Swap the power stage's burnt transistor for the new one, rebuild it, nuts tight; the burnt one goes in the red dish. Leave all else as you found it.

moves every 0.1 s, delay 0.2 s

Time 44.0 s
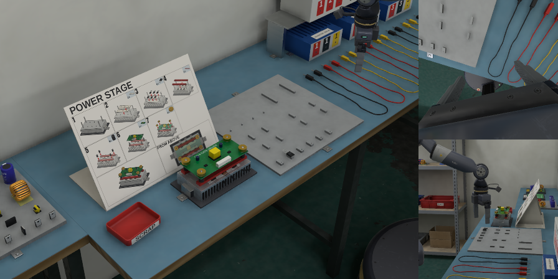C538 R622741666501600500518500598110e681642622

hold
B501502500
B505507500
B510514500
R499500499 B516521500
B520527500
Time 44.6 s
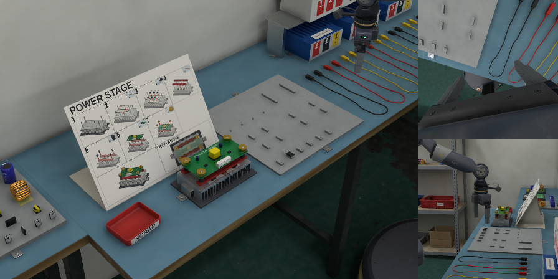C538 R620741664501600500518500598110e680642621

B524533500
B529540500
B532544500
B535547499
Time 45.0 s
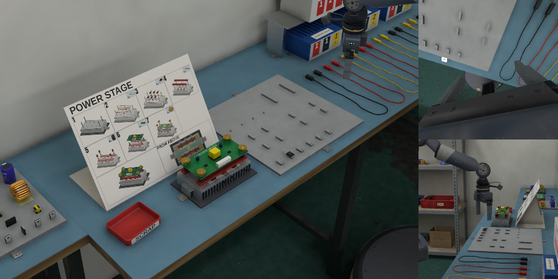C538 R609741654501600500518500598110e670642612

B538551499
B539554500
B541557500
B542558500
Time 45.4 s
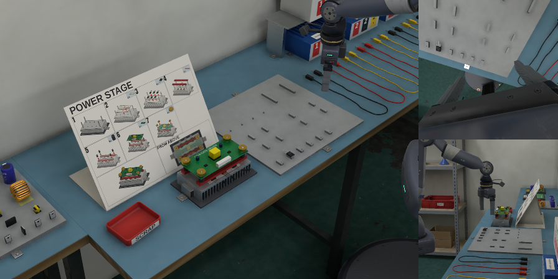C538 R590741636501600500518500598110e652642595

B542557500
B541557500
B540555499
B538552499
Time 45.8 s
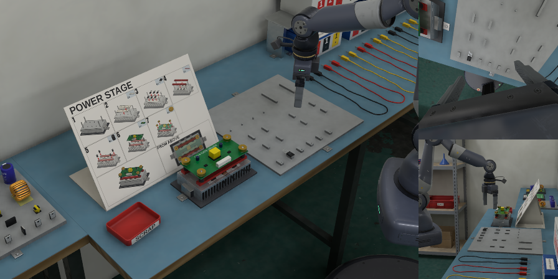C538 R567741614501600500518500598110e629642573

B536549500
B532545500
B530541500
B526535500
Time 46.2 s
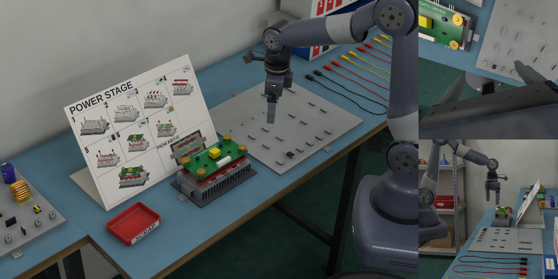C538 R547741596501600500518500598110e609642554

B521528500
B516523500
B512516500
B507509500
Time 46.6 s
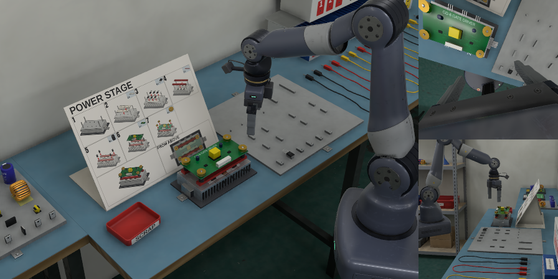C538 R534741583501600500519500598110e595642541

hold
hold
hold
hold
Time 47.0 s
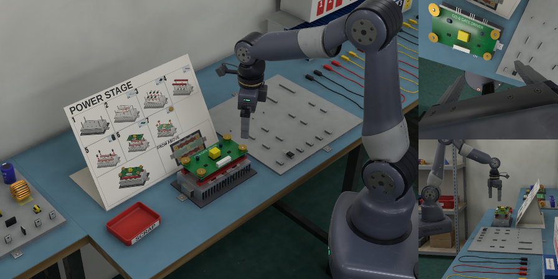C538 R531741581501600500519500598110e591642537

hold
R494500495500512501460
R486500489500527501460
R481500484500541501460
R480500483499550500460
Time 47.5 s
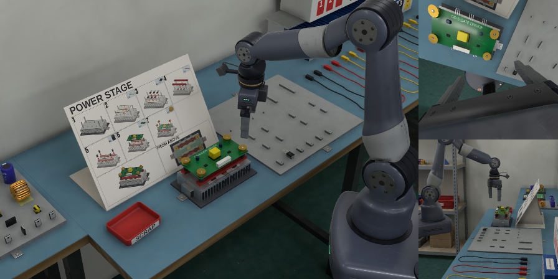C538 R531741580500600500525500597110e591642537

R479500482499555500460
R478500482499556500460
R477501482499557501462
R478501483500556501500
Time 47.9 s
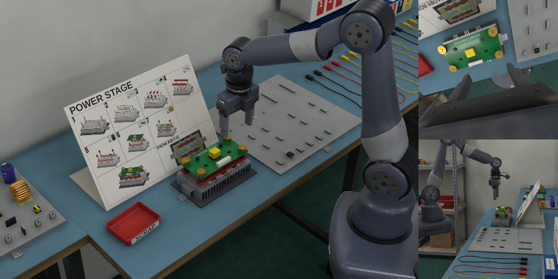C538 R522741573500600500581500558074e587643536

R478502482500556500500
R478503482499556500500
R479504482499557500500
R479505483499555500500
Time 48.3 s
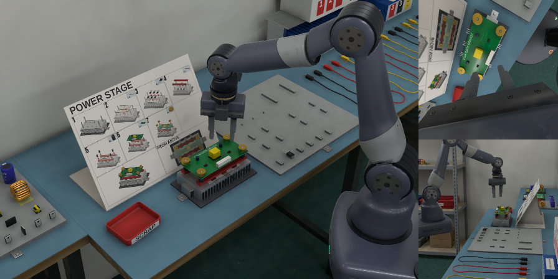C538 R512742565500600501598500479038e581645535

R479507483499549501500
R481510484500540501500
R485512487500523500500
R488512490500509500500
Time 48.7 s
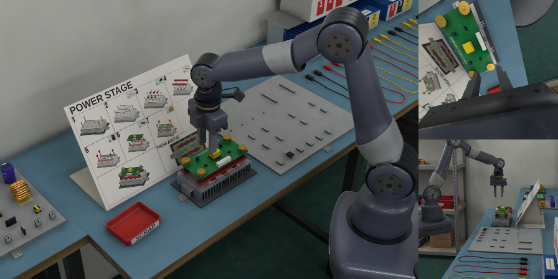C538 R502744557500600500553500415036e574648534

R494507495
R499502498
R501500500
hold
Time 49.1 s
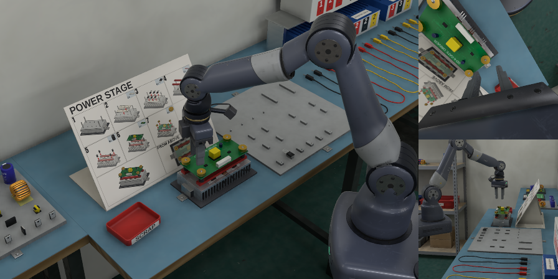C538 R497749553500600500534500406036e569650533

hold
hold
R502499501
hold
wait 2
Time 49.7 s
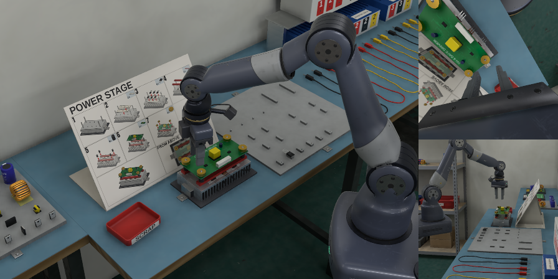C538 R497749553500600500534500406036e569650533

R504506502
R506515504
R507523505
R506526504
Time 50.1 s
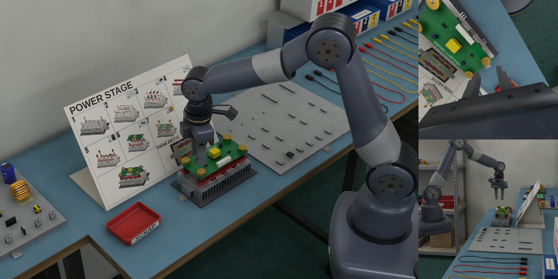C538 R498751553500600500534500406036e569650533

R504522503
R502516501
R501510500
R501507500
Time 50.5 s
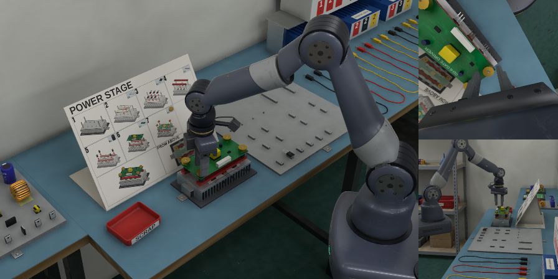C538 R500761555500600500534500406036e566653535

hold
R501501500
hold
hold
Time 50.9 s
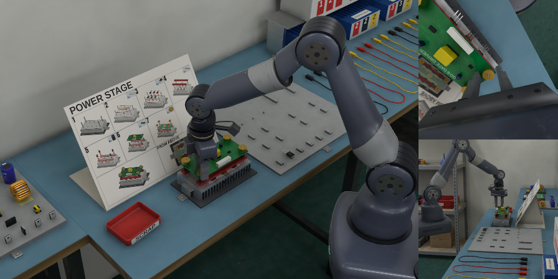C538 R500764555500600500534500406036e564654535

hold
R500499500500500500464
hold
hold
R501500500
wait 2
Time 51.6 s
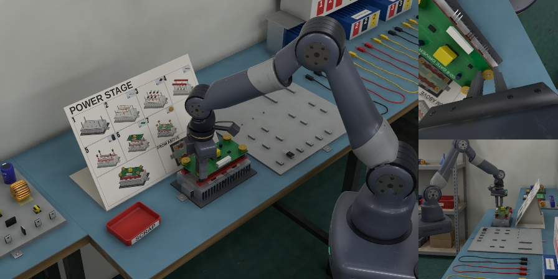C538 R500764555500600500534500406023e564654535

R501500500500496500500
R501500500500478500500
R501500500500459500500
R501500500500450501500
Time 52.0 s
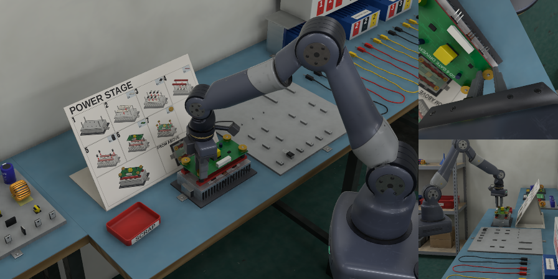C538 R500764555500600500540500408022e564654535

R501500500500447501500
R501500500500447500500
R501500500501447500500
R501500500501447501500
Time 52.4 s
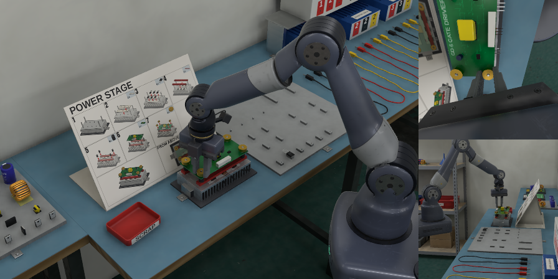C538 R500764555500600500591500459022e564654536

R501500500501447501500
R501500500500448501500
R501500500500448500500
R501500500501447501500
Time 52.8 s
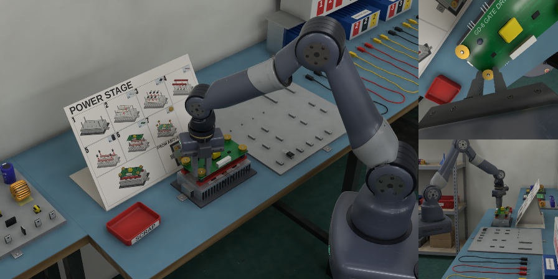C538 R500764555500600500594500535022e564654536

R501500500501447501500
R501500500500448500500
R501500500500449500500
R501500500501448500500
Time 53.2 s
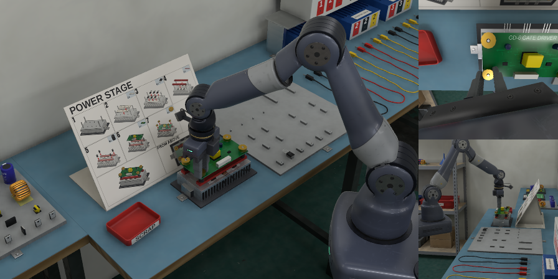C538 R500764555500600500542500591022e564654536

R501500500501447500500
R501500500501448501500
R501500500501448501500
R501500500501448500500
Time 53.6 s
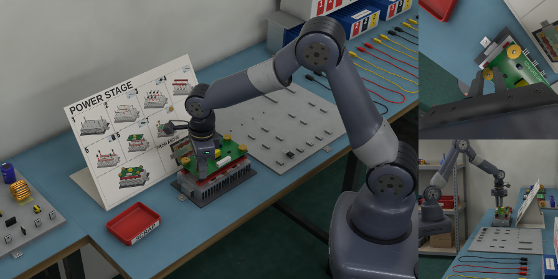C538 R500764555500600500467500594022e564654536

R501500500501448500500
R501500500501448501500
R501500500501448501500
R501500500501448501500
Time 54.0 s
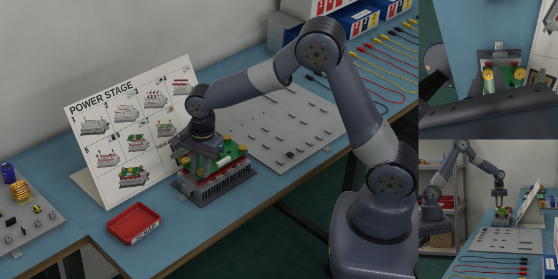C538 R500764555500600499410500543022e564654536

R501500500501447501500
R501500500501447501500
R501500500501448501500
R501500500500448501500
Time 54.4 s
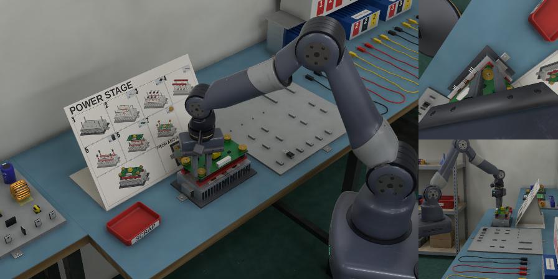C538 R500764555500600500405500468022e564654536

R501500500500451500500
R501500500500469500500
hold
hold
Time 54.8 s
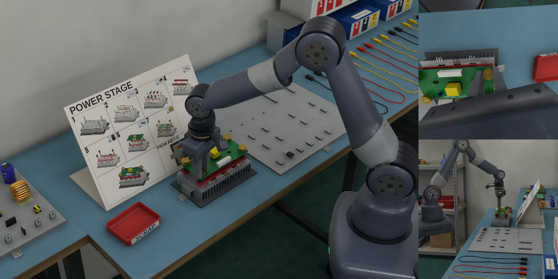C538 R500764555500600500450500413022e564654536

R501500500500500500500
R501500500500500500512
hold
hold
hold
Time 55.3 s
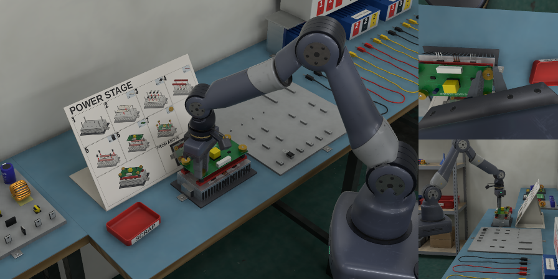C538 R500764555500600500453500411024e564654536

R501499501500503501500
R501499501500522500500
R501499500500541500500
R500499500500550500500
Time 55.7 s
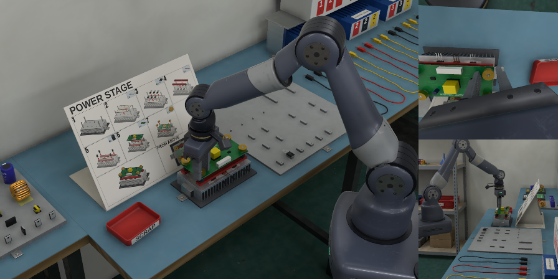C538 R500764555500600500452499412034e564654536

R500499500499552500500
R500499500499553500500
R501500500500552500500
R501500500500553500500
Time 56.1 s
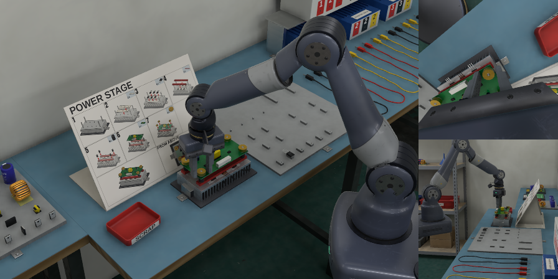C538 R500764555500600500407500463034e564654536

R501499500499553500500
R501499500499554500500
R501499500499553499500
R501500500499552499500
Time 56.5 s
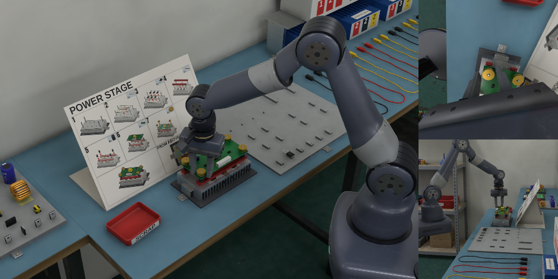C538 R500764555499600500408500539034e564654535

R500500501500552500500
R501500501500552500500
R501499500499552500500
R501499500499552500500
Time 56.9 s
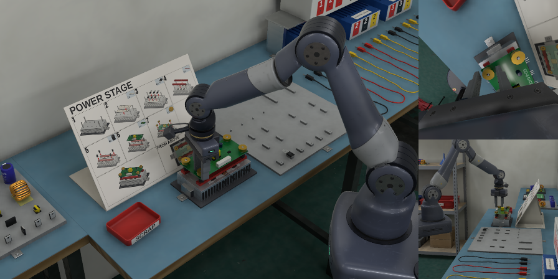C538 R500764555500600500463500593034e564654536

R501499500499552500500
R501499500500553500500
R501499500500552500500
R500500500499552500500
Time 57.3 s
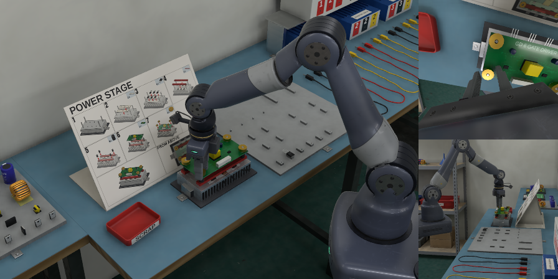C538 R500764555500600500539501592034e564654536

R500500500499553500500
R501500500499554500500
R501499500499553500500
R501499500499552500500
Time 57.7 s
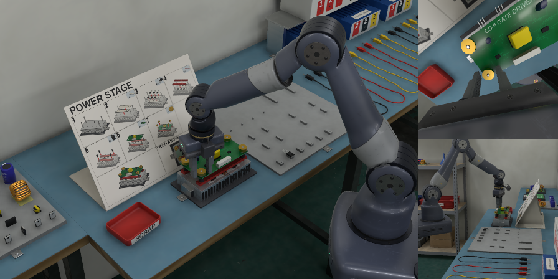C538 R500764555500600500593500538034e564654536

R501499500500553499500
R501500500500553499500
R501500500500553500500
R501499500499553500500
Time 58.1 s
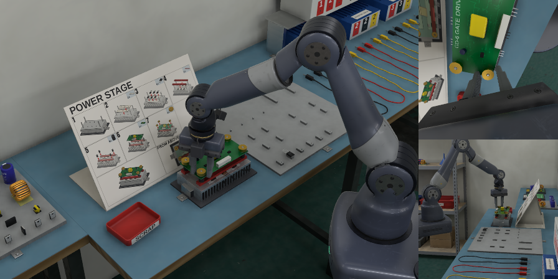C538 R500764555500600500592500461034e564654536

R501499500499549500500
R500500501500530500500
R501500500500512500500
R501499500
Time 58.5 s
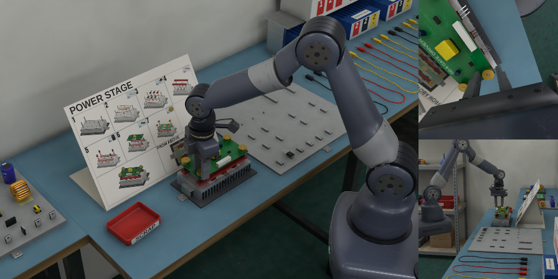C538 R500764555500600499539499408034e564654536

hold
R501499501500499500466
hold
hold
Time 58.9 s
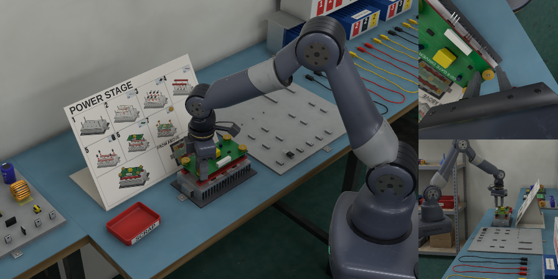C538 R500764555500600499529499404034e564654536

R500500500
R500500500501497500500
R500500500501478501500
R500500500501458501500
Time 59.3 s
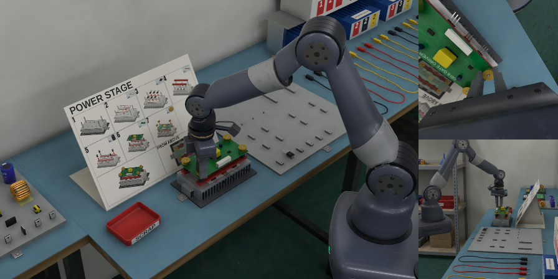C538 R500764555500600499530499405022e564654536

R500500500501449501500
R500500500501447500500
R501500500501447500500
R501500500500447501500
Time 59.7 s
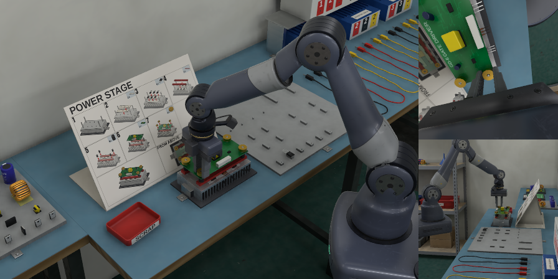C538 R500764555500600500573500431022e564654536

R501500500500448501500
R501499499501448500500
R501500499501448500500
R501500499500447500500
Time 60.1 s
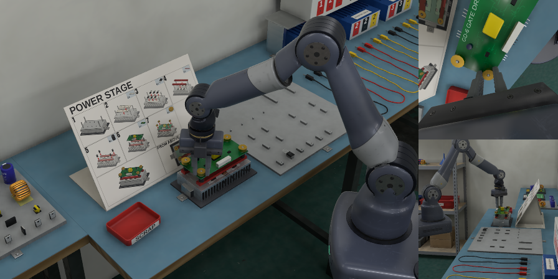C538 R500764555500600500600500503022e564654536

R502500500500447500500
R502500500500448500500
R502500500500448500500
R502500500500447500500
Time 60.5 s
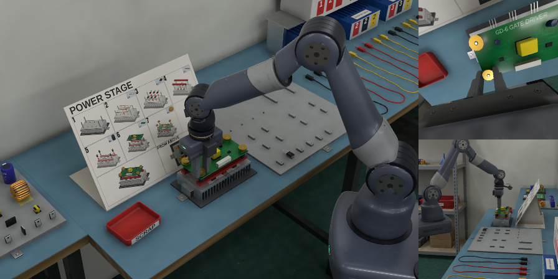C538 R499763555500600500569500573022e564654536

R502500500501447501500
R502500500501447501500
R502500500501447500500
R502500500501447500500
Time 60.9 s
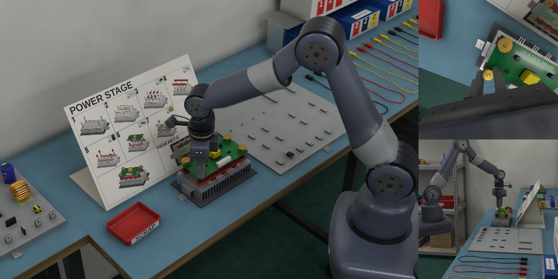C538 R499763555500600500497500600022e564654535

R502500501501447500500
R502500501501447500500
R502500501501448500500
R502500501501448500500
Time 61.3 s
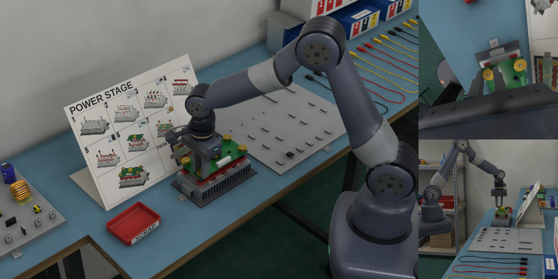C538 R499763555500600499427500568022e564654536

R502499501501448501500
R501499501501447501500
R501499501501447501500
R501500501501447501500
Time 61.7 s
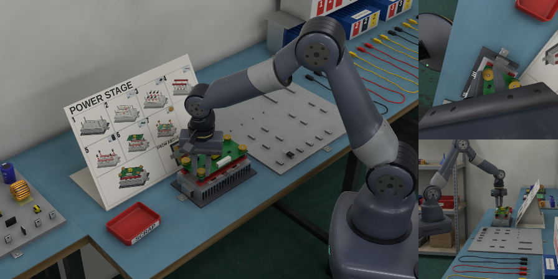C538 R500763555500600499400500497022e564654536

R501499501501448501500
R501499501501450501500
R501499501501468501500
hold
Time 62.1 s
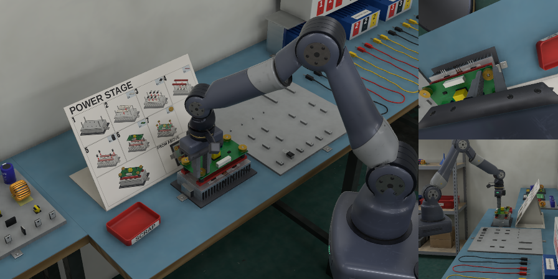C538 R500763555501600500431500428022e564654536

hold
R500500501500500500500
hold
hold
R500500501500500500512
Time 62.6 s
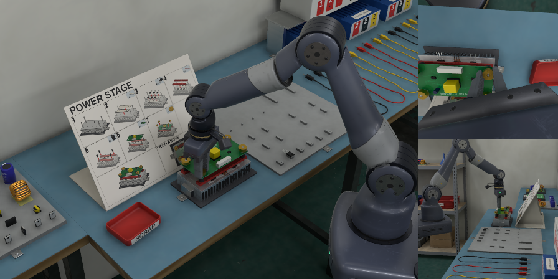C538 R500763555500600500454500411022e564654535

hold
hold
R501499500
R501499500500504500500
R501499500500522500500
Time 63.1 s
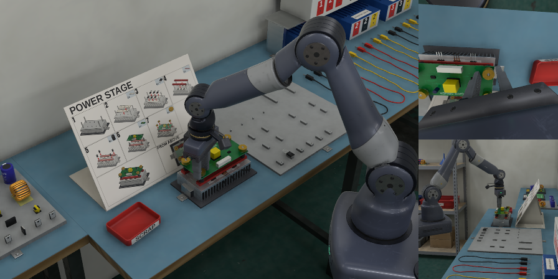C538 R500764555500600500454500411034e564654536

R501499500500541500500
R501499500500551500500
R501500500499552500500
R501500500499553500500
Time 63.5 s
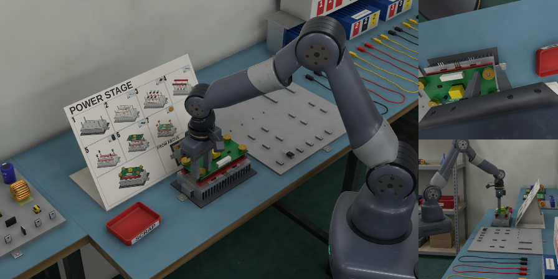C538 R500763555500600500428500430034e564654536

R501500500500553500500
R501499500500552500500
R501499500500552500500
R501499500499552500500
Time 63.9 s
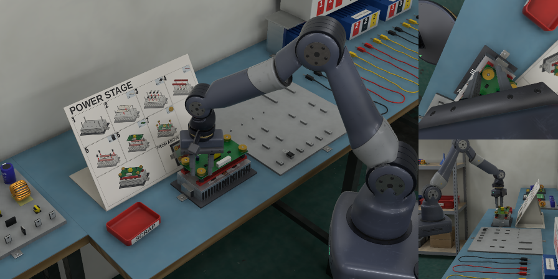C538 R500763555500600500400500501034e564654536

R500500500499553500500
R501500500500553500500
R501499500500553500500
R501499500499553500500
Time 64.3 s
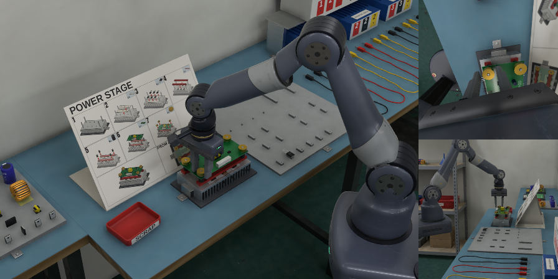C538 R500763555500600500430500571034e564654536

R500499500499553500500
R501500500499552500500
R501500500499553500500
R501499501500553500500
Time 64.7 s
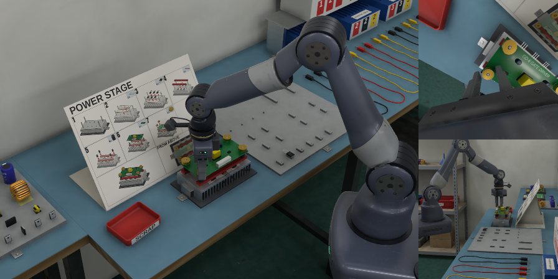C538 R500763555500600500501500600034e564654535

R500499501500553499500
R501499500499552500500
R501500500499553500500
R501500500500553500500
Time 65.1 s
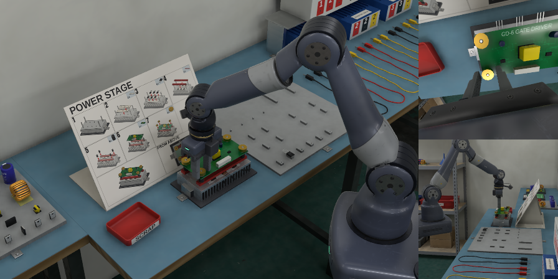C538 R500763555500600500571500570034e564654535

R501500500500553500500
R501499500499552500500
R501499500499552500500
R500499500500554500500
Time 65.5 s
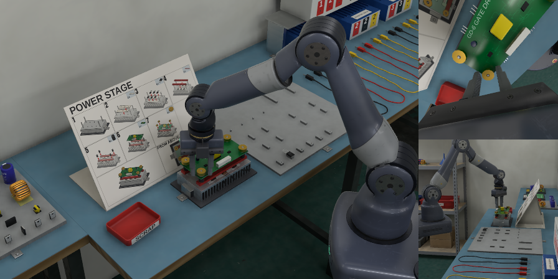C538 R500764555500600500600500499034e564654535

R501500500500553500500
R501500500499553500500
R501499500499549500500
R500499500500531500500
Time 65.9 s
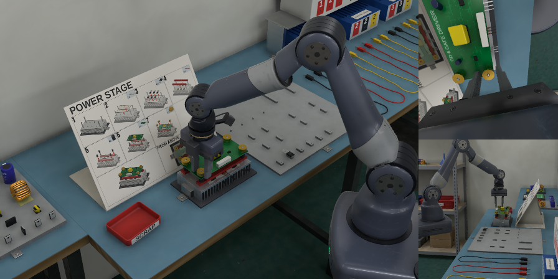C538 R500763555500600500570500428034e564654535

R501499500500511500500
hold
hold
R500500500500500500466
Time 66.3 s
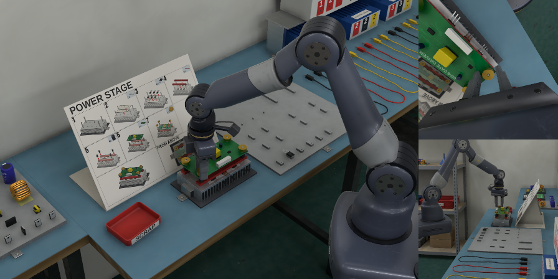C538 R500763555500600500530500404034e564654536

hold
hold
hold
R501499500500496500500
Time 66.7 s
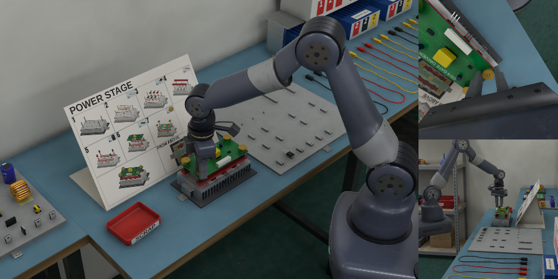C538 R500764555500600500529500404023e564654536

R501499500501478500500
R501499500501458501500
R501499500501449501500
R501499500501447501500
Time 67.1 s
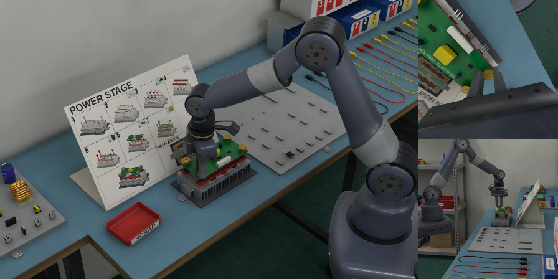C538 R500764555500600500542500409022e564654536

R501499500501448500500
R501499501501448500500
R501499501501447501500
R501499501501447501500
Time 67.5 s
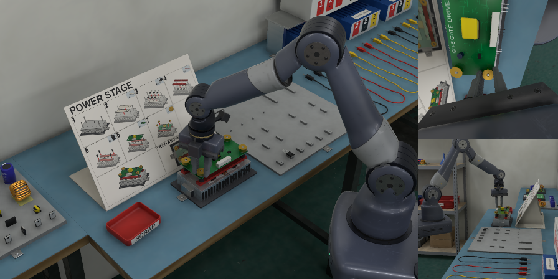C538 R500763555500600500593500464022e564654535

R501499500501447500500
R501499500501448500500
R501499500500448500500
R501499500500448500500
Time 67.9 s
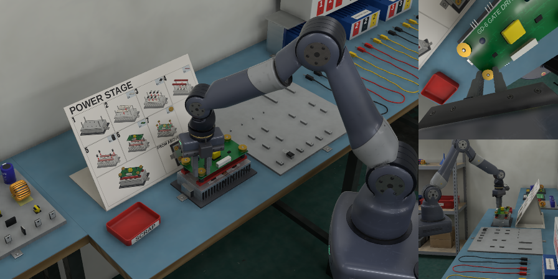C538 R500763555500600500591500541022e564654535

R501499500500447501500
R501499500501446501500
R501499500501447501500
R501499500501448500500
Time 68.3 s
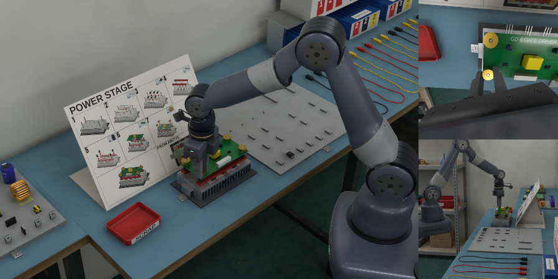C538 R500763555500600500536500593022e564654536

R501499500501448500500
R501499500501447500500
R501499500501447500500
R501499500501447500500
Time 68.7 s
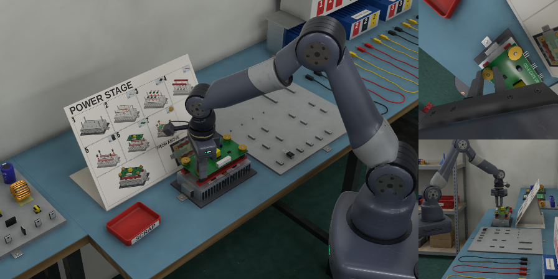C538 R500763555500600500460500592022e564654536

R501499500501448501500
R501499500501447501500
R501499500501447501500
R501499500501447501500
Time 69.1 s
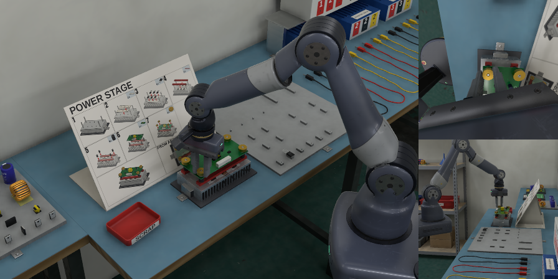C538 R500763555500600500407500536022e564654536

R501499500501446501500
R501499500500446501500
R501499500500448500500
R501499500500451500500
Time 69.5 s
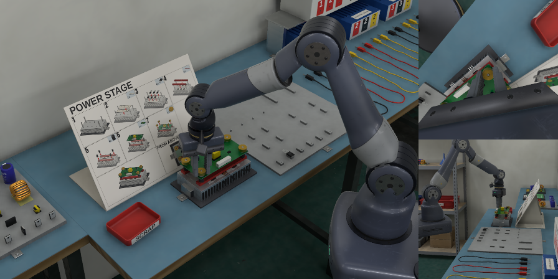C538 R500763555500600500409500459022e564654535

R501499500500469501500
hold
hold
R501499500500500500500
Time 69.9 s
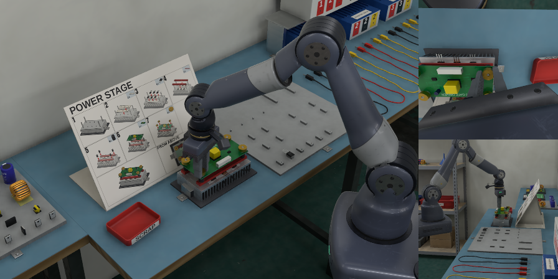C538 R500763555500600500452500412022e564654536

hold
R501499500500500500512
hold
hold
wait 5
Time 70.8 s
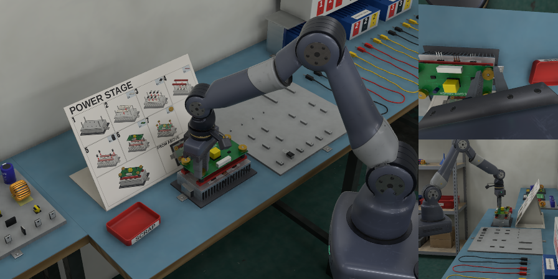C538 R500763555500600500454500411029e564654536

R501499500500504500500
R501499500500522500500
R501500500500541500500
R501500500500550500500
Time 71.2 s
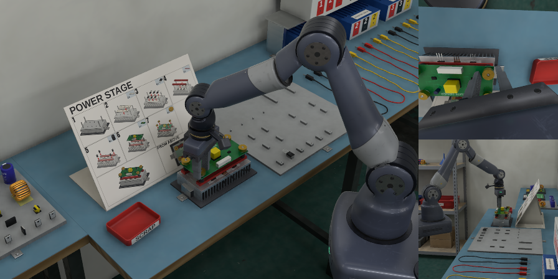C538 R500763555500600500448500415034e564654535

R501500500499552500500
R501499500499553500500
R501499501500552500500
R501499501500553500500
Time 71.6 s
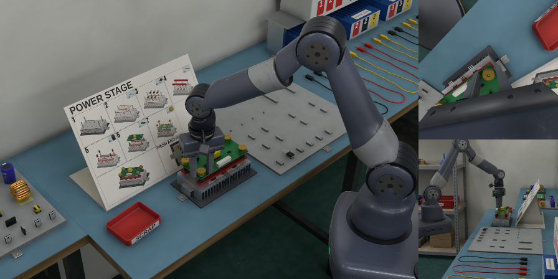C538 R500763555500600500404500472034e564654535

R501500500499554500500
R500500500499553500500
R500499500500553500500
R501499500500553500500
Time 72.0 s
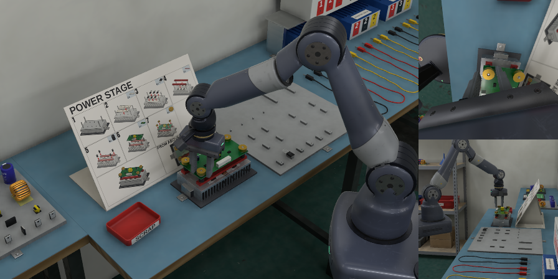C538 R500763555500600500412500548034e564654535

R501499500499553500500
R501500500499552500500
R501500500499552500500
R501499500499553500500
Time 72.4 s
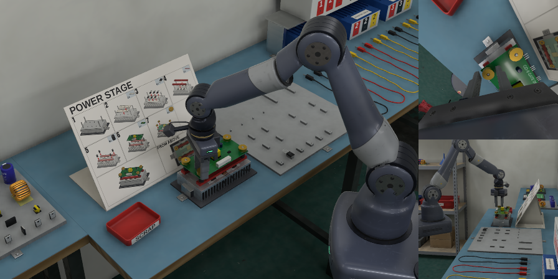C538 R500763555500600500472500596034e564654535

R501499501499553500500
R500499500500553500500
R500500500500552500500
R501500500499553500500
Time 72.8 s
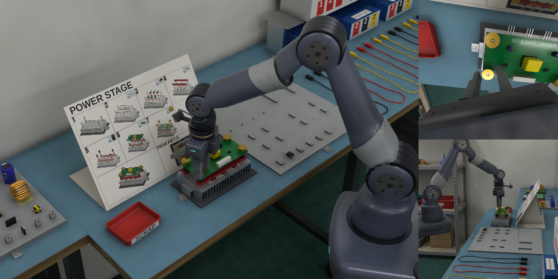C538 R500763555500600500548500588034e564654536

R501499500499553500500
R501499500499553500500
R501499500499553500500
R501500500499552500500
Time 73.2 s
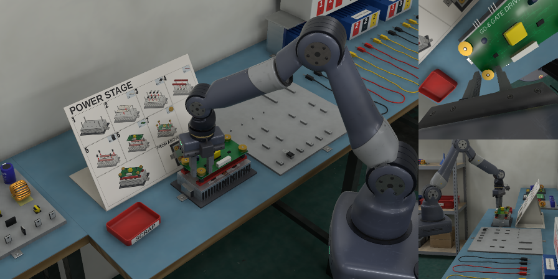C538 R500763555500600500596500528034e564654535

R501500500500549500500
R501499500500530500500
R501499500500511500500
hold
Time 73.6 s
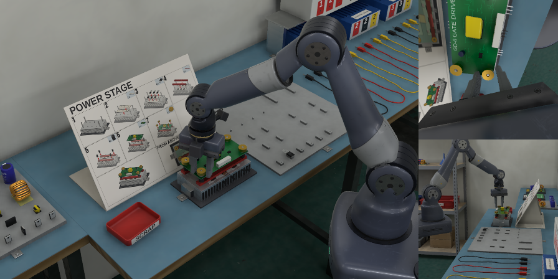C538 R500763555500600500590500457034e564654535

hold
R500499500500499500466
hold
R501500500500500500500
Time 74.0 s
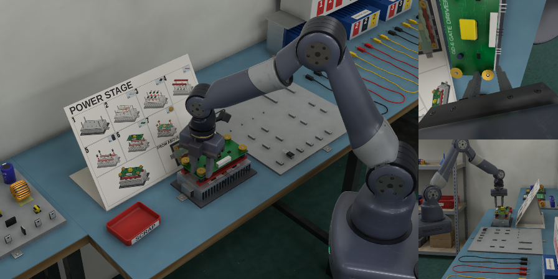C538 R500763555500600500588500453033e564654535

hold
R501500500500497500500
R501500500500478500500
R501500500500458500500
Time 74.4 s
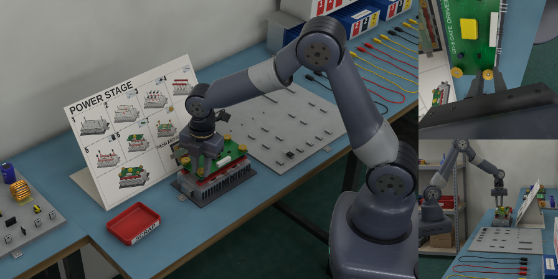C538 R500763555500600500589500454022e564654535

R501500501500450500500
R501500501501449500500
R501500501501447500500
R501500500501447501500
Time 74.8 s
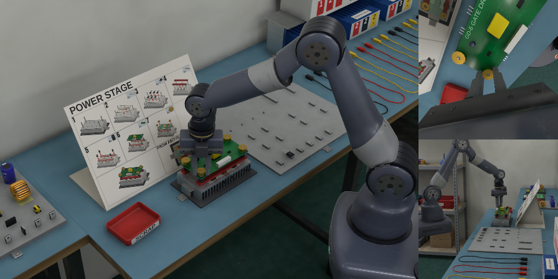C538 R500763555500600500599500512022e564654536

R501500500501447501500
R501500500500448500500
R501500500500447500500
R501500500501448500500
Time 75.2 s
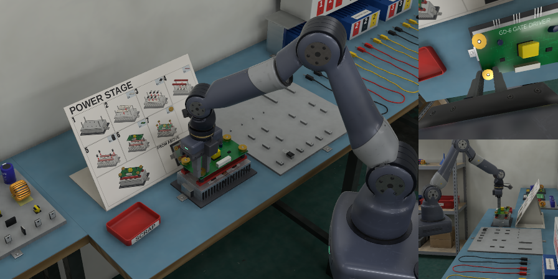C538 R500763555500600500561500579022e564654535

R501500500501447500500
R501500500501447500500
R501500500501447500500
R501500500501448501500
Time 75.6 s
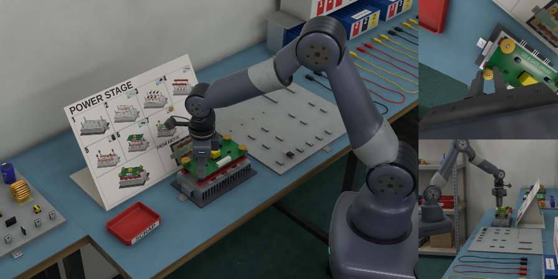C538 R500763555500600500487500599022e564654535

R501500500501447501500
R501500500501447500500
R501500500501447500500
R501500500501448500500
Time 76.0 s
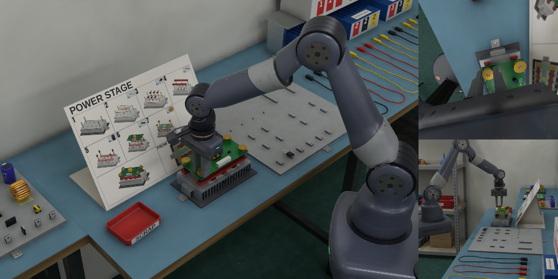C538 R500763555500600500421500561022e564654535

R501500500500447500500
R501500500500447501500
R501500500501447501500
R501500500501447501500
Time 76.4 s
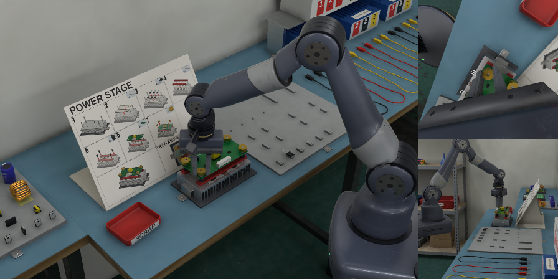C538 R500763555500600500401500488022e564654536

R501500500500447501500
R501500500500451500500
R501500500500469500500
hold
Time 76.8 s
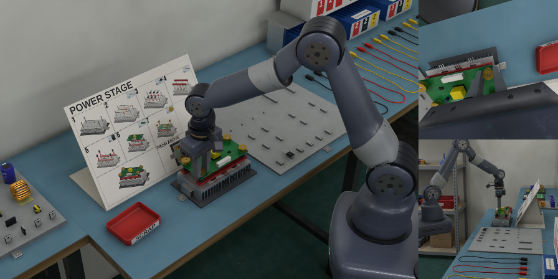C538 R500763555500600500438500422022e564654535

hold
hold
R501500500500500500512
hold
hold
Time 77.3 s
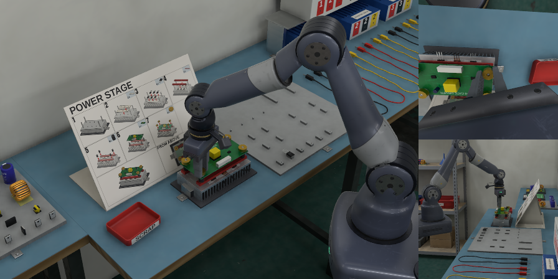C538 R500763555500600500454500411022e564654535

hold
R501499500500512501500
R501499500500533500500
R501499501500547500500
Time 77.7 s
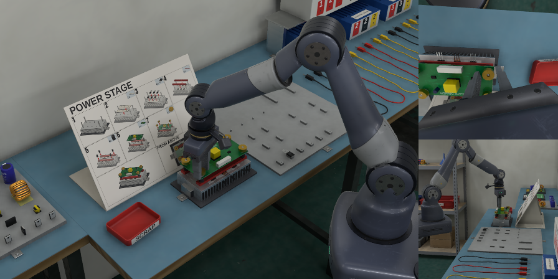C538 R500763555500600500454500411034e564654535

R500499501500552500500
R501499500499553500500
R501499500499553500500
R501500500500552500500
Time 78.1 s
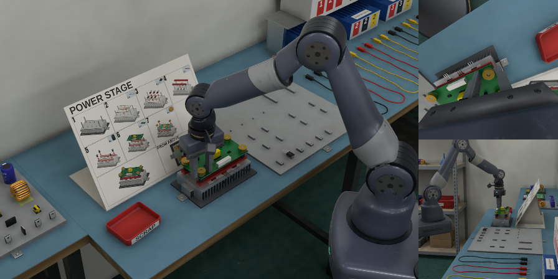C538 R500763555500600500412500453034e564654535

R501500500500553500500
R501500500499552500500
R501499500499554500500
R500499500499552500500
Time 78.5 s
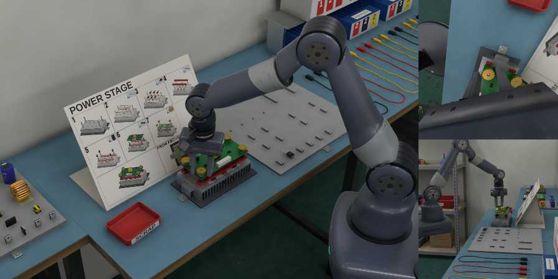C538 R500763555500600500404500529034e564654535

R500499500500553500500
R501500501500552500500
R501500500499552500500
R501499500499552500500
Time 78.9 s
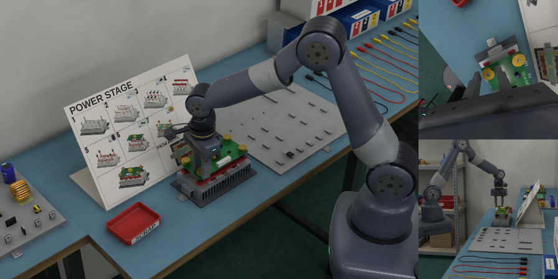C538 R500763555500600500454500589034e564654535

R501499500499553500500
R501499500499553500500
R501500500499553500500
R500500500500553500500
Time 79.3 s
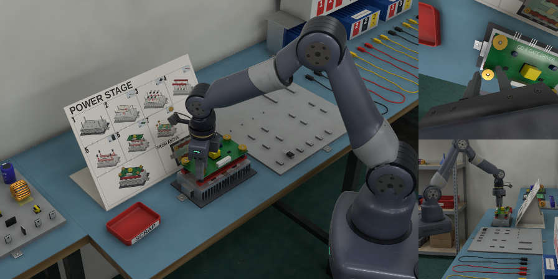C538 R500763555500600500530500596034e564654535

R501499500500553500500
R501499500499553500500
R501499500499552500500
R500500501499553500500
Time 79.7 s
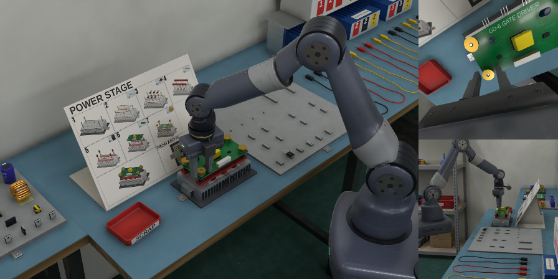C538 R500763555500600500589500546034e564654535

R501500500499552500500
R501500500500541500500
R501499500500520500500
R501499500500505500500
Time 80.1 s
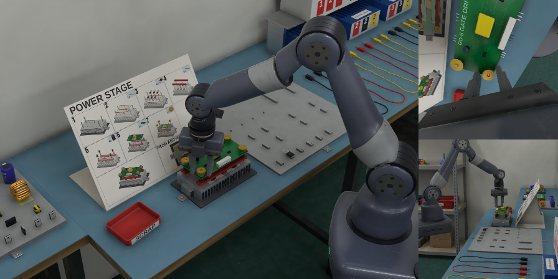C538 R500763555500600500595500470034e564654536

hold
hold
R500499500500500500466
hold
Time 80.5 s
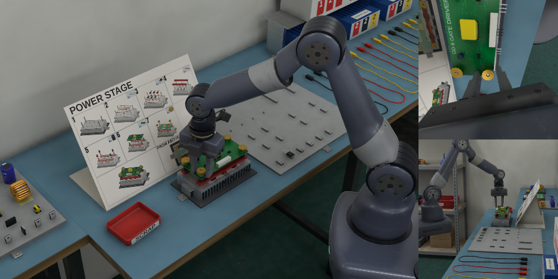C538 R500763555500600500588500453034e564654535

R501500500
hold
hold
hold
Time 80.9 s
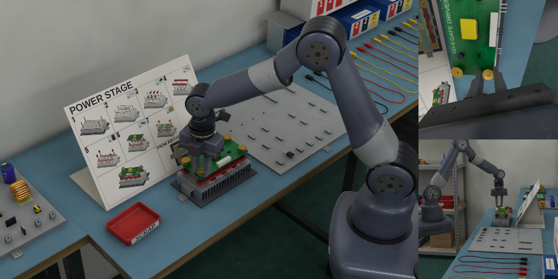C538 R500763555500600500588500453022e564654535

R501500500500488500500
R501500500500467500500
R501500500500453500500
R501500500501448500500
R501500500501447500500
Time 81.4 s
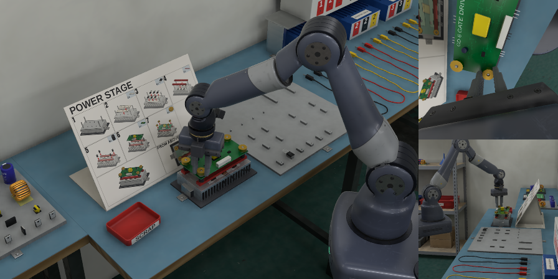C538 R500763555500600500599500483022e564654535

R501500500500447500500
R501500500500447500500
R501500500501447501500
R501500500500446501500
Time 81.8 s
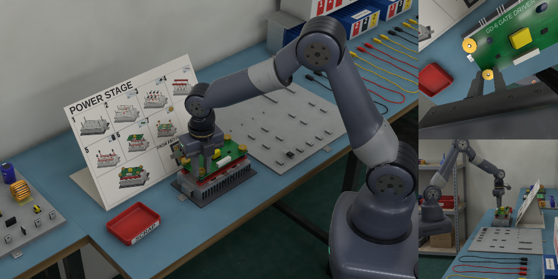C538 R500763555500600500582500557022e564654535

R501500500500446500500
R501500500501448500500
R501500500501447500500
R501500500501447500500
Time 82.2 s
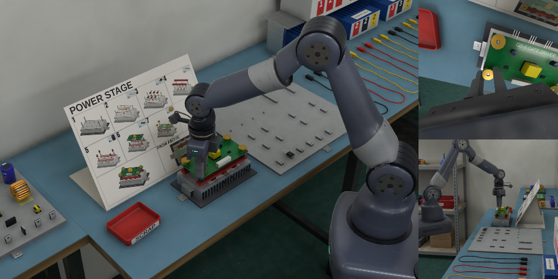C538 R500763555500600500517500599022e564654535

R501500500501447500500
R501500500501447500500
R501500500501448501500
R501500500501448501500
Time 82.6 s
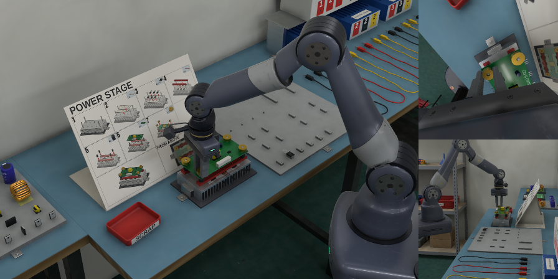C538 R500763555500600500442500581022e564654535

R501500500501447500500
R501500500501447500500
R501500500500447501500
R501500500500448501500
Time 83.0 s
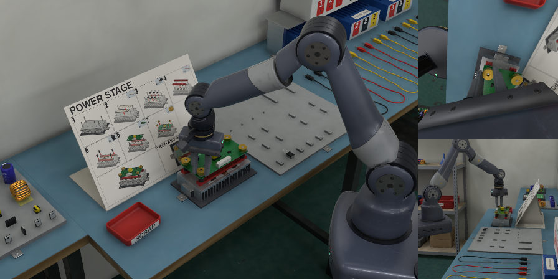C538 R500763555500600500401500516022e564654535

R501500500501447501500
R501499500501459501500
R501498500500479500500
R501497501
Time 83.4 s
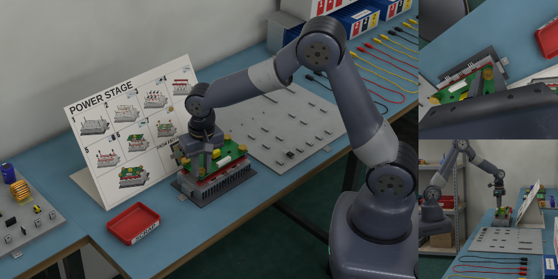C538 R500763555500600500418500443022e564654535

hold
hold
hold
R501497500
R501495500
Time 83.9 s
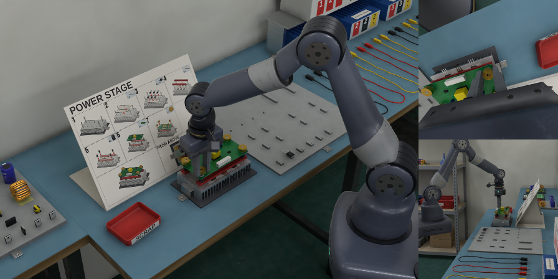C538 R500762555500600500424500435022e564653535

R501492500
R501490501500502501500
R504485503500514501500
R509481507500528500500
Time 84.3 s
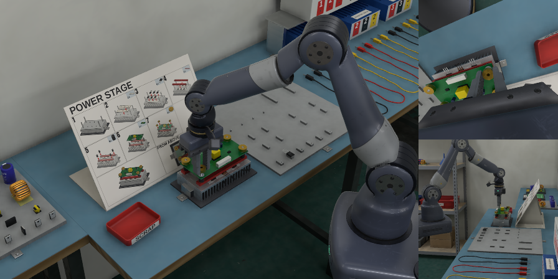C538 R500760555500600500424500436022e565653535

R521485517500541499500
R532493527499550499500
R538497532499554500500
R539499533500554500500
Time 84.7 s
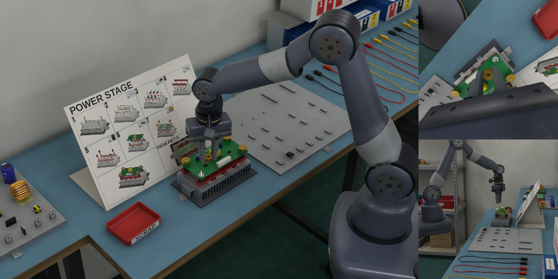C538 R506754560500600500402500478022e571650535

R539499533500554499500
R539500534500554499500
R540500533500554499500
R540501533500555500500
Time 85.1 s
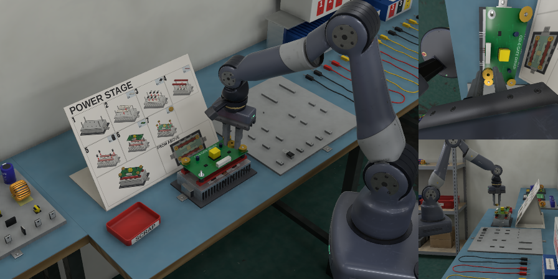C538 R522754574500600499417500556022e580646539

R538507532500554500500
R536515530500553499500
R531527526500555499500
R522536519500553500500
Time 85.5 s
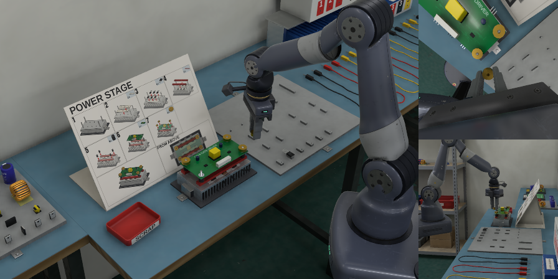C538 R539756589499600499484500599022e587645543

R514539511500546500500
R507535505500535500500
R502529501500520500500
R500523500
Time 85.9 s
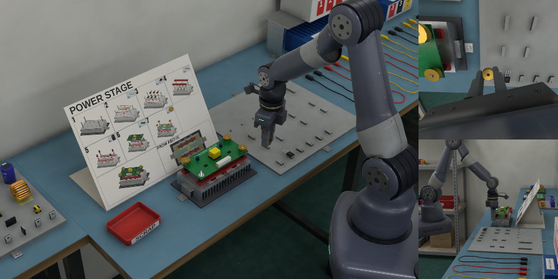C538 R547771596500600500554500584022e585649553

R500518500
R501513500
R501508500
R500505499
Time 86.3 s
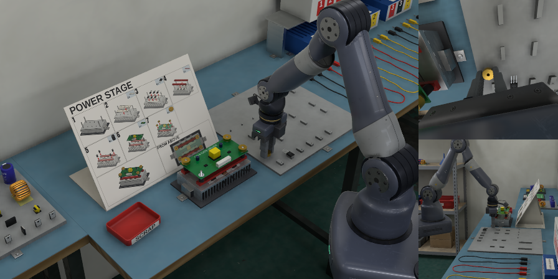C538 R547781596500600500563500578022e580653559

R500502499
hold
R500502499500500500500
hold
hold
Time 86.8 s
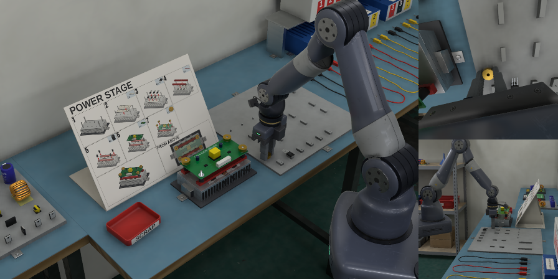C538 R548782596500600500563500578022e579654560

R500502499499500500514
hold
hold
hold
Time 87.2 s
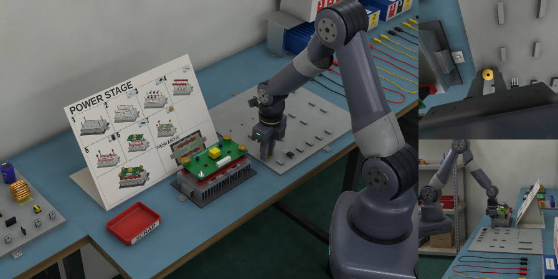C538 R548783596500600500563500578023e579654560

R500498500500502500500
R500493500500512500500
R500488500500524500500
R501482500500538500500
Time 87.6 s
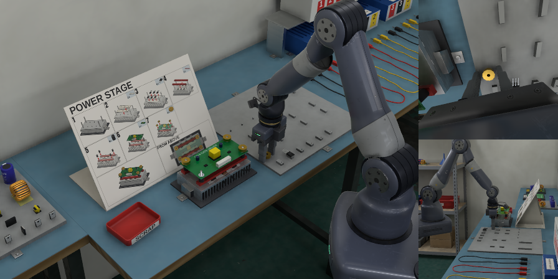C538 R547783596500600500564500577036e579655560

R500477500500549500500
R498468500500554500500
R492461499500555500500
R477456497499555501500
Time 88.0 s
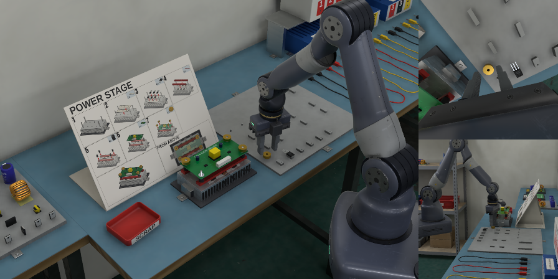C538 R547776596500600500594500535036e582651557

R461456496499556501500
R447471495499555500500
R442488494499555500500
R453506495499556500500
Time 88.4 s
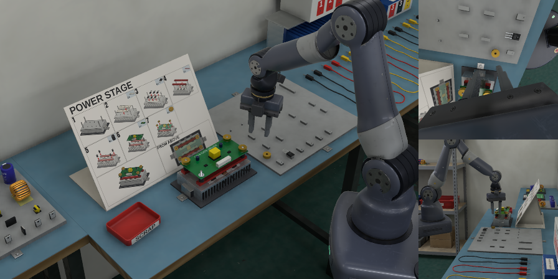C538 R538758595500600500589500455036e585647549

R471517497499556500500
R487520499500556501500
R497517499500553501500
R502511500500544500500
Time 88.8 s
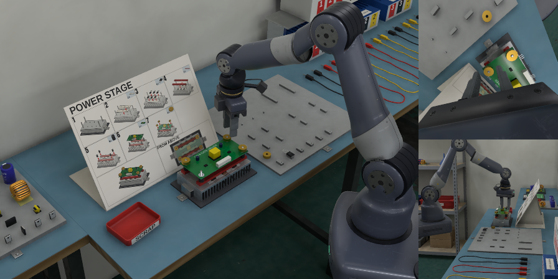C538 R518758593501600500527499404036e574653551

R502507500500532500500
R501503500500518501500
hold
hold
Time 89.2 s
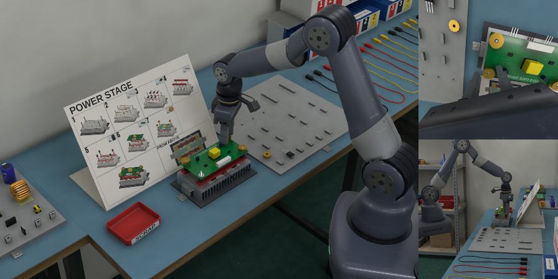C538 R517764593500600500463500407036e571655552

hold
hold
R500500499500500500464
hold
hold
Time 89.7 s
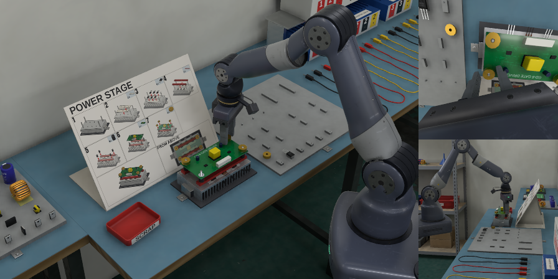C538 R517764593499600500458500409036e571654552

hold
hold
hold
R501499500500496500500
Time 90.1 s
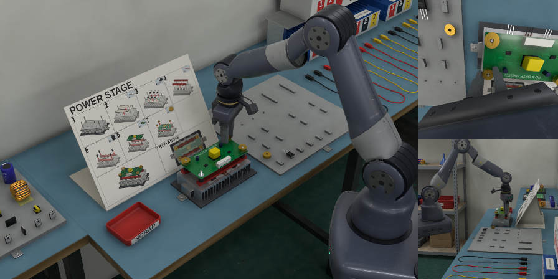C538 R517764593500600500458500409022e571655552

R501499500500478500500
R501499500500459500500
R501499500501450500500
R501499500501447500500
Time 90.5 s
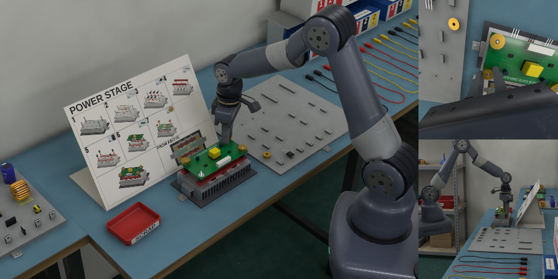C538 R517764593500600500479500402022e571655552

R501499500501447500500
R501499500501447500500
R501499501501447500500
R501499501501447500500
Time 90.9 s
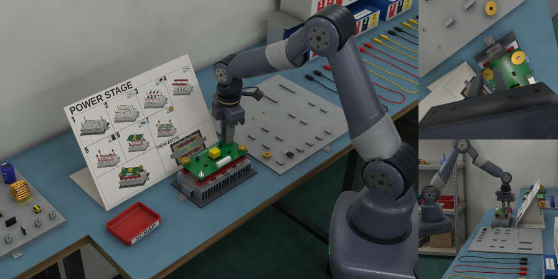C538 R517764593500600499553499415022e571655552

R500499501501448501500
R500499501501447501500
R500499501501448501500
R500499501501448501500
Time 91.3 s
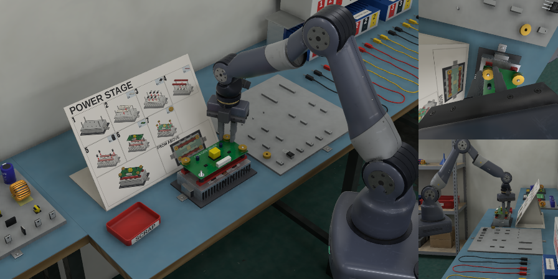C538 R517764593500600499598499479022e571655553

R500499501501447501500
R500499501501448501500
R500499501501447501500
R500499501501447501500
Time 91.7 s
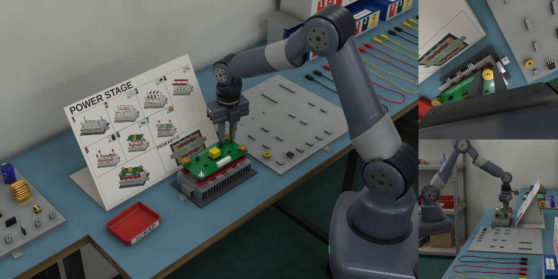C538 R517764593501600499585500553022e571655553

R500499501501448501500
R500499500501447501500
R500499500501447501500
R500499500501448501500
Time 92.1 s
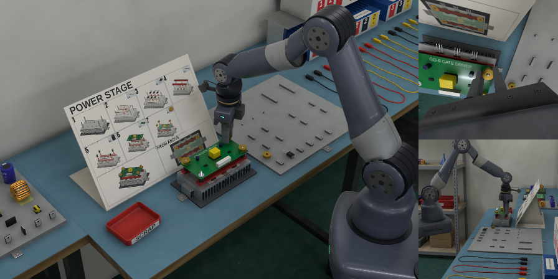C538 R517764593501600500522500598022e571655552

R500499500501448501500
R500499500501448501500
R500499500501448501500
R500499500501448501500
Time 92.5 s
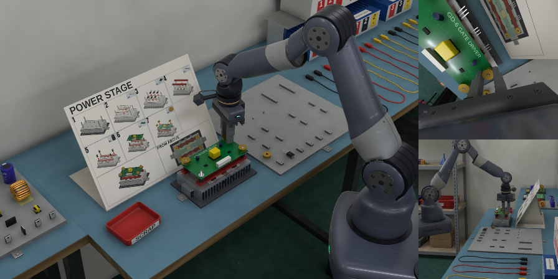C538 R517764593500600500447500585022e571655552

R500499500501448501500
R500499500501448501500
R500499500501447501500
R500499500501447501500
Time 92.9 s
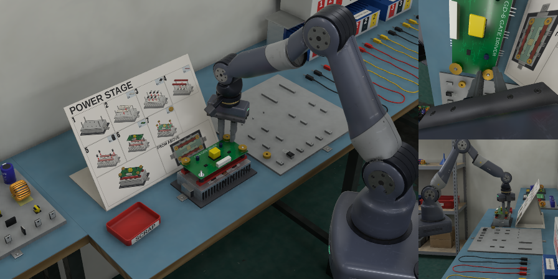C538 R517764593500600500403500523022e571655552

R500499500501447501500
R500499500501451501500
R500499500501470501500
R500499500500488500500
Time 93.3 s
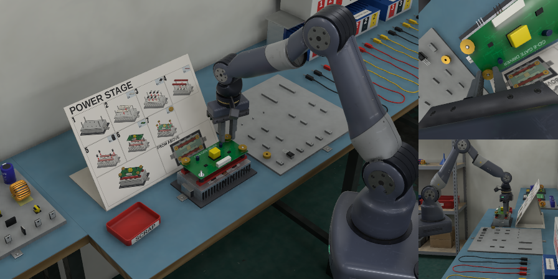C538 R517764593500600500415500448022e571655552

hold
hold
R501499500500501500512
hold
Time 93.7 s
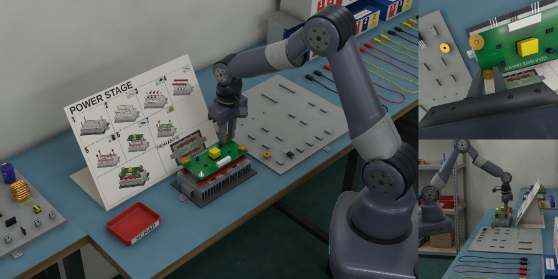C538 R517764593500600500426500433022e571655552

hold
hold
R500500500500504501500
R500500500500522500500
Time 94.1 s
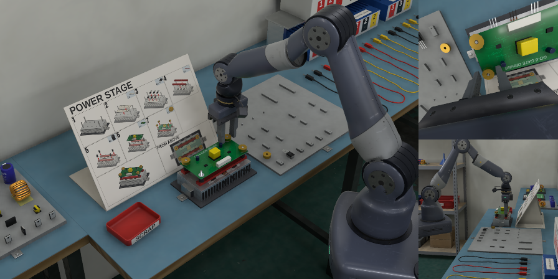C538 R517764593500600500426500433034e571655552

R501499500500541500500
R501499499500550500500
R501499499499552500500
R501500500499553500500
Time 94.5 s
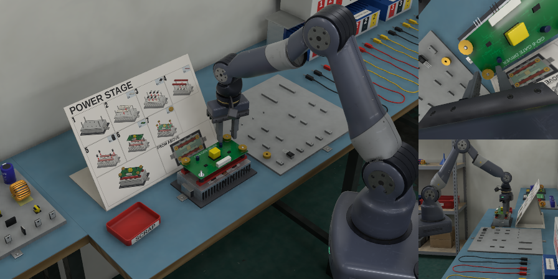C538 R517764593500600500405500468034e571655552

R501500501500552500500
R501500500500552500500
R500499499499553500500
R500499499499553500500
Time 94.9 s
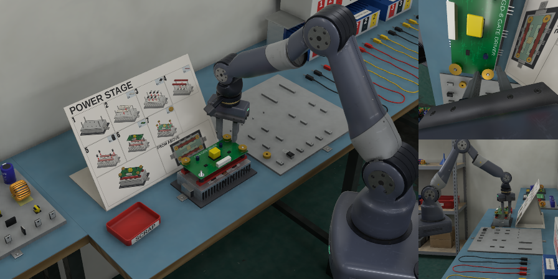C538 R517764593500600500410500544034e571655552

R501499500500553500500
R501500500500553500500
R500500500499553500500
R500500500499553500500
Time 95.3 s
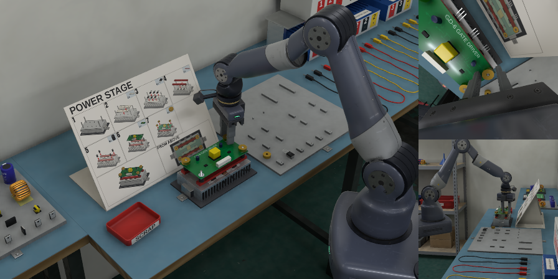C538 R517764593500600500468500595034e571654552

R501499500500552500500
R501499500500552500500
R501499500499553500500
R501500500499553500500
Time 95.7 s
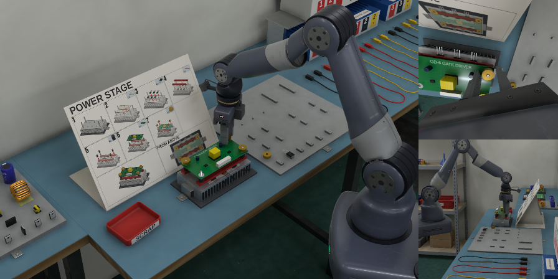C538 R517764593500600500545500589034e571655552

R501500500500553500500
R500499499500552500500
R500499499500553500500
R500499500500552501500
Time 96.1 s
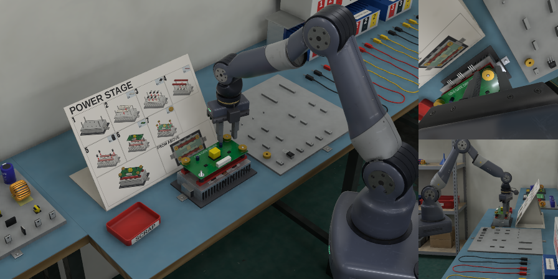C538 R517764593500600500595500531034e571655552

R501500500499552501500
R501499500499552500500
R501499500499553500500
R500500500500552500500
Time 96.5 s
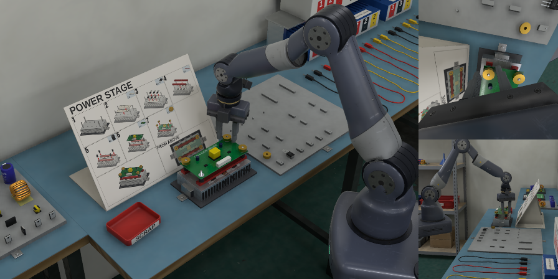C538 R517764593500600500589500455034e571654552

R501500500500552500500
R501499500500553500500
R501499500499550500500
R500500499499531500500
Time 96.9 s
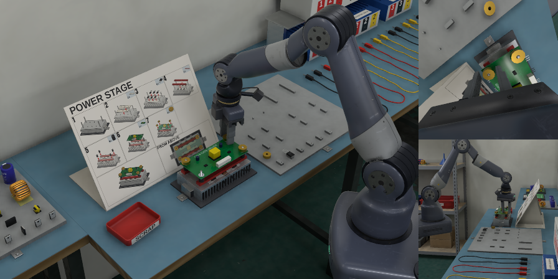C538 R517764593500600500532500405034e571655552

R500500499500511500500
hold
R501499500
R501499500500500500466
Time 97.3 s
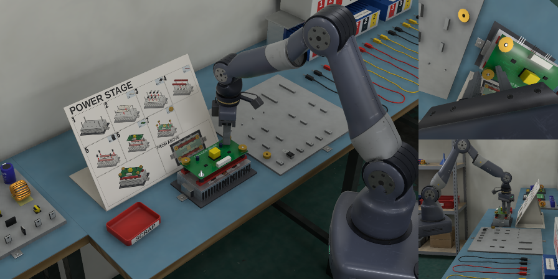C538 R517764593500600500495500400034e571655552

hold
hold
hold
hold
hold
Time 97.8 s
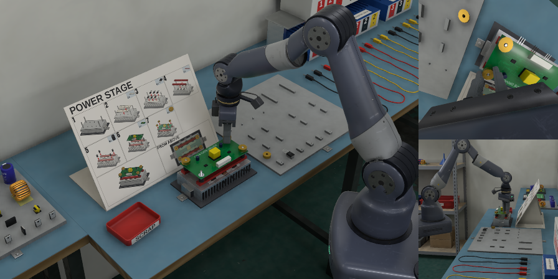C538 R517764593500600500495500400023e571655552

R501500500500496500500
R501500500500478500500
R501499500501459500500
R501499500501449500500
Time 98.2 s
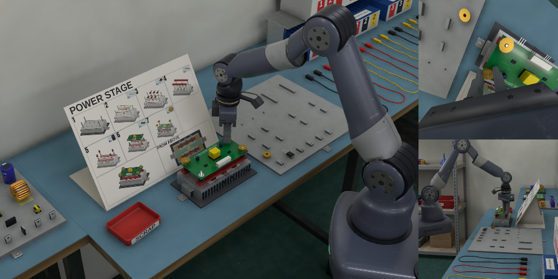C538 R517764593500600500501500400022e571655552

R501500500501448500500
R500500500501447501500
R500499500501447501500
R500499501501447500500
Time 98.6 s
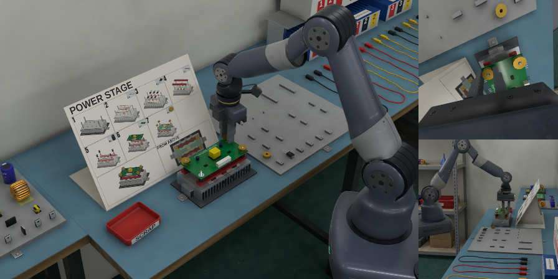C538 R517764593500600500568500427022e571655552

R500499501501447500500
R500499501501446501500
R500499501501448501500
R500499501501447501500
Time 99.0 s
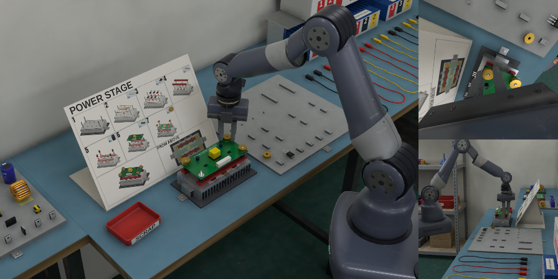C538 R517764593500600499600500497022e571655552

R500499501501447501500
R500499501501447501500
R500500500501447501500
R500500500501448501500
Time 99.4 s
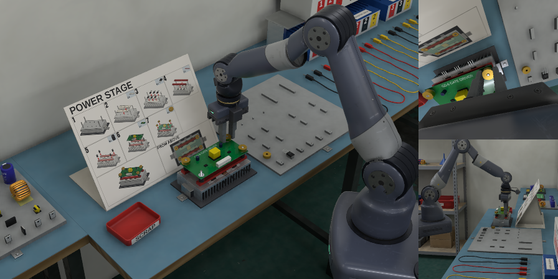C538 R517763593500600499573500568022e571655552

R500499500501447501500
R500499500501446500500
R500499500501448500500
R500499500501447500500
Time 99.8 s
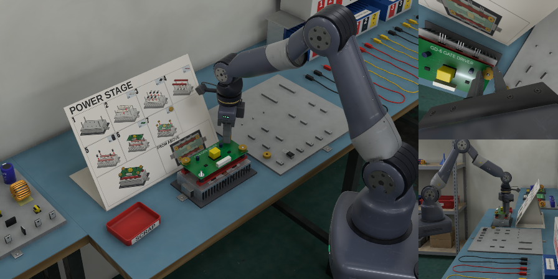C538 R517763593500600500503500600022e571654552

R500499500501447500500
R500499500501447501500
R500499500501447501500
R500499500501447501500
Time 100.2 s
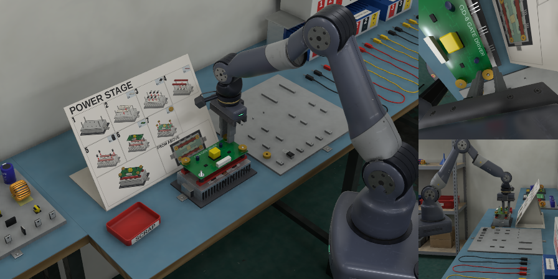C538 R517763593500600499432501573022e571655552

R500499500501447501500
R500499500501447501500
R500500500501448501500
R500499500501447501500
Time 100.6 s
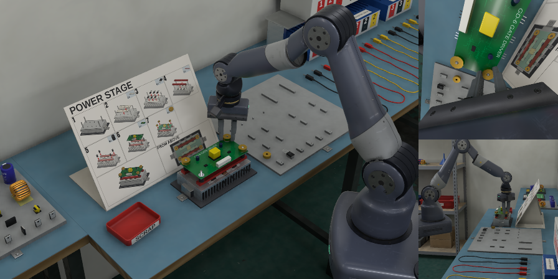C538 R517763593500600499400500503022e571655552

R500499500501451501500
R500500500500470501500
R500500500500488501500
hold
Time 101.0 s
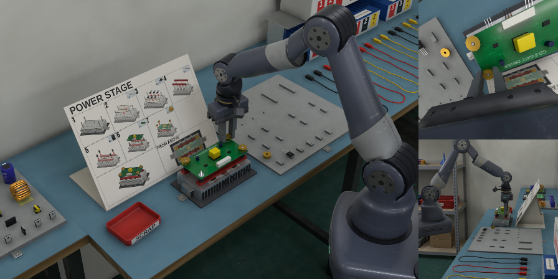C538 R517763593500600500423500436022e571655552

hold
R500500500500500500512
hold
hold
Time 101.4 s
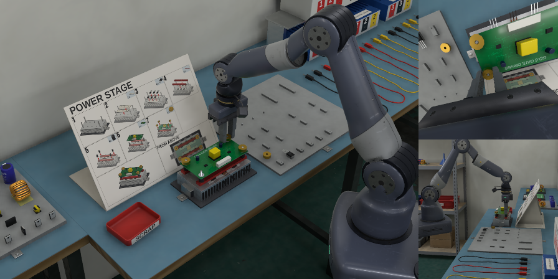C538 R517763593500600500426500433022e571655552

R501499500
R501499500500504501500
R501499500500522501500
R501500500500542500500
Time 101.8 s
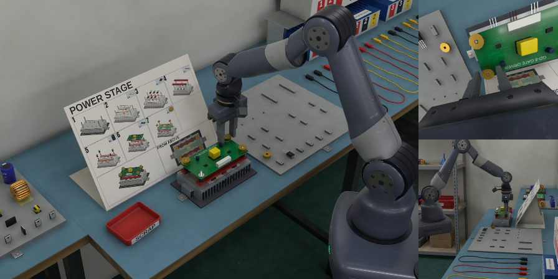C538 R517763593500600500426500433034e571655552

R501500500500550500500
R501499499499552500500
R501499499499552500500
R500499500499553500500
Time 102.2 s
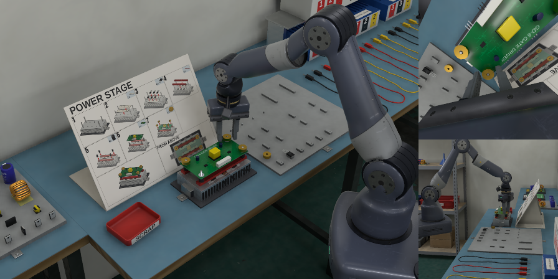C538 R517764593500600500401500487034e571654552

R500500500500552500500
R501500500500552500500
R501499500499552500500
R501499500499553500500
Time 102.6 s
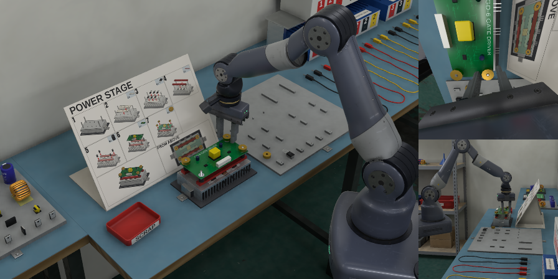C538 R517764593500600500421500561034e571654552

R501500500499553500500
R500500500500552500500
R500499500500552500500
R500499499499553500500
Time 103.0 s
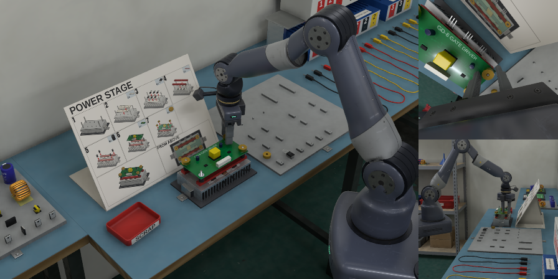C538 R517763593500600500488500599034e571654552

R501499499499552500500
R501500500499553500500
R501500500500553500500
R501499500500553500500
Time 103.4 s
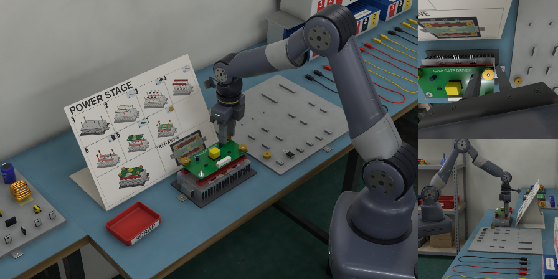C538 R517763593500600500561500579034e571654552

R501499500499553500500
R500499500499552500500
R500500500500553500500
R501500499500553500500
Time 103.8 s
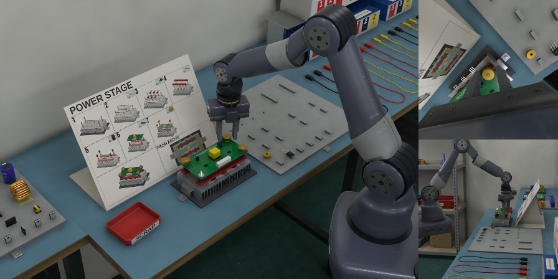C538 R517763593500600500599500513034e571654552

R501500500500553500500
R501499500500549500500
R500499500500531500500
hold
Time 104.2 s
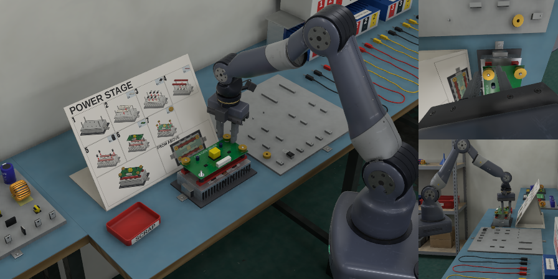C538 R517763593500600500580500440034e571655552

hold
hold
hold
R501500500500500501466
hold
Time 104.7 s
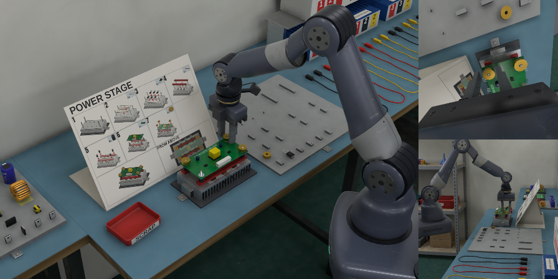C538 R517763593500600500567500426034e571655552

hold
hold
R500499500500500500500
hold
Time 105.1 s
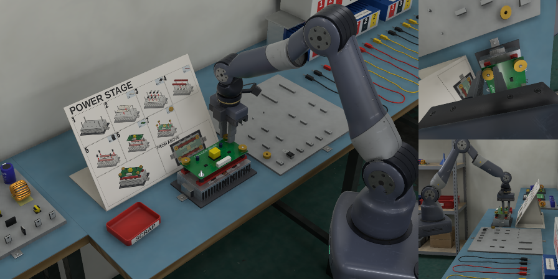C538 R517764593500600500567500426022e571654552

R500499500500496500500
R500499500500478500500
R500499500500459500500
R500499500501450500500
R500499500501448500500
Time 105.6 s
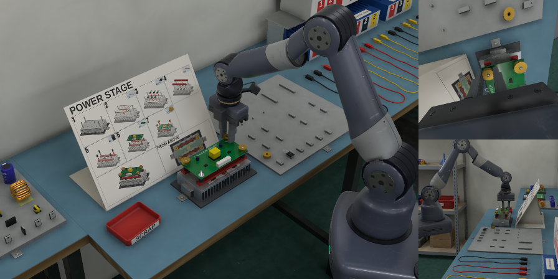C538 R517764593500600500577500436022e571654552

R500499500501447500500
R500499500501448500500
R500499500501447500500
R500499500501447501500
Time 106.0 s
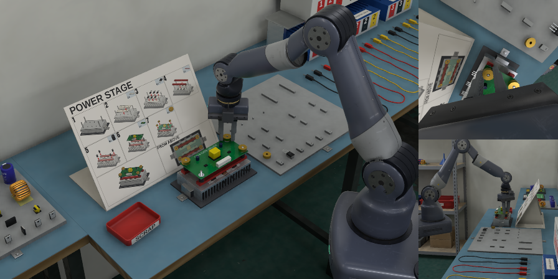C538 R517764593500600500600500506022e571655552

R500499500501448501500
R501499500501448500500
R501499500501448500500
R501499500501447500500
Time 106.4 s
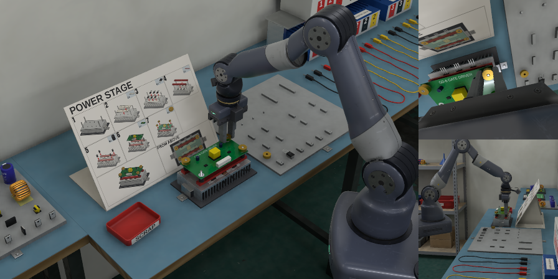C538 R517763593500600500566500575022e571654552

R501499500501447500500
R501499500501447500500
R501499500501447500500
R501499500501447500500
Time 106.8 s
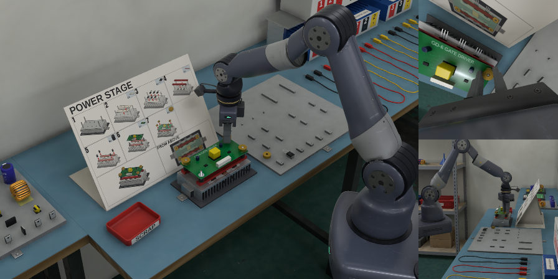C538 R517763593500600500494500600022e571654552

R501499501501447500500
R501499501501447501500
R500499501501447501500
R500499501501448501500
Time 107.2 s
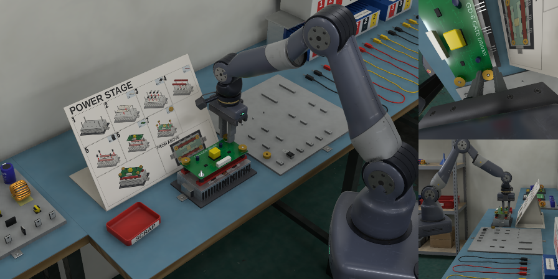C538 R517763593500600499425501566022e571655552

R500499501501447501500
R500499501502447501500
R500499501501448501500
R500499501501450501500
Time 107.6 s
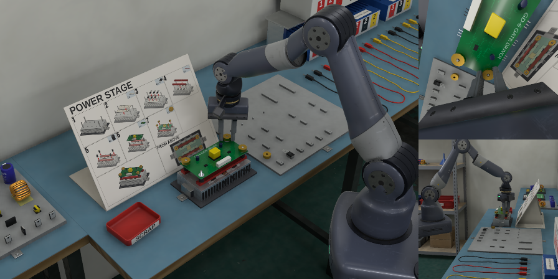C538 R517763593501600499400501493022e571655552

R500499501501469501500
hold
hold
R500499501500500501500
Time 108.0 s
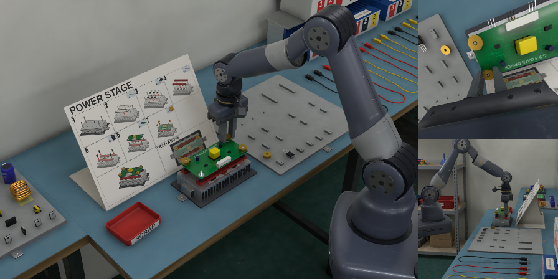C538 R517763593501600500425500434022e571655552

hold
hold
R500499501500501501512
hold
hold
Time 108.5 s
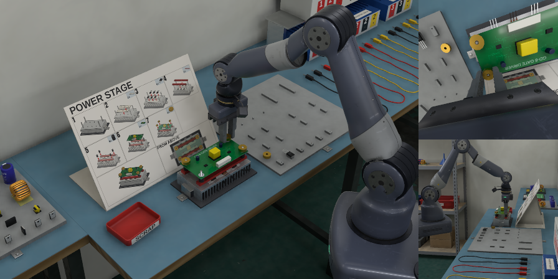C538 R517763593501600500426500433022e571655552

hold
R501499499500504500500
R501499499500522500500
R501500499500541500500
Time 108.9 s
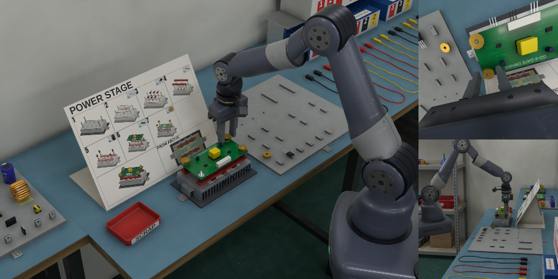C538 R517763593500600500426500433034e571655552

R500500500500550500500
R500499500500552500500
R501499500499553500500
R501500500499552500500
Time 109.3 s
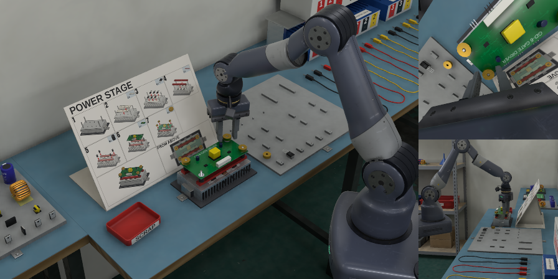C538 R517763593500600500403500478034e571654552

R501500500500553500500
R500499500500553500500
R500499499499553500500
R501500500499553500500
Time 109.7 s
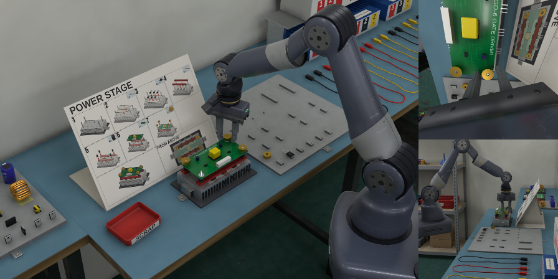C538 R517763593500600500415500553034e571654552

R501500500500552500500
R501499500500553500500
R500499500499552500500
R501499500499553500500
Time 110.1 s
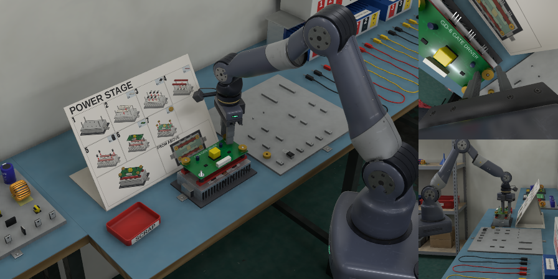C538 R517763593500600500478500598034e571654552

R501500500500553500500
R501500499500552500500
R500499499499553500500
R500499500499553500500
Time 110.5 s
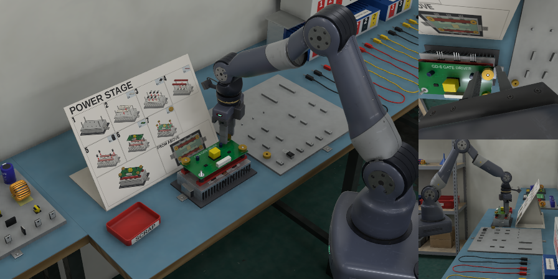C538 R517763593500600500553500585034e571654552

R501500500500552500500
R501500500500553500500
R501499500500553500500
R500499500500552500500
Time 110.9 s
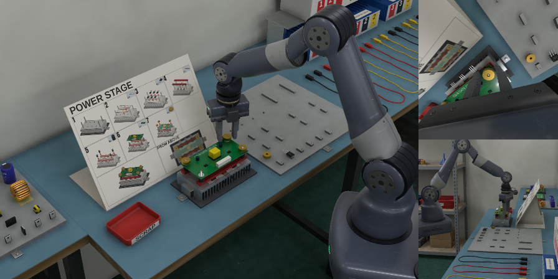C538 R517763593500600500597500522034e571655552

R500499500500553501500
R501500500499549501500
R501500500499531500500
R501499500500511500500
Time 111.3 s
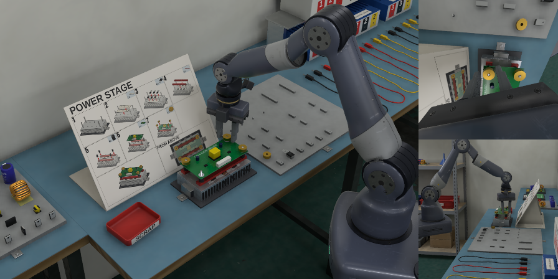C538 R517763593500600500585500447034e571654552

R500499499
hold
hold
hold
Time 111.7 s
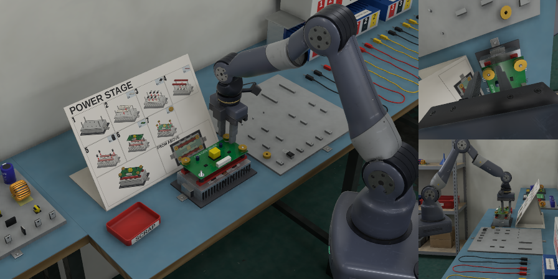C538 R517763593500600500567500426034e572654552

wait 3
R501500499500500500466
hold
R500499500
hold
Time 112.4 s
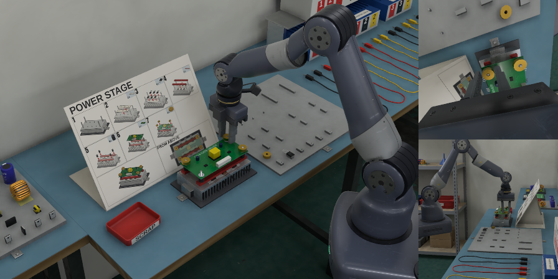C538 R517763593500600500567500426026e572654552

hold
hold
R500499500500489500500
R500499500500468500500
R500499500501453500500
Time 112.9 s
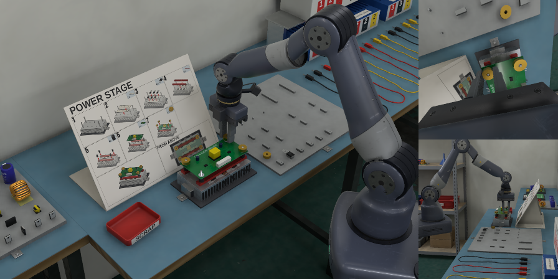C538 R517763593500600500569500427022e571654552

R500499500501447500500
R500499500501447500500
R500499500501447500500
R500499500501447500500
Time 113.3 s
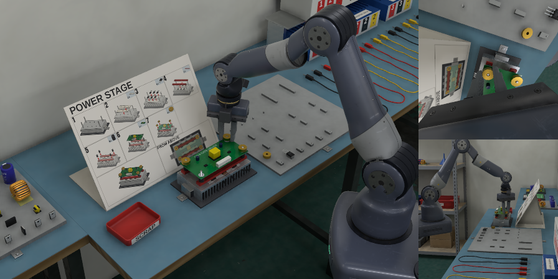C538 R517763593500600500599500486022e571654552

R500499500501447500500
R500499500501447501500
R500499500501448501500
R499499500501447500500
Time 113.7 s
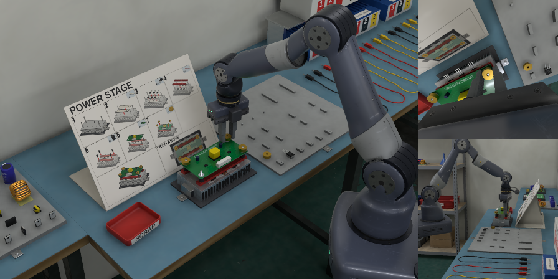C538 R517763593500600500580500560022e571654552

R499499500501447500500
R499499500501447500500
R499499500501448501500
R499499500501447501500
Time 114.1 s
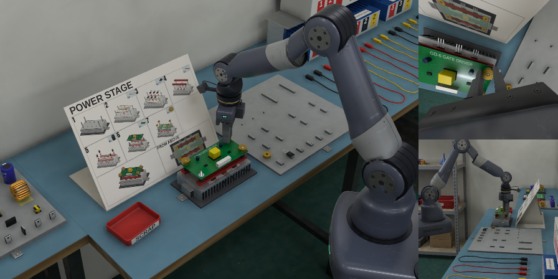C538 R518763593500600500513500599022e571654552

R499499500501447501500
R499499500501448501500
R499499499501448501500
R499499499501447501500
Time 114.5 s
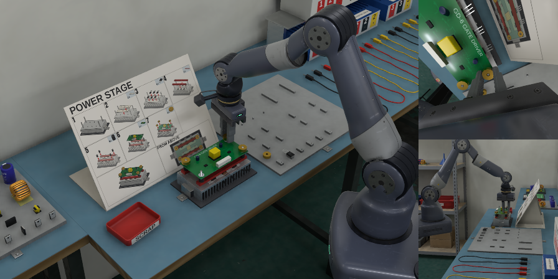C538 R517763593500600500439501579022e571654552

R500499499501447501500
R500499499501447501500
R500499499501448501500
R500499499500448500500
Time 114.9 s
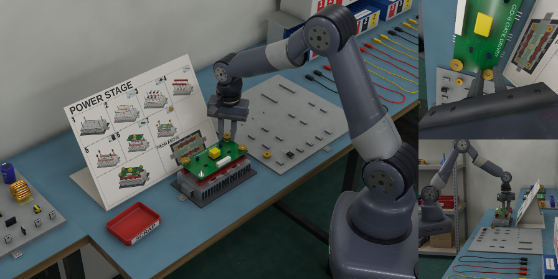C538 R517763593500600500401500513022e571654552

R500499499500447500500
R500499499500459501500
R500499499500480501500
hold
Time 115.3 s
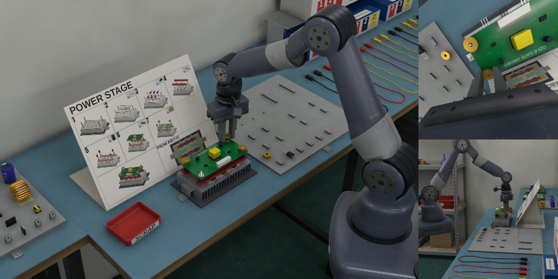C538 R517763593500600500419500441022e571655552

hold
R500499499500501500512
hold
R501499499500500501500
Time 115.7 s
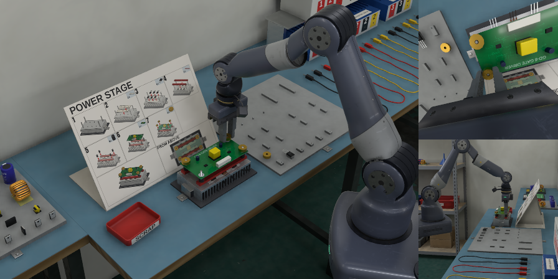C538 R517763593500600500426500433022e571654552

hold
R501500500500504500500
R500500501500522500500
R500499500500541500500
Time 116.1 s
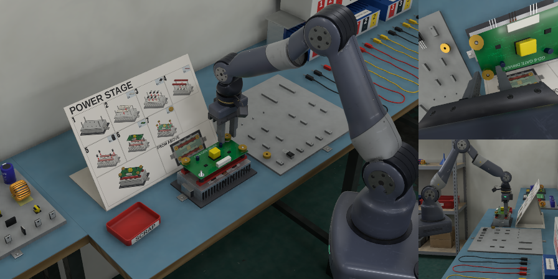C538 R517763593500600500425500433034e572654552

R501499500500551500500
R501499500499553500500
R501500500499553500500
R501500500500552500500
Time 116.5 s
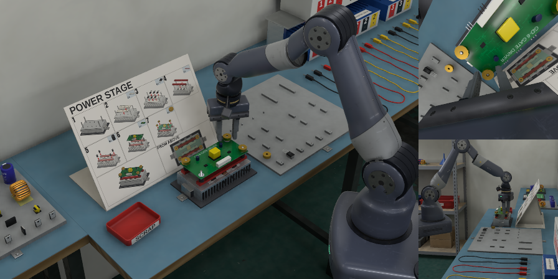C538 R517763593500600500401500488034e571654552

R500500499500553500500
R500499499500553500500
R501499500499553500500
R501499500499552500500
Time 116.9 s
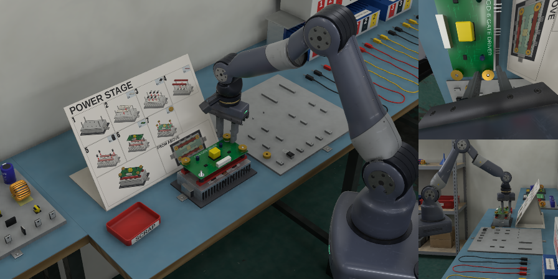C538 R517763593500600500421500562034e571654552

R501499500499552500500
R500500500500553500500
R500500500500552500500
R501500500499553500500
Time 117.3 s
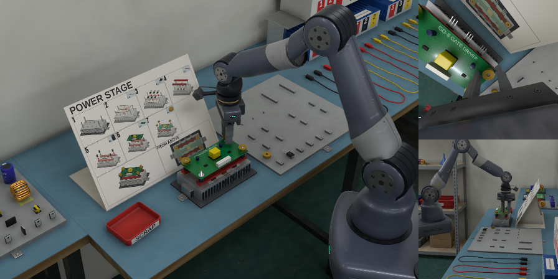C538 R517763593500600500487500599034e571654552

R501499500499553500500
R501499500500553500500
R500499499500552500500
R500500499500553500500
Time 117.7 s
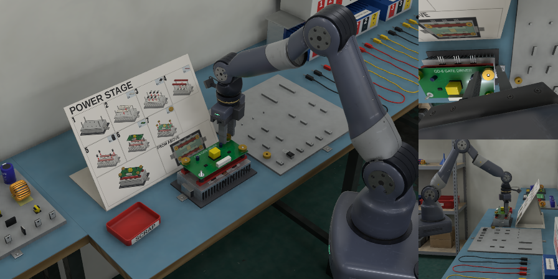C538 R517763593500600500561500579034e571654552

R501500500499552500500
R501499500499553500500
R501499500500552500500
R500500500500553500500
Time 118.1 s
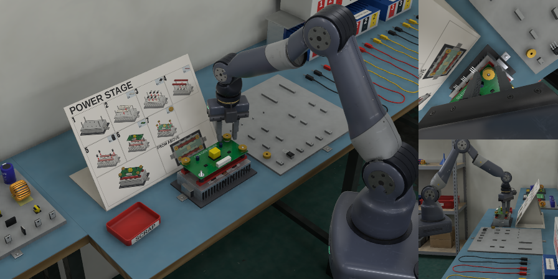C538 R517763593500600500599500513034e571654552

R501500500500552501500
R501499500500550501500
R501499500500531500500
hold
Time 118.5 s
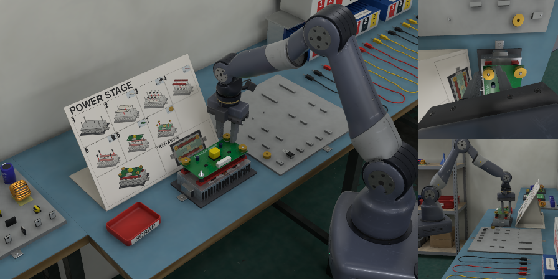C538 R517763593500600500579500439034e571654552

hold
R500499499500500500500
hold
hold
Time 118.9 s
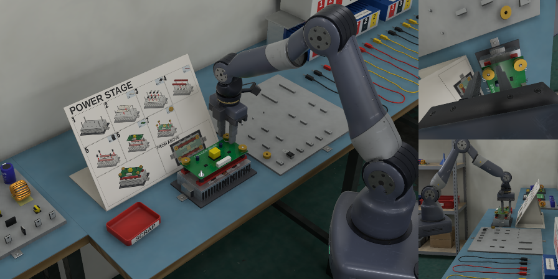C538 R517763593500600500567500426034e571654552

R501500500500500500466
hold
hold
hold
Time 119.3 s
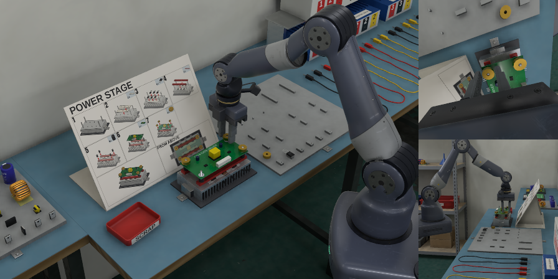C538 R517763593500600500567500426026e571654552

R501499500500496501500
R501499500500478501500
R501499500500459500500
R500499500501450500500
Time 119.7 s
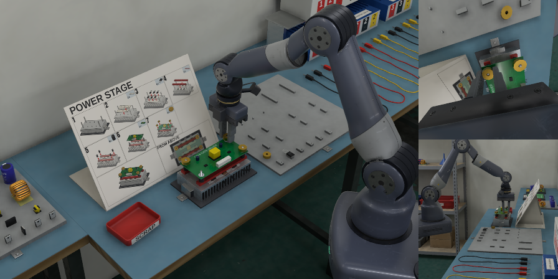C538 R517763593500600500572500430022e572654552

R500499500501448500500
R500499501501448500500
R500499501501448500500
R500499501501448500500
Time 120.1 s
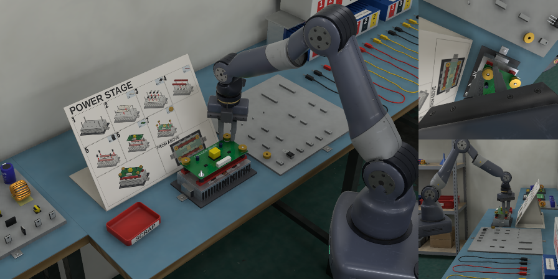C538 R517763593500600500600500496022e571654552

R500499501501448501500
R500499501501448501500
R499499500501447501500
R499499500501447501500
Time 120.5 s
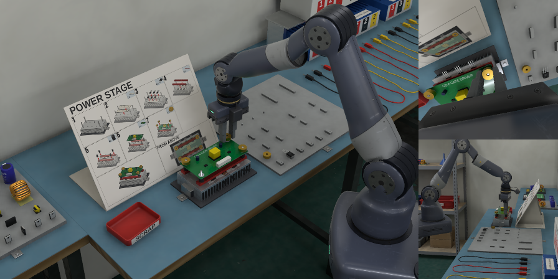C538 R518763593500600499574500567022e571654552

R499499500501447501500
R499499500501447501500
R499499500501448501500
R499499500501448501500
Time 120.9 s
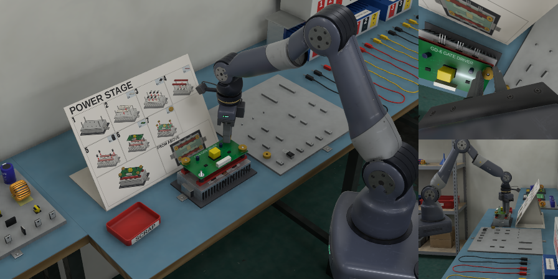C538 R518763593500600500505500600022e572654552

R499499500501448501500
R499499499501448501500
R499499499501448501500
R499499499501448501500
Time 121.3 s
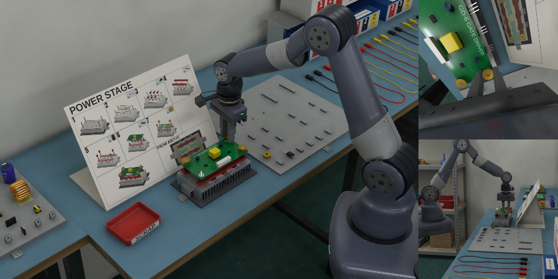C538 R518763593500600499433501574022e571654552

R499499499501447501500
R500499499501447501500
R500499499501447501500
R500499499501448501500
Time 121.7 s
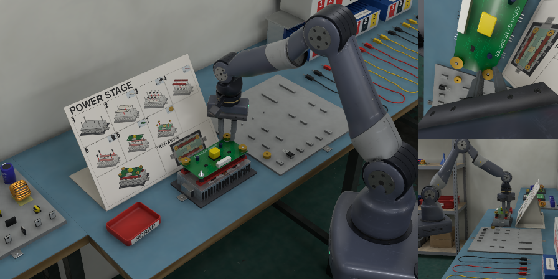C538 R517763593500600500400500506022e571654552

R500499499500451501500
R500498499500469500500
R500497499
R501497499
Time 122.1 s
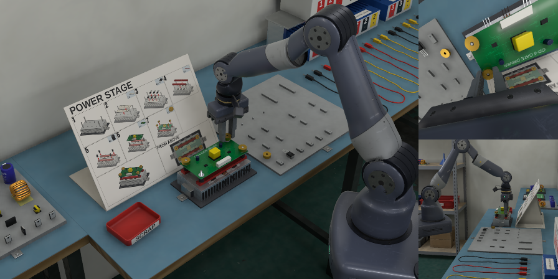C538 R517763593500600500421500438022e572654552

hold
hold
hold
R500497500
R500495500
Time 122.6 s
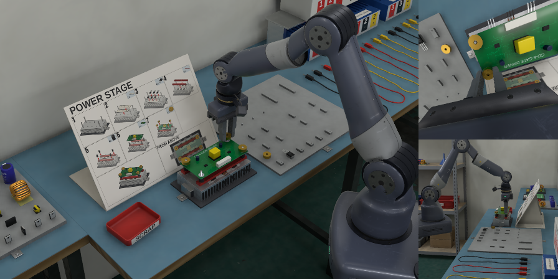C538 R517762593500600500424500436022e572654552

R501493500
R501490500500503501500
R503485502500522501500
R508482506500542500500
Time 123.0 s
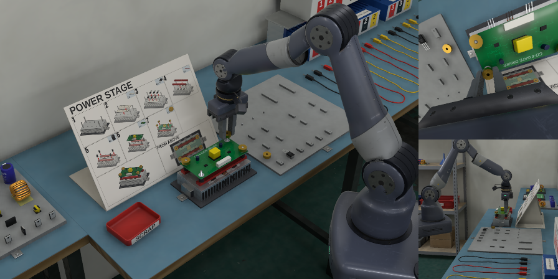C538 R517760593500600500423500436022e572654551

R519486517499551499500
R529493527499553500500
R535497532500554500500
R536499532500555500500
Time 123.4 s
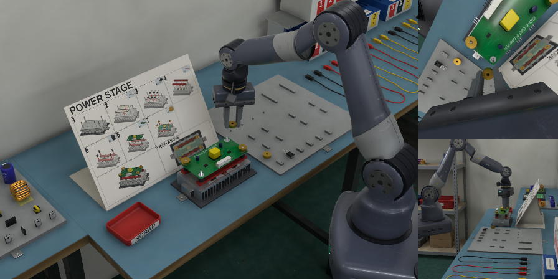C538 R523754598500600500400500492022e576651551

R536500532500554500500
R536500532500554499500
R536500532499554499500
R535502532499553500500
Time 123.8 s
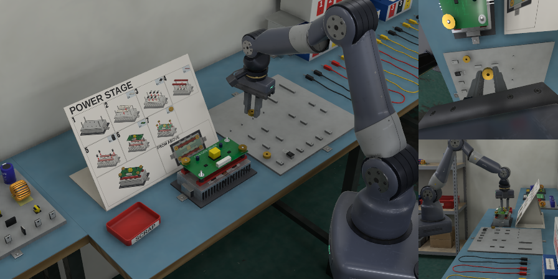C538 R538754612499600500426499567022e583651556

R534508532500554500500
R531516529500553500500
R526527523500553500500
R520535517500553499500
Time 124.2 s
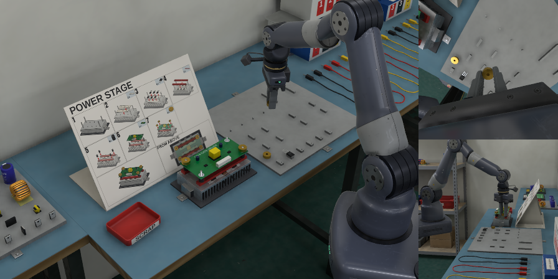C538 R552757626500600499497501600022e588653563

R512537510500554499500
R506535505500551500500
R502529501500532500500
R500523499500512500500
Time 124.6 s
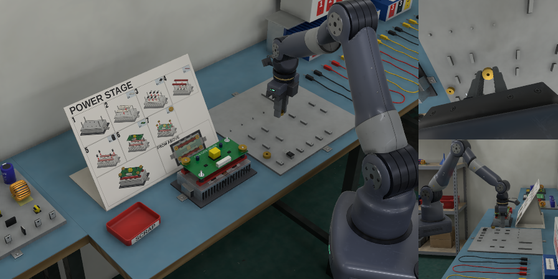C538 R560771633500600500569500572022e588659573

R500518498
R500514499
R500508499
R500504500
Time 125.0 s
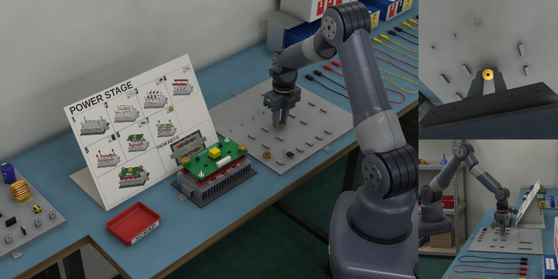C538 R560781633500600499582500558022e586664578

R500502499
hold
hold
R500502499500500500514
hold
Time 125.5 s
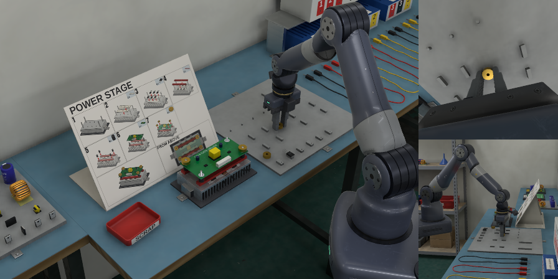C538 R560783633500600500582500558022e585665579

hold
hold
R501496500500501501500
R501491500500502501500
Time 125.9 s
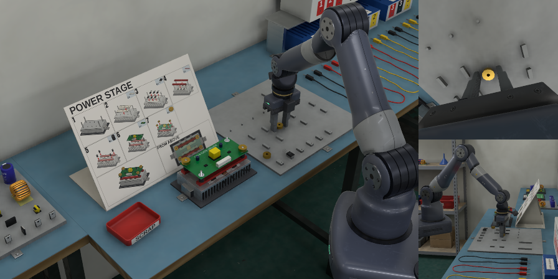C538 R560783633500600500582500558036e585665579

R500485500500505500500
R500480499500509500500
R499473499500513500500
R498466497500517500500
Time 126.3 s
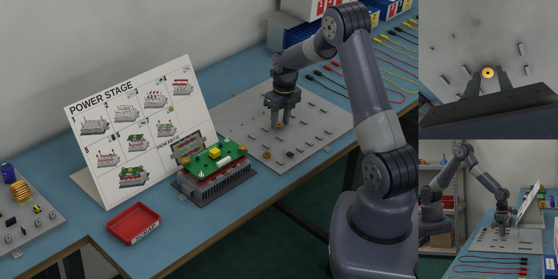C538 R560780633500600500584500555036e586663578

R491460491500521500500
R480455481500523500500
R469461470499524500500
R459476462499524500500
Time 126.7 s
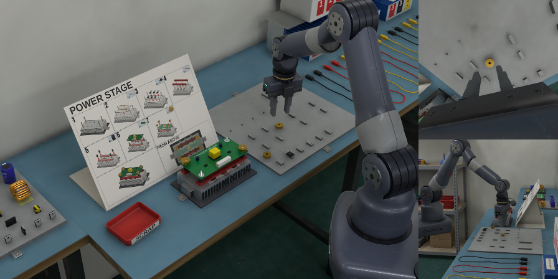C538 R558766631500600500595500532036e588657571

R455490458499524500500
R452496456500525500500
R452499455500525501500
R453500455499525501500
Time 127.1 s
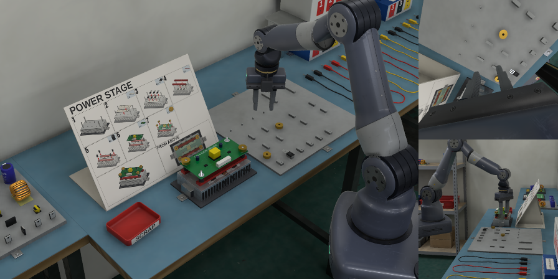C538 R542755616500600500600500497036e585651559

R452500455499525501500
R452500456499524500500
R452500455499525500500
R453500457499525501500
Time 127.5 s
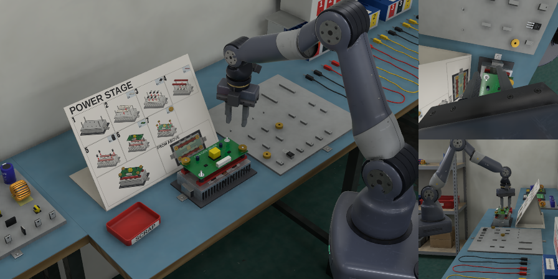C538 R521754597500600500592500461036e577651551

R454500457500524501500
R454500457500524501500
R462505464499524501500
R476514477499522500500
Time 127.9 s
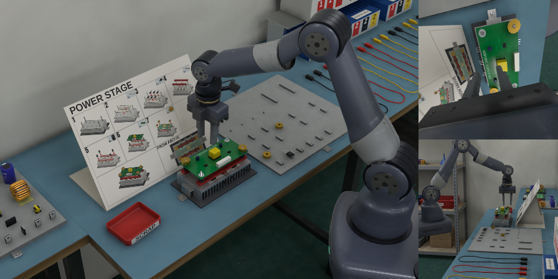C538 R501754578500600500572500431036e566655544

R488519489499519500500
R496518496500516501500
R500513500500512501500
R501508500500507500500
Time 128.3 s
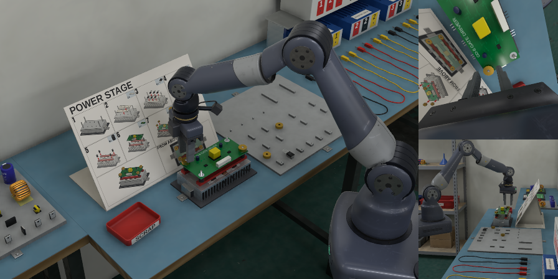C538 R489760567501600500546500411036e558660541

R501504500500504500500
R501501500
hold
hold
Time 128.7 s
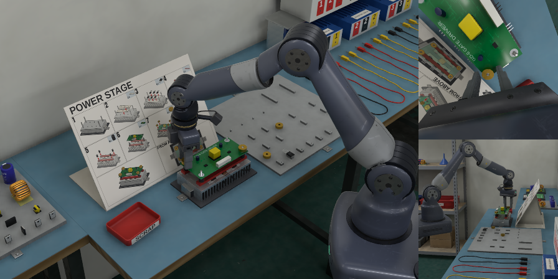C538 R488764566500600500534500406036e556661542

hold
R501499500500500500464
hold
hold
hold
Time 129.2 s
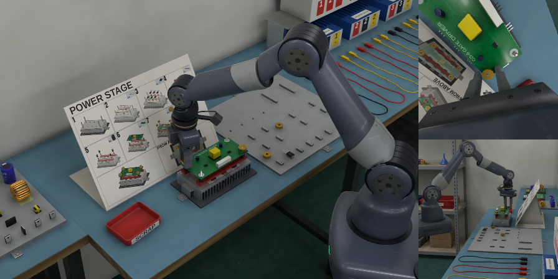C538 R489764566500600500534500406026e556661542

R501500500500496500500
R501500500500477500500
R501500500500456500500
R501500500500446501500
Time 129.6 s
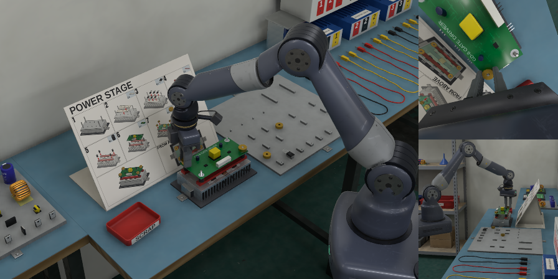C538 R489764566500600500540500408022e556661542

R501500500500443501500
R501500500501445500500
R501500500501445500500
R501500500501445501500
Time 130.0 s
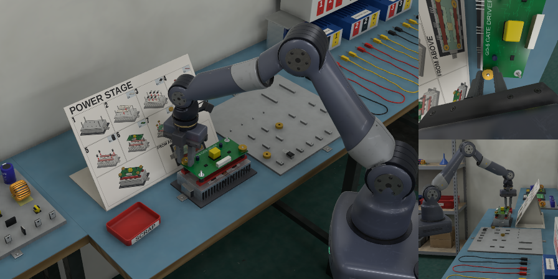C538 R489764566500600500593500464022e556661542

R500499500500443501500
R500500500500444500500
R500500500501444501500
R500500500501445501500
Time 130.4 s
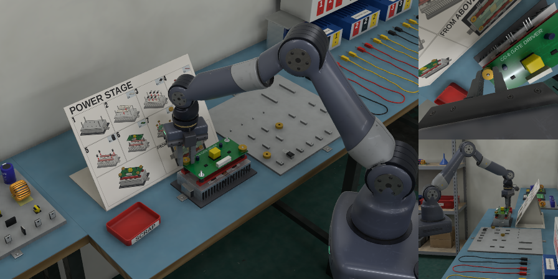C538 R489764566500600500590500544022e556661542

R500499500501445501500
R500499500500445500500
R500499500501445500500
R500499500501443501500
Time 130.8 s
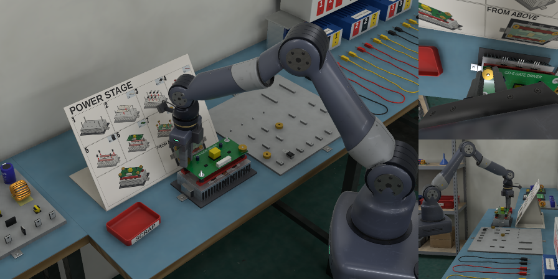C538 R489764566500600500529500596022e556661542

R500499500501444501500
R500499500501444501500
R500499499501444501500
R500499499501444501500
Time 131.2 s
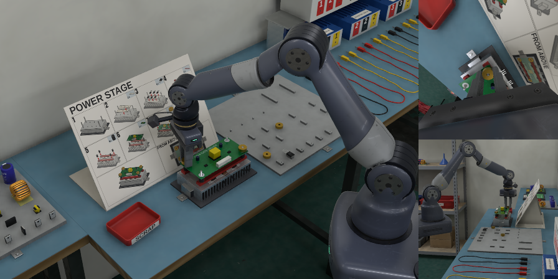C538 R489764567500600500448500586022e556661542

R500499499501444501500
R500499499501445501500
R500499499500445501500
R500499499500445501500
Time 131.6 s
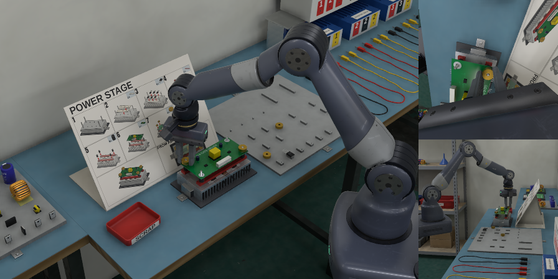C538 R489764567500600500402500519022e556661542

R500499499500445501500
R501499499501444501500
R501499499501448501500
R501499499500467500500
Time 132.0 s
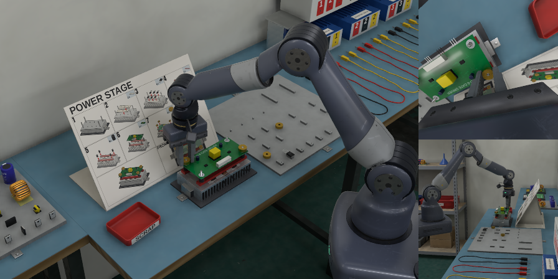C538 R489764567500600500419500441022e556661542

R501499499500488500500
hold
hold
R501500499500500500512
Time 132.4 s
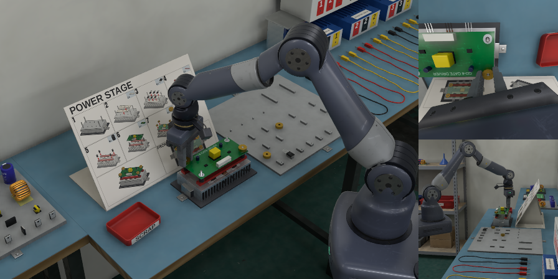C538 R489764567500600500448500414022e556661542

hold
hold
R501499500
R501499500500512500500
R501499500499533500500
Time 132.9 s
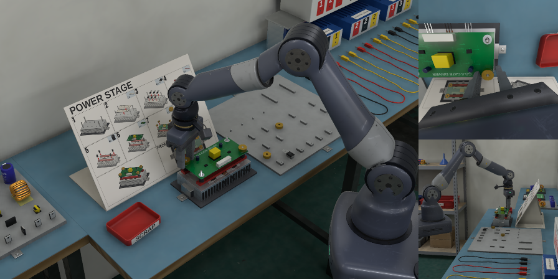C538 R489764566500600500449500414034e556661542

R501499500499547500500
R501499501500553500500
R501499501500553500500
R501499500500553500500
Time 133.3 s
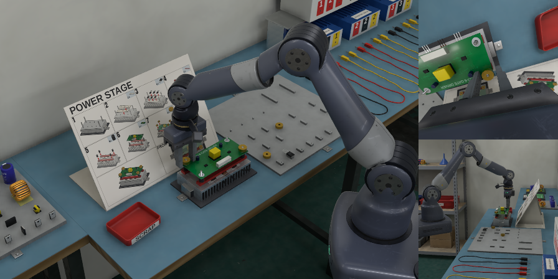C538 R489764566500600500419500442034e556661542

R501499500499554500500
R501499500499552500500
R501500500500552500500
R501500500500553500500
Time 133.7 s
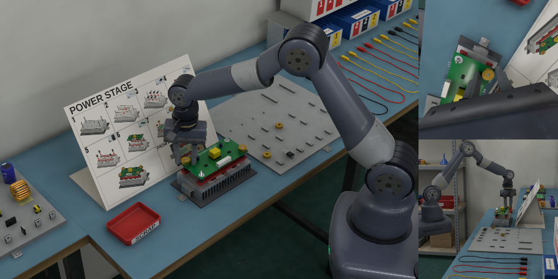C538 R489764566500600500402500517034e556661542

R501499500499553500500
R501499500499553500500
R501499500499553500500
R501500500500552500500
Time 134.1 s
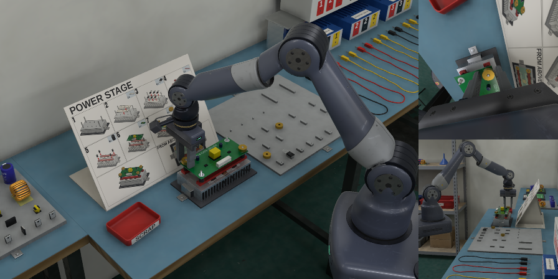C538 R489764566500600500442500582034e556661542

R501499500500553500500
R501499500499553500500
R501499500499553500500
R501500500499553500500
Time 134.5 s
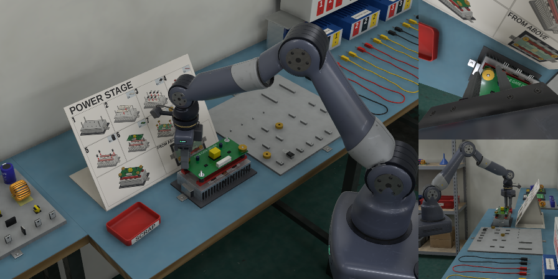C538 R489764566500600500517500599034e556661542

R501500500499552500500
R501499500499553500500
R501499500500553500500
R500499500500552500500
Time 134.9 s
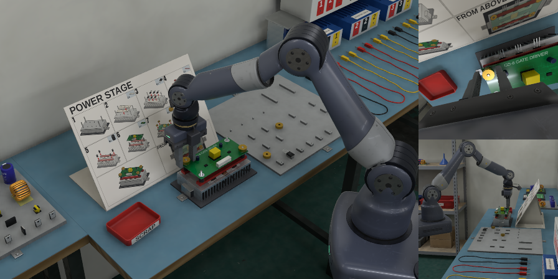C538 R489764566500600500581500558034e556661542

R501499500499552500500
R501499500499552500500
R501499500500552500500
R501500500500553500500
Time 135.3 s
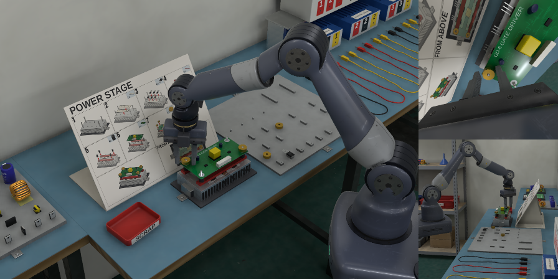C538 R489764566500600500599500483034e556661542

R501500500499552500500
R501499500499552500500
R501499500500541500500
R501499500500520500500
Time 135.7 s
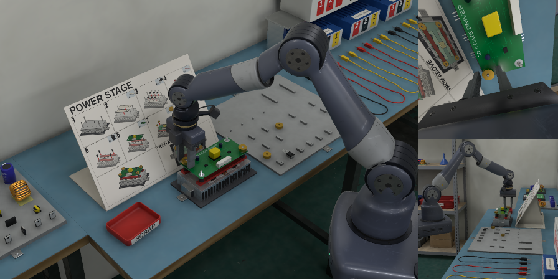C538 R489764566500600500558500418034e556661542

hold
hold
R501500500500500500466
hold
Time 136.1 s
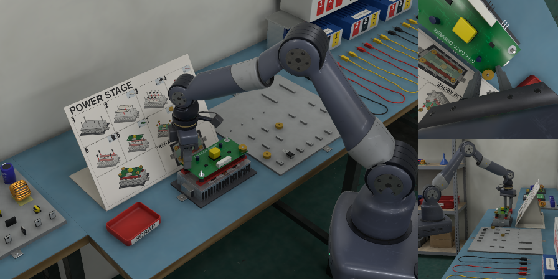C538 R489764566500600500523500403034e556661542

R500499500
hold
R500499500500496500500
R501499500500478500500
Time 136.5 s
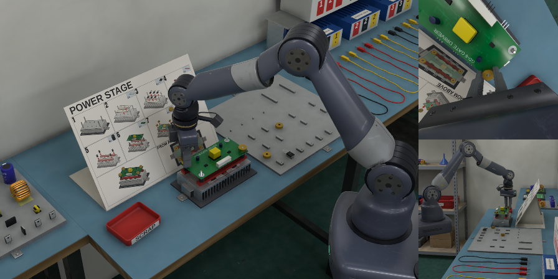C538 R489764566500600500523500403022e556661542

R501499500500458501500
R501499500501449501500
R500499500501448500500
R500499500501448500500
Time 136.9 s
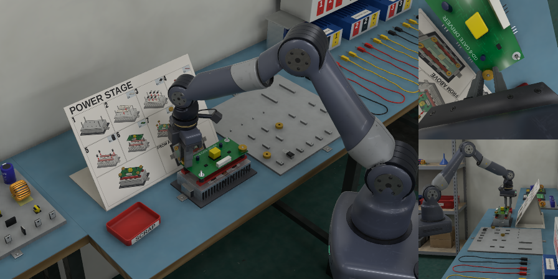C538 R489764566500600500553500415022e556661542

R500499500501448501500
R500499500500447501500
R500499500500446501500
R500499500501448501500
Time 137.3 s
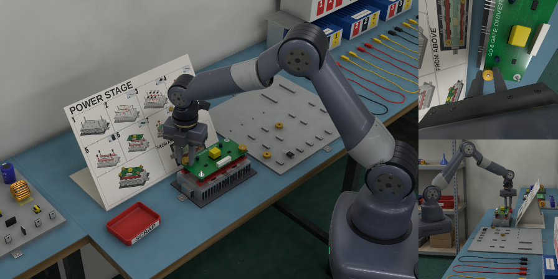C538 R489764566500600500597500476022e556661542

R500499500501448501500
R500499500500448501500
R500499500500447501500
R500499500500448501500
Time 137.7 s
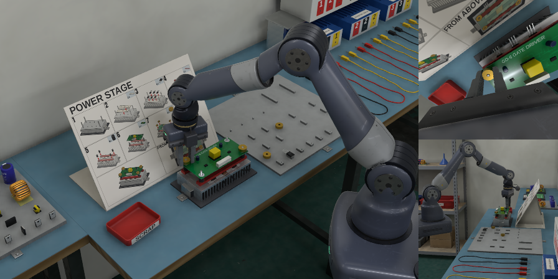C538 R489764566500600500585500553022e556661542

R500499500500447501500
R500499500500448501500
R500499500501447501500
R500499500501447501500
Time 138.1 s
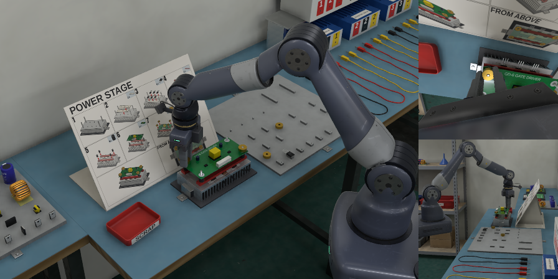C538 R489764566501600500524500597022e556661542

R500499500500447501500
R500499500500447501500
R500499500501447501500
R500499500501448501500
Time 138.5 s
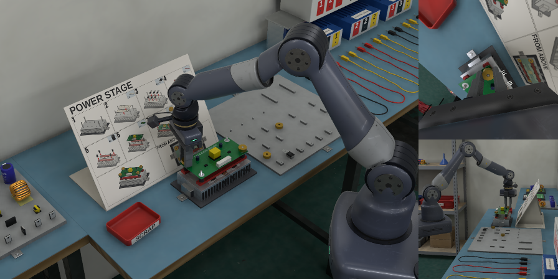C538 R489764567500600500448500585022e556661542

R500499500501447501500
R500499500501447501500
R500499500500448501500
R500499500500448501500
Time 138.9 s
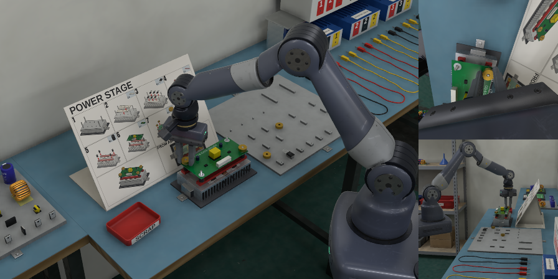C538 R489764567501600500403501523022e556661542

R500499500500448501500
R500499500500446501500
R500499500500450501500
R500499500500470501500
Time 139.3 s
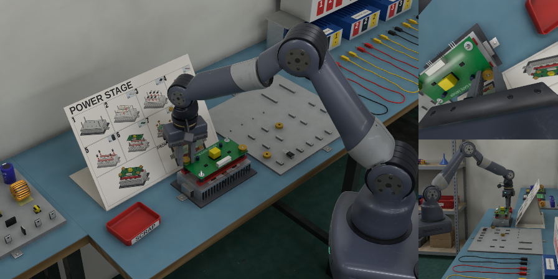C538 R489764567501600500415501448022e556661542

R500499500500490501500
hold
R500499500500500501500
R500499500500500501512
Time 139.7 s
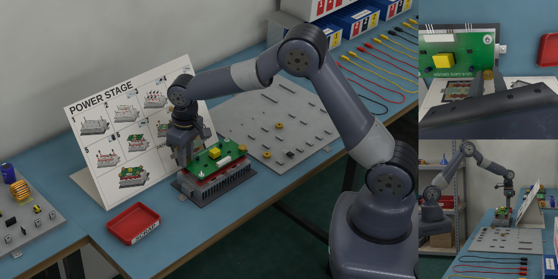C538 R489764567501600500448500415022e556661542

hold
hold
hold
R502499500500504501500
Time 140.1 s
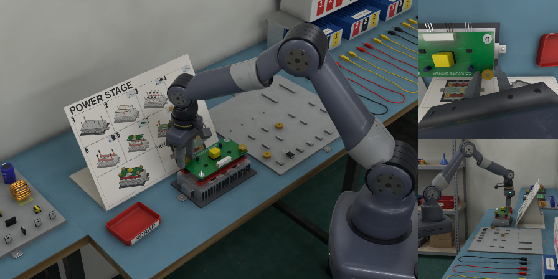C538 R488764566500600500449500414034e556661542

R502499500500522500500
R501499500500541500500
R501500500500550500500
R501500500499552500500
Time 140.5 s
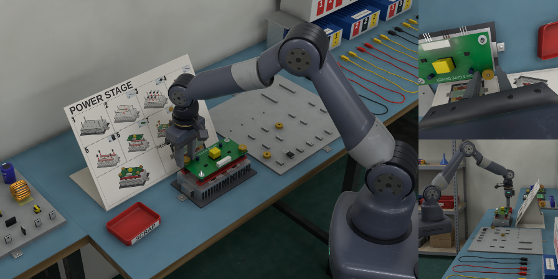C538 R489763567500600500431500428034e556661542

R501500500499553500500
R501499500499553500500
R501499499500553500500
R501499500500553500500
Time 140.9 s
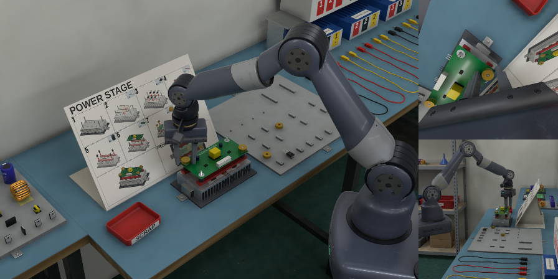C538 R489764567500600500400500497034e556661542

R501499500499552500500
R501499500499552500500
R501500500499554500500
R501500500499553500500
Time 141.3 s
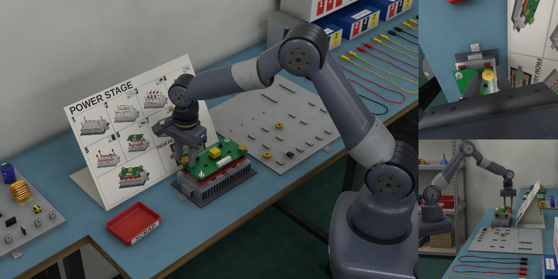C538 R489764566500600500427500569034e556661542

R501499500499553499500
R501499500500552499500
R501499500500553500500
R501499500500552501500
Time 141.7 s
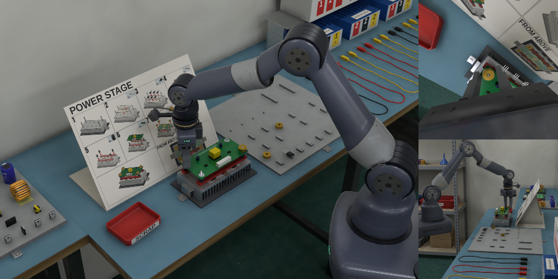C538 R489764566500600500498500600034e556661542

R501499500499553500500
R501500500499552500500
R501500500499553500500
R501499500500553500500
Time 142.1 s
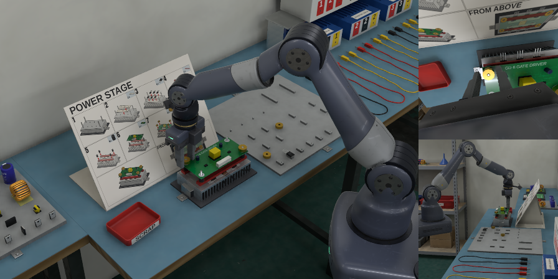C538 R489764566500600500569500572034e556661542

R501499500500553500500
R501499500499553500500
R501499500499552500500
R501499500500552500500
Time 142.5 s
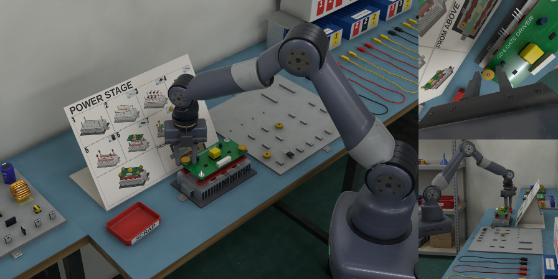C538 R489764566500600500600500502034e556661542

R500500500500553500500
R501499500499553500500
R501499500499553500500
R501499500500549500500
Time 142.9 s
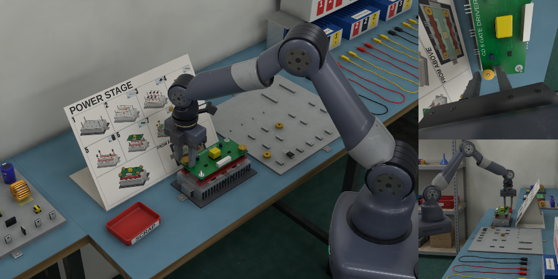C538 R489764566500600500573500431034e556661542

R501500500500531500500
R501500500500511500500
hold
hold
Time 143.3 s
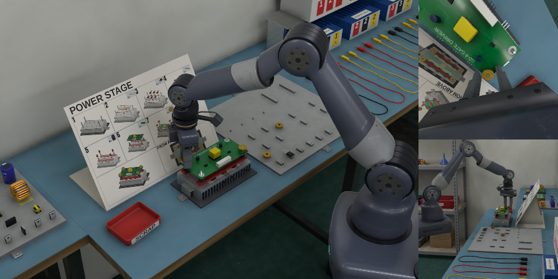C538 R489764566500600500524500403034e556661542

R501499500500500500466
hold
hold
hold
R501499500500496500500
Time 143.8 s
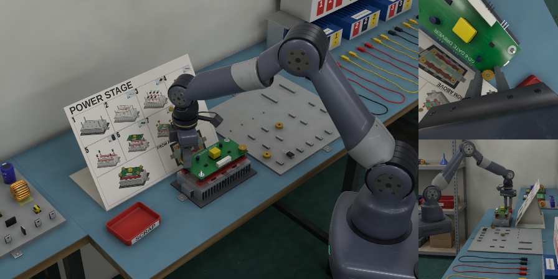C538 R489764566500600500523500403023e556661542

R501499500500478500500
R501499500500458501500
R501499500501450501500
R501499500501448500500
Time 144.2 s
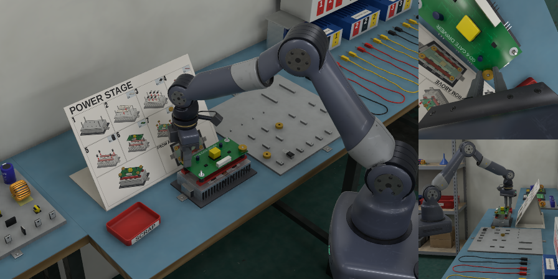C538 R489764566500600500537500407022e556661542

R501499500501447500500
R501499500501447500500
R501499500501447501500
R500499500500447501500
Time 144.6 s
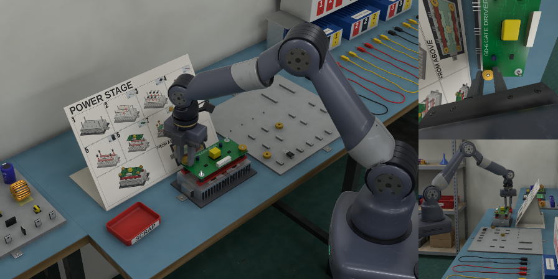C538 R489764566500600500591500458022e556661542

R500499500500447500500
R500499500501448501500
R500499500501447501500
R500499500501447501500
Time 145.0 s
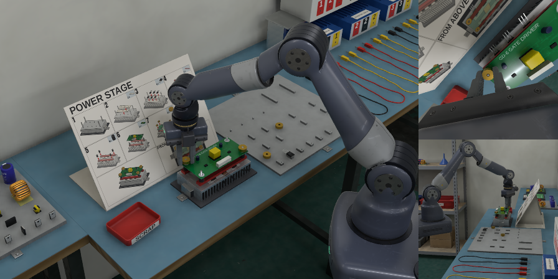C538 R489764566500600500594500534022e556661542

R500499500500447500500
R500499500500447500500
R500499500501447501500
R500499500501448501500
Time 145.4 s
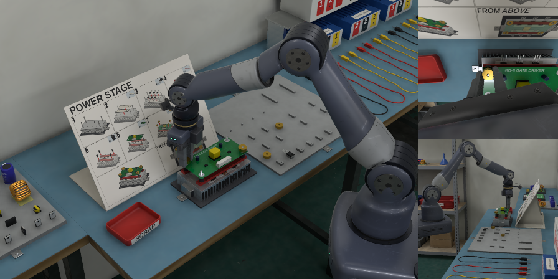C538 R489764566500600500542500591022e556661542

R500499500501448501500
R500499500501447500500
R500499500501447500500
R500499500501447501500
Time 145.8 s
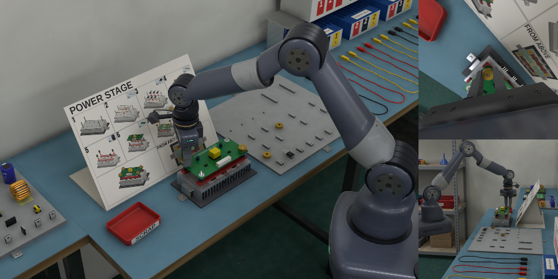C538 R489764567500600500466500594022e556661542

R500499499500447501500
R500499499500447501500
R500499499501448501500
R500499499501447501500
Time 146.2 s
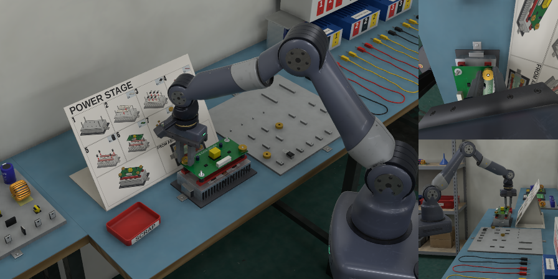C538 R489764567500600500409501541022e556661542

R500499499500447501500
R500499499500447501500
R500499499500447501500
R500499499500451501500
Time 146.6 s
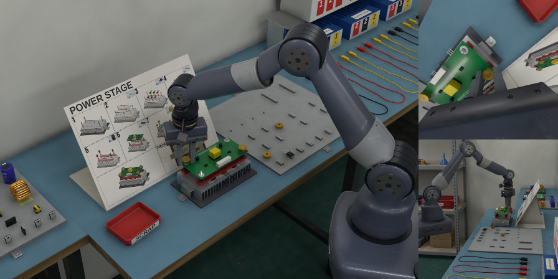C538 R489764567500600500406500465022e556661542

R501499499500469501500
hold
hold
hold
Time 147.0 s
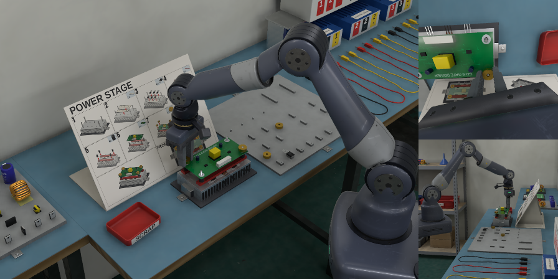C538 R489763567500600500447500415022e556661542

R501499499500500501512
hold
hold
hold
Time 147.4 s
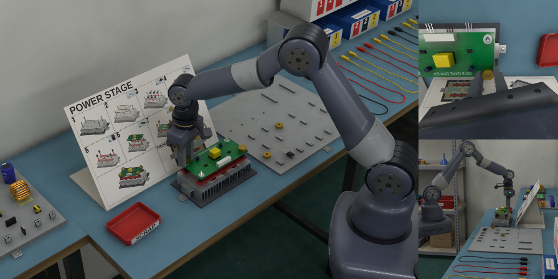C538 R489763566500600500449500414029e556661542

R501499501500512500500
R501499501499533500500
R501500500499547500500
R501500500499553499500
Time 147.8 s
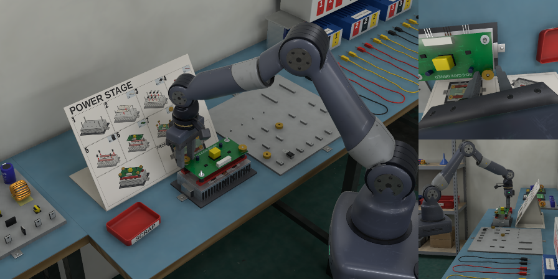C538 R489763566500600500438500422034e557661541

R501499500500552499500
R501499500500553500500
R500499500500552500500
R501499500499552500500
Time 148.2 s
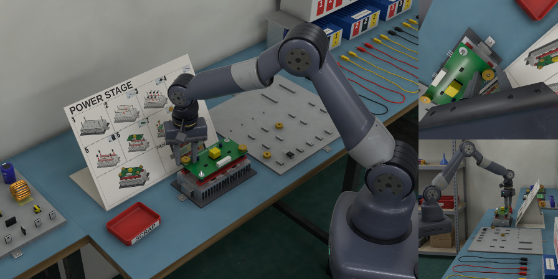C538 R489763566500600500401500488034e556661542

R501500500499552500500
R501499500500553500500
R501499500500553500500
R501499500500552500500
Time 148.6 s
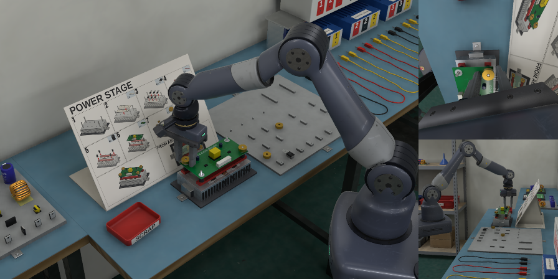C538 R489763566500600500421500561034e556661542

R501500500499552500500
R501500500499553500500
R501499500499552500500
R501499500500552500500
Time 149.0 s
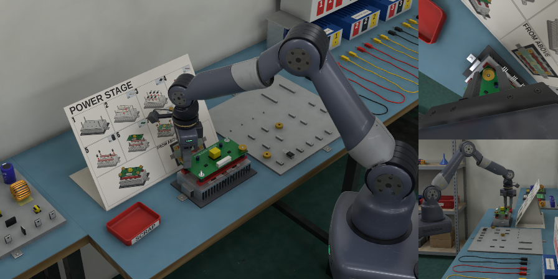C538 R489763566500600500488500599034e556661542

R501499500500553500500
R501499500499553500500
R501499500499553500500
R501500500499553500500
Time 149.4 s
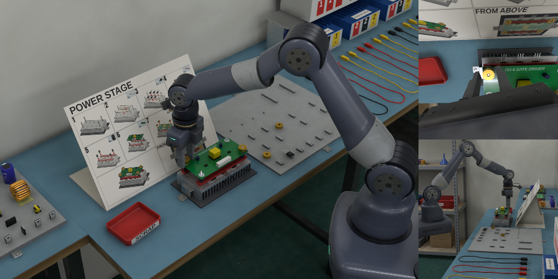C538 R489763566500600500561500579034e556661541

R501500500500553500500
R501499500500552500500
R500499500499553500500
R501499500499552500500
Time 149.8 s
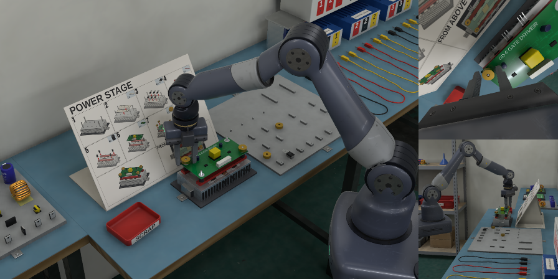C538 R489763566500600500599500512034e556661542

R501500500500541500500
R501499500500520500500
hold
hold
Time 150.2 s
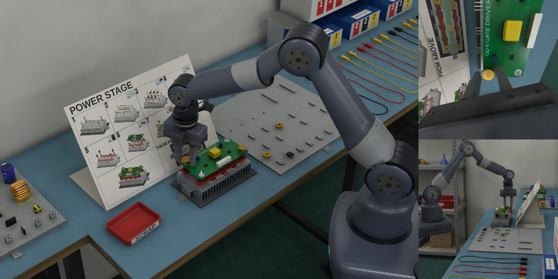C538 R489763566500600500586500449034e556661542

hold
R501499500500500500466
hold
hold
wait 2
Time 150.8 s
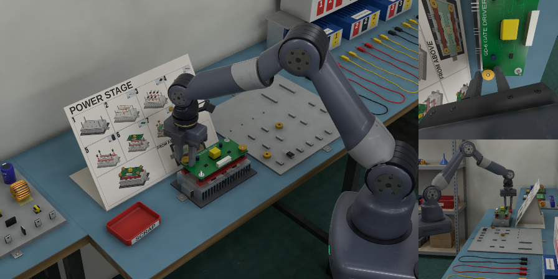C538 R489763566500600500585500448024e556661542

hold
R501499500500488501500
R501499500500467501500
R501499500501453501500
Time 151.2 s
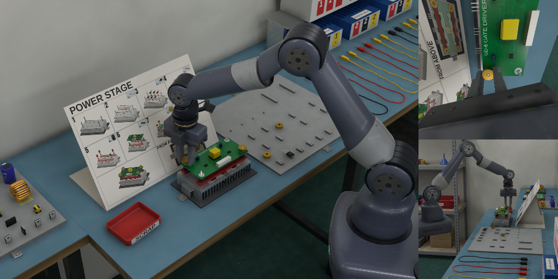C538 R489763566500600500586500450022e556661542

R500499500501448501500
R500499500501448501500
R500499500501447501500
R500499500501447501500
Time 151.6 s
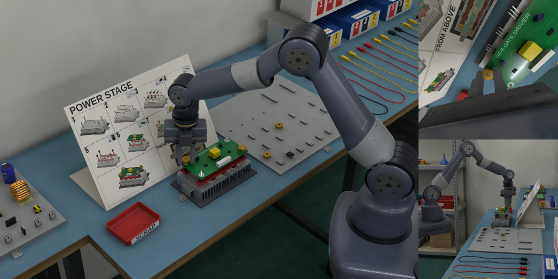C538 R489763566500600500599500516022e556661542

R500499500501447501500
R500499500501448501500
R500499500501448500500
R500499500500447500500
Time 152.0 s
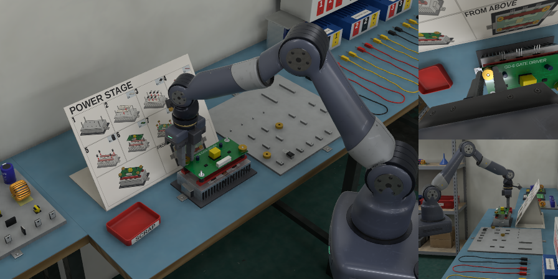C538 R489763566500600500559500581022e556661542

R500499500500447500500
R500499500501447501500
R500499500501447501500
R500499500501447501500
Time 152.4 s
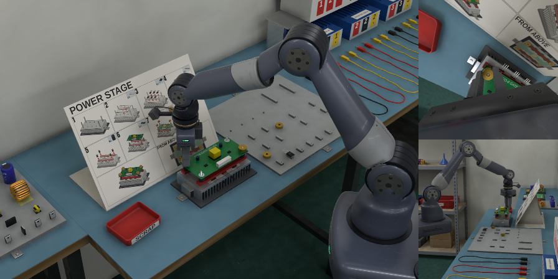C538 R489763567500600500484500599022e556661542

R500499500501448500500
R500499499501448501500
R500499499501448501500
R500499499500447501500
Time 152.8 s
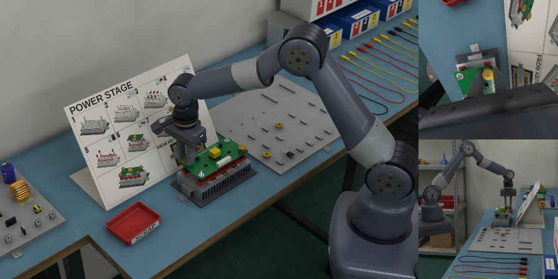C538 R489763567500600500419500559022e556661542

R500499499500447501500
R500499499501447501500
R500499499501447501500
R500499499500448501500
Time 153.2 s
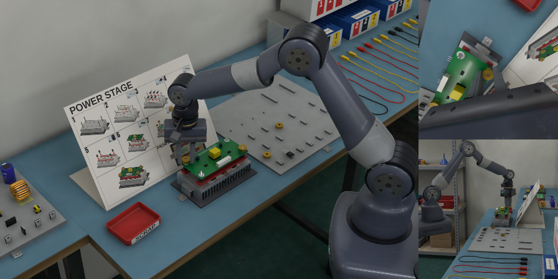C538 R489763567500600500401500484022e556661542

R500500499500448501500
R501500499500459501500
R501500499500479501500
hold
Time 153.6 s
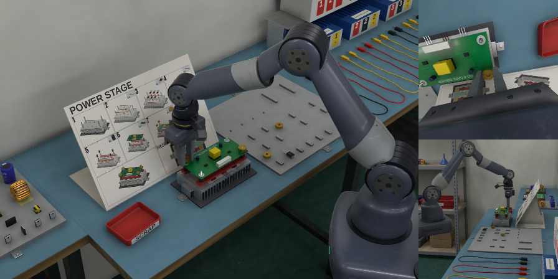C538 R489763567500600500440500420022e556661542

hold
R501500499500501500512
hold
hold
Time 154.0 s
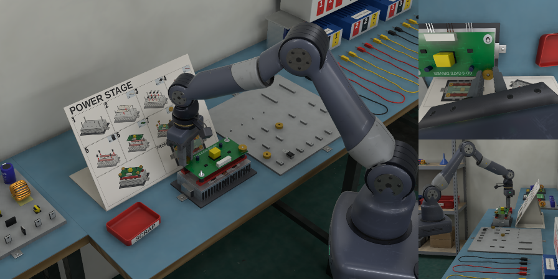C538 R489763567500600500449500414022e556661542

R501499500
R501499501500503500500
R501499501500522500500
R501499500499542500500
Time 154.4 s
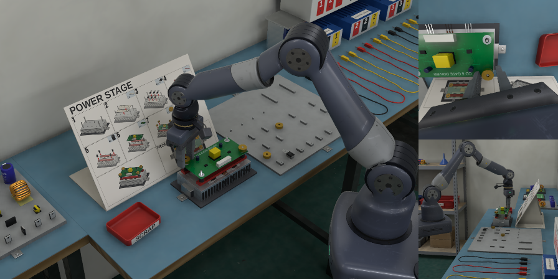C538 R489763566500600500448500415034e556661541

R501499500499551500500
R501499500500552500500
R501500500500553500500
R501500500500552500500
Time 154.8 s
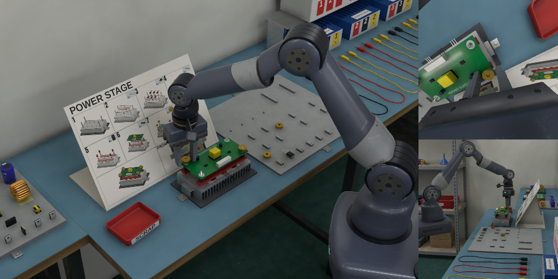C538 R489763566500600500409500460034e556661542

R501499500499553500500
R501499500499553500500
R501499500500552500500
R501500500500553500500
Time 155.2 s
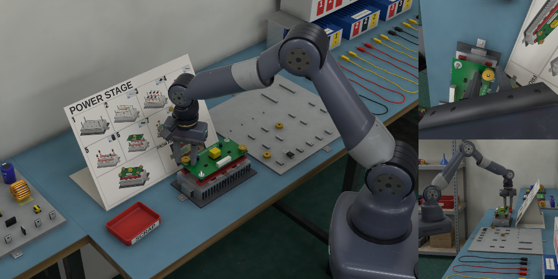C538 R489763566500600500407500536034e556661542

R501499500499553500500
R501499500499552500500
R501499500499552500500
R501500500499553500500
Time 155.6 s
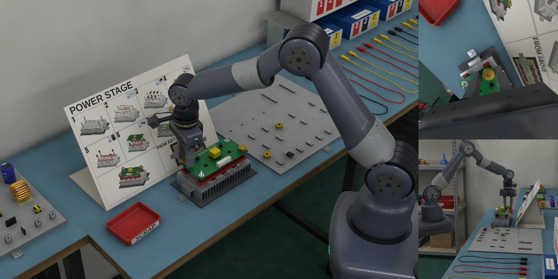C538 R489763566500600500459500591034e557661542

R501500500500552500500
R501499500500553499500
R500499500499552500500
R500499500499553500500
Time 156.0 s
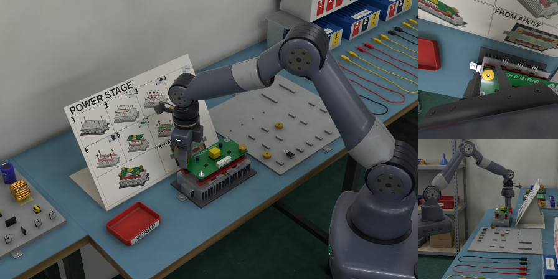C538 R489763566500600500536500593034e557661542

R501499500499552500500
R501499500500553500500
R501499500500553500500
R501499500500552500500
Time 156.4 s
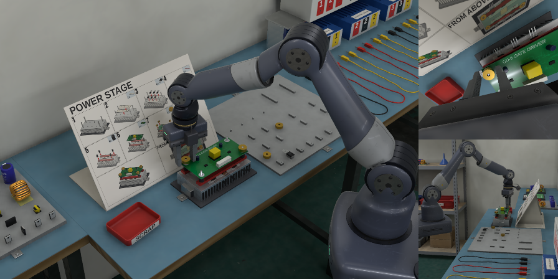C538 R489763566500600500591500541034e556661542

R501500500499552500500
R501500500499549500500
R501499500500531500500
R501499500500511500500
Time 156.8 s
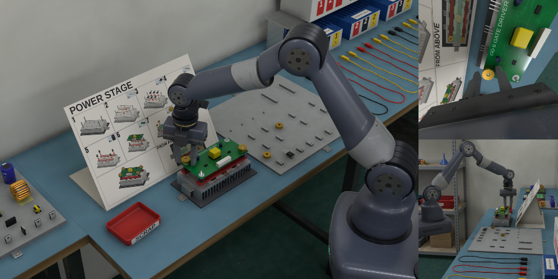C538 R489763566500600499594500465034e556661542

hold
hold
R501499500500499500466
hold
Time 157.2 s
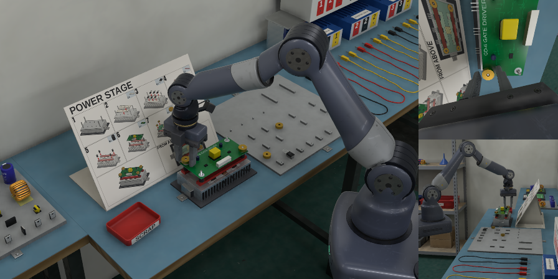C538 R489763566500600499585500448034e556661542

hold
hold
R501499500500497501500
R501499500501478501500
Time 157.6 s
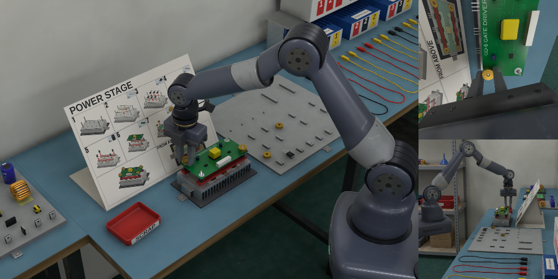C538 R489763566500600500586499448022e556661542

R501499500501458500500
R501499500501448500500
R501499500501446501500
R500499500501446501500
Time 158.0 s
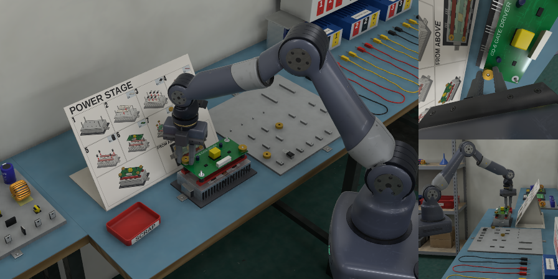C538 R489763566500600500599500487022e556661542

R500499500501446500500
R500499500500446500500
R500499500500447501500
R500499500501446501500
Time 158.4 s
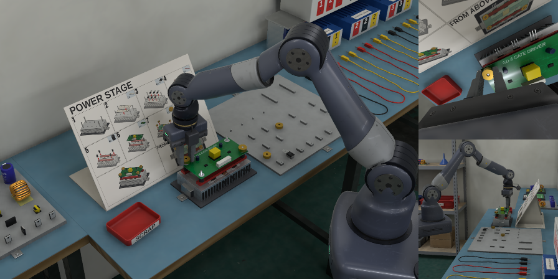C538 R489763566500600500578500562022e556661542

R500499500501446501500
R500499500500447501500
R500499500500446501500
R500499500501446501500
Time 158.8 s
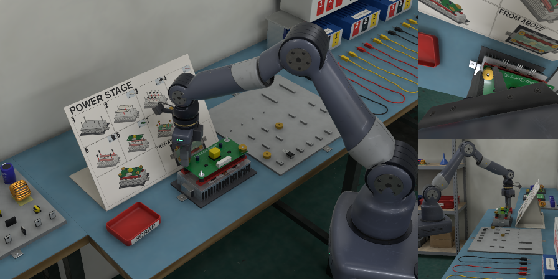C538 R489763566500600500510500599022e556661542

R500499500501447501500
R500499499501446501500
R500499499501446501500
R500499499501447501500
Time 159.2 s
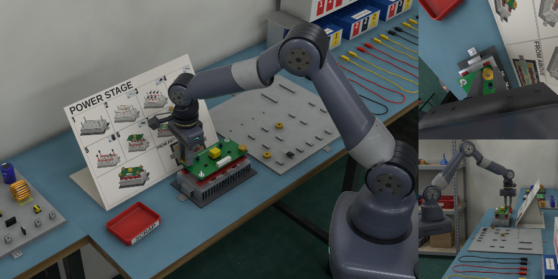C538 R489763567500600500436500577022e556661542

R500499499500446501500
R500499499500446501500
R500499499501447501500
R500499499501447501500
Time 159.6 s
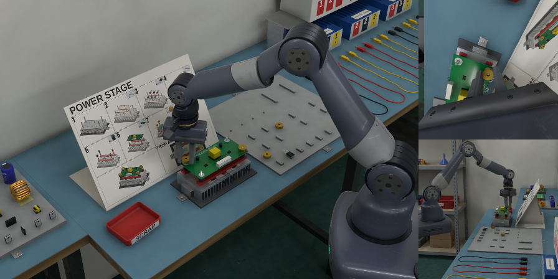C538 R489763567500600500400500507022e556661542

R500499499500450501500
R501498499500468501500
R501497500
R501497500500498500500
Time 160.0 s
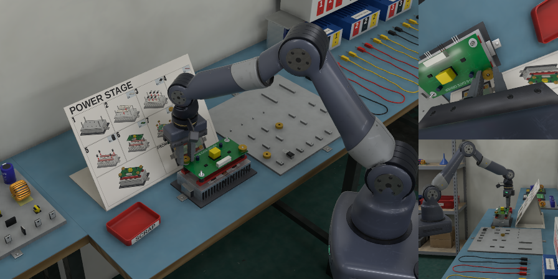C538 R489763567500600500421500438022e556661542

hold
hold
R501497500
R501494500
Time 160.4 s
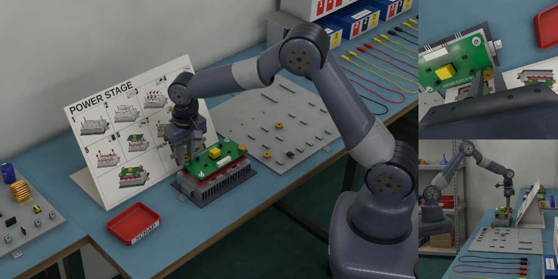C538 R489762566500600500424500435022e557661541

R501492500
R501490500500503500500
R504485502500514500500
R509481507500528500500
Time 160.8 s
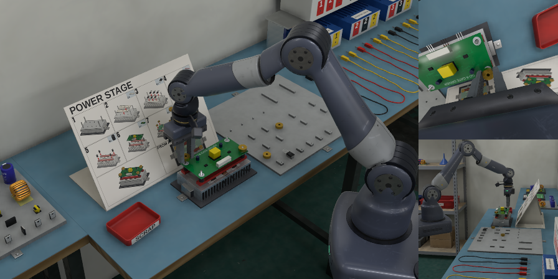C538 R489760566500600500424500435022e557660541

R521485517499542500500
R533492527499550500500
R539497532500553500500
R540499533500554499500
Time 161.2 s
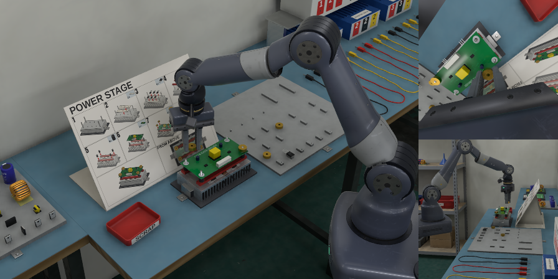C538 R495754572500600500402500478022e562657542

R540500532500554499500
R540500533500555500500
R539499532500553500500
R540501533499554500500
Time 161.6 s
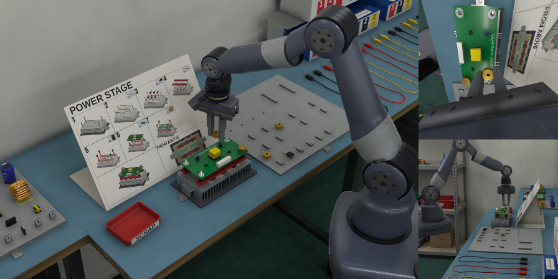C538 R511754586500600500417500555022e571652546

R538507531499554499500
R536515529500554499500
R530527524500553499500
R523536519500553500500
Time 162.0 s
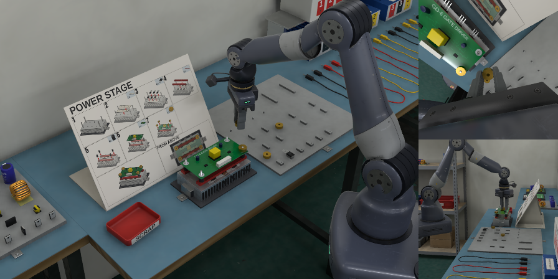C538 R528756600500600499483501599022e579651552

R513538511500545500500
R507536505500537500500
R503530501500521500500
R501523500
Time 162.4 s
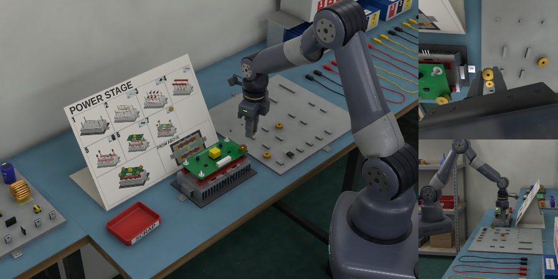C538 R536771607500600499552501585022e578655560

R500517499
R500513499
R500509500
R501505500
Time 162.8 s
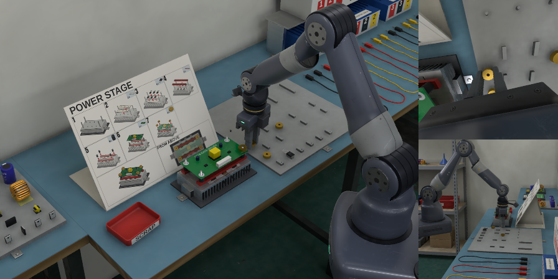C538 R536781607500600499562500578022e574659565

hold
hold
R501501499500500500514
hold
hold
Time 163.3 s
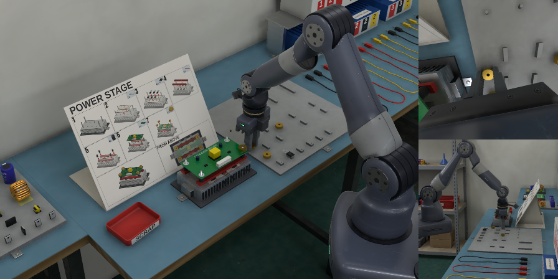C538 R536783607500600500562500578022e573661566

hold
R500496500500503500500
R500491500500508500500
R500485500500516500500
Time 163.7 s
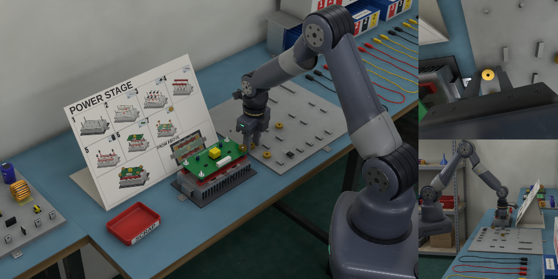C538 R536783607500600500562500578036e573661566

R501480500500526500500
R500473499500535500500
R499466496500542500500
R496460487500546500500
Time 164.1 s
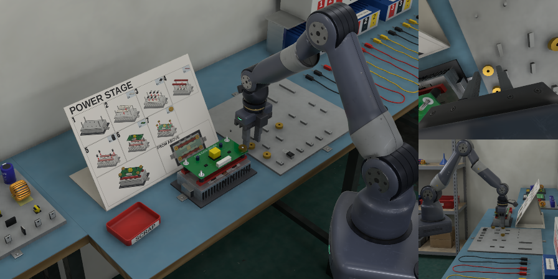C538 R536777607500600500579500562036e575658563

R492455473499548500500
R488462459499547500500
R483476448499548500500
R485495452499548500500
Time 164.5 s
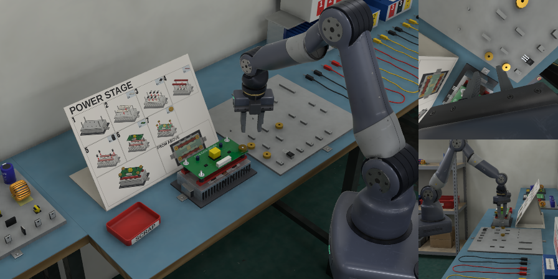C538 R535761601500600500600500500036e581650554

R490511467499547500500
R495519483499544501500
R498519494499540501500
R500514499499532500500
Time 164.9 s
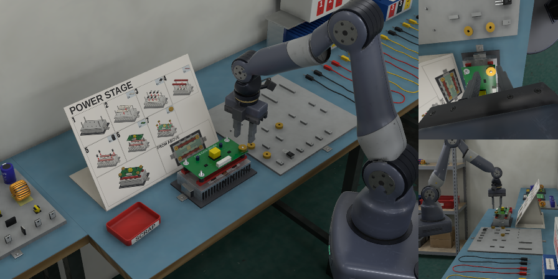C538 R529757583500600500576500435036e582646543

R501508500500521500500
R501504500500511500500
hold
hold
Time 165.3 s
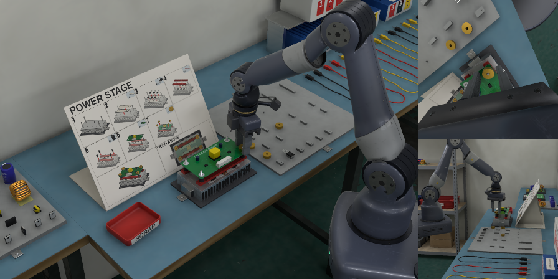C538 R528763581500600500538500407036e579648545

hold
R500500500500500500464
hold
hold
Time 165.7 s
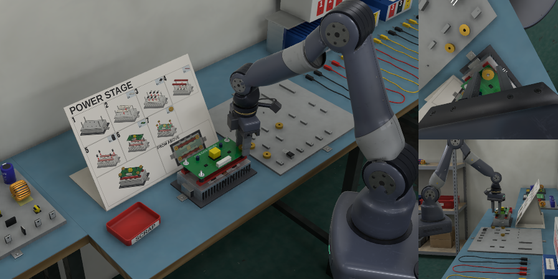C538 R528764581500600500535500406036e579648545

R501499500
R501499500
hold
R501499500500488500500
R501499500501467500500
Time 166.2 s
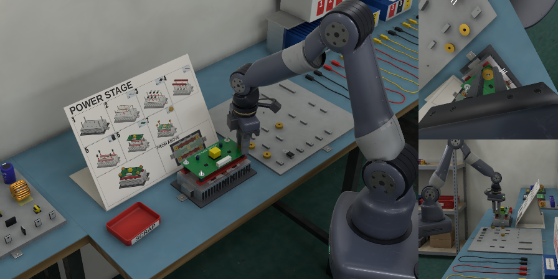C538 R528764581500600500534500406022e579648545

R501499500501453500500
R501499500501448501500
R501499500501448501500
R501499500501447500500
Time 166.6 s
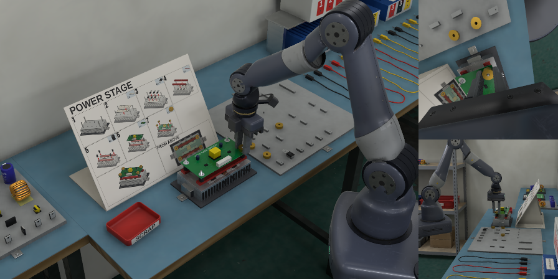C538 R528764581500600500570500428022e579648545

R501499500501446500500
R501499501501447500500
R500499501501448500500
R500499501501447500500
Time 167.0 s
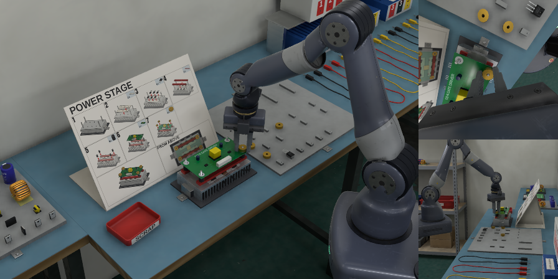C538 R528764581500600500600500499022e579648545

R500499500501447501500
R500499500501447501500
R500499500501447500500
R500499500501447500500
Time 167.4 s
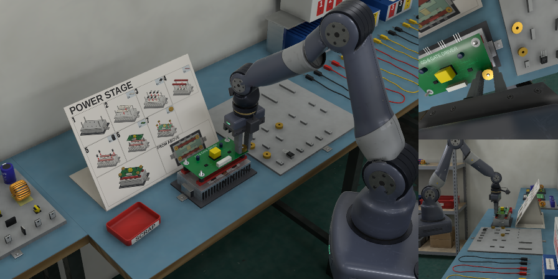C538 R528764581500600500572500570022e579648545

R500499500501448500500
R500499500501447500500
R500499500501447500500
R500499500501448501500
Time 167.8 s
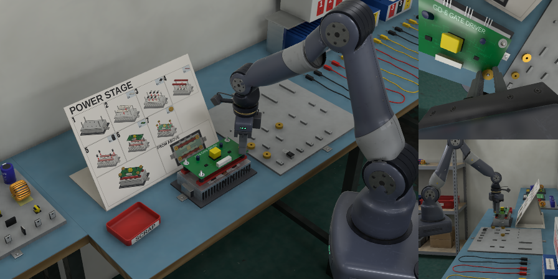C538 R528764581500600500501500600022e579648545

R500499500501447501500
R500499500501446501500
R500499500501448500500
R500499500501447500500
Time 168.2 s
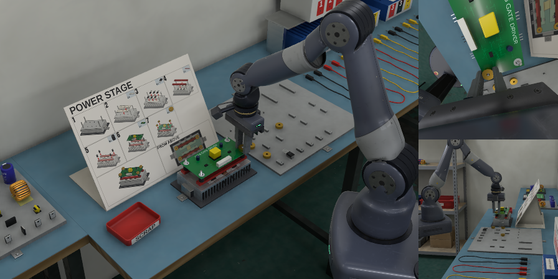C538 R528764581500600499430500571022e579648545

R500499500501447501500
R500499499501447501500
R500499499501447501500
R501499499501448501500
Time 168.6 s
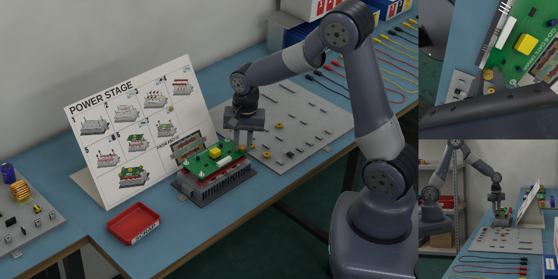C538 R528764581500600500400500501022e579648545

R501499500500460500500
R501499500500480500500
hold
hold
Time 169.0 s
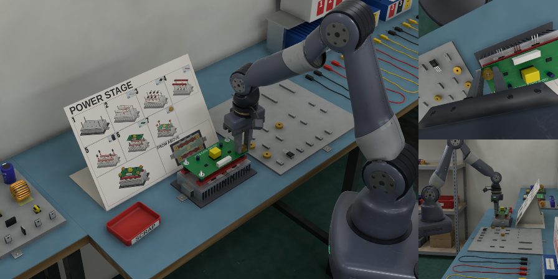C538 R528764581500600500425500434022e579648545

R501499500500500500512
hold
hold
hold
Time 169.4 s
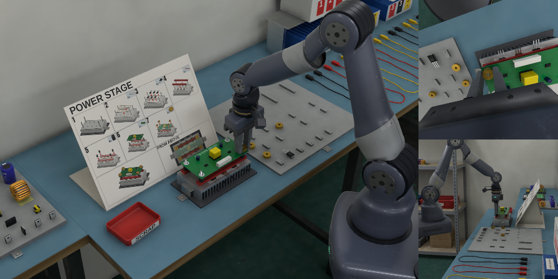C538 R528764581500600500428500431022e579648545

R500500499500504500500
R500500499500522500500
R501500500500541500500
R501500500500550500500
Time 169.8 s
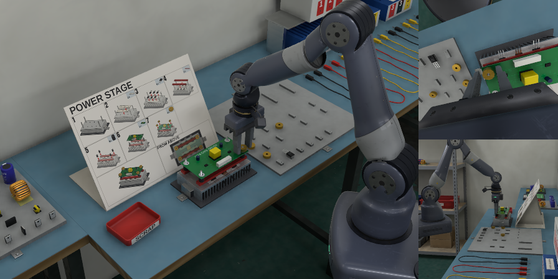C538 R528764581500600500426500433034e579648545

R501499500499552501500
R500499500499553501500
R500499500499553500500
R500500500500553499500
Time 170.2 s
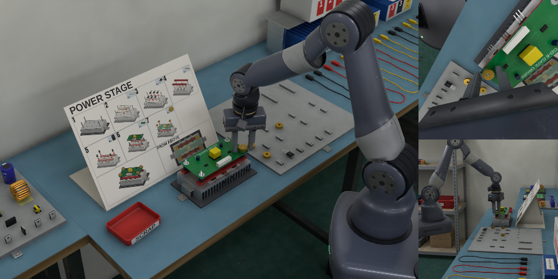C538 R528764581500600500400500494034e579648545

R501500500500553500500
R501500500499553500500
R501499500499552500500
R500500500500553500500
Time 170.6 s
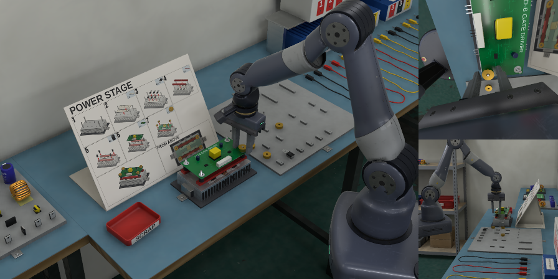C538 R528764581500600500426500567034e579648545

R500500500500553500500
R501500500499553500500
R501499500499552501500
R500499500500553500500
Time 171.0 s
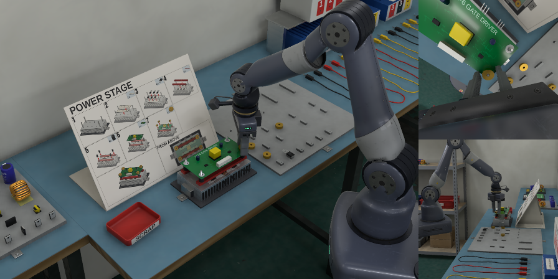C538 R528764581500600500495500600034e579648545

R500499499500552500500
R501500499499553500500
R501500500499553501500
R501500501499552500500
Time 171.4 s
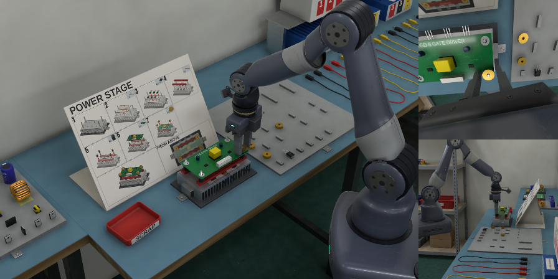C538 R528764581500600500566500575034e579648545

R501499500500552500500
R500499500500552500500
R500499499499553500500
R500500500499552500500
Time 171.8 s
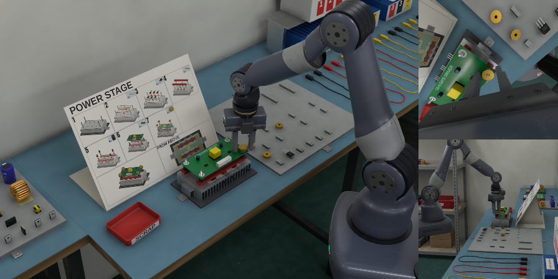C538 R528764581500600500600500506034e579648545

R501500500500553500500
R501500500500553500500
R500499500500553501500
R500499500500552501500
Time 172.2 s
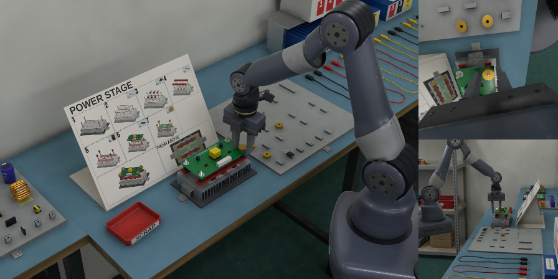C538 R528764581500600500575500433034e579648545

R501500500499549500500
R501500500499530500500
R500500500500512500500
hold
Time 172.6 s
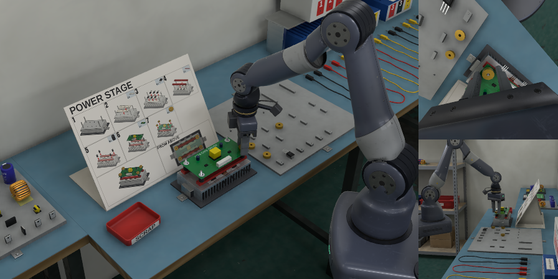C538 R528764581500600500508500400034e579648545

hold
R501499500500499500466
hold
hold
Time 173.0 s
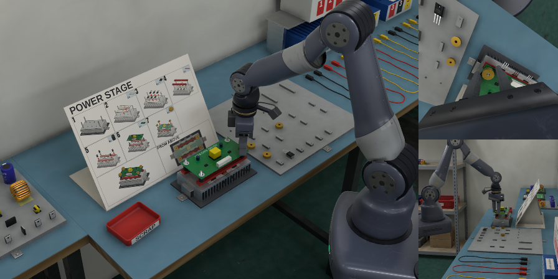C538 R528764581500600500497500400034e579648545

hold
R501500500500497500500
R501500500500479500500
R501500500500459500500
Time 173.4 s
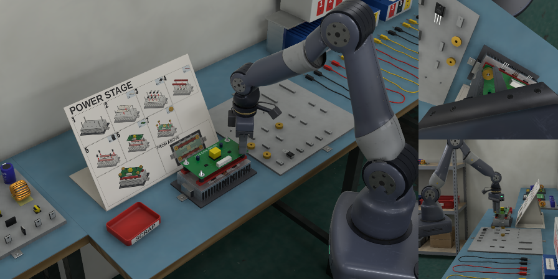C538 R528764581500600500498500400022e579648545

R501500500500449500500
R501500500501447500500
R501500500501447500500
R501500500501447500500
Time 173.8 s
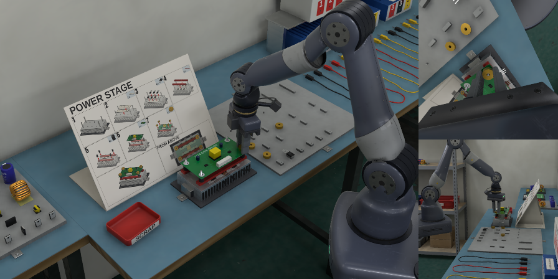C538 R528764581500600500547500412022e579648545

R501500500501448500500
R501500500501448500500
R501500500501447501500
R500500500501447501500
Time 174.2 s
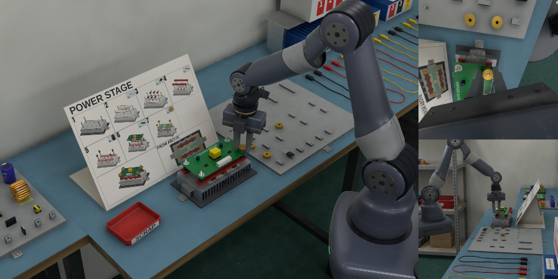C538 R528764581500600500596500470022e579648545

R500500500501448500500
R500500500501447500500
R500500500501446500500
R500500500501448500500
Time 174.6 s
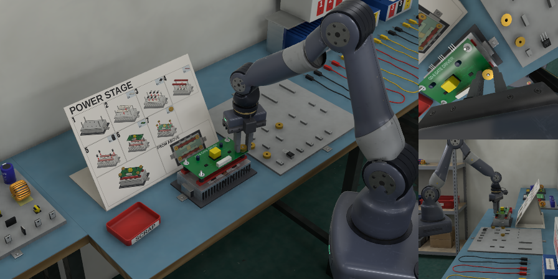C538 R528764581500600500589500546022e579648545

R500500500501448500500
R500500500501447500500
R500500500501447500500
R500500500501447500500
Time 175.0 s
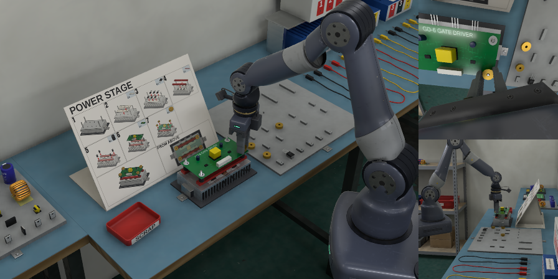C538 R528764581500600500530500595022e579648545

R500500500501447500500
R500500500501447501500
R500500500501448501500
R500500500501447501500
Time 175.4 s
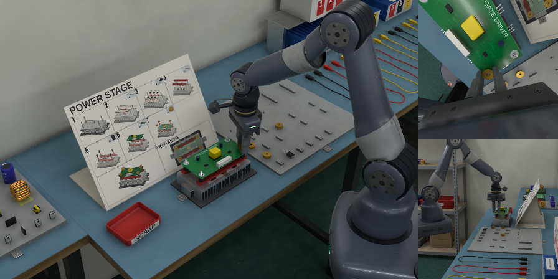C538 R528763581500600500453501588022e579648545

R500500500501447500500
R500500500501448501500
R500500500501448501500
R500500500501447501500
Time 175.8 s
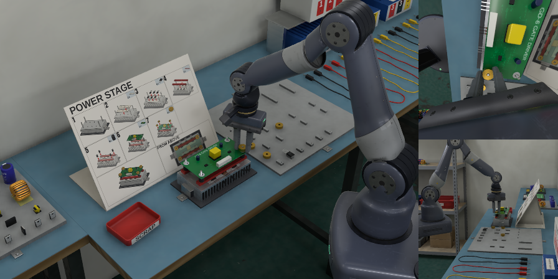C538 R528763581500600499404500529022e579648545

R500500500501447501500
R501500500501450501500
R501500500500469500500
R501500500500488500500
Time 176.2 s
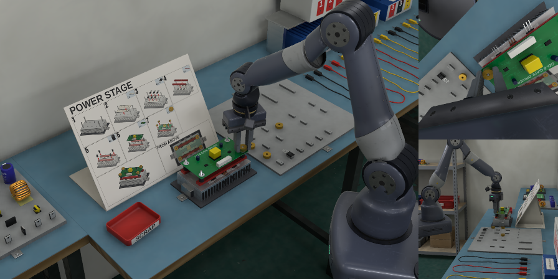C538 R528763581500600500412500453022e579648545

hold
hold
R501500500500501500512
hold
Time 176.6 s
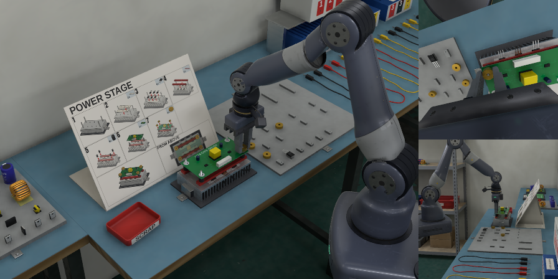C538 R528763581500600500428500431022e579648545

hold
R500499500
R500499500500503500500
R500499500500521500500
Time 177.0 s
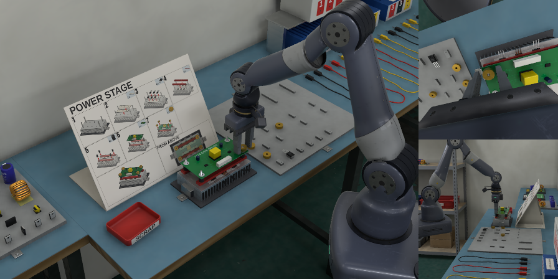C538 R528764581500600500427500431034e579648545

R500500500500541500500
R500500500500551500500
R501500500500553500500
R501499500499553500500
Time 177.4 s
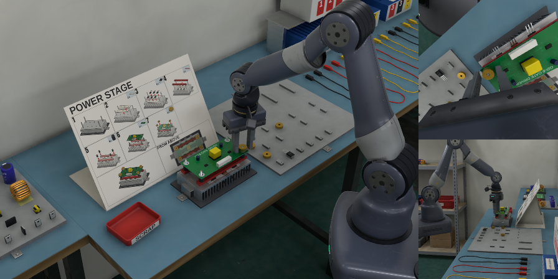C538 R528763581500600500406500466034e579648545

R501499499499553500500
R500500500500553500500
R500500500500552500500
R501500500500552500500
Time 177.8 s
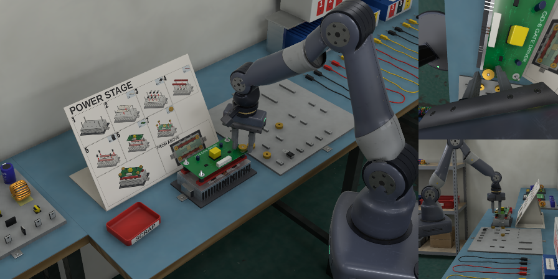C538 R528763581500600500410500543034e579648545

R501499500499553500500
R500499500499553500500
R500500500500552500500
R501500500500552500500
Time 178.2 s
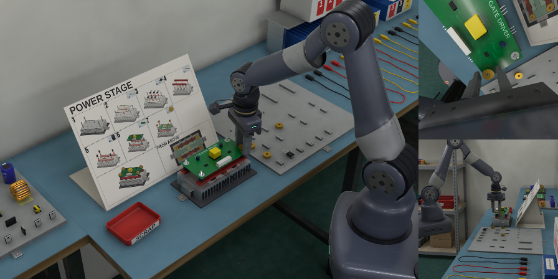C538 R528763581500600500466500594034e579648545

R501499500499553500500
R501499500499552500500
R500500500500552500500
R500500499500553500500
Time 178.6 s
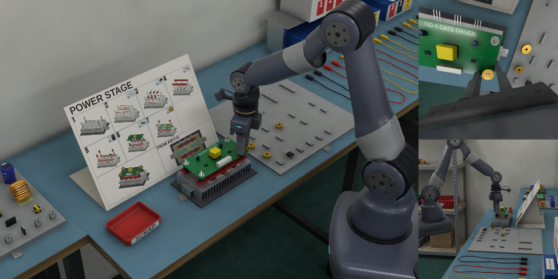C538 R528763581500600500542500591034e579648545

R500500499500553500500
R501500500499553500500
R501500500499552501500
R501499500500553500500
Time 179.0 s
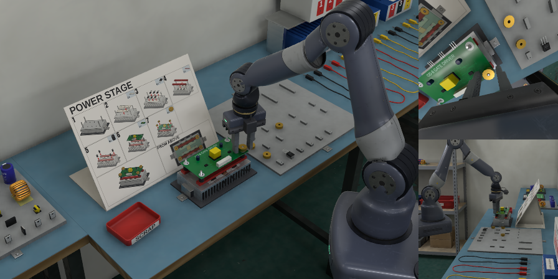C538 R528763581500600500594500535034e579648545

R501499500500552500500
R500500500500552500500
R500500500499553500500
R500499500499553500500
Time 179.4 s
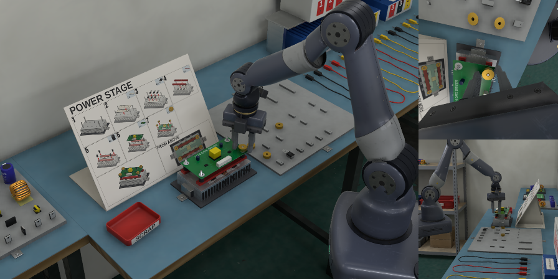C538 R528763581500600500591500458034e579648545

R501499500500553500500
R501499500500552500500
R500500500500549500500
R500500500500531500500
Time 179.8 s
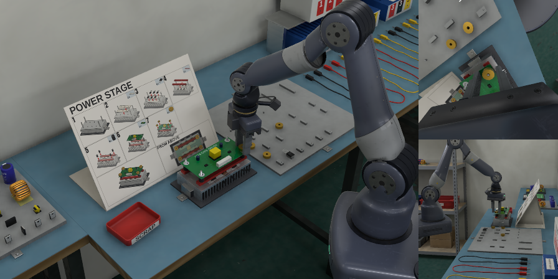C538 R528763581500600500535500406034e579648545

R501500500500511500500
hold
hold
R500499500500500501466
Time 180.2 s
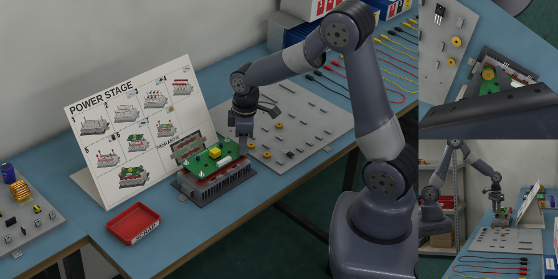C538 R528764581500600500497500400034e579648545

hold
hold
hold
R501500500500496500500
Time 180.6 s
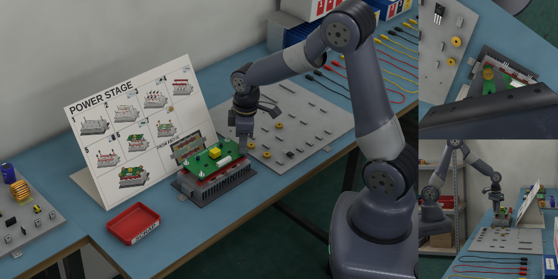C538 R528763581499600500497500400023e579648545

R501500500500478500500
R501500500501458500500
R501500500501449500500
R501500500501447500500
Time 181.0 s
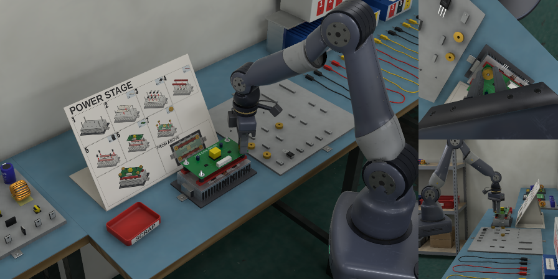C538 R528763581499600500519500402022e579648545

R501500500501447500500
R501500500501447500500
R501500500501448500500
R501500500501447500500
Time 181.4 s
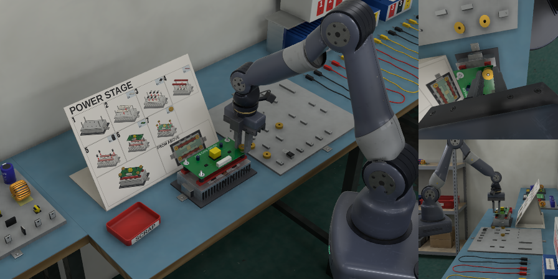C538 R528763581500600499583500444022e579648545

R501500500501447500500
R500500500501447501500
R500500500501447501500
R500500500501447501500
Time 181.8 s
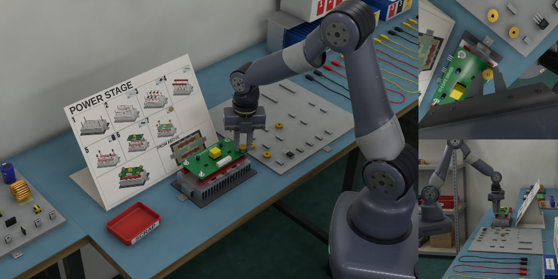C538 R528763581500600499598500518022e579648545

R500500500501447501500
R500500500501447500500
R500500500501448500500
R500500500501447500500
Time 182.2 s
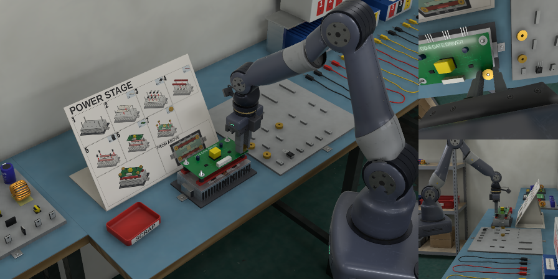C538 R528763581500600500556500583022e579648545

R500500500501448500500
R500500500501448500500
R500500500501447501500
R500500500501447501500
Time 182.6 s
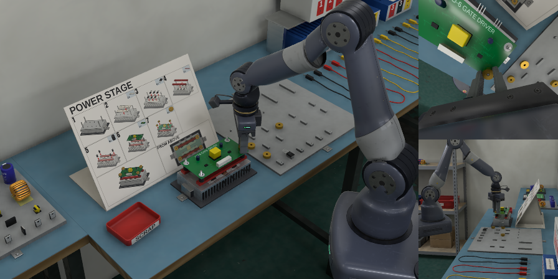C538 R528763581500600500481500598022e579648545

R500500500501447500500
R500500500501448500500
R500500500501448501500
R500500500501446501500
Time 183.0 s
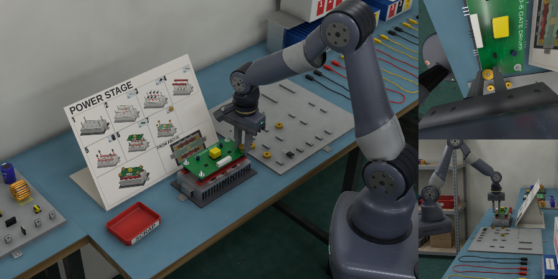C538 R528763581500600500418500557022e579648545

R500500500501447501500
R500500500501448501500
R500500500501447501500
R501500500501451501500
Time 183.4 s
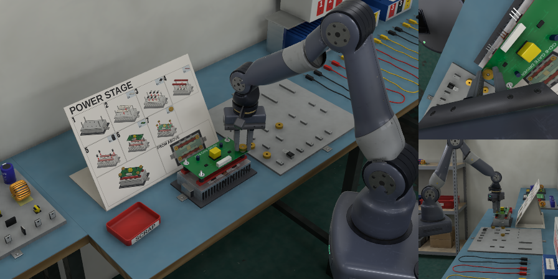C538 R528763581500600500402500481022e579648545

R501500500500469500500
R501500500500489500500
hold
hold
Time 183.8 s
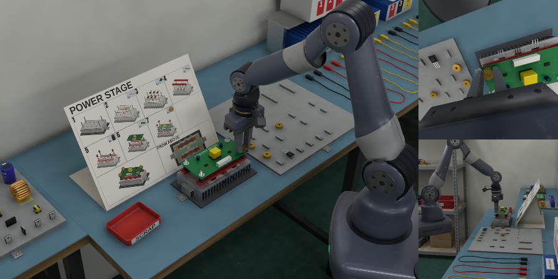C538 R528763581500600500428500431022e579648545

R501500500500500500512
hold
hold
hold
R500499500500512500500
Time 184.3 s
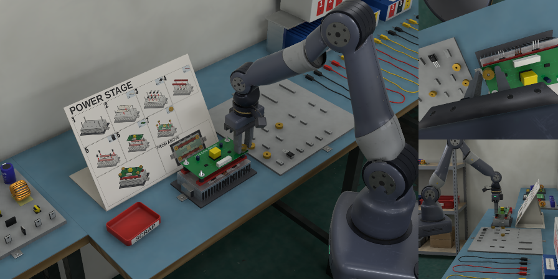C538 R528763581500600500428500431034e579648545

R500499500500533500500
R500500500500548500500
R500500499500552500500
R501500499499553500500
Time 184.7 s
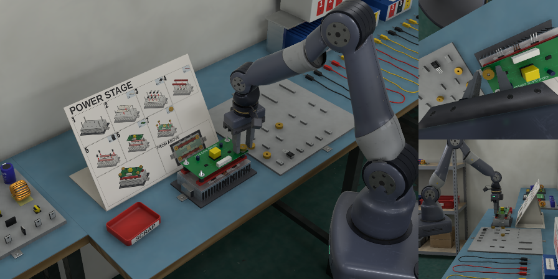C538 R528763581500600500414500449034e579648545

R501499500499553500500
R501499501500553500500
R500500500500553500500
R500500499499553500500
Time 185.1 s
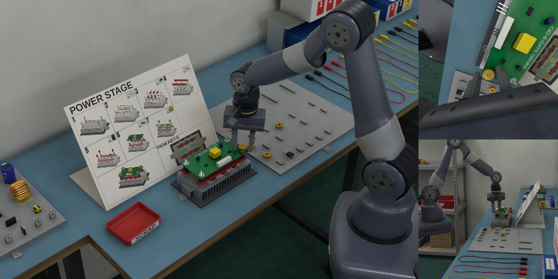C538 R528763581500600500403500524034e579648545

R501500500499553500500
R501499500500553500500
R500499500500552500500
R500500500499552500500
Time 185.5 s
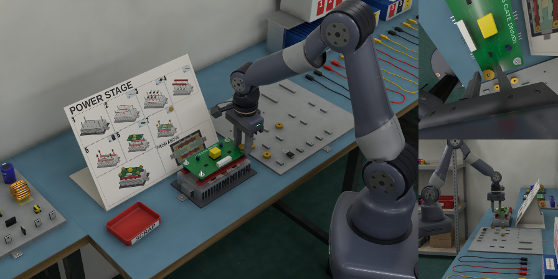C538 R528763581500600500448500586034e579648545

R501500500499553500500
R501500500500552500500
R500499500500553500500
R500499500499553500500
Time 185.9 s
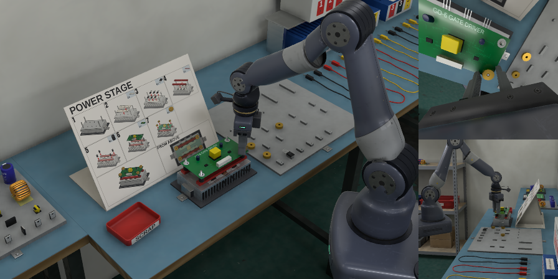C538 R528763581500600500523500597034e579648545

R501500500499553500500
R501500500500552500500
R500500500500552500500
R500499500500553500500
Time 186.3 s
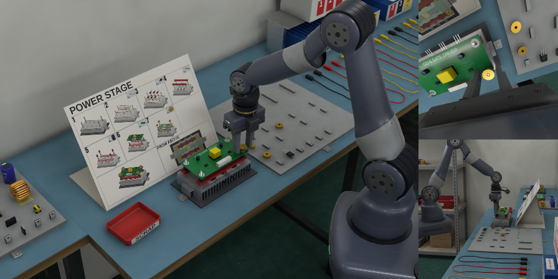C538 R528763581500600500586500552034e579648545

R501499500499553500500
R501499500499553501500
R500500500500552500500
R500500500500541500500
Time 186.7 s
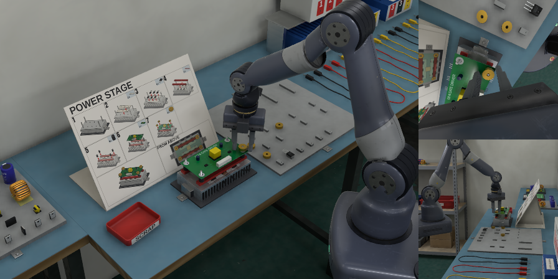C538 R528763581500600500597500476034e579648545

R500500500500520500500
R501499500
hold
hold
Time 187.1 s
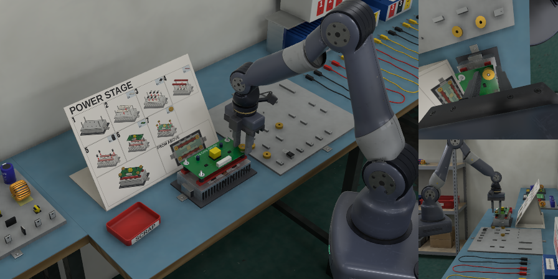C538 R528763581500600500569500428034e579648545

R501500500500499500466
hold
hold
hold
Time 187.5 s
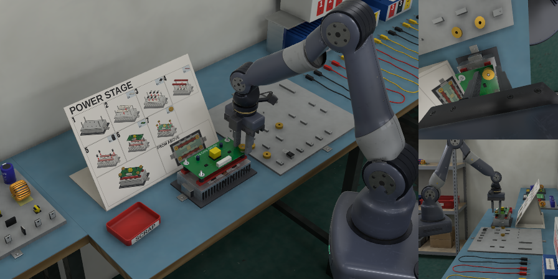C538 R528763581500600500569500428030e579648545

hold
hold
R500500500500489500500
R500500500500468500500
R500500500500453500500
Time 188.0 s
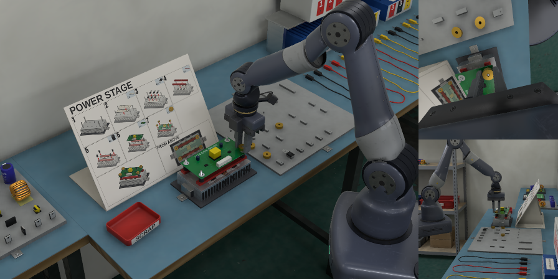C538 R528763581500600500569500428022e579648545

R500500500501447500500
R500500500501447500500
R500500500501447501500
R501500500500448501500
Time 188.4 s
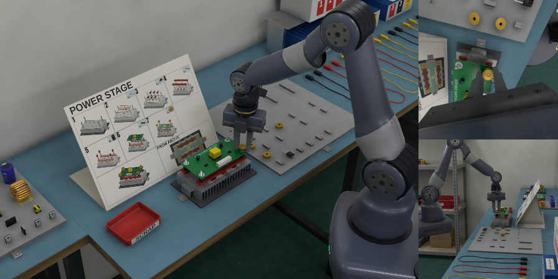C538 R528763581500600500598500479022e579648545

R501500500500447500500
R501500500501448500500
R501500500501448500500
R501500500501447500500
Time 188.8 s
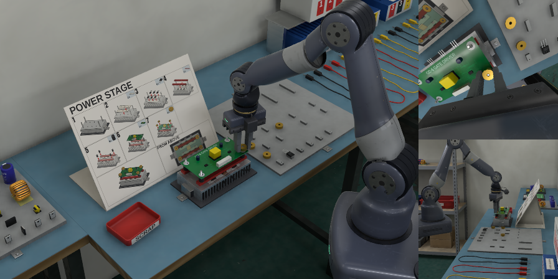C538 R528763581500600500583500556022e579648545

R501500500501447500500
R501500500501447500500
R501500500501447500500
R501500500501447500500
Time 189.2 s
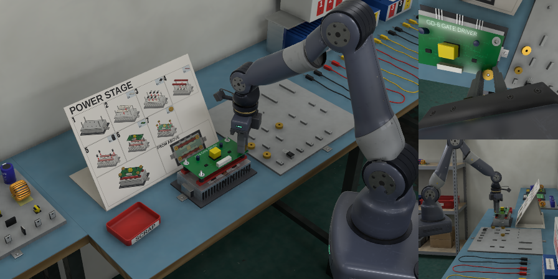C538 R528763581500600500521500598022e579648545

R501500500501447500500
R501500500501447500500
R501500500501447500500
R501500500501448501500
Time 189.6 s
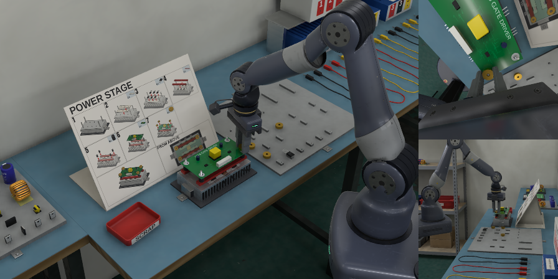C538 R528763581500600499445501584022e579648545

R501500500501448501500
R501500500501447501500
R501500500501447501500
R500500500501448501500
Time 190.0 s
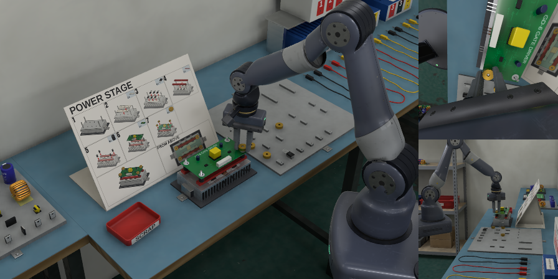C538 R528763581500600499402500520022e579648545

R500500500501448501500
R500500500501460501500
R500500500501480500500
hold
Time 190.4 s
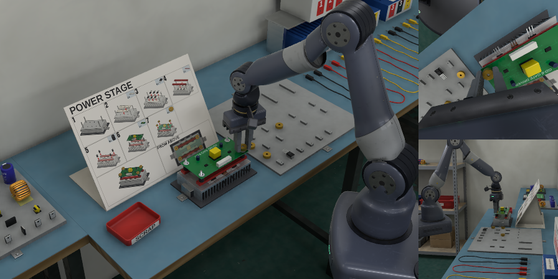C538 R528763581500600499417500445022e579648545

hold
R500500500500500500512
hold
hold
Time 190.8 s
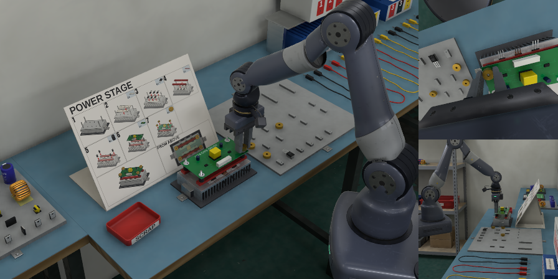C538 R528763581500600500428500431022e579648545

hold
R501499500500504501500
R501499500500522500500
R501499500500541500500
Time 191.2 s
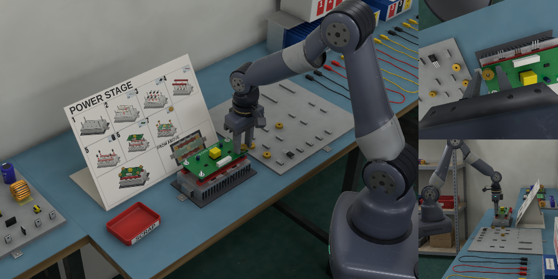C538 R528763581500600500428500431034e579648545

R500500500500550500500
R500500500499553500500
R501500500499553500500
R501500500500553500500
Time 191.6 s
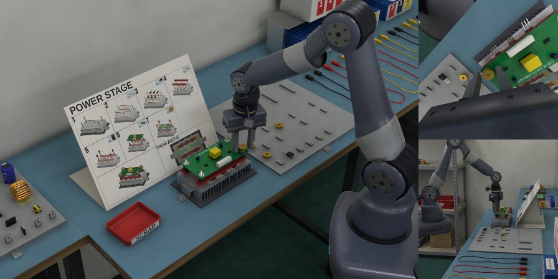C538 R528763581500600500403500475034e579648545

R501499500500553500500
R500499500499552500500
R500500500499553500500
R501500500499552500500
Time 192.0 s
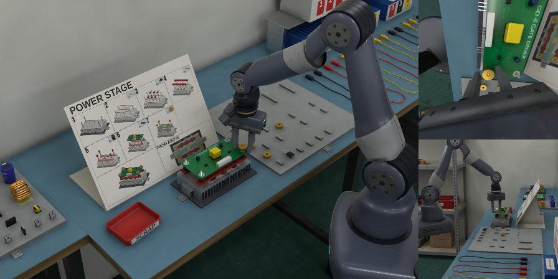C538 R528763581500600500414500551034e579648545

R501499500500552500500
R501499500500553500500
R500500500499552500500
R500500500499553500500
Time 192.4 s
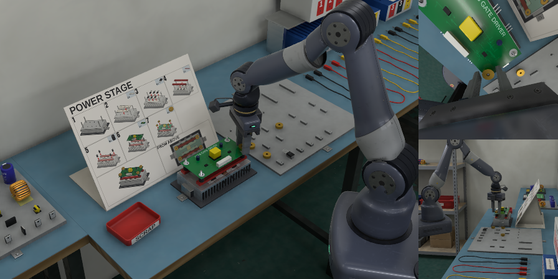C538 R528763581500600500476500597034e579648545

R500500500500553500500
R501499500500552500500
R501499500499552500500
R501500500499553500500
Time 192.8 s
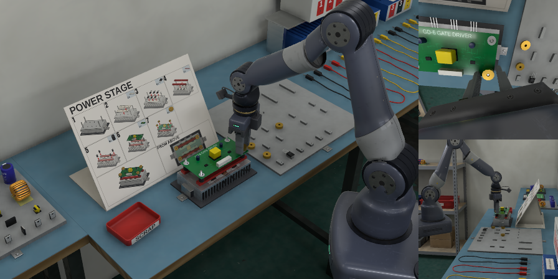C538 R528763581500600500551500586034e579648545

R500500500500553500500
R500500500500552500500
R500499499500553500500
R501499500499553500500
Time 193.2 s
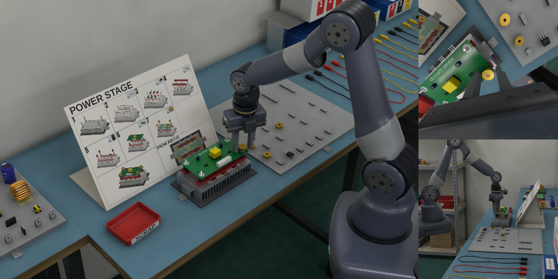C538 R528763581500600500597500526034e579648545

R501499500499554501500
R501500500500549500500
R500500500500530500500
R500500500500511500500
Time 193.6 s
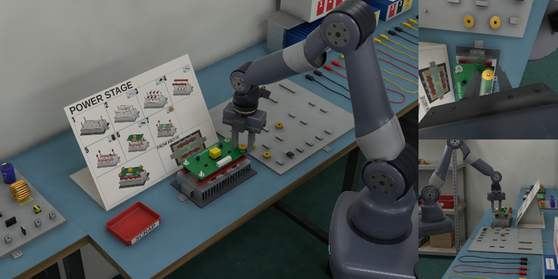C538 R528763581500600499586500448034e579648545

hold
hold
R500500500500500500466
hold
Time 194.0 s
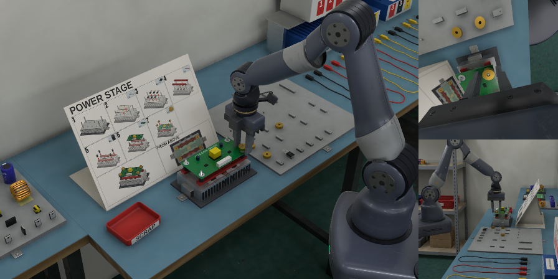C538 R528763581500600500569500428034e579648545

hold
R501499500
R501499500500496500500
R501499500500478500500
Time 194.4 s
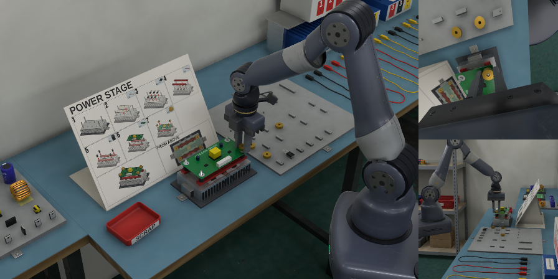C538 R528763581500600500569500427022e579648545

R501499500501459501500
R500499500501450501500
R500499500501448500500
R500499500501449500500
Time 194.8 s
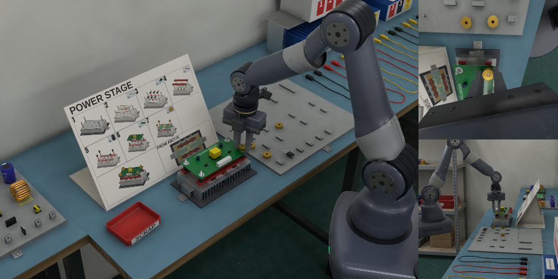C538 R528763581500600500592500461022e579648545

R501499500501447500500
R501499500501448500500
R501499500501448500500
R500499500500448500500
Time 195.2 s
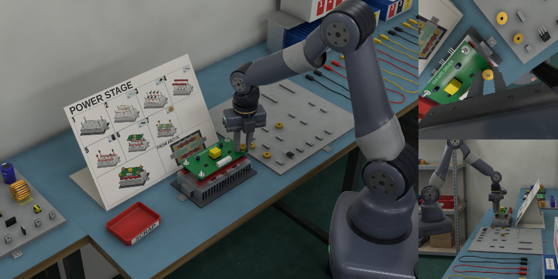C538 R528763581500600500593500537022e579648545

R500499500500448500500
R500499500501448501500
R500499500501447501500
R500499500501448500500
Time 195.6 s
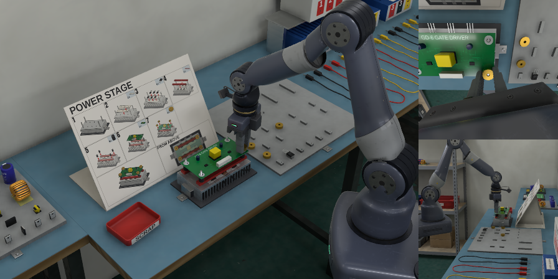C538 R528763581500600500541500591022e579648545

R501499500501448500500
R500499500501449500500
R500499500501448500500
R500499500501448501500
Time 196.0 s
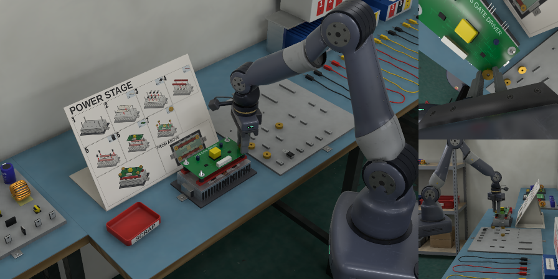C538 R528763581500600500466500594022e579648545

R500499500501448501500
R500499500501448501500
R500499500501448501500
R500499500501448501500
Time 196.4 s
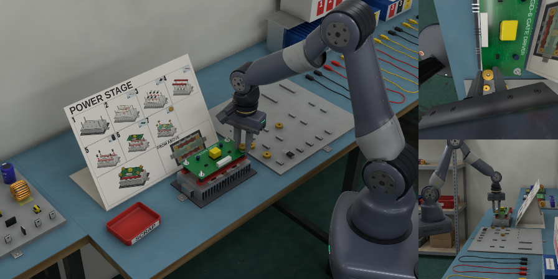C538 R528763581500600499410500543022e579648545

R500499500501448501500
R500499500501449501500
R500499500501452501500
R500498500501470501500
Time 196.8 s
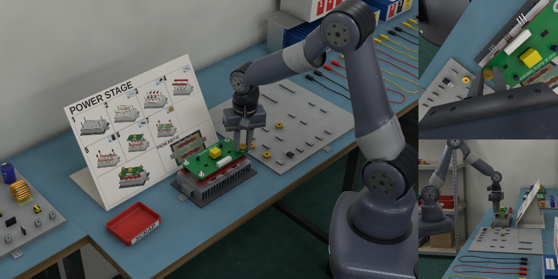C538 R528763581500600499406500467022e579648545

R501497500500488500500
hold
hold
hold
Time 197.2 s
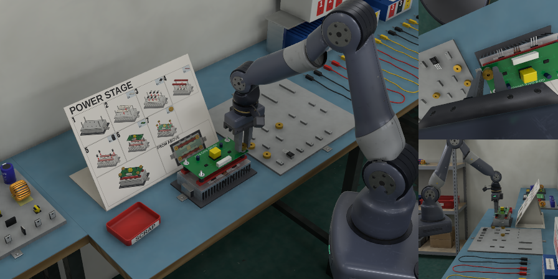C538 R528762581500600500424500435022e580648545

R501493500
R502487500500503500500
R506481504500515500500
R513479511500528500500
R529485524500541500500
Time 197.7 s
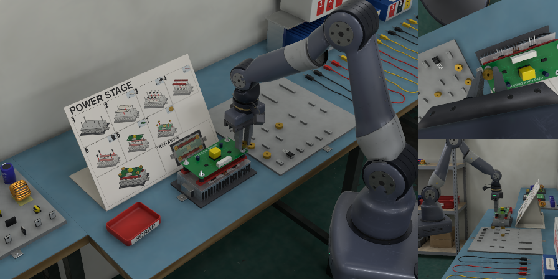C538 R528760581500600500423500436022e581647544

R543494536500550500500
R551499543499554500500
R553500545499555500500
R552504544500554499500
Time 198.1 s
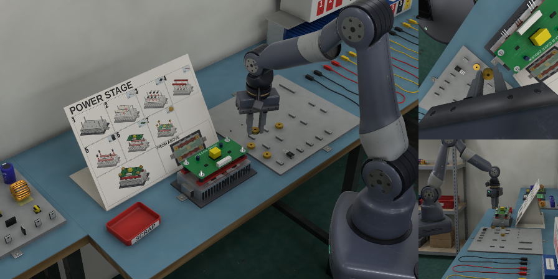C538 R539754591499600500401499488022e589645544

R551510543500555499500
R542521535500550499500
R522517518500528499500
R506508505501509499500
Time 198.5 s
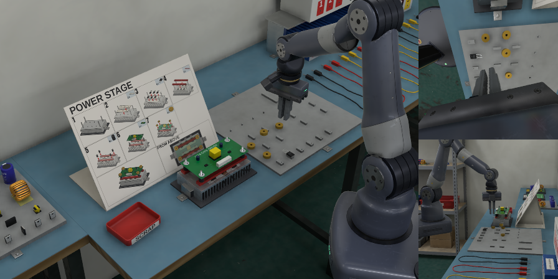C538 R561756610499600499424500565003e595646552

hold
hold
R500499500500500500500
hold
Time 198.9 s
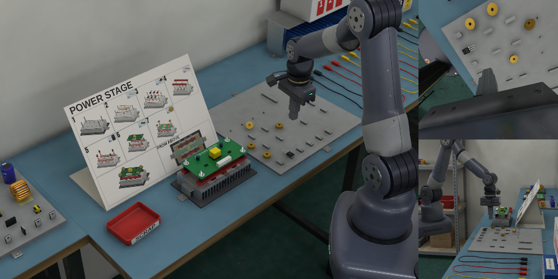C538 R567760614500600500443500582000e595647557

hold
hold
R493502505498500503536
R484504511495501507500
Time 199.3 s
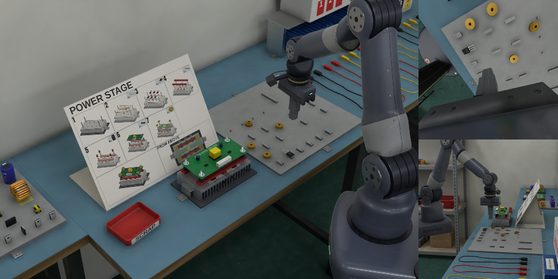C538 R567760615500600500443500582000e595647557

R473508519491501513500
R464510525487500519500
R458512530484500524500
R455514532482500528500
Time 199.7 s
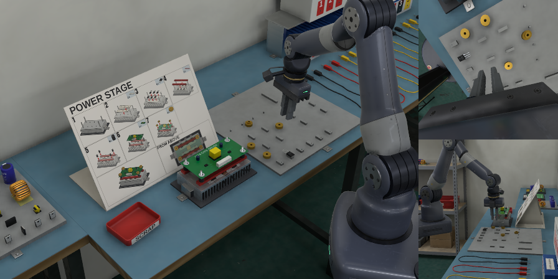C538 R560762619489599492443500582019e594651564

R459518529483500527500
R464522525485500524500
R477522515489500517500
R490520506494500510500
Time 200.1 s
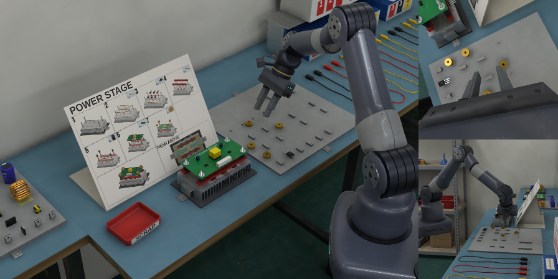C538 R542768632456584469443501582036e590669586

R497511501497501505500
hold
hold
hold
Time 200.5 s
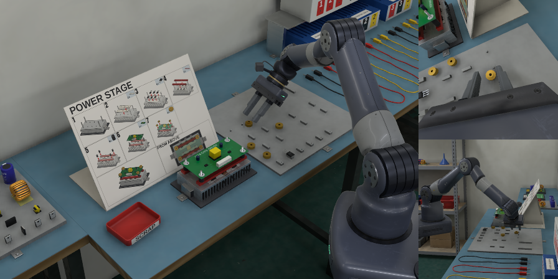C538 R535776636442571459443500582036e589683596

R500500499
hold
R500500498
hold
hold
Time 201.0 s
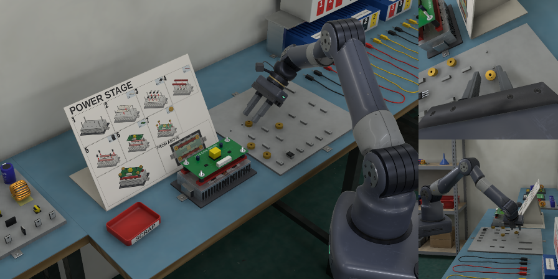C538 R535776636442571460443500582036e590683596

hold
R500502500
R500504500
R500507500
R500509500
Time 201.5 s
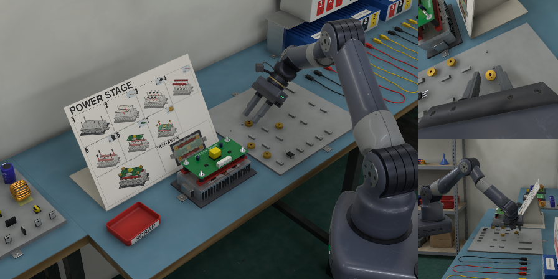C538 R535777636442571460443500582036e589683596

R500508500
R500506499
hold
hold
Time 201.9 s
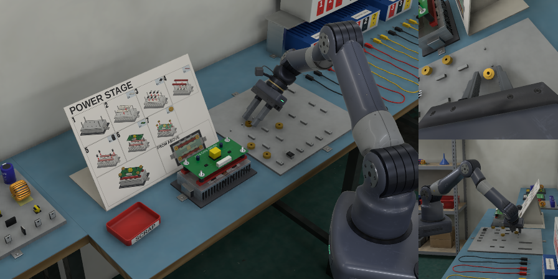C538 R535780636442571460443500582036e589686597

R500499500501500500464
hold
hold
hold
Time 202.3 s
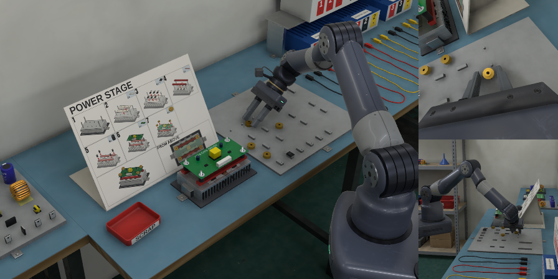C538 R535781636442571460443500582031e589686597

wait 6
R501499499
hold
hold
hold
R500490499
R502481498501500499500
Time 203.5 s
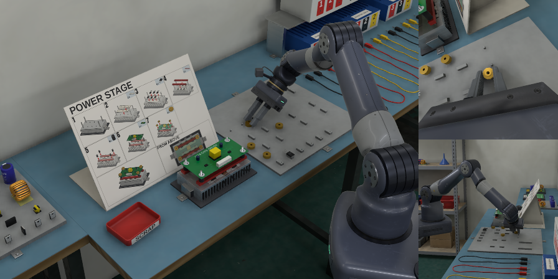C538 R535781636442571460443500582022e589686597

R509476495504500494500
R516477491509500487500
R523484487515499477500
R527494485520500470500
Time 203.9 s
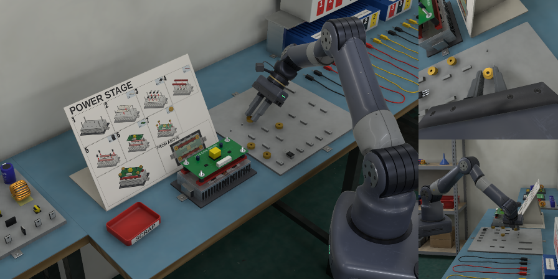C538 R537775636444574462443500582022e590680594

R530499484522500467500
R531499483522500466500
R531500484523500466500
R529500484522500466500
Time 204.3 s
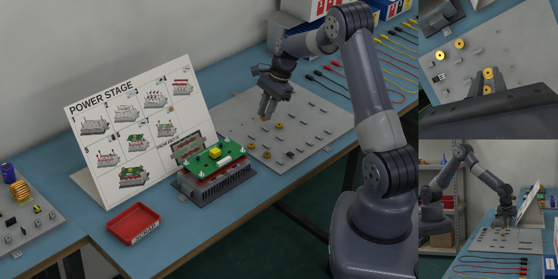C538 R548771630478597485443500582022e588663578

R530500483522500466500
R529502485522500467500
R528507486520500470500
R525513488517500474500
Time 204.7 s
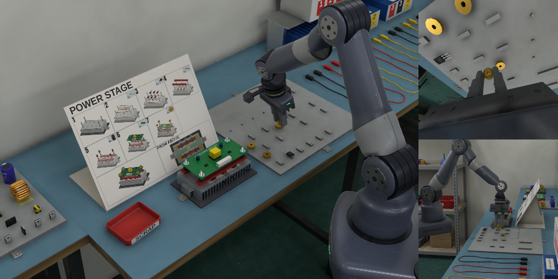C538 R561771623527594519443500582022e581656564

R516519492510500485500
R507522496504500494500
R503517499
R502510499
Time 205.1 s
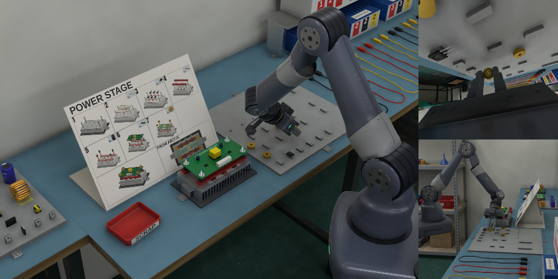C538 R571776619557572540443500582022e569662564

hold
R501503499
hold
hold
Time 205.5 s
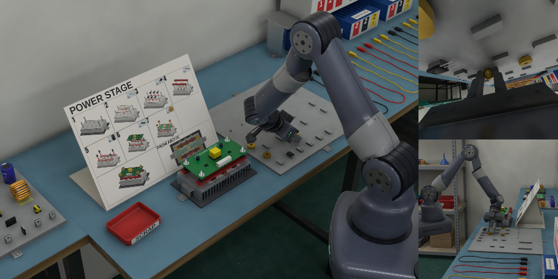C538 R571780619558570541443499582022e566665566

R501501499
R501500499499500501514
hold
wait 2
R500499500499500502500
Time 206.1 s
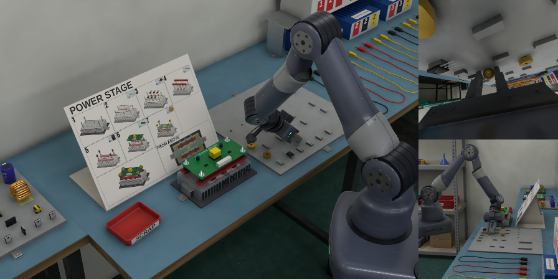C538 R571780618558571541443500582031e566665566

R501498500494500509500
R501497500488500517500
R501497500483500525500
R501497501480500530500
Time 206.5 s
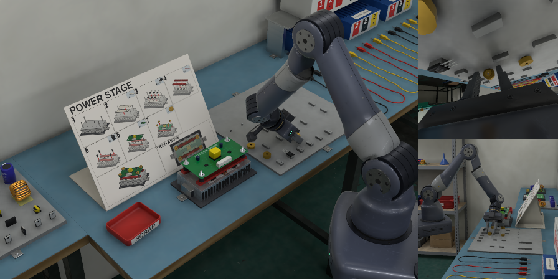C538 R571780618554575538443500582036e569663566

R502497502479500533500
R501497502478500534500
R501499501478500533500
R500501501478500533500
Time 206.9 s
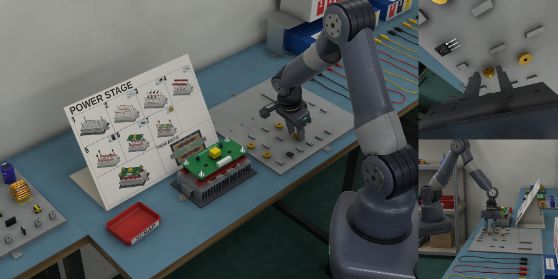C538 R572780619517598512443500582036e587655567

R499502500478500533500
R499502500478499534500
R499502500482499530500
R500502500486500522500
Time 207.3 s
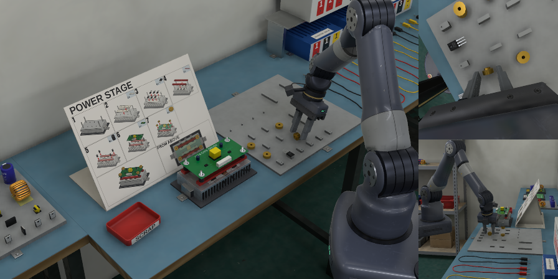C538 R572780619470593479444501583036e601660579

R500501499492500512500
R500500499497500505500
hold
hold
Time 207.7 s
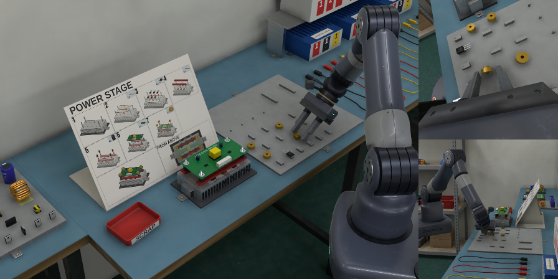C538 R573781619442571460443500582036e609672591

hold
hold
R499500499
hold
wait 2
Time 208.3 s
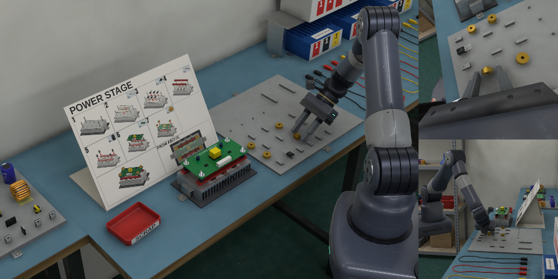C538 R572781619441570460443499582036e609672592

R500500499500500500464
hold
hold
hold
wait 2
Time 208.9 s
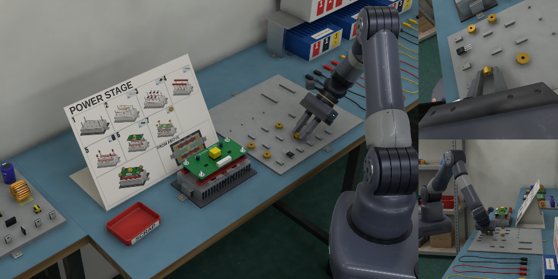C538 R572781619441570460443499582023e609672592

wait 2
R500497500501500498500
R500494500504500494500
R499494499510500485500
R499495498516500475500
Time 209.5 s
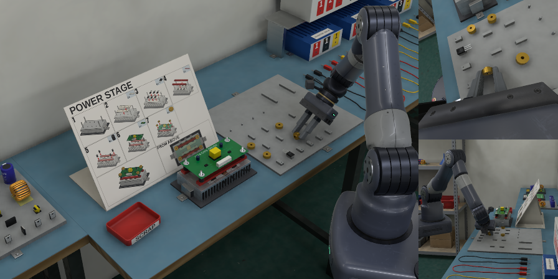C538 R572780619443572461443500582022e609672591

R500495499520500469500
R501495499522500468500
R501496499522500468500
R500496499522500467500
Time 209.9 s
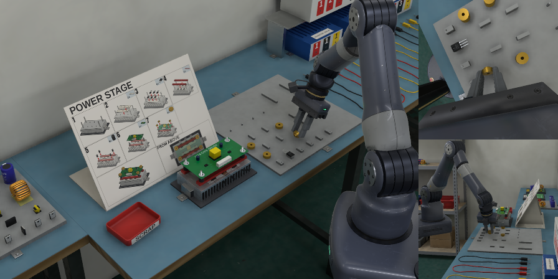C538 R572778619475595482443500582022e601660578

R500500500522500467500
R500503499522500467500
R500505499522500467500
R501504500521500469500
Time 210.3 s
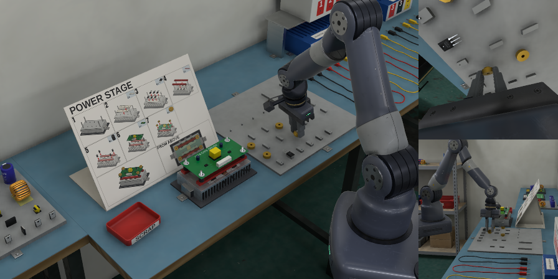C538 R573778619523596515443500582022e588654566

R500504502516500477500
R501504501510500487500
R502505500505500494500
R502504500
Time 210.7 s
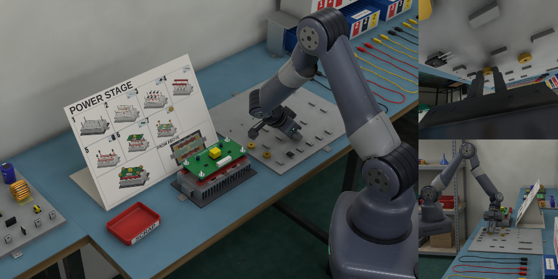C538 R572779619556573539443500582022e570663566

R501502500
hold
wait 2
R500500500499500501514
hold
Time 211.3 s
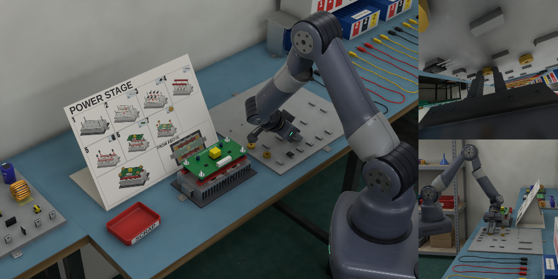C538 R572780619558570542443499582022e567665566

R501500500
hold
R501498499499500501500
R500489499495500506500
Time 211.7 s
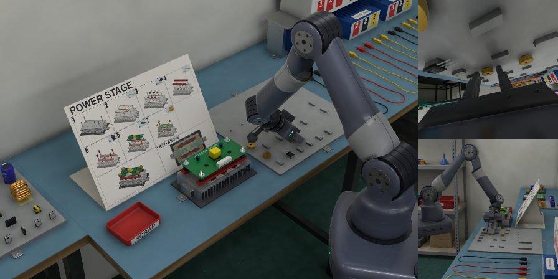C538 R572780619558571541443499582036e567665566

R500479500491501513504
R500470500487503521500
R498463498483506527500
R489455492484511530500
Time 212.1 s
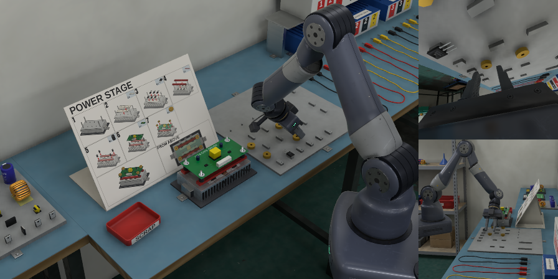C538 R572775619548581533444500583040e573660564

R477453485486517529500
R464463476489524525500
R455477469493529520500
R450489465497534511500
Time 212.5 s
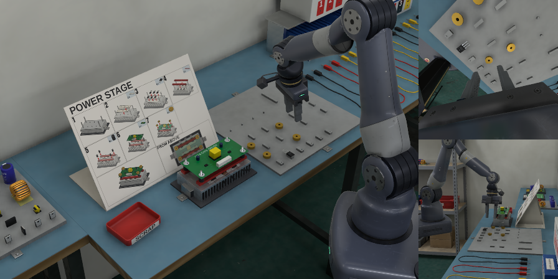C538 R566756614513599507462498592040e592647555

R448497463498537504500
R448501463498538501500
R448501462499539500500
R449501462499536500500
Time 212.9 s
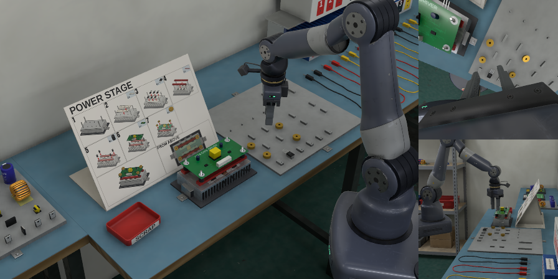C538 R544752600500600501512499599040e591645548

R448501463499533500500
R450501465499527501500
R453503466499521501500
R464509473500514500500
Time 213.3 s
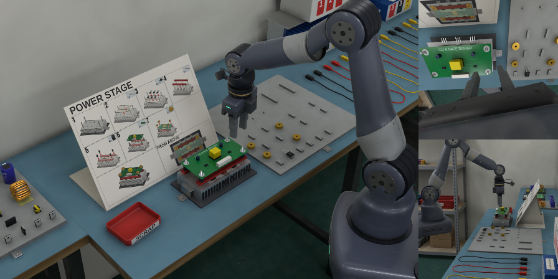C538 R522752584500600501559499581040e582647544

R477517483500508500500
R490521492
R497520497
R501515500
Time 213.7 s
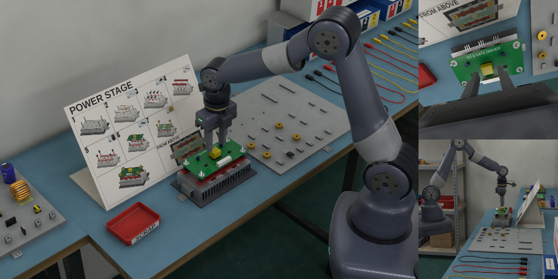C538 R508757574500600501573499568040e572651542

R501509501500500500460
hold
R501500500
hold
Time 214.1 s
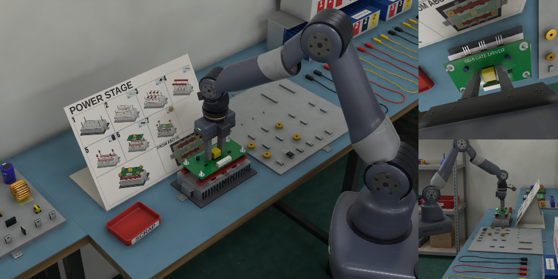C538 R508763574500600501573499568033e568653543

hold
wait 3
R501497499
R501495499499500500500
R501492499
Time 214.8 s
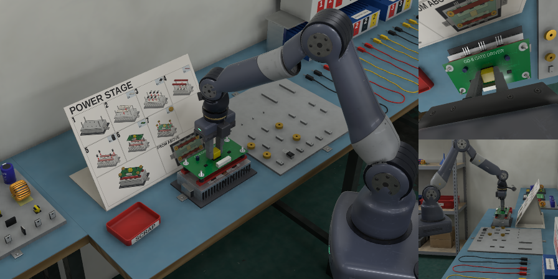C538 R508763574500600501573499568025e568653543

R501490499
R501489499
R501489499
R501488499
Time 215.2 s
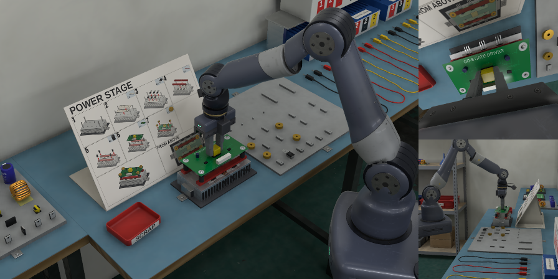C538 R508760574500600500573500568025e569652543

R501486502
R507486510
R514489521
R525493536
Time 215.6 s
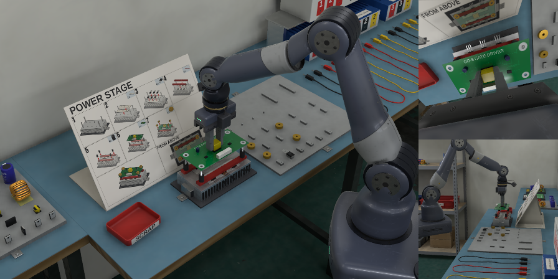C538 R509754574500600500573500568025e572651542

R534497548
R538499554
R538500556
R536499559
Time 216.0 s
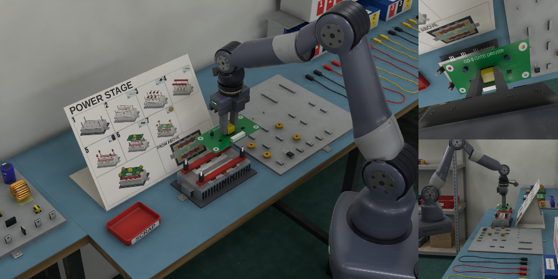C538 R520752591500600499573501568025e577650547

R531499561
R519500562
R507501565
R494503567
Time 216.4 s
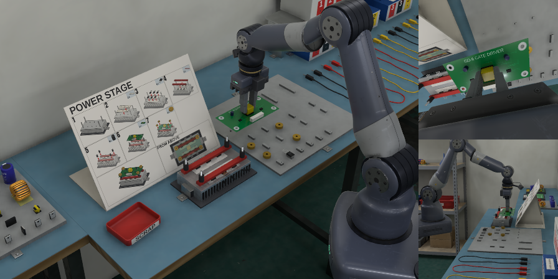C538 R534752617500600499573501568025e581652558

R484508563501500500500
R481524554
R484539542
R490544524
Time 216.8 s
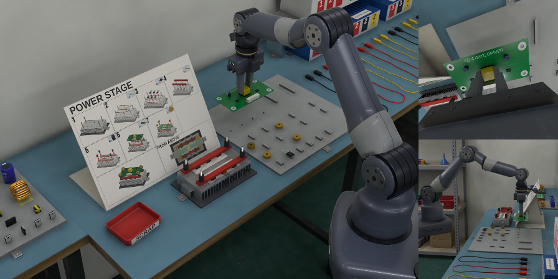C538 R530755645500600499573500568025e576667576

R495542511
R498532502
R500523499
R500517498
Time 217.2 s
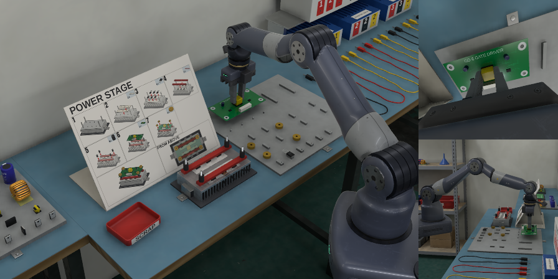C538 R526773654500600500573500568025e570685587

R500513498
R500509499
R501508499
hold
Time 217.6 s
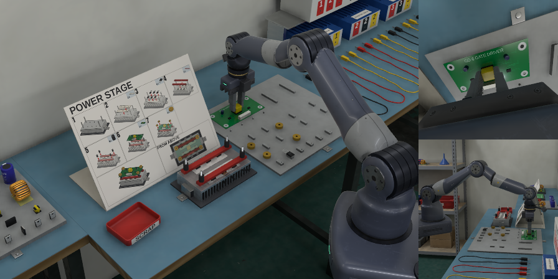C538 R526779654500600500573500568025e569688589

R501507498
hold
hold
R501503498
R501500498501500500514
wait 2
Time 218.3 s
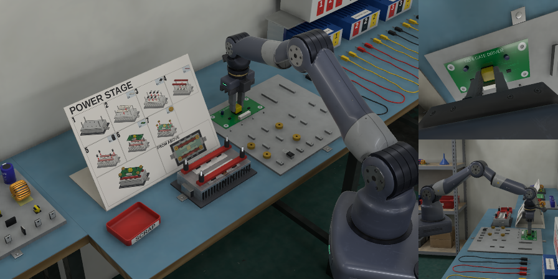C538 R526780654500600500573500568025e568689589

hold
R500497500
R500490500
R501481499500500501489
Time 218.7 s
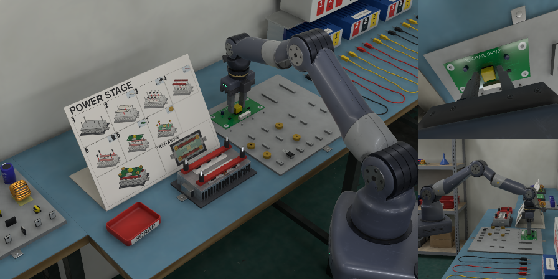C538 R526780654500600500573499568039e568688589

R501471497500499500500
R501463493500498500500
R500456479500496500500
R501455464500494500500
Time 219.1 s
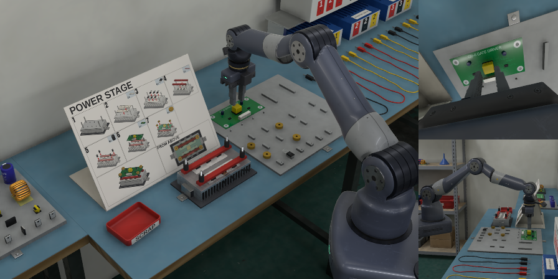C538 R526771653500600500573499569028e570684587

R501468449500492500500
R501483438499490500500
R502493433499488500500
R502497433500487500500
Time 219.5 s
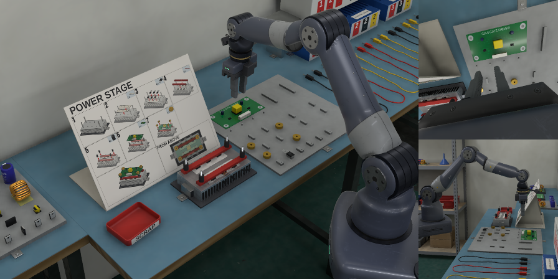C538 R527755636500600501566500575028e573668575

R502499433500488500500
R501500433499489500500
R501500434499491499500
R502501436499493499500
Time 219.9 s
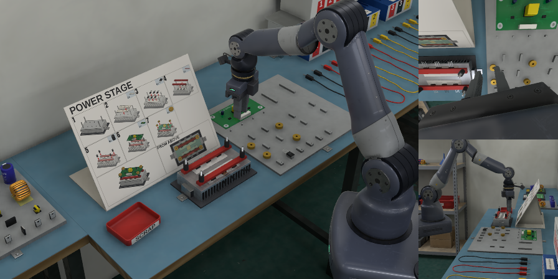C538 R527754607500600501551500586028e578654558

R502509450500496500500
R501518468500498500500
R500522484499499500500
R500522495
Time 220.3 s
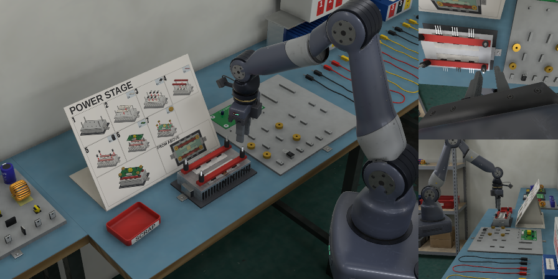C538 R528757583500600501543499590028e582647544

R500519500
R501515501
R501510500
R500506500500500500472
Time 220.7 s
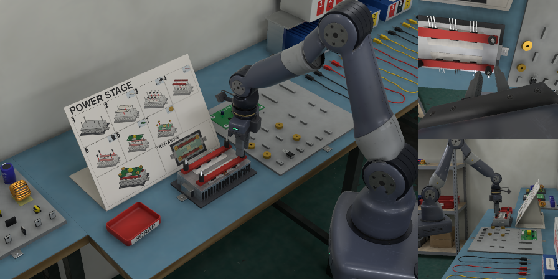C538 R528766581500600500542500591028e578649545

R500502500
hold
hold
hold
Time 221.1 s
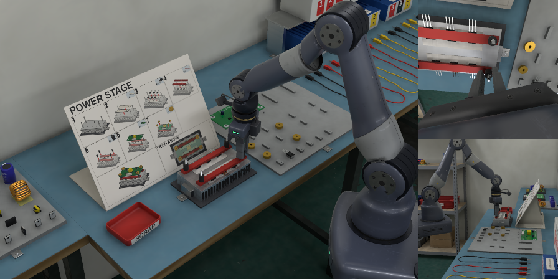C538 R528768581500600500542500591015e576650547

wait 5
R501499500
hold
R501500501
hold
R501500500
R501499500
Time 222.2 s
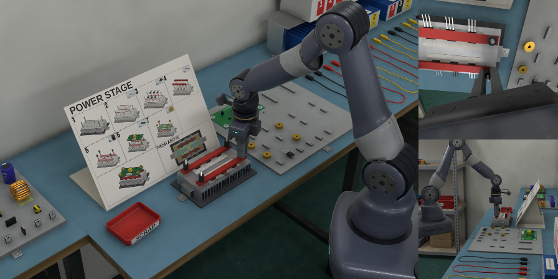C538 R528768581500600500542500591013e576650547

R501496500
R501493500
R501490500
R501488500
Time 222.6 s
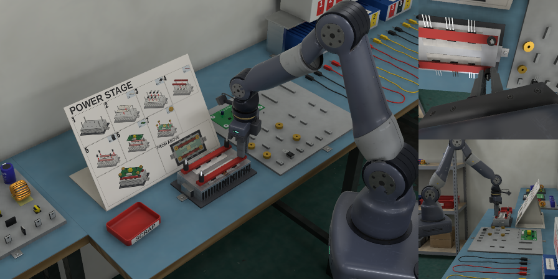C538 R528767581500600500542500591013e577650547

R501487500
R501486500
R500486500
R500486500
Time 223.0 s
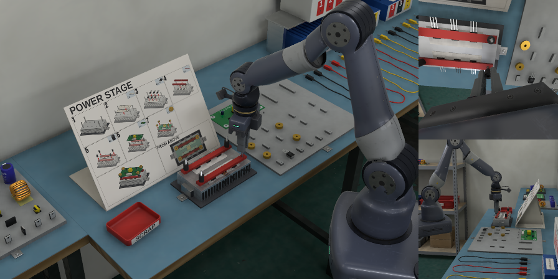C538 R528762581500600500542500591013e579648545

R501482505
R504480513
R507486530
R510494547
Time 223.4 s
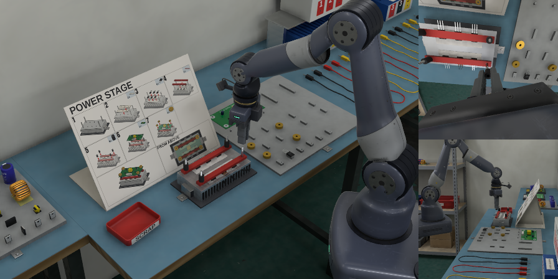C538 R529755583500600500542500591013e582646543

R512499558
R513501561
R514506561
R513513557
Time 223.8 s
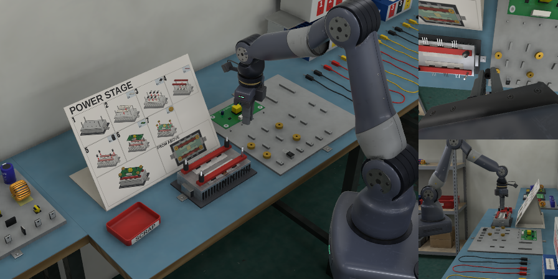C538 R533753603500600499542500591013e583649550

R511527547
R509540537
R505541521
R502536508
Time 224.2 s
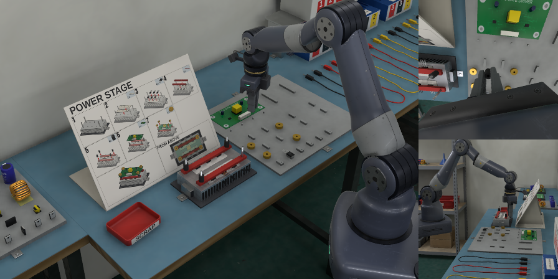C538 R537761626500600499542501591013e580657566

R500530502
R500524500
R500517499
R500513499
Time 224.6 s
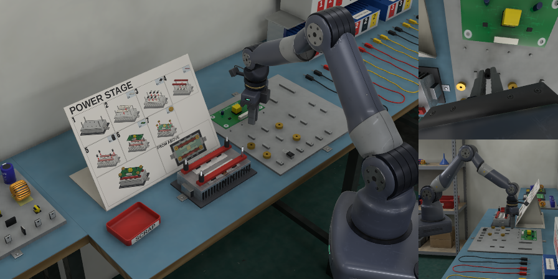C538 R538776630500600500542500591013e576666575

R500509499
R501505499
hold
hold
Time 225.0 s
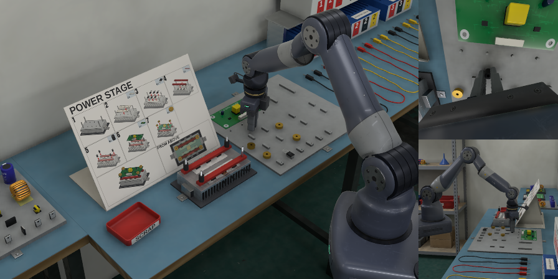C538 R538782630500600500542500591013e574669577

R501501499500500500514
hold
hold
hold
R500497499
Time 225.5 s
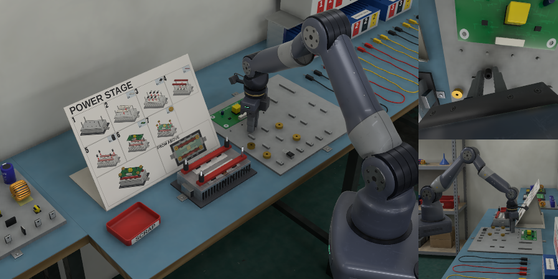C538 R538782630500600500542500591026e574669577

R500492499
R500486500
R500482500
R500476499
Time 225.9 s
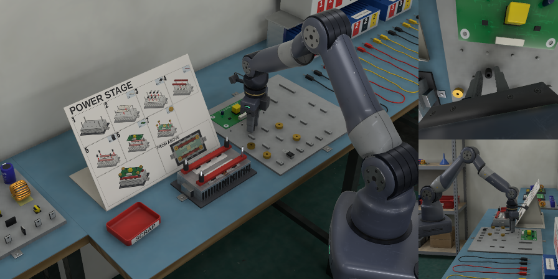C538 R538781630500600500542500591027e575668576

R499469497
R495461489
R489456477
R482460463
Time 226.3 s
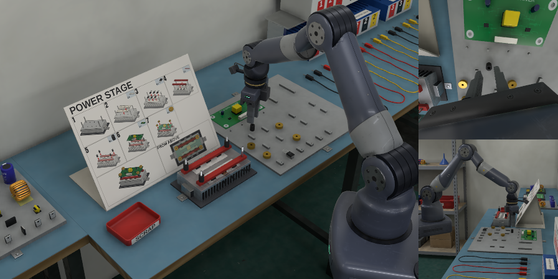C538 R538770630500600500542500591027e577663573

R475474451
R472489445
R470496442
R470499442
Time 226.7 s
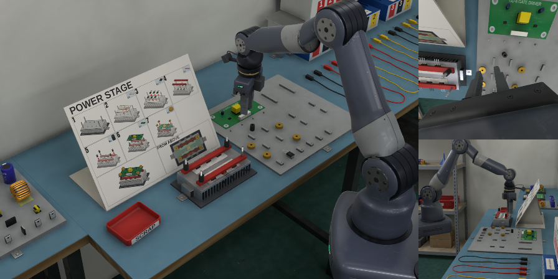C538 R530755615500600500542499591027e579654560

R470500442
R471500442
R471499443
R470499442
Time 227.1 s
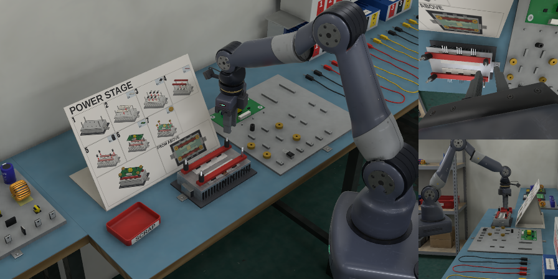C538 R518754590500600501542499591027e575651548

R471500443
R475505452
R482514466
R490521480
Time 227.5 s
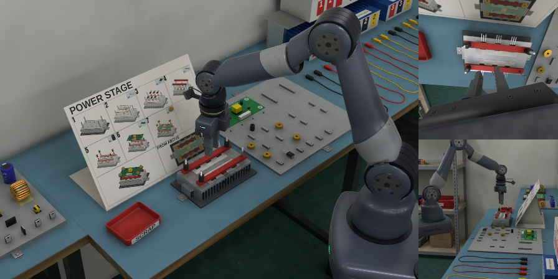C538 R505754565501600501542499591027e571650538

R497523492
R500521499
R501517501
R501512500
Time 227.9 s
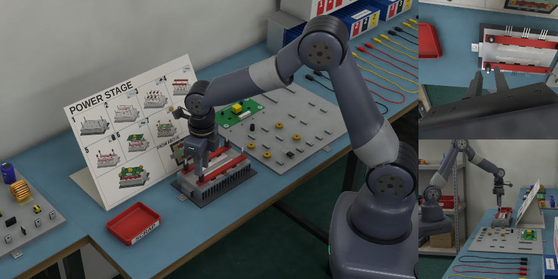C538 R500762555501600501542499591027e565653535

R501507500
R501504500500500500473
hold
hold
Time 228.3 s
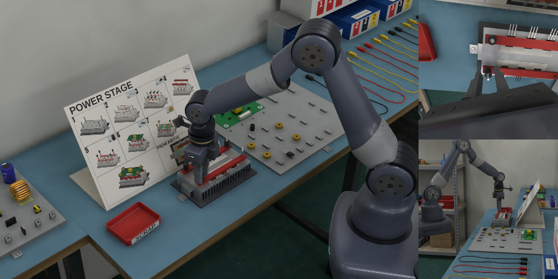C538 R500768555500600501542499591027e562655536

hold
hold
hold
hold
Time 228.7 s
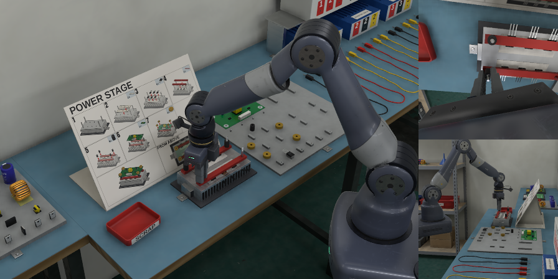C538 R500768555500600501542499591013e561656536

hold
R501496500
R501493500
R500489500
R500488500
R501487500
R501486500
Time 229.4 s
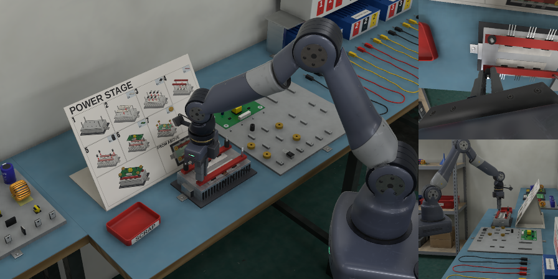C538 R500766555500600501542499591013e563655536

R501486501
R501486502
R504482506
R507479514
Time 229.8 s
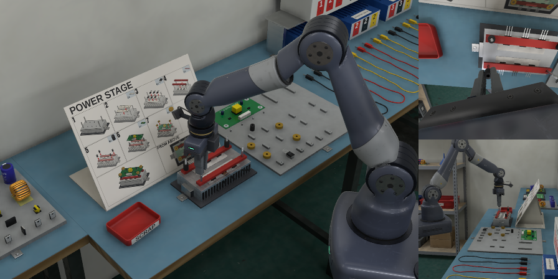C538 R500760555500600501542499591013e565653535

R514485532
R521494549
R526499558
R527500560
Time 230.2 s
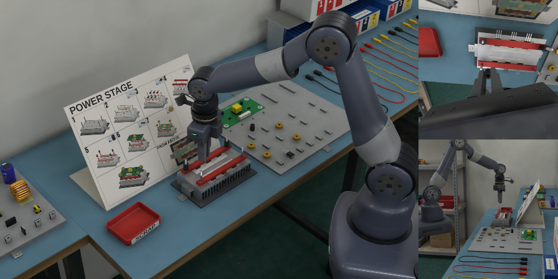C538 R502753562500600501542499591013e570650537

R527500561
R526500561
R526503559
R525510557
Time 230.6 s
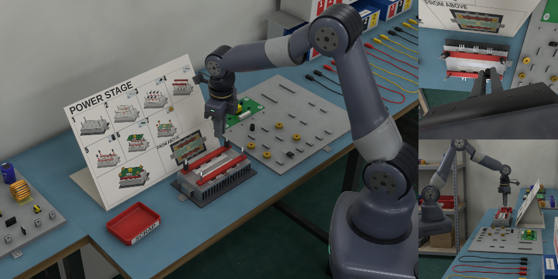C538 R513753588500600500542500591013e574651547

R522525551
R518539540
R511543523
R505540510
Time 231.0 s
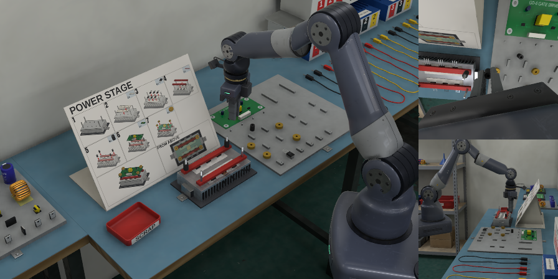C538 R524758612500600500542500591013e574657560

R502532502
R501524499
R500517499
R500513499
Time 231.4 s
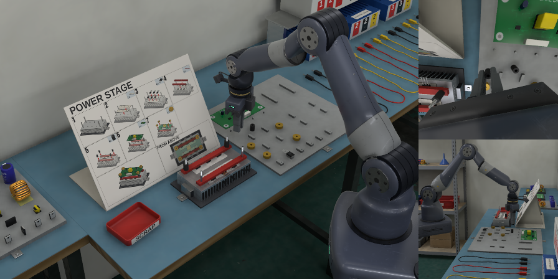C538 R526775619501600500542500591013e570665569

R500509499
R500505499
hold
hold
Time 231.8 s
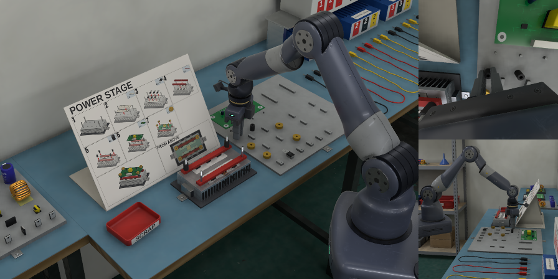C538 R526782619500600500542500591013e568668571

R501501499500500500514
hold
hold
R500499500
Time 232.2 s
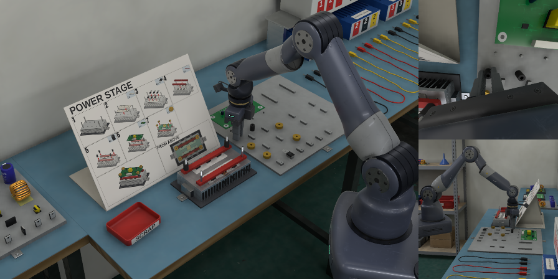C538 R526782618500600500542500591019e568668571

R500496500
R501491500
R501486500
R501482499
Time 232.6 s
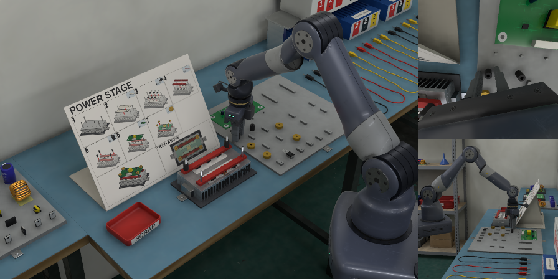C538 R526781619500600500542500591027e568668571

R500477499500498500503
R499471497500494500500
R498465490500488500500
R495457480500480500500
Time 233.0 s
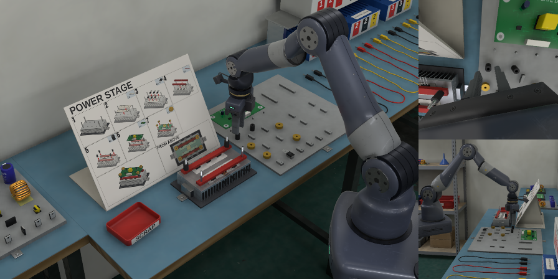C538 R526773618500600500540500592030e571664568

R492460467500472500500
R489473453500464500500
R487485445500458500500
R486494443500457500500
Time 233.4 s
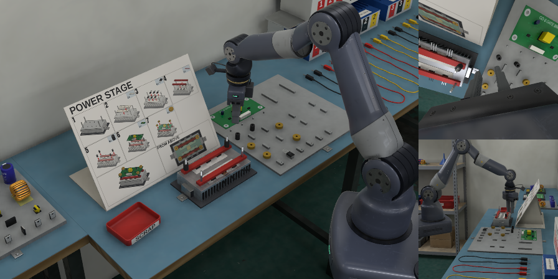C538 R524757607500600500506500600030e575656559

R485499442500461500500
R485500441500467500500
R488505449499476500500
R491514461499485500500
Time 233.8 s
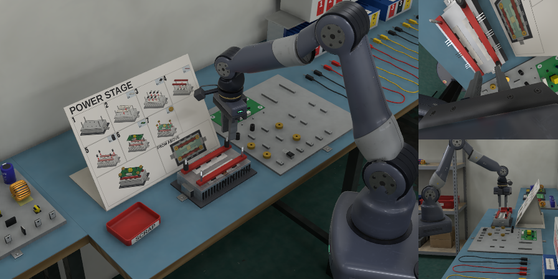C538 R517754583500600501448499586030e576649546

R495522477499493500500
R498528490500497500500
R500527499
R501522501
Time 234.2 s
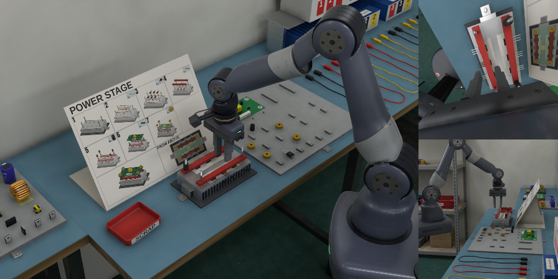C538 R514761568501600500432500573030e574649540

R501516501
R501510500
R501505500500500501470
hold
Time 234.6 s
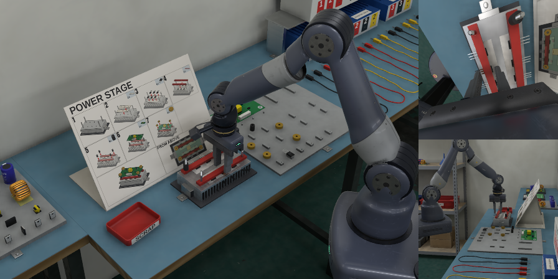C538 R514770568500600501432500573030e569652542

hold
R500500500
hold
hold
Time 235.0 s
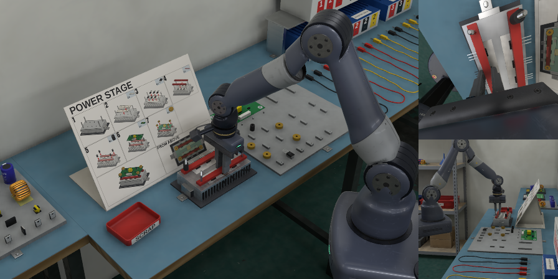C538 R514771568500600500432499573015e568653542

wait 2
R501497500
R501494500
R501490500
R500488500
R500487500
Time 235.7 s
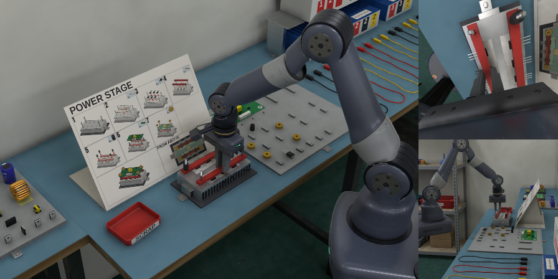C538 R514770568500600501432499573015e569652542

R500486500
R501486500
R501487500
R500487500
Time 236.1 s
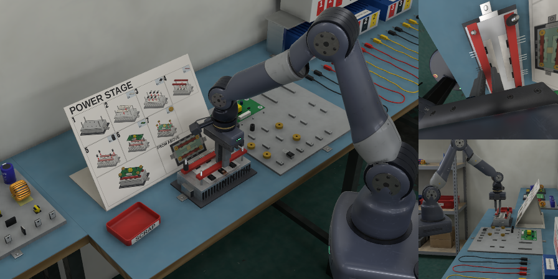C538 R514765568500600501432499573015e571651541

R500486500
R504483503
R509481509
R520486522
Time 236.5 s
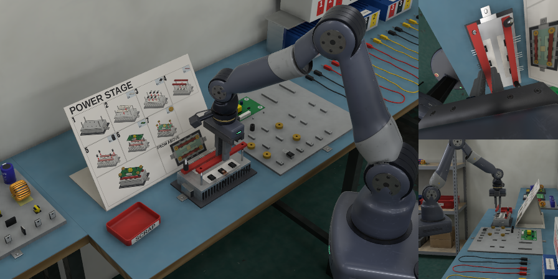C538 R514759568500600501432499573015e574649539

R531493534
R538497542
R541499545
R541500545
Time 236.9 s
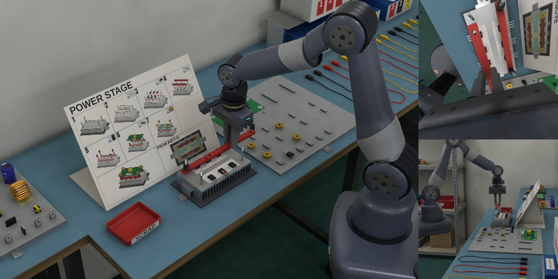C538 R522754577499600500432499573015e581646541

R541501545
R540506543
R539513542
R531527534
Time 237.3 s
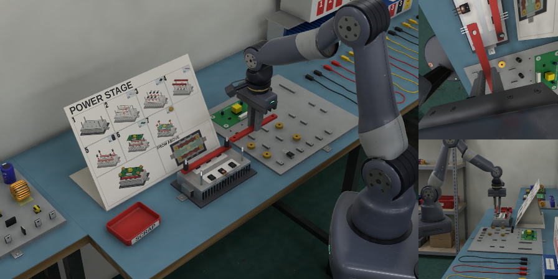C538 R539754596499600500432500573015e587646547

R524539526
R514541516
R506536507
R502529501
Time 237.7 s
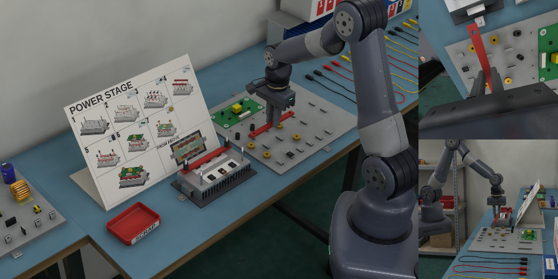C538 R552765611499600500432500573015e588650559

R501523499
R500515499
R499509499
R500503499
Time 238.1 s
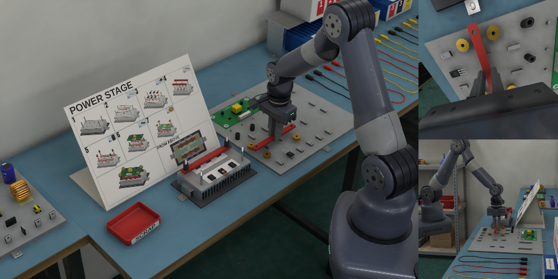C538 R554778613500600500432500573015e584656567

R500501500
hold
hold
R500501500500500500514
hold
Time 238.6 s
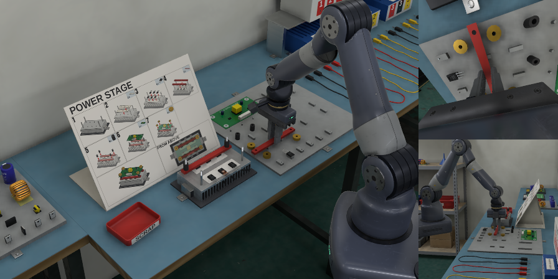C538 R554780613500600500432500573015e583657568

hold
hold
R501497499
R501493499
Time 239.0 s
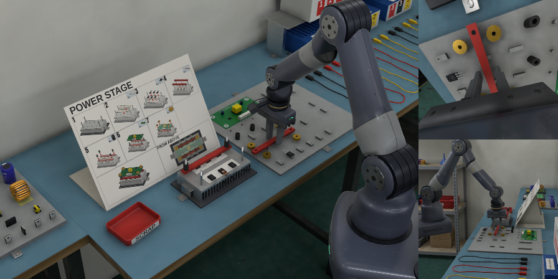C538 R554781613500600500432500573029e583657568

R500489500
R500485500
R499478499500503500497
R499471497500509500500
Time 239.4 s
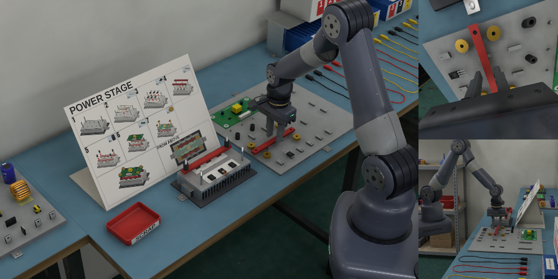C538 R554778613500600500432500573029e584656567

R493463491500518500500
R483456481500529500500
R473460470499539500500
R465475460499545500500
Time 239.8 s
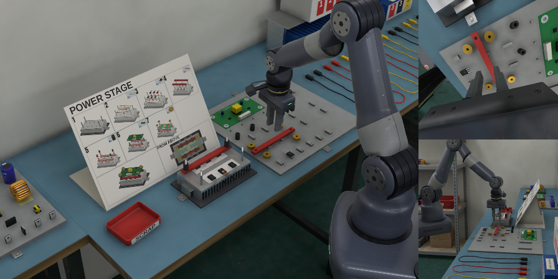C538 R552764611500600500448499585026e587651560

R459488454499549500500
R458496453499550500500
R457500452499549501500
R457501451499544501500
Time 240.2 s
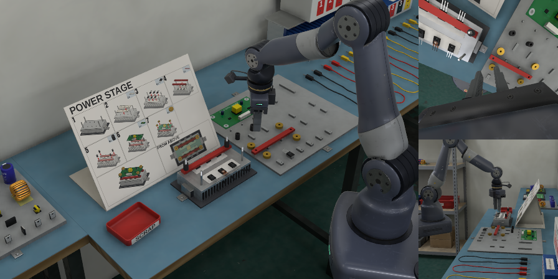C538 R536754593501600501513499599026e586646547

R459504454499537501500
R466513462499526501500
R476523473499515500500
R488530487499506500500
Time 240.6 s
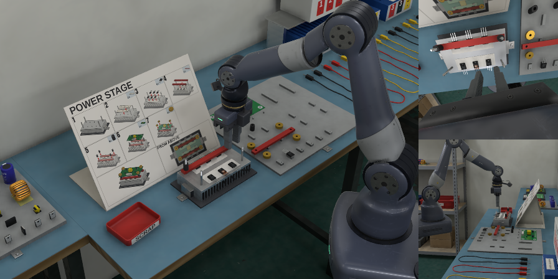C538 R518755573500600501567499574026e579647540

R497531497
R501526500500500501500
R502520500
R501513500
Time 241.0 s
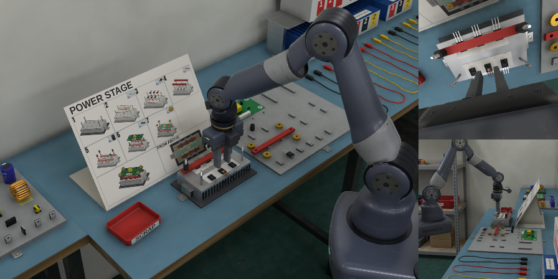C538 R514767568501600500573499568026e570651541

R501507500500500500474
hold
hold
hold
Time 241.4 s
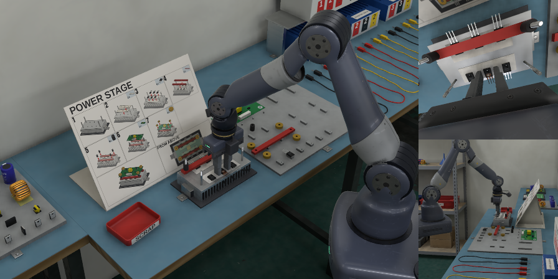C538 R514773568500600500573500568020e567653543

hold
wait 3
R500496500
R500491500
R501486500
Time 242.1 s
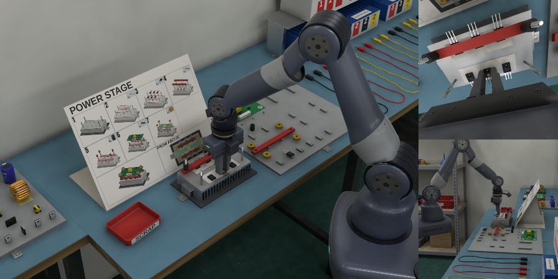C538 R514772568500600500573500568015e567654543

R501483500
R500482500
R500482500
R501482500
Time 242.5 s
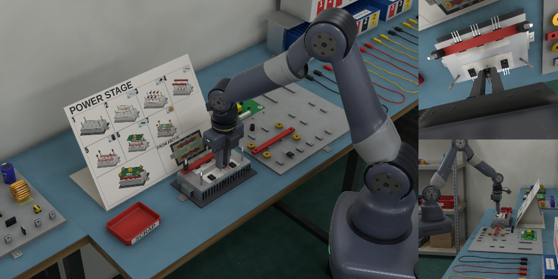C538 R514766568500600500573500568015e570652541

R500482499
R493483495
R484485489
R470491480
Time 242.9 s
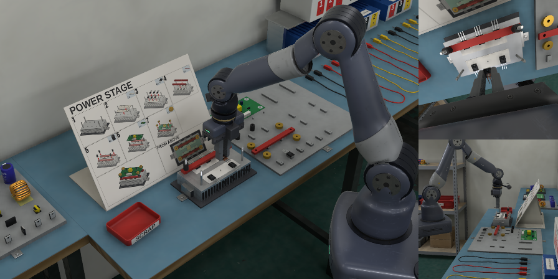C538 R513759568500600500573500568015e574649539

R458497472
R451500467
R449500465
R450500466499500501500
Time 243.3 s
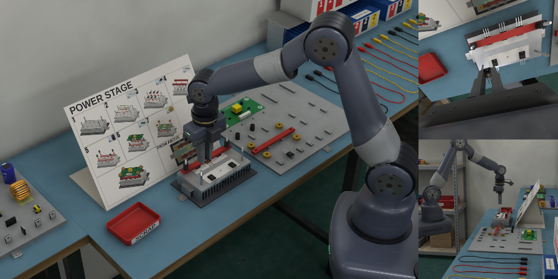C538 R499756558501600501573499568015e568651536

R449500466
R451500467
R451502467
R451509467
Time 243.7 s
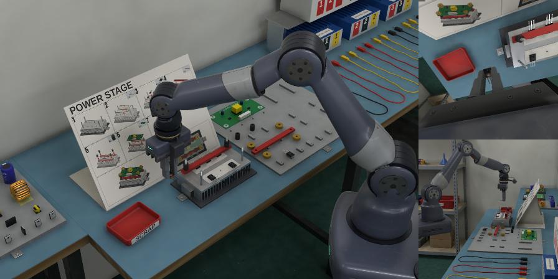C538 R477756543501600500573499568015e554661531

R456519470
R467531477
R479539486
R489535494
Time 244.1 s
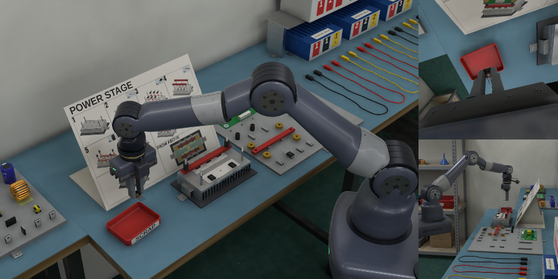C538 R457762529501600500573499568015e539676525

R497524498
R500512500
hold
hold
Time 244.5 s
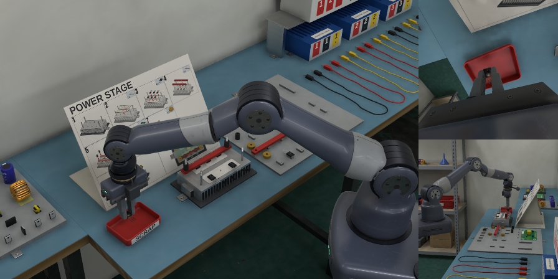C538 R452775526500600500573500568015e532687523

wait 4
R501499501
hold
hold
hold
R505503503
R507509505
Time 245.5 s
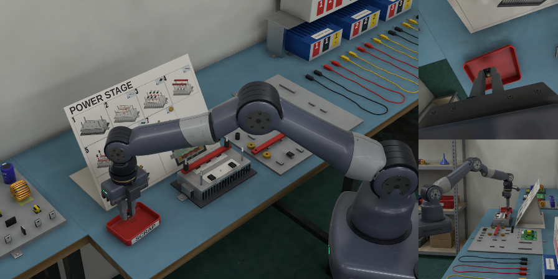C538 R452775526500600500573500568015e532688523

R506514504
R503517502
R502514501
R501509501
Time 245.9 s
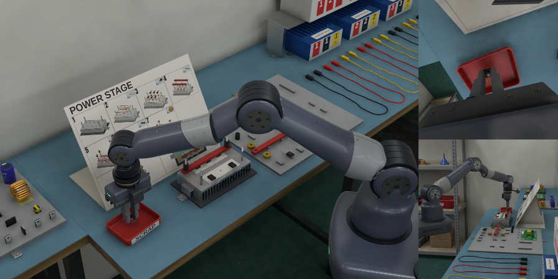C538 R454780528500600500573500568015e532688524

hold
hold
hold
R501499500500500500512
hold
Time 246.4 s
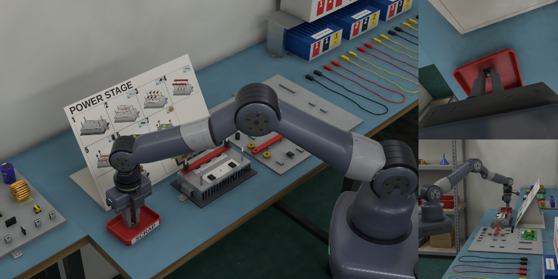C538 R454783528500600500573500568015e531689524

hold
hold
R501498501
R501493501
R501487500
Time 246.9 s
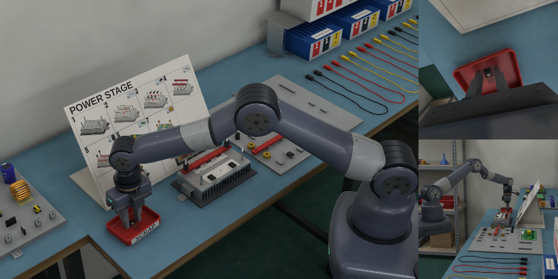C538 R454783528500600500573500568027e531689524

R501480500
R501475500
R503468502
R507460505
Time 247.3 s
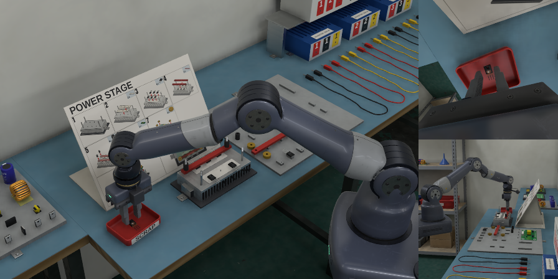C538 R454779528500600500573500568027e532687524

R519455512
R533456520
R546469528
R554484533
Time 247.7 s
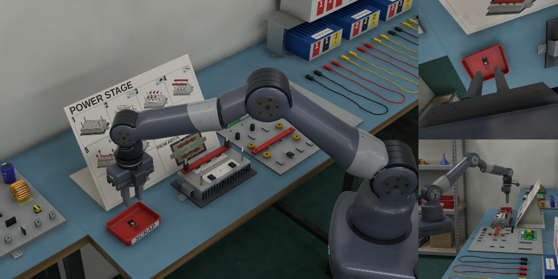C538 R458763530500600500573500568027e538677525

R557494535
R558498535
R557500535
R558499536
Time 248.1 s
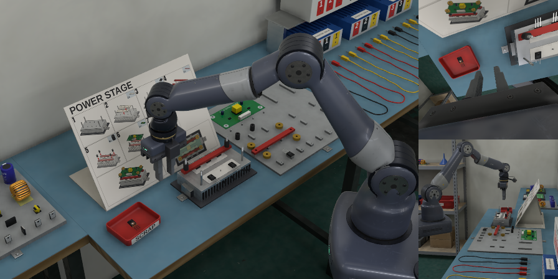C538 R479754544499600500573500568027e555660531

R557499535
R557499535
R557499535
R558499536
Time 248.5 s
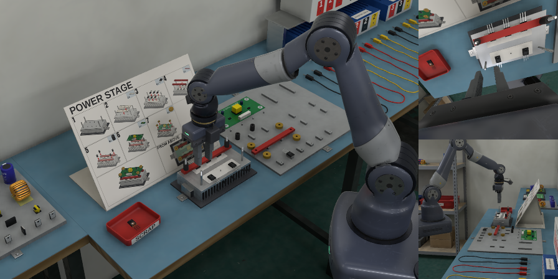C538 R504754559500600500573501568027e571650536

R558500536
R558500536
R556500535
R556501536
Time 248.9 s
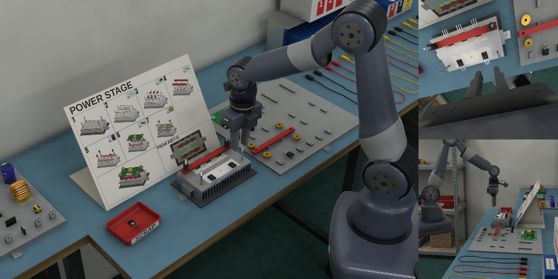C538 R529754574499600499573501568027e585644539

R555509535
R552519533501500499500
R540534526
R526545517
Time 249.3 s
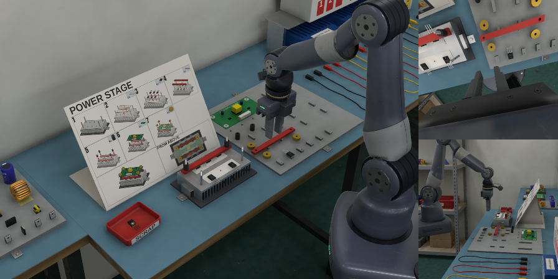C538 R553756589499600499573501568027e595642541

R513541509
R506530504
R501515501
hold
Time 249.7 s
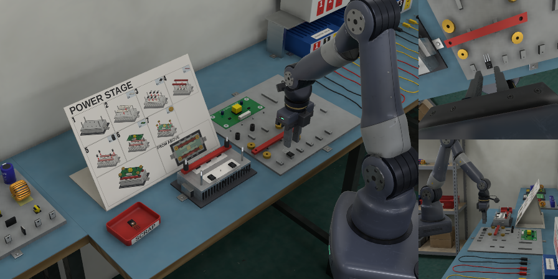C538 R565772597500600499573501568027e593647554

hold
hold
hold
hold
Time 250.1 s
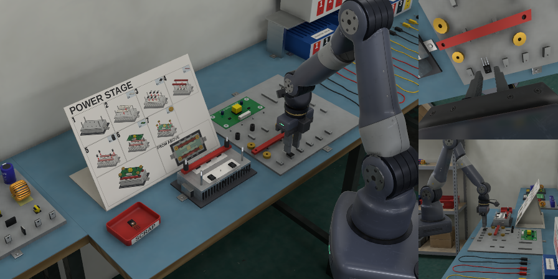C538 R565776597500600500573500568027e591648556

R500500499
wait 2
R500500500
hold
R500501500
R500506500
R500511499
R500511499
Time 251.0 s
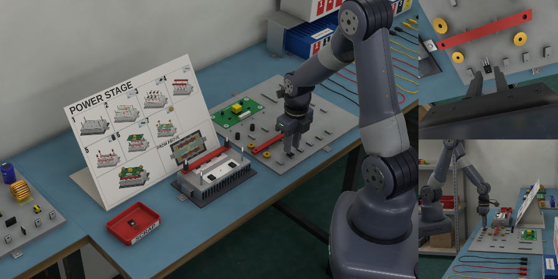C538 R565776597500600500573500568027e591648556

R500508499
hold
hold
R500500500500500500473
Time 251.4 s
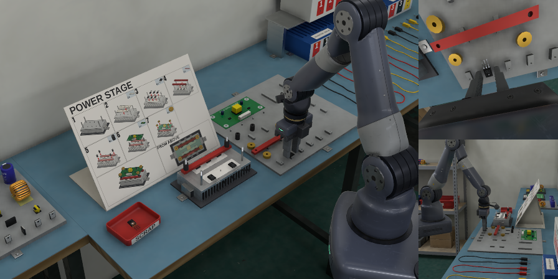C538 R565781597500600500573500568027e589650559

hold
hold
hold
hold
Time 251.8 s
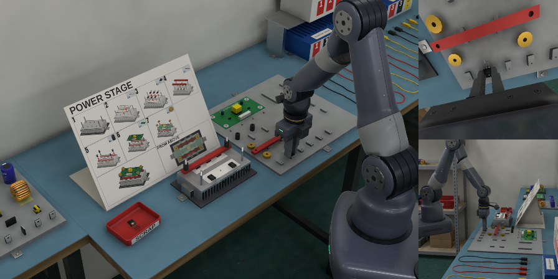C538 R565781597500600500573500568015e589650560

hold
R500495500
R500491500
R500487500
R500483500500497500500
R499476499500483500500
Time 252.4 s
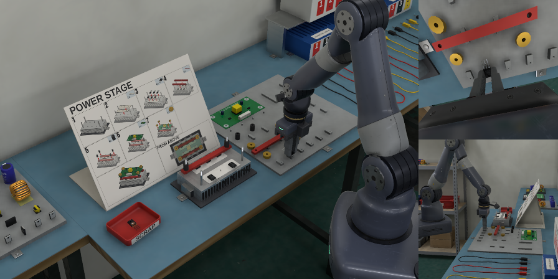C538 R565779597500600500573500568015e589650558

R497469498501466500500
R490466494501453500500
R483465490500447500500
R475472485500445500500
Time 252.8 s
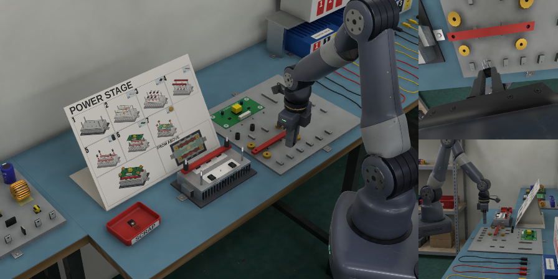C538 R564769597500600500554500584015e593646551

R468480482500445500500
R463489480500444500500
R461496479500444500500
R461499478500444500500
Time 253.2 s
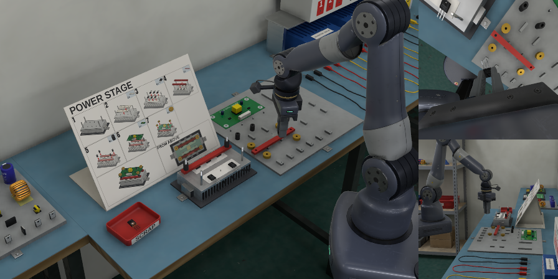C538 R554757591500600500476500597015e595642542

R462500479500445501500
R463500479500445501500
R462500478500444500500
R462500478500444500500
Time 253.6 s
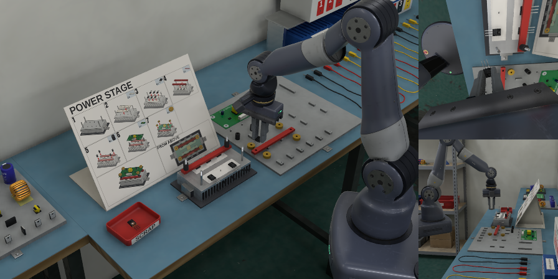C538 R537756581500600500412500547015e588644541

R463501479500446501500
R468506482500451501500
R474512485500457501500
R485520492500474500500
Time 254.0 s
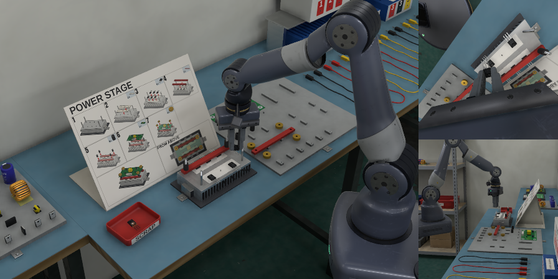C538 R521756572500600500406500467015e580646539

R496523498500492500500
R501523500
R502518500500500501500
R501513500
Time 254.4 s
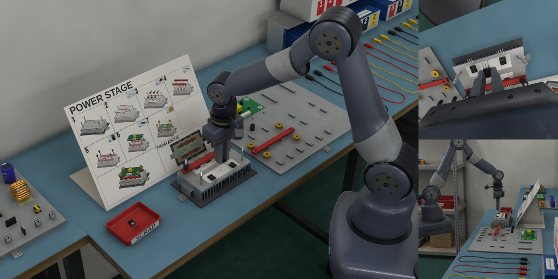C538 R514764568501600500427500432015e571651540

R501508500
R501504500
hold
hold
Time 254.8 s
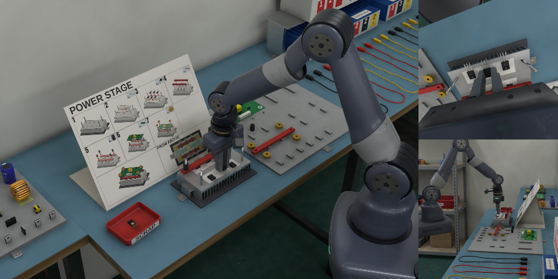C538 R514770568500600500427500432015e568653542

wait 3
R501499500
hold
hold
R501503500
R501507500
hold
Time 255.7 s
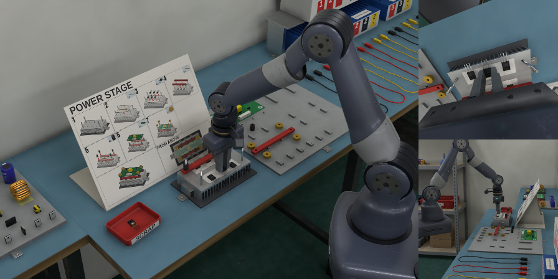C538 R514770568500600500427500432015e568653542

hold
R501500500
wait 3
R501501500
R501502500
hold
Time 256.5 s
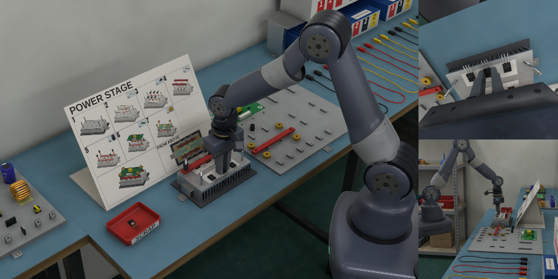C538 R514772568500600500427500432015e567653543

hold
R501500500
R501499500500500500512
hold
hold
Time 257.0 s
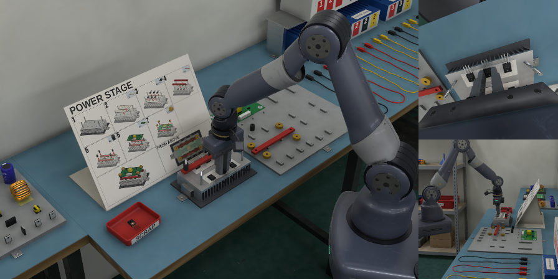C538 R514773568500600500427500432015e567653543

hold
R500498500
R500490500
R500480500
R501470500
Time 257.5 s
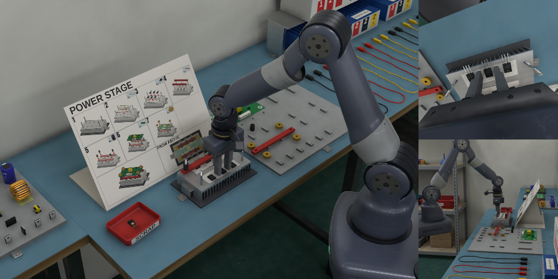C538 R514772568500600500427500432027e567653543

R503465502500501500503
R513468514500505500500
R525475528500512500500
R536487541500524500500
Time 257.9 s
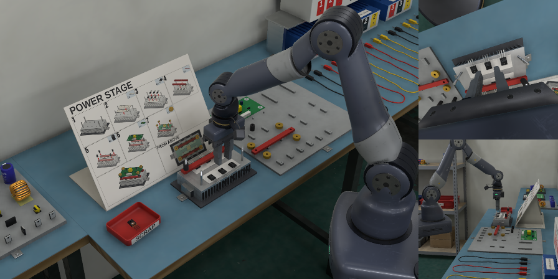C538 R514761568500600500426500432027e574649540

R543495549500535500500
R547499552499544500500
R548501552500550500500
R546508550500551499500
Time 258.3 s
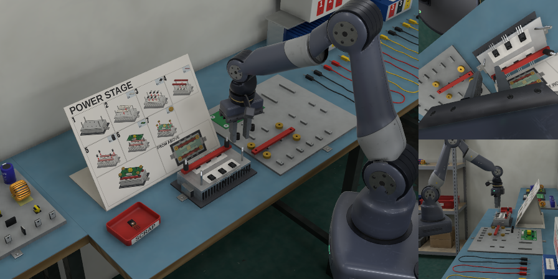C538 R528754584499600500408500460030e583646543

R543518547500551499500
R535535538500548499500
R524546526500541499500
R512542513501528500500
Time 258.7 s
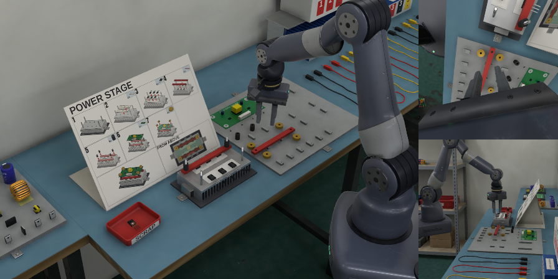C538 R547758606499600499406500533030e588648553

R505531505501518500500
R501516501
R500505500500502500500
hold
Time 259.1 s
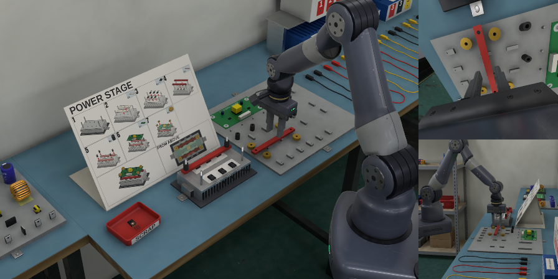C538 R554775613500600500430500572030e585654565

hold
hold
hold
R500500499
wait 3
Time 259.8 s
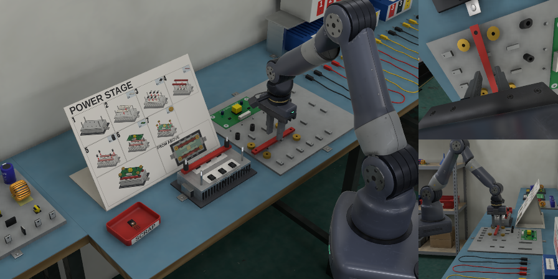C538 R554776613500600500432500573030e585655565

R500506499
R500512499
R500511499
R500506500
hold
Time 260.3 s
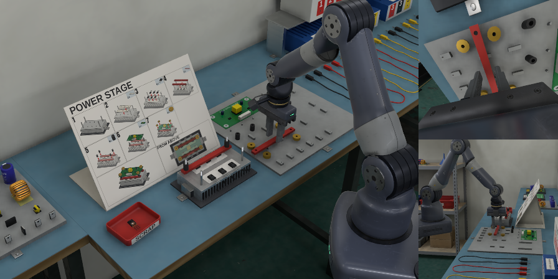C538 R554779613500600500432500573030e584656567

R500501500
R500500500500501500470
hold
hold
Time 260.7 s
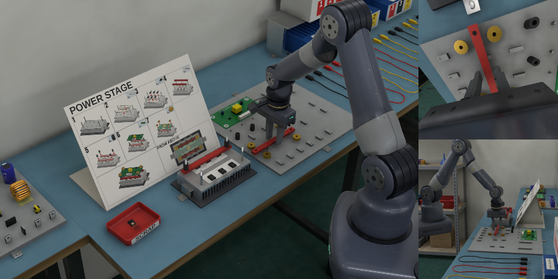C538 R554781613500600500432500573030e583657568

hold
hold
hold
hold
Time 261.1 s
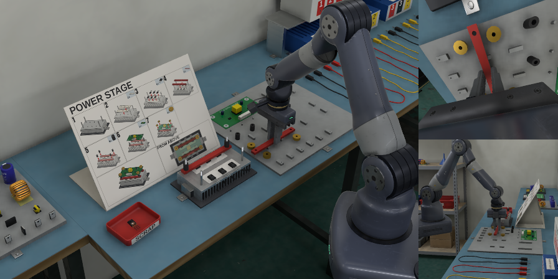C538 R554781613500600500432500573015e583657568

hold
R500495499
R500491499
R501487500
R501482500
R499476499
R497470496
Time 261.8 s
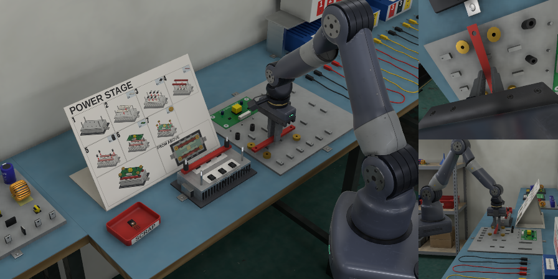C538 R554777613500600500432500573015e584656566

R490463488
R481459478
R471469467
R464482460
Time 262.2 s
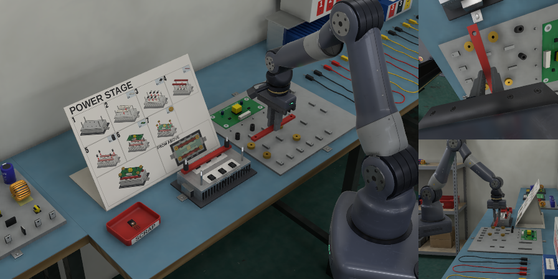C538 R552765611500600500432500574015e587650559

R461493456
R460497454
R460500454
R459500455
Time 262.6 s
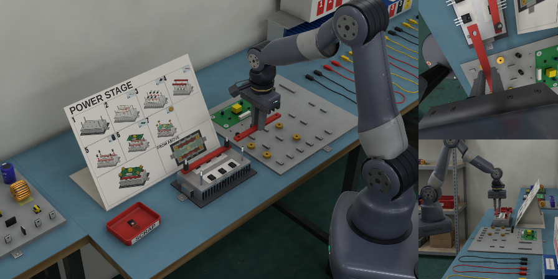C538 R537756595500600501432500574015e586646547

R462500458
R467502462
R477507474
R488512486
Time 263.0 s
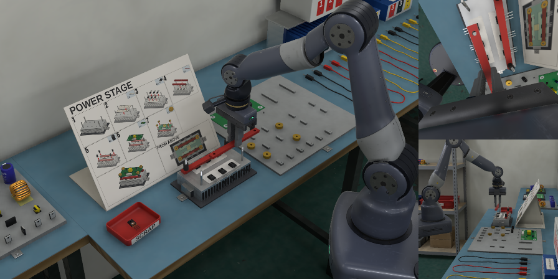C538 R521755576500600501432500574015e579647541

R495509495
hold
hold
hold
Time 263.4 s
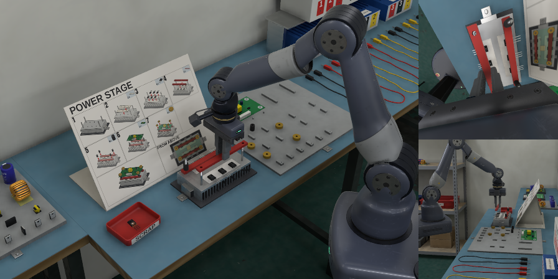C538 R514759568500600500432500574015e574649539

hold
hold
R501499501
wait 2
R501500500
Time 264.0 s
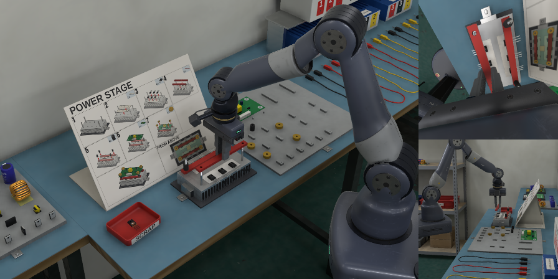C538 R514759568500600500432500574015e574649539

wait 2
R501504500
R501508500
R501510500
R501510500
R501508500
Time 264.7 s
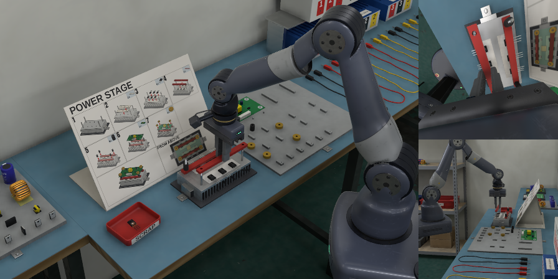C538 R514761568500600500432500574015e573649540

R501505500
R501502500
hold
hold
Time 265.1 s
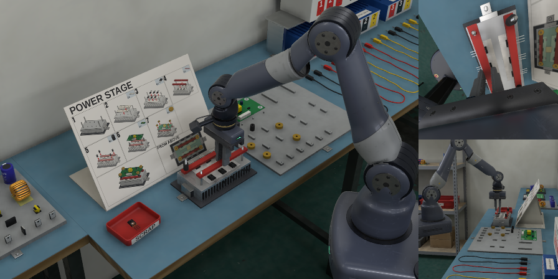C538 R514765568500600500432500574015e571651541

R500505500
R500510500
R501512500
R501511500
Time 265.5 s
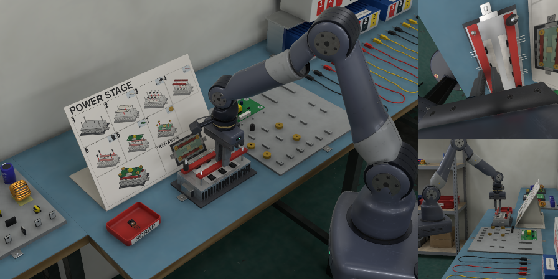C538 R514766568500600500432500574015e571651541

R501509500
R501506500
hold
hold
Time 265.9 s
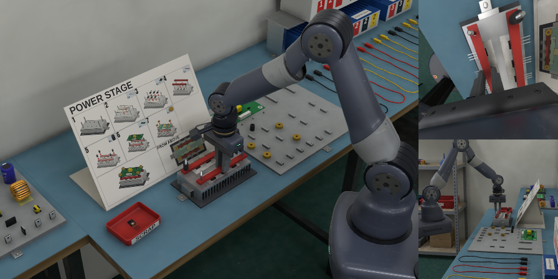C538 R514771568500600500432500573015e568653542

hold
R500500500500500500514
hold
hold
R501499500
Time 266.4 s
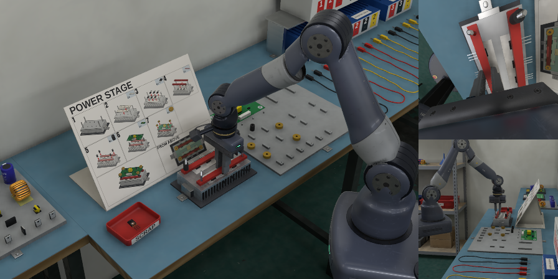C538 R514771568500600500432500574018e568653542

R501498500
R501491500
R501482500
R501473500
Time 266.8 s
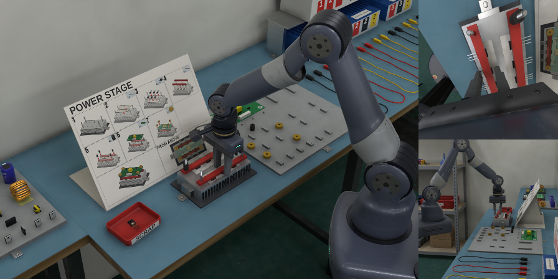C538 R514771568500600500432500573029e568653542

R501468503500501500500
R504469515500510500500
R508475529500523500500
R512486546499537500500
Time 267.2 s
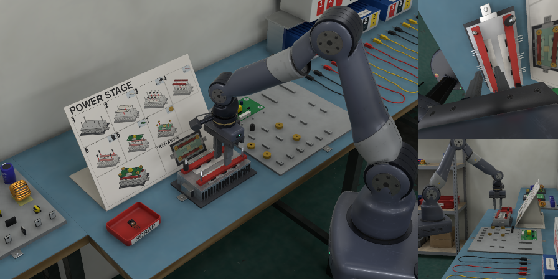C538 R514761568500600500433500574029e573649540

R515496557499547500500
R516501562500551500500
R516503561500552500500
R515511558500552500500
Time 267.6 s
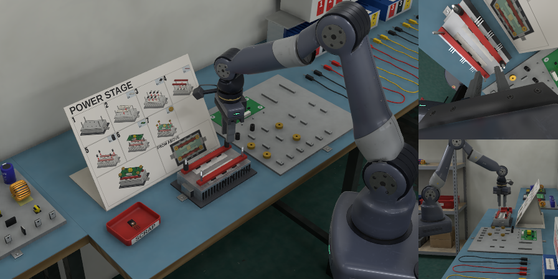C538 R518754586500600500477500597029e577650546

R515522555500553500500
R511536541500553500500
R507543525500550500500
R503538512500541500500
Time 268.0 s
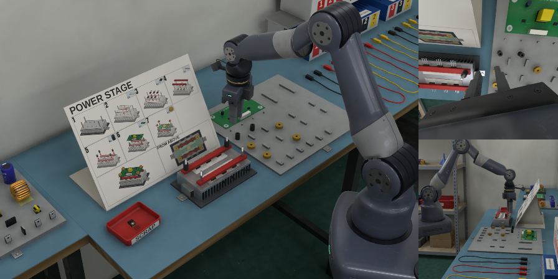C538 R525759612500600499553501585029e575657560

R501526504501530500500
R500513500501516500500
R501504499500505500500
hold
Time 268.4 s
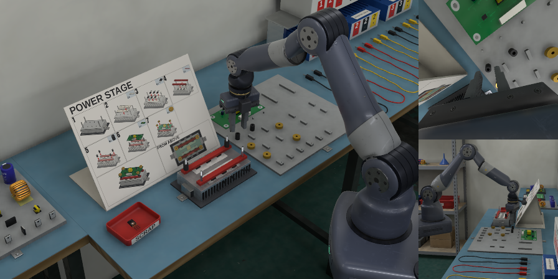C538 R526775619500600500592500539029e570665569

hold
R500499499
hold
R500499498
R500499498
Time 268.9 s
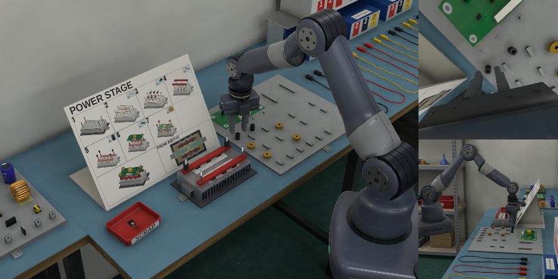C538 R526776619500600500594500535029e570665569

hold
hold
R501508499
R501515499
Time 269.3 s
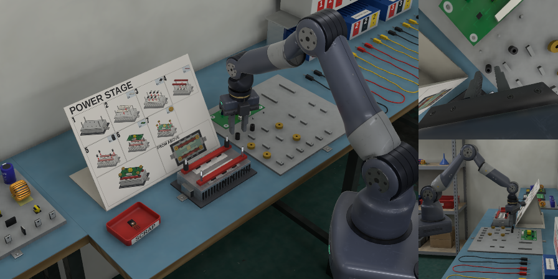C538 R526776619500600500594500535029e570665569

R501513500
R500507500
R501503499
hold
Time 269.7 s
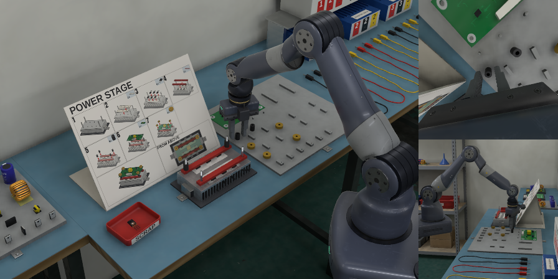C538 R526781619500600500594500535029e569667571

hold
R500499500500500500471
hold
hold
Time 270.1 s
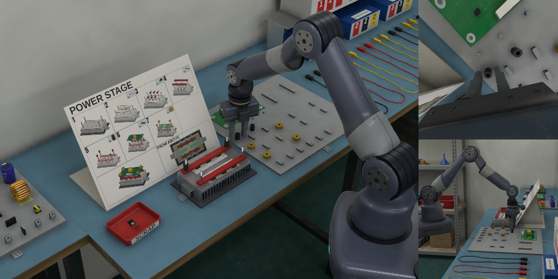C538 R526781618500600500594500535029e569667571

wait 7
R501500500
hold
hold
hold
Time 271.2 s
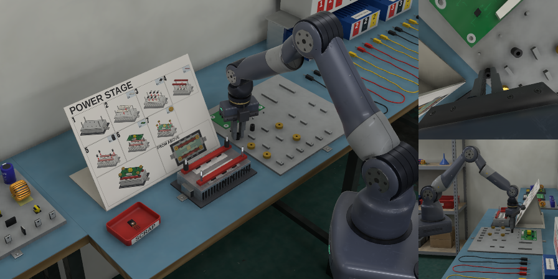C538 R526781619500600500594500535013e568668571

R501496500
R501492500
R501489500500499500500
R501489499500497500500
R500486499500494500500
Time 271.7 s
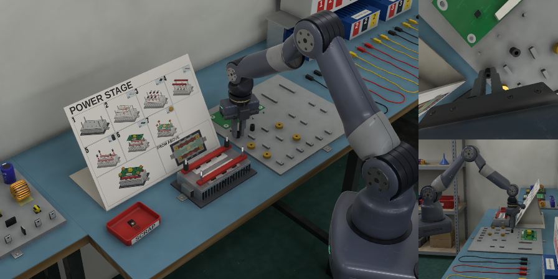C538 R526779619500600500594500535013e569667571

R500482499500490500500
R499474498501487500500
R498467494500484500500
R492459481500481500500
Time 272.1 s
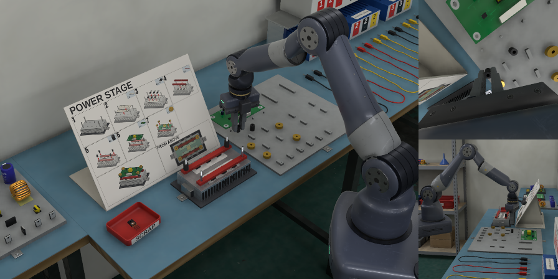C538 R526773618500600500589500545014e571664568

R487459467500480500500
R481471453500480500500
R477486443500480500500
R474495438500480500500
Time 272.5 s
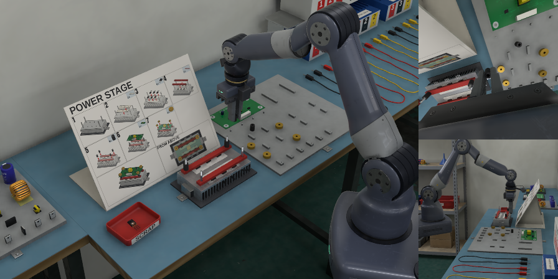C538 R522756608500600500573500568013e574656559

R474499439499480500500
R474500439499481500500
R475500440499483500500
R475499440500485501500
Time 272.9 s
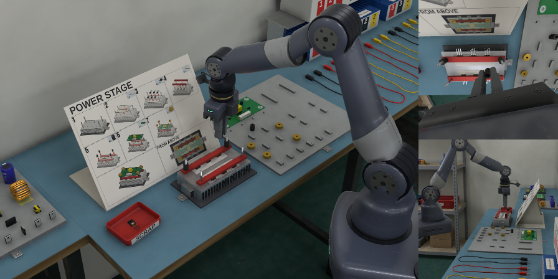C538 R511755582500600500549500587013e573652546

R478501446500489501500
R485506462499493500500
R491512479499496500500
R496509493
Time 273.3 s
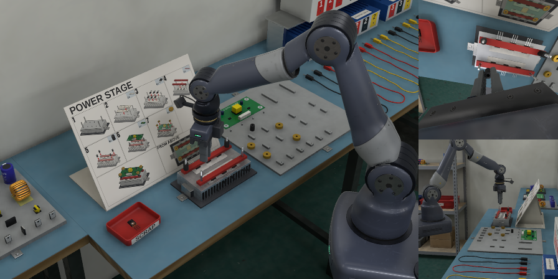C538 R501755558500600501531499595013e569651536

R500503499
hold
hold
R501499500500499500500
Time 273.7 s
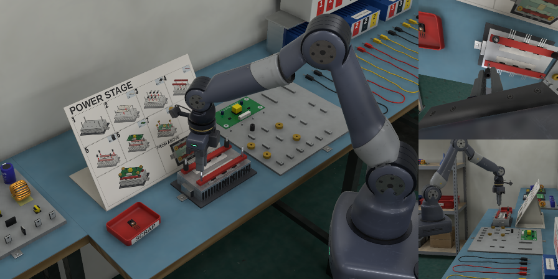C538 R500758555500600500529500596013e567652535

hold
R501502500500500500500
R501507500
R500510501
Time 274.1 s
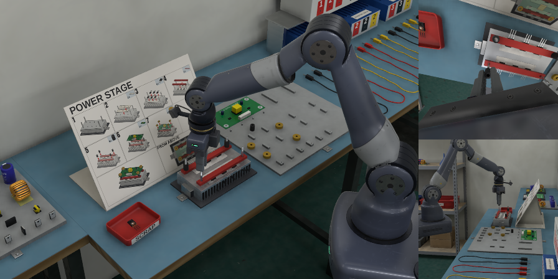C538 R500758555500600500528500596013e567652535

R501510500
R501509500
R501507500
R501504500
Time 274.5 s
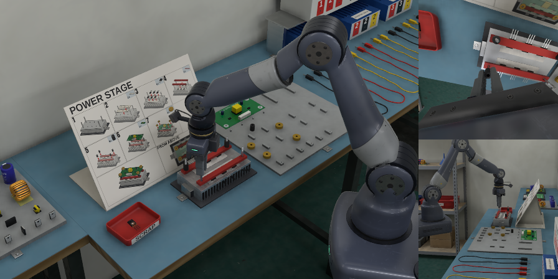C538 R500762555500600500528500596013e565653535

hold
hold
R501502501
R501501502
hold
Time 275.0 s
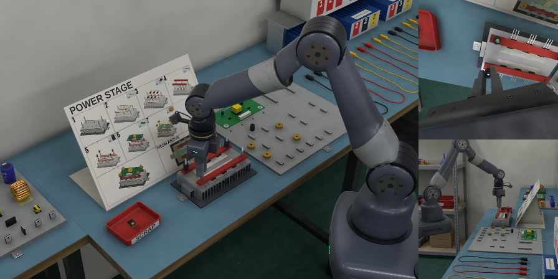C538 R500763555500600500528500596013e564654535

hold
R501500500
R501500499
R501500499
hold
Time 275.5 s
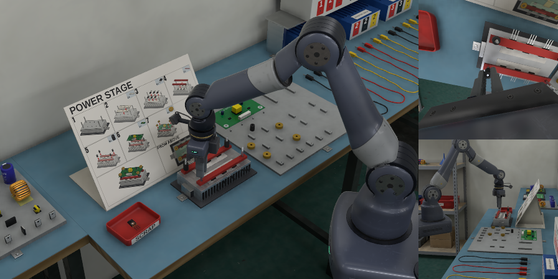C538 R500764555500600500528500596013e564654536

hold
R501503500
R501507500
R500509500
R500508500
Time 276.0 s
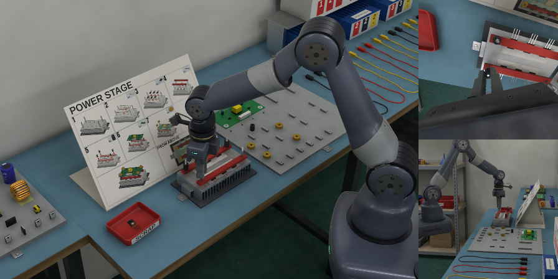C538 R500765555500600500528500596013e564654536

R501506500
R501504500
R501502500
hold
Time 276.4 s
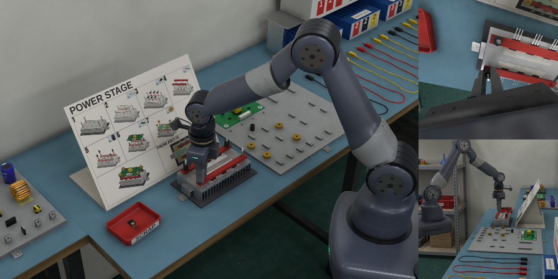C538 R500768555500600500528500596013e562655536

hold
R501500500500500500514
hold
hold
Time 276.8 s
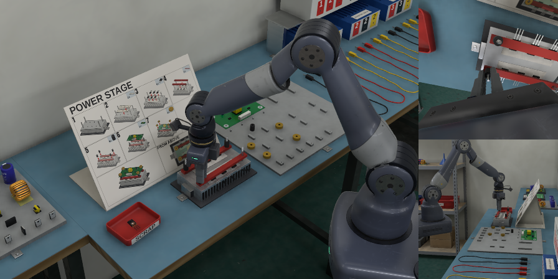C538 R500769555500600500528500596014e562656536

hold
R500498501
R500493501
R501486500
R501479500
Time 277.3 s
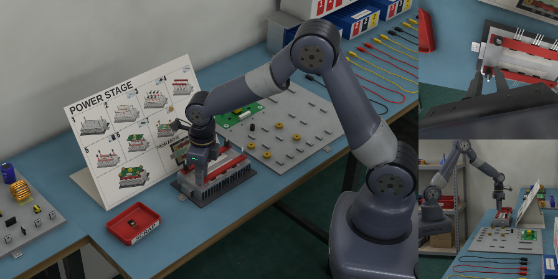C538 R500769555500600500528500596027e561656536

R502474502
R507473512500502500500
R514477525500504500500
R522486542500508500500
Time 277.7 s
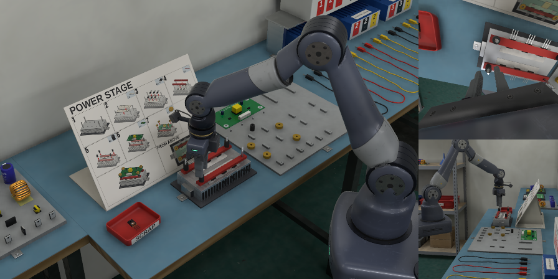C538 R500761555500600500528500596027e565653535

R529495554500511500500
R531500559500515500500
R532500561500519500500
R532500560500522500500
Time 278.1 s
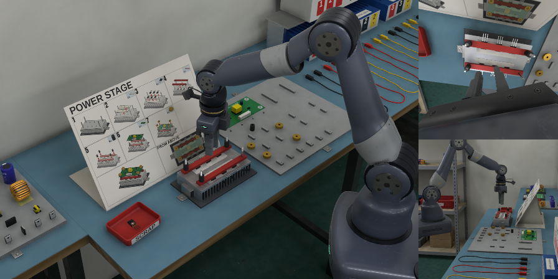C538 R508754571500600500539500592027e572650540

R532500559500524500500
R532500561501525500500
R531501559501524499500
R531509558500523499500
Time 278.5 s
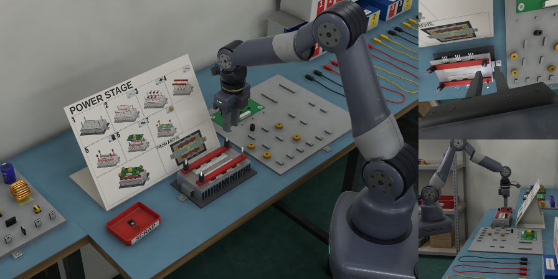C538 R521754597499600499566501575027e577651552

R529519554500521500500
R523534542501517500500
R515545528501514500500
R507541513501509500500
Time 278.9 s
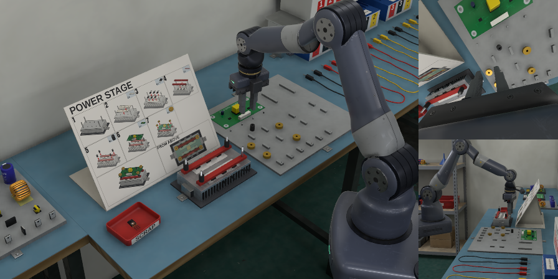C538 R534758622500600499587501549027e579657565

R503529505501505500500
R501514500
hold
R500499499500500500500
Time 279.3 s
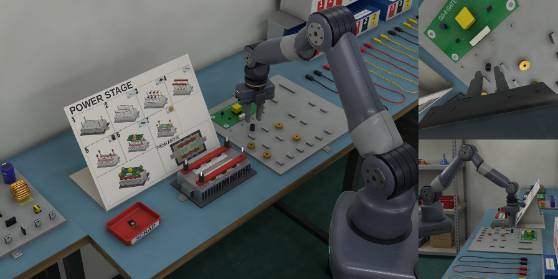C538 R538775630500600500594500535027e576666575

R500499499
R500501499
R500507499
R501514499
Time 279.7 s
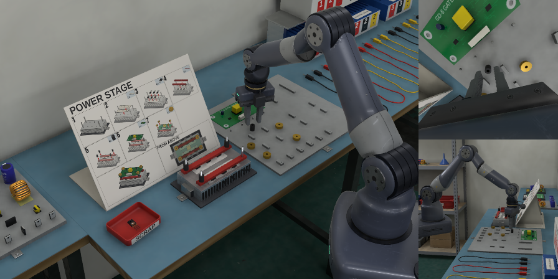C538 R538776630500600500594500535027e576666575

R501513499
R500508499
hold
hold
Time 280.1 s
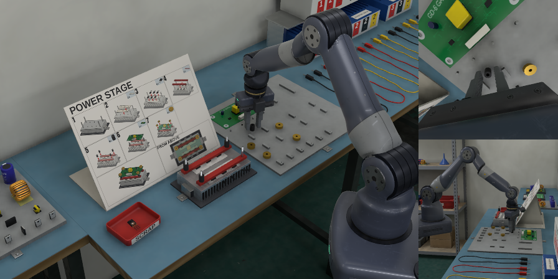C538 R538781630500600500594500535027e575668577

R501499500500500500473
hold
hold
hold
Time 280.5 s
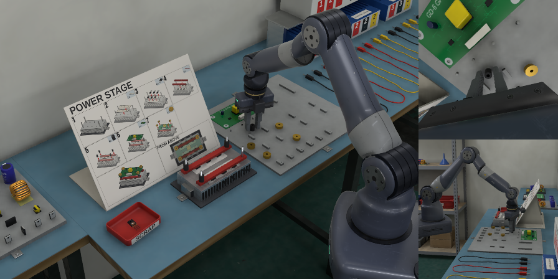C538 R538781630500600500594500535019e575669577

hold
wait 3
R500496499
R500492499
R501489500500499500500
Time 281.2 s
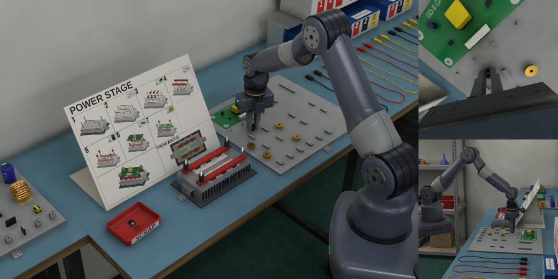C538 R538781630500600500594500535013e575669577

R501488500500498500500
R501486500500495500500
R500482499500492500500
R500476498500490500500
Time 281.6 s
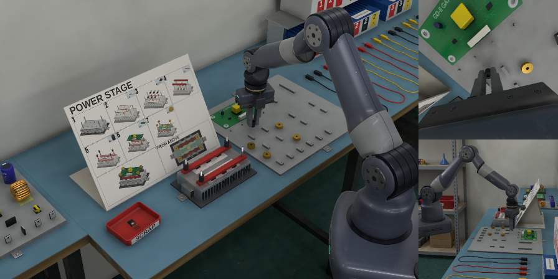C538 R538777630500600500593500537013e576667576

R499469494501488500500
R497462483500486500500
R494458469500484500500
R491469454500484500500
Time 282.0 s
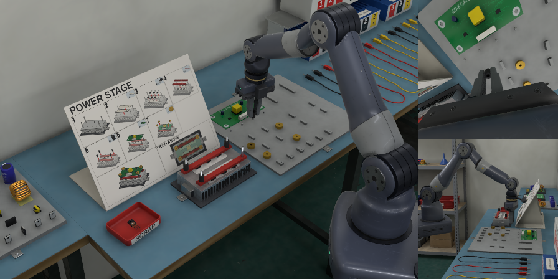C538 R538766628500600500586500552013e578662571

R488483443500484500500
R487494440499485500500
R487498440499487500500
R488500441499489500500
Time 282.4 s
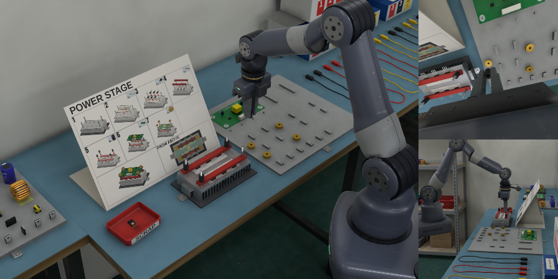C538 R534755608500600501571500571013e582652557

R489501447500492500500
R492507463500494500500
R496511480
R499509493499499500500
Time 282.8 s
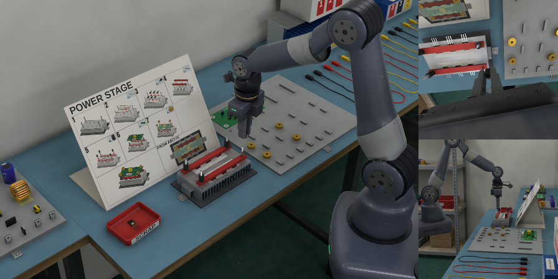C538 R529755584500600501559499580013e583646544

hold
hold
hold
hold
hold
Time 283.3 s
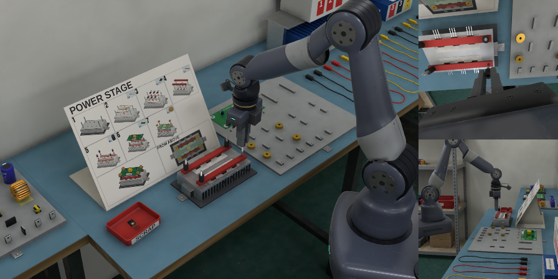C538 R528758581500600500558500582013e582647543

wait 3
R501504500
R501509500
R500511500
R500510501
R500508500
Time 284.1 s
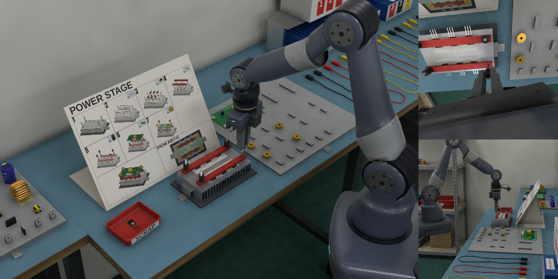C538 R528761581500600500558500582013e581647544

R501506500
hold
hold
R501502499
R501501499
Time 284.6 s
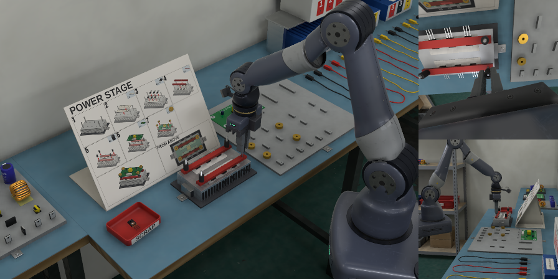C538 R528763581500600500558500582013e579648545

hold
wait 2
R500501501
hold
hold
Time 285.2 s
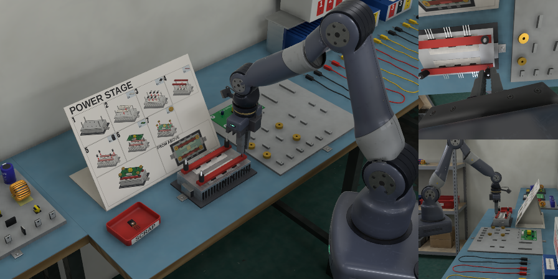C538 R528764581500600500558500582013e579648545

hold
R501503500
R501507500
R500509500
R500508500
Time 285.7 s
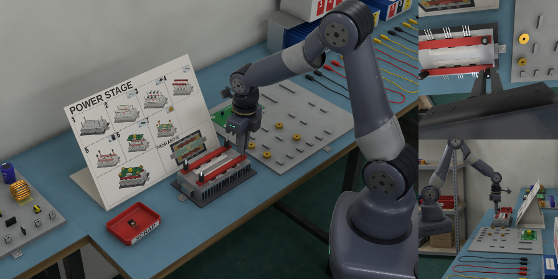C538 R528765581500600500558500582013e578649545

R501507500
R501505500
hold
hold
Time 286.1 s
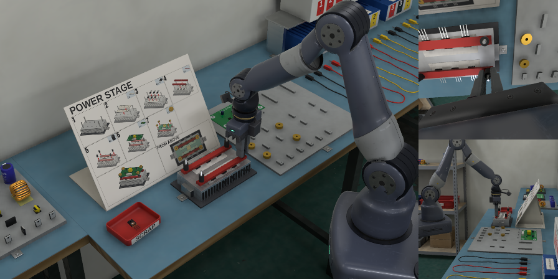C538 R528768581500600500558500582013e577650547

hold
hold
R500501500
hold
hold
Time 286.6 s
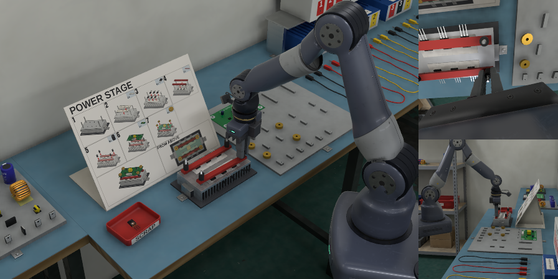C538 R528769581500600500558500582013e576650547

hold
R500501500500500500514
hold
R501500500
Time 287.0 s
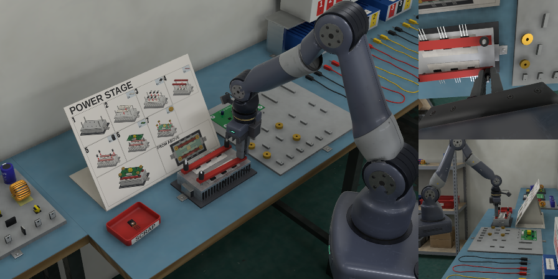C538 R528769581500600500558500582013e576650547

R501499500
hold
R500495500
R500489500
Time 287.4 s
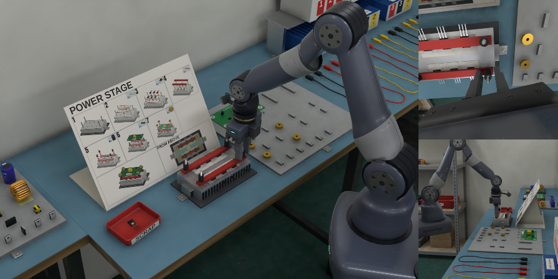C538 R528769581500600500558500582027e576650547

R501481500
R501475500500500500513
R501473509
R500475522
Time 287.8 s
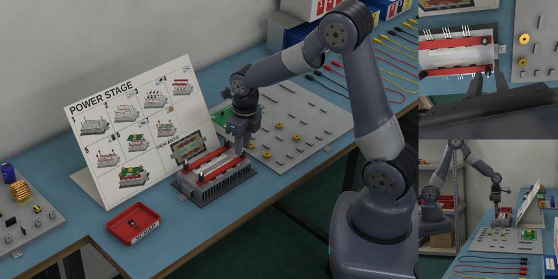C538 R528763581500600500558500582027e578649545

R500483540500502500500
R500493557500503500500
R499499567500504500500
R499500568500505500500
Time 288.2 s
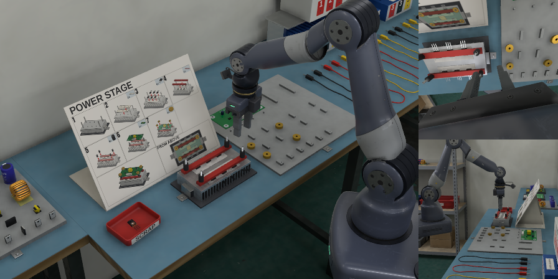C538 R528754594500600500559500581040e581648547

R500500569500506500500
R500500569501506500500
R500505567501506500500
R500511565501506500500
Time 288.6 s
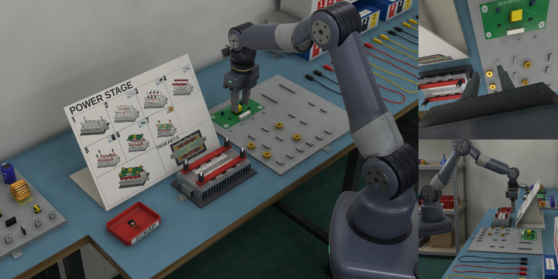C538 R527754624500600499565501576040e576657563

R499525556501505500500
R499539541501504500500
R500542524501503500500
R500535510501502501500
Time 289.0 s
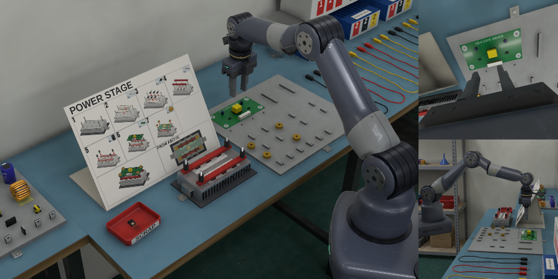C538 R527762649500600499571500570040e572675581

R500520502501501501500
R500507499
R500501499
hold
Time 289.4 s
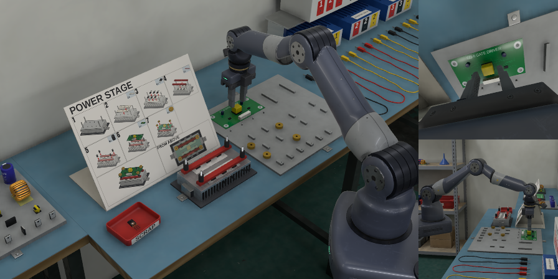C538 R527775654500600500573500568040e570686588

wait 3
R501499498
hold
R500498499
hold
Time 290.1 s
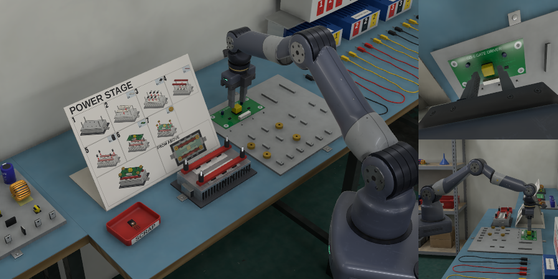C538 R526775654500600500573500568040e569685588

hold
R501509499
R501517499
R501516499
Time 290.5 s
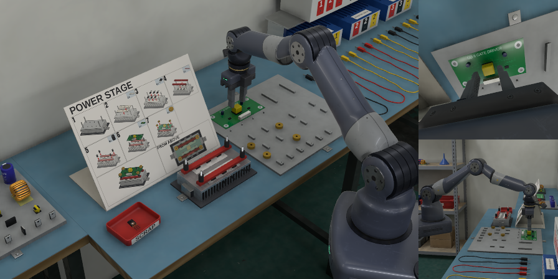C538 R526774654500600500573500568040e569685588

R500508499
hold
hold
R501499500500500500460
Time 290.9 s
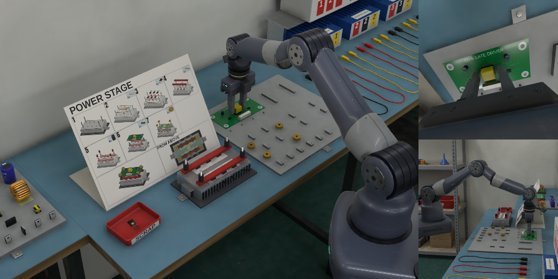C538 R526780654500600500573500568040e569688589

hold
R501499499
hold
hold
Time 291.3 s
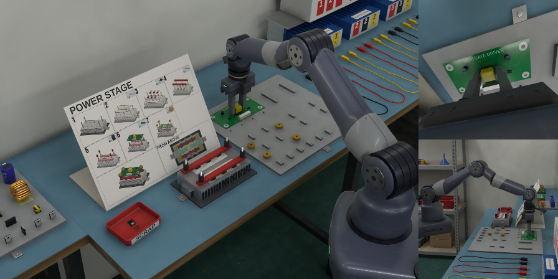C538 R526781654500600500573500568030e569688589

hold
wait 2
R500495500
R500491500
R501489499
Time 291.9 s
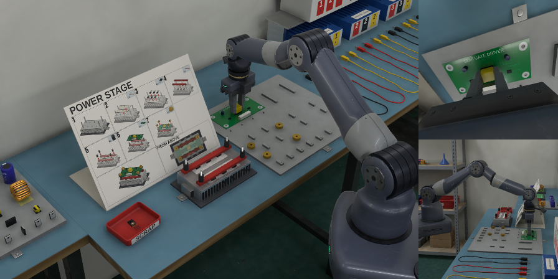C538 R526781654500600500573500568025e569688589

R501488499
R501486499
R501482499
R501474498
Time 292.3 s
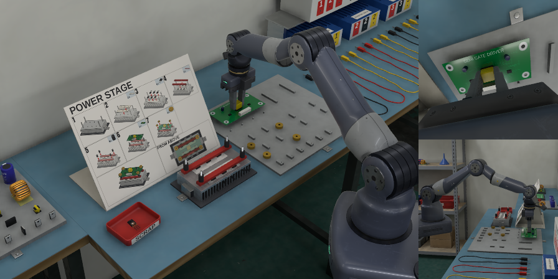C538 R526776654500600500573500568025e569686588

R502467494
R507458481
R513456466
R518468451
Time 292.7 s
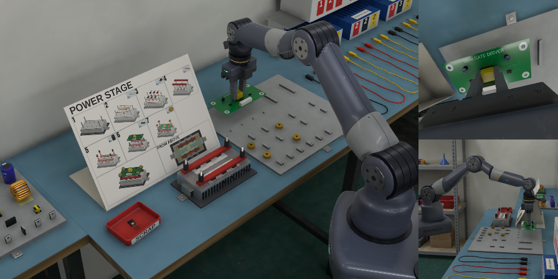C538 R527765652500600500573500568025e571681586

R519485439
R511495433
R501498433
R487499434
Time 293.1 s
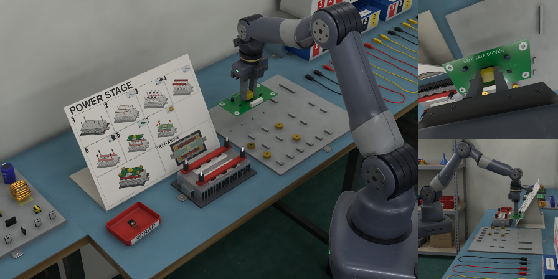C538 R534754630500600501573500568025e578661570

R476499436
R467499439
R463499443
R462500446
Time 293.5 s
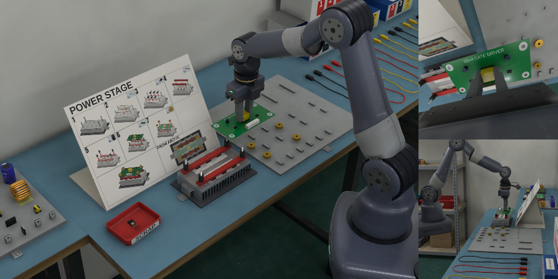C538 R528753602500600501573499568025e580651554

R464500449
R471501458
R479504470
R489508486
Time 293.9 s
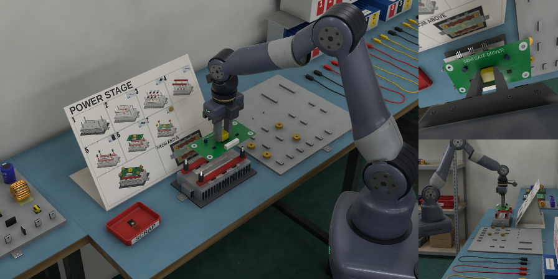C538 R512754579500600501573499568025e575650544

R497510496
R501506500499500500500
hold
hold
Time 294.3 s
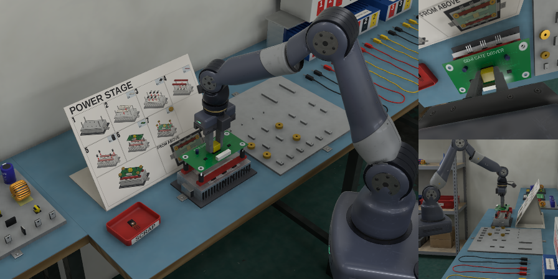C538 R508757573500600500573500568025e571651542

hold
hold
hold
R501500501
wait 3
R501503500
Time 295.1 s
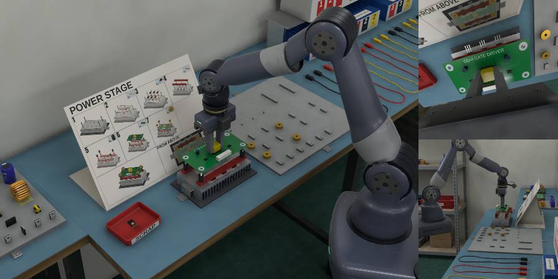C538 R508757574500600500573500568025e571652542

R501508500
R500510500
R500510500
R501508500
R501505500
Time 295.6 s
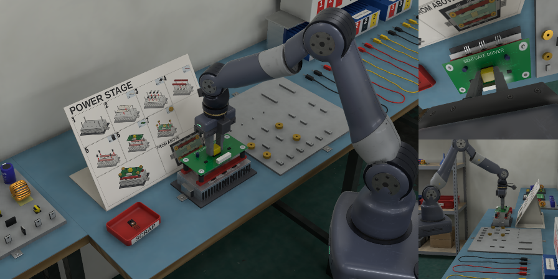C538 R508760574500600500573500568025e569652543

hold
hold
R500500499500501500500
R500500498
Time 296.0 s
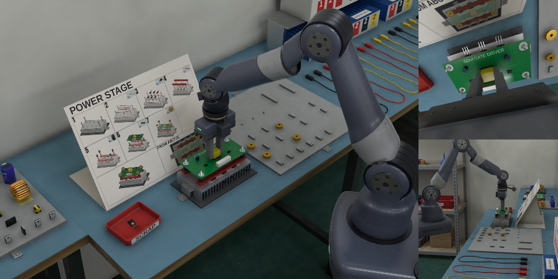C538 R508763574500600500573500568025e568653544

R501500500
R502500502
R502500501
R502500499
R500500499
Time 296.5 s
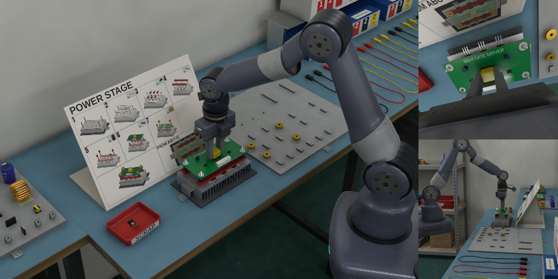C538 R508763574500600500574500568025e568653544

R498500501
R499500501
R501500500
hold
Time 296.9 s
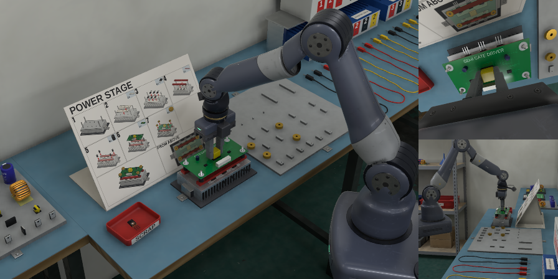C538 R508763574500600500574500568025e568653544

hold
hold
R501501500500500500514
hold
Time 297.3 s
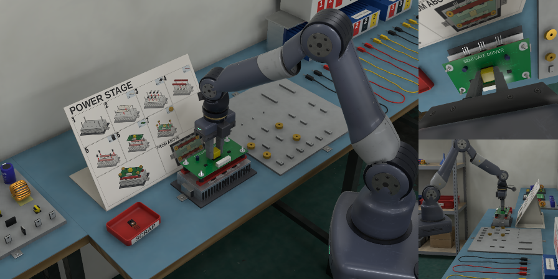C538 R508763574500600500574500568025e568653543

hold
R500499500
R500496500
R501492500
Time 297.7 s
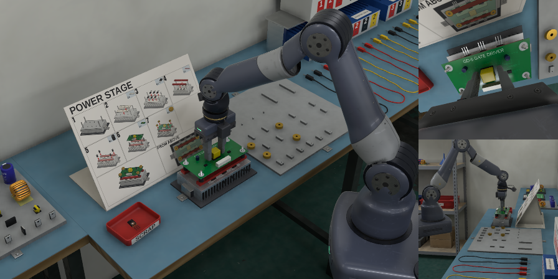C538 R508763574500600500574500568039e568653544

R501487500
R500483500
R505482503500500500497
R513483508
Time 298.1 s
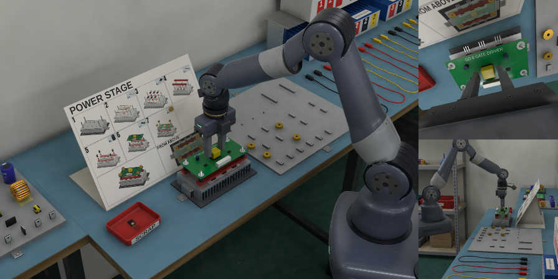C538 R508759574500600500574500568039e569652543

R526487518
R540494528500501500500
R550498534500502500500
R552499536500503500500
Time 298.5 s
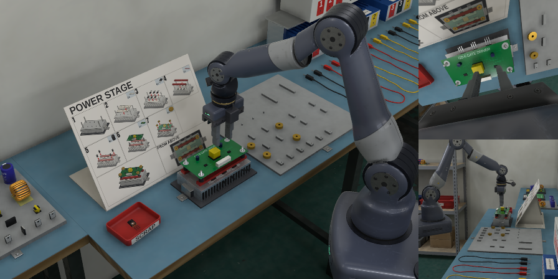C538 R516753579500600500574500568036e575649542

R552500536500503500500
R553500537500503500500
R553500536501503499500
R553500536501503499500
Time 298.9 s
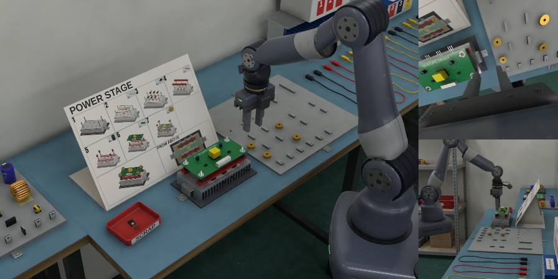C538 R538753595499600499576501564036e586646546

R552505535501503499500
R550514534500503500500
R542527529500503500500
R530540522501503499500
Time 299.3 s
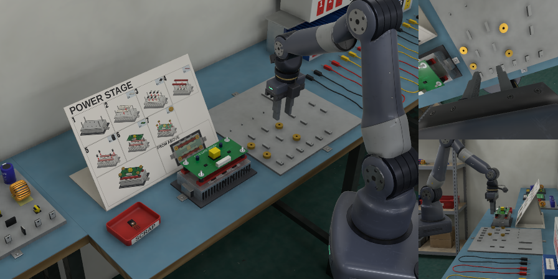C538 R560755610499600500579500561036e594645551

R519544513
R509538506500502499500
R502526501
R500517500
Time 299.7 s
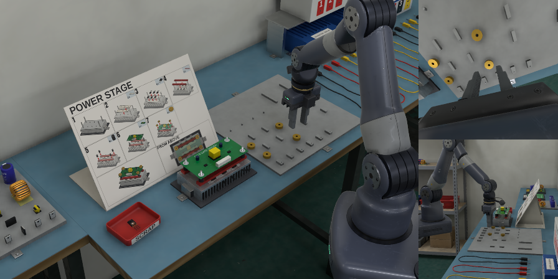C538 R572771619500600500581500558036e595651564

R500510499501500500500
hold
hold
hold
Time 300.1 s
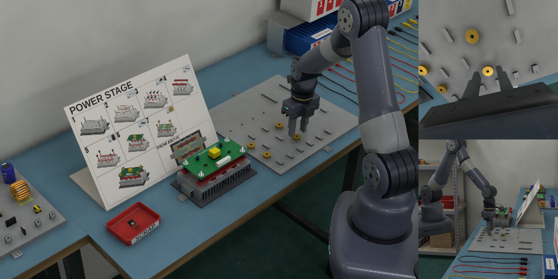C538 R572778619500600500582500557036e593654569

R500500500
R500501500
R500506499
R501511498
R501511498
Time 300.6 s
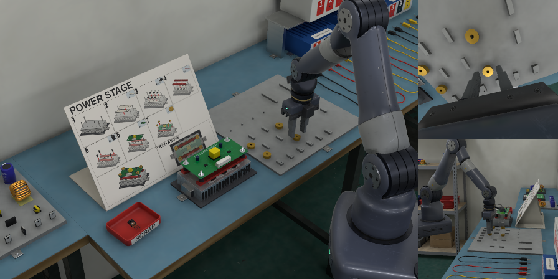C538 R572778619500600500582500557036e593655569

R501508499
R500503499
hold
hold
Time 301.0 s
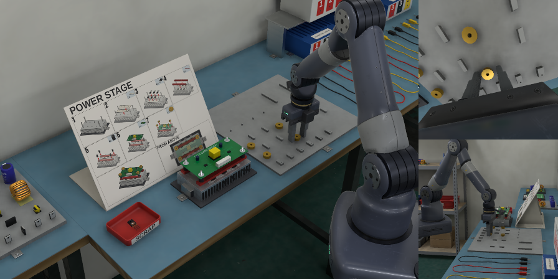C538 R572782618500600500582500557036e592656571

R500499500500500500464
hold
R500500500
hold
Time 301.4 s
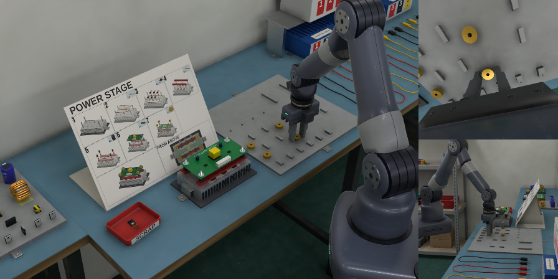C538 R572782618500600500582500557026e592656571

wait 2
R500496500
R500492500500498500500
R500490500500489500500
R500489499500477500500
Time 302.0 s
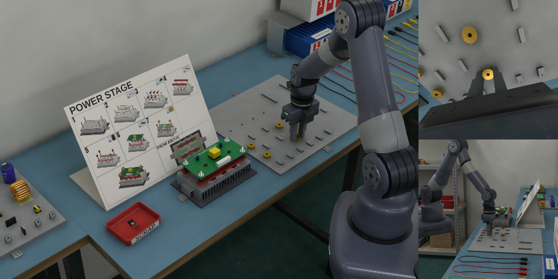C538 R572782618500600500582500557022e592656571

R500486499500462500500
R500482499501451500500
R500477499501446500500
R497471497500444499500
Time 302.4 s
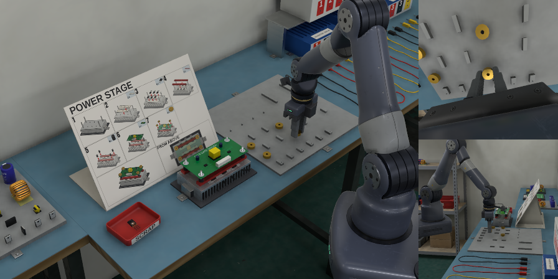C538 R572777618500600500558500581022e593654568

R490462491500445499500
R480457484500445500500
R469464474500445500500
R460477466500444500500
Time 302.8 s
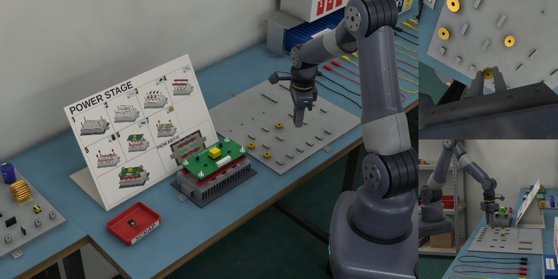C538 R570765617500600500482500598022e595649560

R456490463500445500500
R454497461500445500500
R453500461500445501500
R453501461500444501500
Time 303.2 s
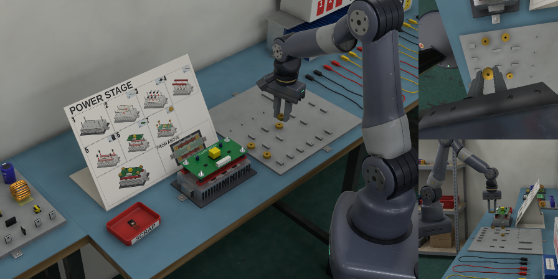C538 R555754603501600500415500553022e593645548

R457503463500444500500
R462505468500447500500
R475511479499456501500
R488515490499469501500
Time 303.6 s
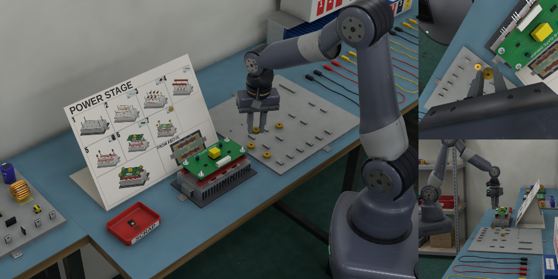C538 R535754587501600501404501474022e587645543

R497512497500483500500
hold
hold
R501499501500500501500
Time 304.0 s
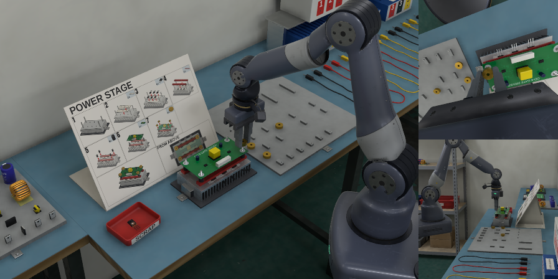C538 R528759581500600500427500431022e581647543

hold
hold
R500503500
R500506500
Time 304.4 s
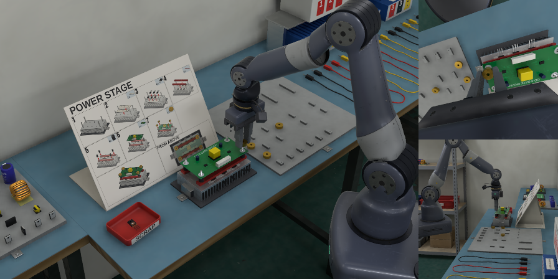C538 R528759581500600500428500431022e581647543

R500508499
R501507499
R501506500
R501504500
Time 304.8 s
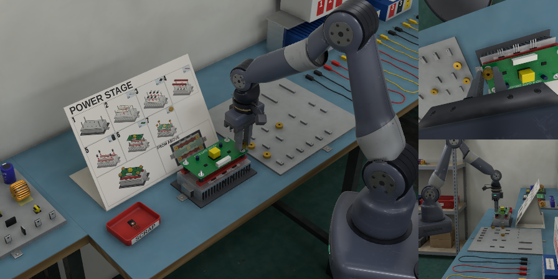C538 R528761581500600500428500431022e580647544

hold
hold
R501501500499522500500
R501501500499544500500
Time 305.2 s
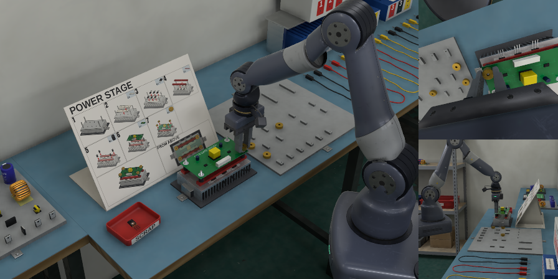C538 R528763581500600500428500431022e579648545

R501501500499553500500
R500501500499553500500
R500501500499554500500
R500501500499554500500
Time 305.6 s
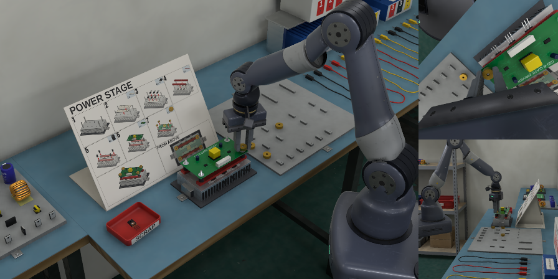C538 R528763581500600500403500474022e579648545

R500501500499554500500
R500501500499553501500
R500501500499553501500
R500501500499553500500
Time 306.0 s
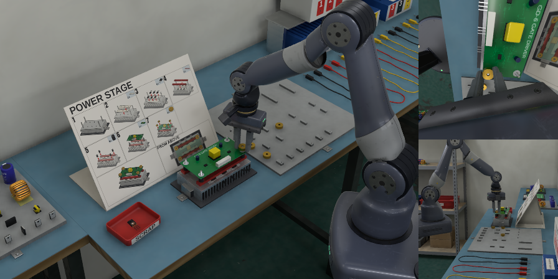C538 R528763581500600500414500551022e579648545

R500501500500554500500
R500501500500553500500
R500501500499553500500
R500501500499554501500
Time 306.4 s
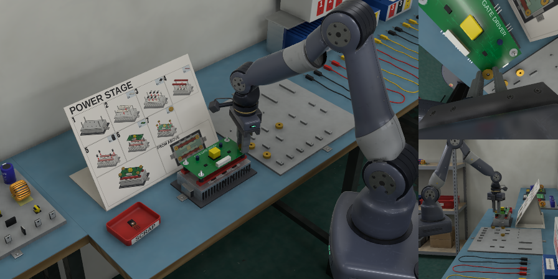C538 R528763581500600500475500597022e579648545

R500501500499554501500
R500501500499553500500
R500501500499554500500
R500501500499555501500
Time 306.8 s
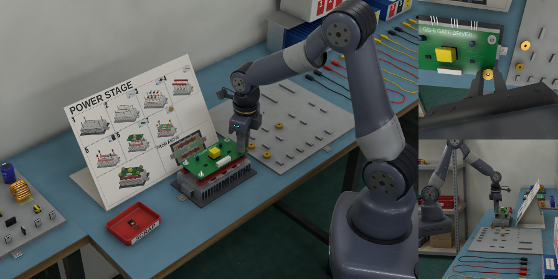C538 R528763581500600500550500587022e579648545

R500501501499554501500
R500501501499554500500
R500501501499554500500
R500501501500554501500
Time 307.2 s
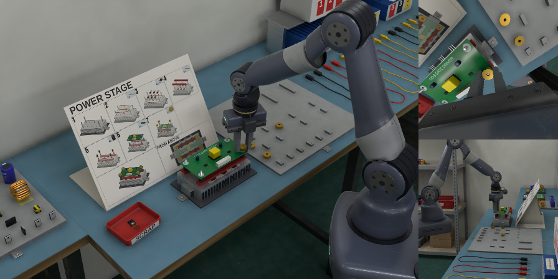C538 R528763581500600500597500526022e579648545

R500501501500553500500
R500501501500553500500
R500501501500553501500
R501501500500553501500
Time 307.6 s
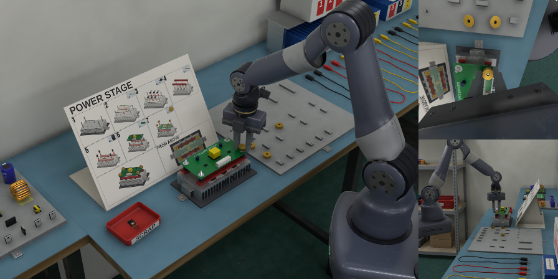C538 R528763581500600500586500449022e579648545

R501501500500553500500
R501501500499554500500
R501501500499554500500
R501501500499550500500
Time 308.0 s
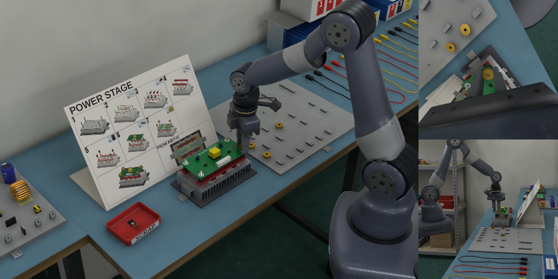C538 R528763581500600500526500403022e579648545

R501501500500532500500
R501501500500512500500
hold
hold
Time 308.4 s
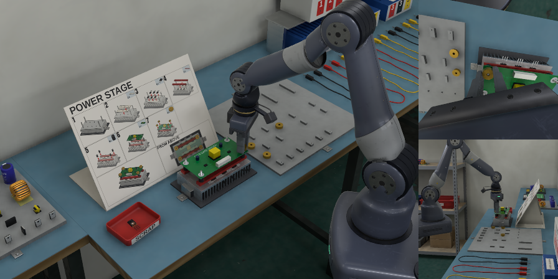C538 R528763581500600500461500408022e579648545

R501501500500500500512
hold
hold
hold
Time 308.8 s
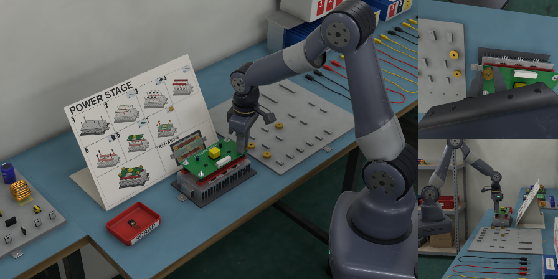C538 R528763581500600500459500409024e579648545

R500500500500497500500
R500500500500478500500
R500499500500458500500
R501499500500450500500
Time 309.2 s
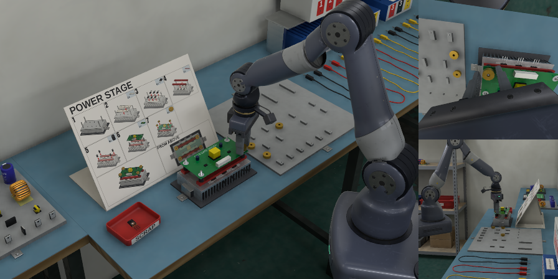C538 R528764581500600500460500408034e579648545

R501499500500448500500
R501499500500447500500
R500499500501448500500
R500500500501448501500
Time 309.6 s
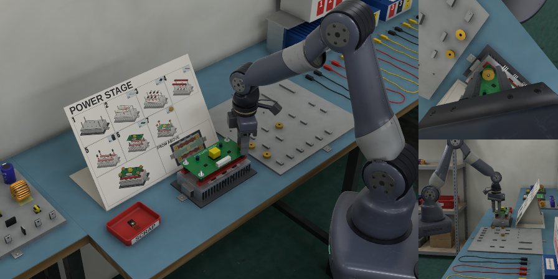C538 R528763581500600500528500404034e579648545

R500500500500447500500
R501500500500447500500
R501500500500448500500
R501499500501448500500
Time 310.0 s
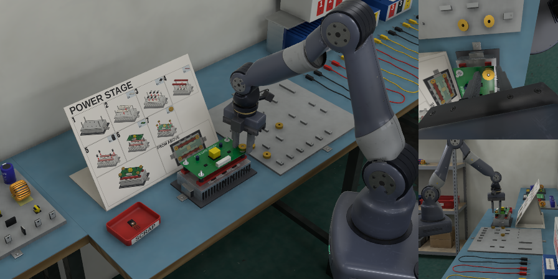C538 R528763581500600500588500452034e579648545

R500499500501448500500
R500499499500448500500
R501500500500447500500
R501500500501447500500
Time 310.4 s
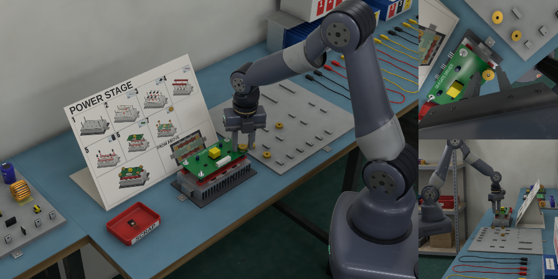C538 R528763581500600500596500527034e579648545

R501500500501447500500
R500499500500447500500
R501499500500447500500
R501500500501448500500
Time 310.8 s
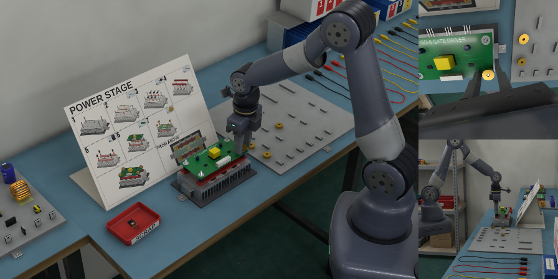C538 R528763581500600500548500587034e579648545

R500500500501447500500
R500500500501447500500
R500499500501448500500
R501499500501448500500
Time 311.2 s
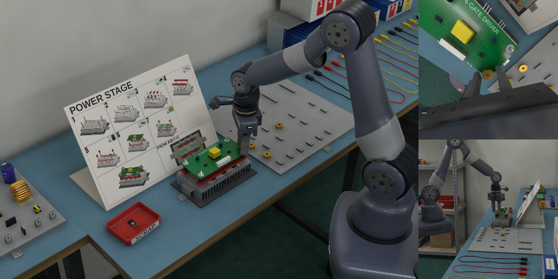C538 R528763581500600500472500596034e579648545

R501499500500447500500
R501500500500448500500
R500500500501448500500
R500499500501448500500
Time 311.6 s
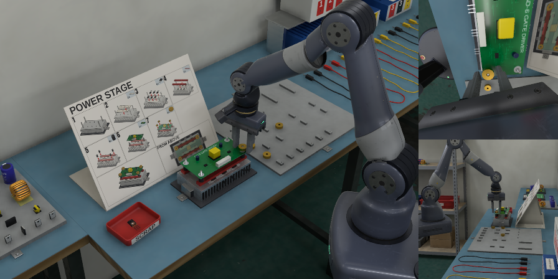C538 R528763581500600500412500548034e579648545

R501499500501450500500
R501499500500469500500
R500500500500489500500
R500500500
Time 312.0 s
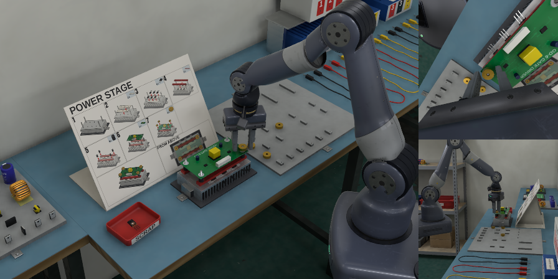C538 R528763581500600500403500474034e579648545

hold
R501499500500500500466
hold
hold
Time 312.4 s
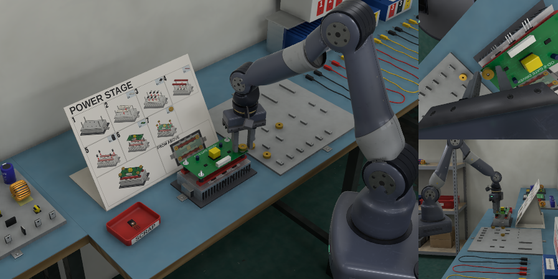C538 R528763581500600500407500464034e579648545

hold
R500500500500504500500
R500500500500522500500
R500500500500541500500
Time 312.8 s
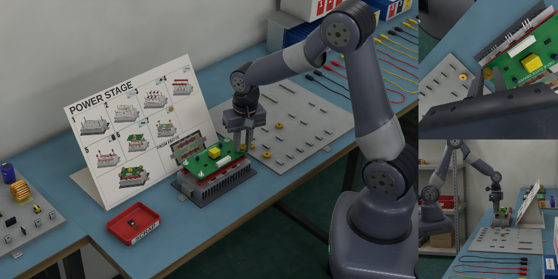C538 R528763581500600500407500464022e579648545

R500500500499551500500
R500500500499552500500
R500500500499553500500
R500500500500554500500
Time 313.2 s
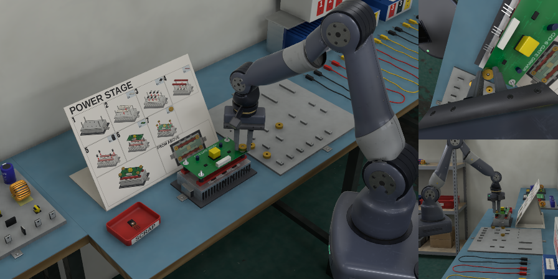C538 R528763581500600500401500515022e579648545

R500500500500553500500
R500500500500553501500
R500500500499552501500
R500500500499553501500
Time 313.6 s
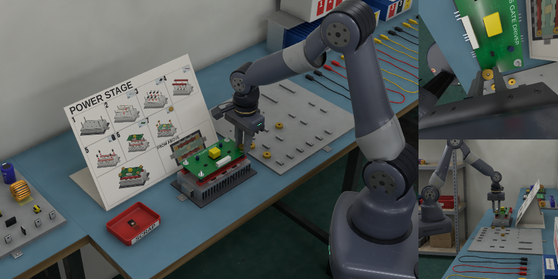C538 R528763581500600500441500581022e579648545

R500500500499553500500
R500500500499553500500
R500500500499553500500
R500500500500553500500
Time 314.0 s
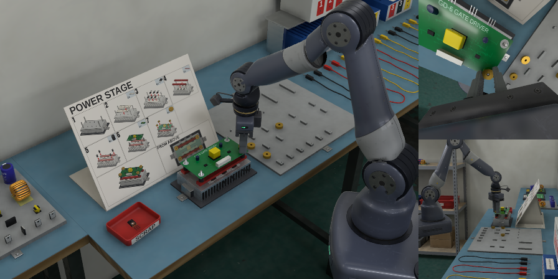C538 R528763581500600500514500599022e579648545

R500500500500553501500
R500500501499553501500
R500500501499553501500
R500500501500552501500
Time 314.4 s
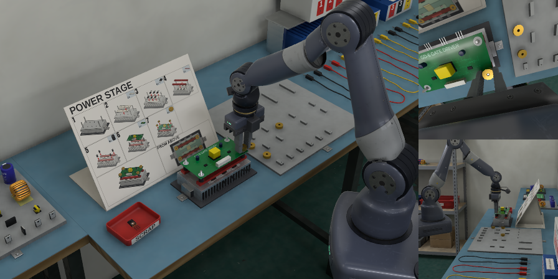C538 R528763581500600500580500560022e579648545

R500500501500552500500
R500500501500552500500
R500500501500552501500
R500500501500553501500
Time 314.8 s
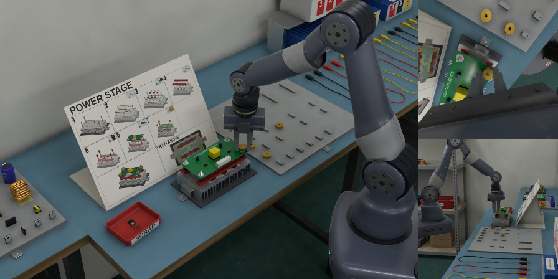C538 R528763581500600500599500485022e579648545

R501500501500552501500
R501500501499554501500
R501500500499553500500
R501500500500553500500
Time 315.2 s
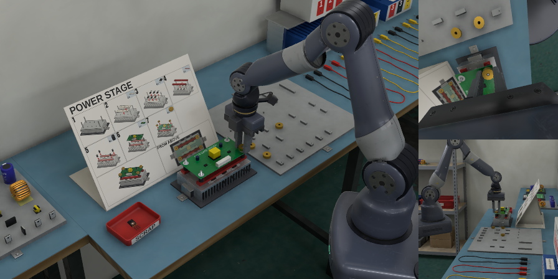C538 R528763581500600500560500420022e579648545

R501500500500553500500
R501500500499549500500
R501500500499531500500
R501500500500511500500
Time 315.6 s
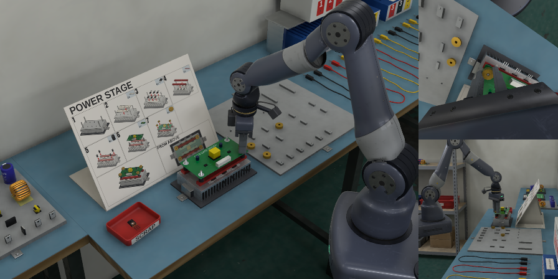C538 R528763581500600500486500401022e579648545

R501500500500502500500
hold
R501500500500500500512
hold
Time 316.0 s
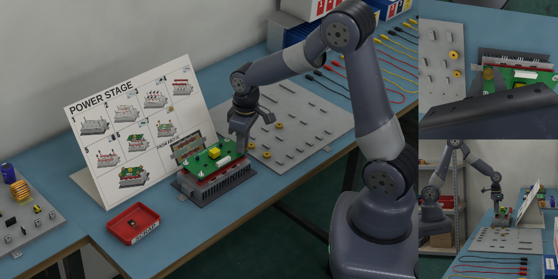C538 R528763581500600500459500409022e579648545

hold
hold
R500499500500496500500
R500499500500478500500
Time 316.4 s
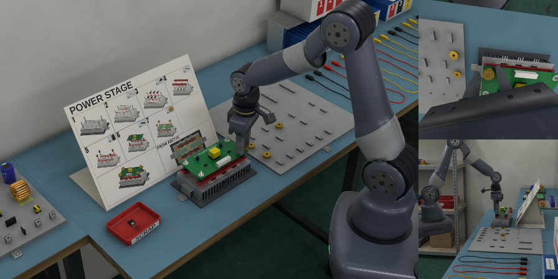C538 R528763581500600500459500409034e579648545

R500500500500459500500
R501500500500449500500
R501499500501447500500
R500499500501448500500
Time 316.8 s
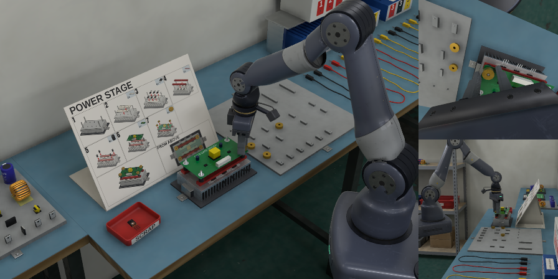C538 R528763581500600500489500401034e579648545

R500500500500447500500
R501500500500448500500
R501499500500448500500
R500499500500447500500
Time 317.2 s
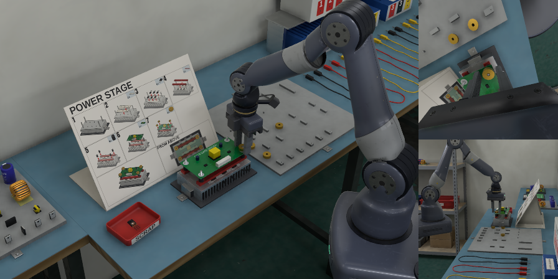C538 R528763581500600500563500422034e579648545

R500500500501448500500
R501500500501447500500
R501499500500447500500
R501500500500448500500
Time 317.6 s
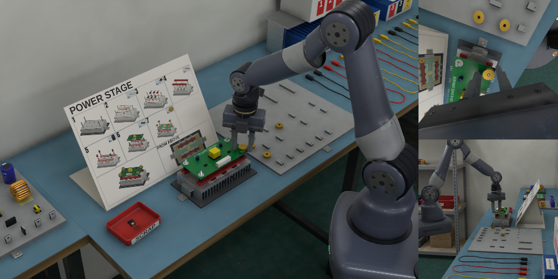C538 R528763581500600500599500488034e579648545

R500500500500447500500
R500500499500447500500
R500499500501447500500
R501499500501448500500
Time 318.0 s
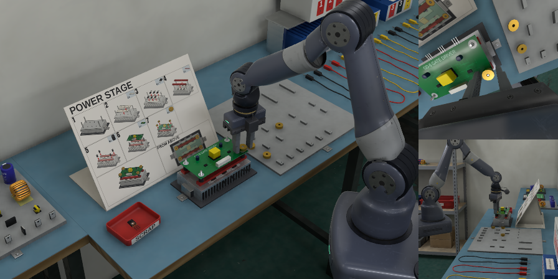C538 R528763581500600500578500562034e579648545

R501500500500448500500
R501500500500448500500
R500500500501448500500
R500499500501448500500
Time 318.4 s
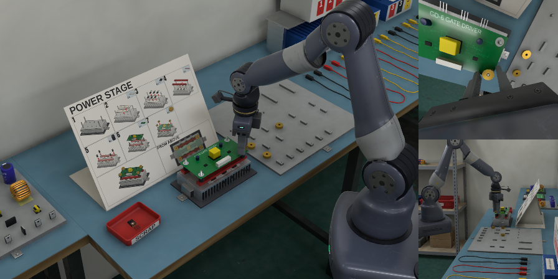C538 R528763581500600500511500599034e579648545

R501499500500448500500
R501499500500448500500
R500500500501451500500
R500500500501469500500
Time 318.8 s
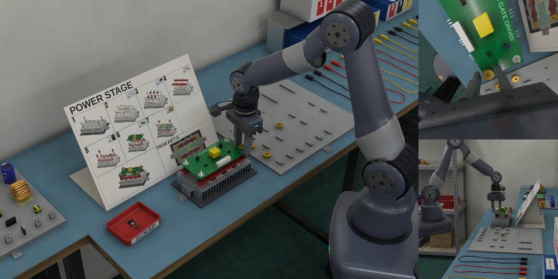C538 R528763581500600500438500578034e579648545

R501500500500488500500
hold
hold
R500499500500501500466
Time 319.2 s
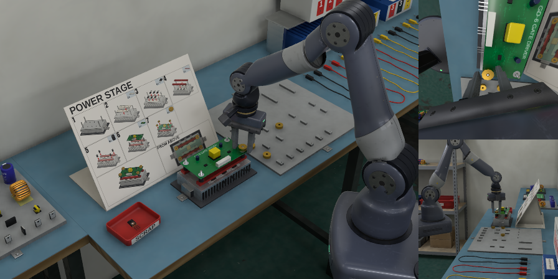C538 R528763581500600500409500541034e579648545

hold
hold
R500500500
R500500500500503501500
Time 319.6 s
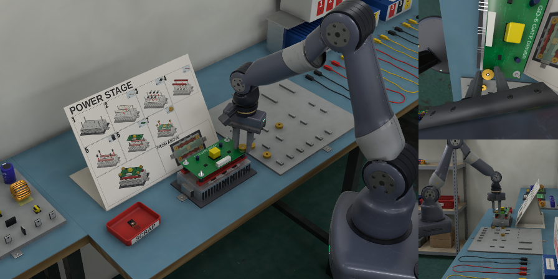C538 R528763581500600500409500541023e579648545

R500500500500521501500
R500500500500541500500
R500500500500551500500
R500500500500553500500
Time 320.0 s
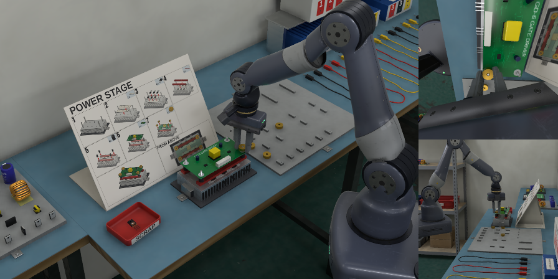C538 R528763581500600500415500553022e579648545

R500500500499553500500
R500500500499553500500
R500500500499552501500
R500500500500552501500
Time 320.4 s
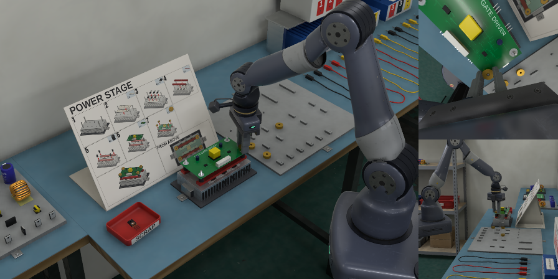C538 R528763581500600500476500597022e579648545

R500500500499554500500
R500500500499553500500
R500500500499552500500
R500500500500552501500
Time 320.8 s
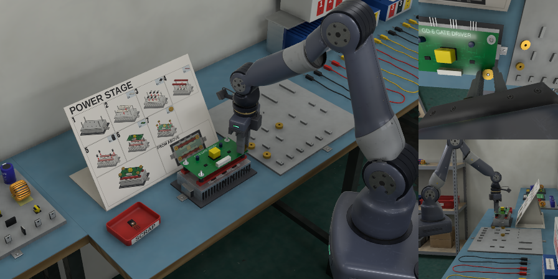C538 R528763581500600500552500586022e579648545

R500500500500553501500
R500500501499553501500
R500500501499553501500
R500500501500553501500
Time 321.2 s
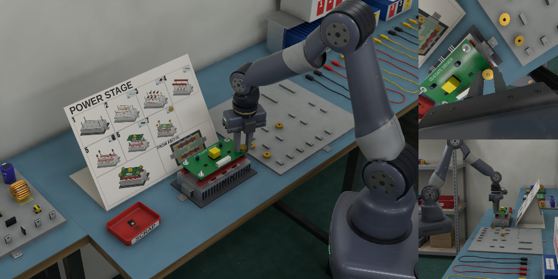C538 R528763581500600500597500524022e579648545

R500500501500552500500
R500500500500553500500
R500500500500553500500
R500500500500553500500
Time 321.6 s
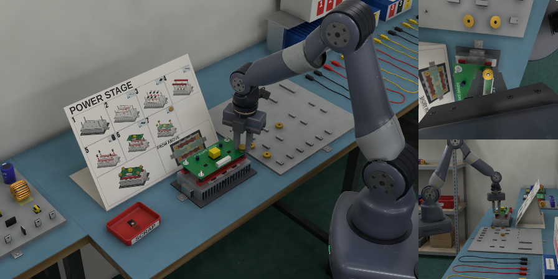C538 R528763581500600500586500449022e579648545

R501500500499553501500
R501500500499553501500
R501500500499552500500
R501500500499549500500
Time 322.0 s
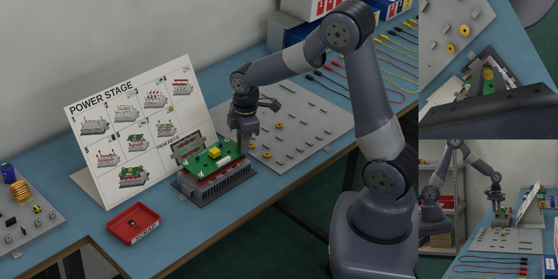C538 R528763581500600500524500403022e579648545

R501500500500530500500
R501500500500512500500
hold
hold
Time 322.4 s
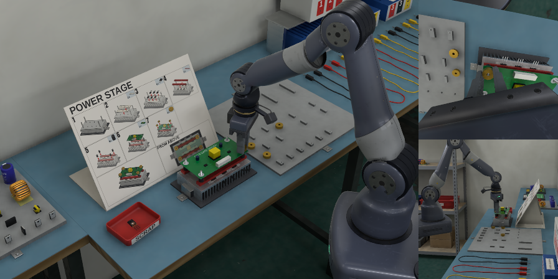C538 R528763581500600500461500408022e579648545

R501500500500500500512
hold
hold
hold
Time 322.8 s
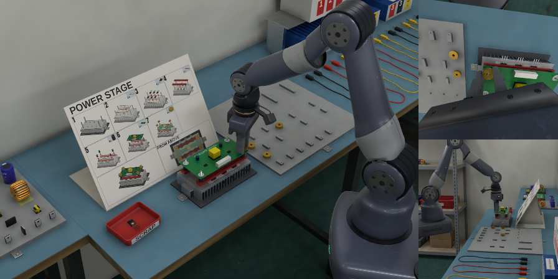C538 R528763581500600500459500409023e579648545

R500499500500496500500
R500499500500478500500
R500500500500459500500
R500500500500450500500
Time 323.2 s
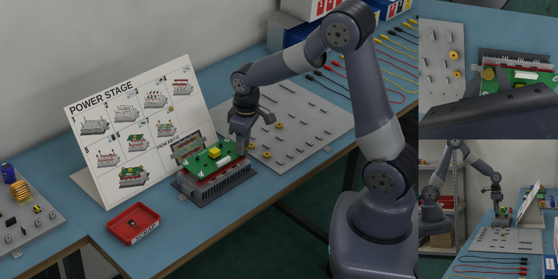C538 R528763581500600500461500408034e579648545

R501500500500448500500
R501499500501448500500
R500499500501448500500
R500499500500447500500
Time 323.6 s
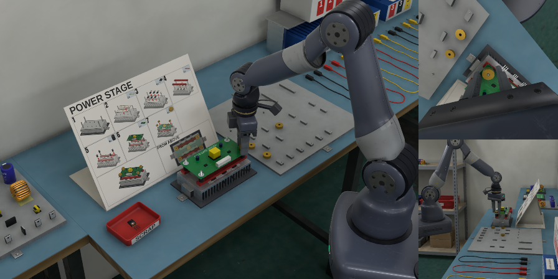C538 R528764581500600500528500404034e579648545

R501500500500447500500
R501500500501448500500
R500500500501447500500
R500500500500447500500
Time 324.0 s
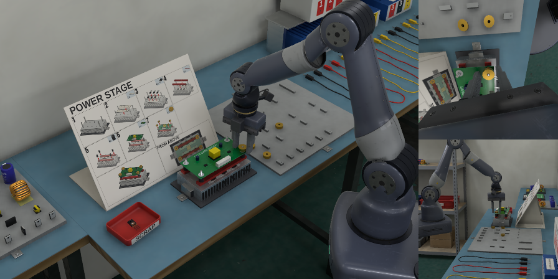C538 R528764581500600500588500452034e579648545

R501499500500448500500
R501499500500447500500
R501499500501447500500
R500500500501448500500
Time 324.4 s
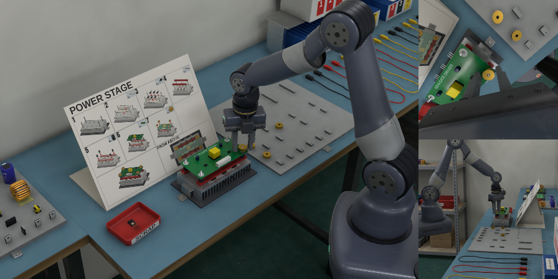C538 R528764581500600500596500527034e579648545

R500500499500447500500
R500500500500447500500
R501499500501447500500
R501499500501446500500
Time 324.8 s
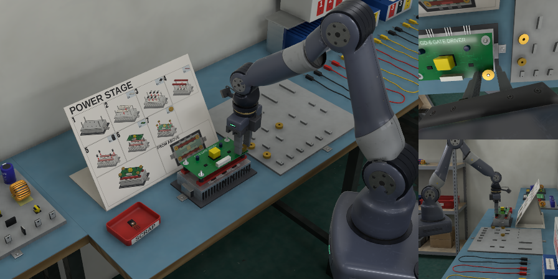C538 R528764581500600500549500587034e579648545

R501500500501447500500
R500500500500448500500
R501500500500448500500
R501500500501448500500
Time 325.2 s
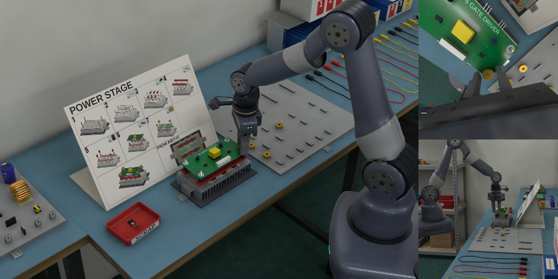C538 R528763581500600500472500596034e579648545

R501499500501451500500
R500499500500469500500
R500500500500489500500
hold
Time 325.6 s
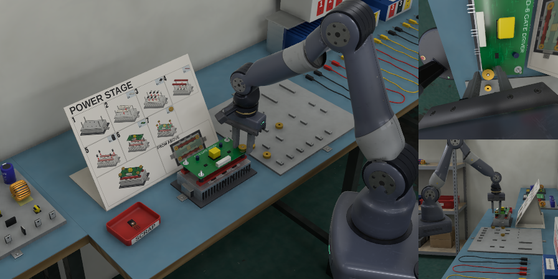C538 R528764581500600500413500550034e579648545

hold
R501499500500500500466
hold
hold
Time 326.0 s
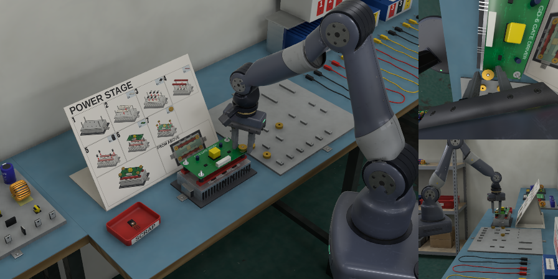C538 R528764581500600500409500541034e579648545

hold
R500500500500504500500
R500500500500522500500
R500500500500542500500
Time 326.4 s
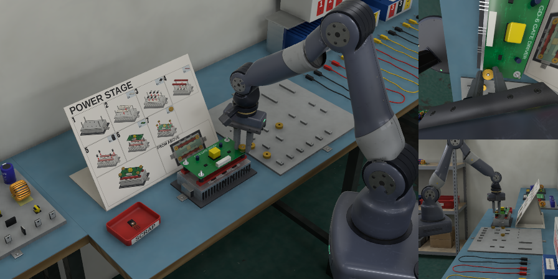C538 R528763581500600500409500541022e579648545

R500500500500550500500
R500500500499553500500
R500500500499553500500
R500500500499553500500
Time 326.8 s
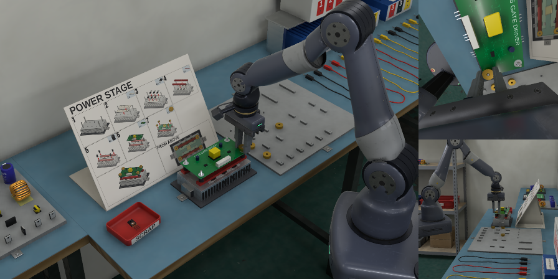C538 R528764581500600500440500580022e579648545

R500500500499553500500
R500500500499553500500
R500500500499553501500
R500500500499553501500
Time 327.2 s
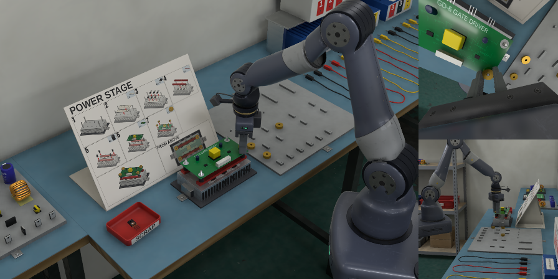C538 R528764581500600500515500599022e579648545

R500500500499553500500
R500500500499552500500
R500500500500552501500
R500500501500552501500
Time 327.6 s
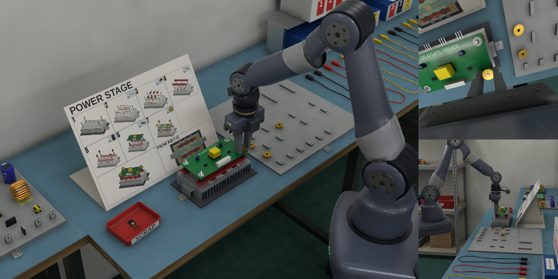C538 R528764581500600500581500559022e579648545

R500500501499553501500
R500500501499553501500
R500500501500552500500
R500500501500553500500
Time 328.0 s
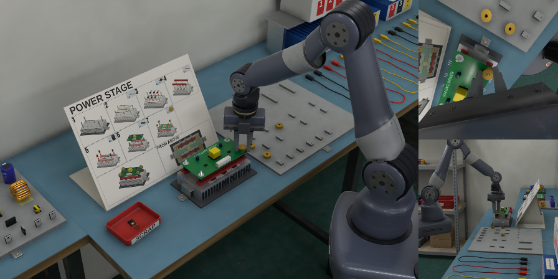C538 R528764581500600500599500485022e579648545

R500500500500553500500
R501500500500552500500
R501500500499553500500
R501500500499553501500
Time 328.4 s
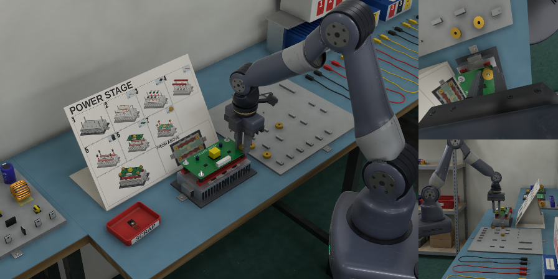C538 R528764581500600500560500420022e579648545

R501500500500553500500
R501500500500550500500
R501500500500530500500
R501500500500510500500
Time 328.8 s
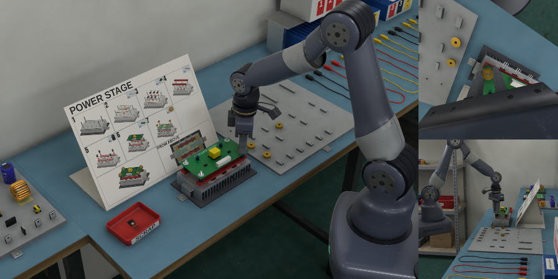C538 R528764581500600500485500401022e579648545

R501500500500502500500
hold
hold
R501500500500500500514
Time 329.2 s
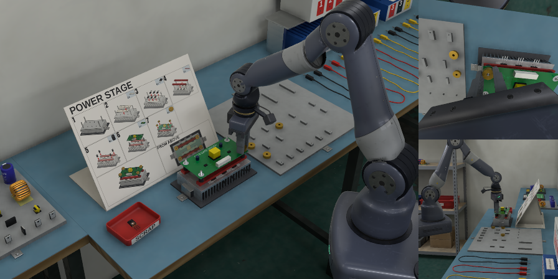C538 R528764581500600500459500409022e579648545

hold
hold
R500499500
R500498500500496500500
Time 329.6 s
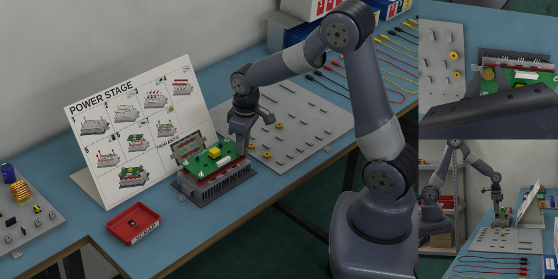C538 R528764581500600500459500409035e579648545

R500491500500477500500
R501483501500456500500
R502478507500446500500
R505479515500445500500
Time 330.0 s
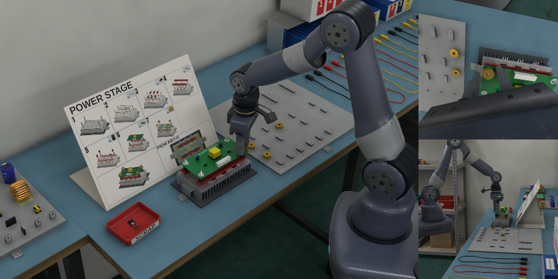C538 R528762581500600500472500404036e580648544

R510488528500444500500
R513500540501445500500
R514513544501444500500
R514522539501444500500
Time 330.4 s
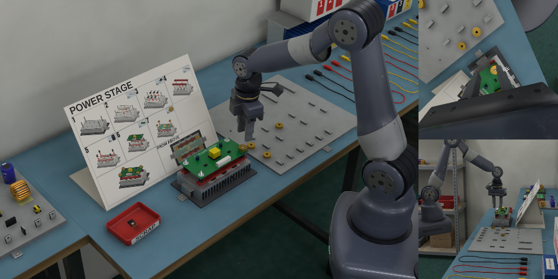C538 R530755588500600500550500413036e583646545

R511532529501444500500
R507538520501444500500
R503534511501444500500
R502525504501445500500
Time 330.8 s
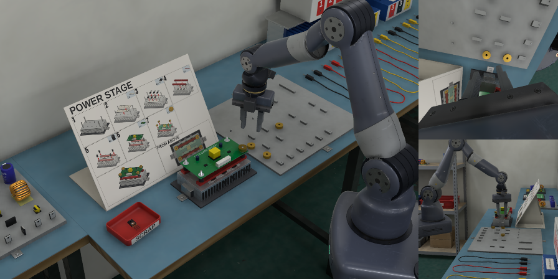C538 R536764604500600500598500478036e580652556

R502519500501444500500
R501513500501448500500
R500507500501467500500
R500501500500488500500
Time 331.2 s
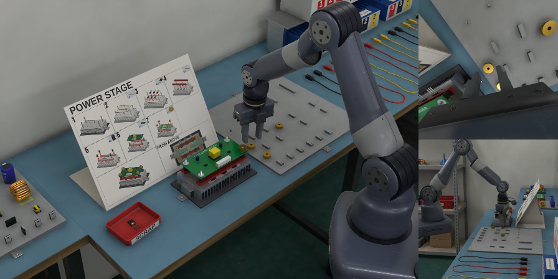C538 R536776607500600500582501557036e576657563

hold
hold
R501506499
R501512499
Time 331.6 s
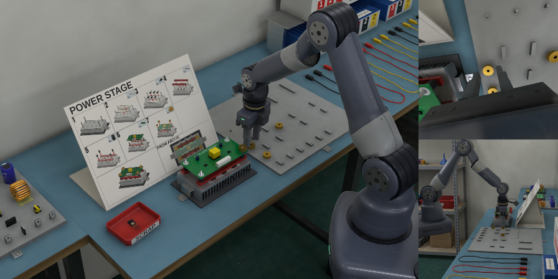C538 R536778607500600500562501579036e575658564

R500512499
R500507500
hold
hold
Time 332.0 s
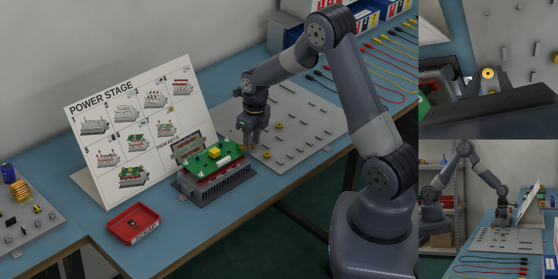C538 R536782607500600499562501578036e574660565

R501500500501500500464
hold
R500499499
R500499499
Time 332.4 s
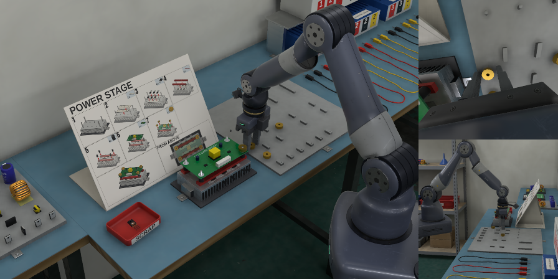C538 R536782607500600500562500578034e573660566

hold
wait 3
R501496500
R501492500500498500500
R500489500500488500500
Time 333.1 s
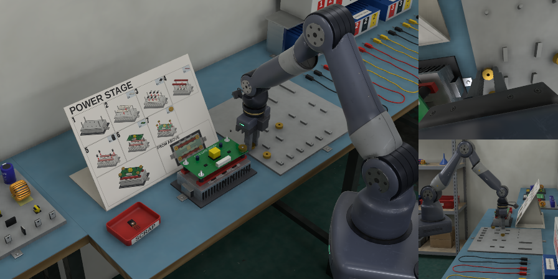C538 R536782607500600500562500578022e573660565

R500488499500477500500
R500486499500463500500
R500483500500452500500
R499475499501446500500
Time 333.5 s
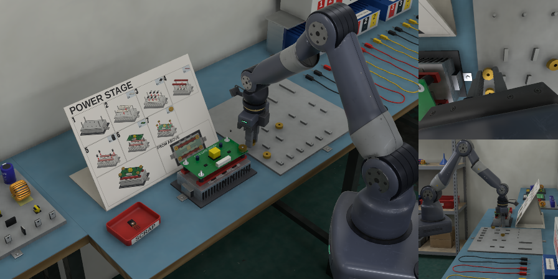C538 R536778607500600500547500588022e575658564

R497469497501445500500
R488460489501444499500
R478456481500445499500
R467466471500446500500
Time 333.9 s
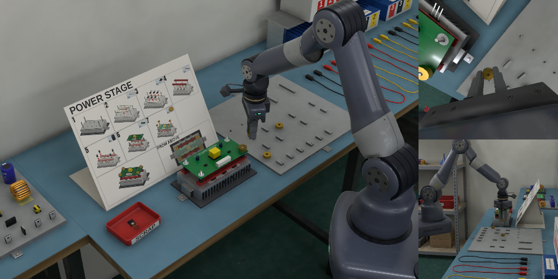C538 R536768607499600500473500596022e578654559

R457479463500445500500
R452492460500446500500
R451498459500445500500
R452500459500446501500
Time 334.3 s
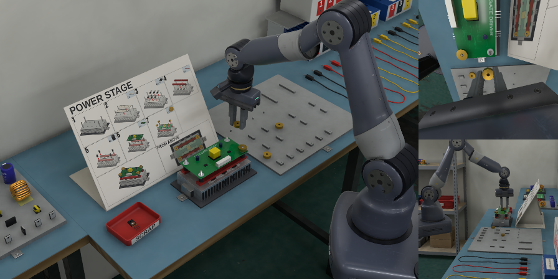C538 R522754595500600500412500547022e577651550

R452500458500446501500
R455501460500445500500
R461504466500448500500
R474511478499457501500
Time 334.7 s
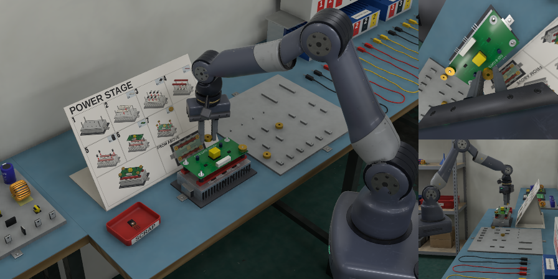C538 R501754577500600501406500467022e567654544

R487516489499469501500
R496511497500483501500
hold
hold
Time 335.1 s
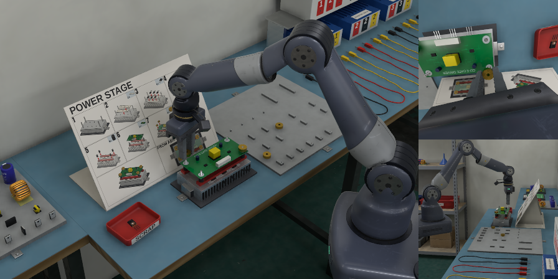C538 R489758566500600500444500417022e558659541

hold
R501503501
R501506501
hold
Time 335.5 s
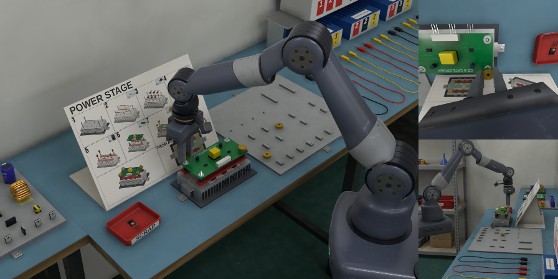C538 R489759566500600500448500414022e558659541

hold
hold
R502504500
R502508500
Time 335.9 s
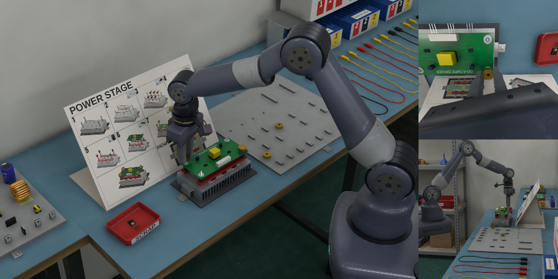C538 R489761567500600500448500414022e557660541

R501507500
hold
hold
R501501500500522500500
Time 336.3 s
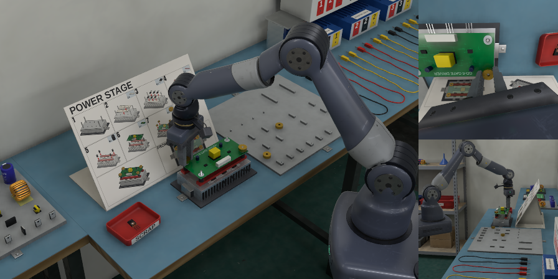C538 R489763567500600500448500414022e557661541

R501501500499543500500
R501501500499552500500
R501501500499553500500
R501501500499554500500
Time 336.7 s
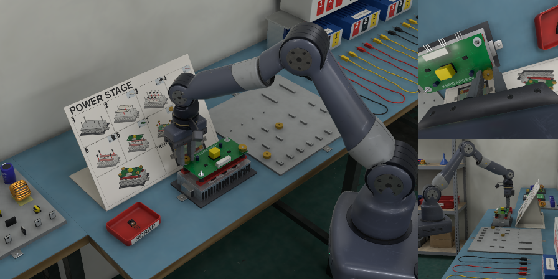C538 R489763567500600500419500441022e557661541

R501501500499553500500
R501501500499553500500
R501501500499554500500
R501501500499555500500
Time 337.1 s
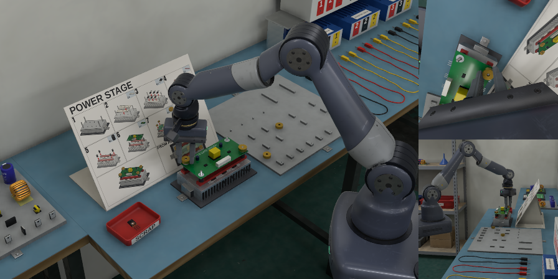C538 R489763567500600501401500515022e557661541

R501501500499554500500
R501501500499553500500
R501501500499553500500
R501501500499554500500
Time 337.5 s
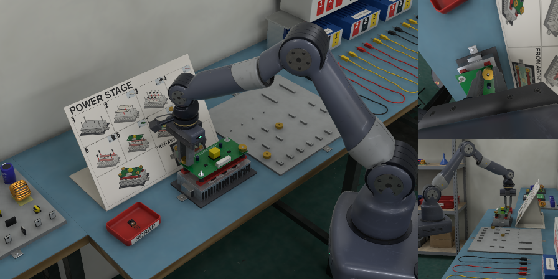C538 R489763567500600500442500581022e557661541

R501501500499554500500
R501501500499554500500
R501501500499554500500
R501501500499553500500
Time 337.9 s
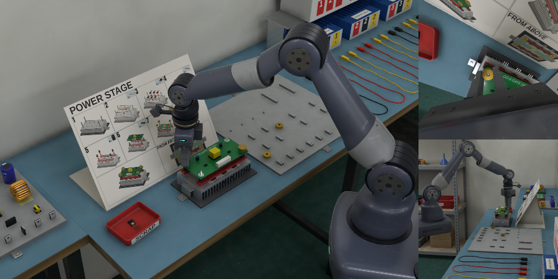C538 R489763567500600500517500599022e556661541

R501501500499553500500
R501501500499553500500
R501501500499554501500
R501501500499555501500
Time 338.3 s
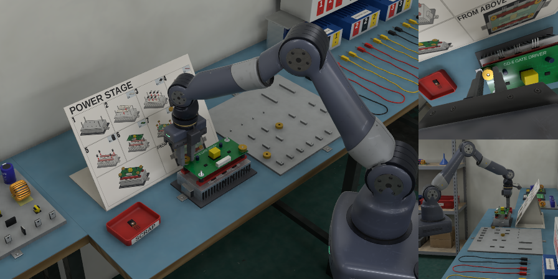C538 R489763566500600500581499559022e556661541

R501501500499554500500
R501501500499553500500
R501501500499553500500
R501501500499554500500
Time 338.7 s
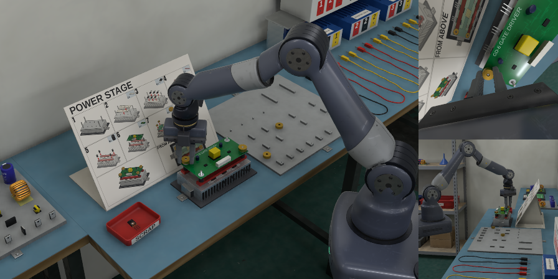C538 R489763566500600500599500484022e556661542

R501501500500554500500
R501501500500553500500
R501501500499553500500
R501501500499553500500
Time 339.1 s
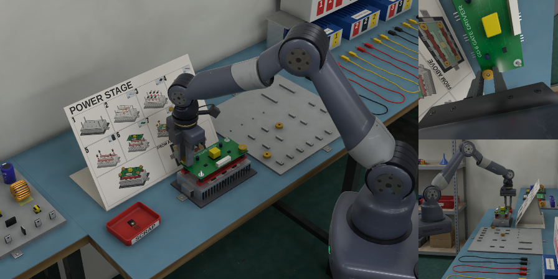C538 R489763566500600500557500418022e556661541

R501501500499550500500
R501501500500531500500
R501501500500512500500
hold
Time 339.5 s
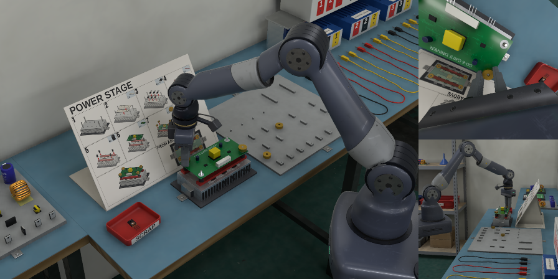C538 R489763567500600500489500401022e556661542

hold
R501501500500501500512
hold
hold
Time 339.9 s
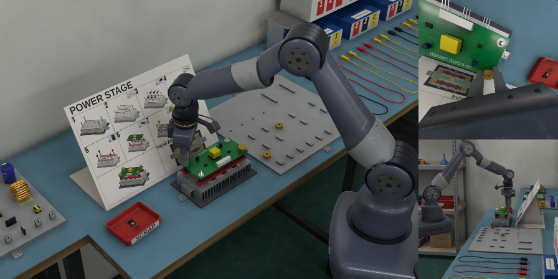C538 R489763567500600500484500401022e556661542

hold
R501499500500496500500
R501499500500478500500
R501499500500459500500
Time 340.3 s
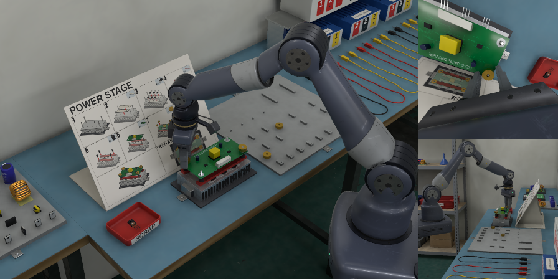C538 R489764567500600500484500401034e556661542

R501499500500449501500
R501499500500447501500
R501499500500447500500
R501500500501447500500
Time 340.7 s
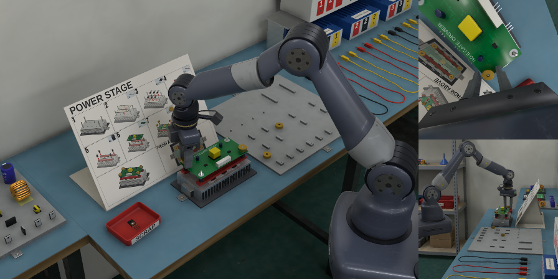C538 R489763566500600500543500410034e556661542

R501500500501448500500
R501499500500447500500
R501499500500447500500
R501499500500447500500
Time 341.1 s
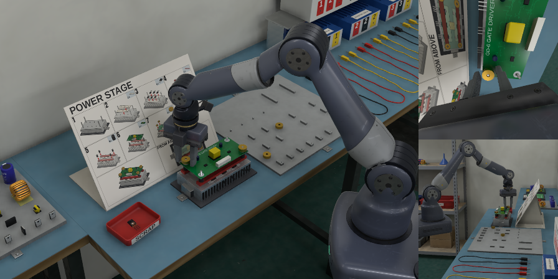C538 R489764566500600500594500466034e556661542

R501499500501447500500
R501499500501447500500
R501499500500447500500
R501499500500447500500
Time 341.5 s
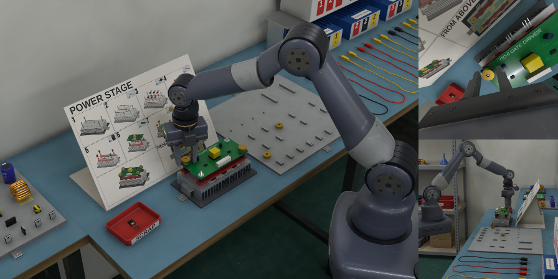C538 R489763567500600500590500543034e556661542

R501499500500448501500
R501499500500447501500
R501500500501447500500
R501500500501447500500
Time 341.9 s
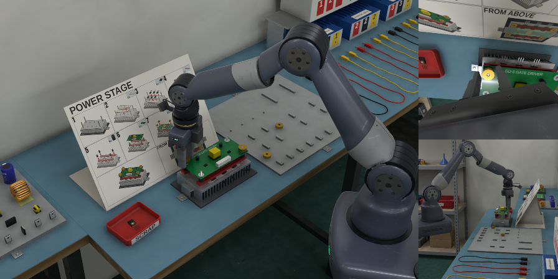C538 R489763566500600500533500594034e557661542

R501499500501447500500
R501499500500447500500
R501499500500448500500
R501499500501448500500
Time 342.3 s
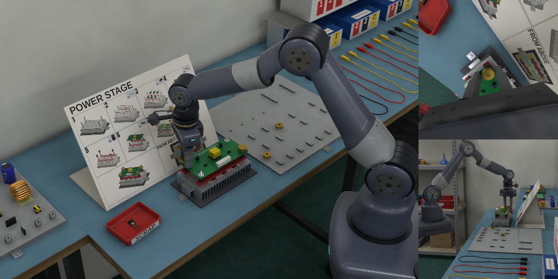C538 R489763566500600500456500590034e557661542

R501499500501448500500
R500499500500447500500
R500499500500448500500
R501499500501448501500
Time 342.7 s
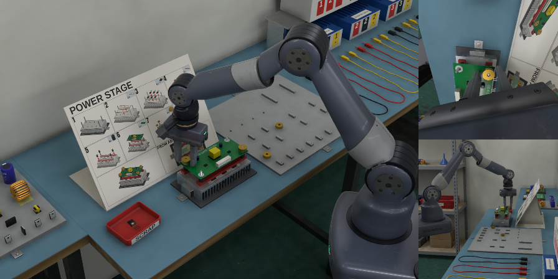C538 R489763566500600500406500533034e556661541

R501499500501447501500
R501499500500450500500
R501500500500469500500
hold
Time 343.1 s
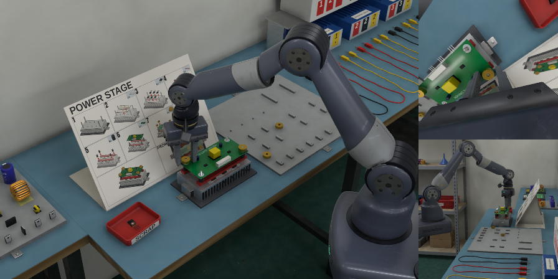C538 R489763566500600500410500457034e557661541

hold
hold
R501499500500500500466
hold
hold
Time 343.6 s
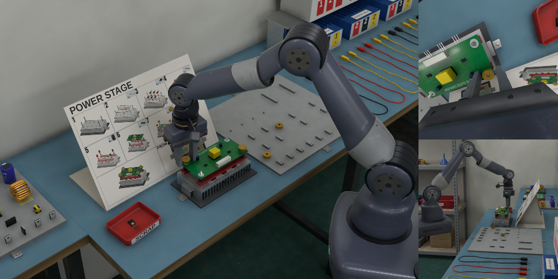C538 R489763566500600500419500441034e557661542

hold
hold
hold
R501499500500512500500
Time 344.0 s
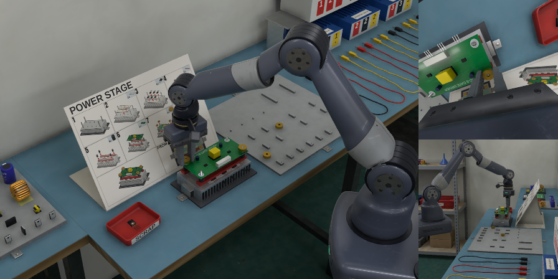C538 R489763566500600500419500441022e557661542

R501499500500533500500
R501499500499548500500
R501499500499551500500
R501499500499552500500
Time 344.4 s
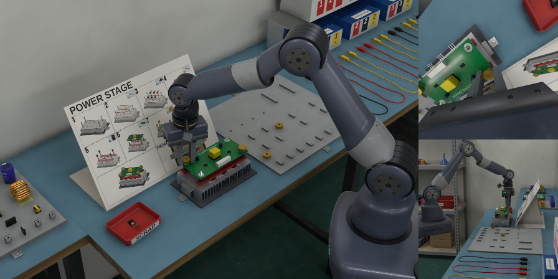C538 R489763566500600500405500470022e557661541

R501499500499553500500
R501499500499553500500
R501499500499553500500
R501499500499553500500
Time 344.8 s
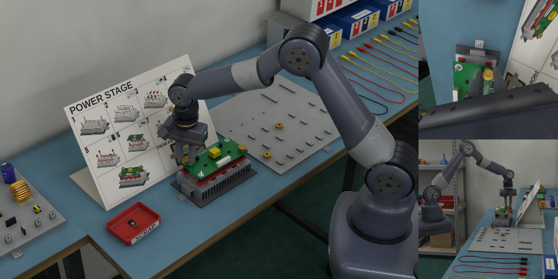C538 R489763566500600500411500545022e556661541

R501499500499553500500
R501499500499553500500
R501499500499553500500
R501499500499552500500
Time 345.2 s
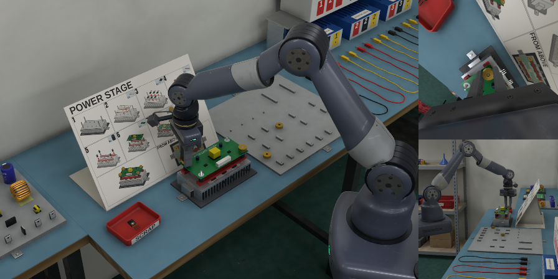C538 R489763566500600500470500595022e556661541

R501499500499553500500
R501499500499552500500
R501499500499552500500
R501499500499552501500
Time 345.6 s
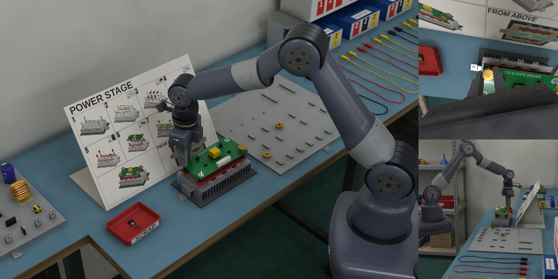C538 R489763567500600501546499589022e556661541

R501499500499554501500
R501499500499553501500
R501499500499553500500
R501499500499553501500
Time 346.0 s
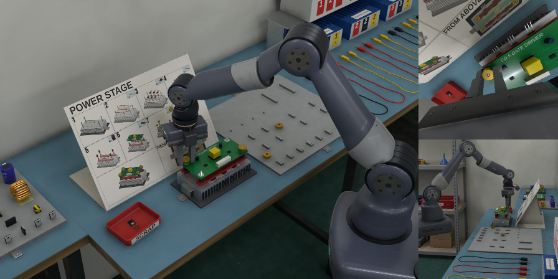C538 R489763567500600501595500531022e556661541

R501499500499553501500
R501499500499553500500
R501499500499553500500
R501499500500554500500
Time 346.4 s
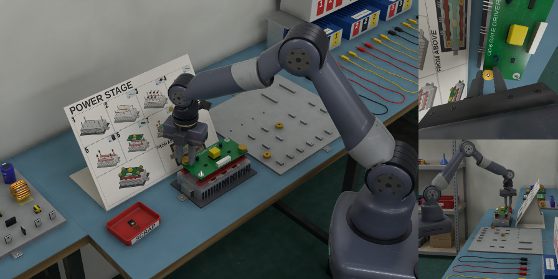C538 R489763567500600500589500455022e556661542

R501499500500553500500
R501499500499552500500
R501499500499553500500
R501499500500541500500
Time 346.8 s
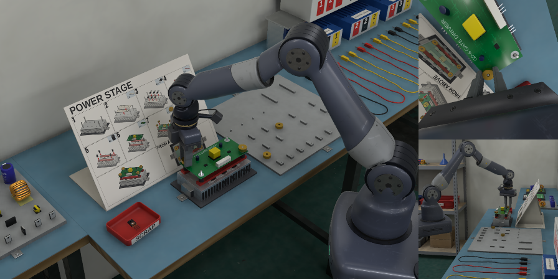C538 R489763567500600500531500405022e556661542

R501499500500520500500
R501499500500505500500
hold
hold
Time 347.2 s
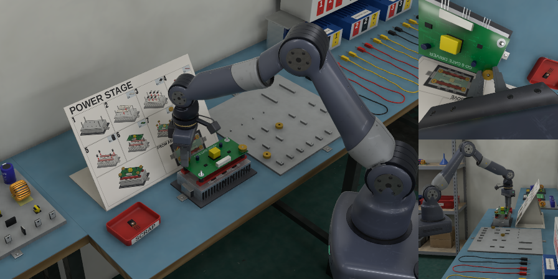C538 R489763567500600500484500401022e556661541

R501499500500500500512
hold
hold
hold
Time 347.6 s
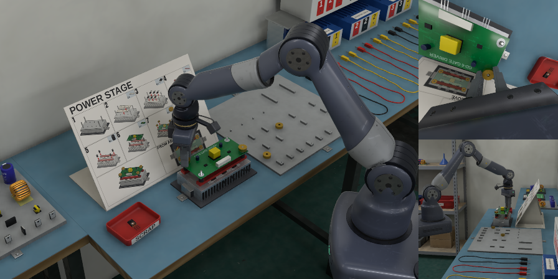C538 R489763567500600500484500401028e556661541

R501500500500488500500
R501500500500467500500
R501500500500452500500
R501499500500449500500
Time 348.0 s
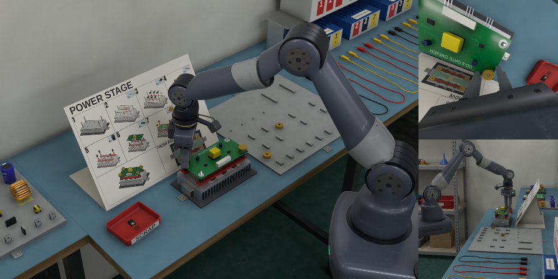C538 R489763567500600500497500400034e556661541

R501499500500447500500
R500499500500447501500
R500499500500447501500
R501499500501448500500
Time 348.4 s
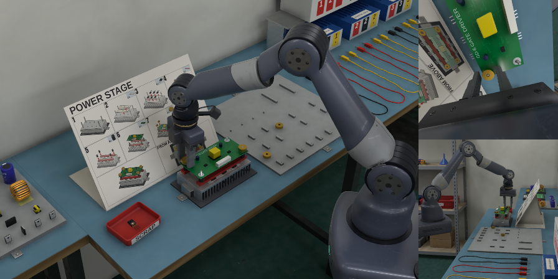C538 R489763566500600500568500426034e556661542

R501499500501447500500
R501499500500447500500
R501499500500447500500
R501500500500447500500
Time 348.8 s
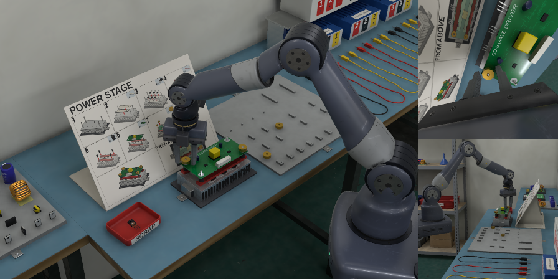C538 R489763566500600500600500495034e556661541

R501500500501447500500
R501499500501448501500
R501499500500447500500
R501499500500447500500
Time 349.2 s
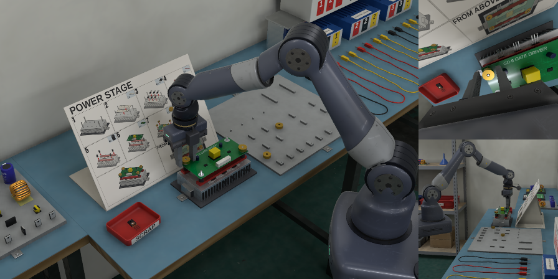C538 R489763567500600500574500568034e556661542

R501500500500448500500
R501499500501447500500
R501499500501447500500
R501499500500448500500
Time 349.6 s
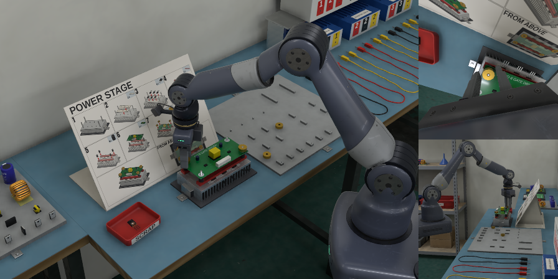C538 R489763566500600500504500600034e556661542

R501499500500447500500
R501500500500447501500
R501499500501447501500
R501499500501448500500
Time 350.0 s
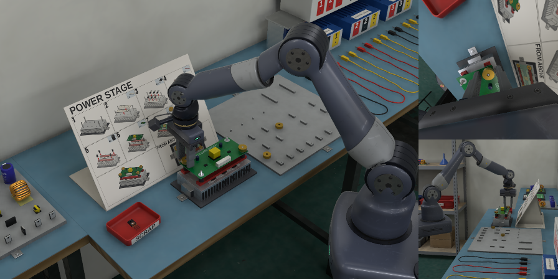C538 R489763566500600500432500574034e556661542

R501499500500459500500
R501500500500480500500
hold
R501499500500499500500
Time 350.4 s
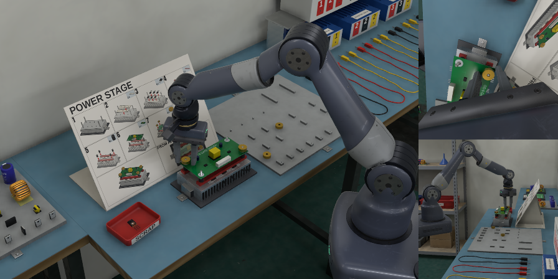C538 R489763566500600500402500518034e556661542

hold
hold
R501500500500501500466
hold
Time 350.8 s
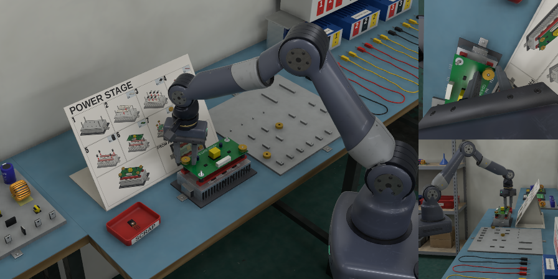C538 R489763566500600500401500515034e556661542

hold
R501499500
hold
hold
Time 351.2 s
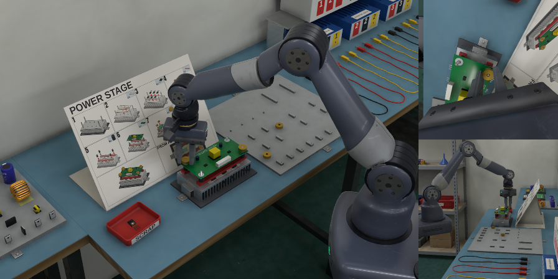C538 R489763566500600500401500516022e556661542

R501499500500511500500
R501499500500532500500
R501499500500548500500
R501499500500552500500
R501499500499553500500
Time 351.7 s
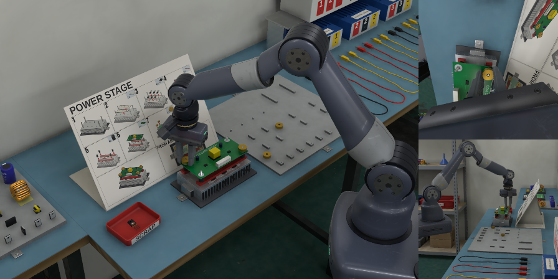C538 R489763566500600500411500545022e556661542

R501499500499553500500
R501499500499553500500
R501499500499553500500
R501499500499553500500
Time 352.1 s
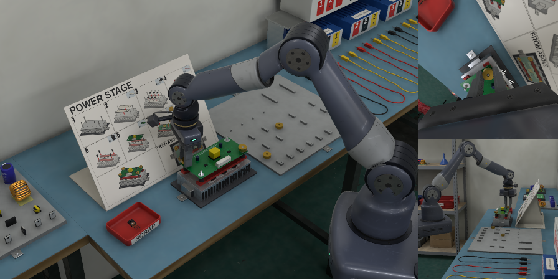C538 R489764567500600500469500595022e556661542

R501499500499552500500
R501499500499553500500
R501499500499553500500
R501499500499553501500
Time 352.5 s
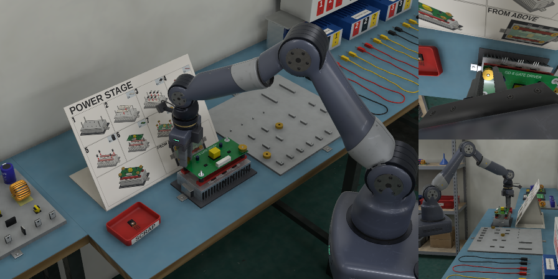C538 R489764567500600501545499589022e556661541

R501499500499553501500
R501499500499553501500
R501499500499553500500
R501499500499553500500
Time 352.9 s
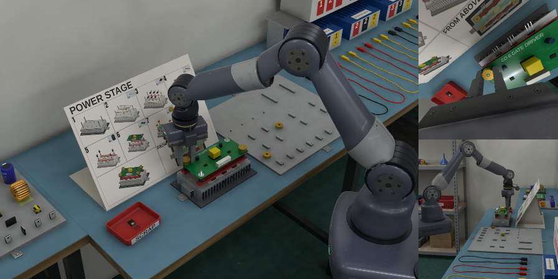C538 R489764567500600500595500531022e556661541

R501499500499552501500
R501499500500552501500
R501499500500552500500
R501499500499553500500
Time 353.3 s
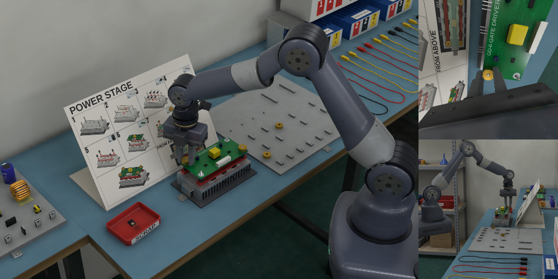C538 R489764567500600500589500454022e556661542

R501499500499553500500
R501499500499553500500
R501499500500553500500
R501499500500541500500
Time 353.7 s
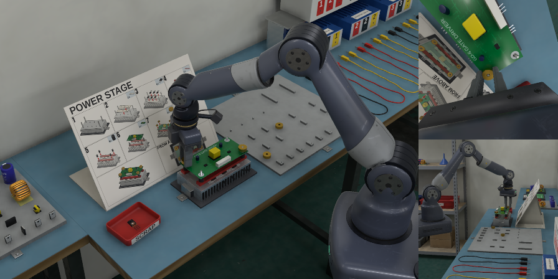C538 R489764567500600500531500405022e556661542

R501499500499520500500
hold
hold
R501499500500500500512
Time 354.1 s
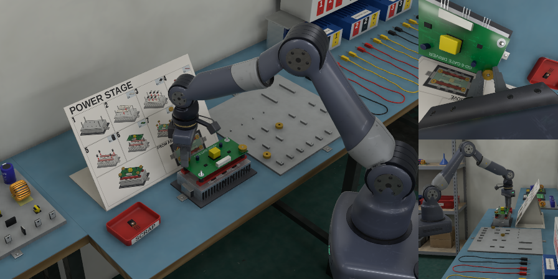C538 R489764567500600500484500401022e556661542

hold
hold
hold
R501499500500497500500
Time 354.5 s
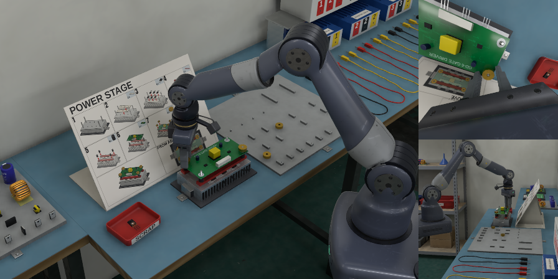C538 R489764567500600500484500401034e556661542

R501499500500478500500
R501499500500458500500
R501500500500449500500
R501500500500448500500
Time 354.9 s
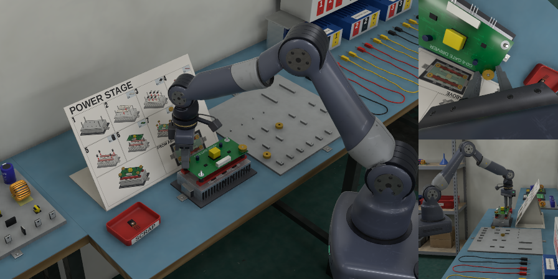C538 R489763567500600500507500400034e556661542

R501499500500448501500
R501499500500448501500
R501499500501447500500
R501500500501448500500
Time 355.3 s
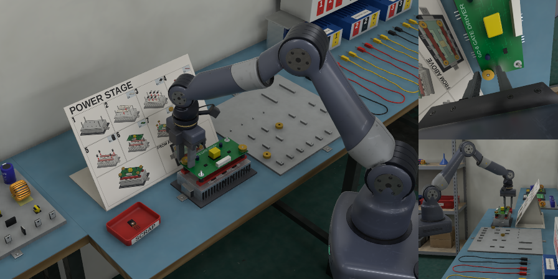C538 R489764566500600500575500433034e556661542

R500499500500447500500
R501499500500448500500
R501499500500447500500
R501499500501447500500
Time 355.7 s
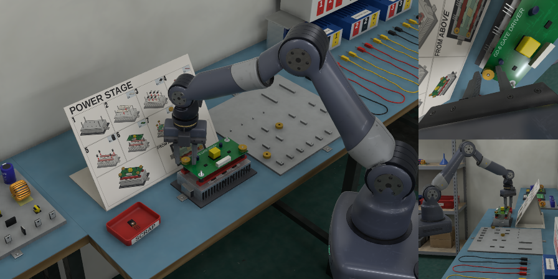C538 R489763566500600500600500505034e556661542

R501500500501447500500
R501500500500447500500
R501499500500447500500
R501499500500448501500
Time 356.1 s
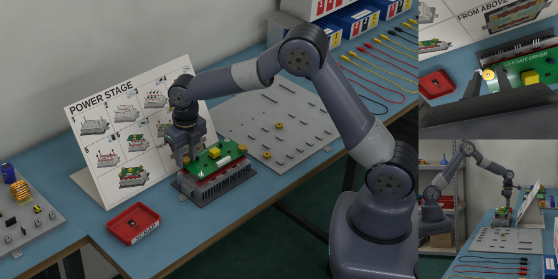C538 R489764566500600500567500574034e556661541

R501499500500447501500
R501499500501447500500
R501499500501447500500
R501500500501448500500
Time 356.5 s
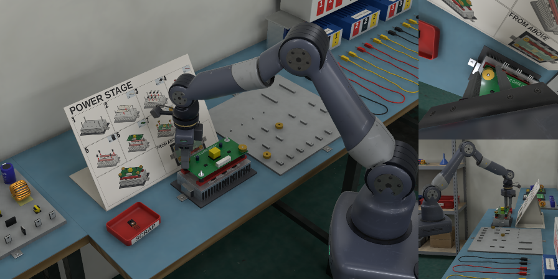C538 R489764566500600500495500600034e557661542

R501500500500448500500
R501499500500448500500
R501499500501447500500
R501499500501450500500
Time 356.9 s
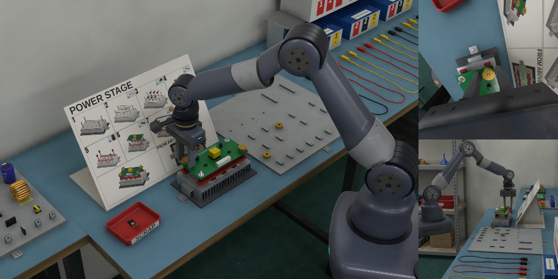C538 R489764566500600500426500567034e556661542

R501499500500468500500
hold
hold
hold
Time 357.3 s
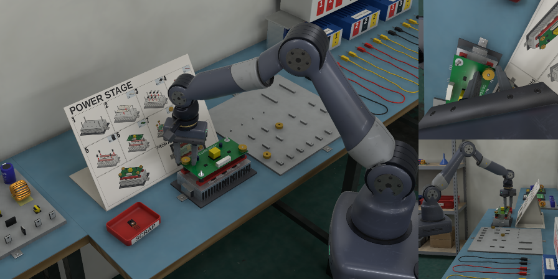C538 R489764566500600500401500516034e556661542

R500500500500500500466
hold
hold
hold
hold
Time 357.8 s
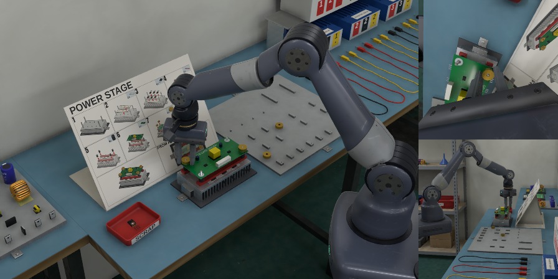C538 R489764566501600500401501516023e556661542

hold
R501499500500512501500
R501499500500533501500
R501499500500548500500
R501499500500552500500
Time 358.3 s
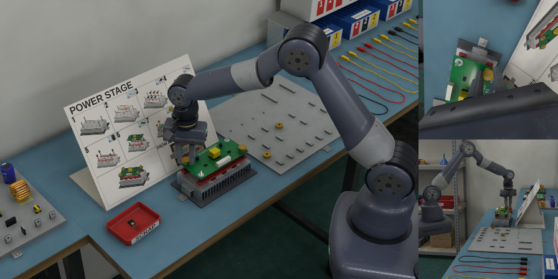C538 R489764566500600500402500522022e556661542

R501499500500552500500
R501499500499552500500
R501499500499553500500
R501499500499552500500
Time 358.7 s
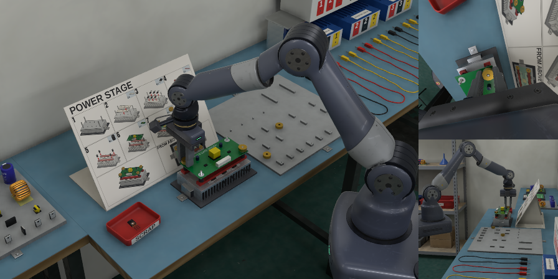C538 R489764566500600500443500582022e556661542

R501499500499553500500
R501499500499554500500
R501499500499553500500
R501499500499552500500
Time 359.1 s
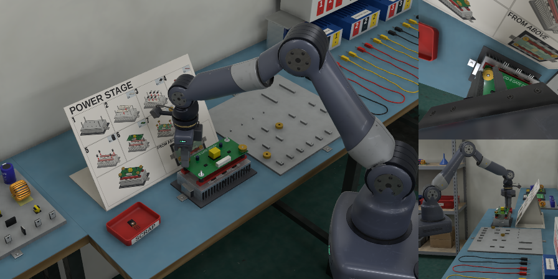C538 R489764567500600500517500599022e556661542

R501499500499552501500
R501499500499553501500
R501499500499553500500
R501499500499553500500
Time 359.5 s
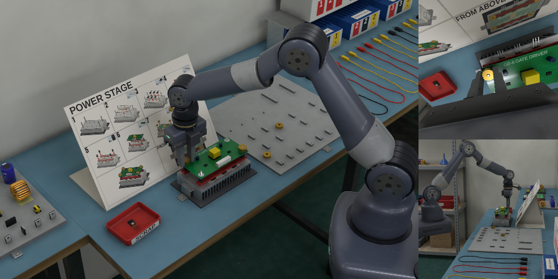C538 R489764567500600500582500557022e556661542

R501499500499553501500
R501499500499553501500
R501499500500552500500
R501499500500552500500
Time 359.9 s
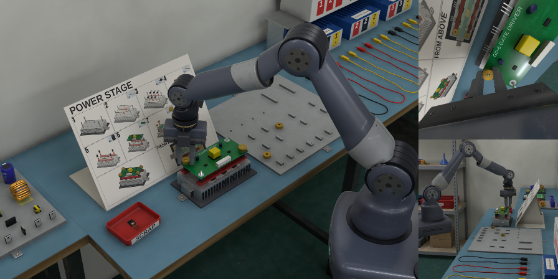C538 R489764567500600500598500482022e556661542

R501499500499552500500
R501499500499553500500
R501499500499553500500
R501499500499553500500
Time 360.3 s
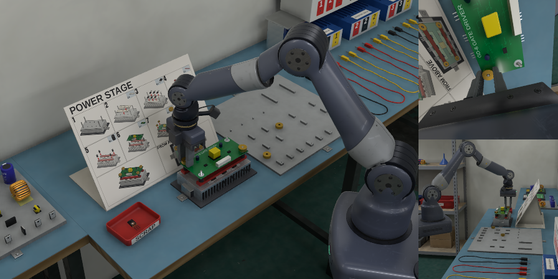C538 R489764567500600500558500418022e556661542

R501499500500541500500
R501499500500520500500
hold
hold
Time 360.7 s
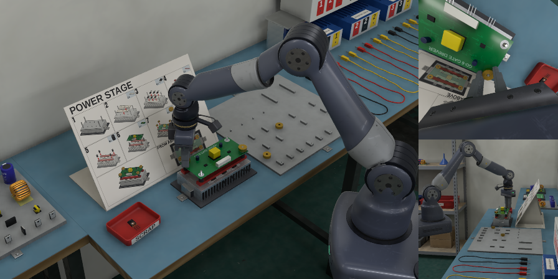C538 R489764567500600500489500401022e556661542

R501499500500500500514
hold
hold
hold
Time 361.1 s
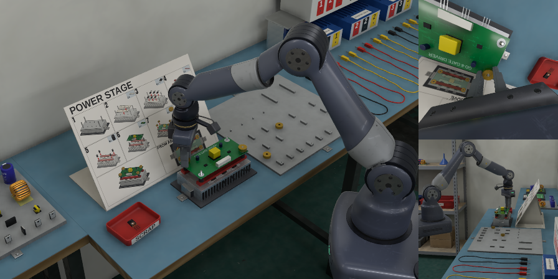C538 R489764567500600500484500401024e556661542

R501498500500499500500
R501491500500497500500
R502482501500494500500
R508478507500488500500
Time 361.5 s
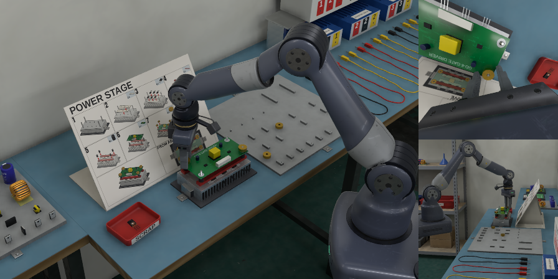C538 R489764567500600500484500401036e556661542

R517478515500482500500
R530486528500476500500
R542494538500470500500
R549499544500465500500
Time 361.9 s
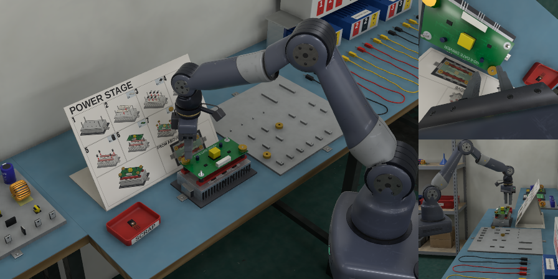C538 R492756570500600500502500400036e561657542

R550500545500462500500
R549500545501461500500
R549499545501461500500
R549499544501461500500
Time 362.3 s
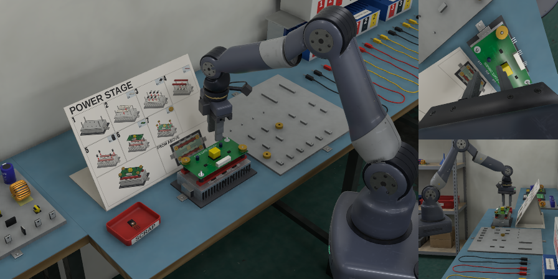C538 R511754588500600499549500413036e572653548

R550500545501460500500
R549500544501460499500
R549501544501460499500
R548506544501461499500
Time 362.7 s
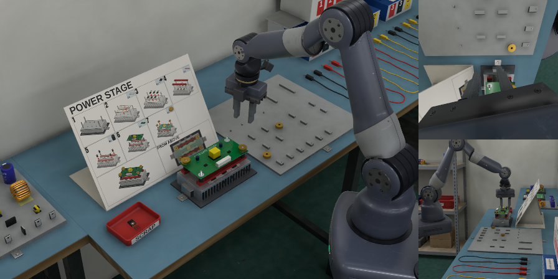C538 R532754607499600500589501455036e581651555

R545514541501462499500
R536530533501463500500
R525542523501467500500
R515541513501472499500
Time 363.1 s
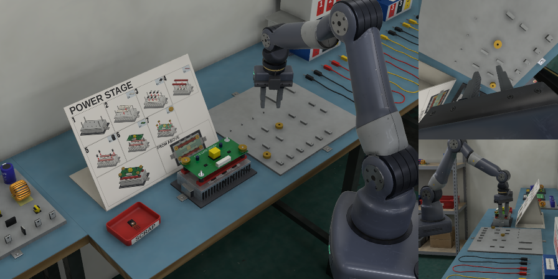C538 R553757626500600500599500511036e588653565

R506533505501478499500
R501522500501485500500
R500514499500491500500
R500506499
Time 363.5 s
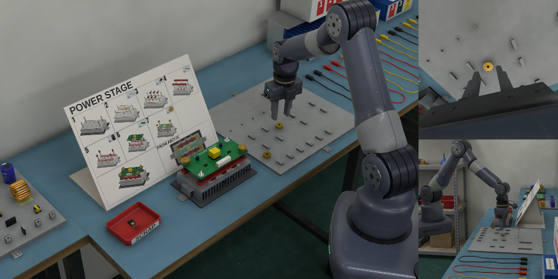C538 R560774633500600500586500551036e587661575

hold
hold
hold
hold
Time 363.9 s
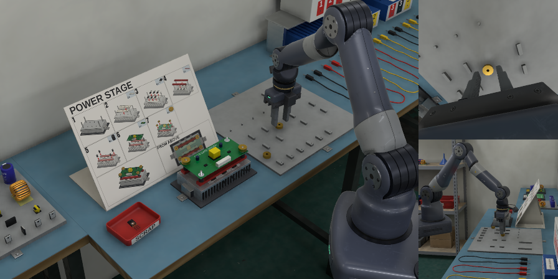C538 R560778633500600500582500558036e587662577

hold
R500500499
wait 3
R500506500
R500511500
R500511499
R500507499
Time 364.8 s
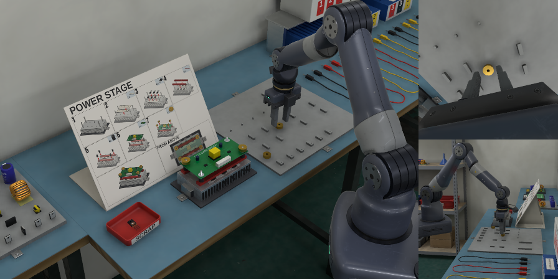C538 R560779633500600500582500558036e586663577

hold
hold
R501499500501500500464
hold
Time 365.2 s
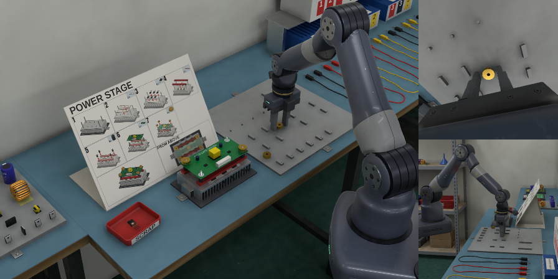C538 R560782633500600500582500558036e585665579

R500499499500500500500
hold
hold
hold
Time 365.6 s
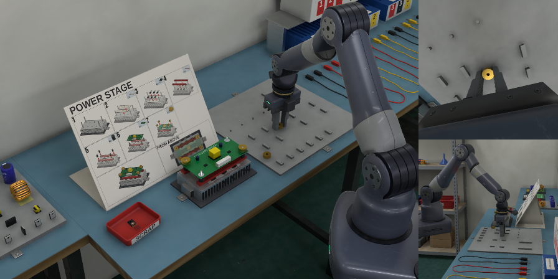C538 R560782633500600500582500558023e585664579

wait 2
R501496500
R501492500500498500500
R500489500500489500500
R500488499500477500500
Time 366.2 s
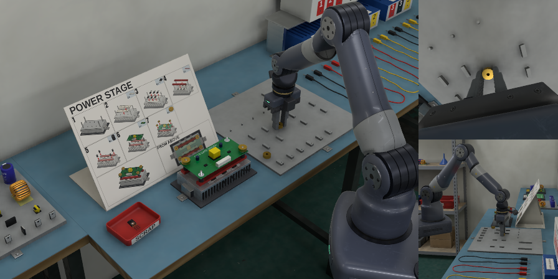C538 R560781633500600500582500558022e586664578

R500486499500462500500
R500483499500451500500
R499477499501447500500
R497470497501446500500
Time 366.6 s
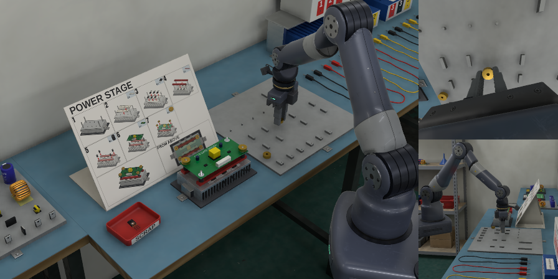C538 R560776633500600500550500587022e587662576

R490462490501446500500
R481457482500445500500
R471465472500445499500
R462478464500446499500
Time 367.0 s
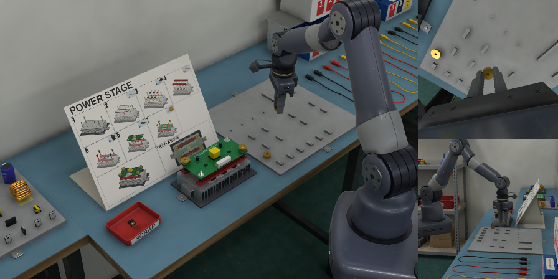C538 R557762630500600500472500596022e588656570

R457490459500446500500
R456497458500446501500
R456499458500446501500
R456500458500446500500
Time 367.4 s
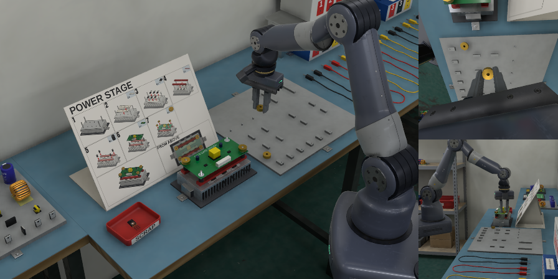C538 R540754614501600500411500545022e585651559

R459502461500446500500
R464504466500447500500
R477510478500457501500
R490515490500470501500
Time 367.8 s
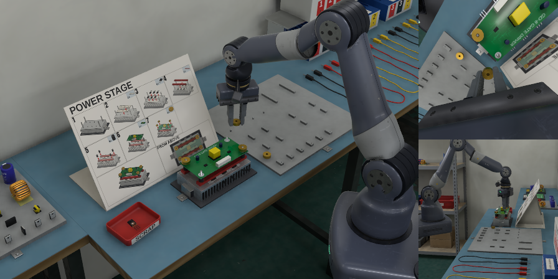C538 R522754597501600500406501466022e578651552

R497511497499483500500
hold
hold
hold
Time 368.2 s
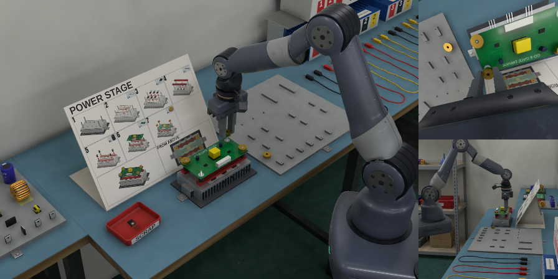C538 R517759593500600500426500433022e573653551

hold
hold
R502500501
hold
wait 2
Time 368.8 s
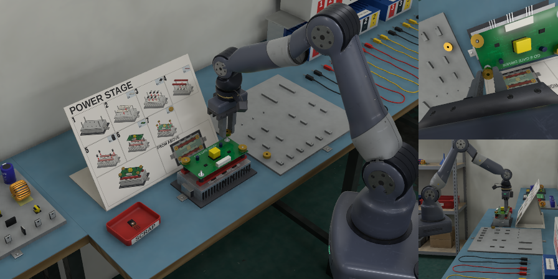C538 R517759593500600500426500433022e573653551

R501502500
R501506499
R500508499
R500508500
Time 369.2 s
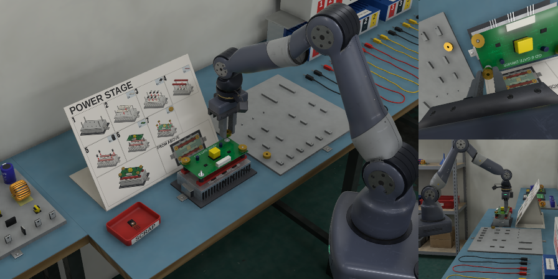C538 R517760593500600500426500433022e573653551

R501506500
R501503500
hold
hold
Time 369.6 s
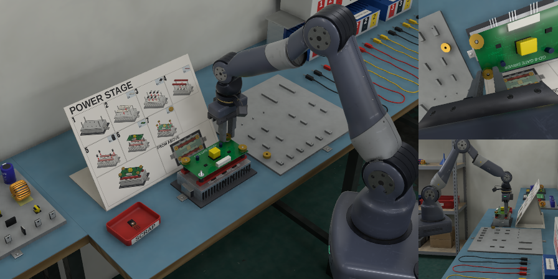C538 R517763593501600500426500433022e571654552

R501501500500522501500
R501501500500544501500
R501501499500553500500
R501501499500553500500
R501501499500553500500
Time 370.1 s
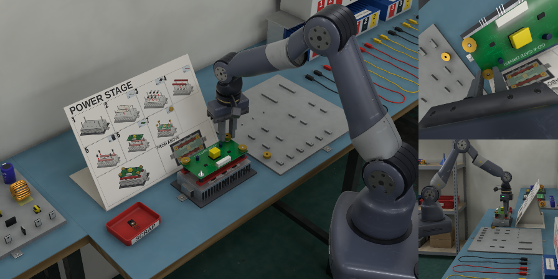C538 R517763593500600500409500459022e571654552

R501501499499553500500
R500501499499553500500
R500501499499553500500
R500501500499553501500
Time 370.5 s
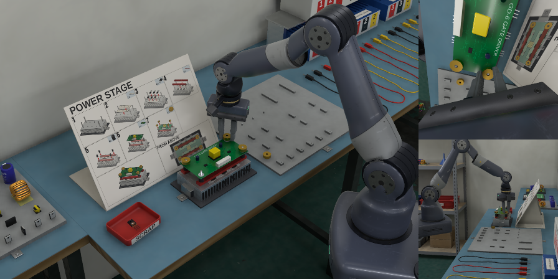C538 R517763593500600500407500536022e572654552

R500501500499553501500
R500501500499554500500
R500501500500554500500
R500501500500553500500
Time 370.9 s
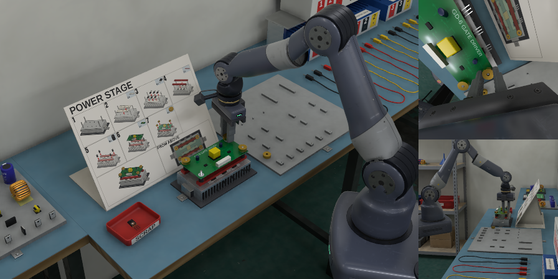C538 R518763593500600500458500591022e572654552

R500501500499553500500
R500501500499553501500
R500501500499554501500
R500501501499554500500
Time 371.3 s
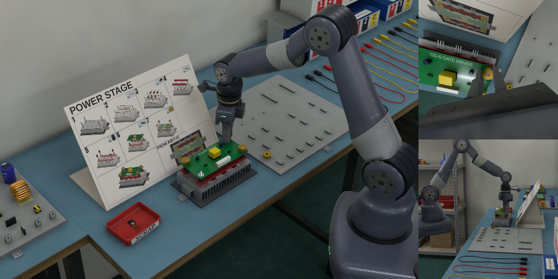C538 R518763593500600500535500594022e572654552

R500501501499553500500
R500501501500554500500
R500501501500554501500
R500501501500554501500
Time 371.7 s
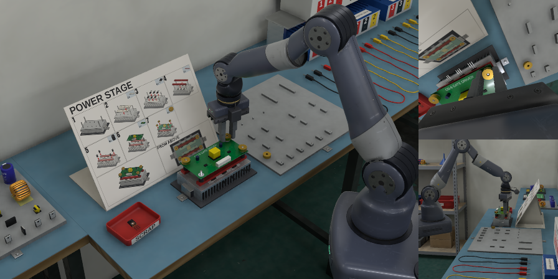C538 R517763593500600500591500542022e571654552

R500501501500553500500
R501501501500553500500
R501501501500553501500
R501501501499554501500
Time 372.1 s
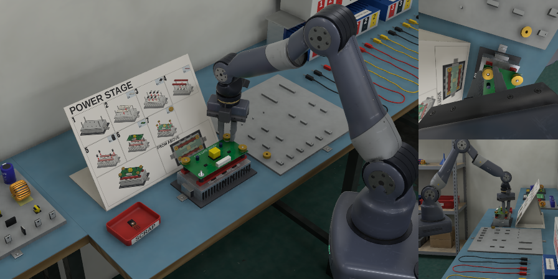C538 R517763593500600500593500464022e571654552

R501501501499554500500
R501501501500554500500
R501501500500553500500
R501501500500554500500
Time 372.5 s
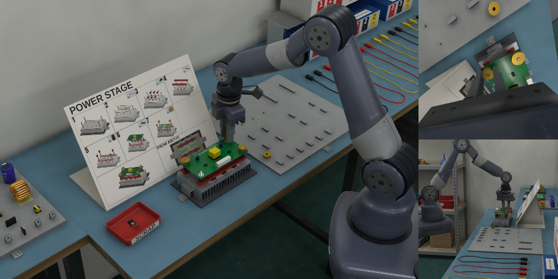C538 R517763593500600500540500408022e571654552

R501501500499550500500
R501501500499531500500
hold
R501501500500502500500
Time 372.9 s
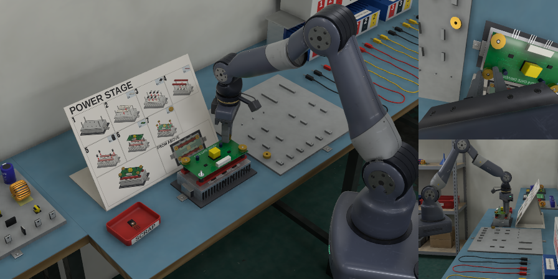C538 R517763593500600500466500406022e571654552

hold
hold
R501501500500500500512
hold
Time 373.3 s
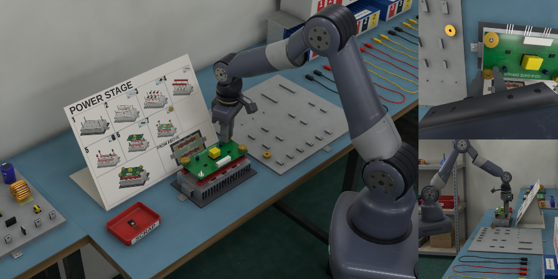C538 R517763593500600500457500410022e571654552

hold
hold
R501499500500497500500
R501499500500479500500
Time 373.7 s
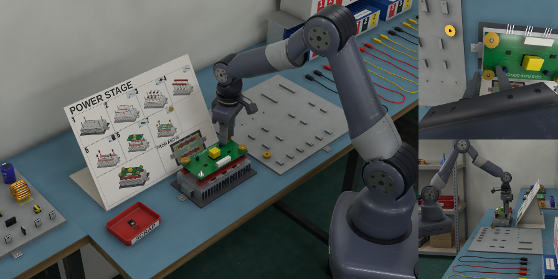C538 R517764593500600500457500410034e571655552

R500499500500459500500
R500499500500449500500
R501500499501447500500
R501500499501447500500
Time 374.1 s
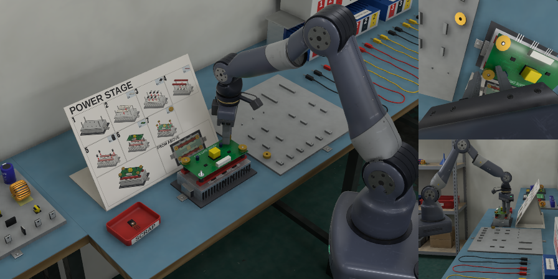C538 R517763593500600500496500400034e571655552

R501499500500447500500
R500499500500447500500
R500499500500448500500
R501499500500447500500
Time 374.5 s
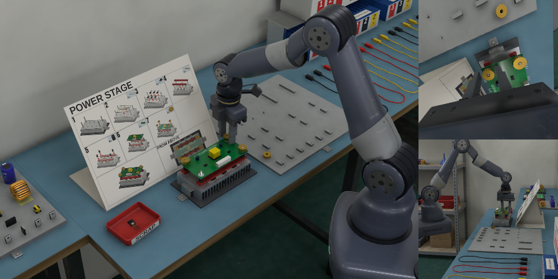C538 R517763593500600500568500426034e571654552

R501500500500447500500
R501500500501447500500
R500499500501448500500
R500499500500448500500
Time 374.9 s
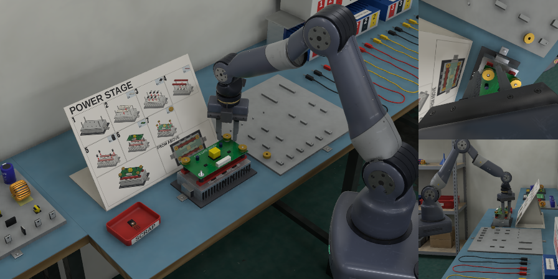C538 R517763593500600500600500496034e571654552

R501499500500447500500
R501500500500448500500
R501499499500447500500
R501499500501447500500
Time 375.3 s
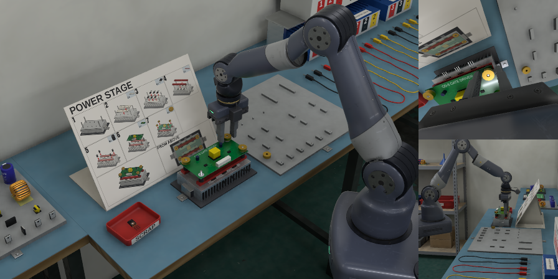C538 R517763593500600500573500568034e571654552

R501499500501447500500
R500500500500447500500
R500500500500447500500
R501499500501448500500
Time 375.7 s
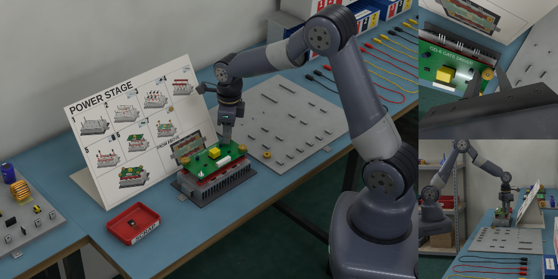C538 R517763593500600500504500600034e572654552

R501499499501448500500
R501499499500447500500
R501500500500447500500
R500500500501447500500
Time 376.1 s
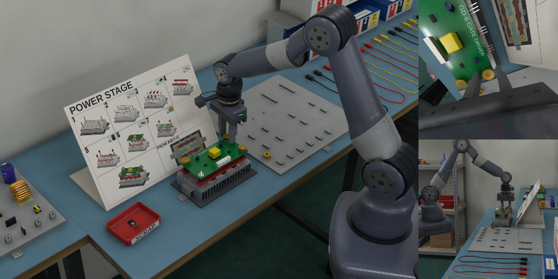C538 R517763593500600500432500574034e571654552

R500499500501448500500
R501499500500447500500
R501499500500451500500
R501500500500470500500
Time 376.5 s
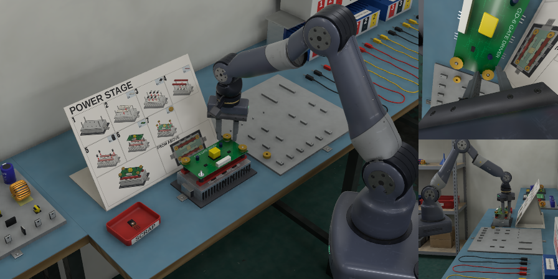C538 R517763593500600500400500504034e571654552

hold
R500499500500498501500
hold
hold
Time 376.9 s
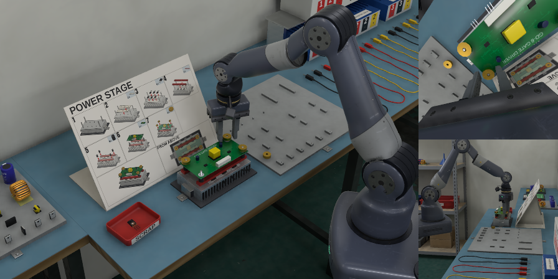C538 R517763593500600500405500467034e571654552

hold
R501500499500500500466
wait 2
R501499500
hold
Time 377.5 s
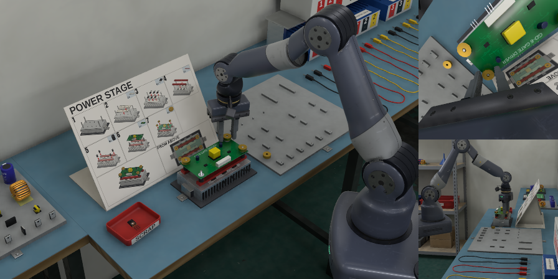C538 R517763593500600500406500467024e572654552

hold
R501499500500504500500
R501499500500522500500
R501499500500541500500
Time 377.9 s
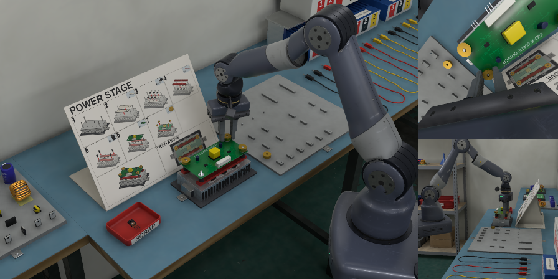C538 R517763593500600500405500468022e572654552

R501499500500550500500
R501499500499553500500
R501499500499553500500
R501499500499553500500
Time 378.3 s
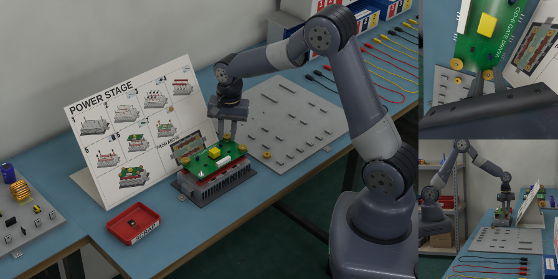C538 R517763593500600500404500526022e572654552

R501499500499553500500
R501499500499553500500
R501499500499552500500
R501499500499552500500
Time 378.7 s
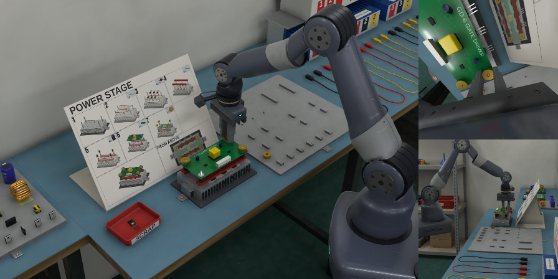C538 R517763593500600500451500587022e572654552

R501499500499553500500
R501499500499553500500
R501499500499553500500
R501499500499552500500
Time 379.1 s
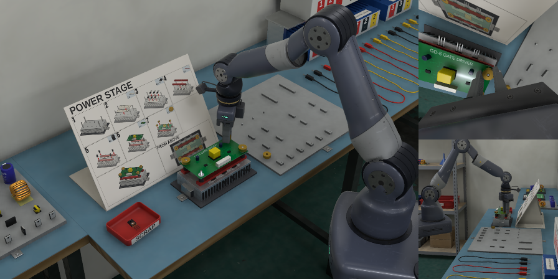C538 R517763593500600500527500596022e571654552

R501499499499553501500
R501499499499552501500
R501499499499553501500
R501499499499552500500
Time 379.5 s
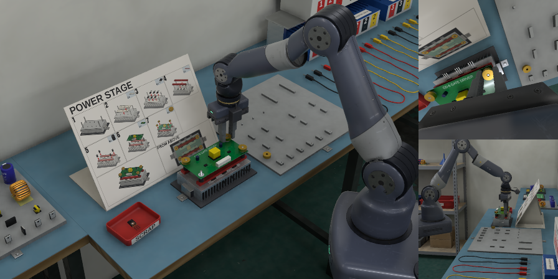C538 R517763593500600500587500549022e571654552

R501499499499553500500
R501499499499553501500
R501499500499553501500
R501499500499553501500
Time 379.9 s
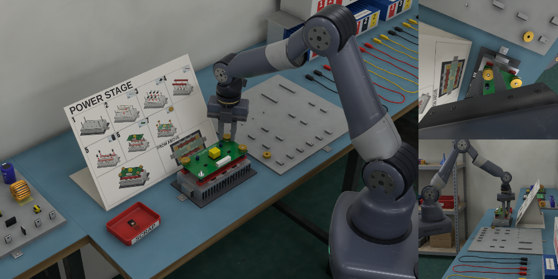C538 R517763593500600500596500473022e571654552

R501499500500553500500
R501499500500552500500
R501499499499552500500
R501499500499552500500
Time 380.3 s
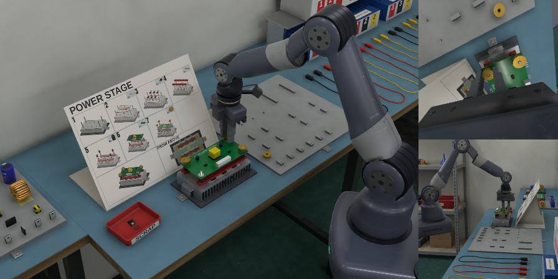C538 R517763593500600500549500413022e571654552

R501499500499553500500
R501499500499550500500
R501499500500532500500
R501499500500511500500
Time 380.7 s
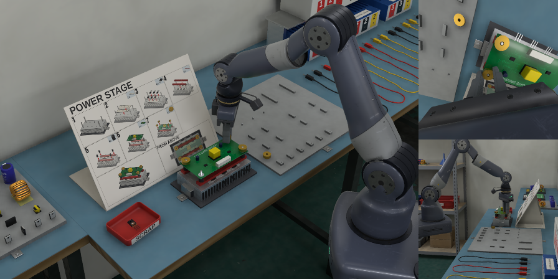C538 R517763593500600500473500404022e571654552

hold
hold
R501499500500500500512
hold
hold
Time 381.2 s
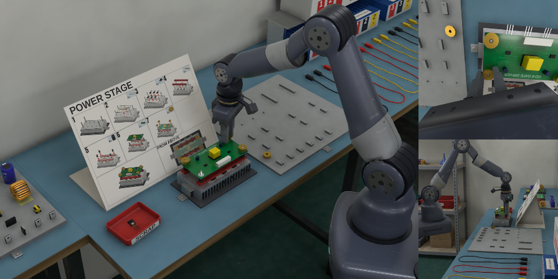C538 R517763593500600500456500410022e571654552

hold
R500500499500488500500
R500500499500467500500
R500500500500452500500
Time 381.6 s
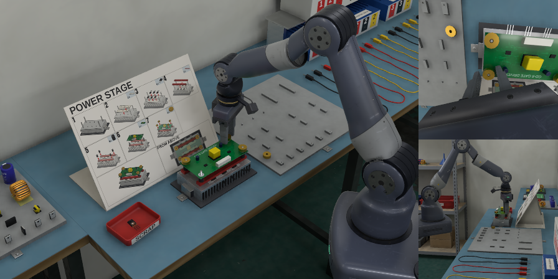C538 R518763593500600500456500410034e572654552

R501499500500448500500
R501499500500447500500
R501499500501447501500
R501500500501447501500
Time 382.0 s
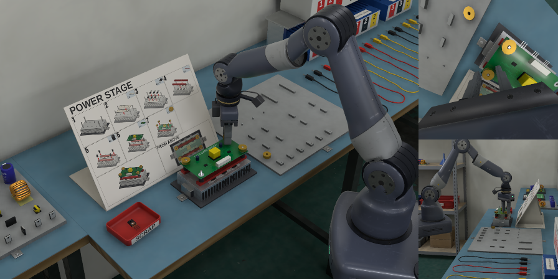C538 R517763593500600500515500401034e571654552

R501499500500448500500
R501500500500447499500
R500500500501448500500
R500499499501447500500
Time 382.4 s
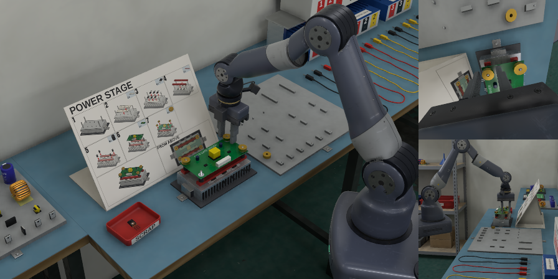C538 R518763593500600500581500441034e572654552

R501499499500448500500
R501499500500447500500
R501500500500447500500
R500500500501447500500
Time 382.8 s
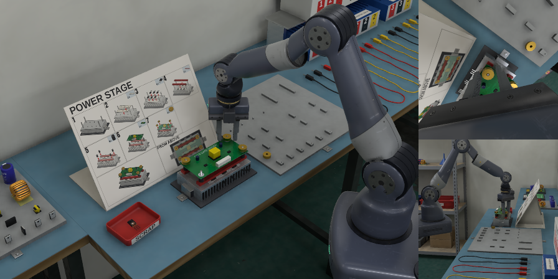C538 R517763593500600500599500515034e572654552

R500500500501447500500
R501499500500448500500
R501499500500447500500
R501499500501447500500
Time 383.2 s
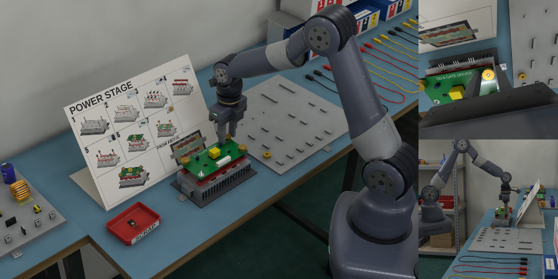C538 R517763593500600500559500581034e571654552

R501499500501448500500
R500499500500447500500
R500500500500447500500
R501500500501447500500
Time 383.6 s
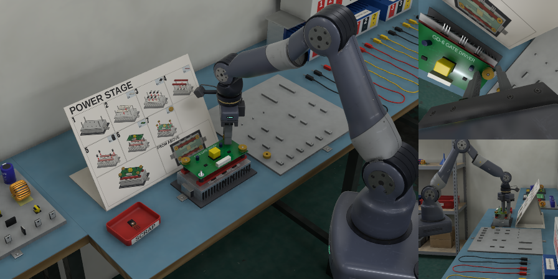C538 R518763593500600500485500599034e572654552

R501500499501448500500
R500499499500458500500
R500499500500479500500
hold
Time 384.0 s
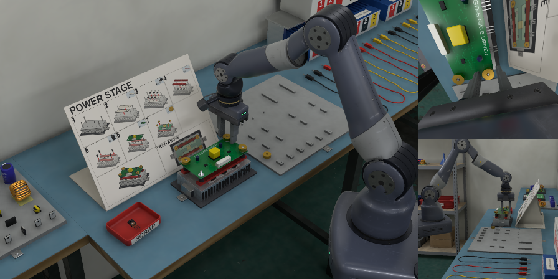C538 R517763593500600500420500560034e571654552

hold
R501500500500501500466
hold
hold
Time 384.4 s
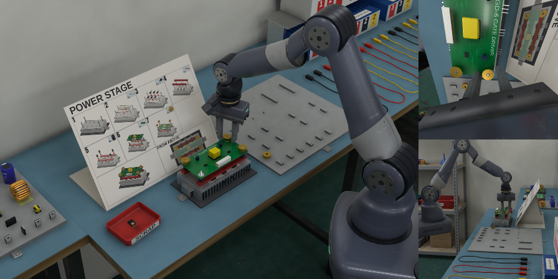C538 R517763593500600500410500544034e571654552

hold
hold
hold
R501499499500503500500
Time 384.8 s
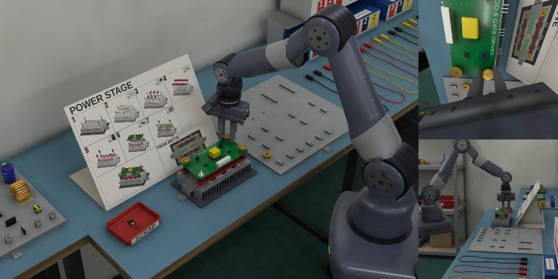C538 R517763593500600500410500544022e571654552

R501499499500521500500
R501499499500541500500
R501499499500551500500
R501499500500553500500
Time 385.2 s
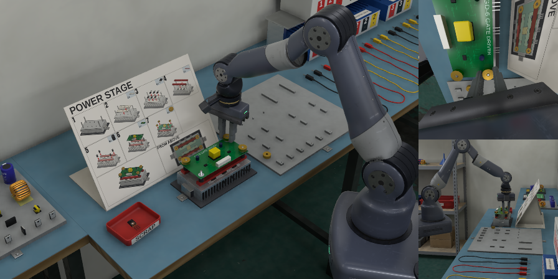C538 R517763593500600500422500562022e571654552

R501499500499553501500
R501499500499552501500
R501499500499553500500
R501499500499552500500
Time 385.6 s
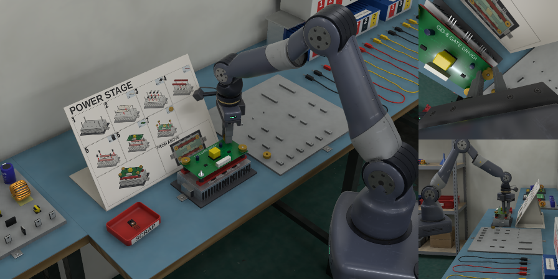C538 R517763593500600500489500599022e571654552

R501499500499552500500
R501499500499553500500
R501499500499553500500
R501499500499553500500
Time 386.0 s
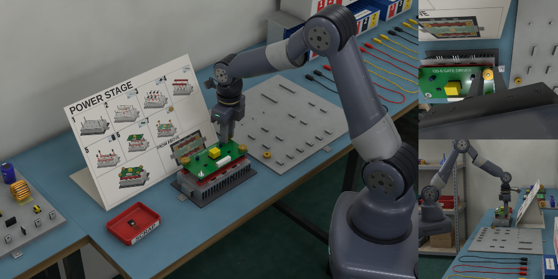C538 R517764593500600500561500579022e571654552

R501499500499552501500
R501499500499552501500
R501499500500552500500
R501499500500553500500
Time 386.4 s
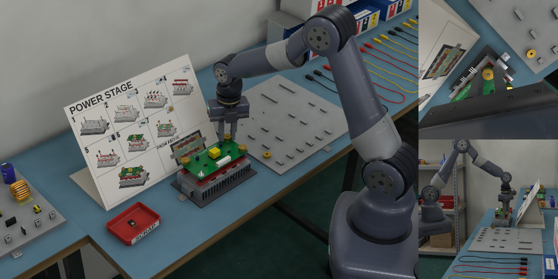C538 R517764593500600500599500512022e571654552

R501499500500553500500
R501499500499554500500
R501499500499552501500
R501499500500552500500
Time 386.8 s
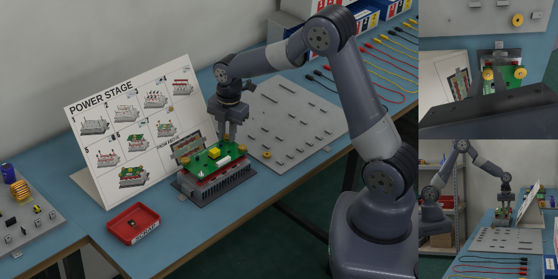C538 R517764593500600500578500438022e571654552

R501499500500553500500
R501499500500553500500
R501499500499552500500
R501499500499550500500
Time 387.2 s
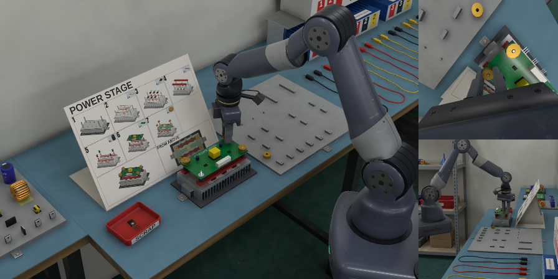C538 R517764593500600500512500401022e571654552

R501499500500531500500
hold
hold
R501499500500500500500
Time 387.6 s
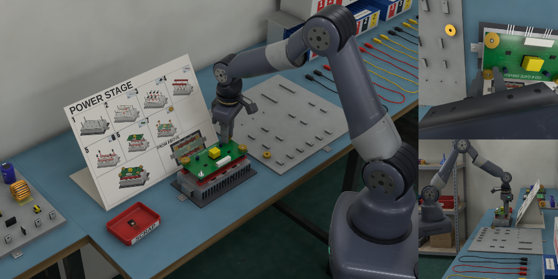C538 R517764593500600500457500410022e571655552

R501499500500500500512
hold
hold
hold
R501500499500497500500
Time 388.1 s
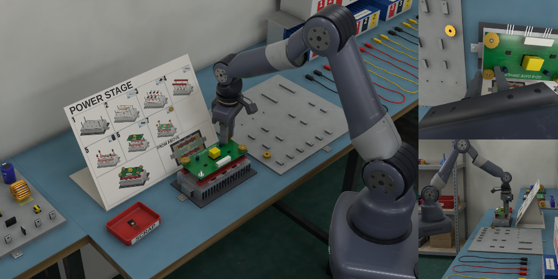C538 R517764593500600500456500410033e571654552

R501500499500478500500
R501499500500458500500
R500499500500450500500
R500499500500448501500
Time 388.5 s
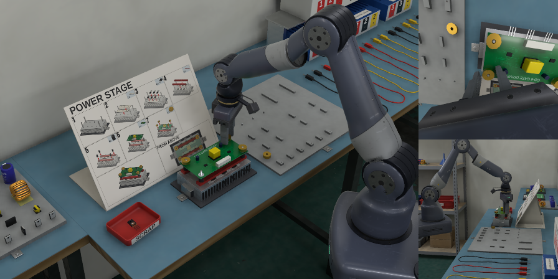C538 R518764593500600500469500405034e571654552

R501500500500447500500
R501500500501447500500
R500500499501448500500
R501499499500447500500
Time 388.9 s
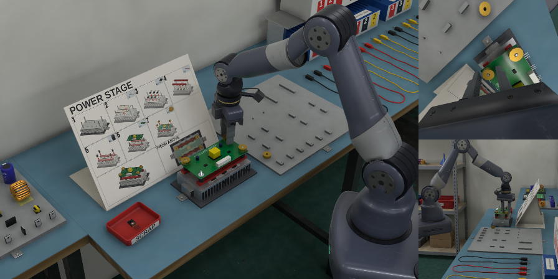C538 R518763593500600500544500410034e571654552

R501499500500448500500
R501499500500448500500
R500499500501447500500
R500499500501447500500
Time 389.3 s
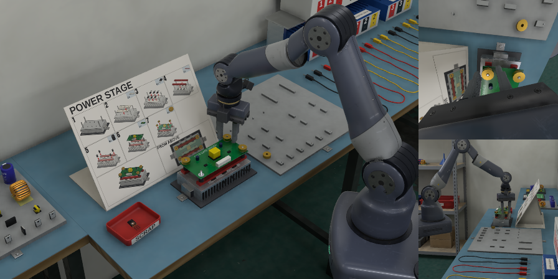C538 R517764593500600500594500467034e571654552

R501500500500448500500
R501500500500447500500
R501500500500448500500
R501499500500448500500
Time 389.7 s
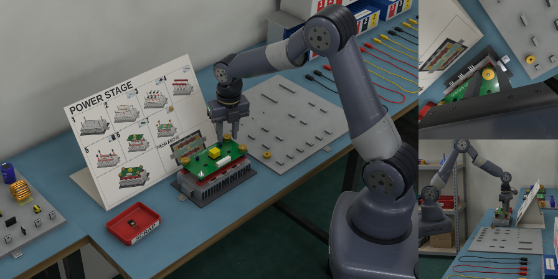C538 R517763593500600500590500544034e571654552

R501499500501448500500
R500500500501447500500
R500500499501447500500
R501499500500447500500
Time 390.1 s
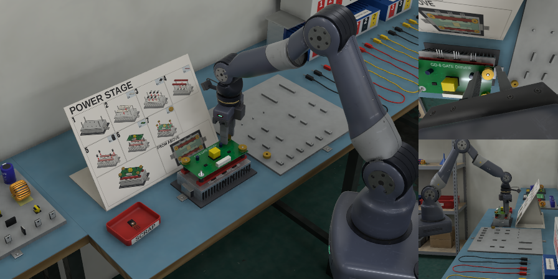C538 R518763593500600500533500594034e572654552

R501499500500448500500
R501500500501448500500
R500500499501447500500
R500499499500451500500
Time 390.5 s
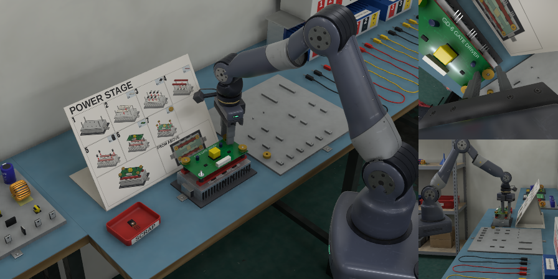C538 R518763593500600500457500590034e571654552

R501499500500469500500
R501499501500489500500
hold
hold
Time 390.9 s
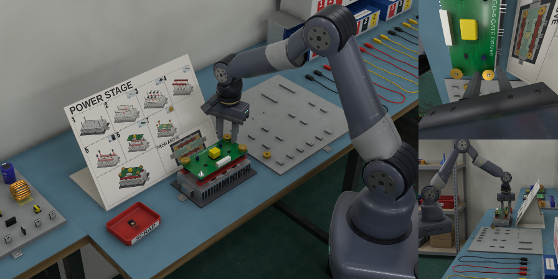C538 R517764593500600500411500545034e571654552

R501500499500500500466
hold
hold
R501499500
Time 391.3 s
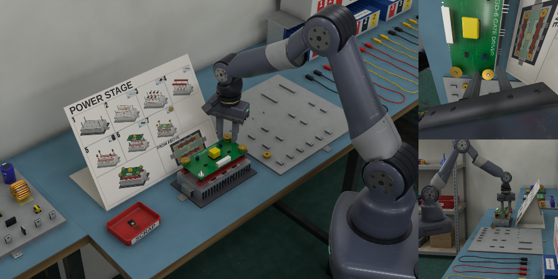C538 R517764593500600500410500544031e571655552

R501499500500504500500
R501499500500522500500
R501499500500541500500
R501499500500551500500
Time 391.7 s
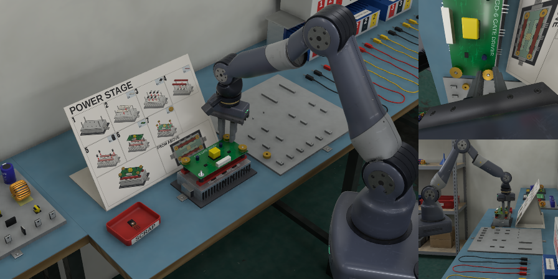C538 R517764593500600500411500545022e571655552

R501499500500552500500
R501499500499553500500
R501499500499552500500
R501499500499552500500
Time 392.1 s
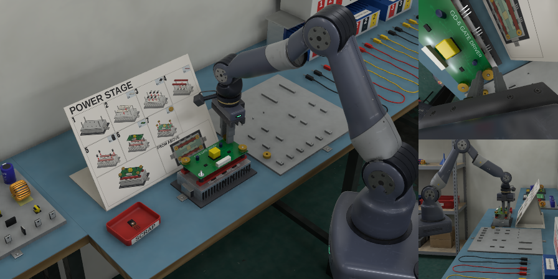C538 R517764593500600500460500592022e571654552

R501499500499552500500
R501499500499553500500
R501499500499554501500
R501499500499553501500
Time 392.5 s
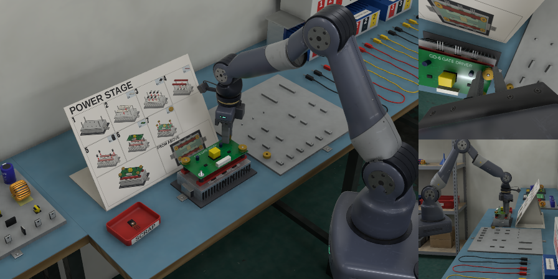C538 R517764593500600500536500593022e571655552

R501499499499552500500
R501499499499553500500
R501499499499553500500
R501499500499552501500
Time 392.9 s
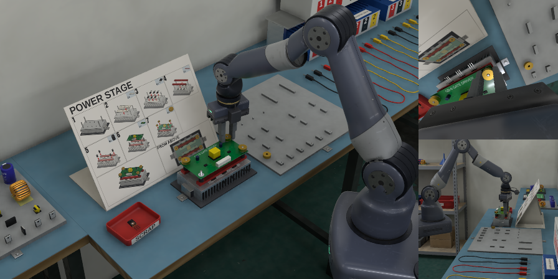C538 R517764593500600500591500541022e571655552

R501499500499553501500
R501499500500553500500
R501499500500553500500
R501499500499552500500
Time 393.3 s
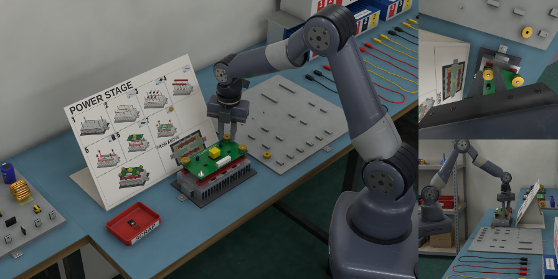C538 R517764593500600500593500464022e571655552

R501499500499553500500
R501499500500553500500
R501499500500553500500
R501499500500553500500
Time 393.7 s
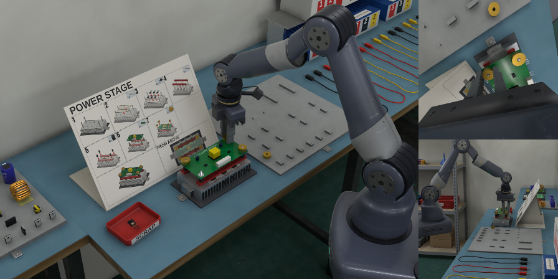C538 R517764593500600500540500408022e571655552

R501499500499548500500
R501499500499530500500
R501499500500511500500
R501499500500502500500
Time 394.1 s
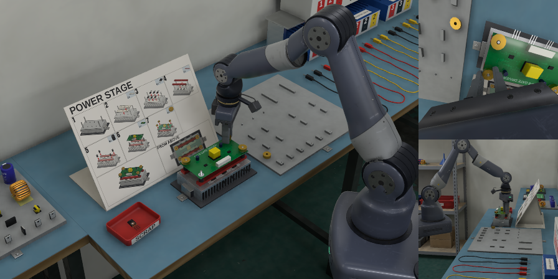C538 R517764593500600500466500406022e571655552

hold
R501499500500500500514
hold
hold
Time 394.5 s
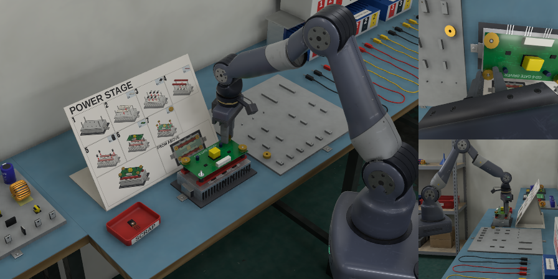C538 R517764593500600500456500410022e571655552

hold
R500498499500498500500
R500491499500488500500
R502484500500476501500
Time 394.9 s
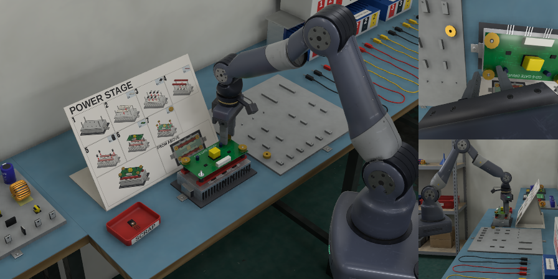C538 R518764593500600500457500410036e571654552

R508479501500462501500
R516479501500451500500
R526486503501446500500
R535496504501445500500
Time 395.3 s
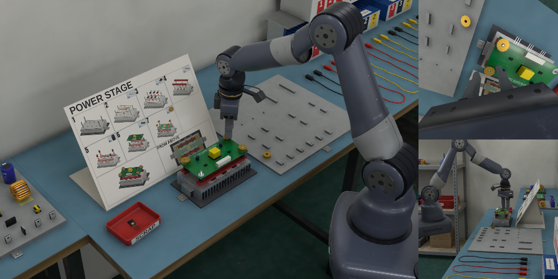C538 R520757593499600500499500400036e575652550

R539503504501444499500
R539508504501444499500
R536515503500444500500
R530522503500445500500
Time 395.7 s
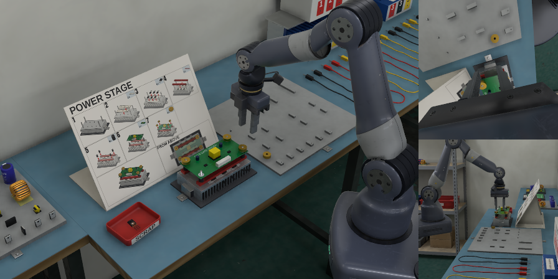C538 R534756595500600500573500432036e583648548

R523529502501445499500
R516533502501444499500
R510531501501443500500
R505526500500446500500
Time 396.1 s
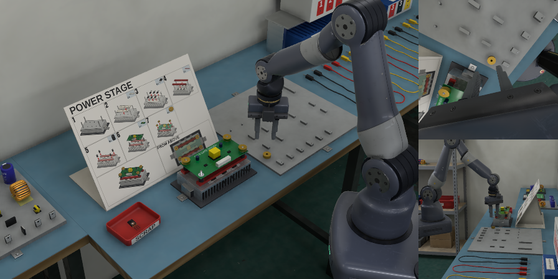C538 R546766596500600500600500507036e586647551

R502520499500456499500
R500514500501468500500
R500507500501482500500
R500501500500494500500
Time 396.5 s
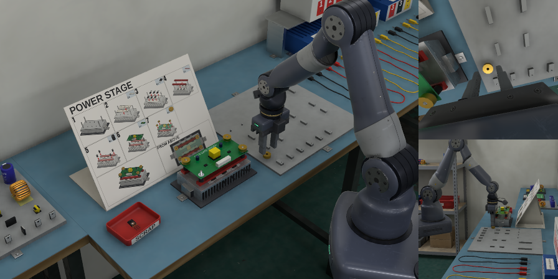C538 R548777596500600500570500571036e582651557

hold
hold
R501506500
R501512499
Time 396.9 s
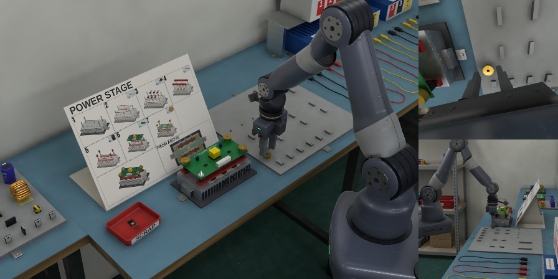C538 R548778596500600500563500578036e581652558

R501512499
R500507500
hold
hold
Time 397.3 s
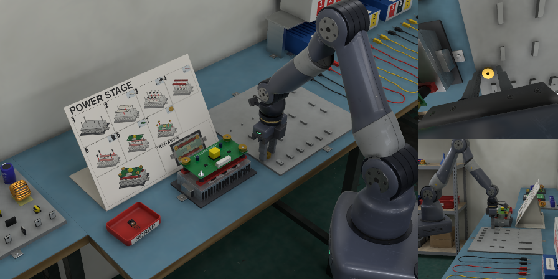C538 R548782596500600500563500578036e579654560

R501499499500500500464
hold
R500500500
R500500500
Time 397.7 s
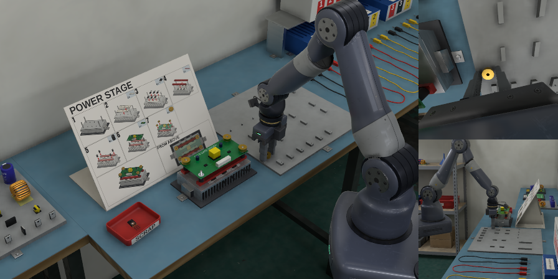C538 R548782596500600500563500578027e579654560

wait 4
R500501499
hold
hold
R500497499
R500493499500498500500
R500490500500486500500
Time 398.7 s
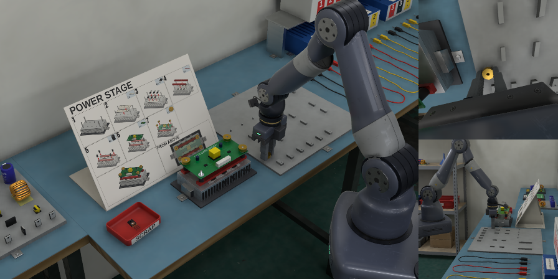C538 R548782596500600500563500578022e579654560

R500489500500472500500
R500486500501459500500
R500481500501450500500
R499475499500448500500
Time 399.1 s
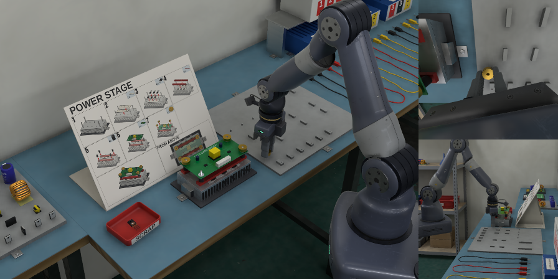C538 R548779596500600500545500589022e581653558

R496468497500446500500
R488461489500446500500
R477456480501445500500
R465466470501446500500
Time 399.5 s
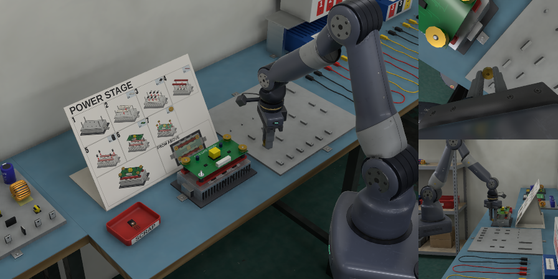C538 R547768596500600500471500596022e585648552

R456480463500446500500
R453492460500446500500
R452498458500446500500
R451501458499447500500
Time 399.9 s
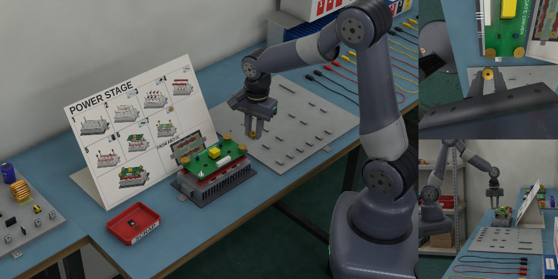C538 R533754584500600501410500544022e586645542

R452501459499447500500
R454502461500446501500
R459505464500447501500
R473511477500455501500
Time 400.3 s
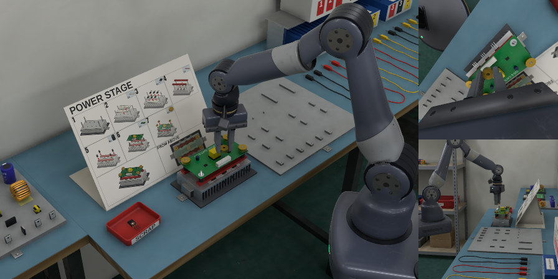C538 R512754566501600500406501466022e576648537

R486516488499464501500
R496512497499480501500
R499504500500493500500
R501500501
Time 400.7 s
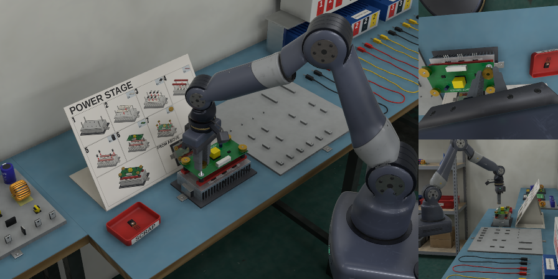C538 R500758555500600500448500415022e567652535

hold
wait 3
R501498501
hold
hold
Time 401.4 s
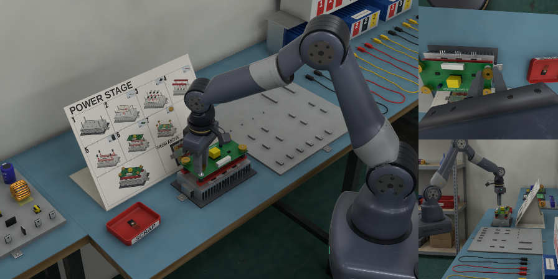C538 R499759555500600500453500411022e566653535

R501500500
hold
R501501500
R501504500
R501507500
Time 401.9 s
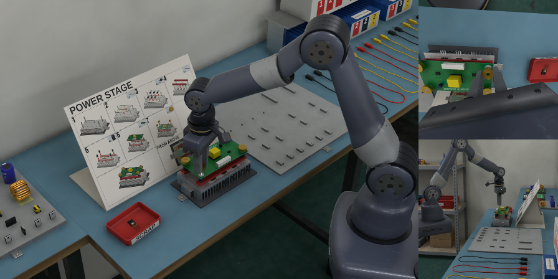C538 R499759555500600500453500412022e566652535

R501508500
R501507500
R501505500
R501503500
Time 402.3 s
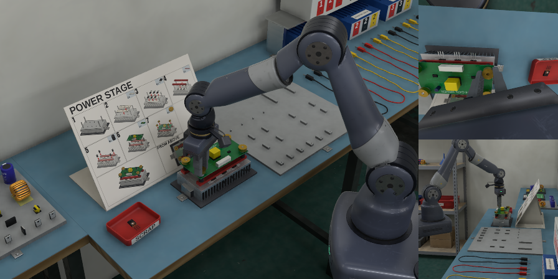C538 R499762555500600500453500412022e565653535

hold
hold
R501502500500521500500
R501502500499543500500
R501502500499552500500
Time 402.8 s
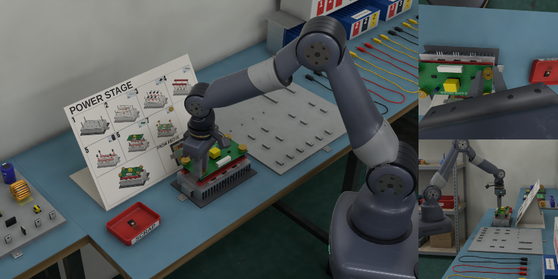C538 R499763555500600500453500412022e564654535

R501502500500554500500
R501502500499554500500
R501502500499553500500
R500502500500553500500
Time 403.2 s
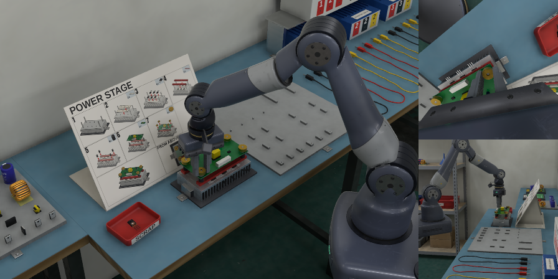C538 R499763555500600500407500463022e564654535

R500502499500554500500
R500502499499553500500
R500502500499553501500
R500502500499553501500
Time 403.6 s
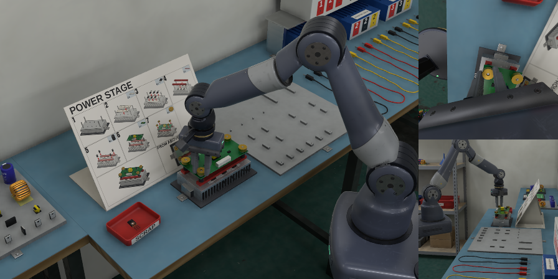C538 R500763555500600500408500539022e564654535

R500502500499553500500
R499502500499554500500
R499501500499553500500
R499501500499553500500
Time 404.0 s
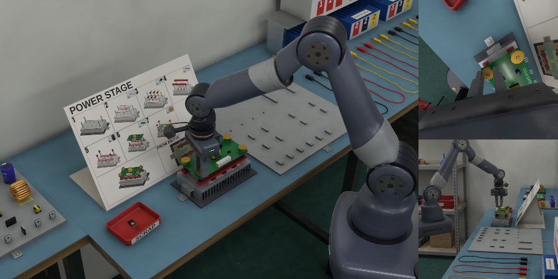C538 R500763555500600500462500593022e564654535

R499501500499553500500
R499502500499554501500
R499502501500553501500
R499501501499553500500
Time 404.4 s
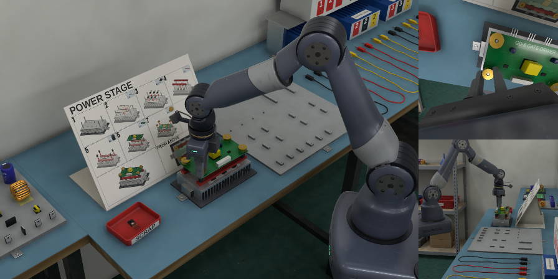C538 R500763555501600500539500592022e564654535

R500501501499554500500
R500501501500553501500
R500501501500554501500
R500501501500553500500
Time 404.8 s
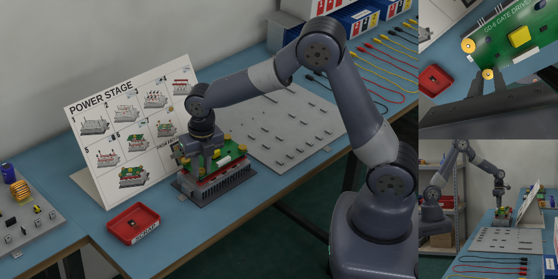C538 R500763555501600500593500538022e564654535

R500502501500554500500
R500501501500554501500
R500501501499553500500
R501501501499553500500
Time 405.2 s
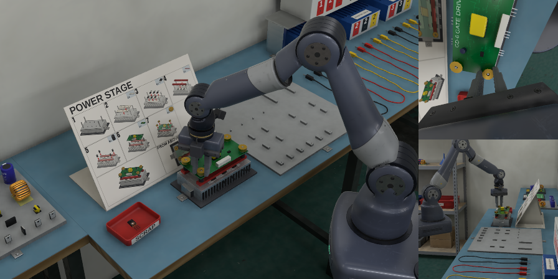C538 R499763555500600500592500460022e564654535

R501501501500553500500
R501501501500553500500
R501501501500549500500
R501501501500532500500
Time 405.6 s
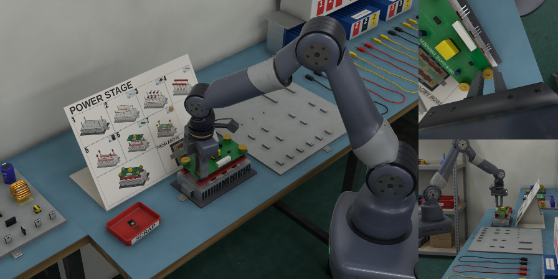C538 R499763555500600500537500407022e564654535

hold
hold
hold
R501501500500501500512
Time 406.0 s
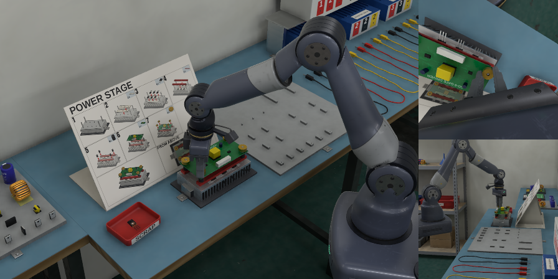C538 R499763555500600500491500400022e564654535

hold
hold
hold
R501500500500488500500
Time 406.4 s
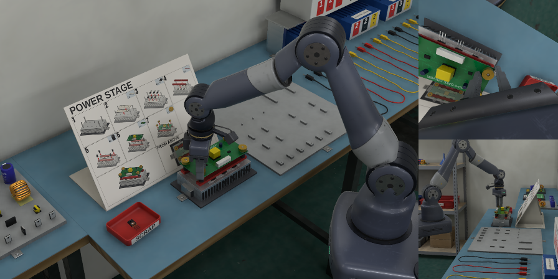C538 R499763555500600500490500401034e564654535

R501500500500467500500
R501499500500452501500
R501499500500448501500
R501499501500447500500
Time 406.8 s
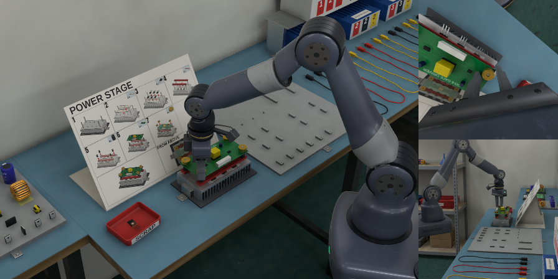C538 R499764555500600500512500401034e564654535

R501500501501447500500
R501499500501447500500
R501499500500447500500
R500499500500447500500
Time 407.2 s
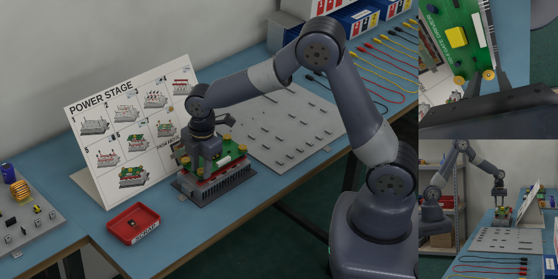C538 R499763555500600500578500438034e564654536

R500500500500448500500
R501500500501447500500
R501499500501448500500
R501499500500448500500
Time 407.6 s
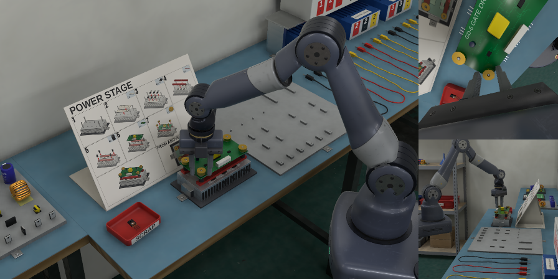C538 R499763555500600500599500512034e564654536

R501499500500448500500
R501500500500447500500
R501499500500447500500
R501499501500447500500
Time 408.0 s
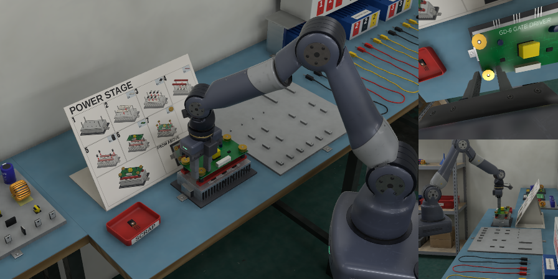C538 R499763555500600500562500578034e564654535

R501499501501447501500
R500500500501447501500
R501500500500448500500
R501499500500448500500
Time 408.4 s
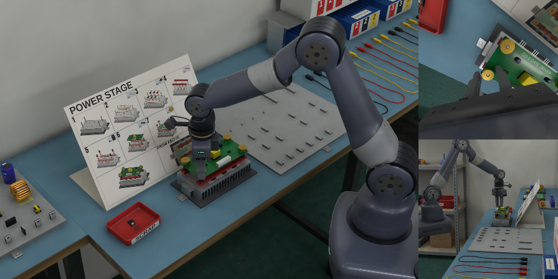C538 R499763555500600500488500599034e564654535

R501499500501448500500
R501499500501447500500
R501500500500447500500
R500500500500448500500
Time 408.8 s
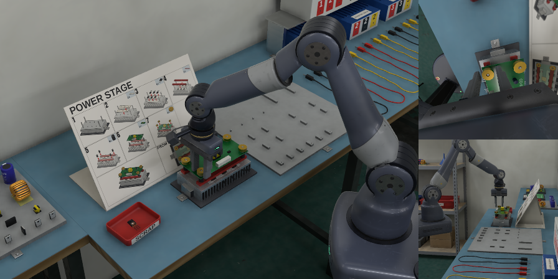C538 R499763555500600500422500562034e564654535

R500499500501448500500
R501499500501447501500
R501499500500446501500
R501499500500459500500
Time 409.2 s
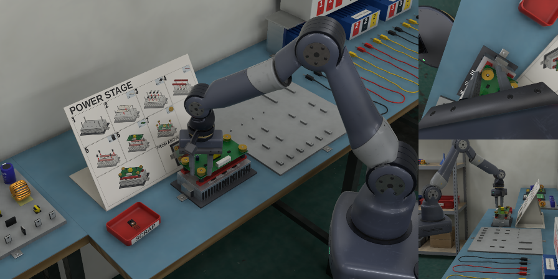C538 R499763555500600500401500489034e564654535

R501499500500481500500
R501500500500495500500
hold
hold
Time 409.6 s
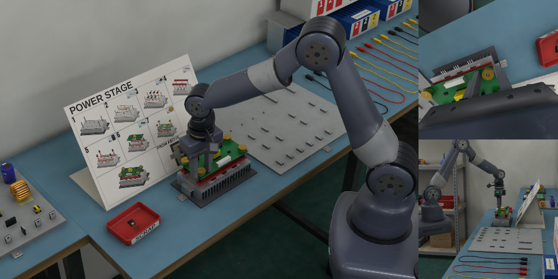C538 R499763555500600500422500437034e564654535

hold
R501499500500500500466
hold
hold
hold
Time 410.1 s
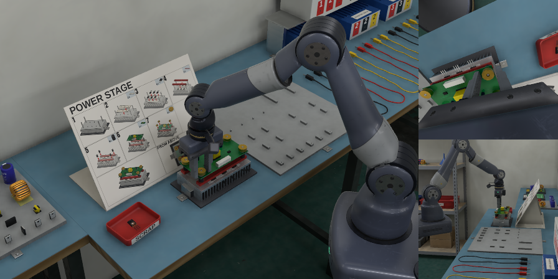C538 R499763555500600500423500437031e564654535

R501499500500504500500
R501499500500522500500
R501500500500541500500
R501500500500551500500
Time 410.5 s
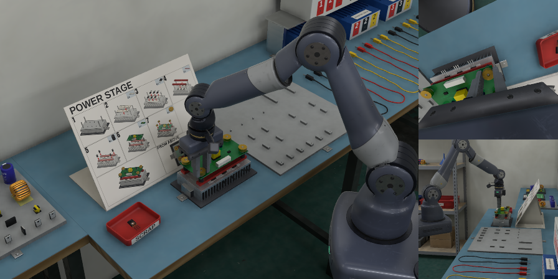C538 R500763555500600500421500438022e564654535

R501499500500552500500
R501499500499553500500
R501500500499552500500
R501499500499553500500
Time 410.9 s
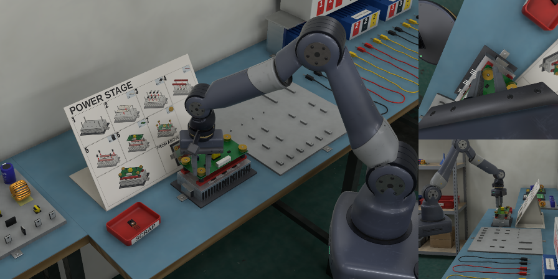C538 R500763555500600500400500502022e564654535

R501499500499553500500
R501499500499552500500
R501499500499553500500
R501500500499553500500
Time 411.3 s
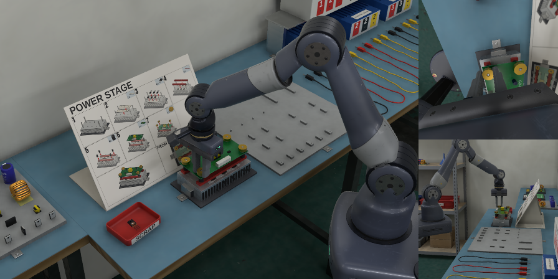C538 R500763555500600500430500572022e564654535

R501500500499553500500
R501500500499553500500
R501499500499552500500
R501499500499552500500
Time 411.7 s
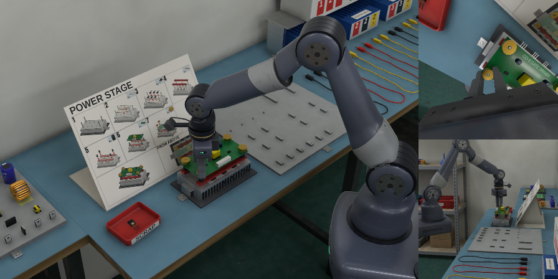C538 R500763555500600500502500600022e564654535

R501500500499553500500
R501500500499553500500
R501500500499553501500
R501500500499552501500
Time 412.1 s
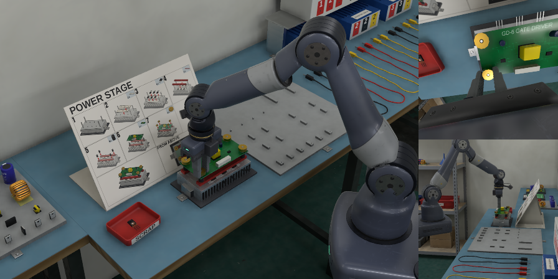C538 R500763555500600501572499570022e564654535

R501499500499553501500
R501499500499553500500
R501499500499553500500
R501499500499553500500
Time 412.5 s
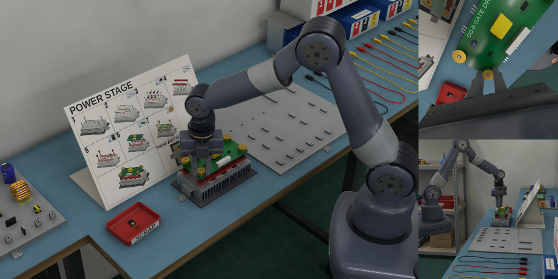C538 R500763555500600500600500498022e564654535

R501499500499552500500
R501499500500553500500
R501499500500553500500
R501499500499552500500
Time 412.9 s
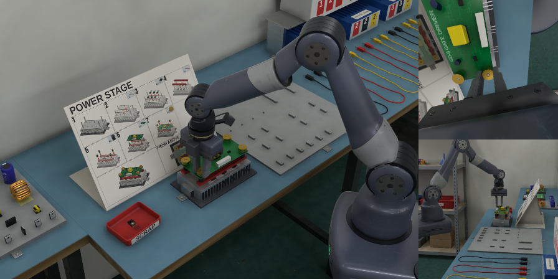C538 R500763555500600500569500428022e564654535

R501499500499549500500
R501499500500531500500
hold
hold
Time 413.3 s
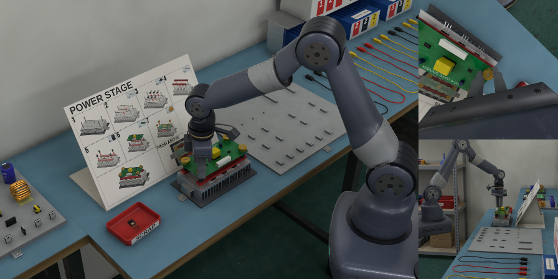C538 R500763555500600500500500400022e564654535

hold
R501499500500500500512
hold
hold
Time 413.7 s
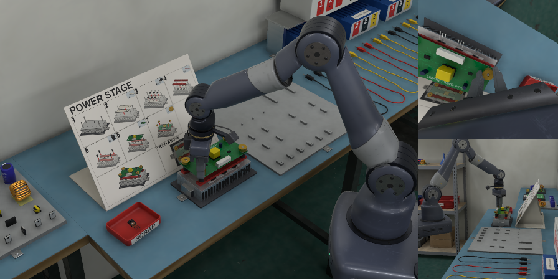C538 R500763555500600500490500400022e564654535

hold
R501500500500488500500
R501500500500467500500
R501500500500453500500
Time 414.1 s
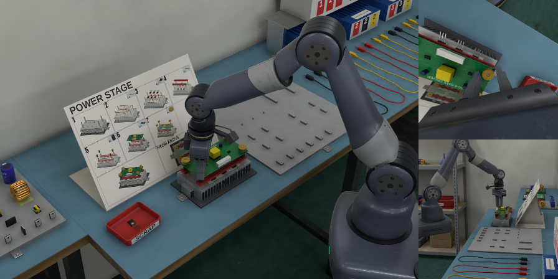C538 R500763555500600500492500400034e564654535

R501499500500449500500
R501499501500447500500
R500499501500448501500
R500500500500448501500
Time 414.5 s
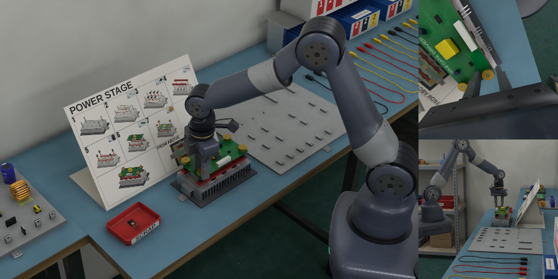C538 R500763555500600500557500418034e564654535

R501500500501447500500
R501500500501448500500
R501499500500446500500
R501499500500447500500
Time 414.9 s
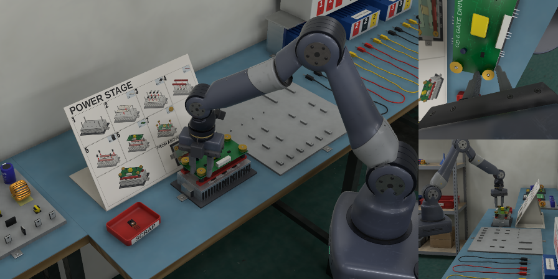C538 R500763555500600500598500482034e564654535

R501499500500447500500
R501499500501448500500
R501500500501447500500
R501500500500448500500
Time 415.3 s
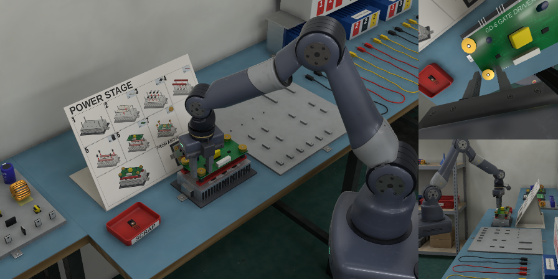C538 R500763555500600500582500557034e564654535

R501500500500447500500
R500499501500447500500
R500499500500448500500
R501499500500448501500
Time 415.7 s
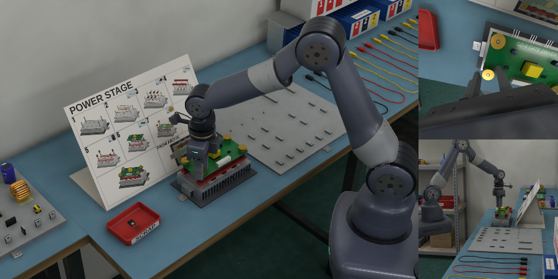C538 R500763555500600500517500599034e564654535

R501499500501447501500
R501499500501447500500
R501500500501447500500
R501500500500447500500
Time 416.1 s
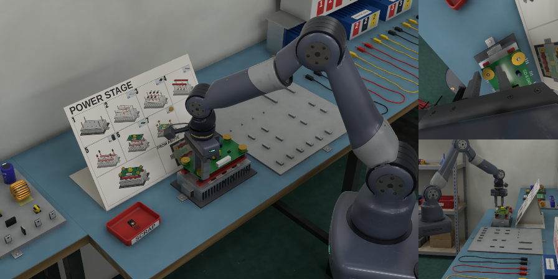C538 R500763555500600500443500582034e564654535

R501499500500448500500
R501499501500460500500
R501499501500481500500
hold
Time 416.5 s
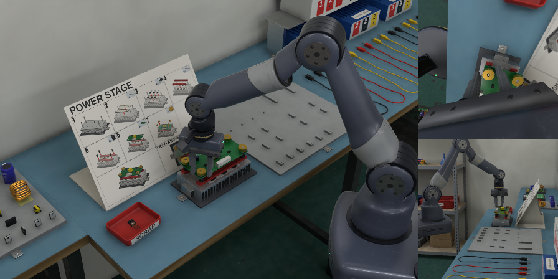C538 R500763555500600500402500519034e564654535

hold
R501500500500500501466
hold
hold
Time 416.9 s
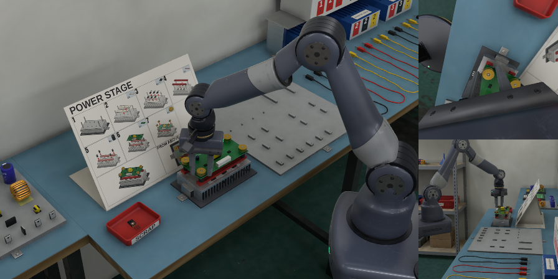C538 R500763555500600500400500510034e564654536

R501499500
R501499500500504499500
R501499500500522499500
R501499500500541500500
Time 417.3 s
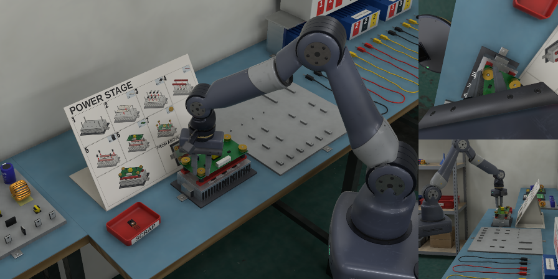C538 R500763555500600500401500510022e564654536

R501499500500551500500
R501499500500552500500
R501499500499553500500
R501499500499553500500
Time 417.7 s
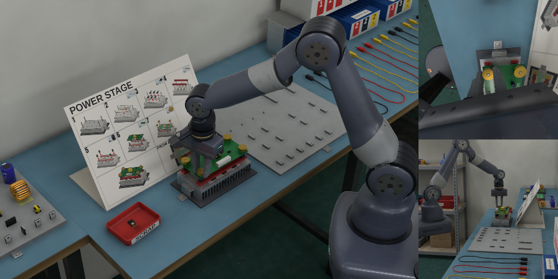C538 R500763555500600500424500565022e564654535

R501499500499554500500
R501499500499552500500
R501499500499553500500
R501499500499552500500
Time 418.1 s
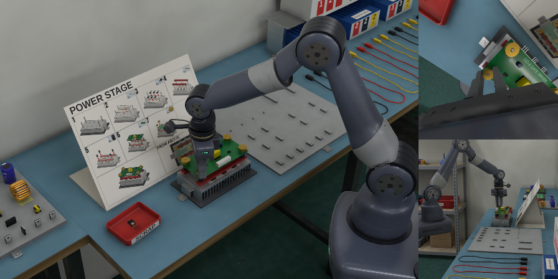C538 R500763555500600501492499600022e564654535

R501499500499553500500
R501499500499553500500
R501499500499553501500
R501499500499553501500
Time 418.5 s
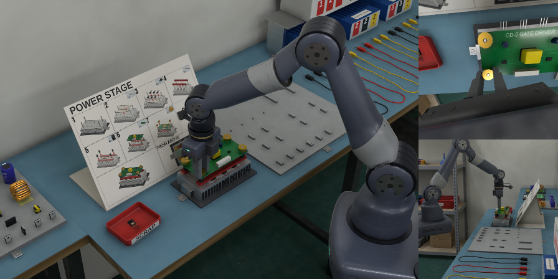C538 R500763555500600501565499576022e564654535

R501499500499553501500
R501499500499552501500
R501499500499552500500
R501499500499552500500
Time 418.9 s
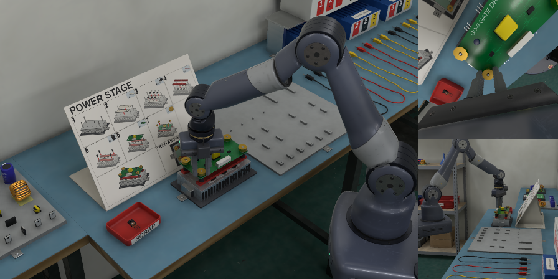C538 R500764555500600501600500507022e564654535

R501499500499553501500
R501499500499553500500
R501499500499554500500
R501499500500552500500
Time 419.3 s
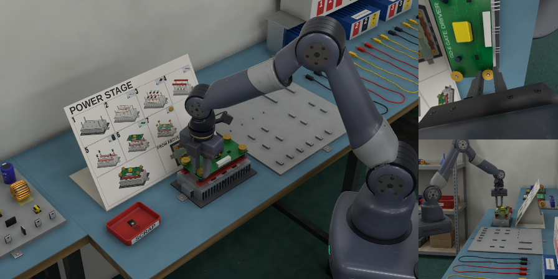C538 R500764555500600500576500435022e564654535

R501500500500553500500
R501500500499549500500
R501500500499531500500
hold
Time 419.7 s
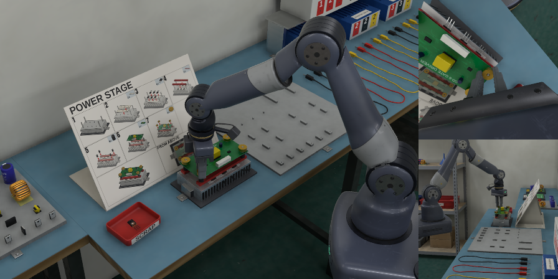C538 R499764555500600500508500400022e564654535

hold
R501499500500500500500
hold
hold
R501499500500500500512
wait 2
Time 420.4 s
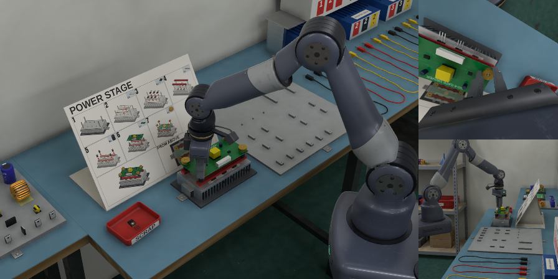C538 R499764555500600500490500400022e564654535

hold
R501500500500497500500
R501500500500478500500
R501500500500458500500
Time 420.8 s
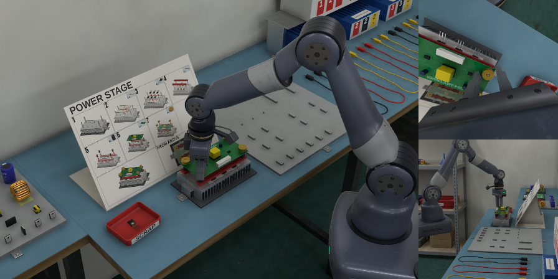C538 R500763555500600500490500400034e564654535

R501499500500449500500
R501499501500449500500
R501499501500447501500
R501500500500446501500
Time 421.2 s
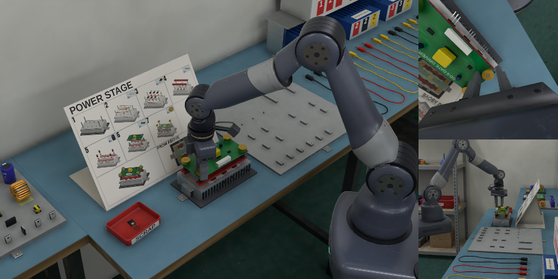C538 R500764555500600500539500408034e564654535

R501499500501447500500
R500499500501448500500
R500500500500448500500
R501500500500447500500
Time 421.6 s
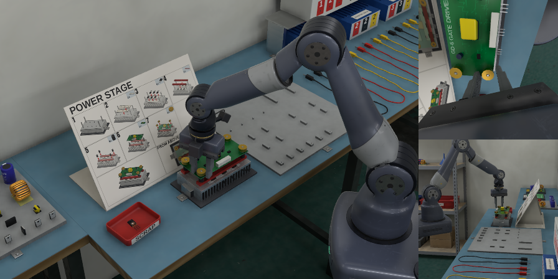C538 R500764555500600500593500464034e564654535

R501499500501448500500
R501499500501448500500
R501500500500447500500
R501500500500448500500
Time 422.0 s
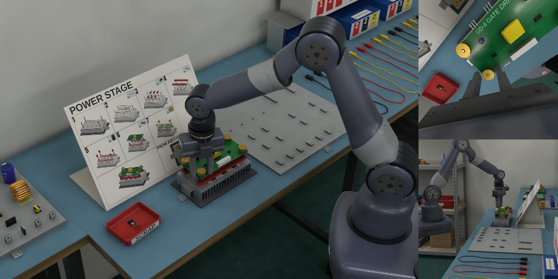C538 R500764555500600500592500539034e564654535

R501499500500447500500
R501499500500447500500
R500499501500448500500
R500499501501448501500
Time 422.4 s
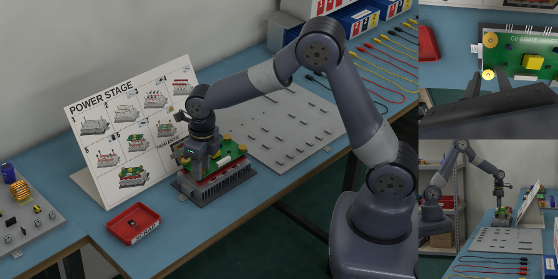C538 R500764555500600500536500593034e564654535

R501500500501448501500
R501500500501448500500
R501499500500448500500
R501499500500447500500
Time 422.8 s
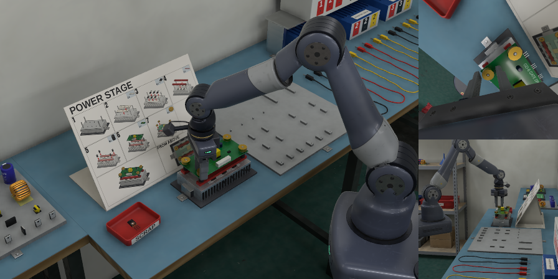C538 R500764555500600500460500592034e564654535

R501499500501447500500
R501500500501451500500
R501500500500469500500
hold
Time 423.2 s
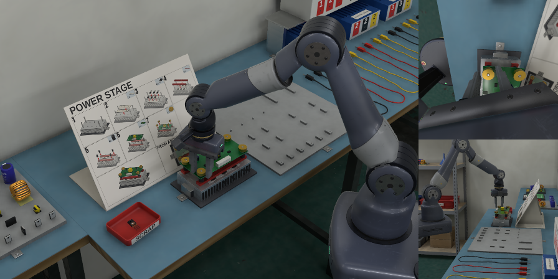C538 R500764555500600500407500537034e564654535

R500499500500498500500
hold
R501499500
R501499500500501500466
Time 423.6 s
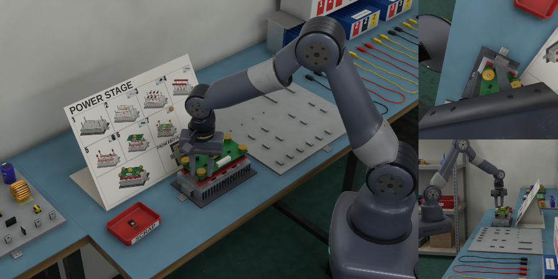C538 R500764555500600500400500510034e564654536

hold
R501500500
hold
hold
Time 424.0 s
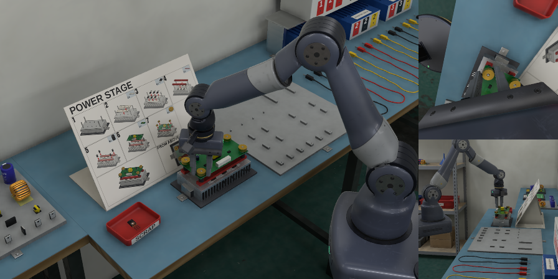C538 R500763555500600500401500510024e564654535

hold
R501500500500503501500
R501500500500522501500
R501500500500542500500
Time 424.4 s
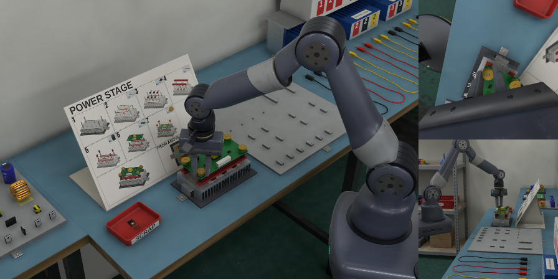C538 R500763555500600500401500511022e564654535

R501500500499550500500
R501500500499552500500
R501500500499553500500
R501500500499553500500
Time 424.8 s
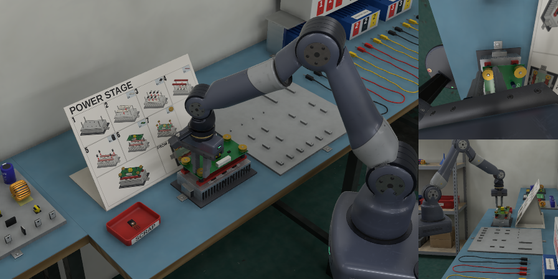C538 R500763555500600500424500565022e564654535

R501500500499553500500
R501500500499552500500
R501500500499552500500
R501500500499552500500
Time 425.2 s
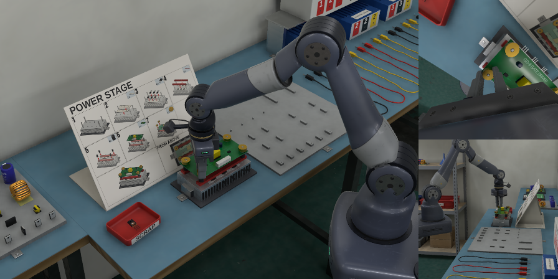C538 R499764555500600500493500600022e564654535

R501500500499552500500
R501500500499552500500
R501500500499553500500
R501500500499553501500
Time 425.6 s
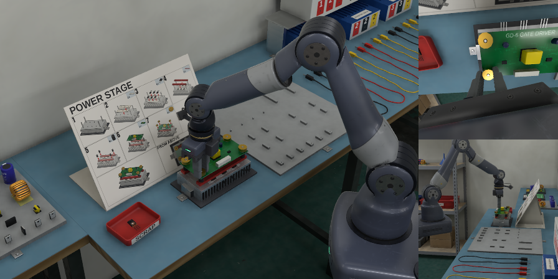C538 R500764555500600501565499576022e564654535

R501500500499553501500
R501500500499552501500
R501500500499552501500
R501500500499553500500
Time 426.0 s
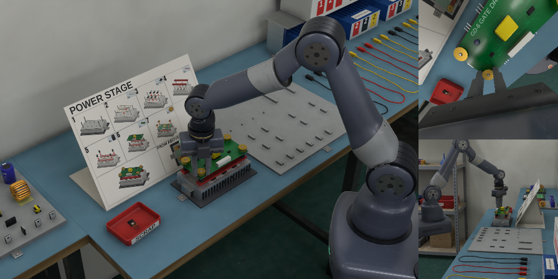C538 R500764555500600501600500508022e564654535

R501500500499553500500
R501500500499553500500
R501500500499552500500
R501500500500552500500
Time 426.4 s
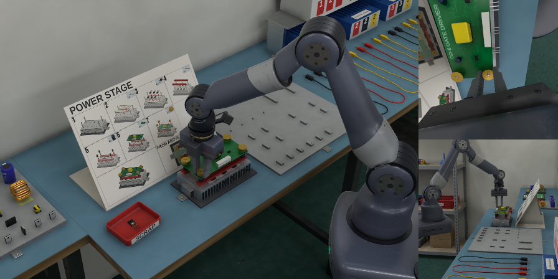C538 R500764555500600500576500435022e564654536

R501500500500552500500
R501500500499549500500
R501500500499530500500
R501500500500512500500
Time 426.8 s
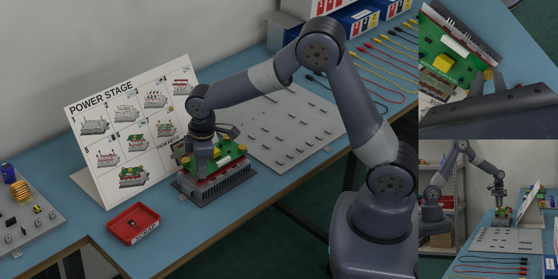C538 R500764555500600500509500400022e564654535

hold
hold
R501500500500499500512
hold
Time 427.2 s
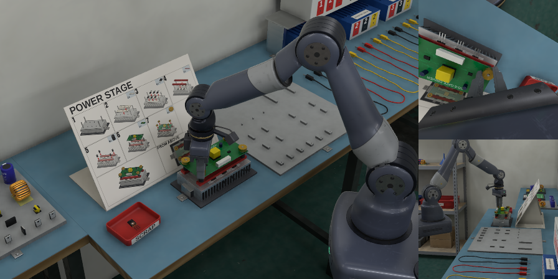C538 R500764555500600500490500401022e564654535

hold
hold
R500499500500497500500
R500499500500479500500
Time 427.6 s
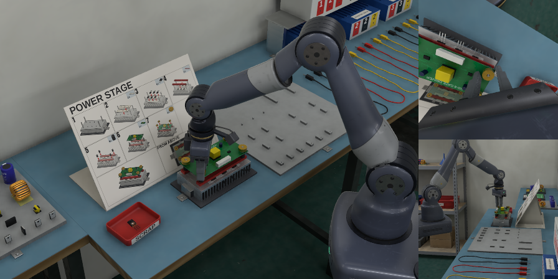C538 R500764555500600500490500400034e564654535

R501499500500458500500
R501499500500449500500
R501499501500448501500
R501500501500447501500
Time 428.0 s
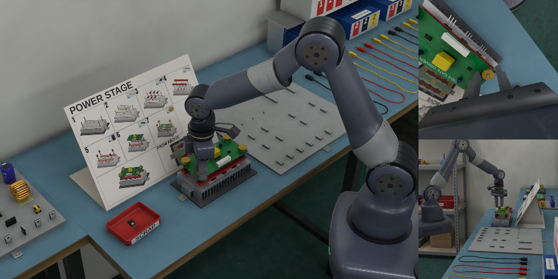C538 R500764555500600500531500405034e564654535

R501500500501448500500
R500500500501447500500
R500499500500448500500
R501499500500447500500
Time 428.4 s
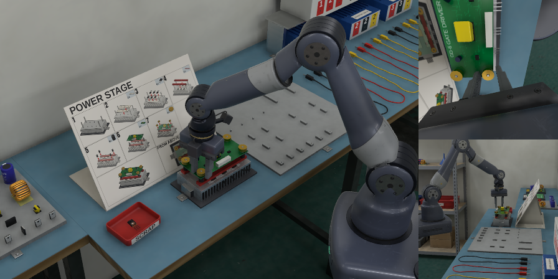C538 R500764555500600500589500454034e564654535

R501499500500447500500
R501499500500448500500
R501500500501447500500
R501500500501446501500
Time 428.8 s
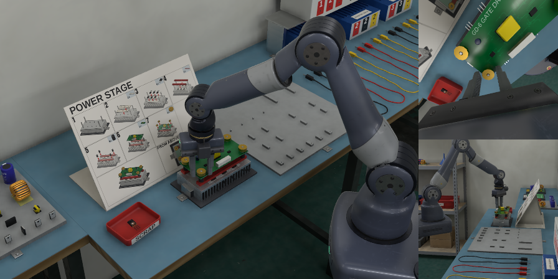C538 R500764555500600500595500530034e564654536

R501499500500447500500
R501499501500448500500
R501500501500448500500
R501500500501447500500
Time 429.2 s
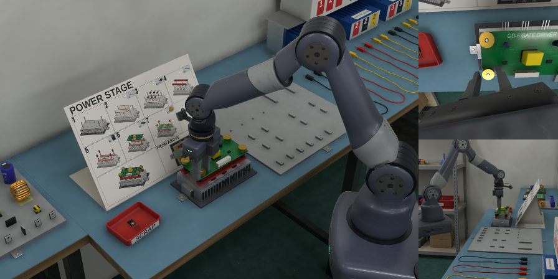C538 R500764555500600500546500589034e564654535

R500499500501447500500
R501499500500447500500
R501499500500448500500
R501500500500448500500
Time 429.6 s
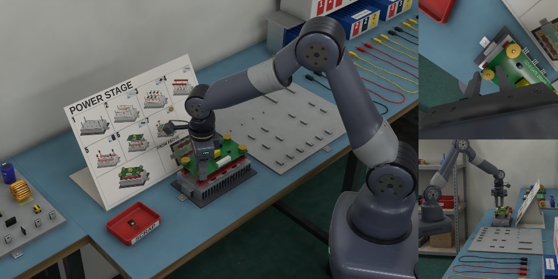C538 R499764555500600500469500595034e564654535

R501500500501448501500
R501499500501447501500
R501499500500451500500
R500499500500469500500
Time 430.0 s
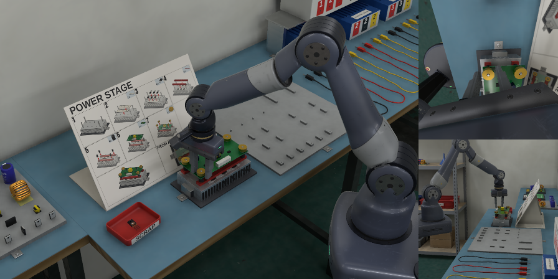C538 R500764555500600500411500546034e564654536

hold
hold
R501500500500500500500
hold
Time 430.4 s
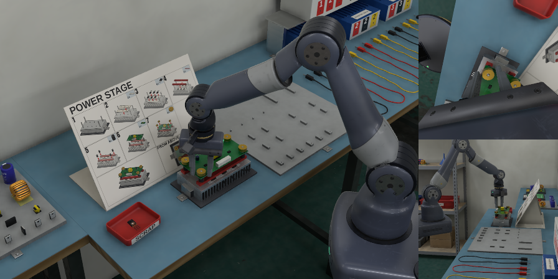C538 R500764555500600500400500510034e564654535

R501500500500500500466
hold
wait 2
R501499500500504500500
R501499500500522500500
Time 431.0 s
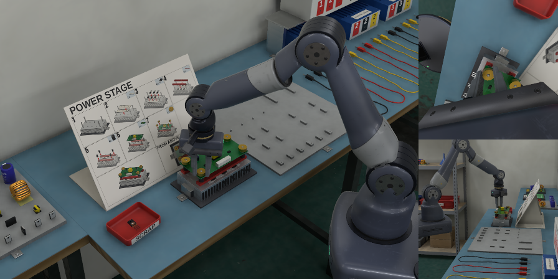C538 R500764555500600500400500510022e564654535

R501499500500541500500
R501499500499551500500
R501499500499553500500
R501499500499553500500
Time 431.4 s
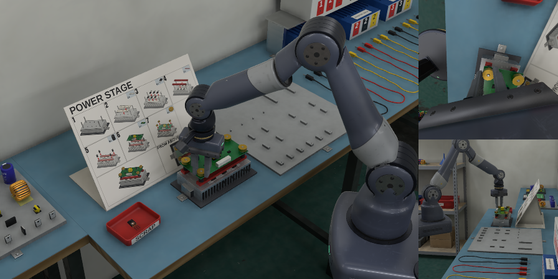C538 R500764555500600500408500540022e564654535

R501499500499553500500
R501499500499552500500
R501499500499552500500
R501499500499553500500
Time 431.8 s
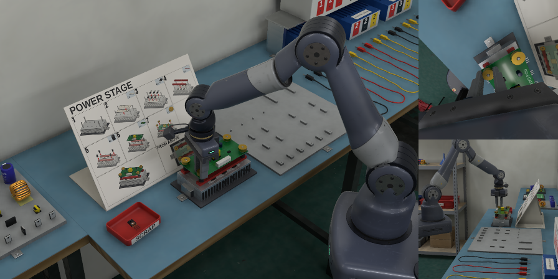C538 R499764555500600500463500593022e564654535

R501499500499554500500
R501499500499554500500
R501499500499553500500
R501499500499553501500
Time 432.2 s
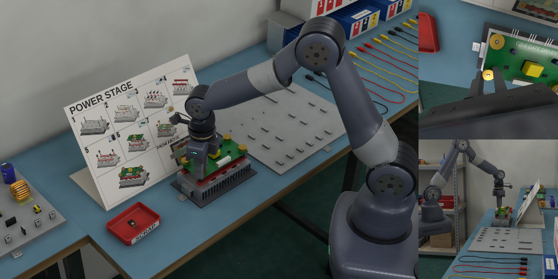C538 R499764555500600501540499592022e564654535

R501499500499553501500
R501499500499553501500
R501499500499553501500
R501499500499553501500
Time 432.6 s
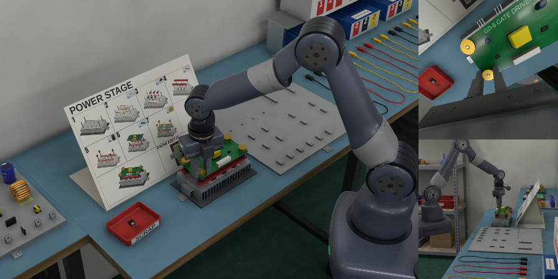C538 R500764555500600501593499537022e564654535

R501499500499553501500
R501499500499552501500
R501499500499552500500
R501499500499553500500
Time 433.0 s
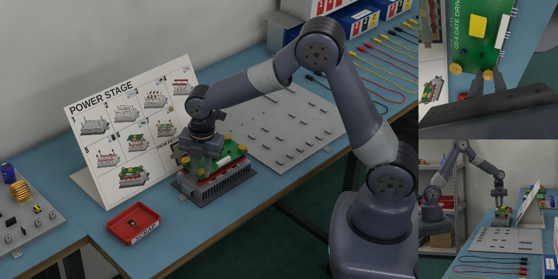C538 R500764555500600500592500460022e564654535

R501499500499553500500
R501499500499553500500
R501499500499549500500
R501499500500531500500
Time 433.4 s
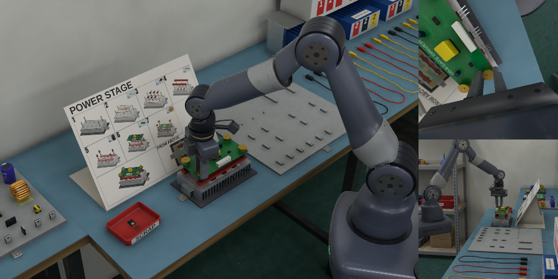C538 R500764555500600500537500407022e564654536

hold
hold
hold
R501499500500500500514
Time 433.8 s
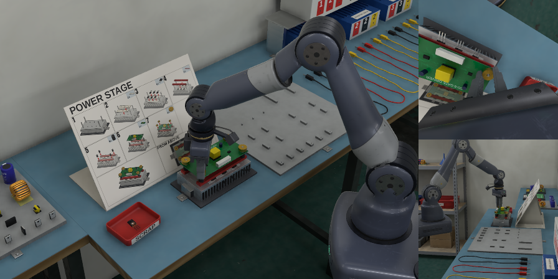C538 R500764555500600500490500400022e564654535

hold
hold
hold
R500495500500491500500
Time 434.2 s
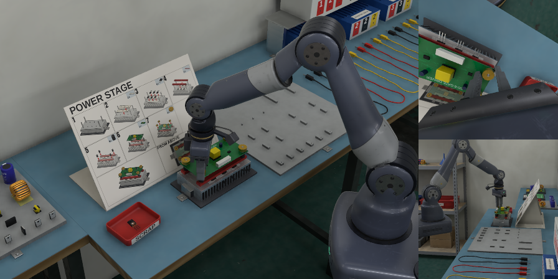C538 R500764555500600500490500400035e564654535

R500486500500474500500
R502480503500459500500
R505478508500449500500
R508483514500446500500
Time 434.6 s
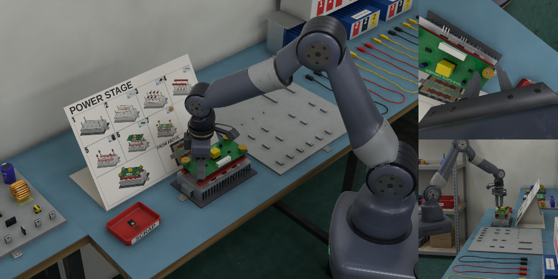C538 R499761555500600500507500400036e565653535

R510491520500445500500
R512497524501445500500
R513499527501444500500
R513499526500445500500
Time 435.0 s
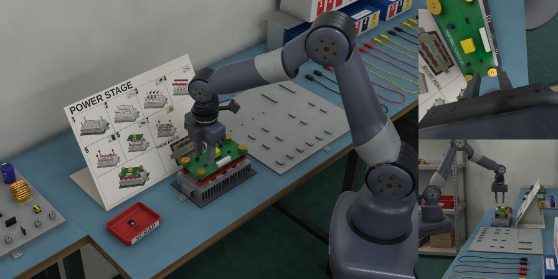C538 R502755560500600500576500434036e569651536

R513499526500445500500
R513500526501444500500
R513500526501444500500
R513500526501444500500
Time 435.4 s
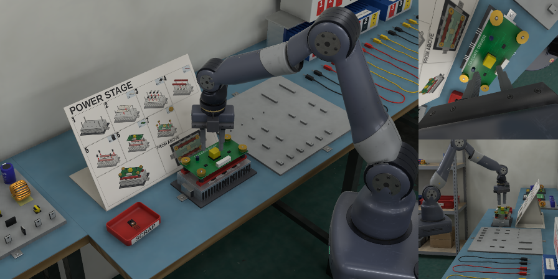C538 R507754572500600500599500511036e572651541

R513499525501445500500
R513500525501444500500
R513501526500444500500
R511506523500444500500
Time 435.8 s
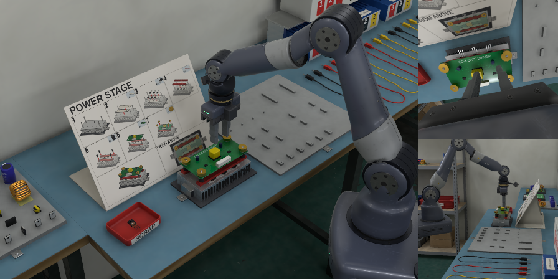C538 R513754583500600500559500581036e574651545

R508513515501445500500
R505517508501444500500
R503517503501444500500
R501513501501448500500
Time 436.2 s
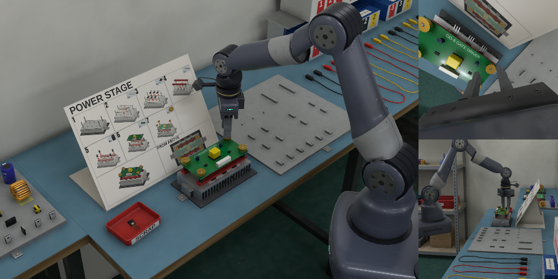C538 R517757592500600499481500598036e574652550

R501509500501452500500
R500504499501465500500
R500501499500483500500
hold
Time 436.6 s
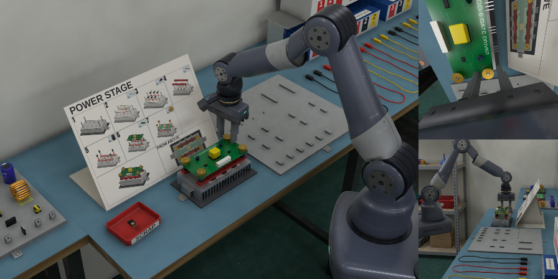C538 R517763593500600500418500557036e571654552

hold
R501499500
R501499500500500501464
hold
hold
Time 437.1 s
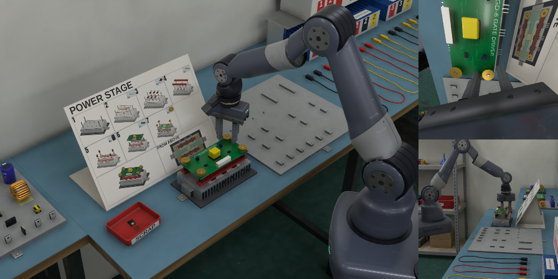C538 R517764593500600500410500544036e571655552

hold
hold
hold
R501499500500512500500
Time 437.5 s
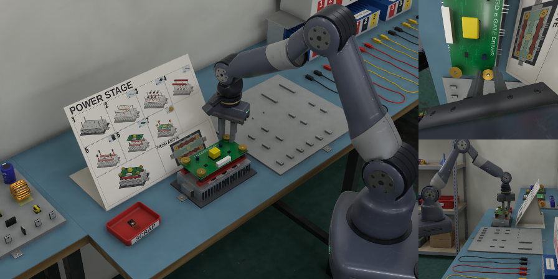C538 R517764593500600500410500543022e571654552

R501500500500533500500
R501500500500547500500
R501500500500552500500
R501500500499552500500
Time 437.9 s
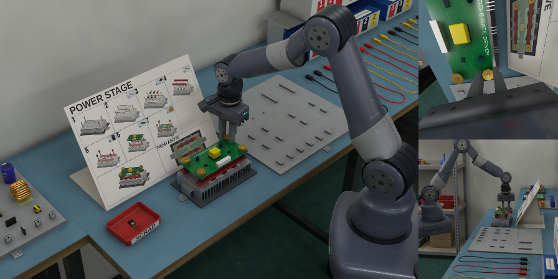C538 R517764593499600500428500570022e571654552

R501500500499552500500
R501500500499553500500
R501499500499552500500
R501499500499553500500
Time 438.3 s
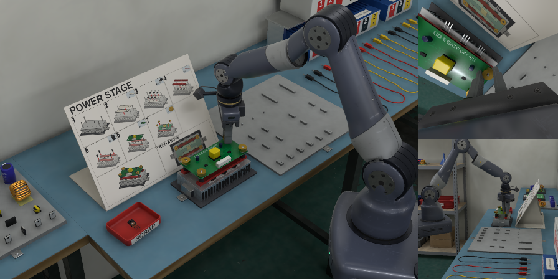C538 R517764593500600501498499600022e571654552

R501499500499553500500
R501499500499553500500
R501500500499553501500
R501500500499553501500
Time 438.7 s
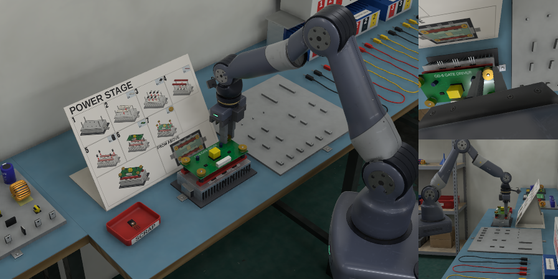C538 R517764593500600501569499572022e571654552

R501499500499552501500
R501499500499553501500
R501499500499554501500
R501499500499554500500
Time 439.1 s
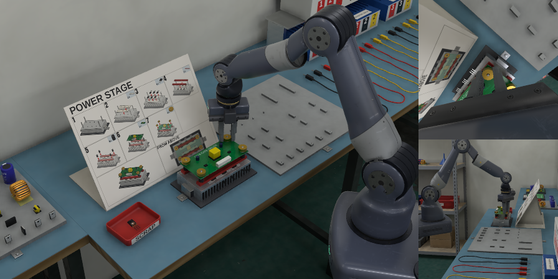C538 R517764593500600500600500503022e571655552

R501499500499553500500
R501499500500553500500
R501499500500553500500
R501499500500552500500
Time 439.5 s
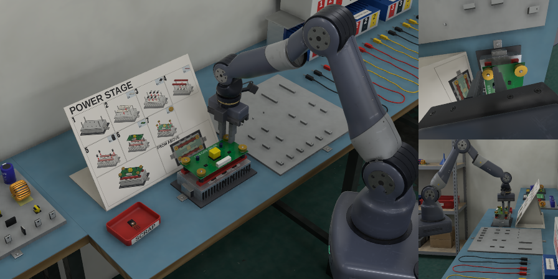C538 R517764593500600500572500431022e571655552

R501499500499553500500
R501499500499553500500
R501499500500554500500
R501499500500542500500
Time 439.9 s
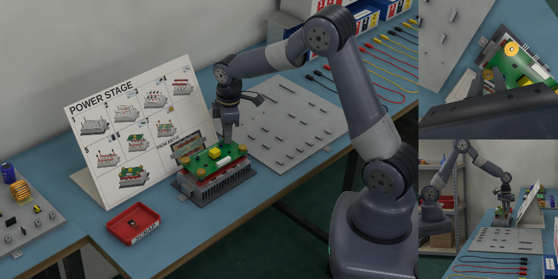C538 R517764593500600500503500400022e571655552

R501499500500521500500
hold
hold
R501499500500501500514
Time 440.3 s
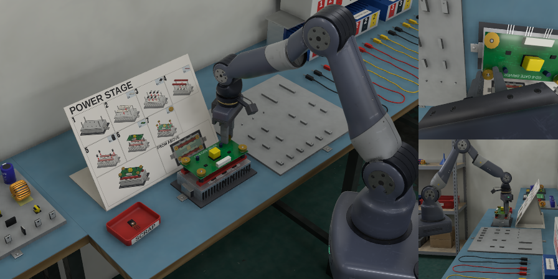C538 R517764593500600500457500410022e571655552

hold
hold
hold
R501498500500497500500
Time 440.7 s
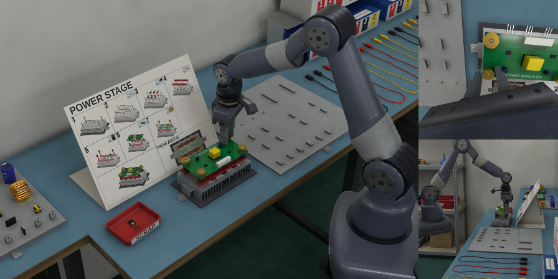C538 R517764593500600500456500410035e571655552

R501491500500482500500
R500484500500466501500
R501483499500454501500
R502486498500448500500
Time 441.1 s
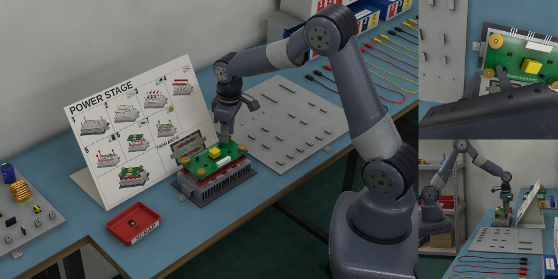C538 R517761593500600500473500404036e572654552

R503489497501445500500
R505491495501445500500
R507494493501446500500
R507496492500445500500
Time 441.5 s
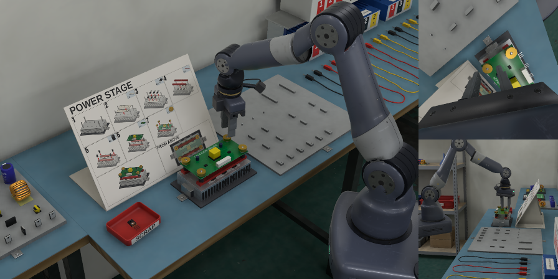C538 R518756592500600500548500412036e575652550

R508498492500445499500
R508499492501445500500
R508499491501444500500
R508499491500446500500
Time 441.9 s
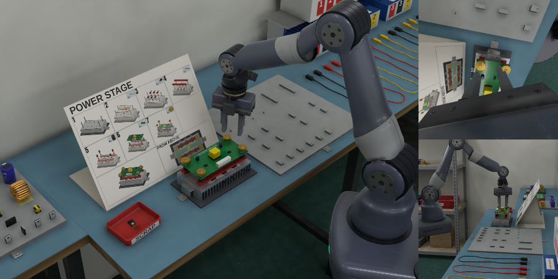C538 R521754589500600500597500476036e577650547

R508499491500445500500
R509500492500445500500
R509501491501445500500
R507502492501445500500
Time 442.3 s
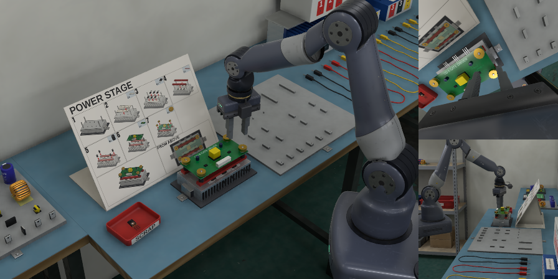C538 R525754585500600500584500554036e580648545

R506505493501444499500
R505508495500445499500
R504510496500445500500
R503511498500445500500
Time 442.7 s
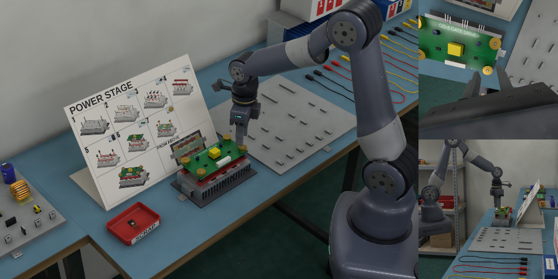C538 R527756582500600500517500598036e582646543

R502512499501445500500
R501513500501446500500
R500510500500451500500
R501506500500458500500
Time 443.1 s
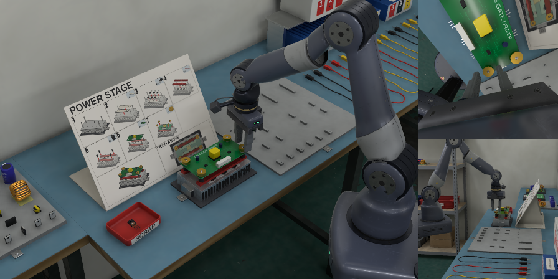C538 R528761581500600500439500580036e581647544

R501502500500474500500
hold
R500500500
hold
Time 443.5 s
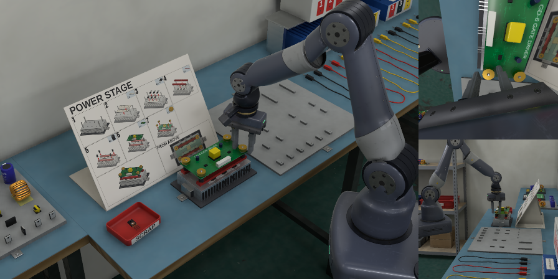C538 R528764581500600500409500541036e579648545

hold
hold
R501499500500500501464
hold
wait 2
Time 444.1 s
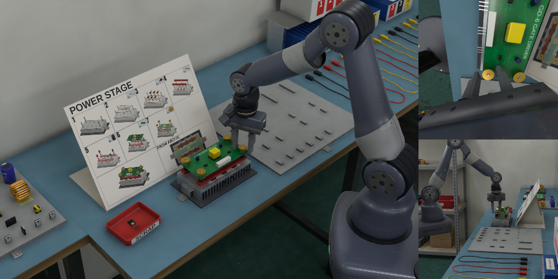C538 R528764581500600500409500541034e579648545

hold
hold
R501500500500512499500
R501500500500533499500
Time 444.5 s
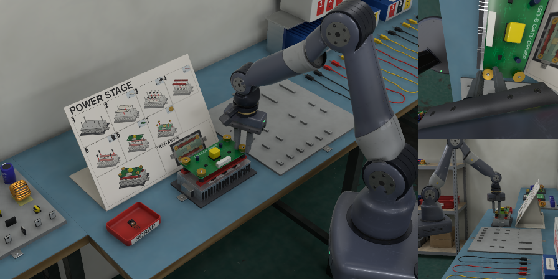C538 R528764581499600500409500541022e579648545

R501500500500547500500
R500500500499552500500
R500500500499553500500
R500500500499553500500
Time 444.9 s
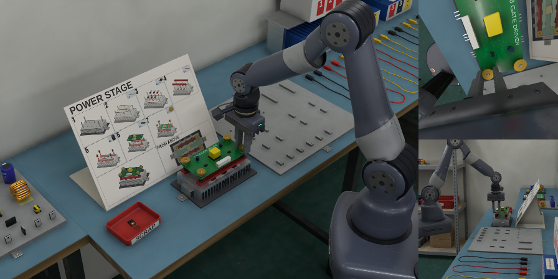C538 R528764581500600500440500580022e579648545

R500500500499553500500
R500500500499553500500
R500500500499552500500
R500500500499552501500
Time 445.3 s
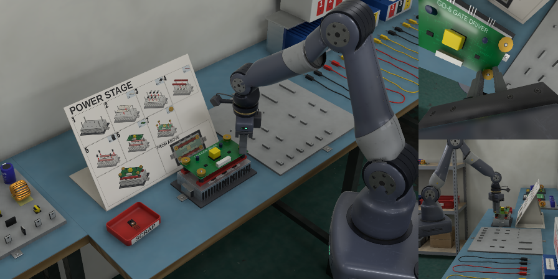C538 R528764581500600500515500599022e579648545

R500500500499553501500
R500500500499553501500
R500500500499553500500
R501500501499553500500
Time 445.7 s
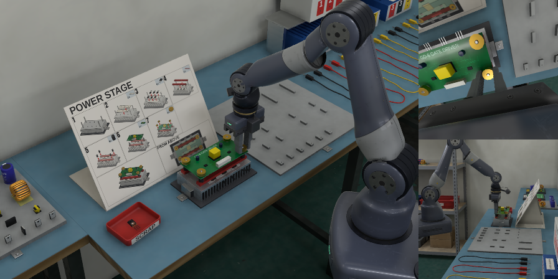C538 R528764581500600500580500560022e579648545

R501500501500553501500
R501500501500553501500
R501500501500552500500
R501500501500553500500
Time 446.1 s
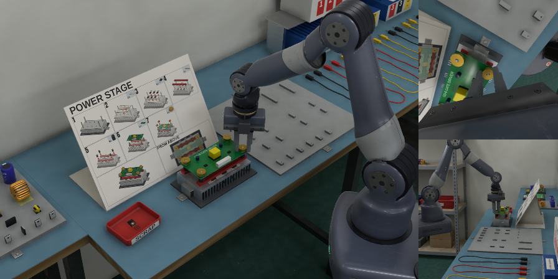C538 R528764581500600500599500485022e579648545

R501500501500553500500
R501500500499552500500
R501500500499552501500
R501500500500553500500
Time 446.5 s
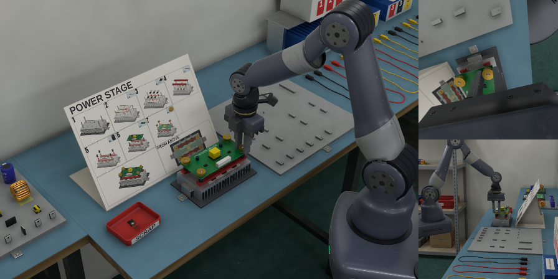C538 R528764581500600500559500420022e579648545

R501500500500552500500
R501500500499553500500
R501500500499541500500
R501500500500520500500
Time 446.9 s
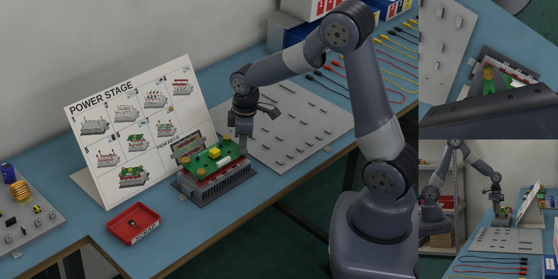C538 R528764581500600500485500401022e579648545

hold
hold
R501500500500500500514
hold
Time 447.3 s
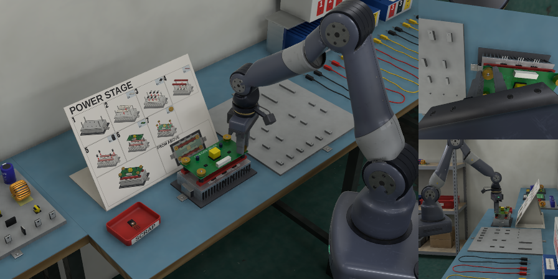C538 R528764581500600500459500409022e579648545

hold
hold
R501498500500496500500
R501490500500477500500
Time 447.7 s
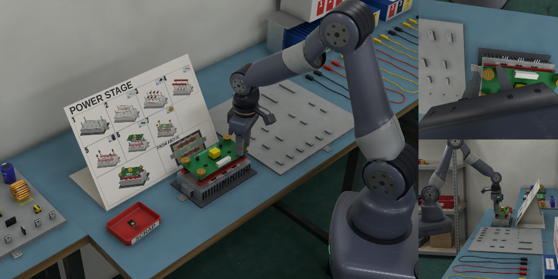C538 R528764581500600500459500409036e579648545

R500482500500456500500
R496479498500447500500
R491480497500445500500
R485487494500444500500
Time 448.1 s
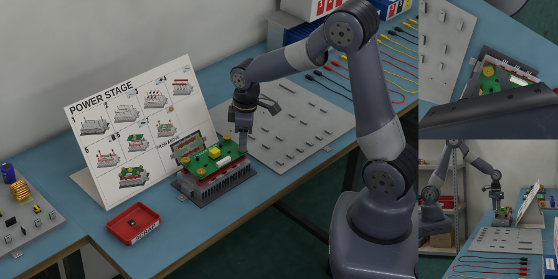C538 R528759581500600500501500400036e581647544

R480494492500445500500
R477499491501444500500
R477500492501444501500
R477500492500445501500
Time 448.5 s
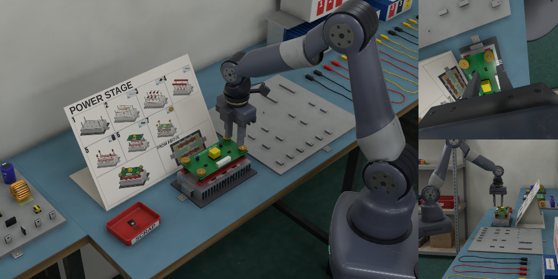C538 R521754578500600500574500433036e580647542

R477499491500445500500
R477499491500444500500
R477500492500445500500
R477500492500444500500
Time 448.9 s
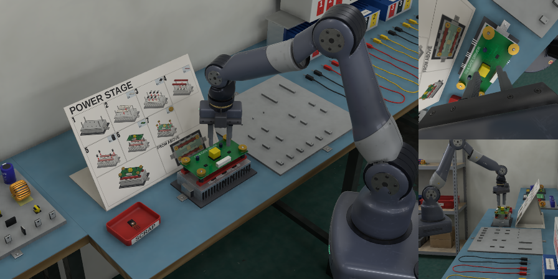C538 R511754574500600500600500510036e574649542

R477500491501444500500
R478499492501445501500
R478499492500445501500
R477501491500444500500
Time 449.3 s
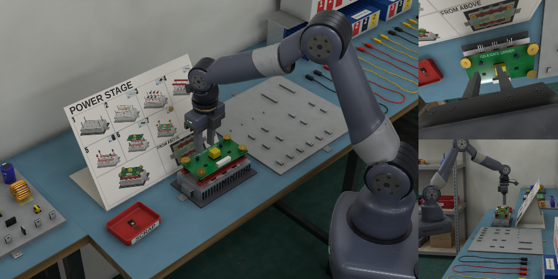C538 R500754571500600500560499580036e568653541

R478504492500445500500
R484510494500445500500
R490515496501444501500
R496516499501445501500
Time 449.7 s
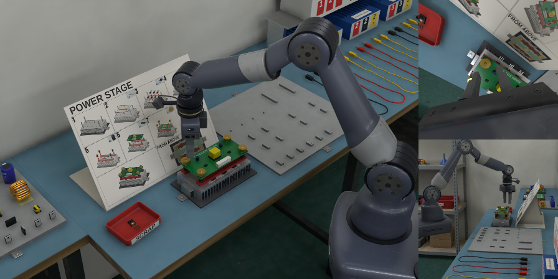C538 R491756567500600500481500598036e561657541

R500515500500444500500
R501511500500444500500
R501506500501449501500
R501502500501467501500
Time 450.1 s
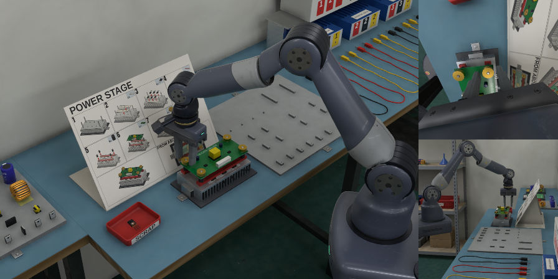C538 R489763567500600500415501553036e557660541

R501500500500488500500
hold
hold
R501499500500501500464
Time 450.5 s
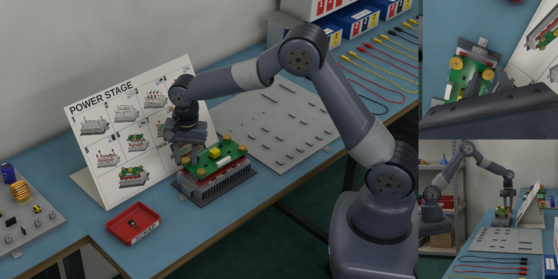C538 R489764567500600500401500515036e556661542

hold
hold
hold
hold
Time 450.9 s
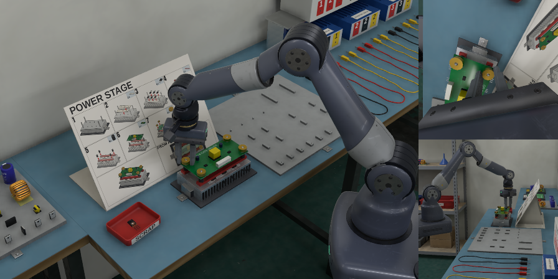C538 R489764567500600500401500516023e556661542

hold
R501499500500503500500
R501499500500522500500
R501499500500541501500
R501499500500551500500
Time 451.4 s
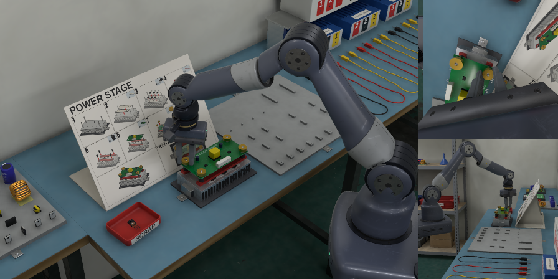C538 R489764567500600500402500518022e556661542

R501499500499552500500
R501499500499553500500
R501499500499553500500
R501499500499553500500
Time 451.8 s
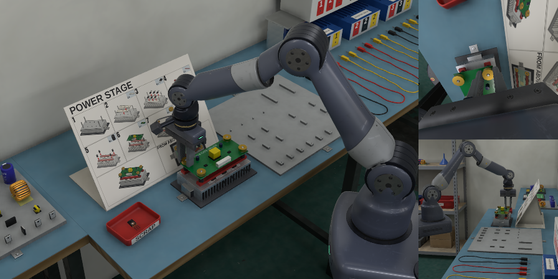C538 R489764567500600500435500576022e556661542

R501499500499552500500
R501499500499553500500
R501499500499553500500
R501499500499552501500
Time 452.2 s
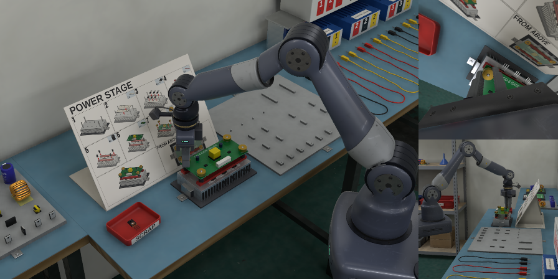C538 R489764567500600500507500600022e556661542

R501499500499553501500
R501499500499553500500
R501499500499553500500
R501499500499552501500
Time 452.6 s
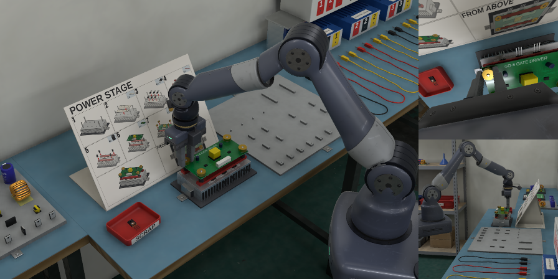C538 R489764566500600501576500565022e556661541

R501499500499553501500
R501499500499553501500
R501499500499553500500
R501499500499552500500
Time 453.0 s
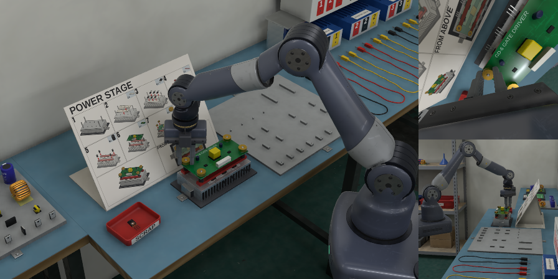C538 R489764566500600500600500492022e556661542

R501499500499553500500
R501499500500552500500
R501499500500553500500
R501499500499553500500
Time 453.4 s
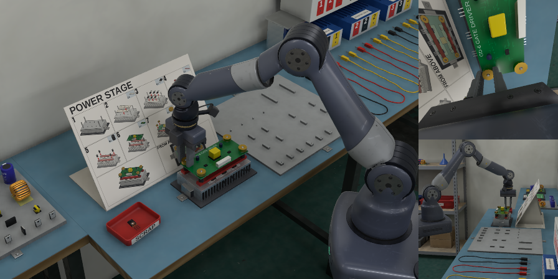C538 R489764566500600500565500424022e556661542

R501499500499549500500
R501499500499531500500
R501499500500511500500
hold
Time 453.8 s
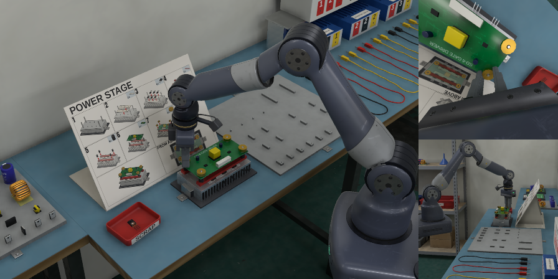C538 R489764567500600500494500400022e556661542

hold
R501499500500501500514
hold
hold
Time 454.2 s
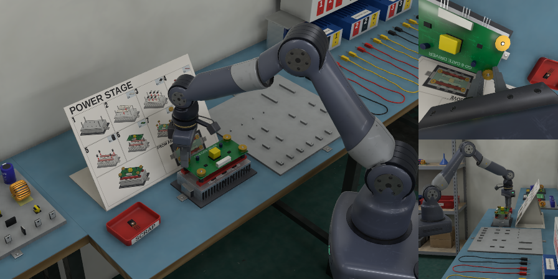C538 R489764567500600500485500401022e556661542

hold
R501498500
R501491500
R501481500
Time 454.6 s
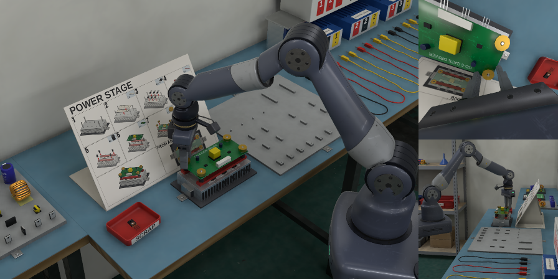C538 R489764567500600500484500401036e556661542

R503472499500499501500
R506466498
R517461493500498500500
R529460487
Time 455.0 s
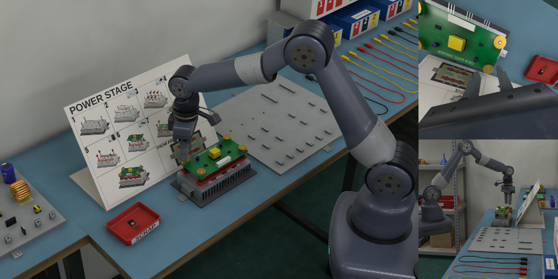C538 R489755566499600500485500401036e559658541

R542469480500497500500
R550483477500496500500
R554493475500495499500
R556498474499495499500
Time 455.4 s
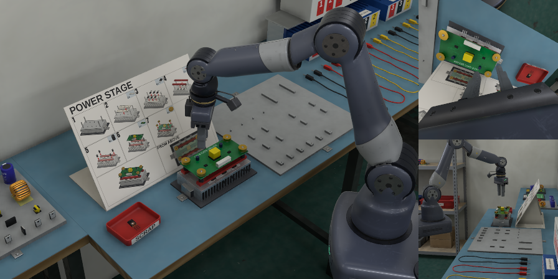C538 R503741560499600501488500401036e573648535

R556500475499495500500
R555500475500496500500
R551499477500497499500
R547500478500497499500
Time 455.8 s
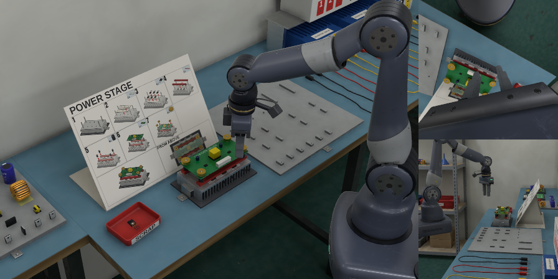C538 R527740549499600500495500400036e594640527

R535500484
R522500490
R511500495499499499500
hold
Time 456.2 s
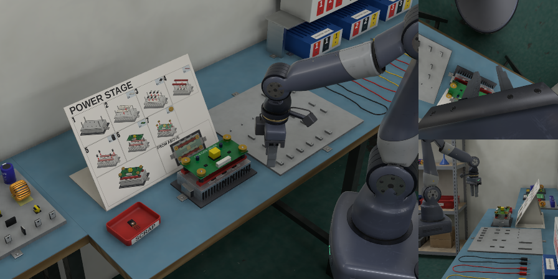C538 R545740541499600501499501400036e613638521

R500500501500500500500
hold
hold
hold
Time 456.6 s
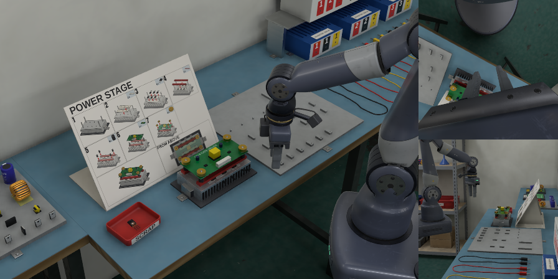C538 R546740540500600500499500400036e616638520

hold
R499500500
hold
hold
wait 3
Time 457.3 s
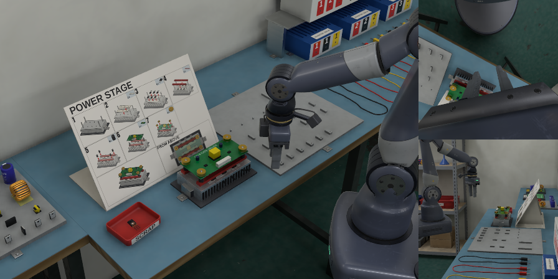C538 R546740540500600500499500400036e615638520

hold
hold
hold
hold
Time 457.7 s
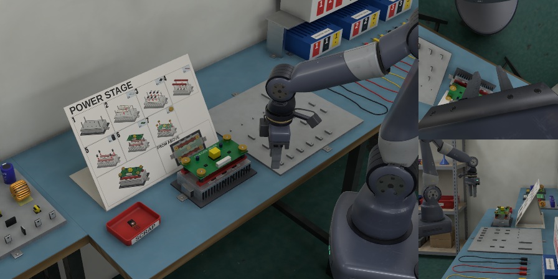C538 R546740540500600500499500400036e615638520

hold
hold
hold
hold
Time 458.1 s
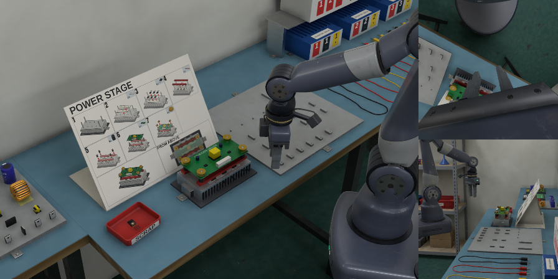C538 R546740540500600500499500400036e615638520

done
